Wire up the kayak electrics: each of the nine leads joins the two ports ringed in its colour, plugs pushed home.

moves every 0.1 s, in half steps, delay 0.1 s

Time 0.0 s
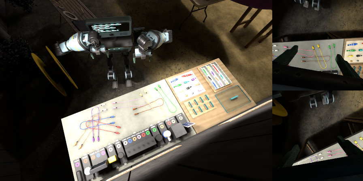C566 R436748432500600499599500511110e365724433 L521741417500600500599500511110e568723464

hold
R500494500e504504493 L500494500
R499482502e509504484 L499482502e499482504
R499466502e512494481 L499466504e498466506
R499454502498500499500e516482484 L499452502498500499500e496456507
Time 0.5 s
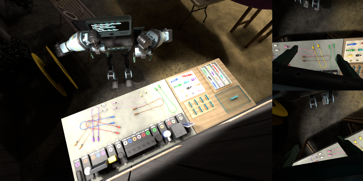C566 R436745432500600499599500511110e366725431 L521738417500600500599500511110e568721465

R501446503e516472490 L500444500e492452506
R500448500e509464499 L500448500e492454506
R500456500e503460505 L500456500e496458505
R500460500e502458507 L500458500e497458503
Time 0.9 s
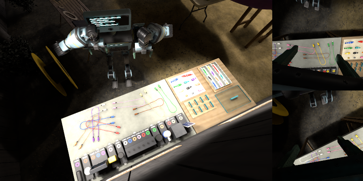C566 R436734433501600499599499511110e368719430 L521726418500600499599500511110e567711466

R500460500e500458506 L500460500e497458503
R501464498e498460506 L501466498e499460504
R501478496e496468505 L501480496e501468503
R501496496502500501500 L499496496502500501500e502486501
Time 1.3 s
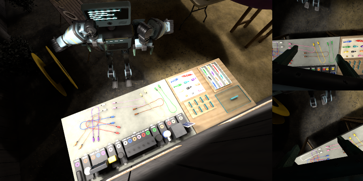C566 R436725433501600499599499511110e368710431 L521718417500600499599500511110e566702467

hold
hold
hold
R499496502
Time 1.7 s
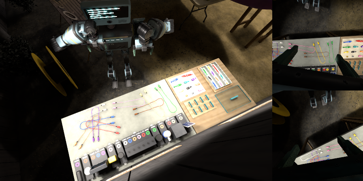C566 R436726432500600500599500511110e368708431 L521719417500600500599500511110e566700467

R496500499
R489512490e483500507
R478528478500502500500e466500514
R462546467e450506519
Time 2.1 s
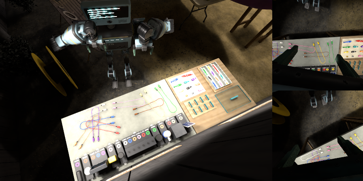C566 R434728431500600500599500511110e366708432 L521718417500600500599500511110e566700467

R450562454500502500500e441526514 L500500500
R440574445500504500500e436534517
R437580440500504500500e438540516
R436580439500504500500e441550513
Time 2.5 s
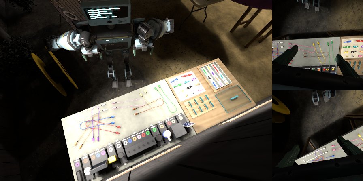C566 R422744418500600500600500508110e351715436 L521718417500600500599500511110e566700467

R435582441500504500500e446558510
R433584440500504500500e452556512
R434582439500504500500
R432580442498504499500
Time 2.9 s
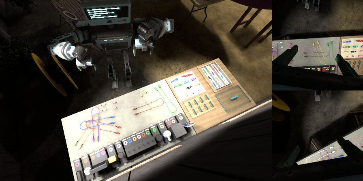C566 R409760406501600500600499505110e342724437 L521718417500600500599500511110e566700467

R427580447497506501500
R417574456499506502500
R407566468500506500500
R398556484500506500500e448530550
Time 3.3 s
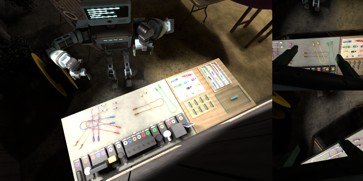C566 R392777395500600500600500502110e334735442 L521718417500600500599500511110e566700467

R391546498500508500500e447522561
R387534512497508501500
R388524521497508501500
R395520525500506500500
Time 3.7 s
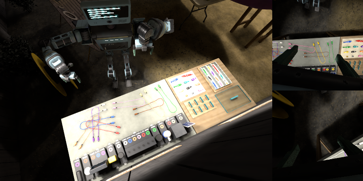C566 R368786395500600499600500496110e323741454 L521718417500600500599500511110e566700467

R410516524502506501500
R436510517
R459506510499504502500
R482502505
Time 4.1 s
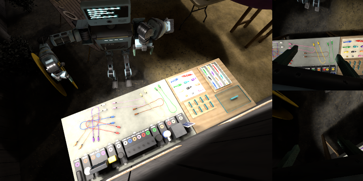C566 R350790399500600500600500492110e316745467 L521718417500600500599500511110e566700467

R496500501500500500500
hold
hold
B501500500
B507501503
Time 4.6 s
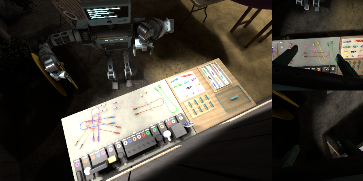C566 R349790400500600500600500492110e315746468 L521718417500600500599500511110e566700467

B516503509
B528504515
B539506520
B548508524
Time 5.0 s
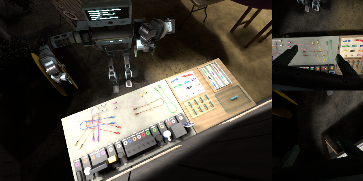C566 R354790392500600499600500494110e318746459 L525718413500600499599500514110e569700463

R501502496 B555509528
B560510531
B562511533
B564511533
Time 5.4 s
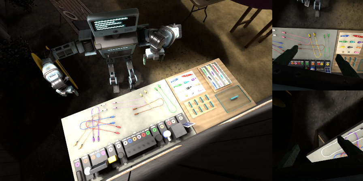C566 R372790360500600500600500502110e331746425 L541718396500600499598500522110e580700450

B564511533
B561511532
B556510529
B550508526
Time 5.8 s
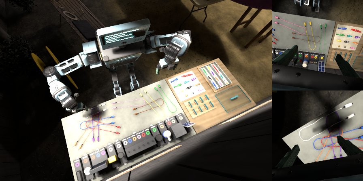C566 R397790325500600500599500513110e350746386 L562718378500600500595500532110e596700437

B543507522
B533505518
B523504512
B512502507
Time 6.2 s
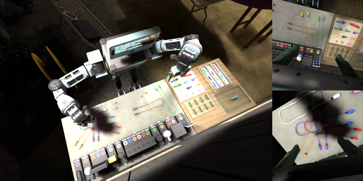C566 R417790303500600500598500519110e365746360 L577719367500600500592500538110e607700428

hold
hold
hold
hold
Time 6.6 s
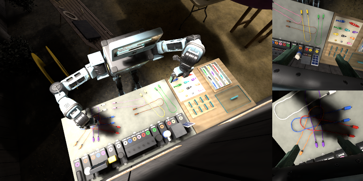C566 R420790300500600500598500521110e367746356 L579718366500600500592500539110e609700427

hold
hold
hold
hold
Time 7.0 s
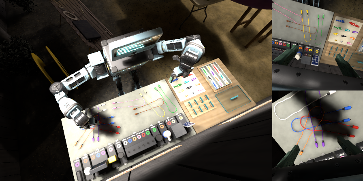C566 R420790300500600500598500521110e367746356 L579718366500600500592500539110e609700427

L496518505503498503460
L494542511508496507460
L491570516515494511460
L486592523521492513460e529540501
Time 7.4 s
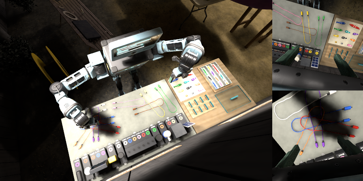C566 R420790300500600500598500521110e367746356 L579723367498600502591501541095e610702427

L483610528526492517460e531546502
L479618531528490517460e532554500
L482618530528490517500e530558497
L482618530528490517500e527558496
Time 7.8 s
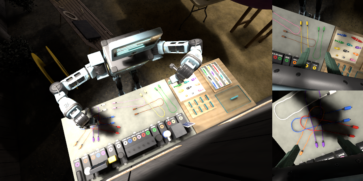C566 R420790300500600500598500521110e367746356 L575746373485597520588504547037e617712427

L482616530526492517500e521556494
L480618529527492515500e520562492
L483614528525492512500e514560488
L483614528525492512500e511560487
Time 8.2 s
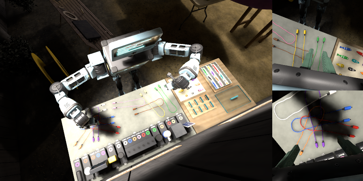C566 R420790300500600500598500521110e367746356 L570771379472588538584504554026e622725426

L483612526524494512500e507558483
L484608524520494511500e503558484
L484602522517494507500e501554485
L487592521515496507500e497550484
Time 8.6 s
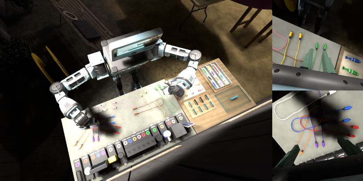C566 R420790300500600500598500521110e367745356 L566799385461576552581501559026e624741422

L491570516511498506500
L494546511505498504500
L496522505
L499506502500500500500
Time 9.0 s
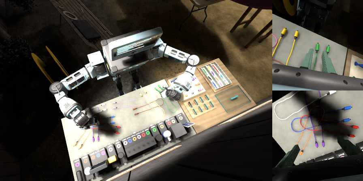C566 R420790300500600500598500521110e367745356 L564813389457571556580500560026e623748420

hold
hold
L496510505500498500500
L491522514
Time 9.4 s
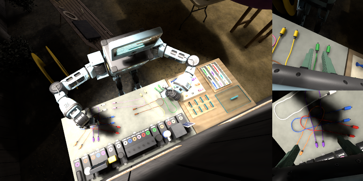C566 R420790300500600500598500521110e367745356 L564813389457571556580500560026e623748420

L486534525500496500500
L482540530500496500500
L483542528500496500500
L485538520e499514497
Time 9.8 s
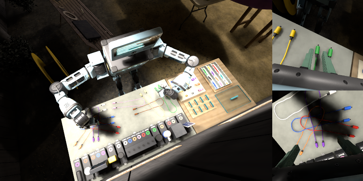C566 R420790300500600500598500521110e367745356 L561821394456571555578500562026e624751422

L489532513
L496524507
L499514502
L500506500
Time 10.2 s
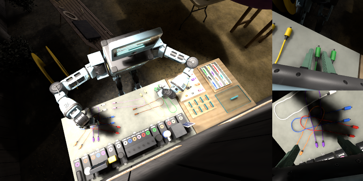C566 R420790300500600500598500521110e367746356 L559827397455570555578500563026e624754422

hold
hold
L500504500
L500508500
L500508500
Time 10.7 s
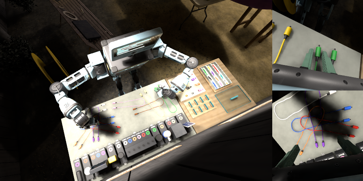C566 R420790300500600500598500521110e367746356 L559828397455571555578500563026e624755422

hold
hold
L499508502501500498474
hold
L501508503
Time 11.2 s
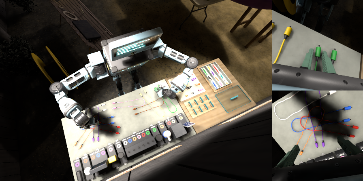C566 R420790300500600500598500521110e367746356 L558828396455570555577500563016e624755421

hold
L505498504499500497500
L503482503497502497500
L499452496491502495500
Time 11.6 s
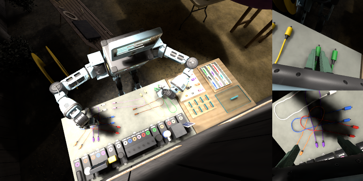C566 R420790300500600500598500521110e367746356 L559828396455571555577500563014e624755422

L497424484485502493500e505448510
L491416463474502489500
L482422433461504483500
L476436406451506476500
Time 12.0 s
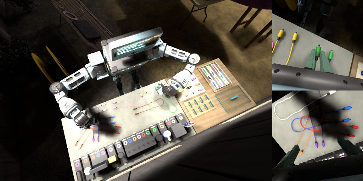C566 R420790300500600500598500521110e367745356 L557812391462582543579504562014e624742423

L472452386444506471500e462436448
L469464376440508470500e451434442
L467468374441508468500
L467470374443508469500
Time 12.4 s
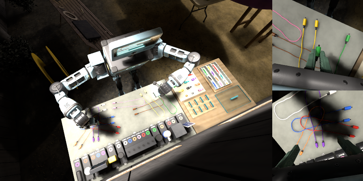C566 R420790300500600500598500521110e367746356 L552802369481598512583509555014e617732413

L467470369443508469500
L466472371445508468500
L466474371447506468500e416466441
L471484375451506469500e417484444
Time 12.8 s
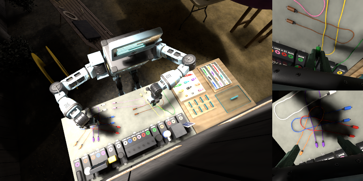C566 R420790300500600500598500521110e367745356 L546795341505596471588509546014e603723400

L478494379457506471500e424502448
L491514392466504476500e435518454
L505532407475502481500
L515546423481502488500
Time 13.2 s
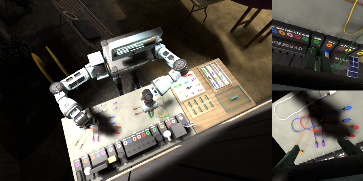C566 R420790300500600500598500521110e367745356 L541794315522580444591503540014e586722388

L521554435488502492500
L522552450493500496500
L517540466497500497500
L513528479499500497500
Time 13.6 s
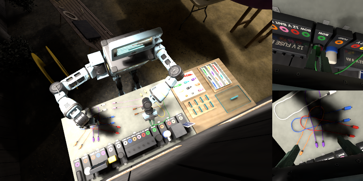C566 R420790300500600500598500521110e367745356 L544803301527572436592501539014e581731383

hold
L503504499
hold
hold
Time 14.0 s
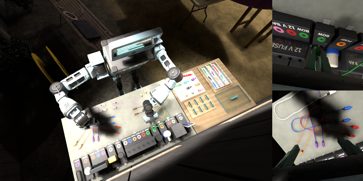C566 R420790300500600500598500521110e367745356 L546807298528571435592500539014e580734382

L506510496
L511520493
L511522491
L511518491498500499500
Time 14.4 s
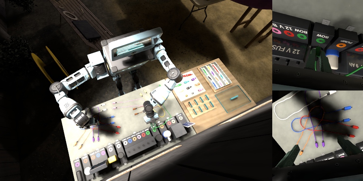C566 R420790300500600500598500521110e367745356 L548810297528571435592500539014e580736381

L506516496
L501514498
L500514500
L500514500
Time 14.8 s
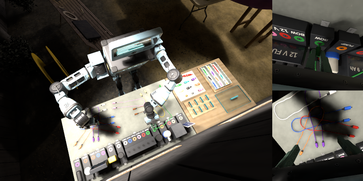C566 R420790300500600500598500521110e367745356 L549813296528570435592500539014e580738381

L500520500
L500528500
L500534500
L500542500
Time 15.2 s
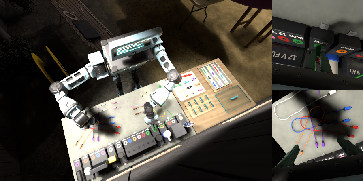C566 R420790301500600500598500521110e367745356 L549815296529569434592500540014e580740381

L500536500
L499532502
L497518501
L497504501
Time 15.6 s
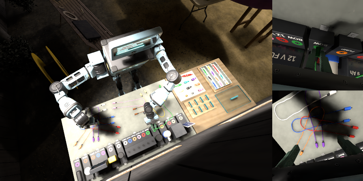C566 R420790301500600500598500521110e367745356 L549816296529568433592500540014e580742380

L497502501
hold
hold
hold
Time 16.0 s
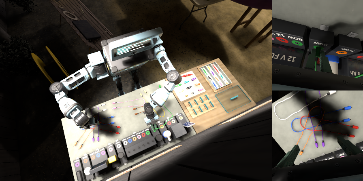C566 R420790300500600500598500521110e367745356 L549816296529570434592500540014e580741380

L497502501502500501513
hold
hold
hold
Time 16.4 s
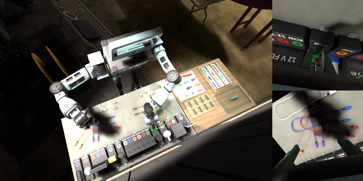C566 R420790300500600500598500521110e367745356 L548817296528570435592499540027e579741380

L501496503
L497484510
L491466520
L486442536
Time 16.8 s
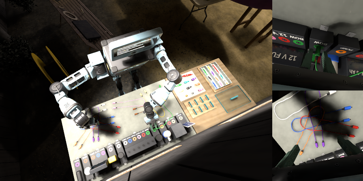C566 R420790300500600500598500521110e367745356 L548814298528571435592500540027e580740381

L484426549502500501500e517434520
L488424570512502502500
L495434587527502502500
L515464602547504503500
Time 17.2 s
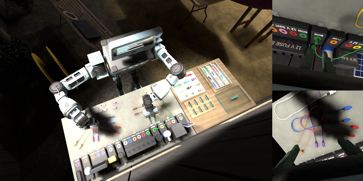C566 R420790300500600500598500521110e367745356 L545799310527574439592498538027e584727385

L531490613565508506500
L538508617573510509500
L538514615572510511500
L538518615573512513500
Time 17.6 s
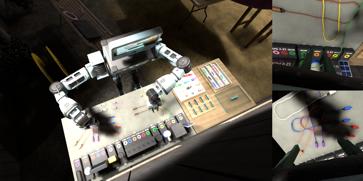C566 R420790300500600500598500521110e367745356 L551797335520595477595488529027e594720393

L540518618575512514500
L543522621575512516500
L543528621570510518500e539542521
L543536619564508517500e537544521
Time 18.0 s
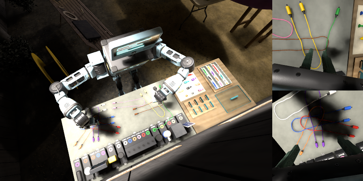C566 R420790300500600500598500521110e367745356 L559801360508596528598488514027e603726398

L541542612558508517500e536552520
L538546598549506516500e533550521
L533548586540504513500
L524538562527504509500
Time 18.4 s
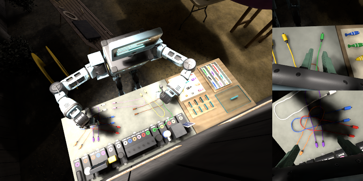C566 R420790300500600500598500521110e367746356 L567811383499578563600497505027e611737403

L516526541517502506500
L508514520
hold
hold
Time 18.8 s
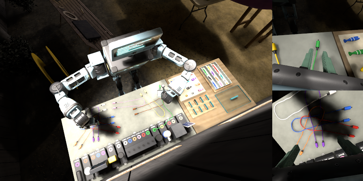C566 R420790300500600500598500521110e367746356 L570815391497571570600500504027e614743406

L498508512
L500518525500496500500
L500528538500494500500
L500534546500494500500
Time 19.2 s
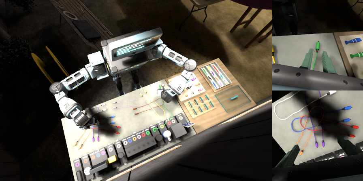C566 R420790300500600500598500521110e367746356 L570818395496571570600500506027e615744407

L499538542
L498538531e504512506
L498532518e500512500
L499526508
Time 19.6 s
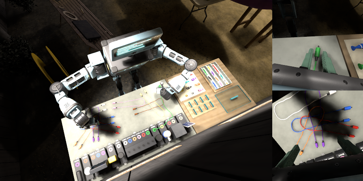C566 R420790300500600500598500521110e367746356 L569826403494571570600500508027e618747411

L501516504
hold
hold
L499506502500500500474
hold
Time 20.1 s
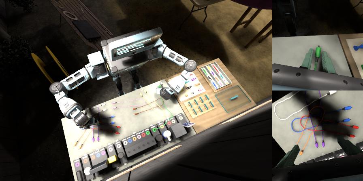C566 R420790300500600500598500521110e367746356 L569828403494571570600500508027e618749411

hold
hold
L501504503
L502488501498500499500
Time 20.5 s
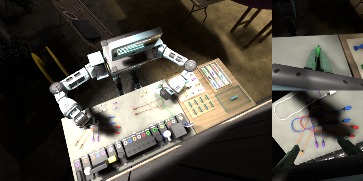C566 R420790300500600500598500521110e367746356 L569828403494571571600500508014e618749411

L500466500494500498500
L494432492489498496500
L487410481482498492500e506434519
L469408460468496488500e492424504
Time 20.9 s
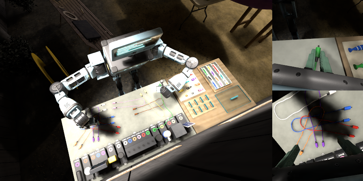C566 R420790300500600500598500521110e367746356 L568818402495575566600498509014e620744414

L450418442458496486500e476424488
L435430427451494484500e464426476
L430438412442492483500
L429450401442492483500
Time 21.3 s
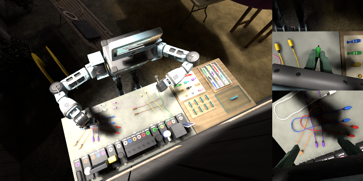C566 R420790300500600500598500521110e367745356 L557800388504593537598490515014e615728412

L433456394444492486500e437442461
L441462384447492489500e433454459
L452470377451494490500e436464463
L462480370454494492500
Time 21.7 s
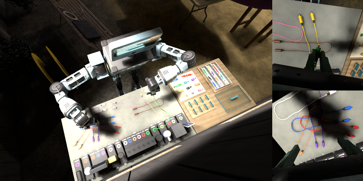C566 R420790300500600500598500521110e367746356 L544791364514599498596487525014e602715403

L471488369460494493500
L477496364464496495500
L481500364464496495500e443512461
L484500367466496495500e443514463
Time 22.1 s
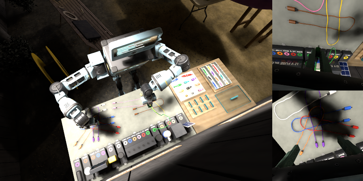C566 R420790300500600500598500521110e367746356 L537788335520593470594490532014e589714393

L485498365466496495500
L486504367466496495500
L489516377468498494500
L493538397472498495500
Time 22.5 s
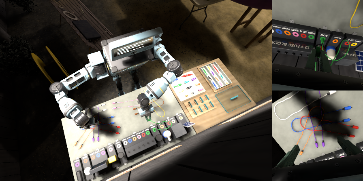C566 R420790300500600500598500521110e367745356 L534789306525582449593495537014e576719385

L497560423476498496500
L503574453482498498500
L507578473488500498500
L509568486492500498500
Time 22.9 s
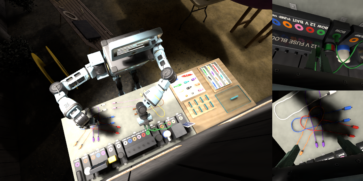C566 R420790300500600500598500521110e367745356 L533801292527573437592499539014e567730378

L504548493494500498500
L503524497
L502508501
hold
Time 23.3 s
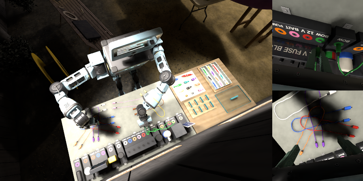C566 R420790300500600500598500521110e367745356 L534810290528570435592500539014e566737377

hold
L500510500
L501520498
L500520500
L500514500
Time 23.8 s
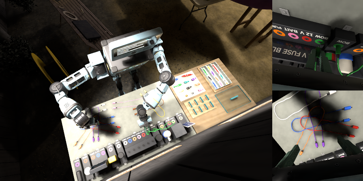C566 R420790300500600500598500521110e367745356 L534812290528571435592500539014e565739376

L500512500
L500514500
L500520500
L500528500
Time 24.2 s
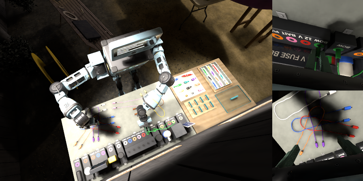C566 R420790300500600500598500521110e367745356 L534815290528570435592499539014e565741376

L500534500e505536497
L500542500
L500536500
L499534502
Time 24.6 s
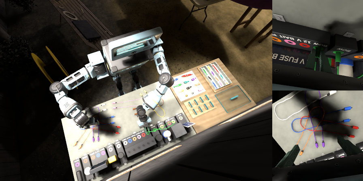C566 R420790301500600500598500521110e367746356 L535817290529568433592500540014e566745376

L499520502
L499506502
L497502503
hold
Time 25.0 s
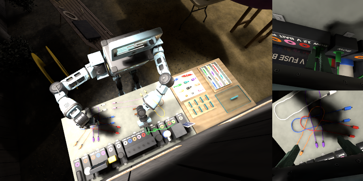C566 R420790300500600500598500521110e367746356 L535817290528569434592500539014e566744376

hold
hold
L499502504501500503513
hold
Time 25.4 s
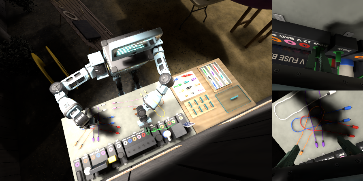C566 R420790300500600500598500521110e367746356 L535817290528570434592500539014e566744376

L497502503502500501500
L500500500
L500498500
L498486508
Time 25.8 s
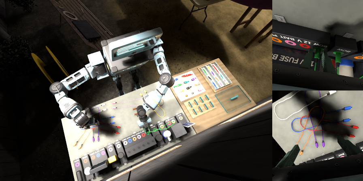C566 R420790300500600500598500521110e367746356 L534817290528570435592500539027e566744376

L492470518
L487448534
L483432545502500501500
L483428560509498505500
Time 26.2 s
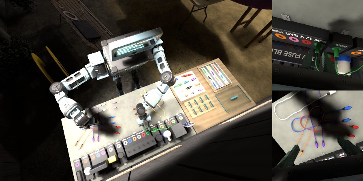C566 R420790300500600500598500521110e367746356 L533811294528570435592500539027e568739377

L484434575519498512500
L488458589537496522500
L493482599553494532500
L498502596558494536500
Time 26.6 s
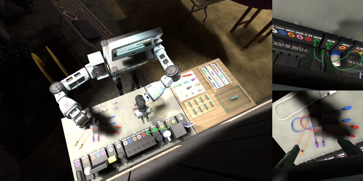C566 R420790300500600500598500521110e367746356 L529797310521581446591503541027e576727382

L500512592560494536500
L500516592562494535500
L499516594562494535500
L500520597562492535500
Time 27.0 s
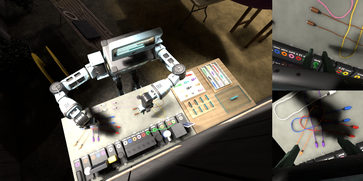C566 R420790300500600500598500521110e367746356 L528798331498599486588508548027e588732386

L503526600563492533500e541556515
L505534602564494531500e537562516
L503542602560494528500e532572517
L503550594553496524500e529574520
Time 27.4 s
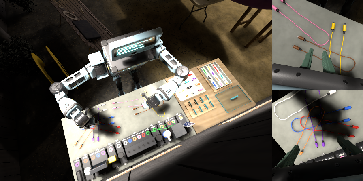C566 R420790300500600500598500521110e367746356 L528804352473592529583506556027e597743389

L504550579542498520500e525566521
L502542558527498513500
L501528536517498507500
L501514517
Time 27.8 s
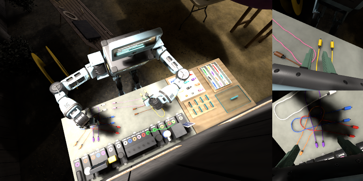C566 R420790300500600500598500521110e367746356 L528814369459573555581501559027e602757394

hold
hold
hold
L495508509
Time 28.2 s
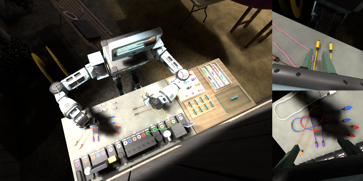C566 R420790300500600500598500521110e367746356 L529816371458571557581500559027e603759394

L487516521
L479524531502498501500
L476530536
L479536533500498500500
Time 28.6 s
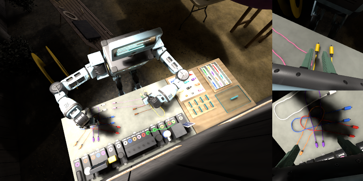C566 R420790300500600500598500521110e367746356 L525820376458570557580500560027e603761395

L484536524
L489532513
L494526506e494508498
L497514501
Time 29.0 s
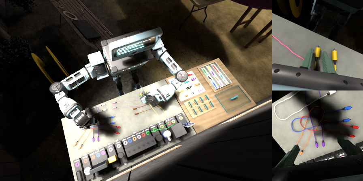C566 R420790300500600500598500521110e367746356 L522827381457570557580500560027e603766396

L500504500
hold
hold
L500502500500500500474
hold
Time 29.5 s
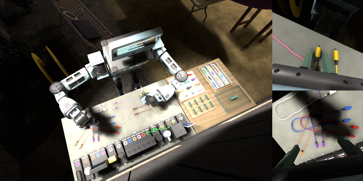C566 R420790300500600500598500521110e367746356 L522828381457571557580500560027e602766395

hold
hold
L500492500
L503474499498500499500
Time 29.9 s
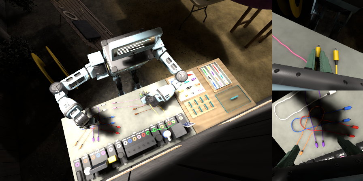C566 R420790300500600500598500521110e367746356 L522828381457570557580500560014e602766395

L506444494494500498500
L512418489490500497500
L518400483484498497500e524428512
L525390474474498496500e527416519
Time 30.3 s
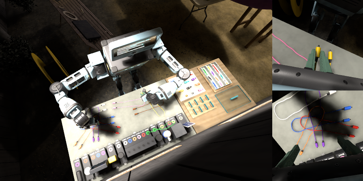C566 R420790300500600500598500521110e367746356 L524814379458574552580502560014e605759396

L531388470468498494500e529416528
L536386466465498493500e527420534
L538386462463498492500e522422536
L538384460461498491500e517426537
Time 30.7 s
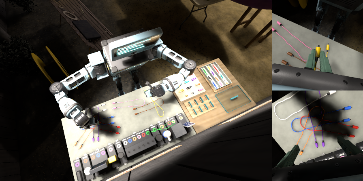C566 R420790300500600500598500521110e367746356 L531789372462587531579514560014e611741402

L538386460461500491500e514430540
L538386460461500491500e510438539
L538386460461498491500e505442537
L534384460461498491500e500444534
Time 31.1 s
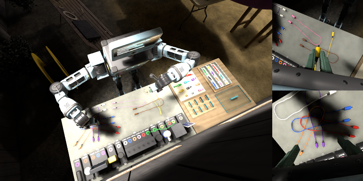C566 R420790300500600500598500521110e367746356 L539764364468595503580525555014e614726411

L527388461461498490500e495448528
L524390459463498490500e491452522
L519390460463498492500e487454521
L515392461463498492500e484458516
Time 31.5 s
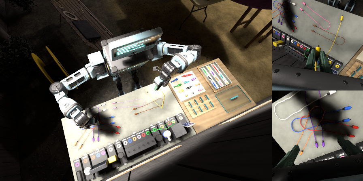C566 R420790300500600500598500521110e367745356 L546739355475594475581534547014e613714417

L512396462463498490500e481460513
L509396461463498490500e478460510
L506400462465498491500e478472497
L502398463465498491500e476478488
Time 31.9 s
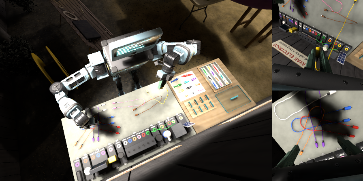C566 R420790300500600500598500521110e367746356 L548716347482585451583540538014e609705420

L502404463467498491500e474478489
L499406464467498491500e473482485
L497404465467498491500e471480484
L497402465467498491500e470480484
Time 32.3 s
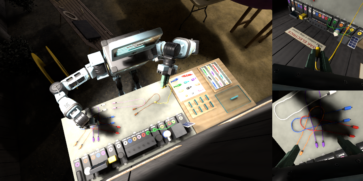C566 R420790300500600500598500521110e367746356 L549694339488571431586542529014e603701417

L497404465467498491500e468484483
L497404465467496491500e466480489
L499404464466496489500e466482487
L505404464462496488500e471488484
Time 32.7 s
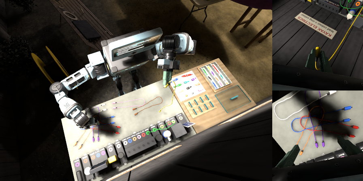C566 R420790300500600500598500521110e367746356 L548673332495553416588542521014e596696414

L523458469473496487500
L540540486489496488500
L552602500505496491500
L554622509513496494500
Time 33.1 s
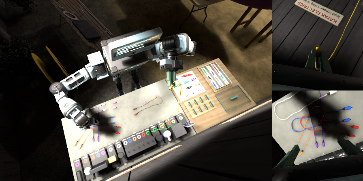C566 R420790300500600500598500521110e367746356 L554671327502541409592536518014e597698413

L549622510516496495500
L547624511517496493500
L547622511517496493500
L549624512516496495500
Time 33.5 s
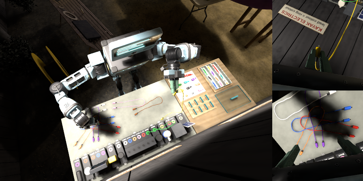C566 R420790300500600500598500521110e367746356 L565698330507550414593529524014e610710417

L549622512514496494500
L547622511515496492500
L547622511517496493500e531546527
L549622512516496495500e531546533
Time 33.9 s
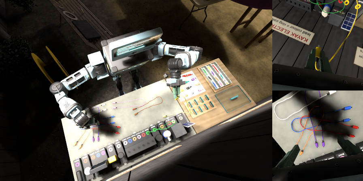C566 R420790300500600500598500521110e367746356 L575725332512559420593522530014e619723422

L549620512514496494500
L549622512515496492500
L547620511514496494500
L547620511514496494500
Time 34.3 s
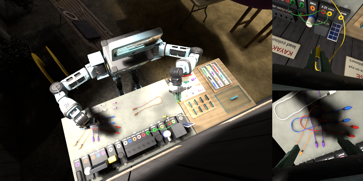C566 R420790300500600500598500521110e367746356 L587755335518568429593513535014e626737430

L547620511513496494500
L549620512513496494500e513542525
L547616505511496493500e507534517
L544608495508498494500
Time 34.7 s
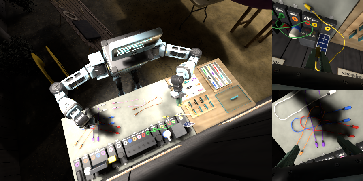C566 R420790300500600500598500521110e367746356 L596778337522573436592506539014e629744434

L540600481506498496500
L534588467501498496500
L527574454496500494500
L525562449494500494500
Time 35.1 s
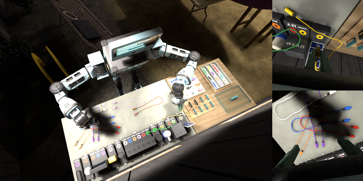C566 R420790300500600500598500521110e367745356 L605799332526574438592501540014e629752433

L519550454495500496500
L514538463495500496500
L510522476
L503508490
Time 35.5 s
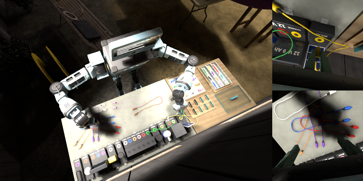C566 R420790300500600500598500521110e367745356 L609810323528571436592500540014e626759427

hold
hold
hold
L500508500
L500516500
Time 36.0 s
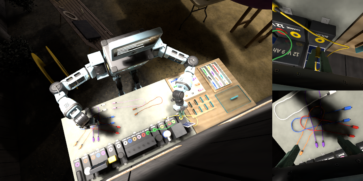C566 R420790300500600500598500521110e367745356 L609810322528571435592500540014e626759427

L498518499
L498514499
L500512500
L500514500
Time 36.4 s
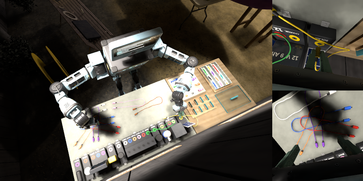C566 R420790300500600500598500521110e367745356 L609813322528571435592500540014e625761426

L500520500
L498528499
L498536499
L498544499
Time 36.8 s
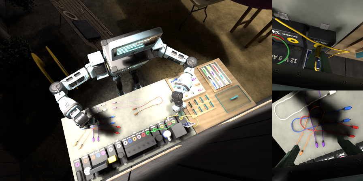C566 R420790300500600500598500521110e367745356 L609815322529570434592500540014e625762426

L500544500
L497532501
L497520501
L497506501
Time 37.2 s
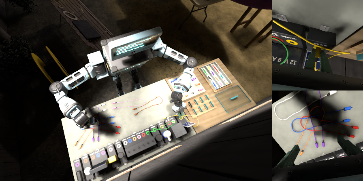C566 R420790301500600500598500521110e367745356 L609817322530568433592500540014e625764426

L497502501
hold
hold
hold
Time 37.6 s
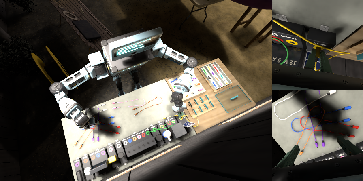C566 R420790300500600500598500521110e367746356 L609817322529570435592500540014e625763426

L497502501501502503513
hold
hold
hold
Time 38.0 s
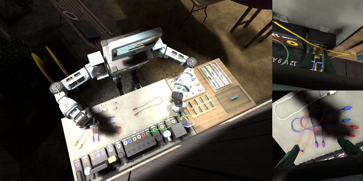C566 R420790300500600500598500521110e367745356 L609817322527571435592500539027e625763426

L500496500
L498484508e504484501
L492472518501498503500
L487464527506490514500
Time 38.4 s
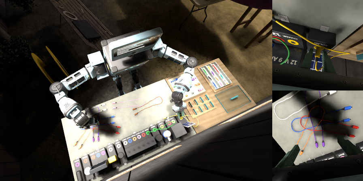C566 R420790300500600500598500521110e367746356 L609815323527571435592500539027e625761427

L484462529510480526500
L482474522517468539500
L482490515523462547500
L484500510524458548500
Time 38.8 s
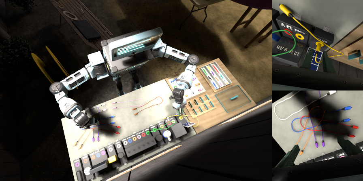C566 R420790300500600500598500521110e367746356 L605808328522580444584514552027e626757428

L485502508525454546500
L486504506528452543500
L486504506531452540500
L486504506533452536500
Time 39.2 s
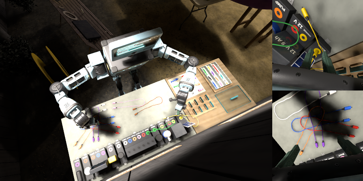C566 R420790300500600500598500521110e367746356 L602809330505595468549526583027e623757420

L486506506533450534500
L488506505533452528500
L491504503532458523500
L491502501524468516500
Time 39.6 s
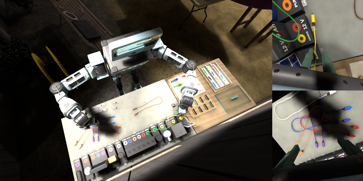C566 R420790300500600500598500521110e367746356 L599810331490599488514513598027e619757413

L495502503516480509500
L497502501508490502500
hold
L500500500500500500500
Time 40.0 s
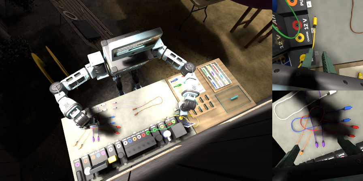C566 R420790300500600500598500521110e367746356 L598810332483598499496500600027e616758408

hold
L503502499
L504514493
L506526487
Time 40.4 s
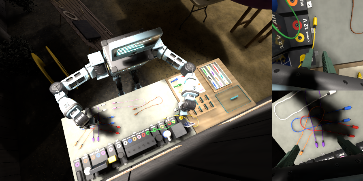C566 R420790300500600500598500521110e367746356 L598810332482598499496500600027e616758408

L509538486
L509544486
L505538491
L502530494
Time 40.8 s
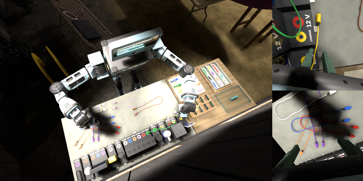C566 R420790300500600500598500521110e367746356 L600819328482598499496500600027e613762405

L501516498
L500512500
hold
hold
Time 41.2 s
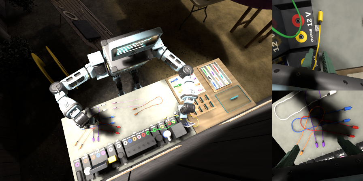C566 R420790300500600500598500521110e367746356 L600820328483598499496501600026e613762405

L500508500502500501474
L500504500
hold
hold
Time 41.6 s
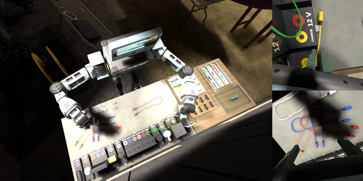C566 R420790300500600500598500521110e367746356 L600820328482598499496500600005e613762405

hold
hold
hold
L496486511
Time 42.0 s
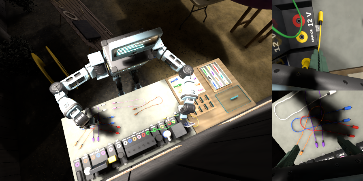C566 R420790300500600500598500521110e367746356 L600820328482598499496500600002e613762405

L490472524500494500500
L477474545500480500500e536486545
L464490566500464500500e544492560
L458506577500456500500
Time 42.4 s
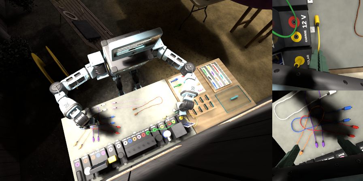C566 R420790300500600500598500521110e367746356 L596816335483599497485500599002e617760410

L458520577502458501500
L468536561501468503500
L478544543501480503500
L487544527
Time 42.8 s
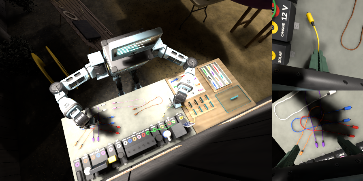C566 R420790300500600500598500521110e367746356 L588821350484598493459500591002e624762424

L493538517
L496522507
hold
hold
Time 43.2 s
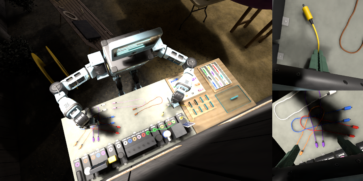C566 R420790300500600500598500521110e367746356 L586828353484598493458500591002e625765427

hold
L500500500500500500524
hold
hold
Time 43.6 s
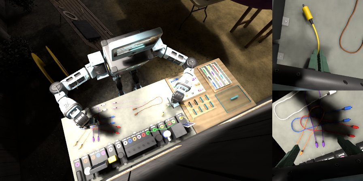C566 R420790300500600500598500521110e367746356 L586828353484598493458500591012e625765427

hold
L500496500
L499480497497496501500
L496464494492490504500
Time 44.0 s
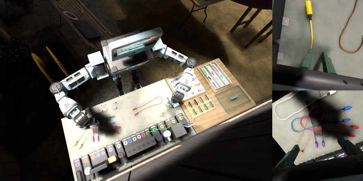C566 R420790300500600500598500521110e367746356 L586827353484598493457500590026e625765427

L487460489482474511500
L476464482470456520500
L471472480466450527500
L469478477464448533500e514510555
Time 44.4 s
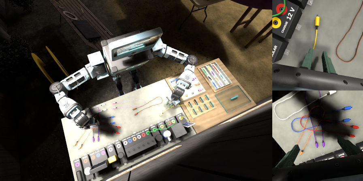C566 R420790300500600500598500521110e367746356 L583819350478593472437508577026e627764433

L469486477467452538500e511514552
L473490481469458538500e506520546
L480492485477468531500
L487492489484480522500
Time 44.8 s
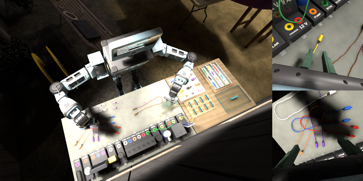C566 R420790300500600500598500521110e367746356 L576816345470575440412503547026e629769445

L494496494492490512500
hold
hold
hold
L495506490501512498500
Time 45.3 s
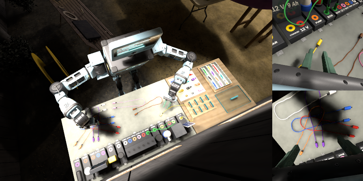C566 R420790300500600500598500521110e367746356 L575815344469571436410500543026e629770446

L488514479501524498500
L480522464502538501500
L474526456500546500500
L471532459498536499500
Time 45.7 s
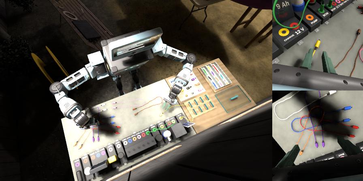C566 R420790300500600500598500521110e367746356 L572819338456571445421499562026e626772436

L474538470497518501500
L482538484499506502500
L490532491500502500500
L497520497
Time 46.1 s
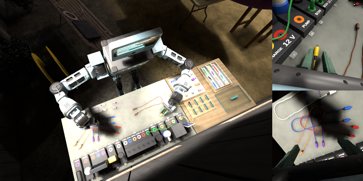C566 R420790300500600500598500521110e367746356 L568826333449570451430499571026e623776431

hold
hold
L500504500500500500474
hold
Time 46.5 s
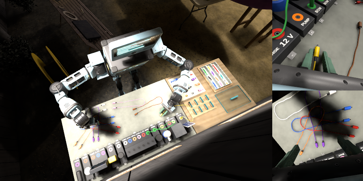C566 R420790300500600500598500521110e367746356 L567828332449570450430500572026e623777430

hold
hold
L499494502501500498500
L499476502499502496500
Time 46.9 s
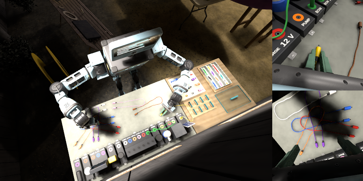C566 R420790300500600500598500521110e367746356 L567828332449570450430500572014e623777430

L504448501495506490500e511466499
L511422504489512482500
L527412509483520469500
L543420516476528457500
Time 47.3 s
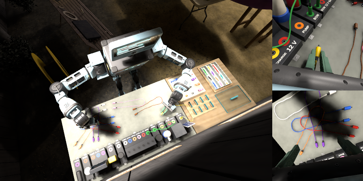C566 R420790300500600500598500521110e367745356 L568817332453572449434509575014e625771430

L554436522472534449500
L558452523475536446500
L562462524478538445500
L562468524478538445500
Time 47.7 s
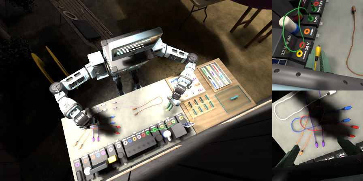C566 R420790300500600500598500521110e367745356 L579803337468577445463543582014e629762437

L563472525480538445500
L565474525484538444500
L565474525487536443500
L567476528489538442500
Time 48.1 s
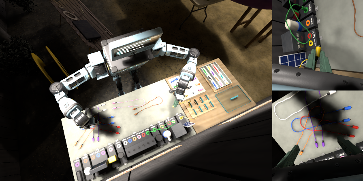C566 R420790300500600500598500521110e367745356 L593796343486580441510560579014e631756446

L569478529492538441500e505476542
L569480529494536439500
L570480529496536440500
L572480530498538441500
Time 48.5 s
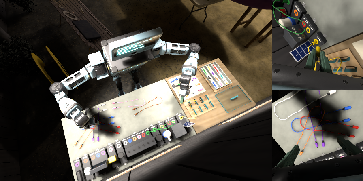C566 R420790300500600500598500521110e367746356 L608791349505578438557549566014e632752455

L570482529502536442500
L567484528503532444500
L556488522505526453500
L539490517505518466500
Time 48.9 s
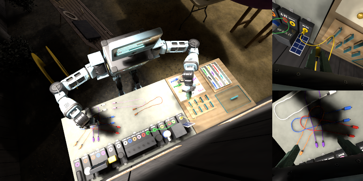C566 R420790300500600500598500521110e367746356 L623787356521573436587516547014e632751465

L524494510502510480500
hold
hold
hold
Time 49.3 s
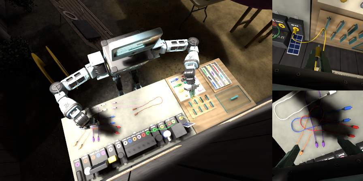C566 R420790300500600500598500521110e367746356 L629786359527571435592500539014e631750469

L500500500500500500500 B500499500
B500495500
B500490500
B500484500
B499479500
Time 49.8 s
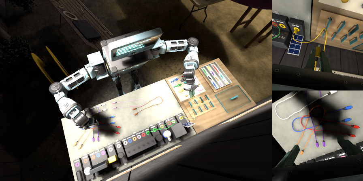C566 R418790300500600500598500521110e366746355 L627786358527571435592500539014e630750468

B499475500
B500472501
B500469501
B500466500
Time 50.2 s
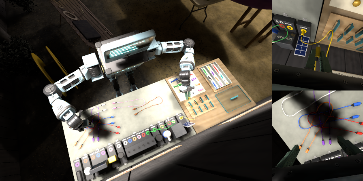C566 R408790296500600500598500521110e356746351 L617786354528571435592500539014e620750464

B500465500
B500464500
B499464501
B499465501
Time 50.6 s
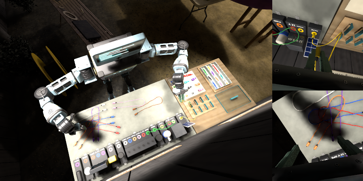C566 R394790289500600500598500521110e342746345 L603786348528571435592500539014e606750458

B500467500
B500469500
B500473500
B500476500
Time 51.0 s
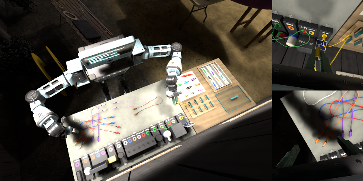C566 R381790284500600500598500521110e328746339 L589786343528571435592500539014e592750453

B500481500
B500486501
B500491500
hold
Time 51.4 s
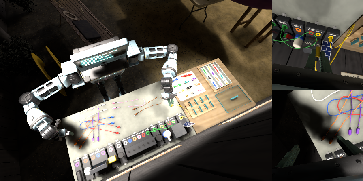C566 R373790280500600500598500521110e320746336 L581786339528571435592500539014e584750450

hold
hold
L510502482
L517502459
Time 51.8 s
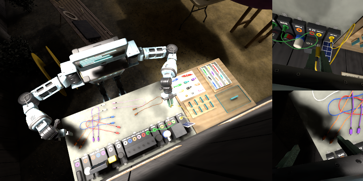C566 R372790280500600500598500521110e319746336 L581786339528571435592500539014e583751448

L526510433
L537520417
L536540421
L530560434
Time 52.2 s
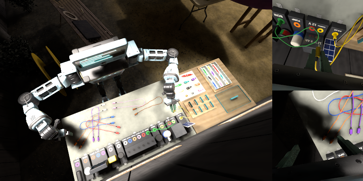C566 R372790280500600500598500521110e319746336 L587788326527571435592500539014e584752437

L520576458
L512580476
L506566489e497514484
L502548494e497510489
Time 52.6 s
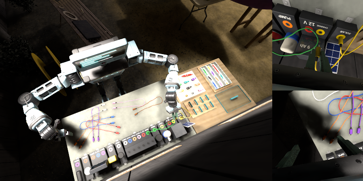C566 R372790280500600500598500521110e319746336 L592803316528571435592500539014e583758427

L501524498
hold
hold
L497506501
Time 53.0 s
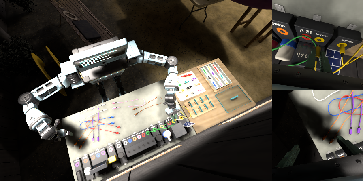C566 R372790280500600500598500521110e319746336 L592810315528571435592500539014e583759426

L496514501
L496516501
L500514500
L500512500
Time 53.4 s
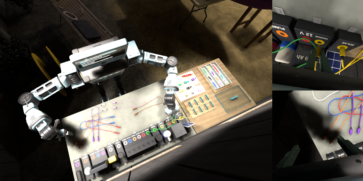C566 R372790280500600500598500521110e319746336 L591812315528571435592500539014e582760426

L500514500
L500520500
L500528500
L500536500
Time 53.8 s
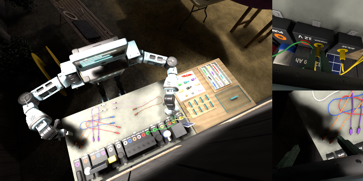C566 R372790280500600500598500521110e319746336 L592815315528571435592500539014e582761426

L500542500
L500540500
L499532502
L499518502
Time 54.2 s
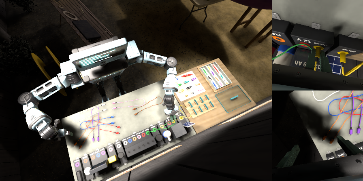C566 R372790280500600500598500521110e319746336 L592816315529568433592500539014e582763426

L499504502
L499500502
hold
hold
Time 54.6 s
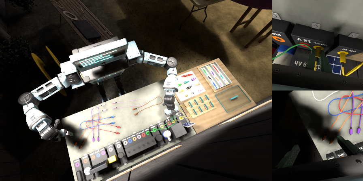C566 R372790280500600500598500521110e319746336 L592816315528570435592500539014e582762426

hold
L499500502500500500513
hold
hold
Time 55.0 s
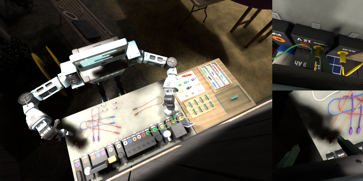C566 R372790280500600500598500521110e319746336 L592816315528570435592500539014e582762426

hold
L499498502
L495486509
L492470518
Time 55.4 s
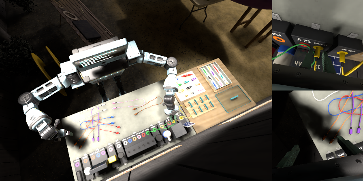C566 R372790280500600500598500521110e319746336 L591816316528571435592500539027e582762426

L488448532
L484432543502500501500
L483424558505498504500
L485426571512498508500
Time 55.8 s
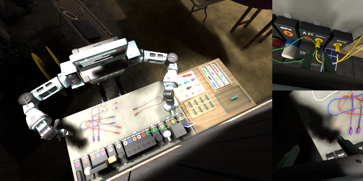C566 R372790280500600500598500521110e319746336 L588804323528571435592500540027e583758433

L494444590527494515500
L501462608541490524500
L506480618551488529500
L511488623557486531500
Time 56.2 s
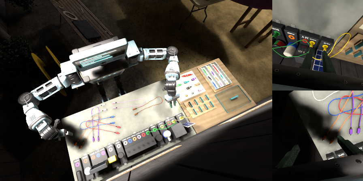C566 R372790280500600500598500521110e319746336 L587793344520587454589503545027e584752444

L509492614556486529500
L508492604551486525500e501484504
L506492578540490519500
L505494550526494511500
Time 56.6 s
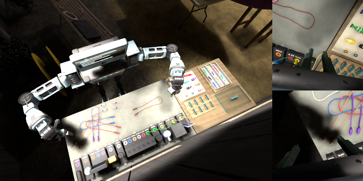C566 R372790280500600500598500521110e319746336 L588791368504600491584502555027e583748448

L503500524515496505500
L502500507
hold
L500500500
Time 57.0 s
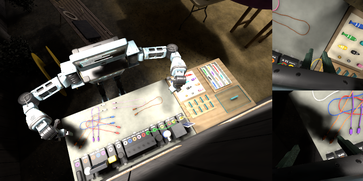C566 R372790280500600500598500521110e319746336 L589790372500600500582500557027e583748448

hold
B499501500
B498505500
B497509500
B496513500
B495516500
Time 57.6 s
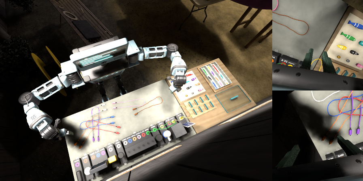C566 R373790281500600500598500521110e321746337 L590790374500600500582500557027e585748449

B494519500
B493522500
B492526500
B491528501
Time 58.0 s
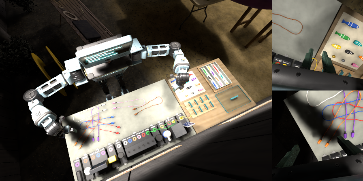C566 R381790288500600500598500521110e330746345 L597790380500600500582500557027e594748457

B490530501
B490532500
B489535500
B489536500
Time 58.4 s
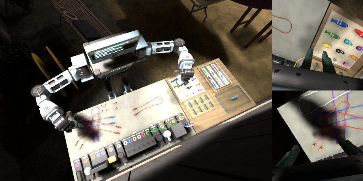C566 R390790296500600500598500521110e338746352 L607790389500600500582500557027e602748464

B488537500
B488538500
B488538501
B488538501
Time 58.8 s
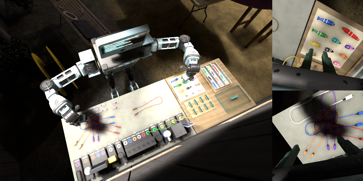C566 R404790307500600500598500521110e351746363 L620790400500600500582500557027e615748475

B488538500
B488538500
B488537500
B489535500
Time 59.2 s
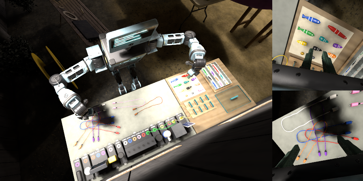C566 R419790320500600500598500521110e368746377 L635790413500600500582500557027e631748490

B489534500
B490532501
B491529501
B492526500
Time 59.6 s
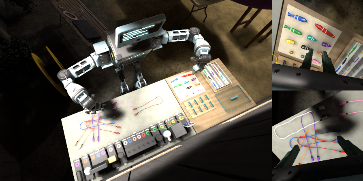C566 R429790329500600500598500521110e376746384 L645790422500600500582500557027e640748497

B492524500
B493521500
B494518500
B495515500
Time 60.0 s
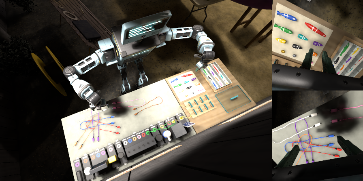C566 R438790336500600500598500521110e385746392 L654790430500600500582500557027e648748505

B497511500
B498508500
hold
hold
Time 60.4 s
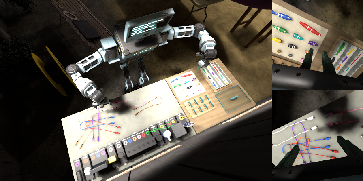C566 R442790340500600500598500521110e389746395 L658790433500600500582500557027e652748508

hold
hold
hold
R502500501500502500460
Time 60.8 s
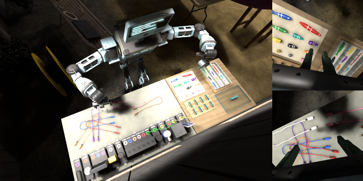C566 R442790340500600500598500521110e389746395 L658790433500600500582500557027e652748508

R502500492499510496460
R504502482499522491460
R507502473499536485460
R512504464500550481460
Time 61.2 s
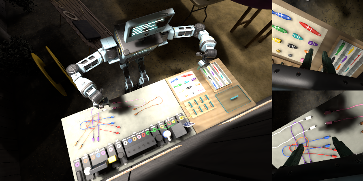C566 R442790338503600499599497513076e389746395 L658790433500600500582500557027e652748508

R514504458501558477465
R512504456504562474500
R511506453507562473500
R513508454509560473500
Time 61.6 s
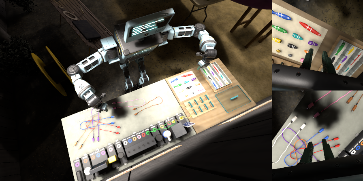C566 R445791329520598496594480472026e390747394 L658790433500600500582500557027e652748508

R513510454513560473500
R513512452516560471500
R513514452518560470500e510502489
R512518449520558471500e516502482
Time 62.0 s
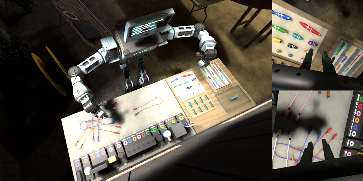C566 R448793319537593493566469431026e392748391 L658790433500600500582500557027e652748508

R512522449523556469500e520508477
R513530447525554468500
R513540445527552469500
R514546444529550469500
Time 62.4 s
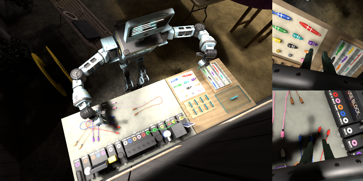C566 R451798308554583489523474406026e397750387 L658790433500600500582500557027e652748508

R511558447528544471500
R510564451524536476500
R508552463518524485500
R505536477511516491500
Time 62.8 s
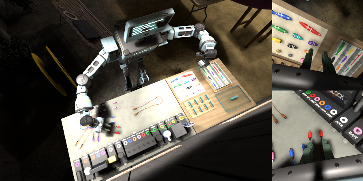C566 R454810296567573486487494401026e407757379 L658790433500600500582500557027e652748508

R503516490504508495500
R501504498
hold
hold
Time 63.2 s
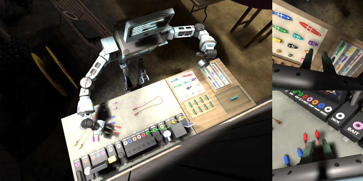C566 R455815293569571485479500402026e412761377 L658790433500600500582500557027e652748508

R511508497
R525516495
R540524492
R547530490
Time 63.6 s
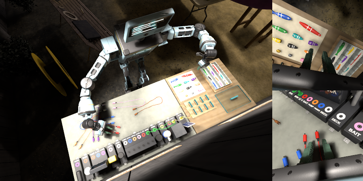C566 R457816292569571485479500402026e413762376 L658790433500600500582500557027e652748508

R540534492
R529536495
R518534495
R509526497
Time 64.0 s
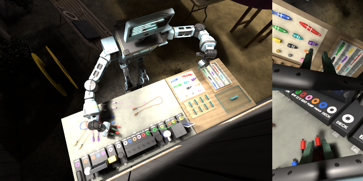C566 R466823291569571485480500402026e419766373 L658790433500600500582500557027e652748508

R503514499
R500504500
hold
hold
R500506500
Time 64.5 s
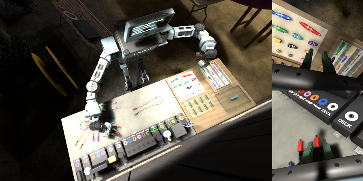C566 R467827291569571485479500402026e422768373 L658790433500600500582500557027e652748508

R500510500
hold
hold
hold
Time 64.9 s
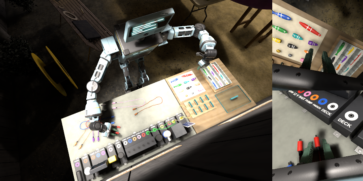C566 R467827291569570485479499402026e422768373 L658790433500600500582500557027e652748508

R502508501502500501474
hold
hold
hold
R501498504499498502500
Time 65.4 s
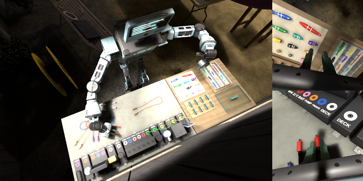C566 R467827290569570485479500402013e422768373 L658790433500600500582500557027e652748508

R498480506e482478505
R490448505495496503500
R479418508487492506500
R463404515477486512500
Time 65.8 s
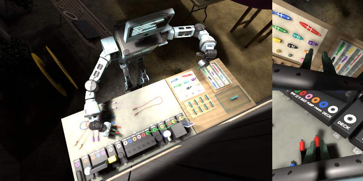C566 R466822291569571485481497402013e418764374 L658790433500600500582500557027e652748508

R448400523465478516500
R434400529457472522500
R427402531455468528500
R429402532455466529500
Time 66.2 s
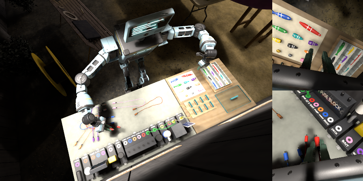C566 R455801295563574476497472404013e401753383 L658790433500600500582500557027e652748508

R433402531457466530500
R444400530459466531500
R457396530458466533500
R474396529462470532500
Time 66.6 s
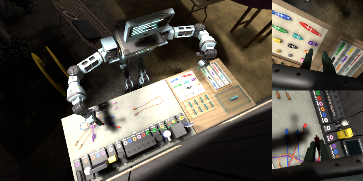C566 R440779302553577465530444422013e389748395 L658790433500600500582500557027e652748508

R489396528466472533500
R505400525469472530500e496478507 Le502500501
R518402523472474527500
R531406523475478526500
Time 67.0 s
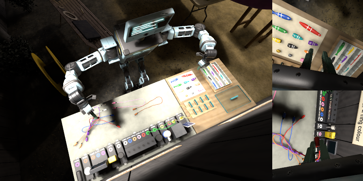C566 R437756308543578454559437449013e386744399 L658790433500600500582500557027e652748508

R539414521479480525500
R544418519482482524500
R548420515483484520500e528466473
R549422516483486520500e529460476
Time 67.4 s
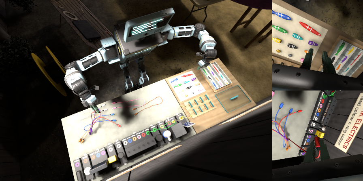C566 R445737313536576447576443470013e390739395 L658790433500600500582500557027e652748508

R551422519485486520500
R551422519485486520500
R549422516485484520500
R549424516485484520500
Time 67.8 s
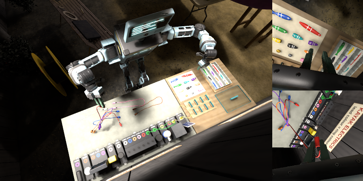C566 R456719317531575441587452486013e397730390 L658790433500600500582500557027e652748508

R549422516485486520500
R549422516486486523500e548442488
R551422517486486523500
R551420517486486523500
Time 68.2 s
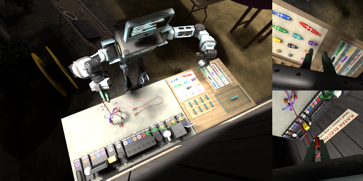C566 R466703321526573437594466501013e408719386 L658790433500600500582500557027e652748508

R549422516486486523500
R549422518486486523500
R549424518487488521500
R542434514488490517500
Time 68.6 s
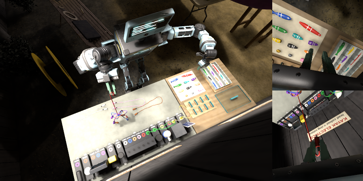C566 R477685325521570432598484514013e421706385 L658790433500600500582500557027e652748508

R530450510491492514500e540460513
R517470506495494509500
hold
hold
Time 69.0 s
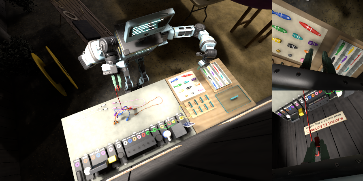C566 R484674328518568429598495520013e430697387 L658790433500600500582500557027e652748508

hold
R502500501
hold
hold
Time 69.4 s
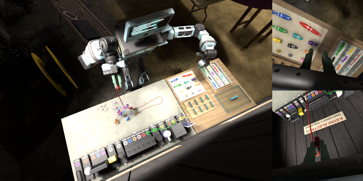C566 R485674328518568429598495521013e430697387 L658790433500600500582500557027e652748508

hold
hold
hold
hold
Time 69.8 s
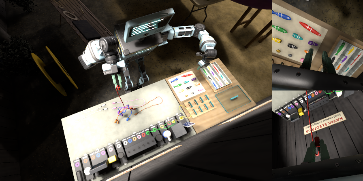C566 R485674328518568429598495521013e430697387 L658790433500600500582500557027e652748508

hold
hold
hold
hold
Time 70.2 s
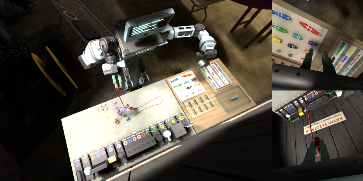C566 R485674328518568429598495521013e430697387 L658790433500600500582500557027e652748508

hold
hold
hold
hold
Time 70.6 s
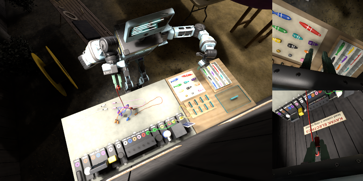C566 R485674328518568429598495521013e430697387 L658790433500600500582500557027e652748508

R506484500496500501500
R515466499492500499500
R525446500488500498500
R530436499484500497500
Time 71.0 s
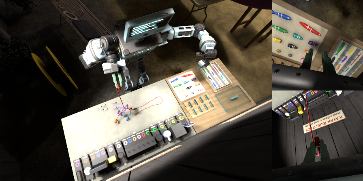C566 R486671328518566427598496521013e433696388 L658790433500600500582500557027e652748508

R532430500482500496500
R532428500482500496500
R532428500482500496500
R534428500482500496500
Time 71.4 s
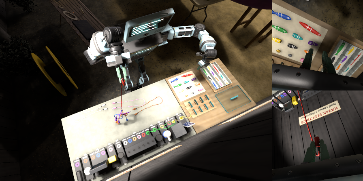C566 R493656328520557420598496521013e442689392 L658790433500600500582500557027e652748508

R534428498483500494500e568474524
R532428500485500495500e579478528
R523446499486502498500e568484524
R517462499490502499500e550490522
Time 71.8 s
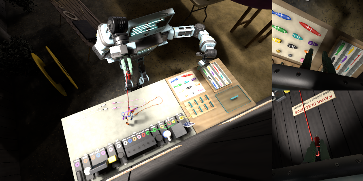C566 R500641328522547414597495522013e458683398 L658790433500600500582500557027e652748508

R507482498e528496511
R500494500498500499500e508500502
R499500497e499502497
Re498500499
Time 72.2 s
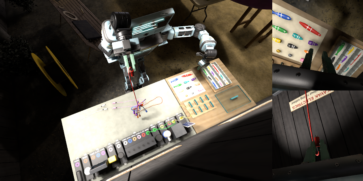C566 R502636328522543412597495522013e464681401 L658790433500600500582500557027e652748508

hold
hold
hold
hold
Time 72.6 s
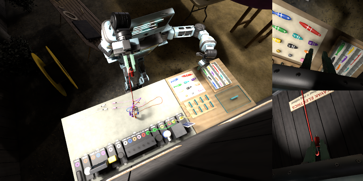C566 R502636328522543412597495522013e464681401 L658790433500600500582500557027e652748508

hold
hold
hold
hold
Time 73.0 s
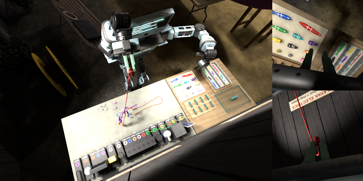C566 R502636327522543412597495522013e464681401 L658790433500600500582500557027e652748508

hold
hold
hold
hold
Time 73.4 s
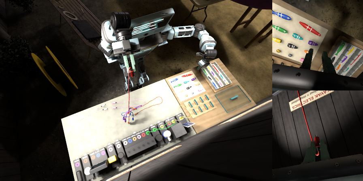C566 R502636328522543412597495522013e464681401 L658790433500600500582500557027e652748508

hold
hold
hold
hold
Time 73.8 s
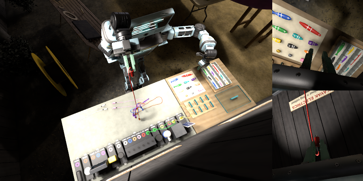C566 R502636328522543412597495522013e464681401 L658790433500600500582500557027e652748508

hold
hold
hold
hold
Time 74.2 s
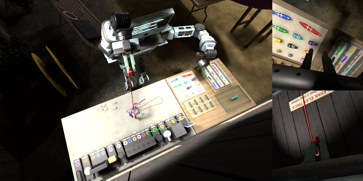C566 R502636328522543412597495522013e464681401 L658790433500600500582500557027e652748508

hold
hold
hold
hold
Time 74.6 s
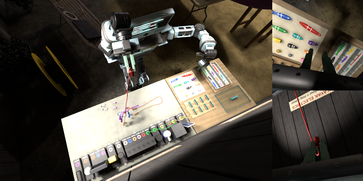C566 R502636328522543412597495522013e464681401 L658790433500600500582500557027e652748508

hold
hold
hold
hold
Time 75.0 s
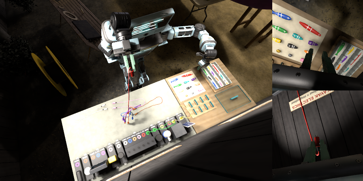C566 R502636328522543412597495522013e464681401 L658790433500600500582500557027e652748508

hold
hold
hold
hold
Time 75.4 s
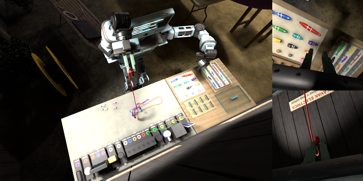C566 R502636328522543412597495522013e464681401 L658790433500600500582500557027e652748508

hold
hold
hold
hold
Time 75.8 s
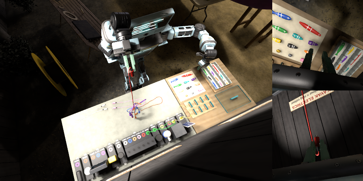C566 R502636328522543412597495522013e464681401 L658790433500600500582500557027e652748508

hold
hold
hold
hold
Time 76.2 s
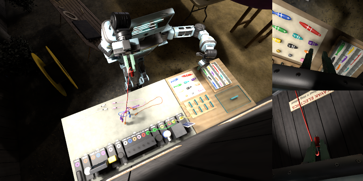C566 R502636328522543412597495522013e464681401 L658790433500600500582500557027e652748508

hold
hold
hold
hold
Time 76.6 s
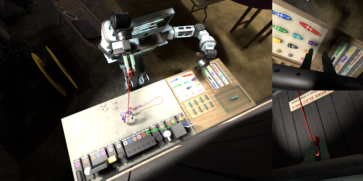C566 R502636328522543412597495522013e464681401 L658790433500600500582500557027e652748508

hold
hold
hold
hold
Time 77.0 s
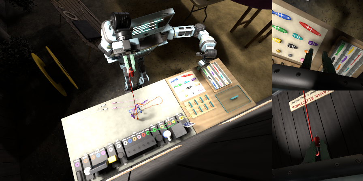C566 R502636328522543412597495522013e464681401 L658790433500600500582500557027e652748508

hold
hold
hold
hold
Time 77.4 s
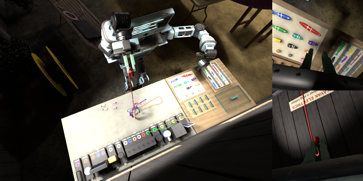C566 R502636328522543412597495522013e464681401 L658790433500600500582500557027e652748508

hold
hold
hold
hold
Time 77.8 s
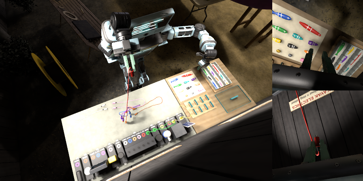C566 R502636328522543412597495522013e464681401 L658790433500600500582500557027e652748508

hold
hold
hold
hold
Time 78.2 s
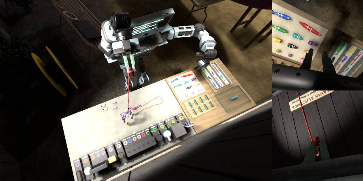C566 R502636328522543412597495522013e464681401 L658790433500600500582500557027e652748508

hold
hold
hold
hold
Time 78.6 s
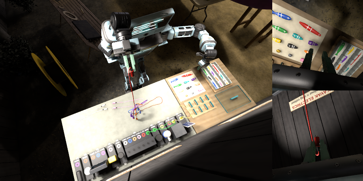C566 R502636328522543412597495522013e464681401 L658790433500600500582500557027e652748508

hold
hold
hold
hold
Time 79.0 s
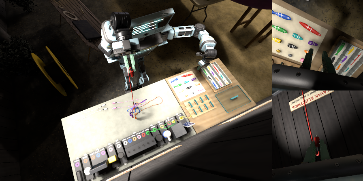C566 R502636328522543412597495522013e464681401 L658790433500600500582500557027e652748508

hold
hold
hold
hold
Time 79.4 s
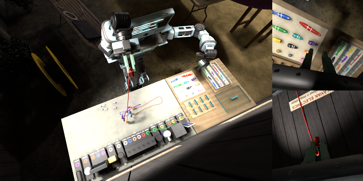C566 R502636328522543412597495522013e464681401 L658790433500600500582500557027e652748508

hold
hold
hold
hold
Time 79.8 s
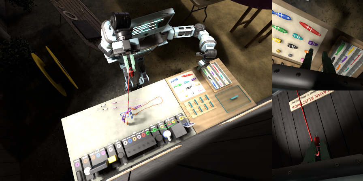C566 R502636328522543412597495522013e464681401 L658790433500600500582500557027e652748508

hold
hold
hold
hold
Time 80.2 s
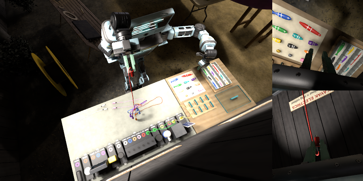C566 R502636328522543412597495522013e464681401 L658790433500600500582500557027e652748508

hold
hold
hold
hold
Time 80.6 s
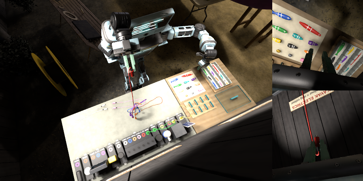C566 R502636328522543412597495522013e464681401 L658790433500600500582500557027e652748508

hold
hold
hold
hold
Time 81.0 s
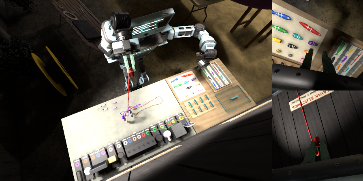C566 R502636328522543412597495522013e464681401 L658790433500600500582500557027e652748508

hold
hold
hold
hold
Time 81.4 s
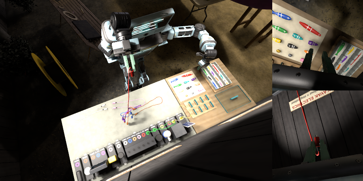C566 R502636328522543412597495522013e464681401 L658790433500600500582500557027e652748508

hold
hold
hold
hold
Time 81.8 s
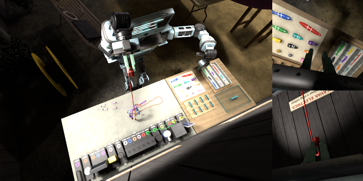C566 R502636328522543412597495522013e464681401 L658790433500600500582500557027e652748508

hold
hold
hold
hold
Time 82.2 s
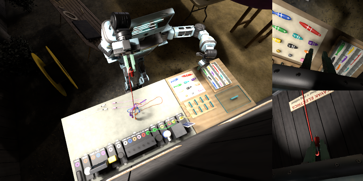C566 R502636328522543412597495522013e464681401 L658790433500600500582500557027e652748508

hold
hold
hold
hold
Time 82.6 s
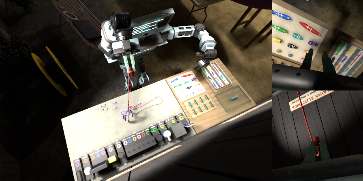C566 R502636328522543412597495522013e464681401 L658790433500600500582500557027e652748508

hold
hold
hold
hold
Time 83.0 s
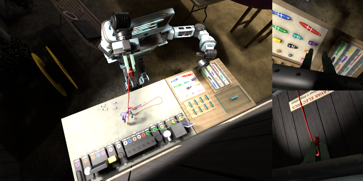C566 R502636328522543412597495522013e464681401 L658790433500600500582500557027e652748508

B500497500
B501493500
B501489500
B501486500
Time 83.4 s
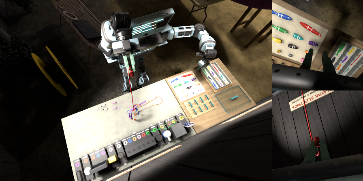C566 R501636327522542412597495522013e463681400 L657790433500600500582500557027e651748508

B502482500
B503478500
R498500499 B503475500
B503472500
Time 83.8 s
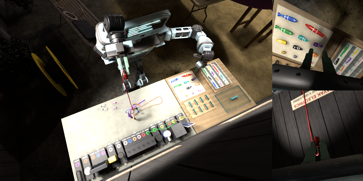C566 R493636323522543412597495522013e454681395 L649790428500600500582500557027e642748503

B503470500
B503467500
B503465500
B503464499
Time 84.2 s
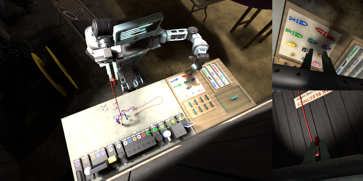C566 R483636317522543412597495522013e445681390 L639790422500600500582500557027e633748498

B504463499
B504463500
B504462500
B504462500
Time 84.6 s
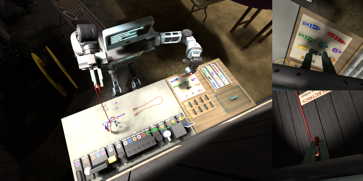C566 R468636309522543412597495522013e430681382 L624790414500600500582500557027e619748489

B504463500
B503464500
B503466500
B503468500
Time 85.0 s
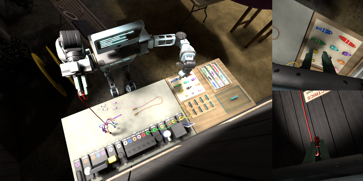C566 R454636301522543412597495522013e416681374 L610790406500600500582500557027e604748481

B503470500
B503472500
B503475500
B502478500
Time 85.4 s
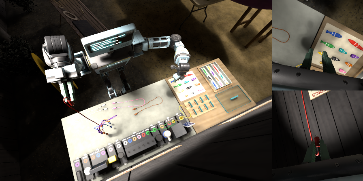C566 R442636294522543412597495522013e404681367 L598790400500600500582500557027e593748475

B502482500
B501486500
B501490500
B501494500
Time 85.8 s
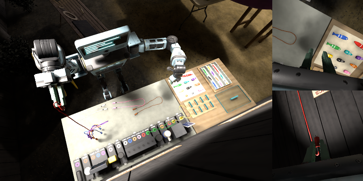C566 R434636290522543412597495522013e397681363 L591790395500600500582500557027e585748471

hold
hold
hold
hold
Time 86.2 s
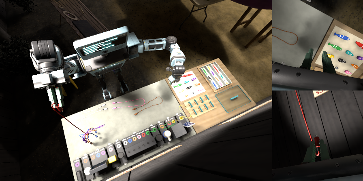C566 R434636289522543412597495522013e396681363 L590790395500600500582500557027e584748470

hold
hold
hold
hold
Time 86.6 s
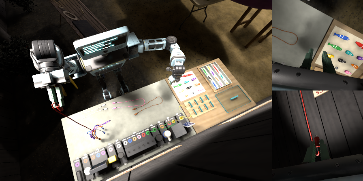C566 R433636289522543412597495522013e396681363 L590790395500600500582500557027e584748470

hold
hold
hold
hold
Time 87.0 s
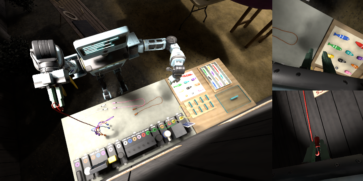C566 R433636289522543412597495522013e396681363 L590790395500600500582500557027e584748470

hold
hold
hold
hold
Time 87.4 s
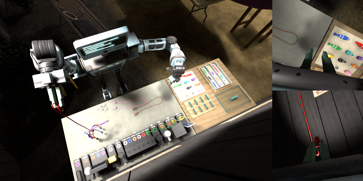C566 R433636289522543412597495522013e396681363 L590790395500600500582500557027e584748470

hold
R499502502
R496514511502500501500
R490530524506500502500
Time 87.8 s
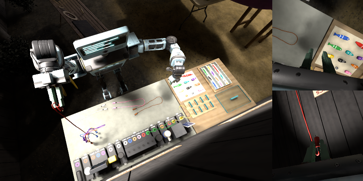C566 R433636290522542412597495522013e395681362 L590790395500600500582500557027e584748470

R482546536508500502500
R479558546510500501500
R483562547510500501500
R489566547511500504500
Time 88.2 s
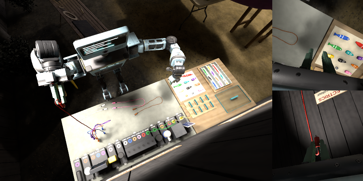C566 R430645297521547414598495521013e384688353 L590790395500600500582500557027e584748470

R504568541513500504500
R521566534514500502500e484520484
R536560526512500502500e492510493
R543556522512500502500e502506494
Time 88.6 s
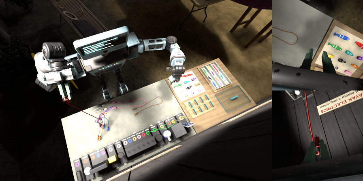C566 R431660306520554418598495521013e377695347 L590790395500600500582500557027e584748470

R547552517512498502500e513506492
R551552512510498503500e520508492
R551550510508500502500e524508491
R553548513508500501500e526508492
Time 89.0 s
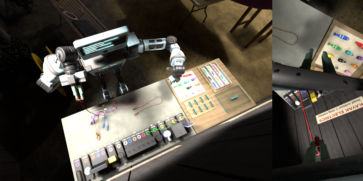C566 R440672310519561423598496521013e379696345 L590790395500600500582500557027e584748470

R552548515510500501500e528508492
R550550514510500503500e525504495
R550550514510500503500e521498500
R549550512510500503500e524502497
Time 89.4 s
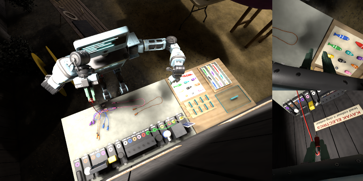C566 R452682313518566427598496520013e385698344 L590790395500600500582500557027e584748470

R541540511508498501500e525506495
R531530508506498500500e515502499
R515516505e506498502
R503502503500500500500
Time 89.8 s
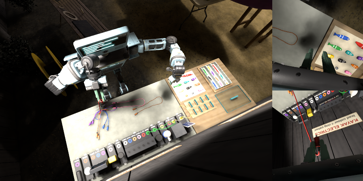C566 R461692315517571431598496520013e389698344 L590790395500600500582500557027e584748470

hold
hold
hold
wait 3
R484498499 L481500494499492504524
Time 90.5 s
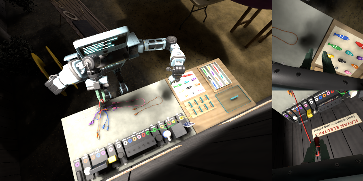C566 R461692315517571431598496520013e389698344 L590790395500600500582500557027e584748470

R465496499 L459498485495484509500
R448494498 L431498473493474515500
R440494497 L406496465491466520500
R437494499 L389496460490460524500
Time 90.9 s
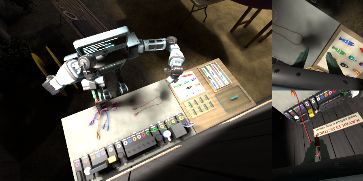C566 R455691315517570431598496520013e384699343 L581790391494600497575507566051e584748469

R437494499 L379496457491456529500
R437492499e448506504 L378496456494454532500e500498473
R435492498e447504508 L376494454496454532500
R436494496e449506509 L376492454498454533500
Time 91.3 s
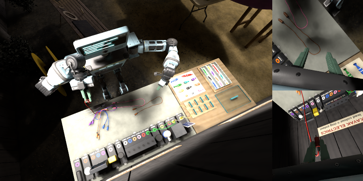C566 R441690314517570431598496521013e373701343 L556789382477596486547524585051e585749464

R438494497e451508509 L376494456499456535500
R450494499e459504510 L378494454500458538500
R462496500e470504509 L376494454502460539500
R480498498e484502505 L380498455505462535500
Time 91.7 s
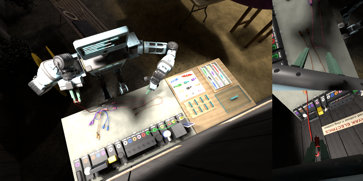C566 R428688314517570431598496521013e362702345 L530788371460588474509532594051e585749454

R494500498 L381504457506466533500
L383508458504470533500
L387514459505474529500
L389518460506478527500e468520416
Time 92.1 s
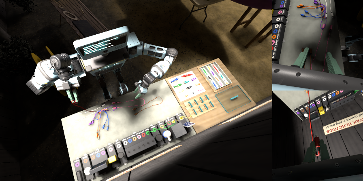C566 R425688313517571431598496520013e360703345 L504789362447577465477526594051e582753439

L389524460507480525500
L395528460506484521500
L397534462505486518500
L400538464503488516500
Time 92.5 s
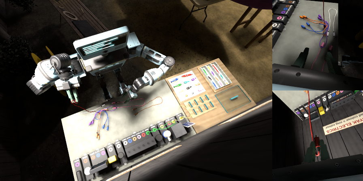C566 R425688314517571431598496520013e360703345 L480793353439569461460516590051e575759421

L400540464502490513500e437548429
L402540464502490513500e432550436
L404540465504490514500e427556445
L408538466505490512500e425556453
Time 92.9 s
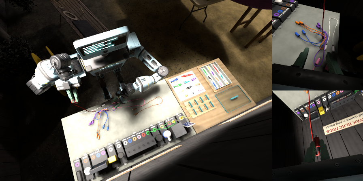C566 R425688313517571431598496520013e360703345 L456803344434562457451507587051e558772402

L416534467503492511500e428552462
L438528476501494509500e445540476
L459520485503496505500
L482508492499498502500
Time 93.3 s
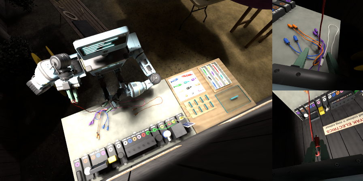C566 R425688313517571431598496520013e360703345 L441809338432558456446501584051e547780397

L495504496
hold
hold
L488502492500500500480
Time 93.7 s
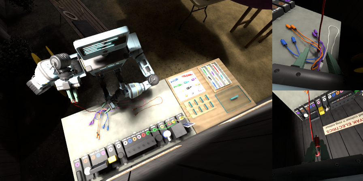C566 R426688314517571431598496520013e360703345 L438810337431557455445500584051e544781396

L473506485
L463510479
L459514476
L457516476
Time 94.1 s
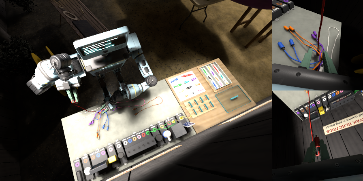C566 R425688314517571431598496520013e360703345 L432812333431557455445500584031e537783392

L461516477
L472516483
L479516487e477502493
L490510492e487498494
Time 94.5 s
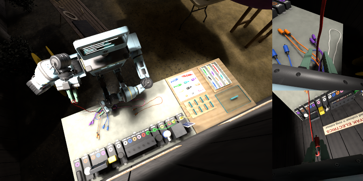C566 R425688313517571431598496520013e360703345 L425815329431557455446500584031e531784390

L497502497
hold
hold
hold
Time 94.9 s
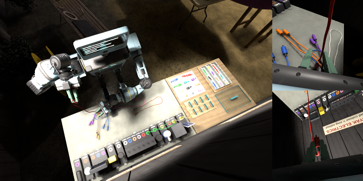C566 R425688314517571431598496520013e360703345 L424816328431557455445500584031e529784389

hold
hold
hold
hold
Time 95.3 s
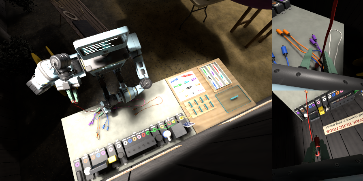C566 R425688314517571431598496520013e360703345 L424816328431557455445500584031e529784389

hold
hold
R500486500498500499500 L499500504500500500491
R500470500496500499500 L498500506
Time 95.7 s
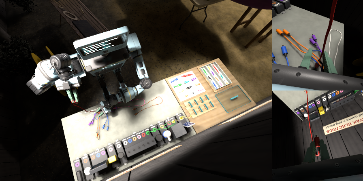C566 R425688314517571431598496520013e360703345 L424816328431557455445500584031e529784389

R500458500492500498500 L498500506
R501454498492500499500 L499500502
R501452498490500499500
R501450498490500497500
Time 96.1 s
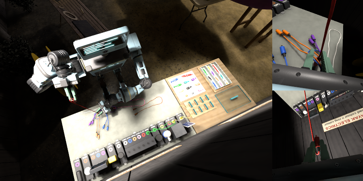C566 R425681313518568429598496521013e363699347 L424815329431557455445500584022e529785389

R500448500489500496500
R500450500490500499500
R501456498492500499500
R501456498492500499500e511476518
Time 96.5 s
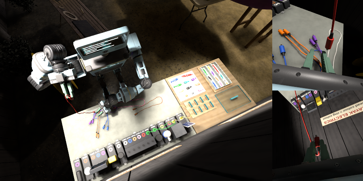C566 R425670313519563425598495521013e366695350 L424816329431557455445500584022e529785389

R501456498492500499500e510476520
R500454500492500498500
R501460498492500498500
R501468498492500498500
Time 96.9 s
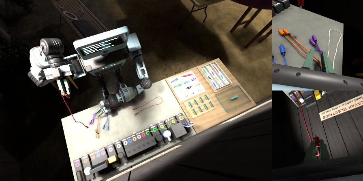C566 R426659313520558421598495521013e369689354 L424816329431557455445500584022e529785389

R501482498
R500494500
hold
hold
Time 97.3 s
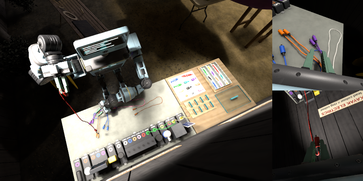C566 R426656313521556419598495521013e370688355 L424816329431557455445500584022e529785389

hold
hold
hold
hold
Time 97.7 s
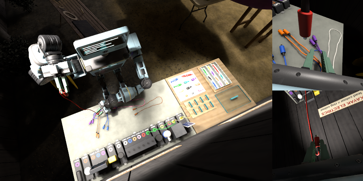C566 R426656313521556419598495521013e370688355 L424816329431557455445500584022e529785389

hold
hold
hold
hold
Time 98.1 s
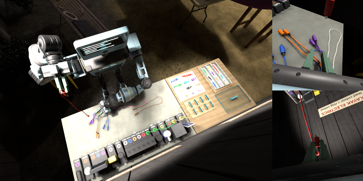C566 R426656313521556419598495521013e370688355 L424816329431557455445500584022e529785389

hold
hold
hold
hold
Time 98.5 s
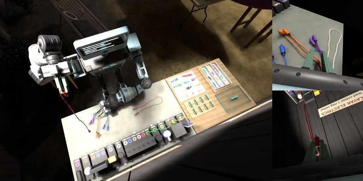C566 R426656313521556419598495521013e370688355 L424816329431557455445500584022e529785389

hold
hold
hold
hold
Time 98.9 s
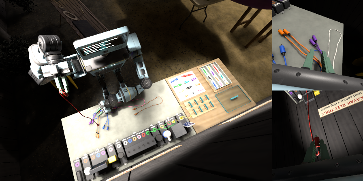C566 R426656313521556419598495521013e370688355 L424816329431557455445500584022e529785389

hold
hold
hold
hold
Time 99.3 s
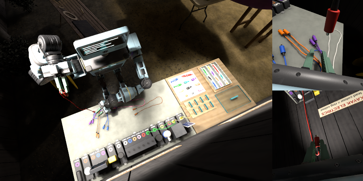C566 R426656313521556419598495521013e370688355 L424816329431557455445500584022e529785389

hold
hold
hold
hold
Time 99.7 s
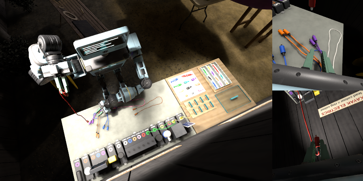C566 R426656313521556419598495521013e370688355 L424816329431557455445500584022e529785389

hold
hold
hold
hold
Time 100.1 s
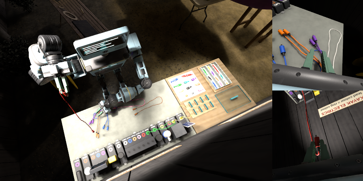C566 R426656313521556419598495521013e370688355 L424816329431557455445500584022e529785389

hold
hold
hold
hold
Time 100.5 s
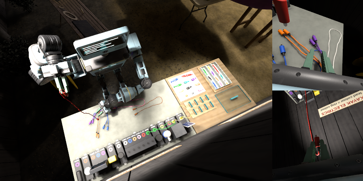C566 R426656313521556419598495521013e370688355 L424816329431557455445500584022e529785389

hold
hold
hold
hold
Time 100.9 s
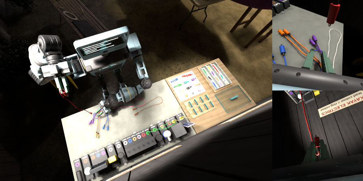C566 R426656313521556419598495521013e370688355 L424816329431557455445500584022e529785389

hold
hold
hold
hold
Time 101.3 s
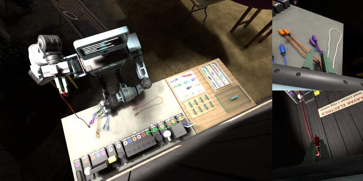C566 R426656313521556419598495521013e370688355 L424816329431557455445500584022e529785389

hold
hold
hold
hold
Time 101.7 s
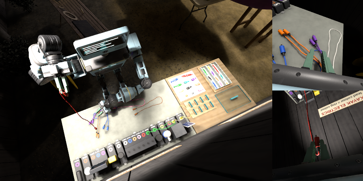C566 R426656313521556419598495521013e370688355 L424816329431557455445500584022e529785389

hold
hold
hold
hold
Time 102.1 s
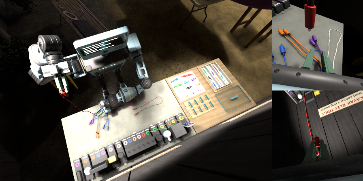C566 R426656313521556419598495521013e370688355 L424816329431557455445500584022e529785389

hold
hold
hold
hold
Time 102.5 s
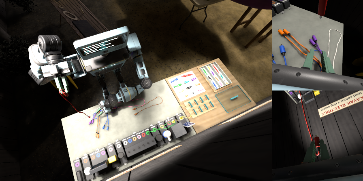C566 R426656313521556419598495521013e370688355 L424816329431557455445500584022e529785389

hold
hold
hold
hold
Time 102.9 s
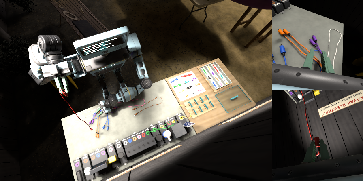C566 R426656313521556419598495521013e370688355 L424816329431557455445500584022e529785389

hold
hold
hold
hold
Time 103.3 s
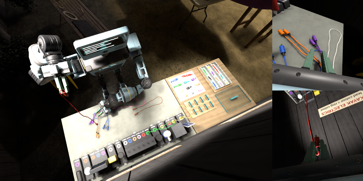C566 R426656313521556419598495521013e370688355 L424816329431557455445500584022e529785389

hold
hold
hold
hold
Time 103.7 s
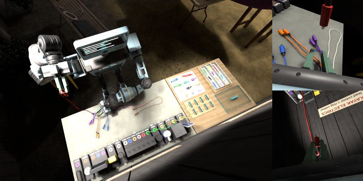C566 R426656313521556419598495521013e370688355 L424816329431557455445500584022e529785389

hold
hold
hold
hold
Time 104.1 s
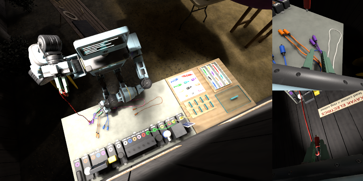C566 R426656313521556419598495521013e370688355 L424816329431557455445500584022e529785389

hold
hold
hold
hold
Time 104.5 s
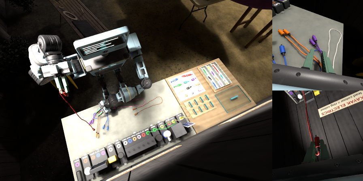C566 R426656313521556419598495521013e370688355 L424816329431557455445500584022e529785389

hold
hold
hold
hold
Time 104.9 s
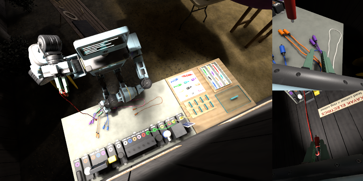C566 R426656313521556419598495521013e370688355 L424816329431557455445500584022e529785389

hold
hold
hold
hold
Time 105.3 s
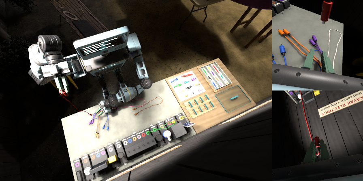C566 R426656313521556419598495521013e370688355 L424816329431557455445500584022e529785389

hold
hold
hold
hold
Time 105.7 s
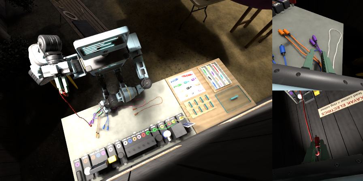C566 R426656313521556419598495521013e370688355 L424816329431557455445500584022e529785389

hold
hold
hold
hold
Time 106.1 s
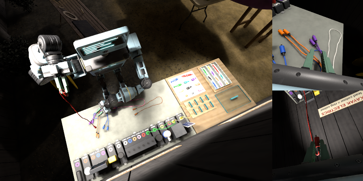C566 R426656313521556419598495521013e370688355 L424816329431557455445500584022e529785389

hold
hold
hold
L507482504500500500505
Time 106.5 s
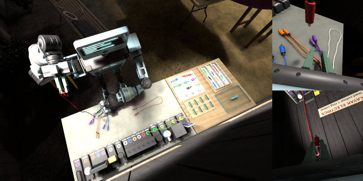C566 R426656313521556419598495521013e370688355 L424816329431557455445500584022e529785389

L518464510
L535444516499502497500
R504500501 L555434520498504493500
R519506500502500501500 L579436521496508486500e570432510
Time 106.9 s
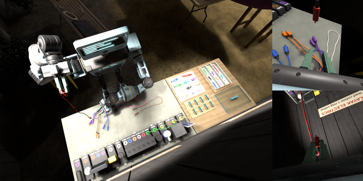C566 R426656313521556419598495521013e370688355 L428809331432558455446501584027e534781389

R539516496504500501500 L599448519494514479500e582422520
R563528493506500502500 L616462519492518474500e586422532
R581536490506500502500 L625470517490522472500
R589538491506500502500 L627472516491524470500
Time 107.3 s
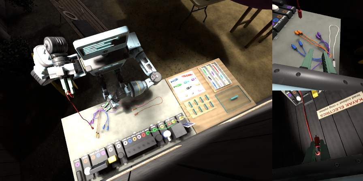C566 R436660312520558421598495521013e378689353 L451797336438566459456514589027e555763397

R593538492506500502500 L629472517491524470500
R593540492508500502500e566500498 L629474518493524470500
R593540492508500501500e567500501 L629474517495526471500
R590544494506500500500e566508498 L629472517495528471500
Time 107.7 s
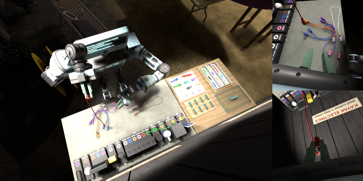C566 R454668310519562424598496521013e389689352 L475791340446576464474526593027e566755407

R588554493506498502500e563516495 L628476520495528471500
R584568494506498502500e552524488 L629480525497528472500
R577580496504498501500e542532480 L629482531497530472500
R563596499504496501500e524538472 L626490541498530474500
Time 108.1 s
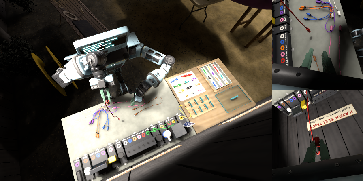C566 R473680309518566427598496521013e403692351 L503785345456585471500532595027e575748420

R552608502504494501500 L623496548500530475500
R543616503501494503500 L621500556500532473500
R539622504501494503500 L619506562500532473500
R539624504504492501500e503554465 L619512566502532475500e520496574
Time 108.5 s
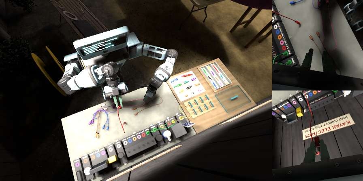C566 R486703310520567429597497524013e406702344 L530784356468592479528531591027e581747435

R538620506504492501500 L614516569504532476500e515494572
R536622505501494503500 L614514570505534477500
R539624504501494503500 L615514573505534477500
R542622499501494503500 L615516573507534477500
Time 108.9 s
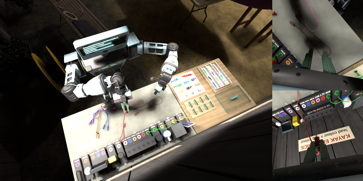C566 R494730311522569431596498529013e408714337 L555786372481597487555521581027e584746451

R544618495502494501500e525556487 L612514570509534480500
R545618483502492501500e530556491 L605512566508532482500
R551610472502492501500e533558494 L591510557507526483500
R556602457502494501500e539556502 L569506541506520487500
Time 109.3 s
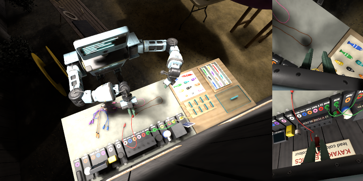C566 R504756309525570433594499534013e414727334 L578789387493600496575508565027e585747465

R560594444499494502500 L546506527505514491500
R559584435499494502500 L523502514
R553584435500496500500
R541582444500496500500
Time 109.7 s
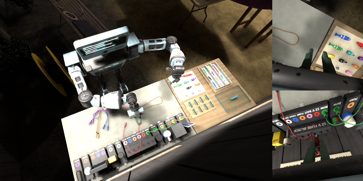C566 R516777298526571435593500538013e425740336 L589790394500600500582500557027e584748470

R530582459
R517582472e524544518
R510578482e516538516
R504560489
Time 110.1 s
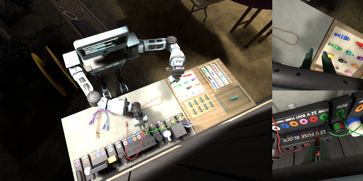C566 R524796289527571435592500539013e433752341 L589790394500600500582500557027e584748470

R502546494
R501524498
hold
hold
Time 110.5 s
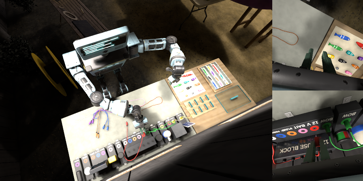C566 R524806287527571435592500539013e435757343 L589790394500600500582500557027e584748470

R499508496
R501516492
R501520492
R500518494
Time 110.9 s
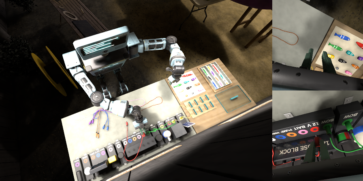C566 R524809286527571435592500539013e436759344 L589790394500600500582500557027e584748470

R501516496
R501514498
R500512500
R500514500
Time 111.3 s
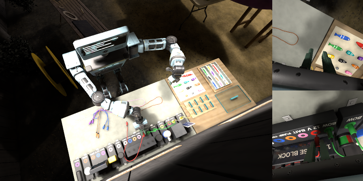C566 R525812285528571435592500539013e437761345 L589790394500600500582500557027e584748470

R500520500
R500526500
R500532500
R500538500
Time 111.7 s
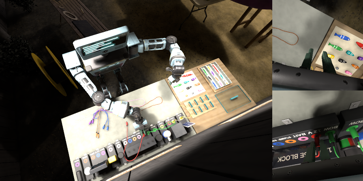C566 R525815285528570434592500539013e437762345 L589790395500600500582500557027e584748470

R500534500
R500530500
R500516500
R500502500
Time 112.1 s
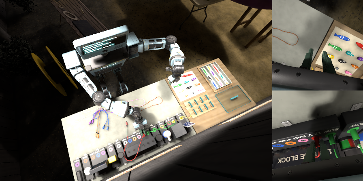C566 R525816285528569433592501539013e438764346 L589790395500600500582500557027e584748470

R500498500
hold
L500498500
hold
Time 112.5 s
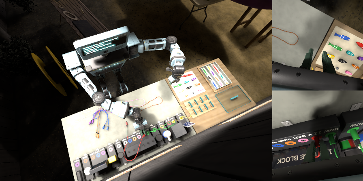C566 R525816285527571435592500539013e437763345 L589790394500600500582500557027e584748470

R500498500500500500513
hold
hold
hold
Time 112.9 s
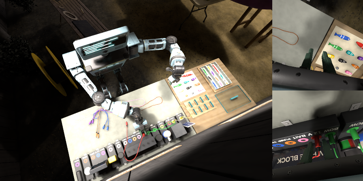C566 R525815285527571435592500539026e437763346 L589790394500600500582500557027e584748470

R499500502
R498488508e490486491
R493474517e479476481
R487456527e468468475
R483440539e465460472
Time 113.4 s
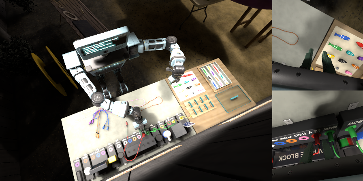C566 R524813287527571435592500539026e435760343 L589790394500600500582500557027e584748470

R481428546e462454473
R478428554e463454478
R476432562e464456482
R471440569e467460485
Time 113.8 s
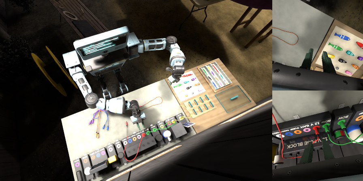C566 R520798297528570435592500539026e427751337 L589790394500600500582500557027e584748470

R471454570e472468489
R475466565e483476493
R481480551e487482496
R488488532e492492498
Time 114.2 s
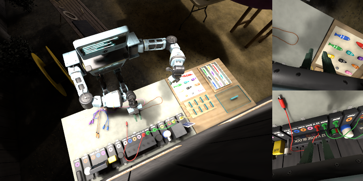C566 R513787313528570435592500540026e421743334 L589791394500600500582500557027e584748470

R493492517
hold
hold
hold
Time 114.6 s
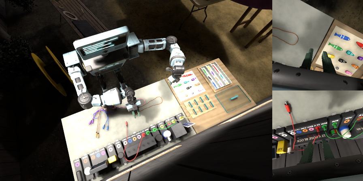C566 R511786316528571435592500539026e421743334 L589790394500600500582500557027e584748470

B501502500
B502506500
B505511500
B508517500
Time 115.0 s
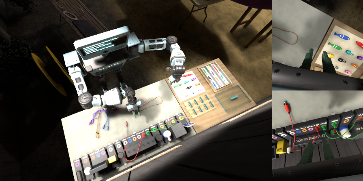C566 R513786316528571435592500539026e422743334 L590790394500600500582500557027e585748470

R504502499 B511523500
B512528500
B514531501
B515533501
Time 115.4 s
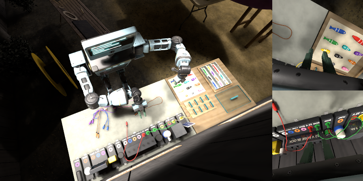C566 R525786316528571435592500539026e433743334 L602790394500600500582500557027e596748470

B516535500
B516535500
B515534500
B514532500
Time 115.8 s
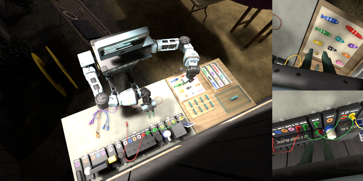C566 R542786316528571435592500539026e449743334 L619790394500600500582500557027e612748470

B513529500
B512525500
B509520500
B507515501
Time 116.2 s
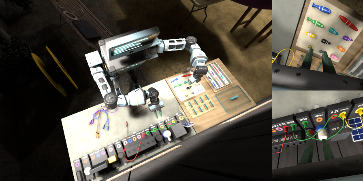C566 R556786315527571435592501539026e464743334 L633791394500600500582500557027e626748469

B504510501
hold
hold
hold
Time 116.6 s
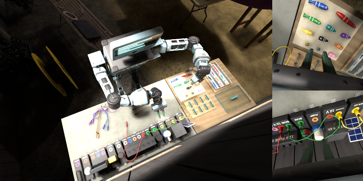C566 R560786316528571435592501539026e469743334 L637791394500600500582500557027e632748470

hold
hold
hold
hold
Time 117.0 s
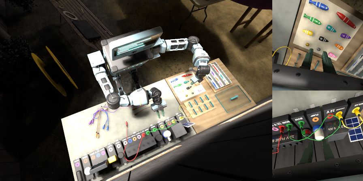C566 R559786316528571435592500540026e469743334 L636790394500600500582500557027e631748470

hold
R482504496512502502500
R461508491526502504500
R434514483542504507500
R414518481556508510500
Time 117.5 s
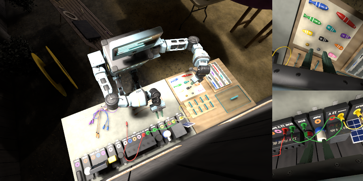C566 R553787314525579445592497538026e461744331 L637790394500600500582500557027e631748470

R400518478565510513500e427514478
R394518478569510514500e436516483
R392522478568510516500e445522488
R391528479566510517500e458526493
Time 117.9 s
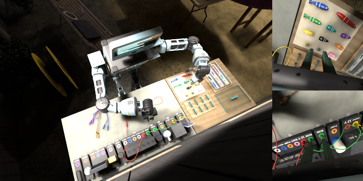C566 R534790310515597481595491530026e450747327 L636790394500600500582500557027e631748470

R391536479563510518500e470530496
R394540476560508517500e482530498
R402550479551508517500
R408558479545506517500
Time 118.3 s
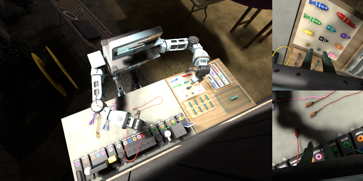C566 R508799304501594533598493518026e441755326 L636790394500600500582500557027e631748470

R420560480536504514500
R434560483527504513500
R452548487518504510500
R469532492511502506500
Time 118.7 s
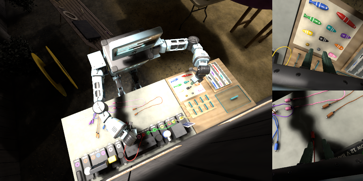C566 R493811300494584554599498513026e444761327 L636790394500600500582500557027e631748470

R483516494
R496506499
hold
hold
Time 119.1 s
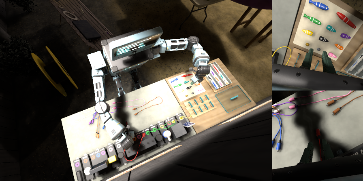C566 R489815299493581559599500512026e446763327 L636790394500600500582500557027e631748470

R501506511500502500500
R501516523500504500500
R499526535500506500500
R499532542500506500500
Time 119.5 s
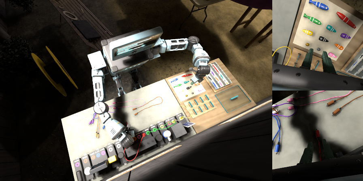C566 R489817301494581558599500511026e442765327 L636790394500600500582500557027e631748470

R498536539e461518502
R499534529
R499530516
R499526508
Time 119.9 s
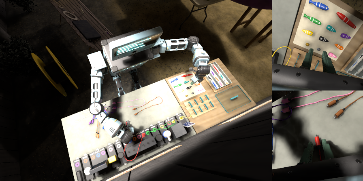C566 R488824309495581558600500509026e434769328 L636790394500600500582500557027e631748470

R499514502
hold
hold
R500500500500500500474
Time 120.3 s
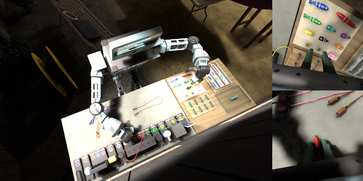C566 R488828310495581559600500508026e433771328 L636790394500600500582500557027e631748470

hold
hold
hold
R500498500
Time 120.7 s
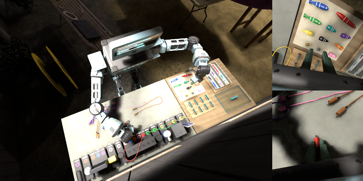C566 R488828310495581559600500508013e433771328 L636790394500600500582500557027e631748470

R500482500498500499500
R500462500497498497500
R504436506492498493500
R510418514487496489500
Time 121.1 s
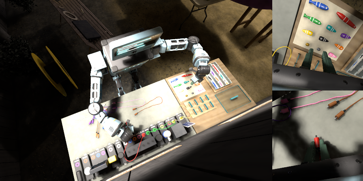C566 R488822310496582557600499509013e432770328 L636790394500600500582500557027e631748470

R522414535478494484500
R534424557473492481500e449466500
R543440575468490477500e455470502
R549452587464488476500
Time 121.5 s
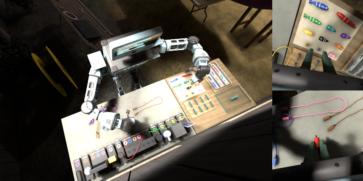C566 R494804320505591541598488516013e422762327 L636790394500600500582500557027e631748470

R556458594459488476500
R560458593459486476500
R575458592457482476500
R595456596457478476500
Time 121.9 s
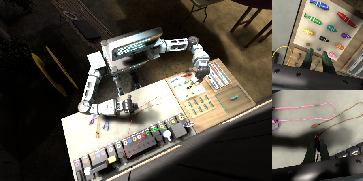C566 R505796335519598509593479529007e418758327 L636790393500600500582500557027e631748470

R609462548450484478500
R597478506459488483500e582474495
R549492491482494492500
hold
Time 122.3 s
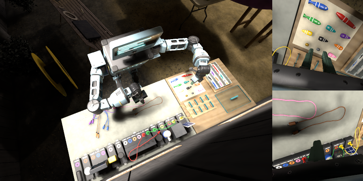C566 R526789346533593483586478546000e437752326 L637791394500600500582500557027e631748470

hold
hold
hold
R508498482497502501526
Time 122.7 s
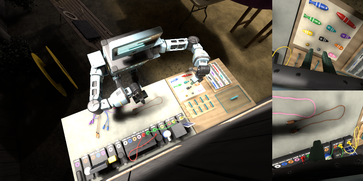C566 R526789346534593483586477546000e437752325 L636790394500600500582500557027e631748470

R515496461496504501500
R525494435493504502500
R532492414491506503500
R539490399489508503500
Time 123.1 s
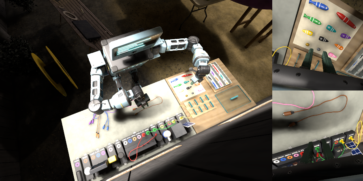C566 R531788333531592478588481544026e440751326 L636790394500600500582500557027e631748470

R540492395487508502500e535482503
R540496397487506502500e539484504
R539500399489506503500e538492506
R537510405491506501500e542500507
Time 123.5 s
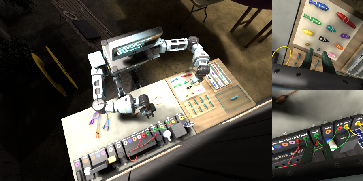C566 R539787313529591470590486542026e445748326 L636790394500600500582500557027e631748470

R532520414491506501500e544506508
R530528421491504501500e541512509
R527532429492504499500e541514509
R522530446
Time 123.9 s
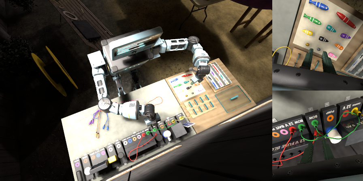C566 R546791295526589464591489539026e455749328 L636790394500600500582500557027e631748470

R516522463496502501500
R508512482
hold
hold
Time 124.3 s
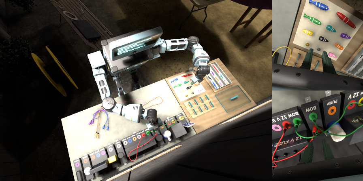C566 R549795288525589461592490538026e461752330 L636790394500600500582500557027e631748470

hold
R501514496501496492504
R502528494499494485500
R501542492497492482500
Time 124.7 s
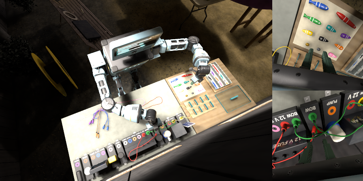C566 R549797287529588462591487539030e459753330 L637790394500600500582500557027e631748470

R502544492497492482500
R502544494497494489500
R501542496
R501540498501500498500
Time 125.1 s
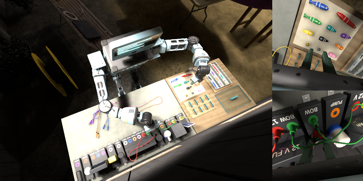C566 R549806286540583461587479544030e453761329 L636790394500600500582500557027e631748470

R501536498e501512503
R502532494
R501524492
R501522492
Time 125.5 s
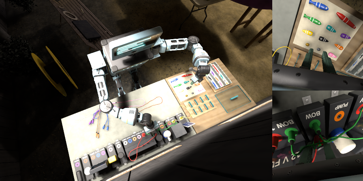C566 R550812285541583462587478544029e454764329 L636790395500600500582500557027e631748470

hold
hold
R502508494
R504510493
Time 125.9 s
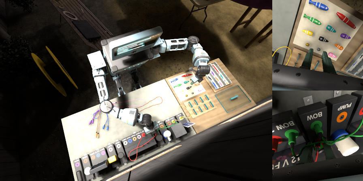C566 R550814285541583462587478544029e454765329 L636790394500600500582500557027e631748470

R504510493
hold
hold
hold
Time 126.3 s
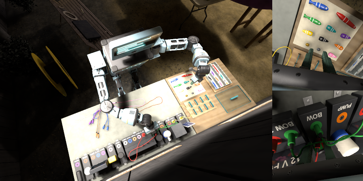C566 R550815285541583462587478544029e454765330 L636790394500600500582500557027e631748470

R501508492499500502490
R501506492500500500490
R499506491499502502490
R497506491499504502490
R495506488499504502492
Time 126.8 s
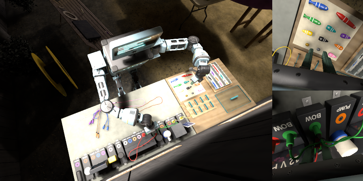C566 R551815286541583463586477545016e455765330 L636790395500600500582500557027e631748470

R494508487499502502493
R494508487499502502493
R494508487499504502493
R494504487
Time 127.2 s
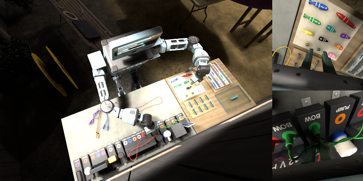C566 R551815286541583463586477546013e455765330 L636790395500600500582500557027e631748470

R493490489
R492470491
R494448494
R497430497495502496500
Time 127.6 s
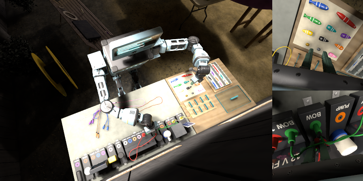C566 R550812286539584463587479544013e455764329 L636790394500600500582500557027e631748470

R494414498e482456490
R488420505494500498500
R482410505492500498500
R479404506493500496500
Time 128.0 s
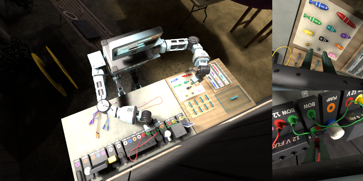C566 R548794286541581459587478544013e451756328 L636790394500600500582500557027e631748470

R477400507493502496500e470452495
R479402508494502498500e475448498
R479400508494500498500e479450500
R480400508494500498500e485454501
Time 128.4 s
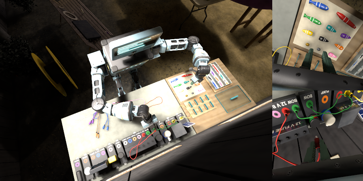C566 R543773287543578455587478545013e445746326 L636790394500600500582500557027e631748470

R480402508e488452505
R482400511498500499500
R482402509498500499500
R484404510498500499500
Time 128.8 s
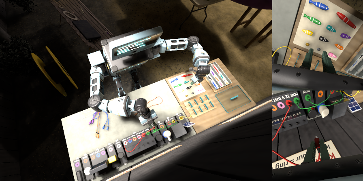C566 R538751290544576453586478545013e442736327 L636790394500600500582500557027e631747470

R484402512499500497500
R484412510498500499500e498452514
R487430506498500499500
R492452506
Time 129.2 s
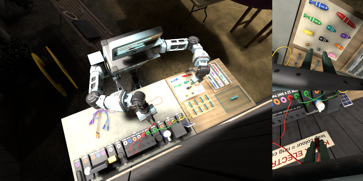C566 R535731292545575452586478546013e442726329 L636790394500600500582500557027e631748470

R495474503
R498492499498500499500
hold
hold
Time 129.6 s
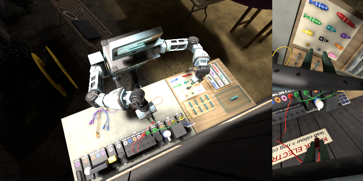C566 R534726292545575451586478546013e442722331 L636790394500600500582500557027e631748470

hold
hold
hold
R515506507499498502500
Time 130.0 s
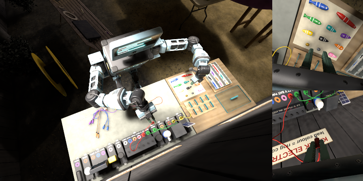C566 R534726292545575451586478546013e442722331 L636790394500600500582500557027e631748470

R534514517497496503500
R559524532492494504500
R576530544490490505500
R585538549489488507500e559500513
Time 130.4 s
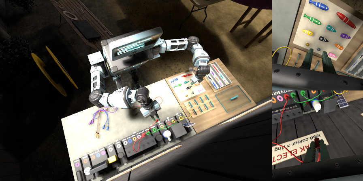C566 R543730297545574450585482550013e447723331 L636790394500600500582500557027e631748470

R590544548489486507500
R586554545489486507500
R582568539489488507500
R573578534490490505500
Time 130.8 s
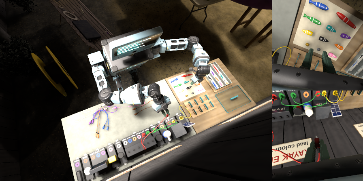C566 R562741308546573449580491559013e462725334 L636790394500600500582500557027e631748470

R561588526492492504500e548534509
R546598515494494504500e534540507
R535608507497494503500e525550502
R525608500497496501500
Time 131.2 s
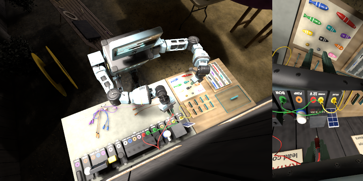C566 R574761313546571447577497564013e472733337 L636790394500600500582500557027e631748470

R521610499497496501500
R516604497497496501500
R514596496497498501500e513548504
R512588495e515540507
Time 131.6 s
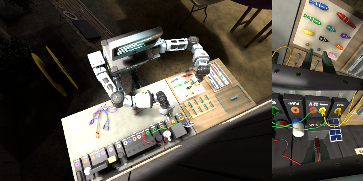C566 R579784312547571447575499566013e476745337 L636790394500600500582500557027e631748470

R510580495e510540508
R506574494e508540507
R504568493
R504556495
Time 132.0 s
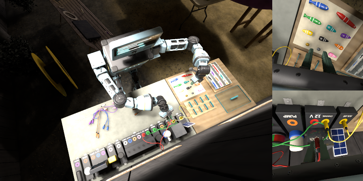C566 R581802311547571447575500566013e478754339 L636790394500600500582500557027e631748470

R504540495
R501522498
hold
hold
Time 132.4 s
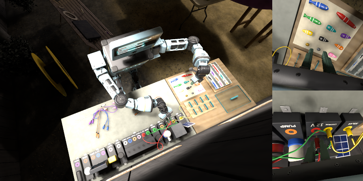C566 R582809310547571447575500566013e479760340 L636790394500600500582500557027e631748470

hold
hold
R495506509
R491512516
R494520513
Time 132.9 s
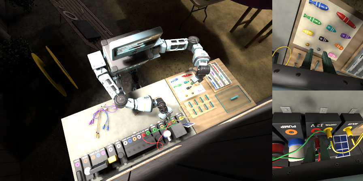C566 R581810311547571447575500566013e479760340 L636790394500600500582500557027e631748470

R499520504
R503516499
R506508494
R513502487
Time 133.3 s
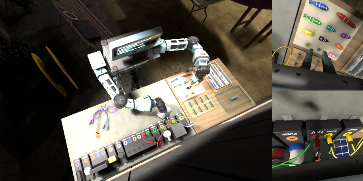C566 R580814312547571447575500566013e478763340 L636790394500600500582500557027e631748470

R517500480
R518500478
R518498478e521494513
R511498487
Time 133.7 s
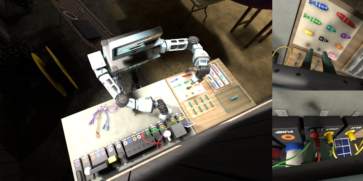C566 R584814308546571447575500566013e482763342 L636790394500600500582500557027e631748470

hold
R494494506
R487490513
R487488515
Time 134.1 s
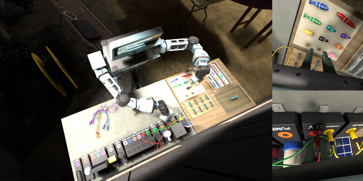C566 R585813307547571447575500566013e483762343 L636790394500600500582500557027e631748470

R487490513
hold
R497498501
hold
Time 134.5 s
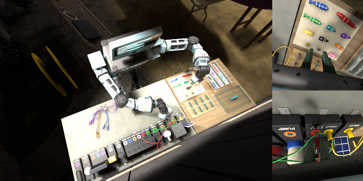C566 R582811309547571447575500566013e480761341 L636790394500600500582500557027e631748470

hold
R513500487
R522500478
R519508481
R512514489
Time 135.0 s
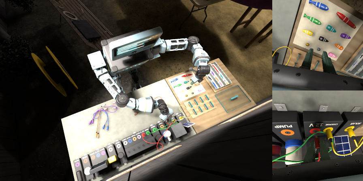C566 R584811307546571447575500566013e483761343 L636790394500600500582500557027e631748470

R504514499
R498508508
R493502517
R488500524
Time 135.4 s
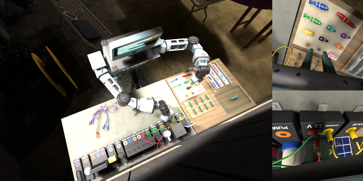C566 R586814307547571447575500566013e484763344 L636790394500600500582500557027e631748470

R484500535e483492486
R483500541
R481500544
R481500544
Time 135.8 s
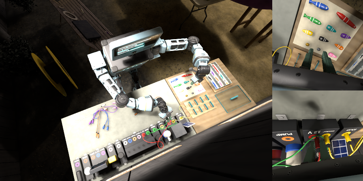C566 R583814313547571447575500566013e481762341 L636790394500600500582500557027e631748470

R483502541
R484504537
R482512536e489500494
R479518537
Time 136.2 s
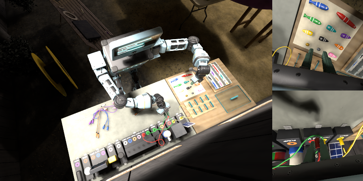C566 R579814322547571447575500566013e478763339 L636790394500600500582500557027e631748470

R479514537
R478510537
R479502531
R484494524
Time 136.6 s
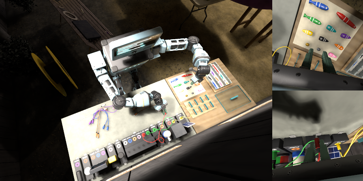C566 R574817330547571447575500566013e475764338 L636790394500600500582500557027e631748470

R495476509
R502456492e500468494
R507442483
R509440480
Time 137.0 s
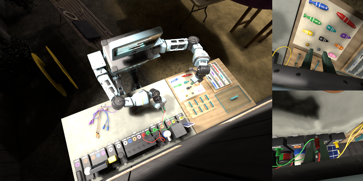C566 R572812333547571447575500566013e474761337 L636790394500600500582500557027e631748470

R508448482
R506462487
R502480492
hold
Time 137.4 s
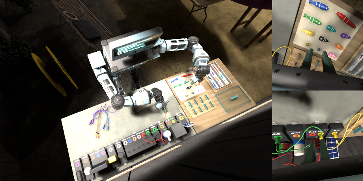C566 R574801329547571447575500566013e474755336 L636790394500600500582500557027e631748470

R500500500
hold
R501500498
R507504483
R513508466e505500504
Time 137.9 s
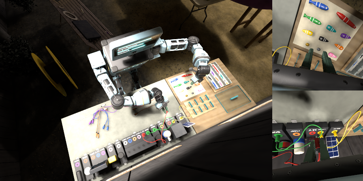C566 R574800328547571447575500566013e474755336 L636790394500600500582500557027e631748470

R520512450e511502506
R527516437e514506509
R526524439
R524526447
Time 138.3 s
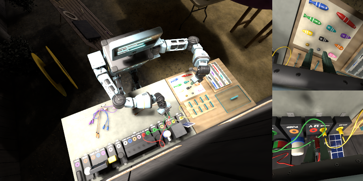C566 R579804317546571447575500566013e476756338 L636790394500600500582500557027e631748470

R517532461
R509528478
R503516490
R501506498
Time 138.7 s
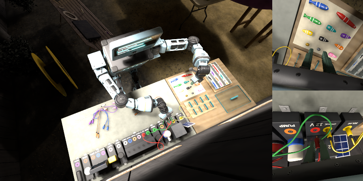C566 R582810309547571447575500566013e480760340 L636790394500600500582500557027e631748470

hold
hold
R499508502
R499514502
R500516500
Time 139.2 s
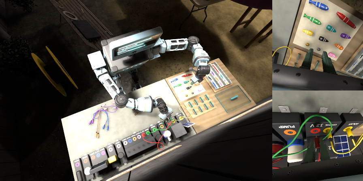C566 R582811310547571447575500566013e480761341 L636790394500600500582500557027e631748470

R500514500
R500514500
R500514500
R500518500
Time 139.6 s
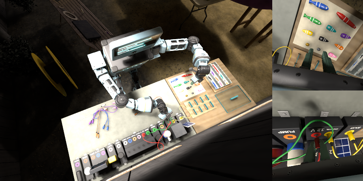C566 R582814310547571447575500566013e480763341 L636790394500600500582500557027e631748470

R500526500
R500534500e504512506
R500542500
R500536500
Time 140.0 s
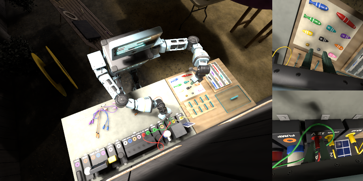C566 R582817310547570446575500566013e480765342 L636790394500600500582500557027e631748470

R500532500
R500518500
R500506500
R500502500
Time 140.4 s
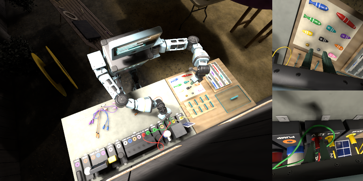C566 R582817310548569446575500566013e480765342 L636790395500600500582500557027e631748470

hold
hold
hold
R500502500502500501513
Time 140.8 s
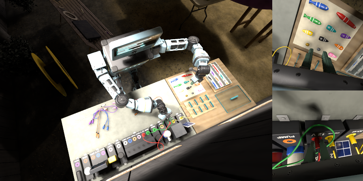C566 R582817310547570447575500566013e480764342 L636790394500600500582500557027e631748470

hold
hold
hold
R497496501
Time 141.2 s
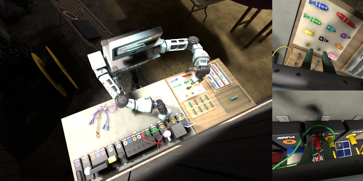C566 R582817310547571447575500566026e480765342 L636790394500600500582500557027e631748470

R493484508
R484468516
R476444528e474462477
R465426537
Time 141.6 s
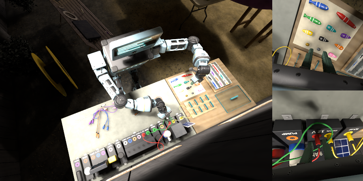C566 R580812312547571447575500566026e478763340 L636790394500600500582500557027e631748470

R449416540501498504500
R432420535499494508500
R410440519501488515500e424450467
R389460504504484520500e405452467
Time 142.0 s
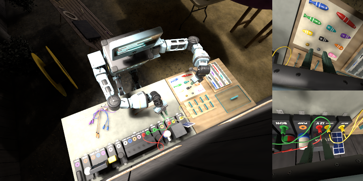C566 R567795320546572448573503568026e468752333 L636790394500600500582500557027e631748470

R380474493503482522500e400464472
R373482490503480524500e394470478
R371484490505480525500e387470486
R373480488505478525500
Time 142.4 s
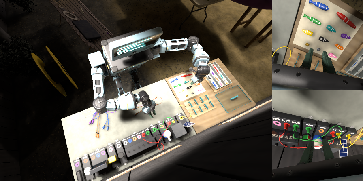C566 R541789318540580455561513578026e447744327 L636790394500600500582500557027e631748470

R373482488507478525500
R373486488507478523500
R373488488507476523500e389488519
R371492490507476523500e395488527
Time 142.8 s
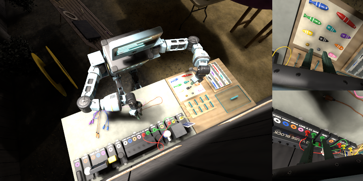C566 R513785315532588464545519587026e422739327 L636790394500600500582500557027e631748470

R371498490508476521500e397496534
R372504492508476520500e397506540
R372512492508474520500e401512546
R372516492508474520500e413514549
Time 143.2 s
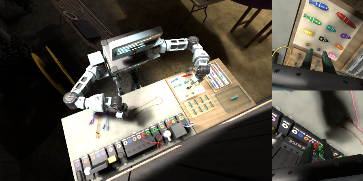C566 R485785313523594474525520595026e399739334 L636790394500600500582500557027e631748470

R373522495508474520500e418516553
R375526495511476518500e423516555
R375528495512476516500
R376526493512474516500
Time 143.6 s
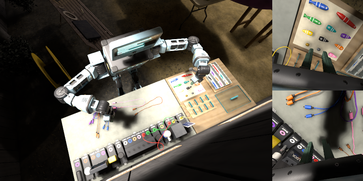C566 R458790311514598485503515599026e380742345 L636791394500600500582500557027e631748470

R375526495512474516500
R379526497512474514500
R386524495510476514500
R399520495509478511500
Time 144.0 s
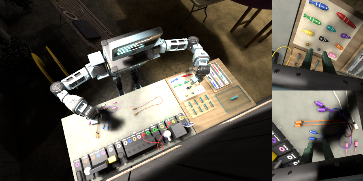C566 R428797310504600496481505598026e365748360 L636790394500600500582500557027e631748470

R425516497508484509500
R452510499504488506500
R477504499503494503500
hold
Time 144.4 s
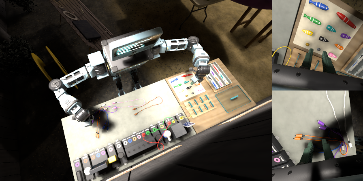C566 R416799309500600500472500596026e362749364 L636790394500600500582500557027e631748470

hold
hold
hold
B499498500
B498495500
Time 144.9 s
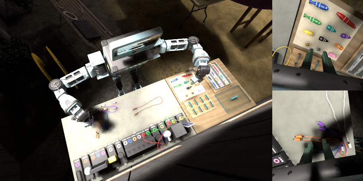C566 R416799309500600501472499596026e362749364 L636790394500600500582500557027e631748470

B497491500
B496488500
B495484500
B494481500
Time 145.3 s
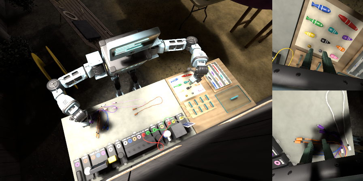C566 R411799309500600501472499596026e359749364 L632790394500600500582500557027e628748469

B493478500
B492475500
B491473500
B490470500
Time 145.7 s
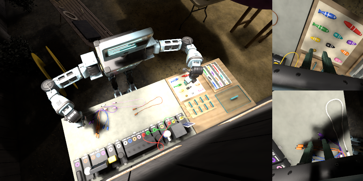C566 R399799307500600501472499596026e346749363 L620790393500600500582500557027e615748468

B489468500
B488466501
B488465501
B488463500
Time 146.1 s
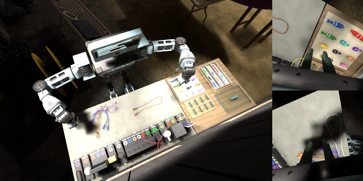C566 R386799306500600501472499596026e334749362 L606790392500600500582500558027e603748467

B487462500
B487462500
B487462500
B487461500
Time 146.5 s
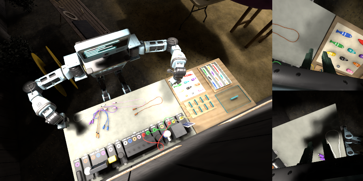C566 R368799305500600501472500596026e317749360 L589790390500600500582500557027e586748466

B487461500
B488463500
B488464500
B488465500
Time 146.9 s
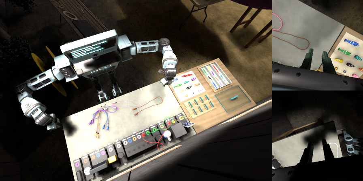C566 R351799303500600501472500596026e299749358 L571790389500600500582500557027e568748464

B489467500
B490469501
B491471501
B491474500
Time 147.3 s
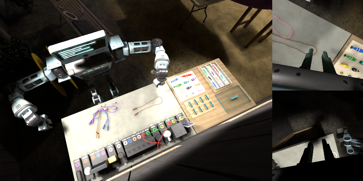C566 R336799302500600501471500596026e284749357 L556790387500600500582500558027e553748463

B492477500
B493480500
B494482500
B495486500
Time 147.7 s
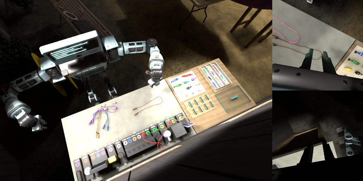C566 R326799301500600501472500596026e273749356 L546790387500600500582500558027e542748462

B497489500
B498493500
B499497500
hold
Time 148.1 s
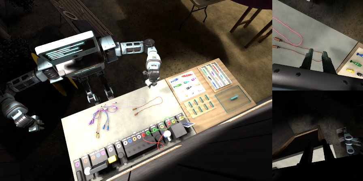C566 R321799300500600501472499596026e268749355 L541790386500600500582500558027e537748461

hold
hold
hold
L496500499500498500500
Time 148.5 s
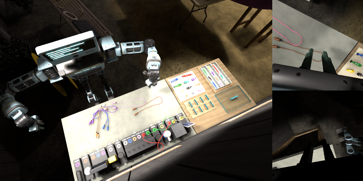C566 R322799300500600501472499596026e268749355 L542790386500600500582500558027e536748462

L485500489496488501500
L466502474493476502500
L443502456489460503500
L422502441484446503500
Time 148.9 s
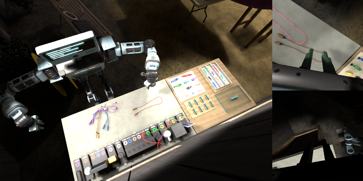C566 R322799300500600501472500596026e268749355 L537791382499600496574503568027e537748461

L409502431481438506500
L404502427478432510500
L402502426479432512500e500498448
L400502426478432516500e497496438
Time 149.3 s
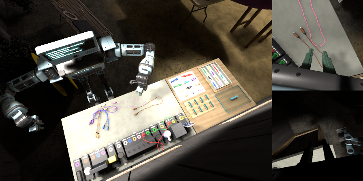C566 R321799300500600501472499596026e268749355 L517791367500598481534518592027e537749452

L402500426479432519500
L400502426478432522500
L402502426477432524500
L403500429479434527500
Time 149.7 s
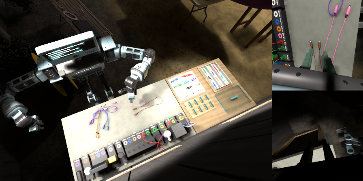C566 R321799300500600501472499596026e268749355 L496791350500594465482534592027e536749436

L401502428480436529500e471512413
L400506426479438531500e464514410
L402512426479442531500
L403518429481446534500
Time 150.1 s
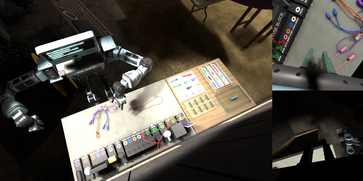C566 R321799300500600500472500596026e268749355 L474792333500587451436538567027e530752416

L407524430483452532500
L406530432484454530500
L410536435484460529500e430546429
L413542436485464527500e429548439
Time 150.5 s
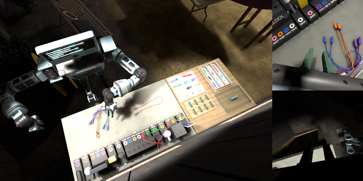C566 R322799300500600501472499596026e268749355 L454798318500580440410526534027e517761398

L419546438488468525500e424552448
L420550441488472524500e422554456
L424552444489474522500e423552465
L432548451491478520500
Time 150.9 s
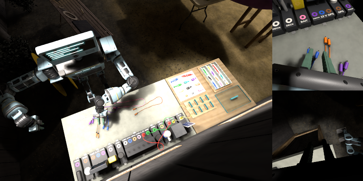C566 R321799300500600501472499596026e268749355 L436808304500574433401510511027e500772385

L451536463493484515500
L470524476495490509500
L487512487498494506500
L497504495499498502500
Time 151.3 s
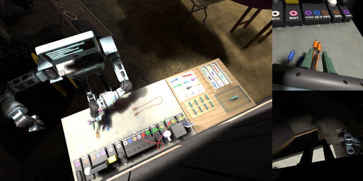C566 R321799300500600501471500596026e268749355 L426815297500571429400501500027e488780381

hold
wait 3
L502500501
hold
hold
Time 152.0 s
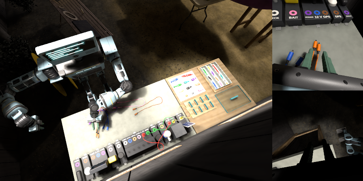C566 R321799300500600501472499596026e268749355 L426815296500571429400500499027e487780381

hold
L502506482500500500496
L504510461
L507514439
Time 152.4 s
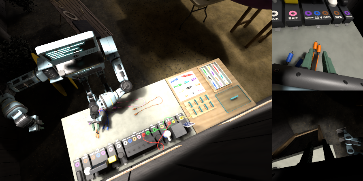C566 R321799300500600501472500596026e268749355 L426816294501571429400500500027e487780380

L505518426
L506526430
L504532449
L503534478
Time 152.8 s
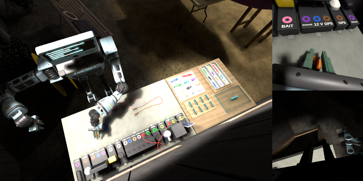C566 R321799300500600501472499596026e268749355 L428822278500571430400500500023e476780376

L501532503
L500518519
L502506528
L502500532
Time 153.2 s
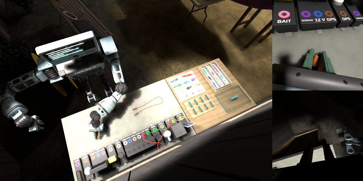C566 R322799300500600501471499596026e268749355 L428826280500571429400500500023e477782377

L501502530
L500504521
L499506510
hold
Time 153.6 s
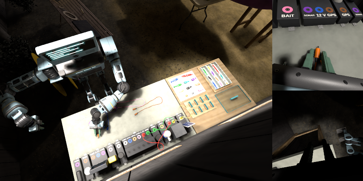C566 R322799300500600501472499596026e268749355 L428826286500571429400500500023e481784379

hold
L501500504
L501498509
L501498515e512496502
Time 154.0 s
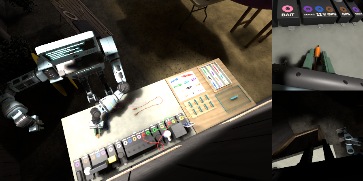C566 R321799300500600501472499596026e268749355 L428826286500571429400500499023e481784380

L501500517e513496504
L499500510
L497502501
L499506489
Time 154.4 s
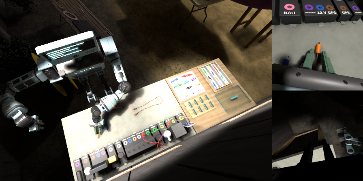C566 R321799300500600501472500596026e268749355 L428826289501571429400500499023e483784380

L500510481
L501510485
L501508492
L501506496
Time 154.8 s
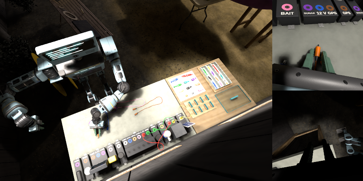C566 R321799300500600501472499596026e268749355 L428827286500571429400500500023e481784380

hold
hold
hold
R500500500500500500514 L502504501500500500478
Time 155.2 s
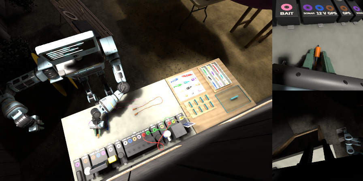C566 R321799300500600501472499596026e268749355 L428828286500571429400500500023e481784380

hold
hold
hold
L504494501
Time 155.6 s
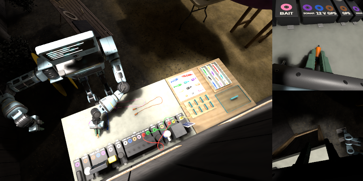C566 R321799300500600501471500596040e268749355 L428828286500570429400499500013e481784380

L503476503
L503448505497502501500
L503420511495506503500
L507404523490508505500
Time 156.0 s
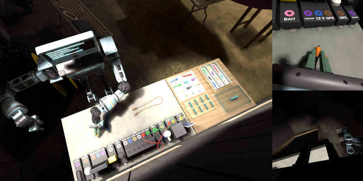C566 R321799300500600501471499596040e268749355 L428820287499570428400499501013e483782380

L510398535485512508500
L511394544482516511500e573472528
L511396550479518512500e573472534
R510500501501500496500 L512396552475518511500e569478539
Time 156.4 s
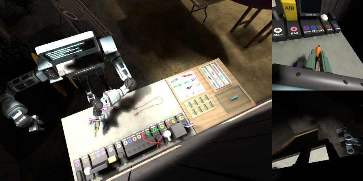C566 R321799300500600501472499596040e268749355 L430797295487560421401494511013e495776383

R530502505502500492500 L514396549475518511500e562480541
R551504510504498487500 L515396545475518511500e557480539
R573504513507498479500 L514394540475516511500e549476537
R586504515511498474500 L514398534476514509500e542476533
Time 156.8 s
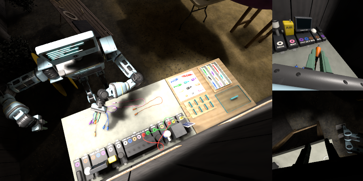C566 R330800302508600503471499596040e269749354 L433775306472543414404490526013e509771392

R592504515511498472500 L515394530476514509500e538472531
R591506517509498473500 L516398528476512509500e533474529
R591504517509498473500 L515396524476510509500e527472526
R591502517509498471500 L516398522477510507500e524472523
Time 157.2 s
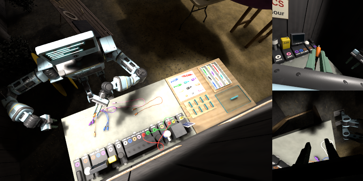C566 R350801306527596511469498595040e273749348 L436752313462525411408489537013e517765399

R592502515509498471500 L517398520477510507500e519472519
R591502517509498471500 L516398516479508508500e518472516
R589502516509498471500 L517400514479508508500e511472512
R589502516509498473500 L517402514477506507500e511474512
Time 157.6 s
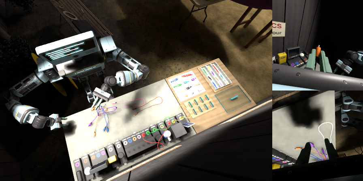C566 R370801310546587519467498594040e278750342 L439729317455508411411492544013e522759403

R592502515507498473500 L517400514477506507500e508474509
R590500514507500471500 L518400514477506507500e508474509
R589500516509500471500 L518400514477506507500e504476506
R587502516509498473500 L516404516477504507500e501476503
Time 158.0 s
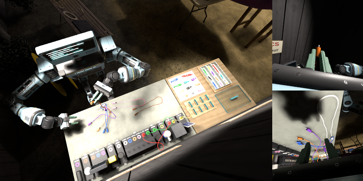C566 R392801314564572525465498594040e287754334 L444705321450488414414496550013e524752406

R586500513507498473500 L516404516479504508500e500476500
R574500511505500477500 L515420513481502506500e500478500
R554500509506500483500 L510442508486502506500
R534500507504500489500 L504464506491502503500
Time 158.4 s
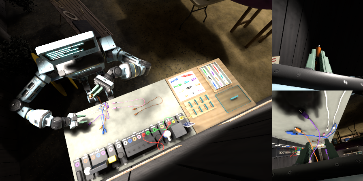C566 R407802317574560529464499593040e294758330 L446689323450475417415499552013e524748406

R514500502 L501486503
R502500501
L500500500
hold
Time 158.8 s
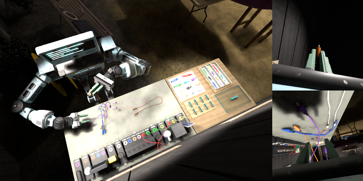C566 R410801317576557530464500593040e296760328 L447686324449472419415500553013e524746406

hold
hold
hold
hold
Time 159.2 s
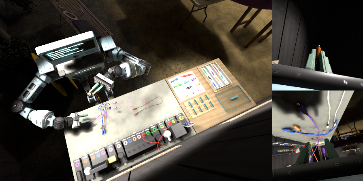C566 R410801317576557530464500593040e296760328 L447686324449472418415500553013e524746406

hold
hold
hold
hold
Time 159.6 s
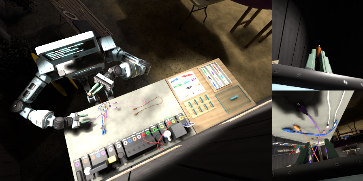C566 R410801317576557530464500593040e296760328 L447686324449472418415500553013e524746406

hold
hold
hold
hold
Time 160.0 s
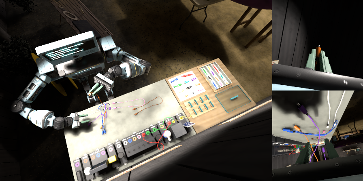C566 R410801317576557530464500593040e296760328 L447686324449472418415500553013e524746406

hold
hold
hold
hold
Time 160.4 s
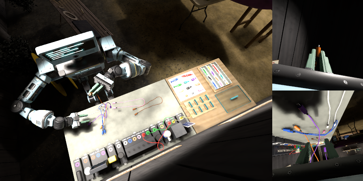C566 R410801317576557530464500593040e296760328 L447686324449472418415500553013e524746406

hold
hold
hold
hold
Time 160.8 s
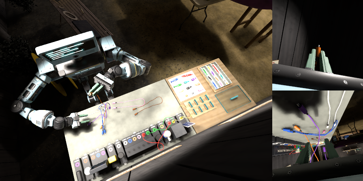C566 R410801317576557530464500593040e296760328 L447686324449472418415500553013e524746406

hold
hold
hold
hold
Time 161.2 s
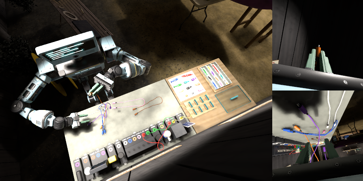C566 R410801317576557530464500593040e296760328 L447686324449472418415500553013e524746406

hold
hold
hold
hold
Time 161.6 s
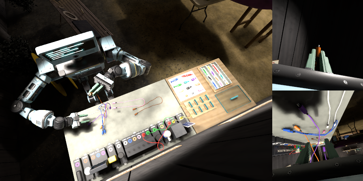C566 R410801317576557530464500593040e296760328 L447686324449472418415500553013e524746406

hold
R506494514499508504505
R515488532499516510500
R522482543500522513500
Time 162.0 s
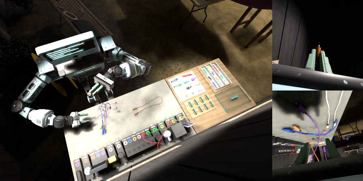C566 R411801319576559526468499595045e296759329 L447686324449472418415500553013e524746406

R527480547500528513500e514442490
R529480545501528511500e523438487
R531484540501526511500e533458483
R536488537501528511500e543486478
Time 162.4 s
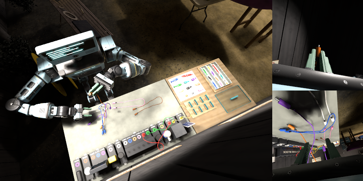C566 R417796330574567510489497599045e301746326 L447686324449472418415500553013e524746406

R541490534499530508500e552508475
R548490528498530506500
R553490524499530504500
R556494520499530504500
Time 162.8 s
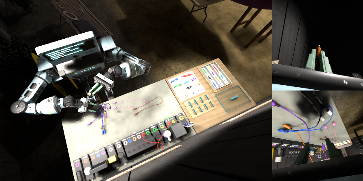C566 R426794336571570495508498600045e310747321 L447686324449472418415500553013e524746406

R560496517499530502500
R555500512498526499500
R546500508498520499500
R532500506498512499500
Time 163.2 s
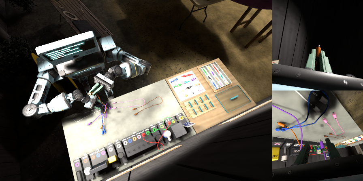C566 R438794340568571480528500596045e330750317 L447686324449472418415500553013e524746406

R514500502500506500500
hold
hold
hold
R512502495499498504487
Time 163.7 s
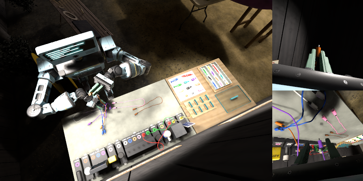C566 R441794341567571477533500595045e336750316 L447686324449472418415500553013e524746406

R524504491499498508500e530484499
R533506490501500511500e542480501
R537506491501500511500
R537506489501500511500
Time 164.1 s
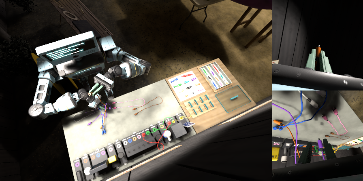C566 R445795339563574477532502595032e342748317 L447686324449472418415500553013e524746406

R535508488499500510500
R531506489499500510500
R526504492499500508500
R514502494
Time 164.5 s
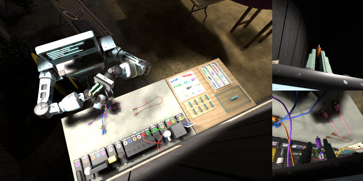C566 R453796337557579477532504595032e352746318 L447686324449472418415500553013e524746406

R504500499
hold
hold
R500500500500500500468
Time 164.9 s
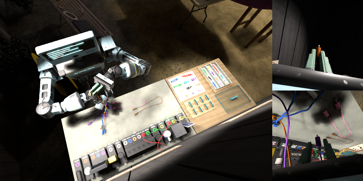C566 R455796336556580477532505595032e354746318 L447686324449472418415500553013e524746406

hold
hold
hold
hold
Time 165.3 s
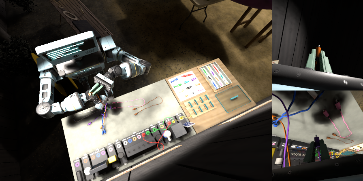C566 R455796336556580477532505595013e354746318 L447686324449472418415500553013e524746406

R502494501 L504494499
R503488503499498497500 L511488499500498500500
R505476504498498493500 L518478502498498499500
R507468504497496491500 L525470502498496499500
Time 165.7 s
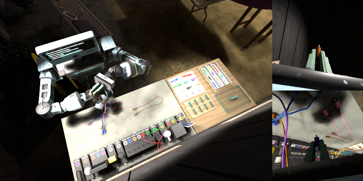C566 R456794337557579477531505595013e354745318 L448684324450472418415500552013e524745407

R509456505494494487500e490484499 L531462502499496497500
R509448505492494485500e491476501 L537456502497496497500
R509440505492494485500 L542452501497496497500
R509432505491492482500 L546448502497494497500
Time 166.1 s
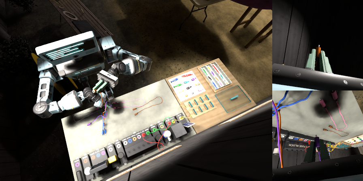C566 R457784338566572476528507596013e352742318 L455675324451472417413503550013e526740410

R505430504489490482500 L548452501497492495500
R503422499487490481500 L550452501497492495500
R499420497487490481500e470474501 L549456503499492496500e505468525
R496416492485490481500e466474502 L549460503499492496500
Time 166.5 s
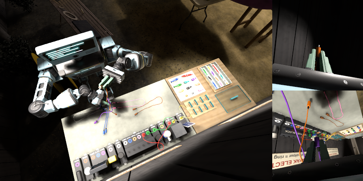C566 R458768338576560476522511597013e348738318 L466665325455472415411506545013e527732415

R489414488483490482500e460472502 L547468505498492493500
R484414484483490482500e456474505 L545478504500490494500
R479414481482490484500 L541484503500490494500
R474414477480488485500 L539490504501490492500
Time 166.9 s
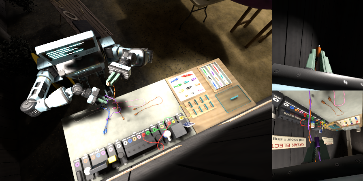C566 R456749336586545475517521596013e339732318 L476658326459473413409511539013e528728419

R469422471479490487500 L539502502503490490500
R466418468478490489500 L536504505501490490500
R462420467478492491500 L536510505501488490500
R460422466476494490500e444480518 L536514505504488489500
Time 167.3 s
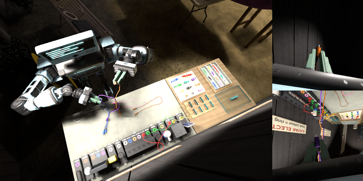C566 R449731329591533476512535593013e327728320 L484659327464477409407517532013e529727423

R458426461475494492500e443478521 L534520507506488487500
R454432460475494494500 L534522507504488487500
R452434459475496494500 L535524509504488487500
R452442459476498496500 L535530507507486485500
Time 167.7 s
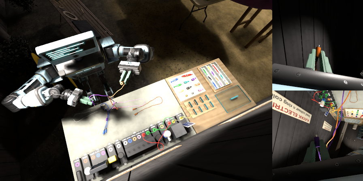C566 R439715321594523475510551585013e315724324 L492663329471483406406525524013e531728427

R452448459475500500500 L537532508507486485500
R452454461475500500500 L539532509507486483500
R452460461474502502500 L541534509510486482500
R452468461475504505500 L542532512510486482500
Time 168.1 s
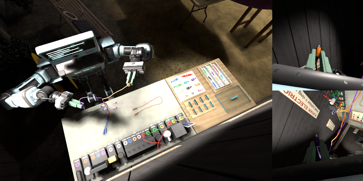C566 R428704312594517471510566574013e306723328 L500670331480492402408535516013e533730433

R452476461477504507500e470502515 L542532512510486482500
R453480462477506507500e472500516 L544532512511484480500
R455486464477508507500e474502515 L544530512511486480500
R456490467478508510500e477504513 L544530512511486480500
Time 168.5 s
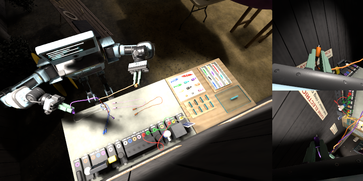C566 R418699304592516465510579560013e299724331 L510677334491502400412547509013e534731438

R459494470480508510500e479504512 L545528510511486480500e503500524
R461496473482508511500 L542526512511486480500
R464500474482506509500 L538524512510488482500
R468502475484506510500 L537524510509488484500
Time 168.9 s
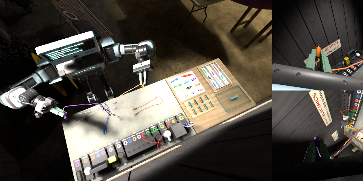C566 R409698297589517457506588547013e294725334 L519683336502510401419558504013e535731443

R473504479487508508500 L533520509507490485500
R475504481487508508500 L530518510507490485500
R479506487489506507500 L525516508506492489500
R482504490492504506500 L517510506505494491500
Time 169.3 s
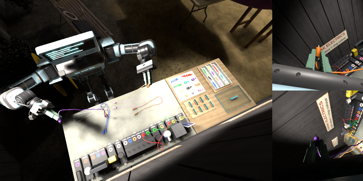C566 R403698292585517451503593537013e291726335 L526688339511515402426567502013e535732446

R488504492 L514508502504496493500
R494504494497502503500 L510504503
hold
R500500500
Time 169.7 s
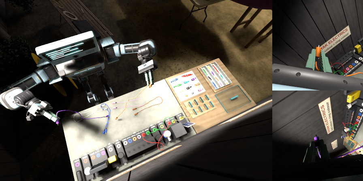C566 R401699291584518448501594534013e290727336 L529689339514517402428569502013e535732447

L500500500
hold
hold
hold
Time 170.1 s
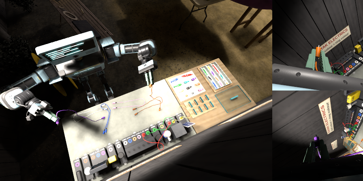C566 R401699291584518448501594534013e290727336 L529689339514517402428569502013e535732447

hold
hold
hold
hold
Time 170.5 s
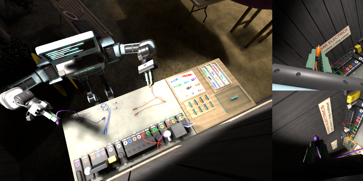C566 R401699291584518448501594534013e290727336 L529689339514517402428569502013e535732447

hold
hold
hold
hold
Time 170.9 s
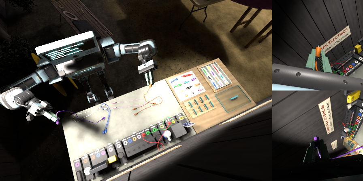C566 R401699291584518448501594534013e290727336 L529689339514517402428569502013e535732447

hold
hold
hold
hold
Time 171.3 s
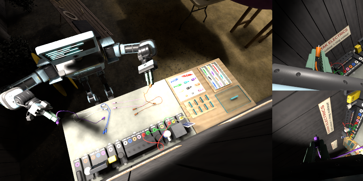C566 R401699291584518448501594534013e290727336 L529689339514517402428569502013e535732447

hold
hold
hold
hold
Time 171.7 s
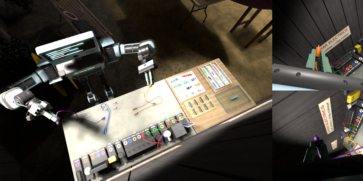C566 R401699291584518448501594534013e290727336 L529689339514517402428569502013e535732447

hold
R491510489507502498500 L488504486505500491500
R481524475516506497500 L473506466509502480500
R466542455527512496500e487510506 L454510441515504467500
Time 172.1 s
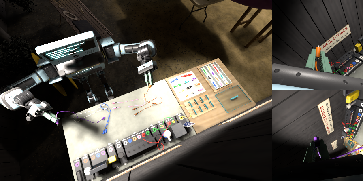C566 R400701289583519448502593537013e289728336 L527690338514519403431573504013e535732446

R455556439535516495500e487512506 L441516424520508456500
R447568430542520495500e488518505 L429524414524510447500
R446576426544524493500e491520501 L427532413525512443500
R448580426545528491500e494518500 L428546416527516442500
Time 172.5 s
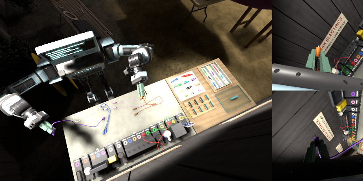C566 R390714276577531444512579560013e287731337 L514694320517529406461590521013e531725430

R451584430545530491500e496516499 L432562423527518442500
R456592433543534491500e502516494 L438582432529520442500
R463596438543536491500e508516490 L446592445529520444500
R474604445541538490500e510514489 L455606456528522446500
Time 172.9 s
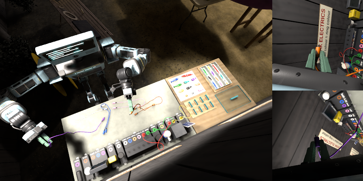C566 R379736258564548440536550579013e287735336 L499711303520543412511588546013e521720412

R482608452539540490500 L462614467526522452500
R492610460535542488500 L471618474527522456500e488514473
R499614464533544488500 L478622476526524458500
R509614471529544488500 L487620477526524458500
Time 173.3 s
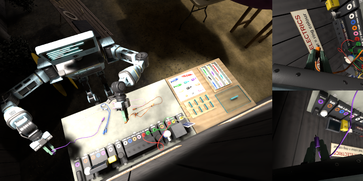C566 R377757250552559438560527575013e290738333 L493734296523553418544570557013e519723406

R518612476526544490500 L493622475526526460500
R531606483523542488500e551520466 L507618471526526460500
R542600486518538489500e560518465 L519618468527526462500
R544590481513530492500 L534612465526526464500
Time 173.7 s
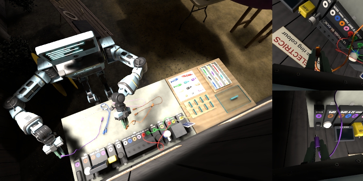C566 R383781245537567436583508556013e298743327 L493761290525562425572540557013e516730400

R538578472508522494500 L545602464523526468500
R533572464508516496500 L544604468519522473500
R526558460503510497500 L536594472516518478500
R522552459503506499500 L528590480512514483500
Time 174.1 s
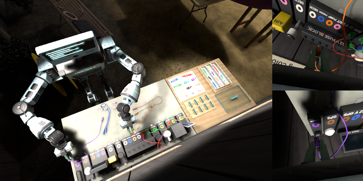C566 R391798238529571435590501543013e312749321 L502783283527568432587513547013e513738393

R518548457501504498500 L520584483508510488500
R514538464501504498500e543516491 L513578487507508492500e483532482
R508528475 L505572491504504493500
R504512487 L502558494503502497500
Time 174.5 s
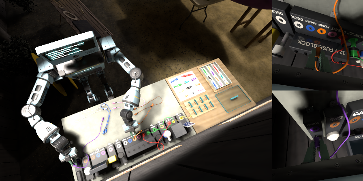C566 R395808230528571435592500539013e323754318 L506802279528570435591502541013e509746389

L501542496503502499500
L501522498501502498500
hold
hold
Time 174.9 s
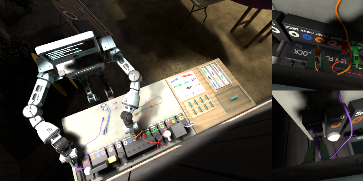C566 R395809229528571435592500540013e325755318 L506810278528571435592500539013e507751386

hold
L500508500
L500516500
L500518500
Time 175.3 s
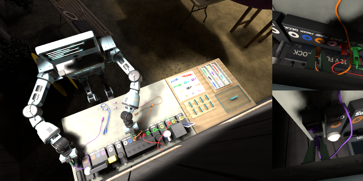C566 R395809229528571435592500540013e325755318 L506811278528571435592500539013e507751386

L500512500
L498512499
L498514499
L500520500
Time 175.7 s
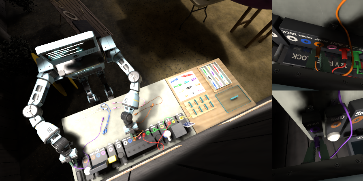C566 R395809229528571435592500540013e325755318 L506814278528571435592500539013e506753386

L500526500
L500534500
L500540500
L498534499
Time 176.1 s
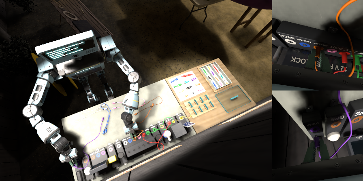C566 R395808229528571435592500540013e325755318 L506816278529569434592500540014e506755386

L499532502
L497518501
L497504501
L497502501
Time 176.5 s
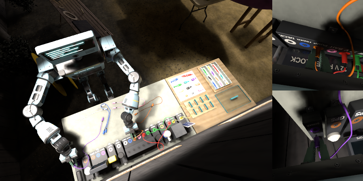C566 R395809229528571435592500540013e325755318 L506816278529569434592500540014e506756386

hold
R500498500
hold
R500502500
R498508499496500499500
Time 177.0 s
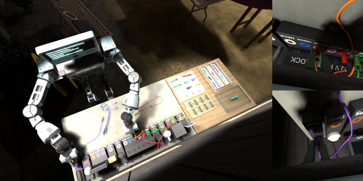C566 R395809229528571435592500540013e325755318 L506816278528570435592500539014e506755386

R497516501492500498500
R497518501494500498500
R499514502
R500512500
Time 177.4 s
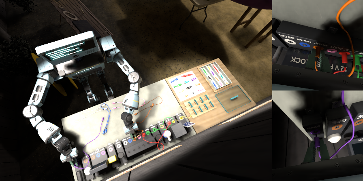C566 R395812229529568433592500539013e324757318 L506816278528570435592500540014e506755386

R500514500
R500520500
R499528502
R499534502500500500500
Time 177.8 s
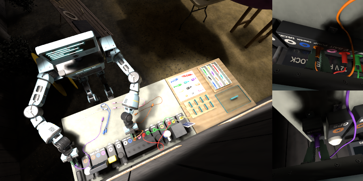C566 R395814229529568433592500539013e325759318 L506816278528570435592500539014e506755386

R497542501
R498540499
R498534499 L498502499
R498520499
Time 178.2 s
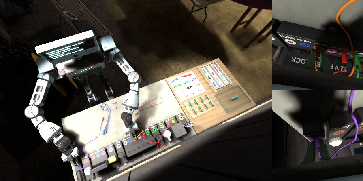C566 R395816229530566431592500539013e324760318 L506816279528570434592500539014e506755386

R498506499e505490497
R500504500
R500502500
hold
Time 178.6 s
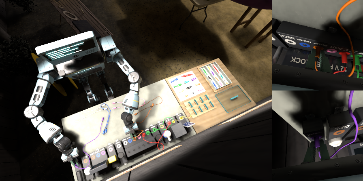C566 R395816229529567432592500540013e325759318 L506816278528570435592500540014e506755386

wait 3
R500504500
hold
hold
R500504500502500501513 L498502499500500500513
hold
R500502500
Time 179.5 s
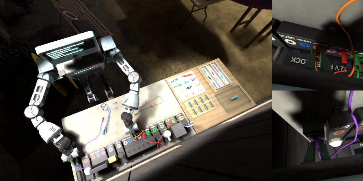C566 R395816229529568432592500540020e325759318 L506817278528570435592500540017e506755386

hold
R498492506 L500490506
R494480513 L495476515
R488460525 L489454528
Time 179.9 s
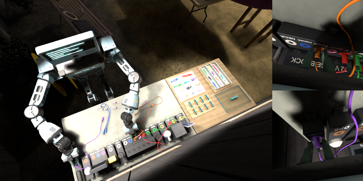C566 R395816230529568433592500540026e324759318 L506816279528570435592500539027e506755386

R483440539 L485434541
R485428554504500499500 L484420556502500501500
R491424566513502498500e453450514 L491422573505498504500
R507438576530506499500 L509438589510498508500
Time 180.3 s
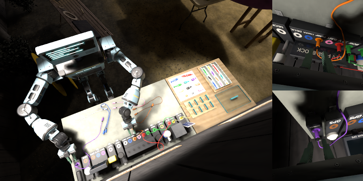C566 R391804238529569433592500539026e314753320 L502803287528571435592500539027e514746393

R527460585549508497500 L529460604518496510500
R545484588562510497500 L545484613523494514500
R553494582568514499500 L553494616525494514500e549478587
R558500582569514501500 L557498617527494515500
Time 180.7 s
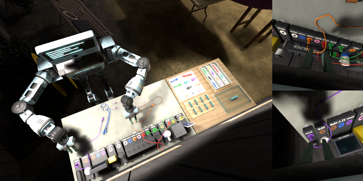C566 R395794255527586456594486532026e315745320 L507793309524579444591502542027e525738409

R558500582568514503500 L559500618527494515500
R555504583568516505500 L558500620527494515500
R557508584565516506500e585510492 L556498619527492515500
R559518584564514510500e594518497 L555498617527492513500
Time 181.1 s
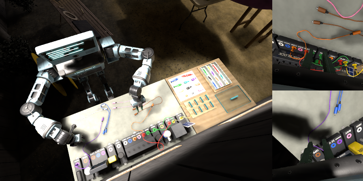C566 R407794273522597502597478511026e332745317 L519792335517590460588504547027e533736429

R561526585563514512500e598532502 L556498619527492513500
R559538584559514513500e594542507 L556496619527492513500
R558552582555512513500 L557498622529492514500
R552556572547508511500 L553498614527492513500
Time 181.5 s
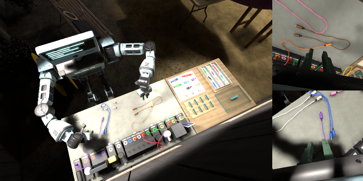C566 R420800292516588545599486491026e352751318 L530791361509597479585503553027e536738448

R544560560537506510500 L550496605524494510500
R534550545525504508500 L540496584520494509500
R524538531515504505500 L529498560515496507500
R512522516508502502500 L518500535510498503500
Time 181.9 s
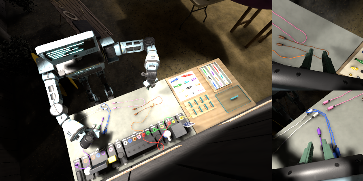C566 R430812306512573567599498484026e369762323 L539790383502600496582501557027e536742462

R503510505
hold
R501500498500500500500 L500500500
hold
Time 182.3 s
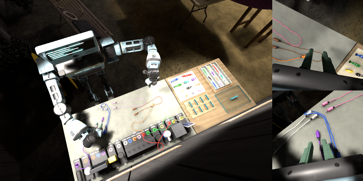C566 R431815308512571570599500483026e372764325 L542790388500600500582500558027e536743464

R500500500
hold
R499502502
R503508511
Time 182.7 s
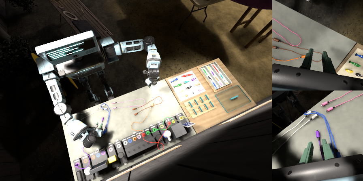C566 R431815308512571570599500483026e372764325 L542790388500600500582500558027e536743464

R505516523
R507526536
R509534545500498500500
R507540542e480518496
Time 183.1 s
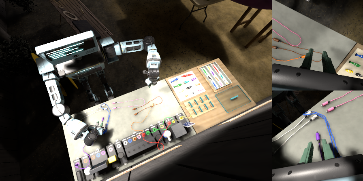C566 R432818313512571570599500483026e368767324 L542790388500600500582500558027e536743464

R507538532
R505532518
R501526509
R499514504
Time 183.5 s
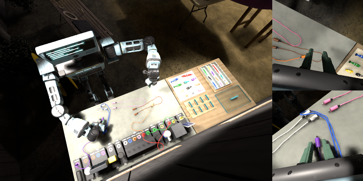C566 R434826320511571570599500484026e365771324 L542790388500600500582500558027e536743464

R499506502
hold
hold
R499506502500500500474
hold
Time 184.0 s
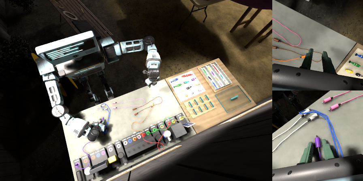C566 R434827320512571570599500484026e365771324 L542790388500600500582500558027e536743464

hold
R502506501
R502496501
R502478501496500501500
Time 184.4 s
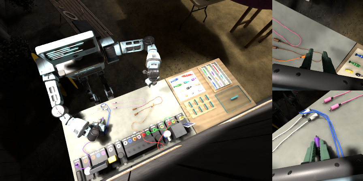C566 R433827320512570570599500484013e365772324 L542790388500600500582500558027e536743464

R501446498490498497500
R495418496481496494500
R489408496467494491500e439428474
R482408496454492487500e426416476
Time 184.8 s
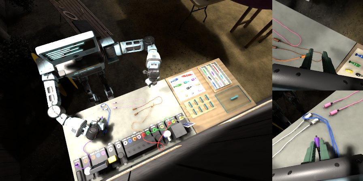C566 R433817320512576564599496486013e359765321 L542790388500600500582500558027e536743464

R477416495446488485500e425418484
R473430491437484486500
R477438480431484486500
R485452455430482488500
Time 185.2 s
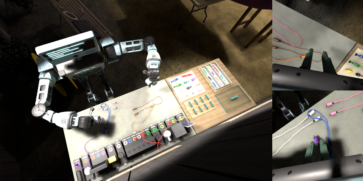C566 R429799318518594530598482498008e343748317 L542790388500600500582500558027e536743464

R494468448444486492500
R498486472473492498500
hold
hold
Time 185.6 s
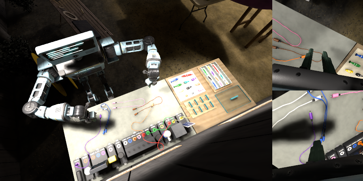C566 R427791310523597495596478516000e337739317 L542790388500600500582500558027e536743464

R497490501508500507526
R494478504520498517500
R496462507531496527500
R495456509536496531500
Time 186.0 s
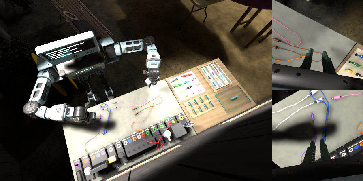C566 R426789311517599501597483515021e340738317 L542790388500600500582500558027e536743464

R495458509531498527500
R495470509523498520500
R496486505511498510500
hold
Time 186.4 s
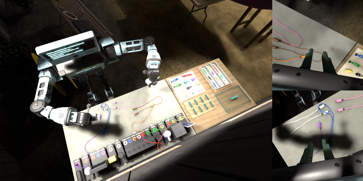C566 R425780313496597525599500516026e353736319 L542790388500600500582500558027e536743464

hold
hold
R502510501512502502500
R505524504525504502500
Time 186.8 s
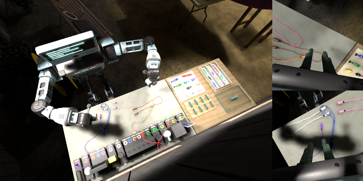C566 R425780313496596526599500516026e353736319 L542790388500600500582500558027e536743464

R511548506537506503500
R514566509547506505500
R516586509547506505500
R515596507539504504500e562572518
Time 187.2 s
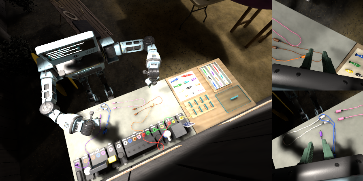C566 R427792314495584554599499511026e360746319 L542790388500600500582500558027e536743464

R511592506528502503500e556560522
R506582502518502504500
R504562501510502503500
R502540501
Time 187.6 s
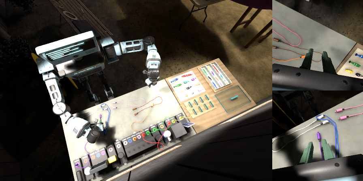C566 R429811315493571570600500509026e372760324 L542790388500600500582500558027e536743464

R501520498500500500500
hold
hold
R502500501
R501502503
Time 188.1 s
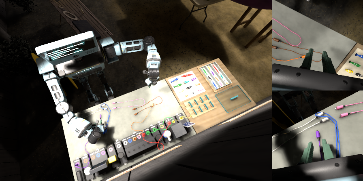C566 R429815315493571570600500509026e375764326 L542790388500600500582500558027e536743464

R500508513
R498516525
R497526537
R496534545
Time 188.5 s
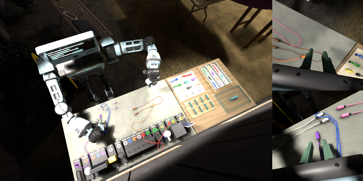C566 R429817318493571570600500509026e372765325 L542790388500600500582500558027e536743464

R495538541503502499500
R496536530
R498532518500500500500
R501526511
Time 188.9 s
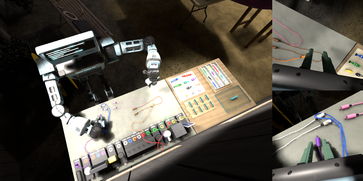C566 R428825326494570571600500509026e365770324 L542790388500600500582500558027e536743464

R501516504
Re502496501
hold
hold
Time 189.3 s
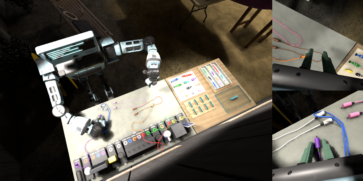C566 R428827327494570571600500509026e365771324 L542790388500600500582500558027e536743464

R500506500500500500474
hold
hold
hold
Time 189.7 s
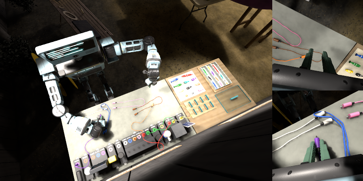C566 R428827327494570571600500509013e365771324 L542790388500600500582500558027e536743464

R499504502
R500488500496500501500
R500464500494500498500
R499432496487500494500
R496410492475498492500e456434475
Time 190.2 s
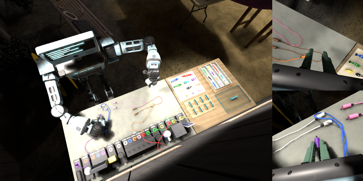C566 R428824327494572569600499509013e363769323 L542790388500600500582500558027e536743464

R490400484458496486500e441414475
R486404479445492482500e430410482
R485416470435490479500e432414489
R488436460433490480500e444426497
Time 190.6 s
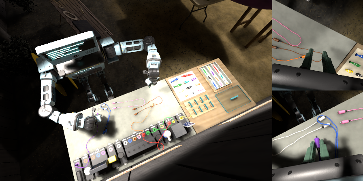C566 R427804324501590544599492513013e351752318 L542790388500600500582500558027e536743464

R495450437432490482500e455438502
R505462413432490482500e467454504
R515478387435490485500e484474503
R523492371439492489500e499488502
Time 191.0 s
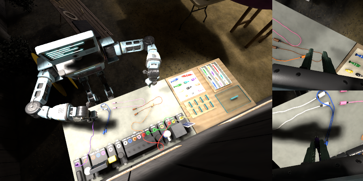C566 R426792311514599495596488526013e341738317 L542790388500600500582500558027e536743464

R529500364442494490500e513502500
R530512367450494492500e520518498
R530518375458494495500e528522498
R528530387464496495500e534526498
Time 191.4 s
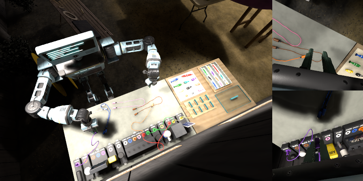C566 R432791283523587457593493536013e343738317 L542790388500600500582500558027e536743464

R529540404472498495500
R526552418480498498500
R525556430484498499500
R521556442490500499500
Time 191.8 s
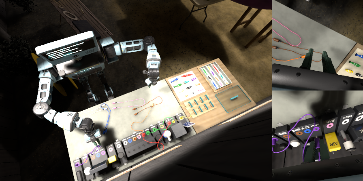C566 R438799261527575440592498539013e351745318 L542790388500600500582500558027e536743464

R516548457494500498500
R514536471496500499500
R507520485
hold
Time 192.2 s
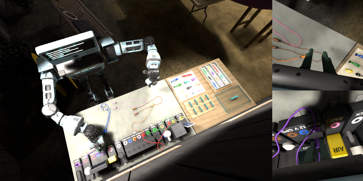C566 R442808251528571435592500540013e358754319 L542790388500600500582500558027e536743464

R500502500
hold
R500502500
R502510501
R502518501
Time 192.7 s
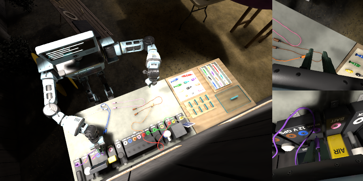C566 R442809250528571435592500540013e359754319 L542790388500600500582500558027e536743464

R499518502
R499514502
R500514500e504500501
R500514500
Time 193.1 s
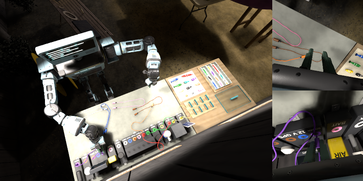C566 R443813251528571435592500540013e360756320 L542790388500600500582500558027e536743464

R500518500
R500528500
R500536500500500500500
R500542500
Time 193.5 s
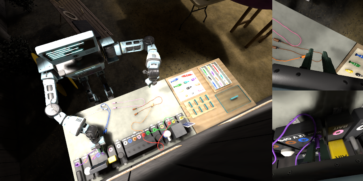C566 R442815251528570434592500539013e360758320 L541790388500600500582500558027e536743464

R500538500
R500532500
R500520500
R500506500
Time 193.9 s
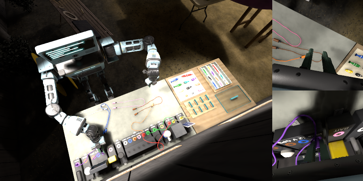C566 R442816251529569433592500539013e360758320 L541790388500600500582500558027e536743464

R500502500
hold
hold
hold
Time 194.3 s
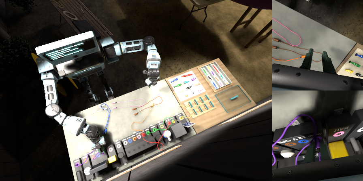C566 R443816250528570435592500539013e360758320 L542790388500600500582500558027e536743464

R500502500502500501513
hold
hold
hold
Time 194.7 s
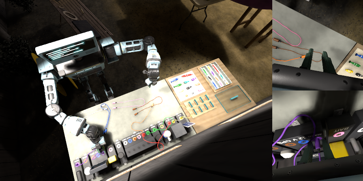C566 R443817250528571435592500539026e361758320 L542790388500600500582500558027e536743464

R499496502
R496484511
R491466520
R484442535e461454490
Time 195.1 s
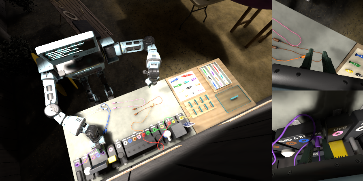C566 R442814252528571435592500539026e359757320 L542790388500600500582500558027e536743464

R480424548499496504500e455442490
R481424559494484519500e459438495
R486434563488470536500e477436501
R493454554485460548500e496442505
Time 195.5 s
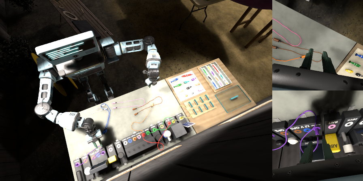C566 R438799263527571435588510547026e351746318 L542790388500600500582500558027e536743464

R496474545485456554500e508454507
R498484539486454556500e516456509
R501490536486454556500
R502490532487454555500
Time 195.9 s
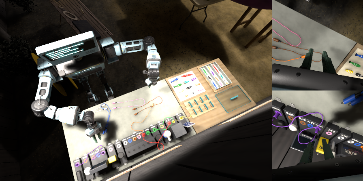C566 R437793273520572433556547568026e351735319 L542790388500600500582500558027e536743464

R500498532488454555500
R502498532490452556500
R503500530490452556500e527468515
R502504532490454556500e532470517
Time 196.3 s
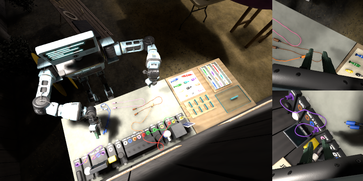C566 R437792280513573432505567574026e356728321 L542790388500600500582500558027e536743464

R504504533492454556500e534474517
R504510533494454557500e532480517
R503514535496452558500e534482517
R503522537497454556500
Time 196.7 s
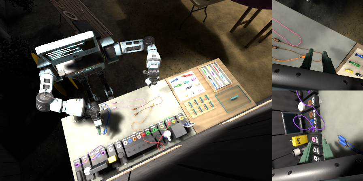C566 R438794287506572431452563561026e363722325 L542790388500600500582500558027e536743464

R503526537497454556500
R502538539498454558500
R504546539500454557500
R505560542501456555500
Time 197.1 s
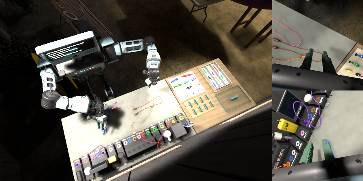C566 R438801296499572430413534536026e371721329 L542790388500600500582500558027e536743464

R504568539501460549500e538540506
R504558533501470536500e527544500
R501542521501480523500e524532504
R501520509501490511500
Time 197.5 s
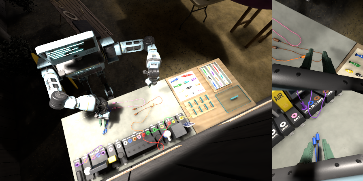C566 R439813303495571430401503511026e380729331 L542790388500600500582500558027e536743464

R501508504
hold
hold
R500504481500504500496e493516489
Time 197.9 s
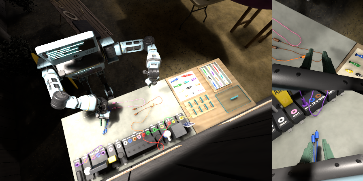C566 R439815304494571429400500508026e381730331 L542790388500600500582500558027e536743464

R498510461500508500500e486532485
R493516439500512500500e490536486
R493516424500514500500e493538489
R494528435500512500500e492556487
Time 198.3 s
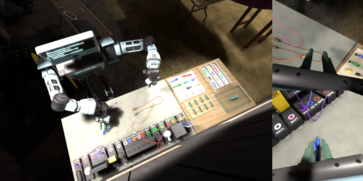C566 R439817294490571430401500515022e380736329 L542790388500600500582500558027e536743464

R496536453500508500500e497556491
R499534479
R503528503
R506516521
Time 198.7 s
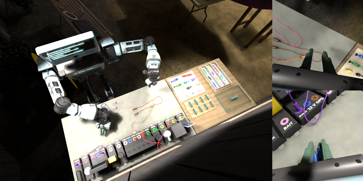C566 R438824286486571431402500520022e379746327 L542790388500600500582500558027e536743464

R506506527
R507500530
R507500532
R505500525
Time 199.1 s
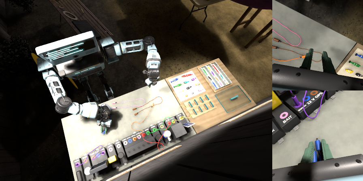C566 R439826292486571431402500520022e381747328 L542790388500600500582500558027e536743464

R503502516
R503502505
R499504496
R497504489
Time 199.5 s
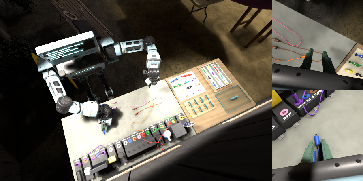C566 R440826294486571431402500520022e382747329 L542790388500600500582500558027e536743464

R496504486
R497502489
R499500496
hold
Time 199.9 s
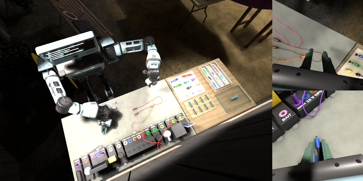C566 R439827292486571431402500520022e381748328 L542790388500600500582500558027e536743464

hold
hold
hold
R500498500
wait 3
R500500500500500500478
hold
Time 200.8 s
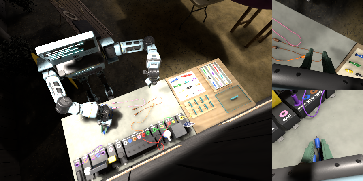C566 R439826292486571431402500520022e381747328 L542790388500600500582500558027e536743464

hold
hold
R500490500499502497500
R500472500499504496500
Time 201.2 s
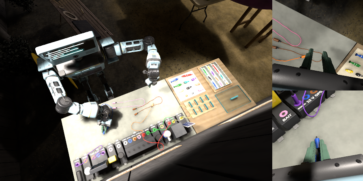C566 R439826292486571431402500520013e381747328 L542790388500600500582500558027e536743464

R501448496498510487500
R499424489497520476500e475452492
R498418480495530463500e468452490
R497428472495538452500e458464486
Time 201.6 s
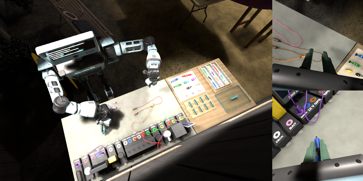C566 R439816291488571431404510528013e378741327 L542790388500600500582500558027e536743464

R495448465494542446500
R494460460495544444500
R494474460498544442500
R494478460500544443500
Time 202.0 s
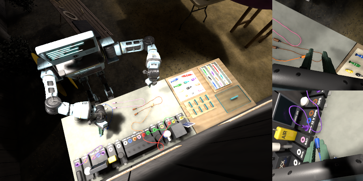C566 R438803284495573431429546553013e369736323 L542790388500600500582500558027e536743464

R494480460501544446500
R493480458501544444500e466508489
R493484458501544444500
R493482456503544444500
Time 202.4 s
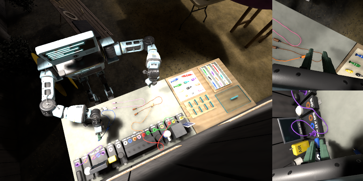C566 R437798275504574432474566570013e361739320 L542790388500600500582500558027e536743464

R493484456505544445500
R494482454508544444500
R494484454508544444500
R492484453510544444500e478514495
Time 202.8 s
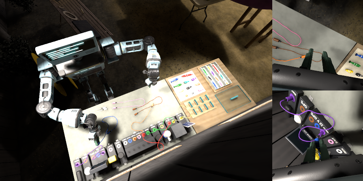C566 R436794265512573433527562573013e354743318 L542790388500600500582500558027e536743464

R492490453512544445500
R493496451512544445500
R495514452513542447500
R496536454514540450500
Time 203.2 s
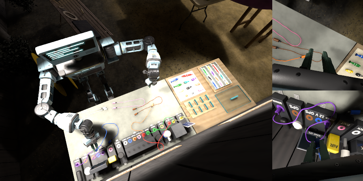C566 R434792255521572434572535561013e350748317 L542790388500600500582500558027e536743464

R498558461512534458500
R502570475507522473500e507544504
R504568487503512484500e509536505
R504554493503506490500e509528505
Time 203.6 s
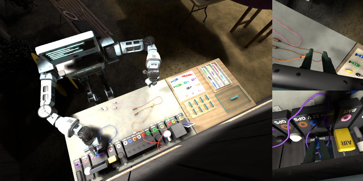C566 R434803246527571435591505542013e351758318 L542790388500600500582500558027e536743464

R503534497
R500512500501502498500
hold
hold
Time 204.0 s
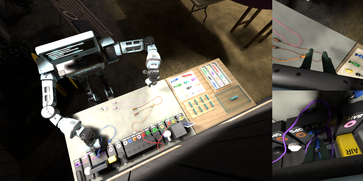C566 R434811245528571435592500539013e352762319 L542790388500600500582500558027e536743464

R500500500
R500504500
R499510502
R496510505
R490504511
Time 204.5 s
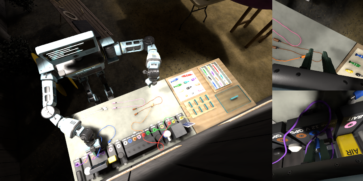C566 R434812246528571435592500539013e352763319 L542790388500600500582500558027e536743464

R490498511
hold
R499496502
R500498500
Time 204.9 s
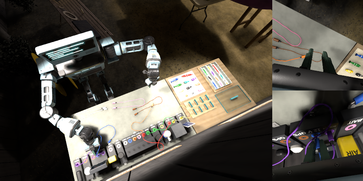C566 R433813247528571435592500539013e350763318 L542790388500600500582500558027e536743464

hold
hold
hold
R501498498
R503498497
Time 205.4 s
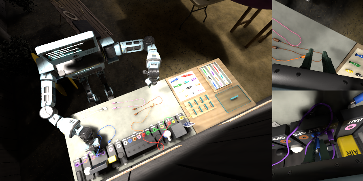C566 R433812247528571435592500539013e350763318 L542790388500600500582500558027e536743464

R503500497
R500504500
R498510499
R498514499
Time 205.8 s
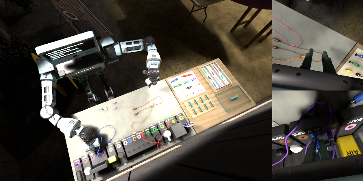C566 R433813247528571435592500539013e350763318 L542790388500600500582500558027e536743464

R500518500
R502522501
R502524501
hold
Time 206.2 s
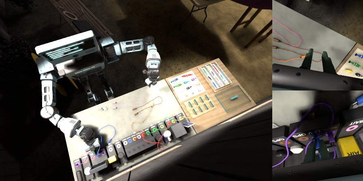C566 R433814247528569434592500539013e350764319 L541790388500600500582500558027e536743464

R500522500504498501500
R500520500
hold
hold
R502508501
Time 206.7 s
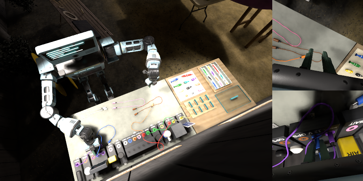C566 R433814247528569434592500539013e350764319 L541790388500600500582500558027e536743464

R502498501
R501486503
R500478506
R500488506
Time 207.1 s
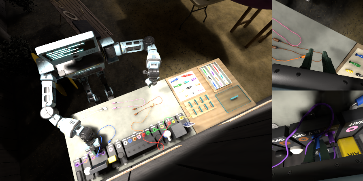C566 R433814247528571435592500540013e350764318 L542791388500600500582500558027e536743464

R499506502
R501516498
R500514500e504500499
R499514502
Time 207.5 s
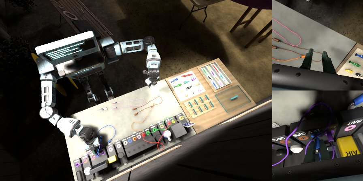C566 R433813248528571435592500540013e349764318 L542790388500600500582500558027e536743464

R499514502
hold
hold
hold
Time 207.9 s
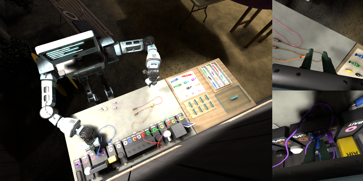C566 R433814248528570434592500540013e349764318 L542790388500600500582500558027e536743464

R499502502
R500492500
R501486496498500499500
R503484490493500496500
R502496492
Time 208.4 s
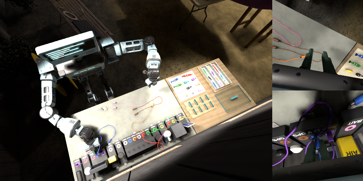C566 R433813247528570434592500540013e349763318 L542790388500600500582500558027e536743464

R501508496498500499500
R500514500
R500514500
R500514500
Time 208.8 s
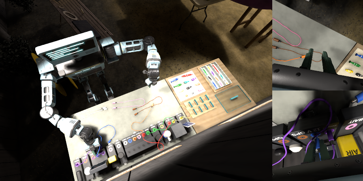C566 R433813246529568433592500540013e349764318 L542790388500600500582500558027e536743464

R499514502
hold
hold
hold
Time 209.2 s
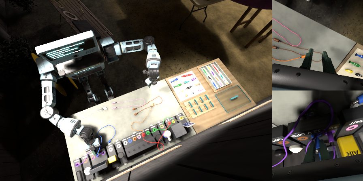C566 R433814246530567432592500540013e349765319 L542790388500600500582500558027e536743464

R500502500
R499492502
R498486508
R496484511
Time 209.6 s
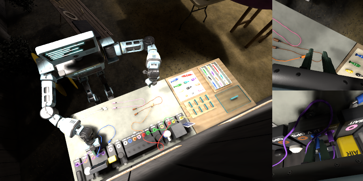C566 R433813247529568433592500540013e349764318 L542791388500600500582500558027e536743464

R497496510
R499508504
R500514500e502500501
R501514498
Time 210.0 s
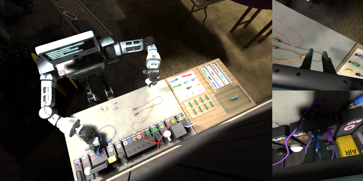C566 R433813248529568433592500540013e347764318 L542790388500600500582500558027e536743464

R500512500
R500514500
R499514502
hold
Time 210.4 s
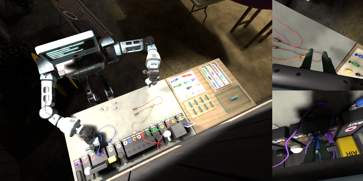C566 R433814248530567432592500540013e348764318 L542790388500600500582500558027e536743464

hold
R500500500
R501488498
R503484490
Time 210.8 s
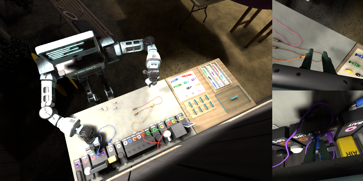C566 R433813248529568433592500540013e348764318 L542791388500600500582500558027e536743464

R505488485
R504500489
R501508496
R498512499
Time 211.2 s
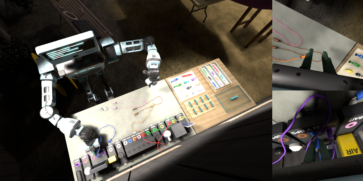C566 R433813246529568433592500540013e350764318 L542790388500600500582500558027e536743464

R500514500
R500514500
R500514500
hold
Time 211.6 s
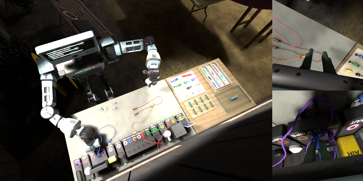C566 R433814246530567432592500540013e350765319 L542790388500600500582500558027e536743464

hold
hold
R500504500
R499494502
R498492506
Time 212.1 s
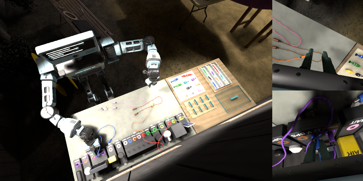C566 R433814246529568432592500540013e350765319 L542791388500600500582500558027e536743464

R497492510
hold
R499502502
R500508500e500496500
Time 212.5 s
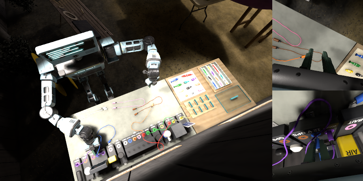C566 R433813247529568433592500540013e349764318 L542790388500600500582500558027e536743464

R500510500
R502512501
R501516503
hold
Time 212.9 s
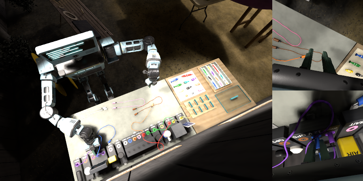C566 R433815247529568432592500540013e349764318 L542790388500600500582500558027e536743464

hold
R499514504
R499516504
R499522504
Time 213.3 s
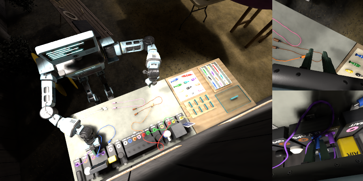C566 R433815247530567432592500540013e349765319 L542790388500600500582500558027e536743464

R501530504
R501536504
R501540504
R499534504
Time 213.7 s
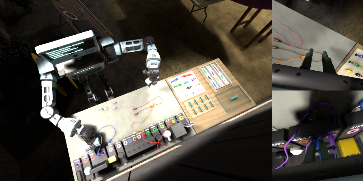C566 R433816247530566431592500539013e349766319 L541790388500600500582500558027e536743464

R499532504
R499518504
R501504504
R501500503
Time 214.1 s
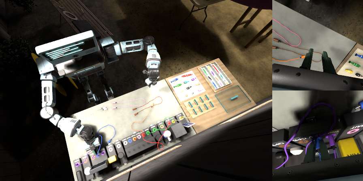C566 R433816247530566431592500540013e348766319 L542791388500600500582500558027e536743464

R501500503
hold
hold
R501500503500500500513
hold
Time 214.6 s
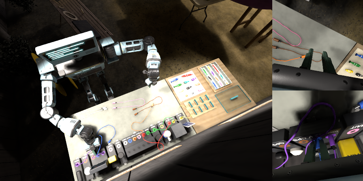C566 R433816247529568432592500540013e349766319 L542790388500600500582500558027e536743464

hold
hold
R497498501
R495486509
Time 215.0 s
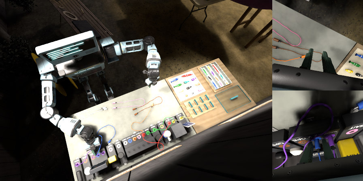C566 R433816248529568432592500540026e349766319 L542790388500600500582500558027e536743464

R491470520
R485448533e463468492
R480432548503502499500e454458492
R479426565509506492500e449462496
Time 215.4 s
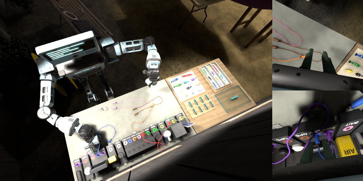C566 R431810252529567432592500540026e344762318 L542790388500600500582500558027e536743464

R482434576518510483500e450470499 L499500497500498500500
R488456582533518471500 L488502486497492503500
R493480586543526464500 L474504469494482506500
R498496584548530461500 L457502446491470510500
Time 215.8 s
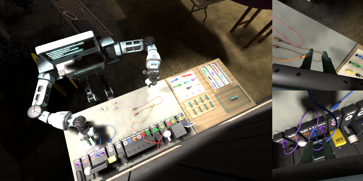C566 R427796268533572439594483531026e333756317 L541791387499600499580501560027e536743463

R502506578550532462500 L440502426489458513500
R503510577552532464500e475524507 L428502411488450519500
R503508575553532467500e477522507 L422502403488446524500
R505508575554534469500e479526508 L420502403490444524500
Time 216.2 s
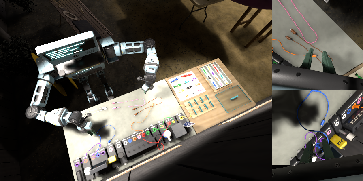C566 R427796285543581459587451496026e327761318 L529791371491599489558514580027e537741453

R503510577555534472500e480528508 L420504403489444526500
R502512578557534474500e478530510 L420502403491446529500e490490434
R503514583558534477500 L419502400492446531500e487492431
R502520585557532481500 L421502401494446532500e485496430
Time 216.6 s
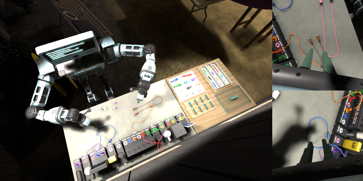C566 R427799304554582484566446448026e321769320 L509791347478594475512528595027e535738434

R503524587558532483500 L421506401496448532500
R502530591559532486500 L422510403498452533500
R501540595561530488500 L423516406500456534500
R502546591556526491500 L427522407500460532500
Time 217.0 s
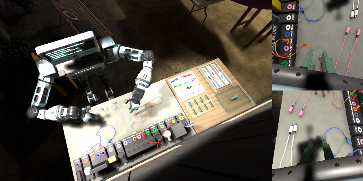C566 R427804321562579503547466419026e318776323 L495793328469588464474529592027e531739422

R502546578546522494500 L430528410501464530500e464518429
R502536559533516496500 L433536415502468528500e460522430
R500524540521508499500 L434542418500472525500e455532431
R500512519 L435548420501474523500e452542434
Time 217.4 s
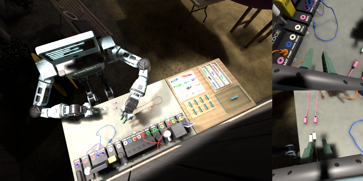C566 R427813338567572519531496405026e314786329 L479799308460580455444518581027e523743405

L439552423501476521500e447544437
R500502500500500500500 L445554430502480520500e444546444
L453546437501484517500e445544451
L465538453500488513500
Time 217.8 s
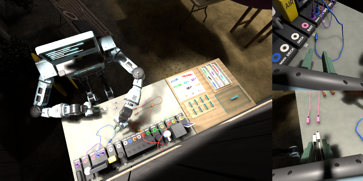C566 R427814341568571521530500405026e314787329 L466809291456574449429506570027e512753391

L479524468499492508500
L490512484
hold
hold
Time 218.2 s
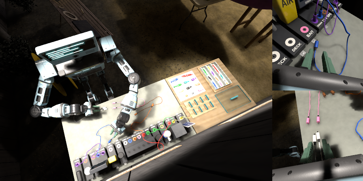C566 R427814341567571521530500405026e314787330 L460815284454571447424500565027e505759385

L494508492
L485516481
L478528472
L473534466
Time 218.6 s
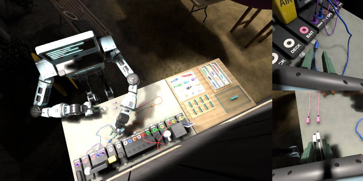C566 R427814341567571521530500405026e314787330 L459817282454571446424500566027e502761384

L474538470
L480536479
L490532486
L496526492
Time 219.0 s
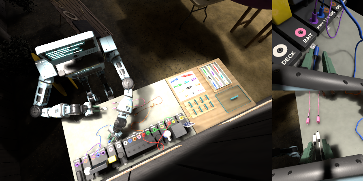C566 R427815341567571521530500405026e314787330 L453826275454571447425500566027e490768378

L499516497
hold
hold
hold
L498506499500500500474
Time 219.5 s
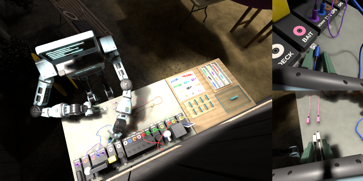C566 R427814341567571521530500405026e314787330 L453828275454571446424500565026e489769378

hold
hold
hold
L500496500501500498500
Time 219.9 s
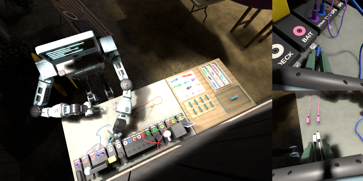C566 R427814341567571521530500405026e314787330 L453828275454570446424500565014e489770378

L500478500499502496500
L501446503497504491500
L500418513495508484500
L500410532490514474500
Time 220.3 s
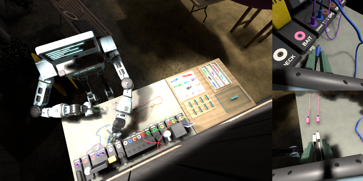C566 R427815341567571521530500405026e314787329 L453820275456572446426505567014e491765378

L501420555488520465500
L501432576487524456500e545380531
L499444594487528450500
L500454605488530446500
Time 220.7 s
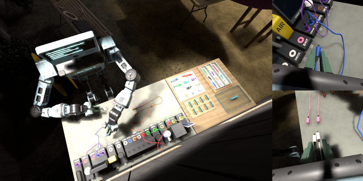C566 R427815341568571521530500405026e314787330 L453803288470578444443532575014e502742383

L503458608491532443500
L507458601493534439500
L518460581495536437500e496430532
L530464552499536437500e495456522
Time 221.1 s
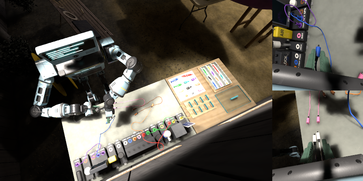C566 R427814341568571521530500405026e314787330 L453794311492582443482555582014e505719393

L546472513501536437500e494482506
L560480477503536438500e487490496
L574486440506534441500
L580492415507530447500e477522467
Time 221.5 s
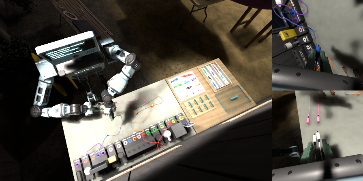C566 R427815341567571521530500405026e314787330 L465788311515582444530550581014e503712395

L580496402507526454500e479538462
L581500398508524454500
L576506403510522457500
L569516409509522459500
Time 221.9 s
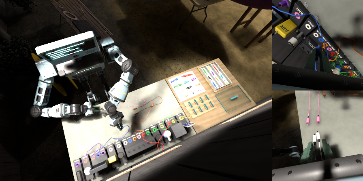C566 R427815341567571521530500405026e314787330 L483787291533577446560527575014e497719387

L558540426509520465500e467574453
Re500500500 L543562445507514473500e472580464
L528576465504510480500
L514576482504508487500e483562482
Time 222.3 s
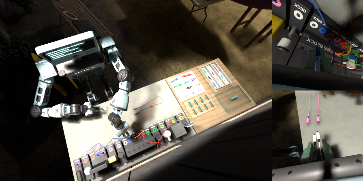C566 R427815341567571521530500405026e314787329 L495797276544572447573506568014e490733377

L507562492503504490500e491556489
L504544495500502494500
L501524498
hold
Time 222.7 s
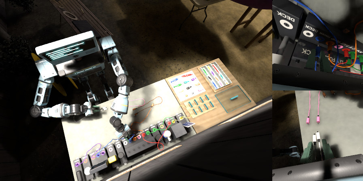C566 R427815341567571521530500405026e314787329 L497809274547570447575500566014e487744374

hold
L500500500
L500502500
L500510500
L502518501
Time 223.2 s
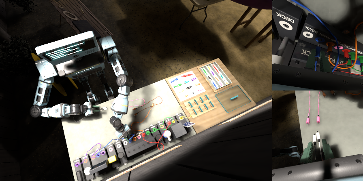C566 R427814341567571521530500405026e314787329 L496810274547570446575500566014e487745374

L502518501
L500514500
L500512500
L500514500
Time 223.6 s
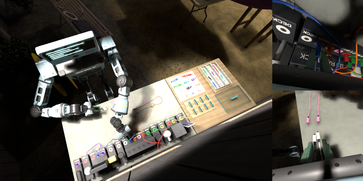C566 R427814341567571521530500405026e314787329 L497813274547570446575500566014e486747374

L500520500
L500528500
L500536500
L500542500
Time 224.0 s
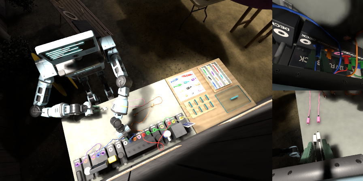C566 R427814341568571521530500405026e314787329 L497815275548569446575500566014e486749374

R501502496 L500540500
L497530501
L497516501
L497504501
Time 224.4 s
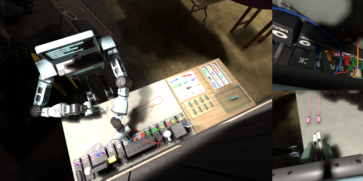C566 R427815341567571521530500405026e314787330 L497817274548569445575500566014e485750373

L497500503
hold
hold
R517504506500502500496 L497500501501500503513
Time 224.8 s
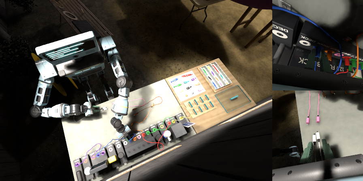C566 R427815341567571521530500405026e314787329 L497817274547570446575500566014e486749374

R537510510 L497498503
R558516517500502500500e556514491 L492484510502500501500
R570520518500502500500 L488466517
R568526518500502500500 L476444530
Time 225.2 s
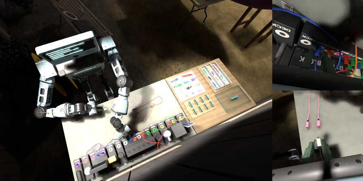C566 R437817343568571520529500404022e321790329 L496814276547570446575500566027e486748374

R555534513500502500500 L467426542501500503500
R529536507 L466422560501496515500
R504534501 L469434576504490533500
R486522498 L480462582507484551500
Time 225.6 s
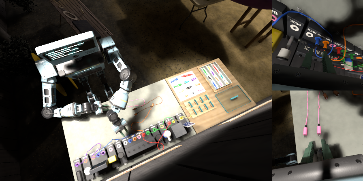C566 R446824346568571520528500404022e332795330 L488799286542574447574506567027e494734379

R475508494 L489488585509478564500
R471502493 L496506583514476568500
R469502492 L497512581518476569500
R469500492 L499514582520474568500e569528565
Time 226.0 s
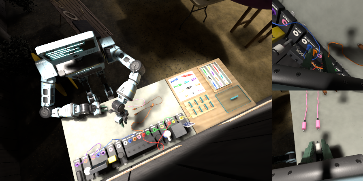C566 R441826345568571520528500404022e327795331 L486796304512590457554530579027e510730393

R473500491 L499514582523472566500e562530568
R481502494 L499514582525472565500
R488504498 L501516587530474564500
R499504502 L502516591533474561500
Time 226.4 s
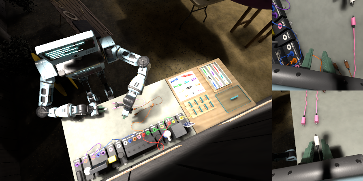C566 R436826343568571519527500404022e321794331 L485799322474592471519535592027e524737408

R506506502 L503518595535474560500
R511508504 L505522596537478556500
R513508504 L506522590535482549500e525536565
L506520571526488536500
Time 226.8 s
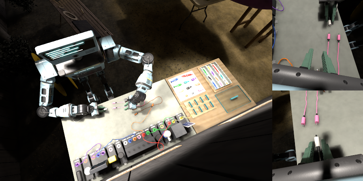C566 R437827344568571520528500404022e322795332 L485803343440579485492513599027e532747424

L504514547518494523500
L499506523510498509500
L500502506
hold
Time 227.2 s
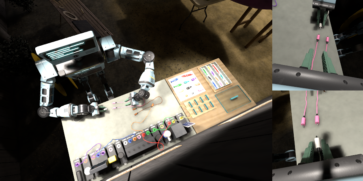C566 R438827344568571520528500404022e323795331 L486805352430571490486500599027e535751431

L500502500500500500500
R501504498500500500477 L500502500
hold
R500502500
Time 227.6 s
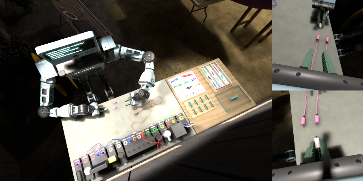C566 R438827344568571520528500404014e323795332 L486805352430571490486500599027e535751432

hold
R500498500
R500484500496500501500
R501464498492496499500
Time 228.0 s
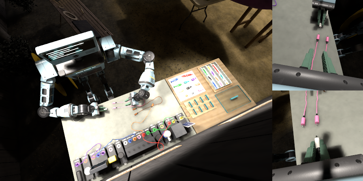C566 R438827344568571520528500404013e323795332 L486805352430571490486500599027e535751432

R503436490486490498500e507464477
R506418481475484498500e515448467
R517420461461476498500e526442466
R525432443450468499500
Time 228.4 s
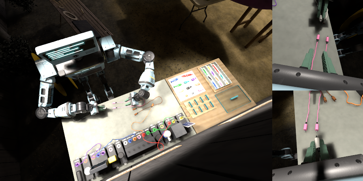C566 R439813341567572515536485408013e325788327 L486805352430571490486500599027e535751432

R529448430444462499500
R528468425443462500500
R530474426442462502500
R531476424442460504500
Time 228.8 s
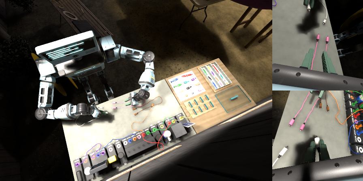C566 R445803326565576502558451435013e332777321 L486805352430571490486500599027e535751431

R532478422443460507500e534454486
R532478420445462507500e538454487
R533476418444460509500e537460491
R533478416443460513500e542462495
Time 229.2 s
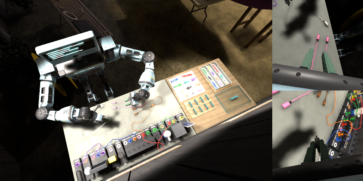C566 R453798308563577489574436480013e340768319 L486805352430571490486500599027e535751431

R533478416445462514500e543462497
R534478414444462516500
R535478411446460518500
R535478411445460520500
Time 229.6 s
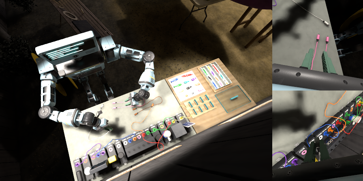C566 R460793290560576475579447529013e350760318 L486805352430571490486500599027e535751432

R538486409445462522500
R537498411448464523500
R533524424455466523500
R528550440460472519500
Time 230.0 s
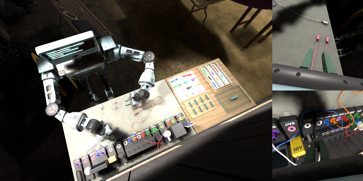C566 R469792269556573461570483569013e368755322 L486805352430571490486500599027e535751432

R521570463473482512500e544526520
R512574481482488509500
R506560494490494505500
R504546499495496503500
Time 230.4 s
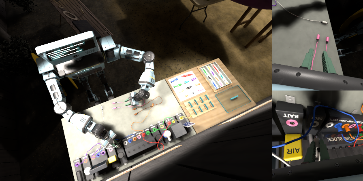C566 R473806263555571456563499577012e376761326 L486805352430571490486500599027e535751431

R503524499
hold
hold
hold
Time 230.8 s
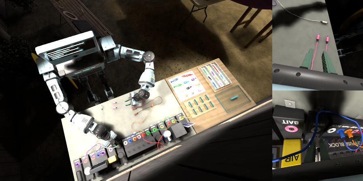C566 R473809263555571456562500578012e376763327 L486805352430571490486500599027e535751432

R499508502
R501518503
R501520503
R502514501
R500512500
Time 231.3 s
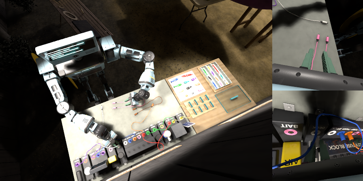C566 R473812264555571456562500578012e377765327 L486805352430571490486500599027e535751432

R500514500
R498520499
R500526500
R500534500
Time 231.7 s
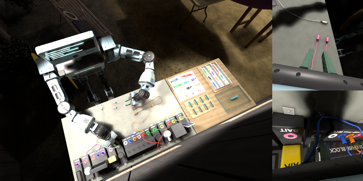C566 R473815264556570456562500578013e377766328 L486805352430571490486500599027e535751432

R499542502
R497544501
R497540503
R497524503
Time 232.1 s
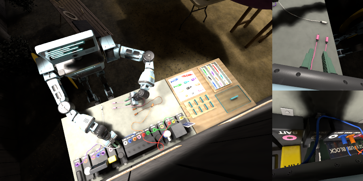C566 R474815263558568454562500578013e378768329 L485805352430571490486500599027e535751431

R497510503
R497506503
hold
hold
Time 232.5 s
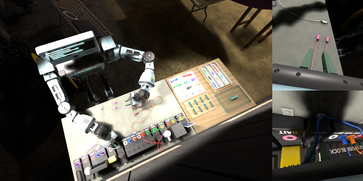C566 R474816263556570455562500578013e378767328 L486805352430571490486500599027e535751431

hold
hold
R497496501
R497486501
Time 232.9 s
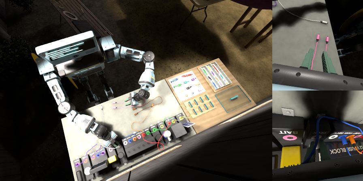C566 R473816263556570455562500578013e378767328 L486805352430571490486500599027e535751432

R497476501
R499470502e494478492
R497480501
R500488500
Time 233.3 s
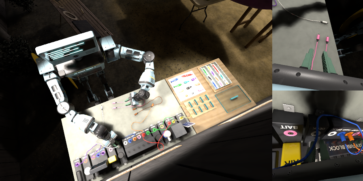C566 R473812264555571456563500578013e377764327 L486805352430571490486500599027e535751432

hold
hold
hold
R500500500
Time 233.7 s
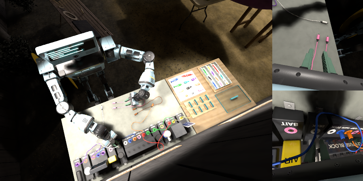C566 R473810264555571456562500578013e376763327 L486805352430571490486500599027e535751432

R501502498497500497500
R501506498494500494500
R500508500492500491500
R502508501491500489500
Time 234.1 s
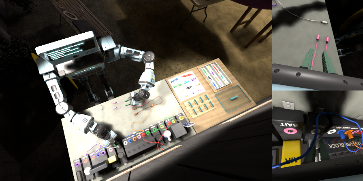C566 R473811263558567454563500578013e375764326 L486805352430571490486500599027e535751432

R500510500492500491500
R498512499
R497510497
R500508500
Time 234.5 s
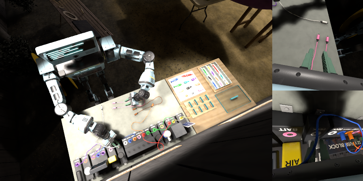C566 R473813263561563451563500578013e372767325 L486805352430571490486500599027e535751432

R503506503
R509502505
R513500506
R514500509
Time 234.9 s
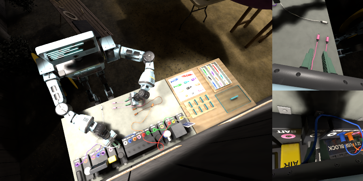C566 R474814264561563451563500578013e373767326 L486805352430571490486500599027e535751432

R512500508
hold
R498496499
R495490496
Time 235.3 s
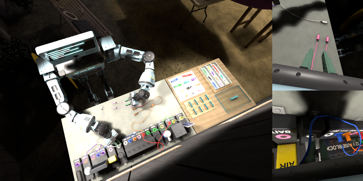C566 R476814265561563451563500578013e375768327 L486805352430571490486500599027e535751432

R492486493
R488492492
R487496494
hold
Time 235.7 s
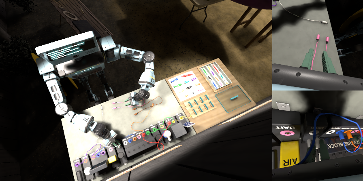C566 R474812264561563451563500578013e373767326 L486805352430571490486500599027e535751432

hold
hold
R498502499
hold
R498508499
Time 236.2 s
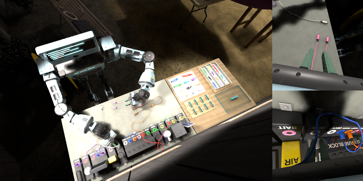C566 R473812263561563451563500578013e372767325 L486805352430571490486500599027e535751432

R500512500
R500514500
R500514500
R500520500
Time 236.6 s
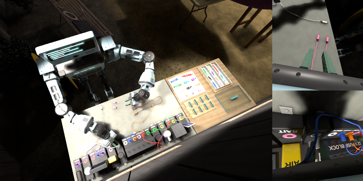C566 R473814263561563451563500578013e372768326 L486805352430571490486500599027e535751432

R500528500
R500540500
R500550500
R500552500
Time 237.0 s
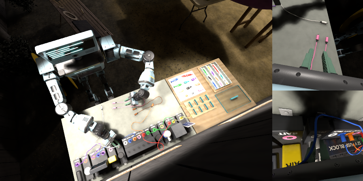C566 R473815264562560450563500578013e372769326 L485805352430571490486501599027e535751432

R501530498
R500514500e510494503
R500500500e504486499
R500498500
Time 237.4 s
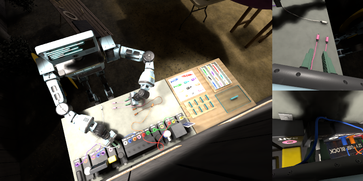C566 R473817263561561451563500578013e373770327 L486805352430571490486500599027e535751432

hold
hold
hold
hold
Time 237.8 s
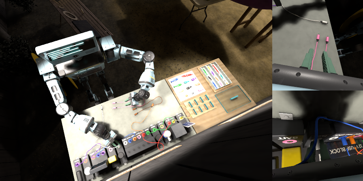C566 R473817263561563451563500578013e373769327 L486805352430571490486500599027e535751432

R500498500
R500498500500500500513 L498502499
L484506499
R499496502 L465516497
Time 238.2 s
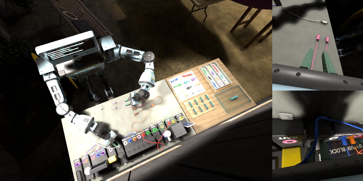C566 R473817263561563451563500578020e373769327 L485806351430571490486500599027e535751431

R491488508 L447530493
R481472513 L440542491
R467452523 L449540494
R457436535502500501500 L466530495
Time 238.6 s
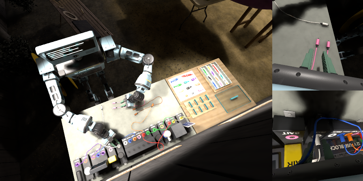C566 R471812265561563451563500578026e369767324 L474813350430571490486500599027e534753427

R445430541506500502500e421458472 L484514499
R435432544513502504500 L496504501
R419448547527504509500
R404464551540506513500
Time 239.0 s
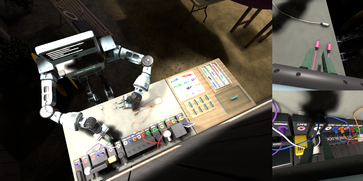C566 R458798274559567455564496577026e352759318 L471815350430571490486500599027e533755425

R391478551551508519500
R387486552556510522500e435468498
R382488554559512525500e441470502 Le501494498
R382488554558514527500e448478504
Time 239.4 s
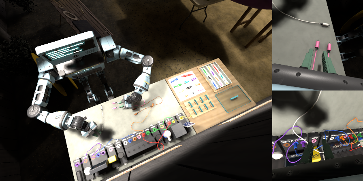C566 R434793285545587479571479567026e336752317 L471815350430571490486500599027e533755425

R382486554556514529500e452482505
R382490554553514530500e456488507
R382492552551512531500e455494509
R385494551549512531500e455496511
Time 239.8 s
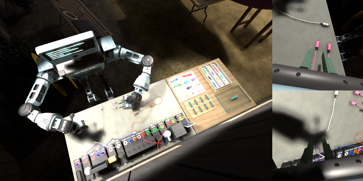C566 R408790296525596512583473549026e324748318 L471815350430571490486500599027e533755425

R385500551545512529500e452502512 L500502500
R387500550541512528500e449504515
R387504550539512529500e448506517
R388508548537510529500e445508522
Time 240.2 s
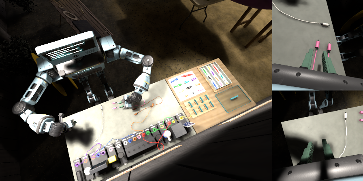C566 R383790306506591540592479533026e313748320 L471815349430571490486500599027e533755425

R392512547533508528500
R395514544531506527500e448502525
R401516539528506524500e452496524
R410514536525506521500e453492527
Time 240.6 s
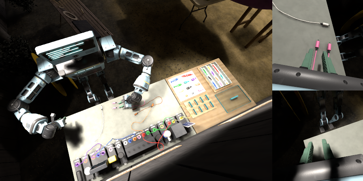C566 R359793316492580560597492524026e301750325 L471816350430571490486500599027e533755425

R434510527518504516500e469492519
R458508518511502510500e484496510
R480504508506500506500e492496506
Re500498500
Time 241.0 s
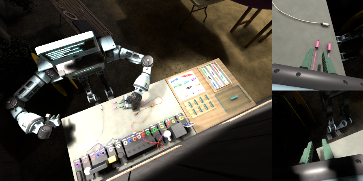C566 R346795321486571569598499520026e293748330 L471815350430571490486500599027e533755425

hold
hold
hold
hold
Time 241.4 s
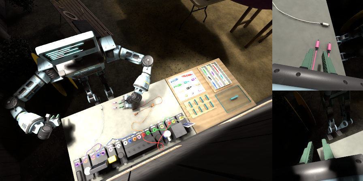C566 R346795321485571569598500521026e293748330 L471815350430571490486500599027e533755425

hold
L498500499
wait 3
L490508499
L476516496
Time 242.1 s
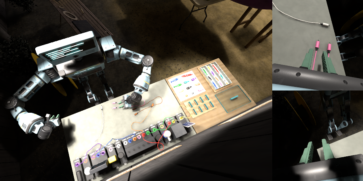C566 R346795321485571569598500521026e293748330 L471815349430571490486500599027e533755425

L461526496
L456532494500502500500
L461536496
L472538497
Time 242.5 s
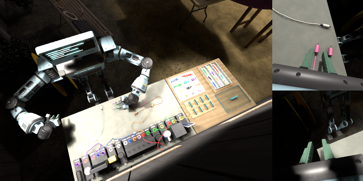C566 R346795321485571569598500521026e293748330 L463820348430571490487500599027e531757420

L482532498
L492526499
L498514499
hold
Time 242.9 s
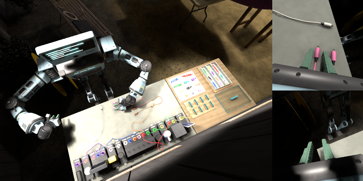C566 R346795321485571569598500521026e293748330 L459827348430571491487500599027e529761417

L500504500
hold
L500504500500500500474
hold
hold
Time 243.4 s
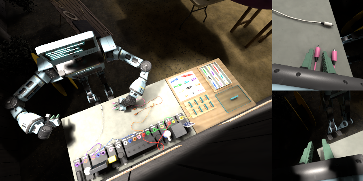C566 R346795321485571569598500521026e293748330 L459828348430570490487500599019e529761417

hold
L498500499
L500486500499500497500e501482498
L499462497495504496500
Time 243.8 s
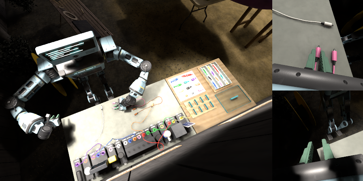C566 R346795321485571569598500521026e293748330 L459828348430571490487500599013e529761417

L501432490485508493500
L499414477476512488500
L500412449464522482500
L497424423454530474500e483454463
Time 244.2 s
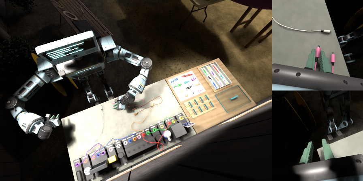C566 R346795321485571569598500521026e293748330 L459812344435574485495515599013e530753418

L497442406449534469500e471460446
L495456399448534466500e467470445
L495464398448536464500e462474443
L497466394449536462500
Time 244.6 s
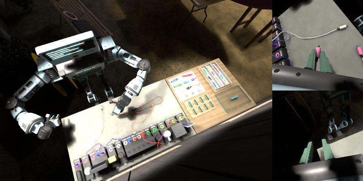C566 R346795321485571569598500521026e293748330 L459801324448580472527547584013e525745407

L495462391452536459500
L495466391455536458500
L496462389457536457500
L497460386458536453500
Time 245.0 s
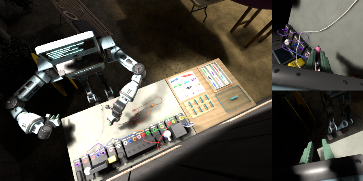C566 R346795321485571569598500521026e293748330 L458791297465582454568556548013e511741391

L496458383461536452500e420480441
L495458381464534450500
L496464387467532452500
L497474400471528455500
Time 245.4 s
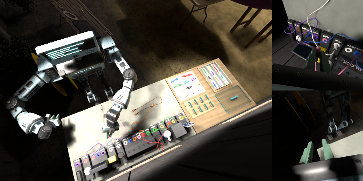C566 R346795321485571569598500521026e293748330 L458782272481578441593534514013e492738378

L498500415474524458500
L500538435479520462500
L501568458486516472500
L501580484492508485500
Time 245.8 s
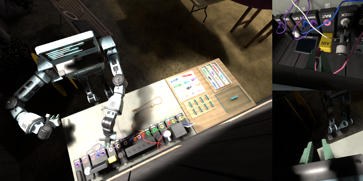C566 R346795321485571569598500521026e293748330 L457786258491573432600509496013e479743371

L504584499495504490500
L503580505496504492500
L502572507497502495500
L503554505499502497500
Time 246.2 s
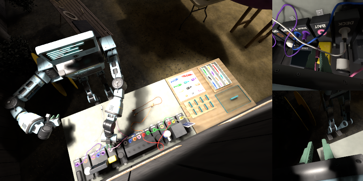C566 R346795321485571569598500521026e293748330 L458804258494571430600501492013e476752371

L501536503499502497500
hold
L499504502
hold
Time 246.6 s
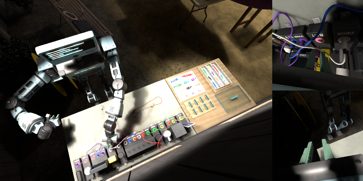C566 R346795321485571569598500521026e293748330 L458810258494570429600500491013e476756371

hold
hold
hold
L501510498
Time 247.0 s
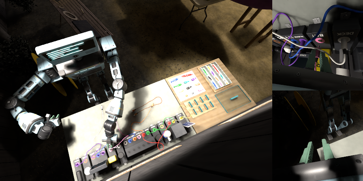C566 R346795321485571569598500521026e293748330 L458810258494570429600500491013e477756371

L501518496
L499520497
L498514499
L500512500
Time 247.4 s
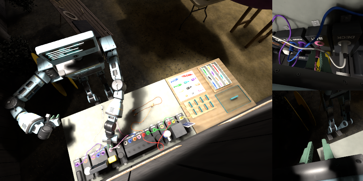C566 R346795321485571569598500521026e293748330 L458813258494570429600500491013e475759371

L500514500
L500520500
L498528499
L500534500
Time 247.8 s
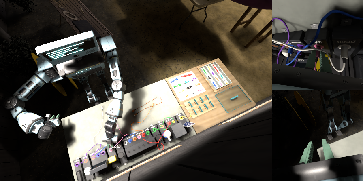C566 R346795321485571569598500521026e293748330 L458816258494570429600500491013e474760371

L500538500
L499536502
L499534502
L499520502
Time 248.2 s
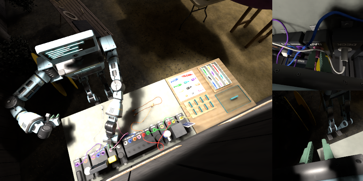C566 R346795322485571569598500521026e293748330 L458817257494568427600500491013e473762371

L499506502
L499502502
hold
hold
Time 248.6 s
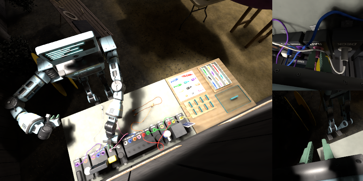C566 R346795321485571569598500521026e293748330 L458817257494570429600500491013e473761370

hold
L499502504502500501513
hold
hold
hold
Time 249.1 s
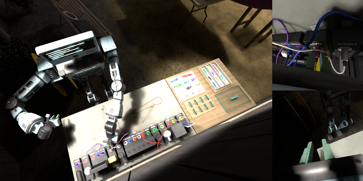C566 R346795321485571569598500521026e293748330 L458817257494570429600500491013e473761370

hold
hold
L500496500
L501484509
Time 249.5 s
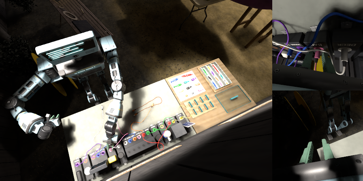C566 R346795321485571569598500521026e293748330 L458817258494570429600500491026e474761371

L503468522
L507444538
L508426553e575418522
L512420567504498501500e576408537
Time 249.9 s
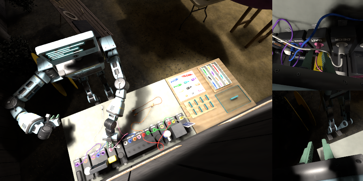C566 R346795321485571569598500521026e293748330 L458810262494570429600500491026e483753373

L518424580506496502500e576418546
L531438592509494505500
L544458605515492507500
L552472611518490508500
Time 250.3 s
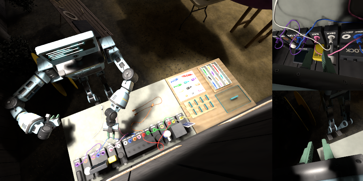C566 R346795321485571569598500521026e293748330 L462794279495572431600502495026e500736383

L555478615520488509500
L555482615520488509500
L555482615520488509500e561472585
L555482615521488507500e552472586
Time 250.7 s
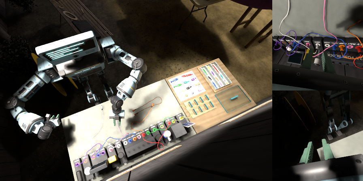C566 R346795321485571569598500521026e293748330 L473789304496581441600508504026e516728400

L555482615521486507500
L560486614521486507500
L564488613521486507500
L572492609523484505500
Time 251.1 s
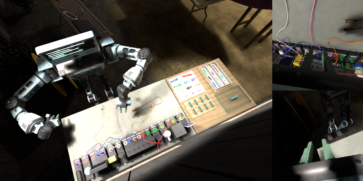C566 R346795321485571569598500521026e293748330 L485785329496588452598512515026e527725420

L579496606524482504500e529510593
L586502599524482504500e522512589
L590506592523482505500e521532585
L596510588524482504500e518546575
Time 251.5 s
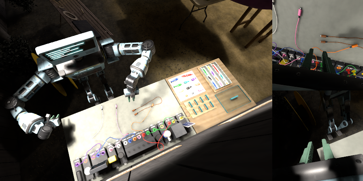C566 R346795321485571569598500521026e293748330 L501785352498594467595513530026e533727441

L601516585527480502500e511538564
L604516582527480502500
L603514579525480500500
L596516575523480499500
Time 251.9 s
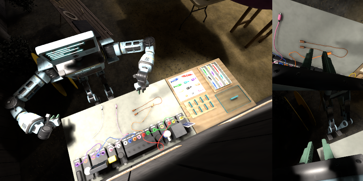C566 R346795321485571569598500521026e293748330 L522787371499599484589509545026e536736456

L585514568520482498500
L564510550515488499500
L540506532511492499500
L520502515
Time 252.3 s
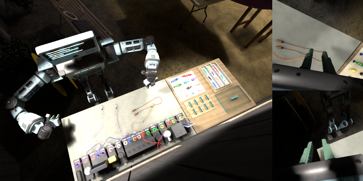C566 R346795321485571569598500521026e293748330 L539790386500600497583502556026e536741464

hold
hold
hold
B500501500
B501503500
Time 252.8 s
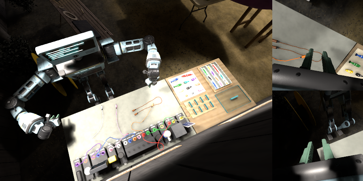C566 R346795321485571569598500521026e293748330 L541790388500600500582500558026e536741464

B502507500
B502511500
B503515500
B504519499
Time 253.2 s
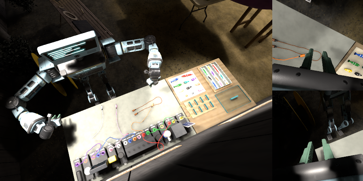C566 R350795321485571569598500521026e296748330 L545790388500600500582500558026e538741465

B505522499
B506524500
B506527500
B507530499
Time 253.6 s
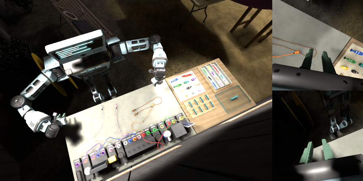C566 R360795323485571569598500521026e305748332 L555790390500600500582500558026e548741466

B507532499
L502502501 B508534499
B508536499
B508537499
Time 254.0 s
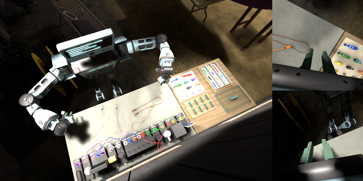C566 R374795326486571569598500520026e319748335 L569790393500600500582500557026e562741469

B508537500
B509538500
B509539499
B509538499
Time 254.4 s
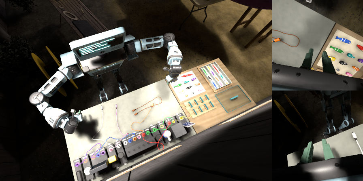C566 R390795330486571569598500520026e336748338 L586790396500600500582500557026e578741472

B508537499
B508536499
B508534499
B508533500
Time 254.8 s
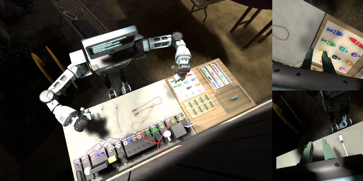C566 R406795333486571569598500520026e352748342 L602790398500600500582500557026e595741474

B507531500
B506529499
B506526499
B505523500
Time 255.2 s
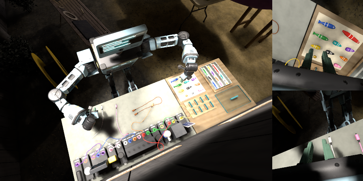C566 R420795336486571569598500520026e366748344 L616791400500600500582500557026e609741477

B504519500
B504516499
B503513499
B502509500
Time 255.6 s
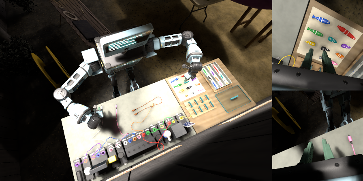C566 R428795337486571569598500520026e374748346 L624791402500600500582500557026e618741478

B501505500
hold
hold
hold
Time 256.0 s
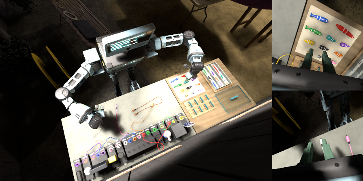C566 R429795337486571569598500520026e377748347 L625790402500600500582500557026e621741478

hold
hold
R504520499
R507542498
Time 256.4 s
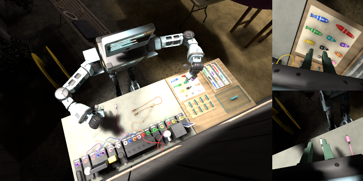C566 R430796337486571569598500519026e377748347 L626790402500600500582500557026e621741478

R509566497500502500500
R510578495
R508570496500502500500
R507548498
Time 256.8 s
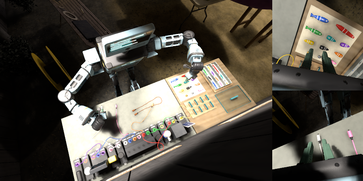C566 R432810337487570570598500519026e380753345 L626791402500600500582500557026e621741478

R503524499
hold
R500502500
hold
hold
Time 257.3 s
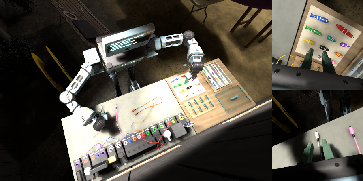C566 R432815336487570570598500518026e381756344 L626790402500600500582500557026e621741478

R499506510
R495516522
R491528535e484500510
R489534541e481504513
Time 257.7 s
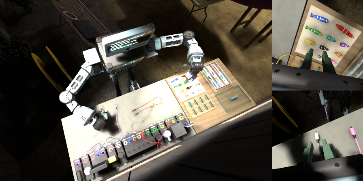C566 R432817339487571570598500518026e380756345 L626791402500600500582500557026e621741478

R493536535
R495536528
R496534518
R499526510
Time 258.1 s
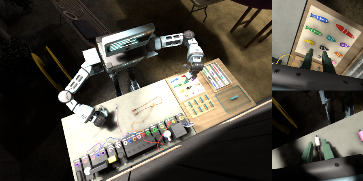C566 R430824346487571570598500518026e377758347 L626790402500600500582500557026e621741478

R499514504
R500504500
hold
hold
R500504500500500500474
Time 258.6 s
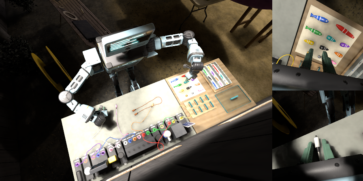C566 R430828348487570570598500518026e377759348 L626790402500600500582500557026e621741478

hold
hold
hold
R500494500498500499500
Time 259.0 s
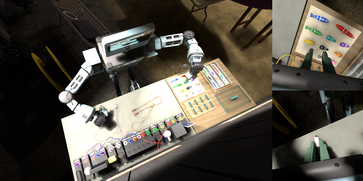C566 R430828347487570570598500518012e377759348 L626791402500600500582500557026e621741478

R501476498496500499500
R504450495490500497500
R507424492485498495500
R518408483472498489500
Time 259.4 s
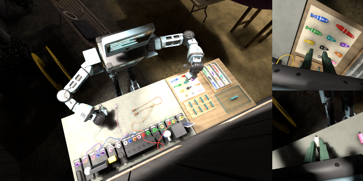C566 R430820347488574566598499518012e375757349 L626790402500600500582500557026e621741478

R533406469457496484500e475452517
R546414456445496480500e486454512
R555424446440494478500e494462506
R564440432437494480500e505468497
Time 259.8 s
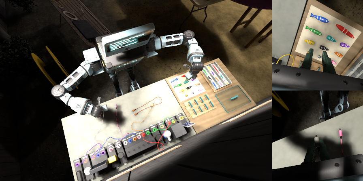C566 R438801339498593536597493523012e370748352 L626790402500600500582500557026e621741478

R571450416435494479500
R576460403438494482500
R574472394446494485500
R574482389454496487500
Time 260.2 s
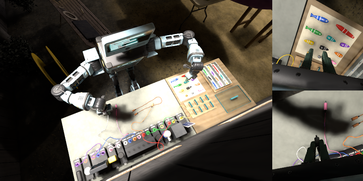C566 R454790321511599491595492531012e373742350 L626790402500600500582500557026e621741478

R572492387458496488500e550498468
R570496386461496490500e557498468
R568498387463496492500e556504470
R565504389465498493500e560508471
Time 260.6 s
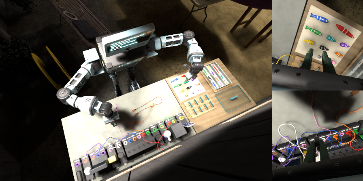C566 R470787297521590463593494536012e384742343 L626790402500600500582500557026e621741478

R562514394466498493500e557516474
R555530407469498492500e551524479
R540556427475498494500
R527568450480498496500
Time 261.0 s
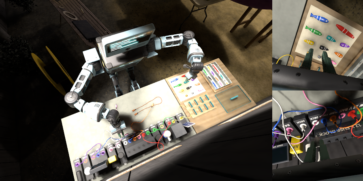C566 R485792274527577441592498539012e399747337 L626790402500600500582500557026e621741478

R514582471486500498500
R505574485490500499500
R502556492494500500500
R499534496
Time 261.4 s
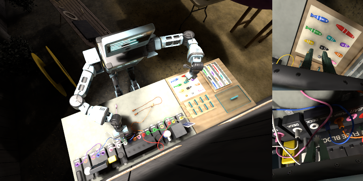C566 R487806270528571436592500540012e402754336 L626790402500600500582500557026e621741478

R498516499
R497506501500500500500e500496500
hold
R500500500
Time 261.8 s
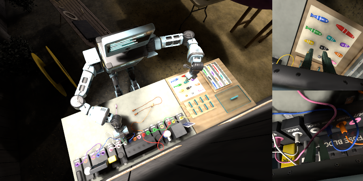C566 R487809269528571435592500539012e402756336 L626790402500600500582500557026e621741478

hold
R501502498
R501510498
R500516500
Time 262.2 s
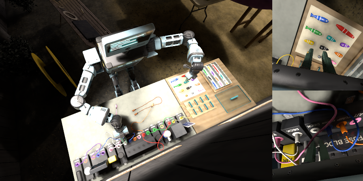C566 R487809269528571435592500539012e402756336 L626791402500600500582500557026e621741478

R498514499
R500512500
R500514500
R500518500
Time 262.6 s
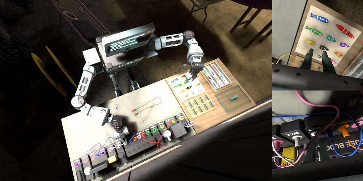C566 R487813269528571435592500539012e403757336 L626790402500600500582500557026e621741478

R500522500
R500530500
R500538500
R499542502
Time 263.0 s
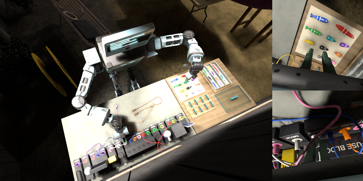C566 R487815269528569434592500539012e403759336 L625790402500600499582500557026e621741478

hold
R499532504
R499516504
R499508504e503488497
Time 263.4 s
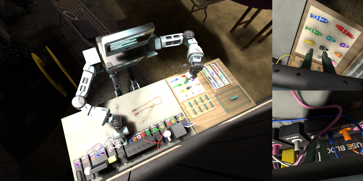C566 R487815269529569433592500539012e403760336 L625791402500600500582500557026e621741478

R499506502
hold
hold
hold
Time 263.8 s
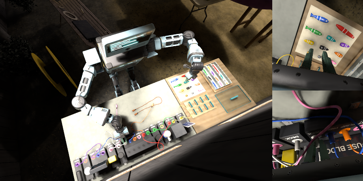C566 R487815269528570435592500539012e403759336 L626790402500600500582500557026e621741478

R501512498
R501520496
R501536496
R501552496
R499554497
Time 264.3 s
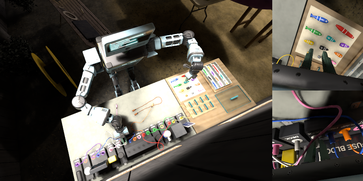C566 R487815269528569434592500539012e403759336 L625790403500600499582500557026e621741478

R498550499
R499540504
R498536508
R498522506
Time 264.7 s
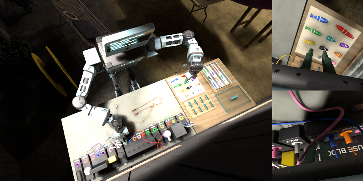C566 R487817269529568433592500539013e403761336 L625790403500600500582500557026e621741478

R499508504
R499506502
hold
hold
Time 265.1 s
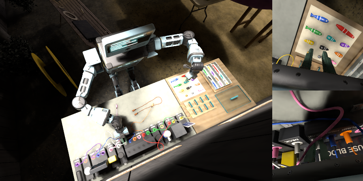C566 R487817269528570434592500539013e403760336 L626791402500600500582500557026e621741478

hold
R499504504502500501513
R498500506
R497486510
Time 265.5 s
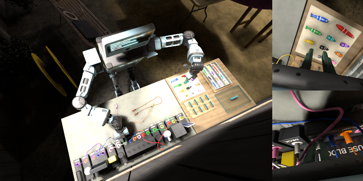C566 R487817269528570435592500539021e403760336 L626790402500600500582500557026e621741478

R492472518
R486452531e473470506
R482436543502500501500e463460509
R480430556512500502500e465456510
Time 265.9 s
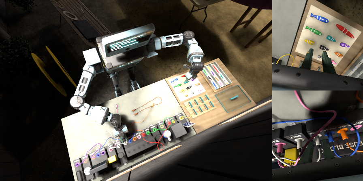C566 R485811273528570435592500539026e399757337 L626790402500600500582500557026e621741478

R475436570524502504500
R474454580542504507500
R474480586558506510500
R477498583566508511500
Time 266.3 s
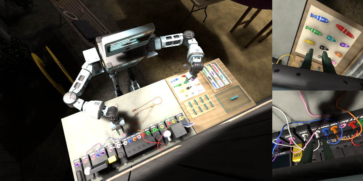C566 R480798288525581448593496537026e392748339 L626790402500600500582500557026e621741478

R480508580570508512500e521486492
R482512576567508513500
R481512578568508516500
R480516580568508518500
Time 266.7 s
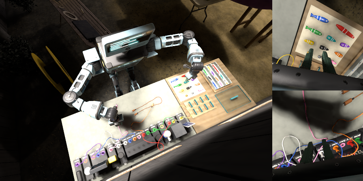C566 R475799305514599491595488528026e395745338 L626790402500600500582500557026e621741478

R482522582567508520500
R479530584565508519500e526526492
R478540587563508520500
R478548581555506520500
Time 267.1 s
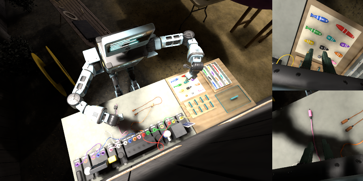C566 R470803323501592539598491517026e400750336 L626790402500600500582500557026e621741478

R482550570545504517500
R488540551532504510500
R492528531519502506500
R498516514
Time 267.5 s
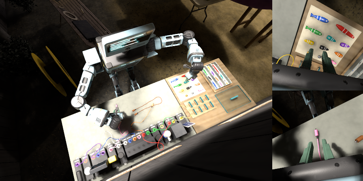C566 R466813338493573568599499511026e403759336 L626791402500600500582500557026e621741478

R499506504502500501500
R500500500
hold
R500502500
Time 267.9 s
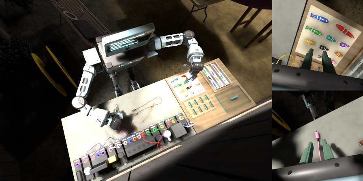C566 R465815340492571570599500511026e403761336 L626790402500600500582500557026e621741478

R499508510
R496516524
R495524536
R493530540e484508505
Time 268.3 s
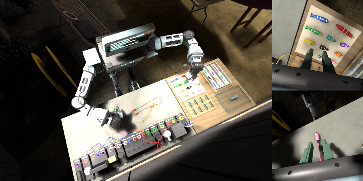C566 R465817343492571570599500511026e402761337 L626790402500600500582500557026e621741478

R494536538e488508505
R497534528
R499530516
R499526508
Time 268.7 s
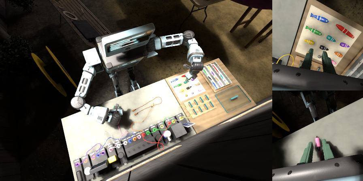C566 R464825350492571570599500511026e399764338 L626790402500600500582500557026e621741478

R499516504
hold
hold
R500500500500500500474
hold
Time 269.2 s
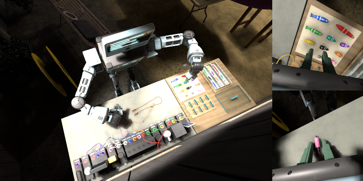C566 R464828351492571570599500511026e399765338 L626790402500600500582500557026e621741478

hold
hold
R500496500
R501482498498500499500
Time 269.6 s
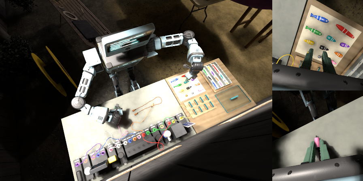C566 R464828351492571570599500511013e399765338 L626790402500600500582500557026e621741478

R503462499494500498500
R505434497487500496500
R508412494477498493500
R518404489463496486500e476436503
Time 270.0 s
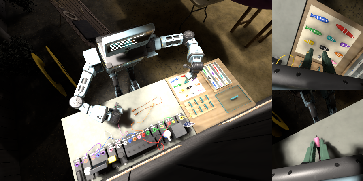C566 R464819351494574566599499511013e396761338 L626791402500600500582500557026e621741478

R530408485447494481500e480430504
R540418479437492480500
R547434471435492481500
R557446447433490480500
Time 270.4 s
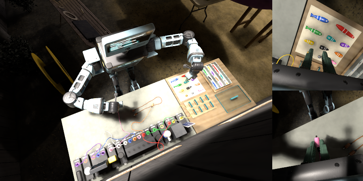C566 R470799347502594535598491518013e392747339 L626790402500600500582500557026e621741478

R567456423432490482500
R573468404440492485500e544468489
R575480392447494487500
R573488385453494489500
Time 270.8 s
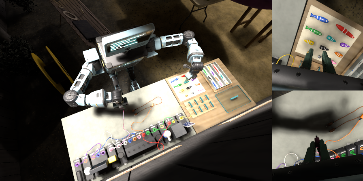C566 R484789332515598488595489529013e399739337 L626791402500600500582500557026e621741478

R569496384458494493500
R569500386462496494500e556502489
R568504387462496494500e556506491
R561516396462496494500e553516492
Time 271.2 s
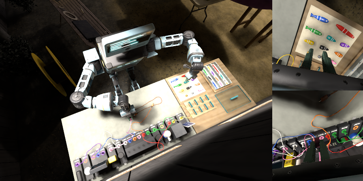C566 R500787308522588459593493536013e411739335 L625790402500600500582500557026e621741478

R550538409466498495500
R532560439474498496500
R517578466482498496500
R509578473490498499500
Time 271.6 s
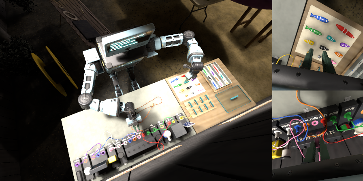C566 R512794289527575439592499539013e421745333 L626791402500600500582500557026e621741478

R509564473494500500500e519532500
R509544471
R510528476
R505512485
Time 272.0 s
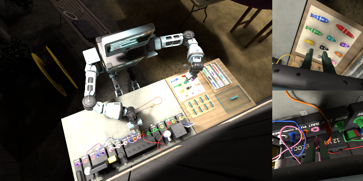C566 R515808283528571435592500539013e426753333 L626790402500600500582500557026e621741478

R499504496
hold
hold
hold
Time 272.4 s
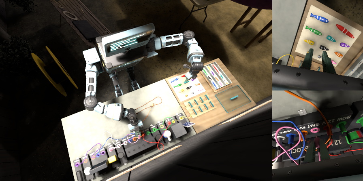C566 R515809282528571435592500539013e426754333 L626790402500600500582500557026e621741478

hold
R501508498
R503516497
R503518499
R500514500
R500514500
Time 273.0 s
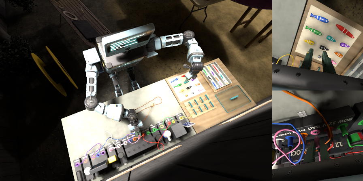C566 R515812281528571435592500539013e427756334 L626791402500600500582500557026e621741478

R500516500
R502518501
R502520501
R501524503
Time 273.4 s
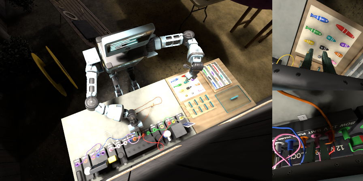C566 R515814281528571435592500539013e427757334 L625790402500600500582500557026e621741478

R502532501
R502538501e506512502
R502538501e506510502
R500540500
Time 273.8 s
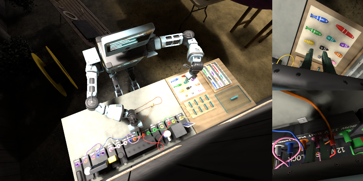C566 R515816281528569433592500539013e427758334 L625790402500600500582500557026e621741478

R500538500
R500524500
R502510501
R502506501
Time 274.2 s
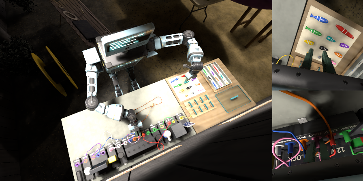C566 R515816281528569433592500539013e427758334 L625791402500600500582500557026e621741478

hold
hold
hold
R502504501502498501513
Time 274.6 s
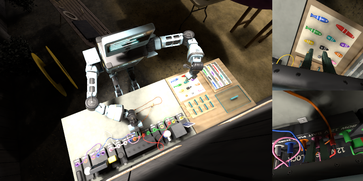C566 R515816281528570434592500539013e427758334 L625790402500600500582500557026e621741478

R501500503
R497488510
R493470521
R486446536e473464498
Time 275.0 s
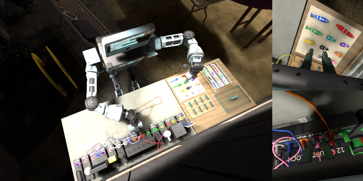C566 R515815282528571435592500540026e426757334 L626790402500600500582500557026e621741478

R482426549503502499500e467452498
R490422564518506495500e475452500
R503428575535510490500e485460501
R522448576550514487500e508474501
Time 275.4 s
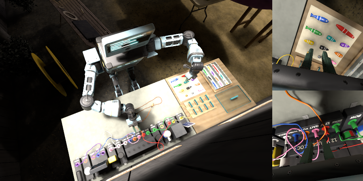C566 R512801293528574438592497538026e421749333 L625790402500600500582500557026e621741478

R535476572566518486500e525492500
R544488567569522487500
R547496563571524489500
R547504563570524493500
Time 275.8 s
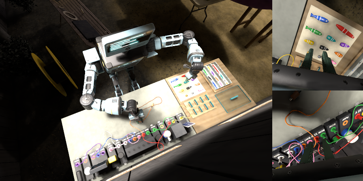C566 R518794308530591471595474519026e425746333 L626790402500600500582500557026e621741478

R547506563568522497500
R547512563569522501500
R551520565568522503500
R553538570570522506500e568546518
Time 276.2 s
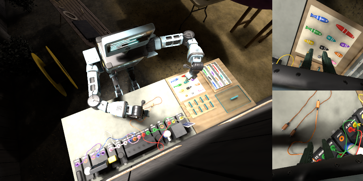C566 R528795322531594516595471487026e437752335 L626790402500600500582500557026e621741478

R553552570565520508500
R549564562556516510500
R542568553543512510500
R528556536529508507500
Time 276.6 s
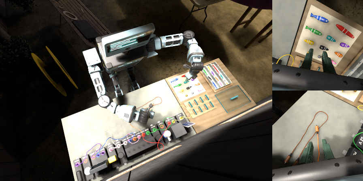C566 R540806337530578554592490463026e453764340 L626790402500600500582500557026e621741478

R518540523518504504500
R510520509
R503506503
hold
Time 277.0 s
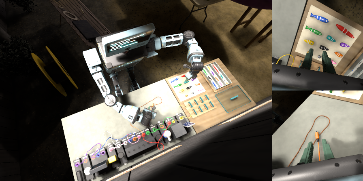C566 R544815343529570565591500459026e460770345 L626790402500600500582500557026e621741478

R498500499500502500500
hold
hold
R505506510
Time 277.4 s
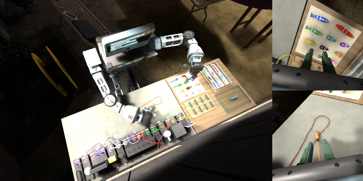C566 R544815343530570564591500458026e460770345 L626790402500600500582500557026e621741478

R508514520
R513524532500502500500
R515530537
R513534532
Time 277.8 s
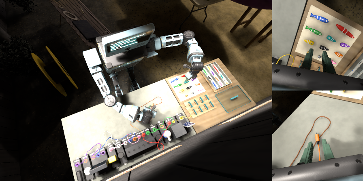C566 R546818347530571564590500457026e459773345 L626790402500600500582500557026e621741478

R511534525
R508530515
R504526508
R501514503
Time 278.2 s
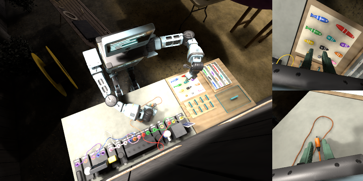C566 R548825353531570564590500457026e460777347 L626790402500600500582500557026e621741478

hold
hold
R500502500
R502504501
R502504501
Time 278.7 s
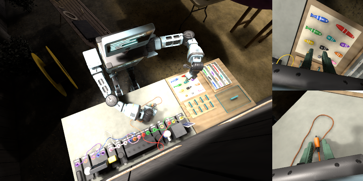C566 R548827353531570564590500457026e461778348 L626790402500600500582500557026e621741478

hold
hold
R500500500500500500474
hold
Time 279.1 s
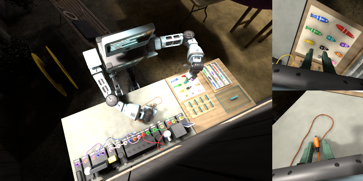C566 R548827353531570564590500457026e461778348 L626790402500600500582500557026e621741478

hold
hold
R500496500
R500482500498500499500e493486489
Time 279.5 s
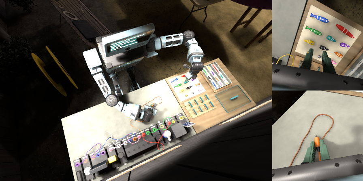C566 R548827353531570564590500457013e461778348 L626790402500600500582500557026e621741478

R500464500494498498500e487476483
R497438501488494492500e474466475
R496418507479490487500
R488410517466486481500
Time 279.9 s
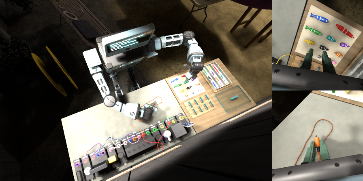C566 R548817354532574560591493460013e458774345 L626790402500600500582500557026e621741478

R481414527456480475500
R477428532450474473500
R476440536445470476500
R479450527444470480500
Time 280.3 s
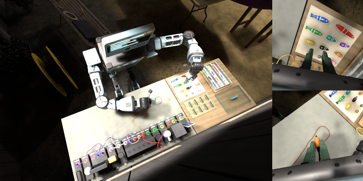C566 R544800359539584538592465483013e447763338 L625790402500600500582500557026e621741478

R486456512443470482500e480440491
R495462488440468483500e487442496
R504468461441468487500e496452499
R517476428442470492500e502464501
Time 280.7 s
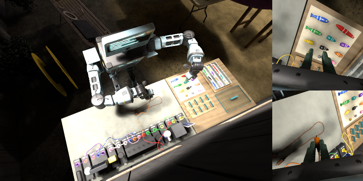C566 R542790360546588508585453523013e442750336 L626790402500600500582500557026e621741478

R530484400443474494500e508474502
R539490386449476496500e513482504
R541496379454478498500e517490506
R542498377456482498500e523494507
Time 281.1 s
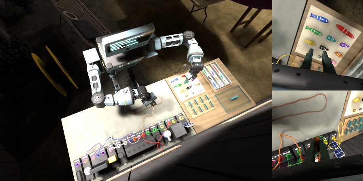C566 R550787335552583481574468559013e445744336 L626790402500600500582500557026e621741478

R541502381458484501500
R538516390460484502500
R535532404463484503500
R526554433470488503500
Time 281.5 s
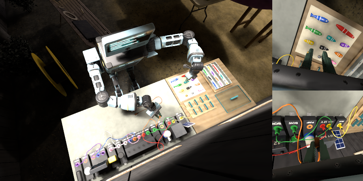C566 R557789313554576465567487573013e450745338 L626791402500600500582500557026e621741478

R516574463479494501500e519536506
R514576482487496500500e521536507
R518566485491498501500e524536512
R519546485e527528513
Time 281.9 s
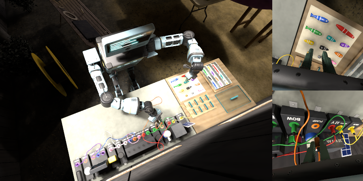C566 R562803305555571457563499578013e455752340 L626790402500600500582500557026e621741478

R519532487
R511514491
hold
hold
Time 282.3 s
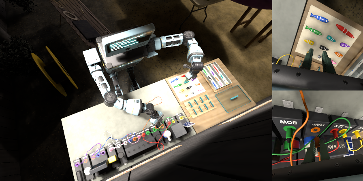C566 R565809303555571456563500578013e460757342 L626790402500600500582500557026e621741478

R500500500
hold
R492500506
R482502511
R482506511
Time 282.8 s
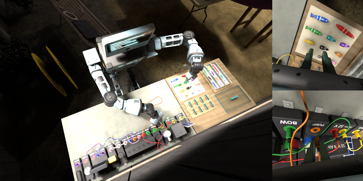C566 R564809303555571456563500578013e459757342 L626791402500600500582500557026e621741478

R489512507500498500500
R497516503
R503516497500500500500
R511510493
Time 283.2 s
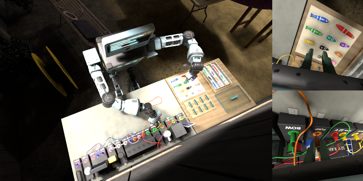C566 R562811305555571456562500578013e456758341 L626790402500600500582500557026e621741478

R515502492
R515500492
R511500493
R508500496
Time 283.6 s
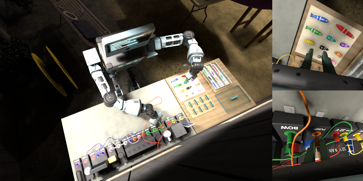C566 R564812303555571456562500578013e460759342 L626790402500600500582500557026e621741478

hold
hold
hold
hold
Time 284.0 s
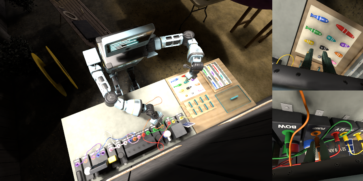C566 R565812303555571456562500578013e461759343 L626790402500600500582500557026e621741478

hold
R498500499
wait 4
R503500499
R503502499
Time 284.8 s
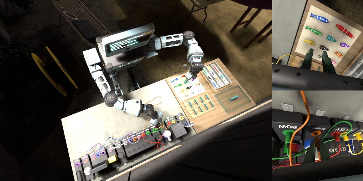C566 R565812303555571456562500578013e461759343 L626790402500600500582500557026e621741478

R502504501
R500508500
R500512500
R500518500
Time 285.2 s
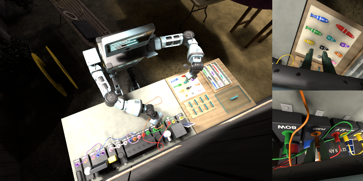C566 R565813302555571456563500578013e461760343 L626790402500600500582500557026e621741478

R500520500
R500526500e505508504
R500532500
R500536500
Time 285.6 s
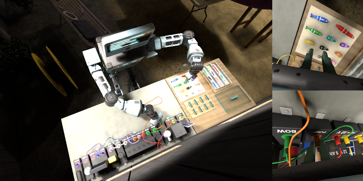C566 R565815302556570455562500578013e461761344 L625790402500600500582500557026e621741478

R500538500
R500540500
R498538499
R498524499
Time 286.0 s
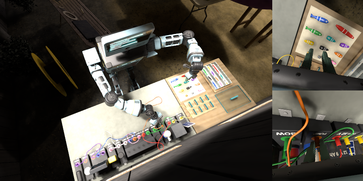C566 R566816302557569454562500578013e461762344 L625790403500600499582500557026e621741478

R498510499
R500506500
hold
hold
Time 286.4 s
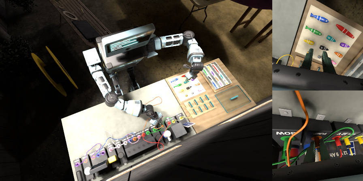C566 R566816302556570456562500578013e461762344 L626791402500600500582500557026e621741478

hold
R498504499502500501513
R497500501 L497500497500498500500
R491484508500500500500 L482502490499492504500
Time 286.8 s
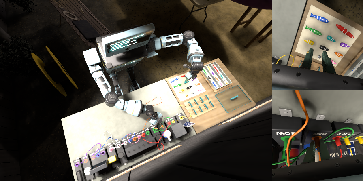C566 R565816302555571456562500578021e461762344 L626790402500600500582500557026e621741478

R482468515 L463502479496484507500
R469446524e463458478 L436502465493470515500
R459428531 L413502451491458520500
R443420534504502501500 L396502443491452522500
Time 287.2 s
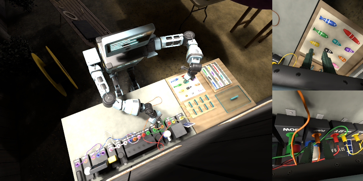C566 R562810306555570456562500578026e456757340 L618791397494600496574507567026e621740476

R428422535508504502500 L388504438493448527500e499482458
R407440527511506506500 L384502437495446530500
R388458521515508507500e406460484 L382502435496446532500
R379474517520512509500e400466491 L384502435498448533500
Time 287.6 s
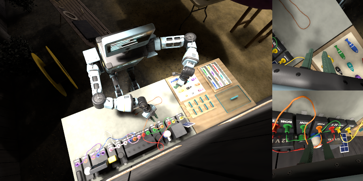C566 R546794312553573457565498576026e440746335 L594791384479597486541522589026e621737466

R374480514522514509500e396474498 L386502436502450534500
R374482512520514509500e396482504 L386508436503452535500
R372482511520514509500e393482512 L388514436503456535500
R372484513522514509500 L391520440504460533500
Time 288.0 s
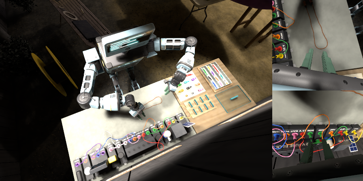C566 R519788315545582463572491569026e417740334 L569792369463590475499526597026e619734453

R370482513522514511500 L393528442507462532500
R371488509519516512500 L398536444508466528500e471502419
R370490504519516512500 L404540446506470527500e466506417
R368496499521516513500 L408548447505474525500e461514418
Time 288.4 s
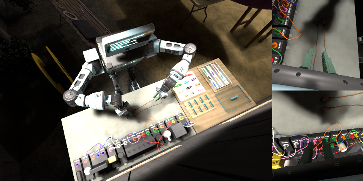C566 R491785317535589471580488559026e395738339 L546798356451581468466517593026e615735436

R368502497521516513500 L411556450505478523500e457520419
R370506494519518512500 L419554453506482519500
R371510490519518512500 L429554458505484516500
R372512486518518514500 L447542468503488511500
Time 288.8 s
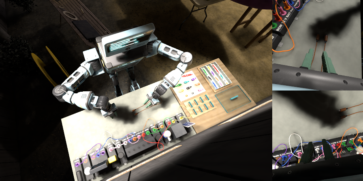C566 R463784316524595481588488547026e376739348 L527809345444574463449505586026e606739418

R373514484516518516500 L466526481502492507500
R373516484516518516500 L486512491501496504500
R375516485516518516500e460508540 L497504497
R383512485514518515500
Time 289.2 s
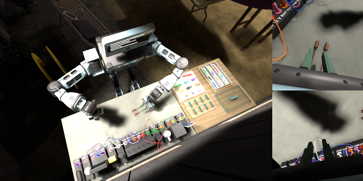C566 R435788312511599491594492533026e364743358 L519815340442571460444500583026e600742410

R397510486510516514500
R423510490507512511500
R450506492506508506500
R476504496
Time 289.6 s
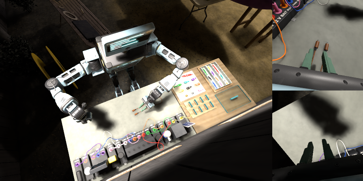C566 R413790309502600499598499521026e358745364 L519815340441571460444500583026e600742410

hold
R500500500499500502500
hold
L498502499
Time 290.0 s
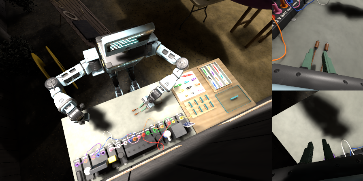C566 R409790309500600500598500520026e357745365 L519815340442571460444500583026e600742410

L492508493500504500500
L482518486500508500500
L472528476500512500500
L467534472500512500500
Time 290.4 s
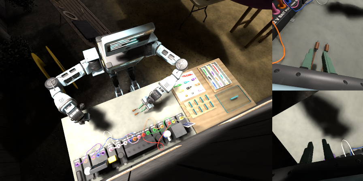C566 R409790309500600500598500520026e357745365 L517817338440571462446500584026e599746408

L469536479
L475536486
L486532491
L493526496
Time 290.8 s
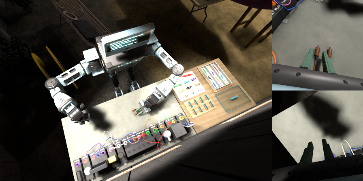C566 R410790309500600500598500520026e357745365 L511825334438571466451500587026e593755403

L496516499
hold
L500506500500502500500
hold
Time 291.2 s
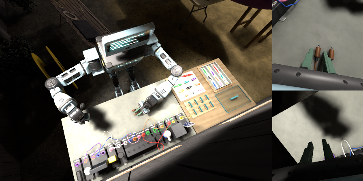C566 R410790309500600500598500520026e357745365 L510828333438571465450500587026e592757402

hold
L500506500501500498474
hold
hold
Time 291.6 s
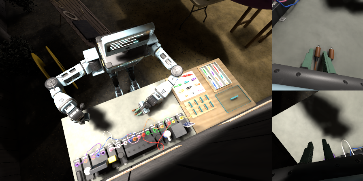C566 R410790309500600500598500520026e357745365 L510828333438570465451500587021e592757402

hold
L501502498
L501488498497502497500
L501470498490506491500
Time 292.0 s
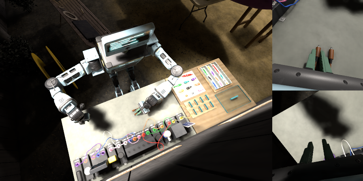C566 R410790309500600500598500520026e357745365 L510828333438571465451500587013e592757402

L499442497481514481500
L497426497473524472500e490414492
L494428494465530466500e478406491
L490438491462534460500
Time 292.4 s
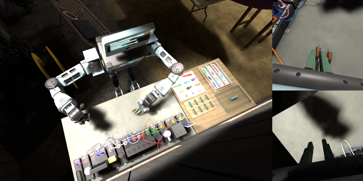C566 R410790309500600500598500520026e357745365 L509817332444574462462518591013e591744401

L487446489462536456500
L486458491464536455500
L489462490467532458500
L490466491472530462500e459448495
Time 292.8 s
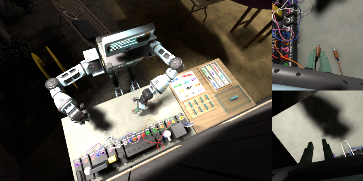C566 R410790309500600500598500520026e357746365 L507805330458578454497550587013e583727399

L492476493480524470500
L493484496488514479500
L497492497495506490500
L501498498499502497500
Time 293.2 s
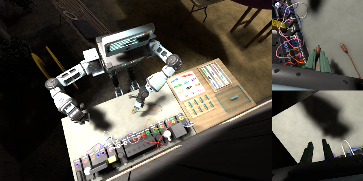C566 R409790309500600500598500520026e357746365 L505799329468579448525560576013e576719398

hold
hold
hold
B500498500
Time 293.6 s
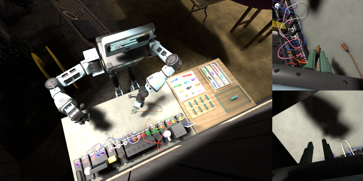C566 R410790309500600500598500520026e357746365 L505799329468579448527560575013e576718398

B500496500
B500493500
B500490500
B501488500
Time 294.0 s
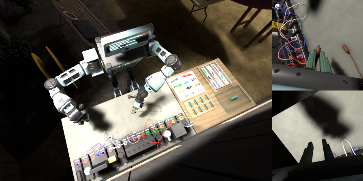C566 R408790308500600500598500520026e356746364 L503799328468579448526560575013e574718398

B501485500
B501482500
B500480500
B500478500
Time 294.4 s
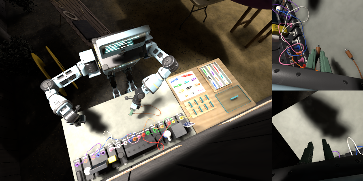C566 R401790305500600500598500520026e350746361 L497799325468579448526560575013e568718395

B501475500
B501473500
B501471500
B501469501
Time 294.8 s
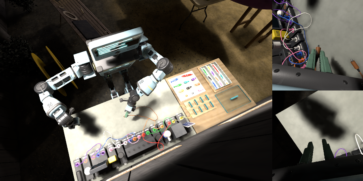C566 R391790300500600500598500520026e340746357 L487799320468579448526560575013e559718390

B501468501
B501466500
B501465500
B501464500
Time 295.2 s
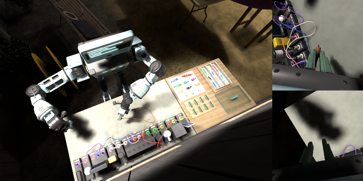C566 R378790294500600500598500520026e328746351 L474799314468579448526560575013e546718384

B502462500
B502462500
L500500500 B501461500
B501460500
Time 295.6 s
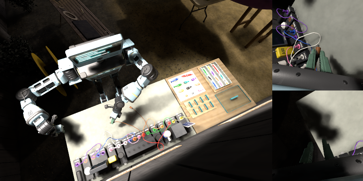C566 R363790287500600500598500520026e313746344 L459799307468579448526560575013e531718377

B501460501
B501461501
B501461500
B502462500
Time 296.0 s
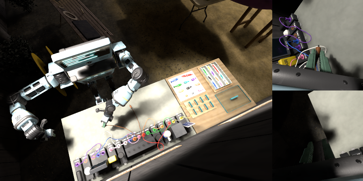C566 R347790279500600500598500520026e297746336 L443799300468579448526560575013e515718370

B502462500
B501463500
B501463500
B501464500
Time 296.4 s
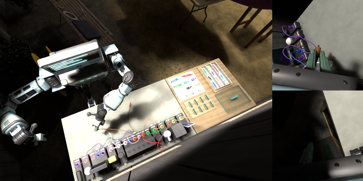C566 R332790272500600500598500520026e282746329 L428799292468579448526560575013e500718363

B501466500
B501468500
B501470500
B501472501
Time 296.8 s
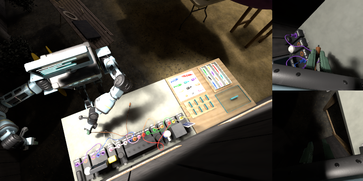C566 R319790266500600500598500520026e268746323 L414799286468579448526560575013e486718357

B501473501
B501475500
B501478500
B501481500
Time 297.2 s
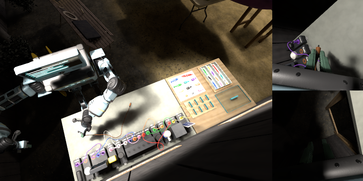C566 R309790261500600500598500520026e257746317 L404799281468579448526560575013e476718352

B500483500
B500485500
B501488500
B501491500
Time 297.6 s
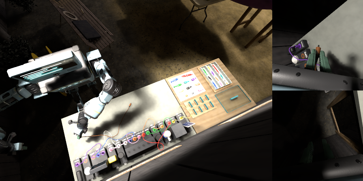C566 R302790258500600500598500520026e250746314 L398799278468579448526560575013e469718349

B500494500
B500496500
hold
hold
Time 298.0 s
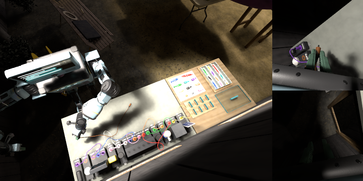C566 R300790257500600500598500520026e248746313 L395799277468579448526560575013e466718347

hold
hold
hold
hold
L508496488494506492500
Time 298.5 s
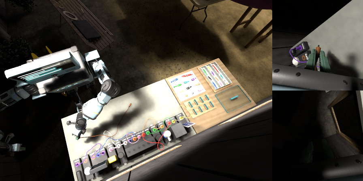C566 R300790257500600500598500520026e248746313 L396799277468579448526560575013e466718347

L516492476489514482500
L526486460483524467500
L534480448479532455500
L541478438477536448500e479494493
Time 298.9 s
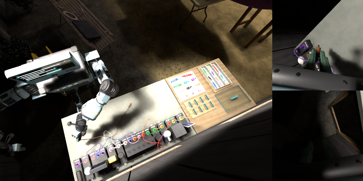C566 R300790257500600500598500520026e248746313 L399797272474579445542561567013e463716347

L542476434475538446500e482500492
L542478434478538445500e484506491
L542476434481540441500e483510488
L544486436484538440500e478514484
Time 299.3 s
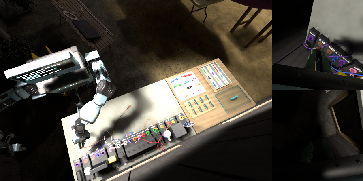C566 R300790257500600500598500520026e248746313 L408792258489577437580545541013e459715345

L541498438485536443500e483526482
L534532448490528453500e487546477
L526562464492520466500e495562475
L521574481496512480500e506562483
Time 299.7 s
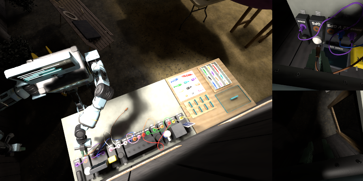C566 R300790257500600500598500520026e248746313 L417793246503573431598509515013e455722341

Re500500500 L521570494499504491500e514558490
L523552501499502497500e526550498
L524532504
L515514505
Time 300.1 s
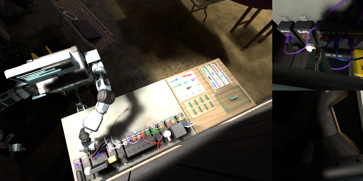C566 R300791257500600500598500520026e248746313 L423809243506571430600500509013e459736338

hold
hold
hold
hold
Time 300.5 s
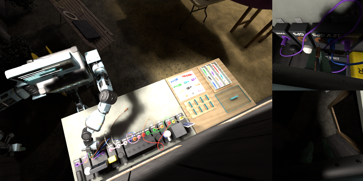C566 R300790257500600500598500520026e248746313 L424809244506571430600500509013e460736339

L499508497
L497516497
L497518497
L499514497
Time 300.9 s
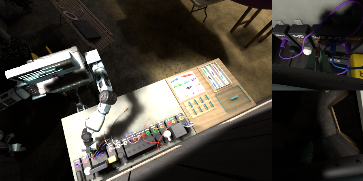C566 R300790257500600500598500520026e248746313 L424812243506571430600500509013e459737338

L500514500
L500514500
L500516500
L499520502
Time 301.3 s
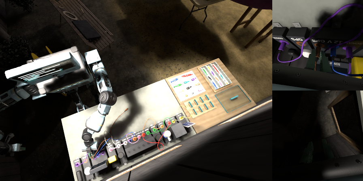C566 R300790257500600500598500520026e248746313 L424814243506571430600500509013e459740338

L497526501
L497532501
L497538501
L497538503
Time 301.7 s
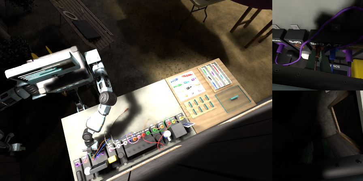C566 R300790257500600500598500520026e248746313 L424817243507569428600500509013e459742337

L497540503
L497538503
L497524503
L497510503
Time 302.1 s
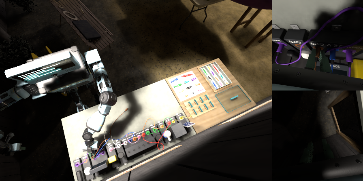C566 R300790257500600500598500520026e248746313 L424817243507568427600500509013e459742337

L495506503
hold
hold
hold
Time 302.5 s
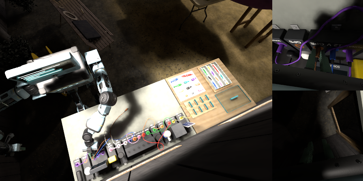C566 R300790257500600500598500520026e248746313 L424817243507570429600500509013e459742337

R518502508503504499500 L497504503502500501513
R541504517506510496500 L496500505
R569506529509516490500 L496488513
R591506538512520489500 L499470523502500501500
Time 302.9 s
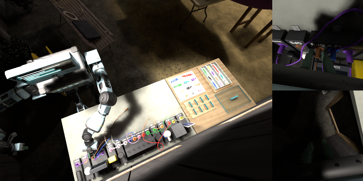C566 R306791259503600503599497515026e249746311 L424817244507570429600500509026e459742337

R609506546516524488500e536488461 L498448537
R617506548517526487500 L500428551
R619508549517526487500 L509418564504498501500
R620510551521526488500 L520424576508498502500
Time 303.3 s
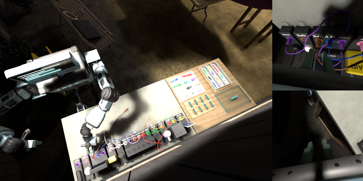C566 R330792270513598513599487496026e256744304 L423804253507571430600500509026e464732341

R621506550521528488500 L543438581511496506500e558432561
R621506550520528490500 L566458589516492509500e566446570
R621506550522526490500 L580470591520490511500e571456580
R621508550522524490500e570502460 L586478591520488509500e580486583
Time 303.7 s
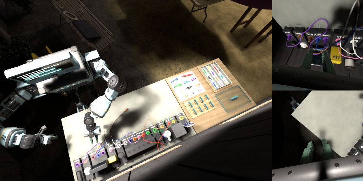C566 R356794281524594525595483474026e268745294 L433791272506577436599504514026e476717355

R621506548524524491500e575504463 L588478592522488509500e584504590
R619506547523526493500e578510466 L589482594522488509500e581520594
R617508546523524493500e579514471 L590482592522488509500e574526597
R616512546523522493500e584518475 L591484590523488507500
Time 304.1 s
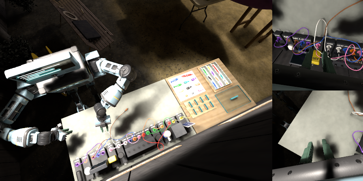C566 R383795293534587536587485454026e285746286 L452786292505586449597509523026e494717375

R614518545521520494500e585520479 L591488588523486507500e553532595
R610522544520518496500 L595496590523486507500e548544593
R607528541518516497500 L599502589525486508500e536538590
R603534540516514497500 L600506587525486506500e529542585
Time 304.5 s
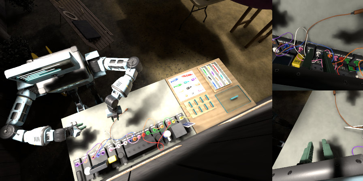C566 R407799303542579544579491440026e304750282 L471784312503593464593510534026e505724396

R597540538514512496500 L601512583525484506500e522546574
R594542535511510497500 L602516581523484505500
R590544533511508497500 L603518584524484504500
R581542530509508499500 L600518581524484504500
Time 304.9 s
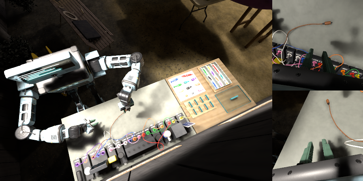C566 R428808312547574549574497433026e323757283 L493786330501598481589508546026e510733414

R562532522507506498500 L594516574524486504500
R539522515504504499500 L583514567520488502500
R519512506 L562510549515490501500
L538506531511494499500
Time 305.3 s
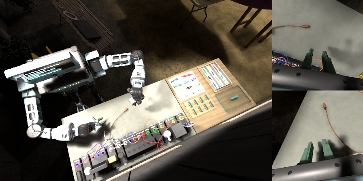C566 R440814317549571551571500430026e336764286 L511790346500600496583502555026e511739424

L518504514507496498500
L507502504503498499500
hold
hold
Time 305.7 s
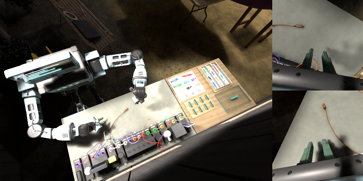C566 R440814317549571550571500430026e337764286 L515790349500600500582500557026e511740426

hold
B500503500
B500509500
B500516500
L504502501 B500522500
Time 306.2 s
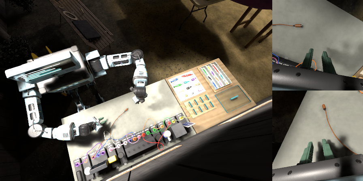C566 R442814318550571550571500430026e338764287 L517790350500600500582500557026e512740426

B500526500
B499530500
B499533500
B500534500
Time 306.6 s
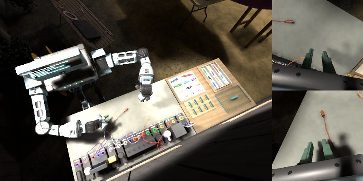C566 R453814323549571550571500430026e348764292 L528790355500600500582500557026e522740431

B500534500
B500533500
B499532500
B499528500
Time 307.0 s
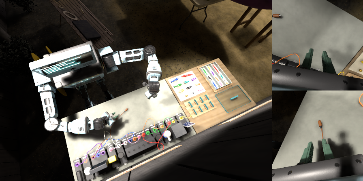C566 R467814329549571550571500430026e362764298 L542790361500600500582500557026e536740437

B500523500
B500518500
B500512500
B500506500
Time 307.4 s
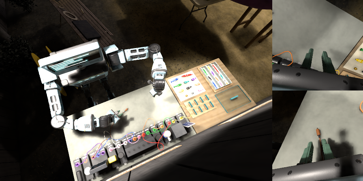C566 R476814333549571550571500430026e372764302 L551790365500600500582500557026e546740441

hold
hold
hold
hold
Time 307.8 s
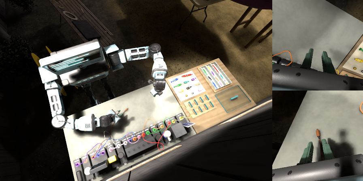C566 R476814333549571550571500430026e373764303 L551790365500600500582500557026e547740442

hold
R510508509500498500500
R522518518500496500500
R533528528500494500500
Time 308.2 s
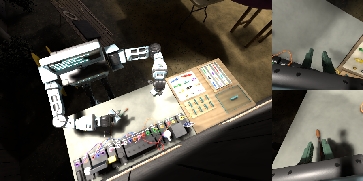C566 R478815334549571551572500431026e374765303 L551790365500600500582500557026e547740442

R538534531500494500500
R534540532500496500500
R526540525
R514534515
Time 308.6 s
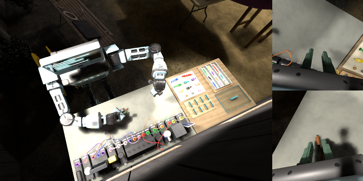C566 R485823341547571553575500433026e383770308 L551790365500600500582500557026e547740442

R506528506
R501516503
hold
R500504500500500500500
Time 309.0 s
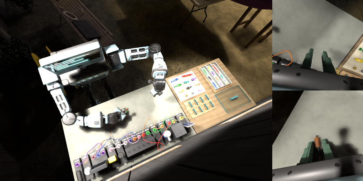C566 R487827342547571553574500433026e385774310 L551790365500600500582500557026e547740442

hold
R500504500500500500474
hold
hold
hold
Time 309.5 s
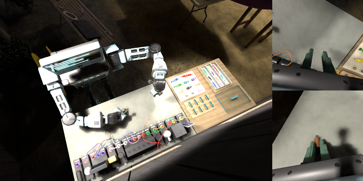C566 R487827342548570552574499433013e385774310 L551790365500600500582500557026e547740442

R499502504
R499486504497498501500
R497464501494496500500e499466489
R492432493488496498500e492438480
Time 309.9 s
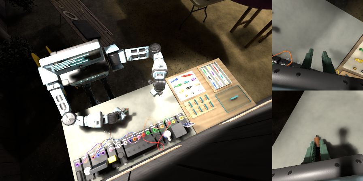C566 R487825343547571552575499434013e385773310 L551790365500600500582500557026e547740442

R478414491480494498500e479420474
R451412482470490496500e455406469
R425422473459484495500
R402436464453482497500
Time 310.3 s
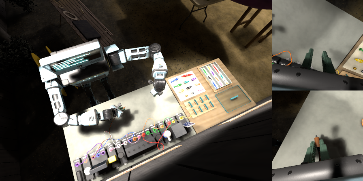C566 R479808339547579540578484440013e380756304 L551790365500600500582500557026e547740442

R390452462449480500500
R385456459447478502500e408412491
R384458454447476502500e408418500
R390462443448476504500e407434508
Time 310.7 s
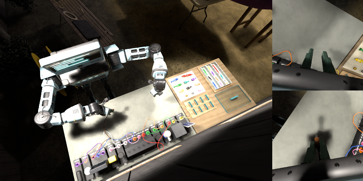C566 R456797331544589514585464463013e362736300 L551790365500600500582500557026e547740442

R393464429449478509500e407444514
R401472415451478509500e410460517
R414478403455480511500e417478517
R426484390458482512500e427490516
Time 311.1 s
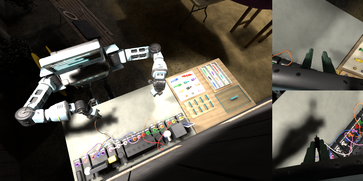C566 R434789314540591487591459493013e341724302 L551790365500600500582500557026e547740442

R439492384463484511500e439500514
R449494378467486510500e450506511
R454498376469488511500e461508509
R458500377471488512500e471512505
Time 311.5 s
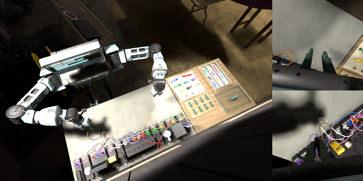C566 R421787288536587467593467514013e327724305 L551790365500600500582500557026e547740442

R457498375469488511500e477510505
R456500376471488512500
R459500380470488514500
R460508382470490514500
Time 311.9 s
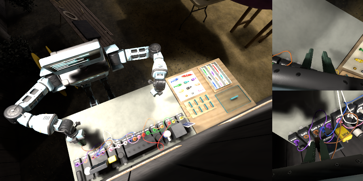C566 R412787261532582452594480529013e321726306 L551790365500600500582500557026e547740442

R465522394470490514500e502518494
R477548423475492511500e512524489
R493572456482494509500e518536485
R505578477487494506500e523540482
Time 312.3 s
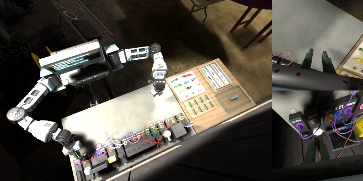C566 R406794241528574439593495537013e322731304 L551790365500600500582500557026e547740442

R515572486491496503500e528536486
R521548488e530528486
R521528488498500499500
R513520494
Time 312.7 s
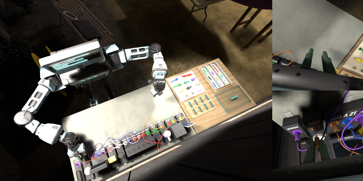C566 R409809237528571435592500540013e329740301 L551791365500600500582500557026e547740442

hold
hold
R499502502
hold
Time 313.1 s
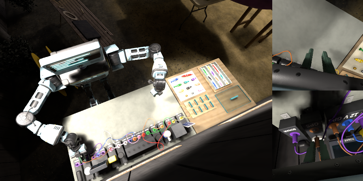C566 R410809236528571435592500540013e329740301 L551790365500600500582500557026e547740442

R498508499
R494516498
R496516499
R498512499
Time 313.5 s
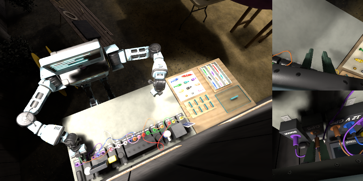C566 R409811236528571435592500540013e329741300 L551790365500600500582500557026e547740442

R500512500
R500516500
R502518501
R502520501
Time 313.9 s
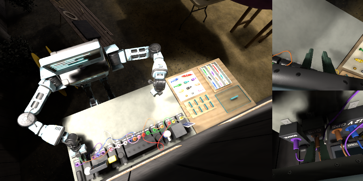C566 R409814236528571435592500540013e329743300 L551790365500600500582500557026e547740442

R500526500
R500534500
R500542500
R500546500e516514495
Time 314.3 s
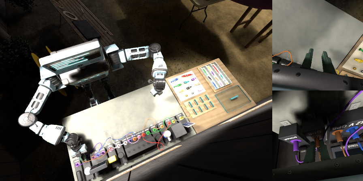C566 R409815236529569433592500539013e329745300 L551790366500600500582500557026e547740442

R500540500
R500536500
R500524500
R500510500
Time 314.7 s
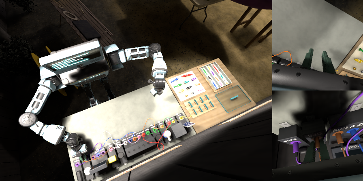C566 R409816236529568433592500539013e330745300 L551790366500600500582500557026e547740442

R500506500
hold
hold
hold
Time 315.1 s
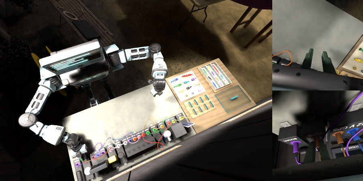C566 R409816236528570434592500540013e330744300 L551790365500600500582500557026e547740442

R502506501502500501513
hold
hold
hold
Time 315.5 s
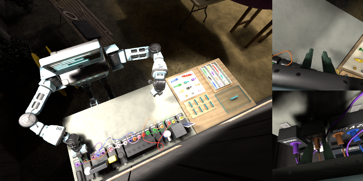C566 R410817236528570435592500540026e330745300 L551790365500600500582500557026e547740442

R497498501
R495486509
R492470518
R487446534
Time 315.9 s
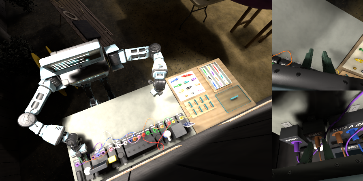C566 R409814237528571435592500540026e329744300 L551790365500600500582500557026e547740442

R483430545e461458517
R485422558e460450521
R490426568501498503500
R506436580502496501500
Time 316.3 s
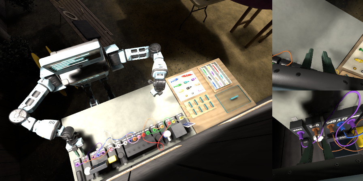C566 R406799248528570435592500540026e321736304 L551790365500600500582500557026e547740442

R521460591504494501500
R534472595501494503500e515474501
R542480598501494503500e529474495
R544486598504492501500e536478493
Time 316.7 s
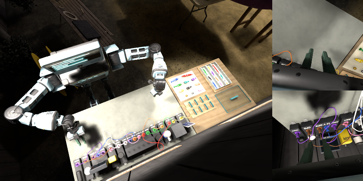C566 R410791268530571437590501544026e319729306 L551790365500600500582500557026e547740442

R544484598502492501500e545476491
R542486598502492501500e551476491
R542486598502492501500e559472494
R544484598502492501500
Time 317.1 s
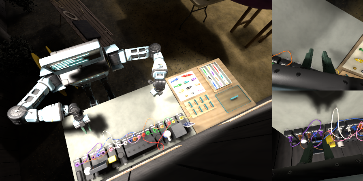C566 R421787293534573440587500550026e332723304 L551790365500600500582500557026e547740442

R544484598502492501500
R544484598504492501500
R543486596503492503500e589472506
R540486591501492503500e589470512
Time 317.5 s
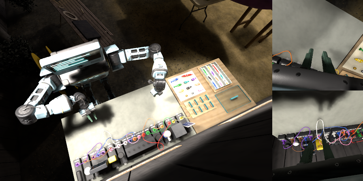C566 R429784312537574443584500554026e344719304 L551790365500600500582500557026e547740442

R534488583500494500500e581474516
R526492561502496501500
R517494539502496501500
R508496520
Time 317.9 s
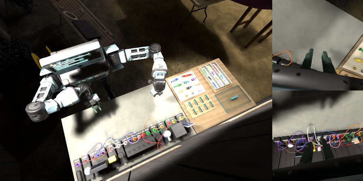C566 R435781328538574445582500557026e362713307 L551790365500600500582500557026e547740442

hold
hold
hold
hold
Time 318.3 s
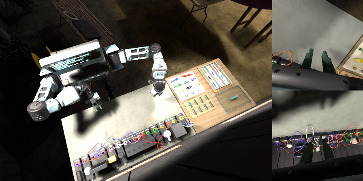C566 R436781330539575446581500558026e364713308 L551790365500600500582500557026e547740442

hold
hold
hold
hold
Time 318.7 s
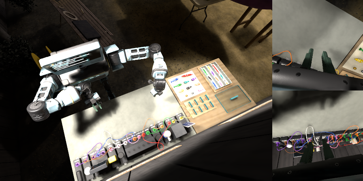C566 R436781330539575446581500558026e364713308 L551790365500600500582500557026e547740442

hold
hold
hold
hold
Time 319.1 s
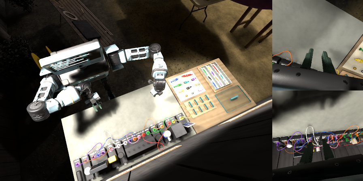C566 R436781330539575446581500558026e364713308 L551790365500600500582500557026e547740442

done
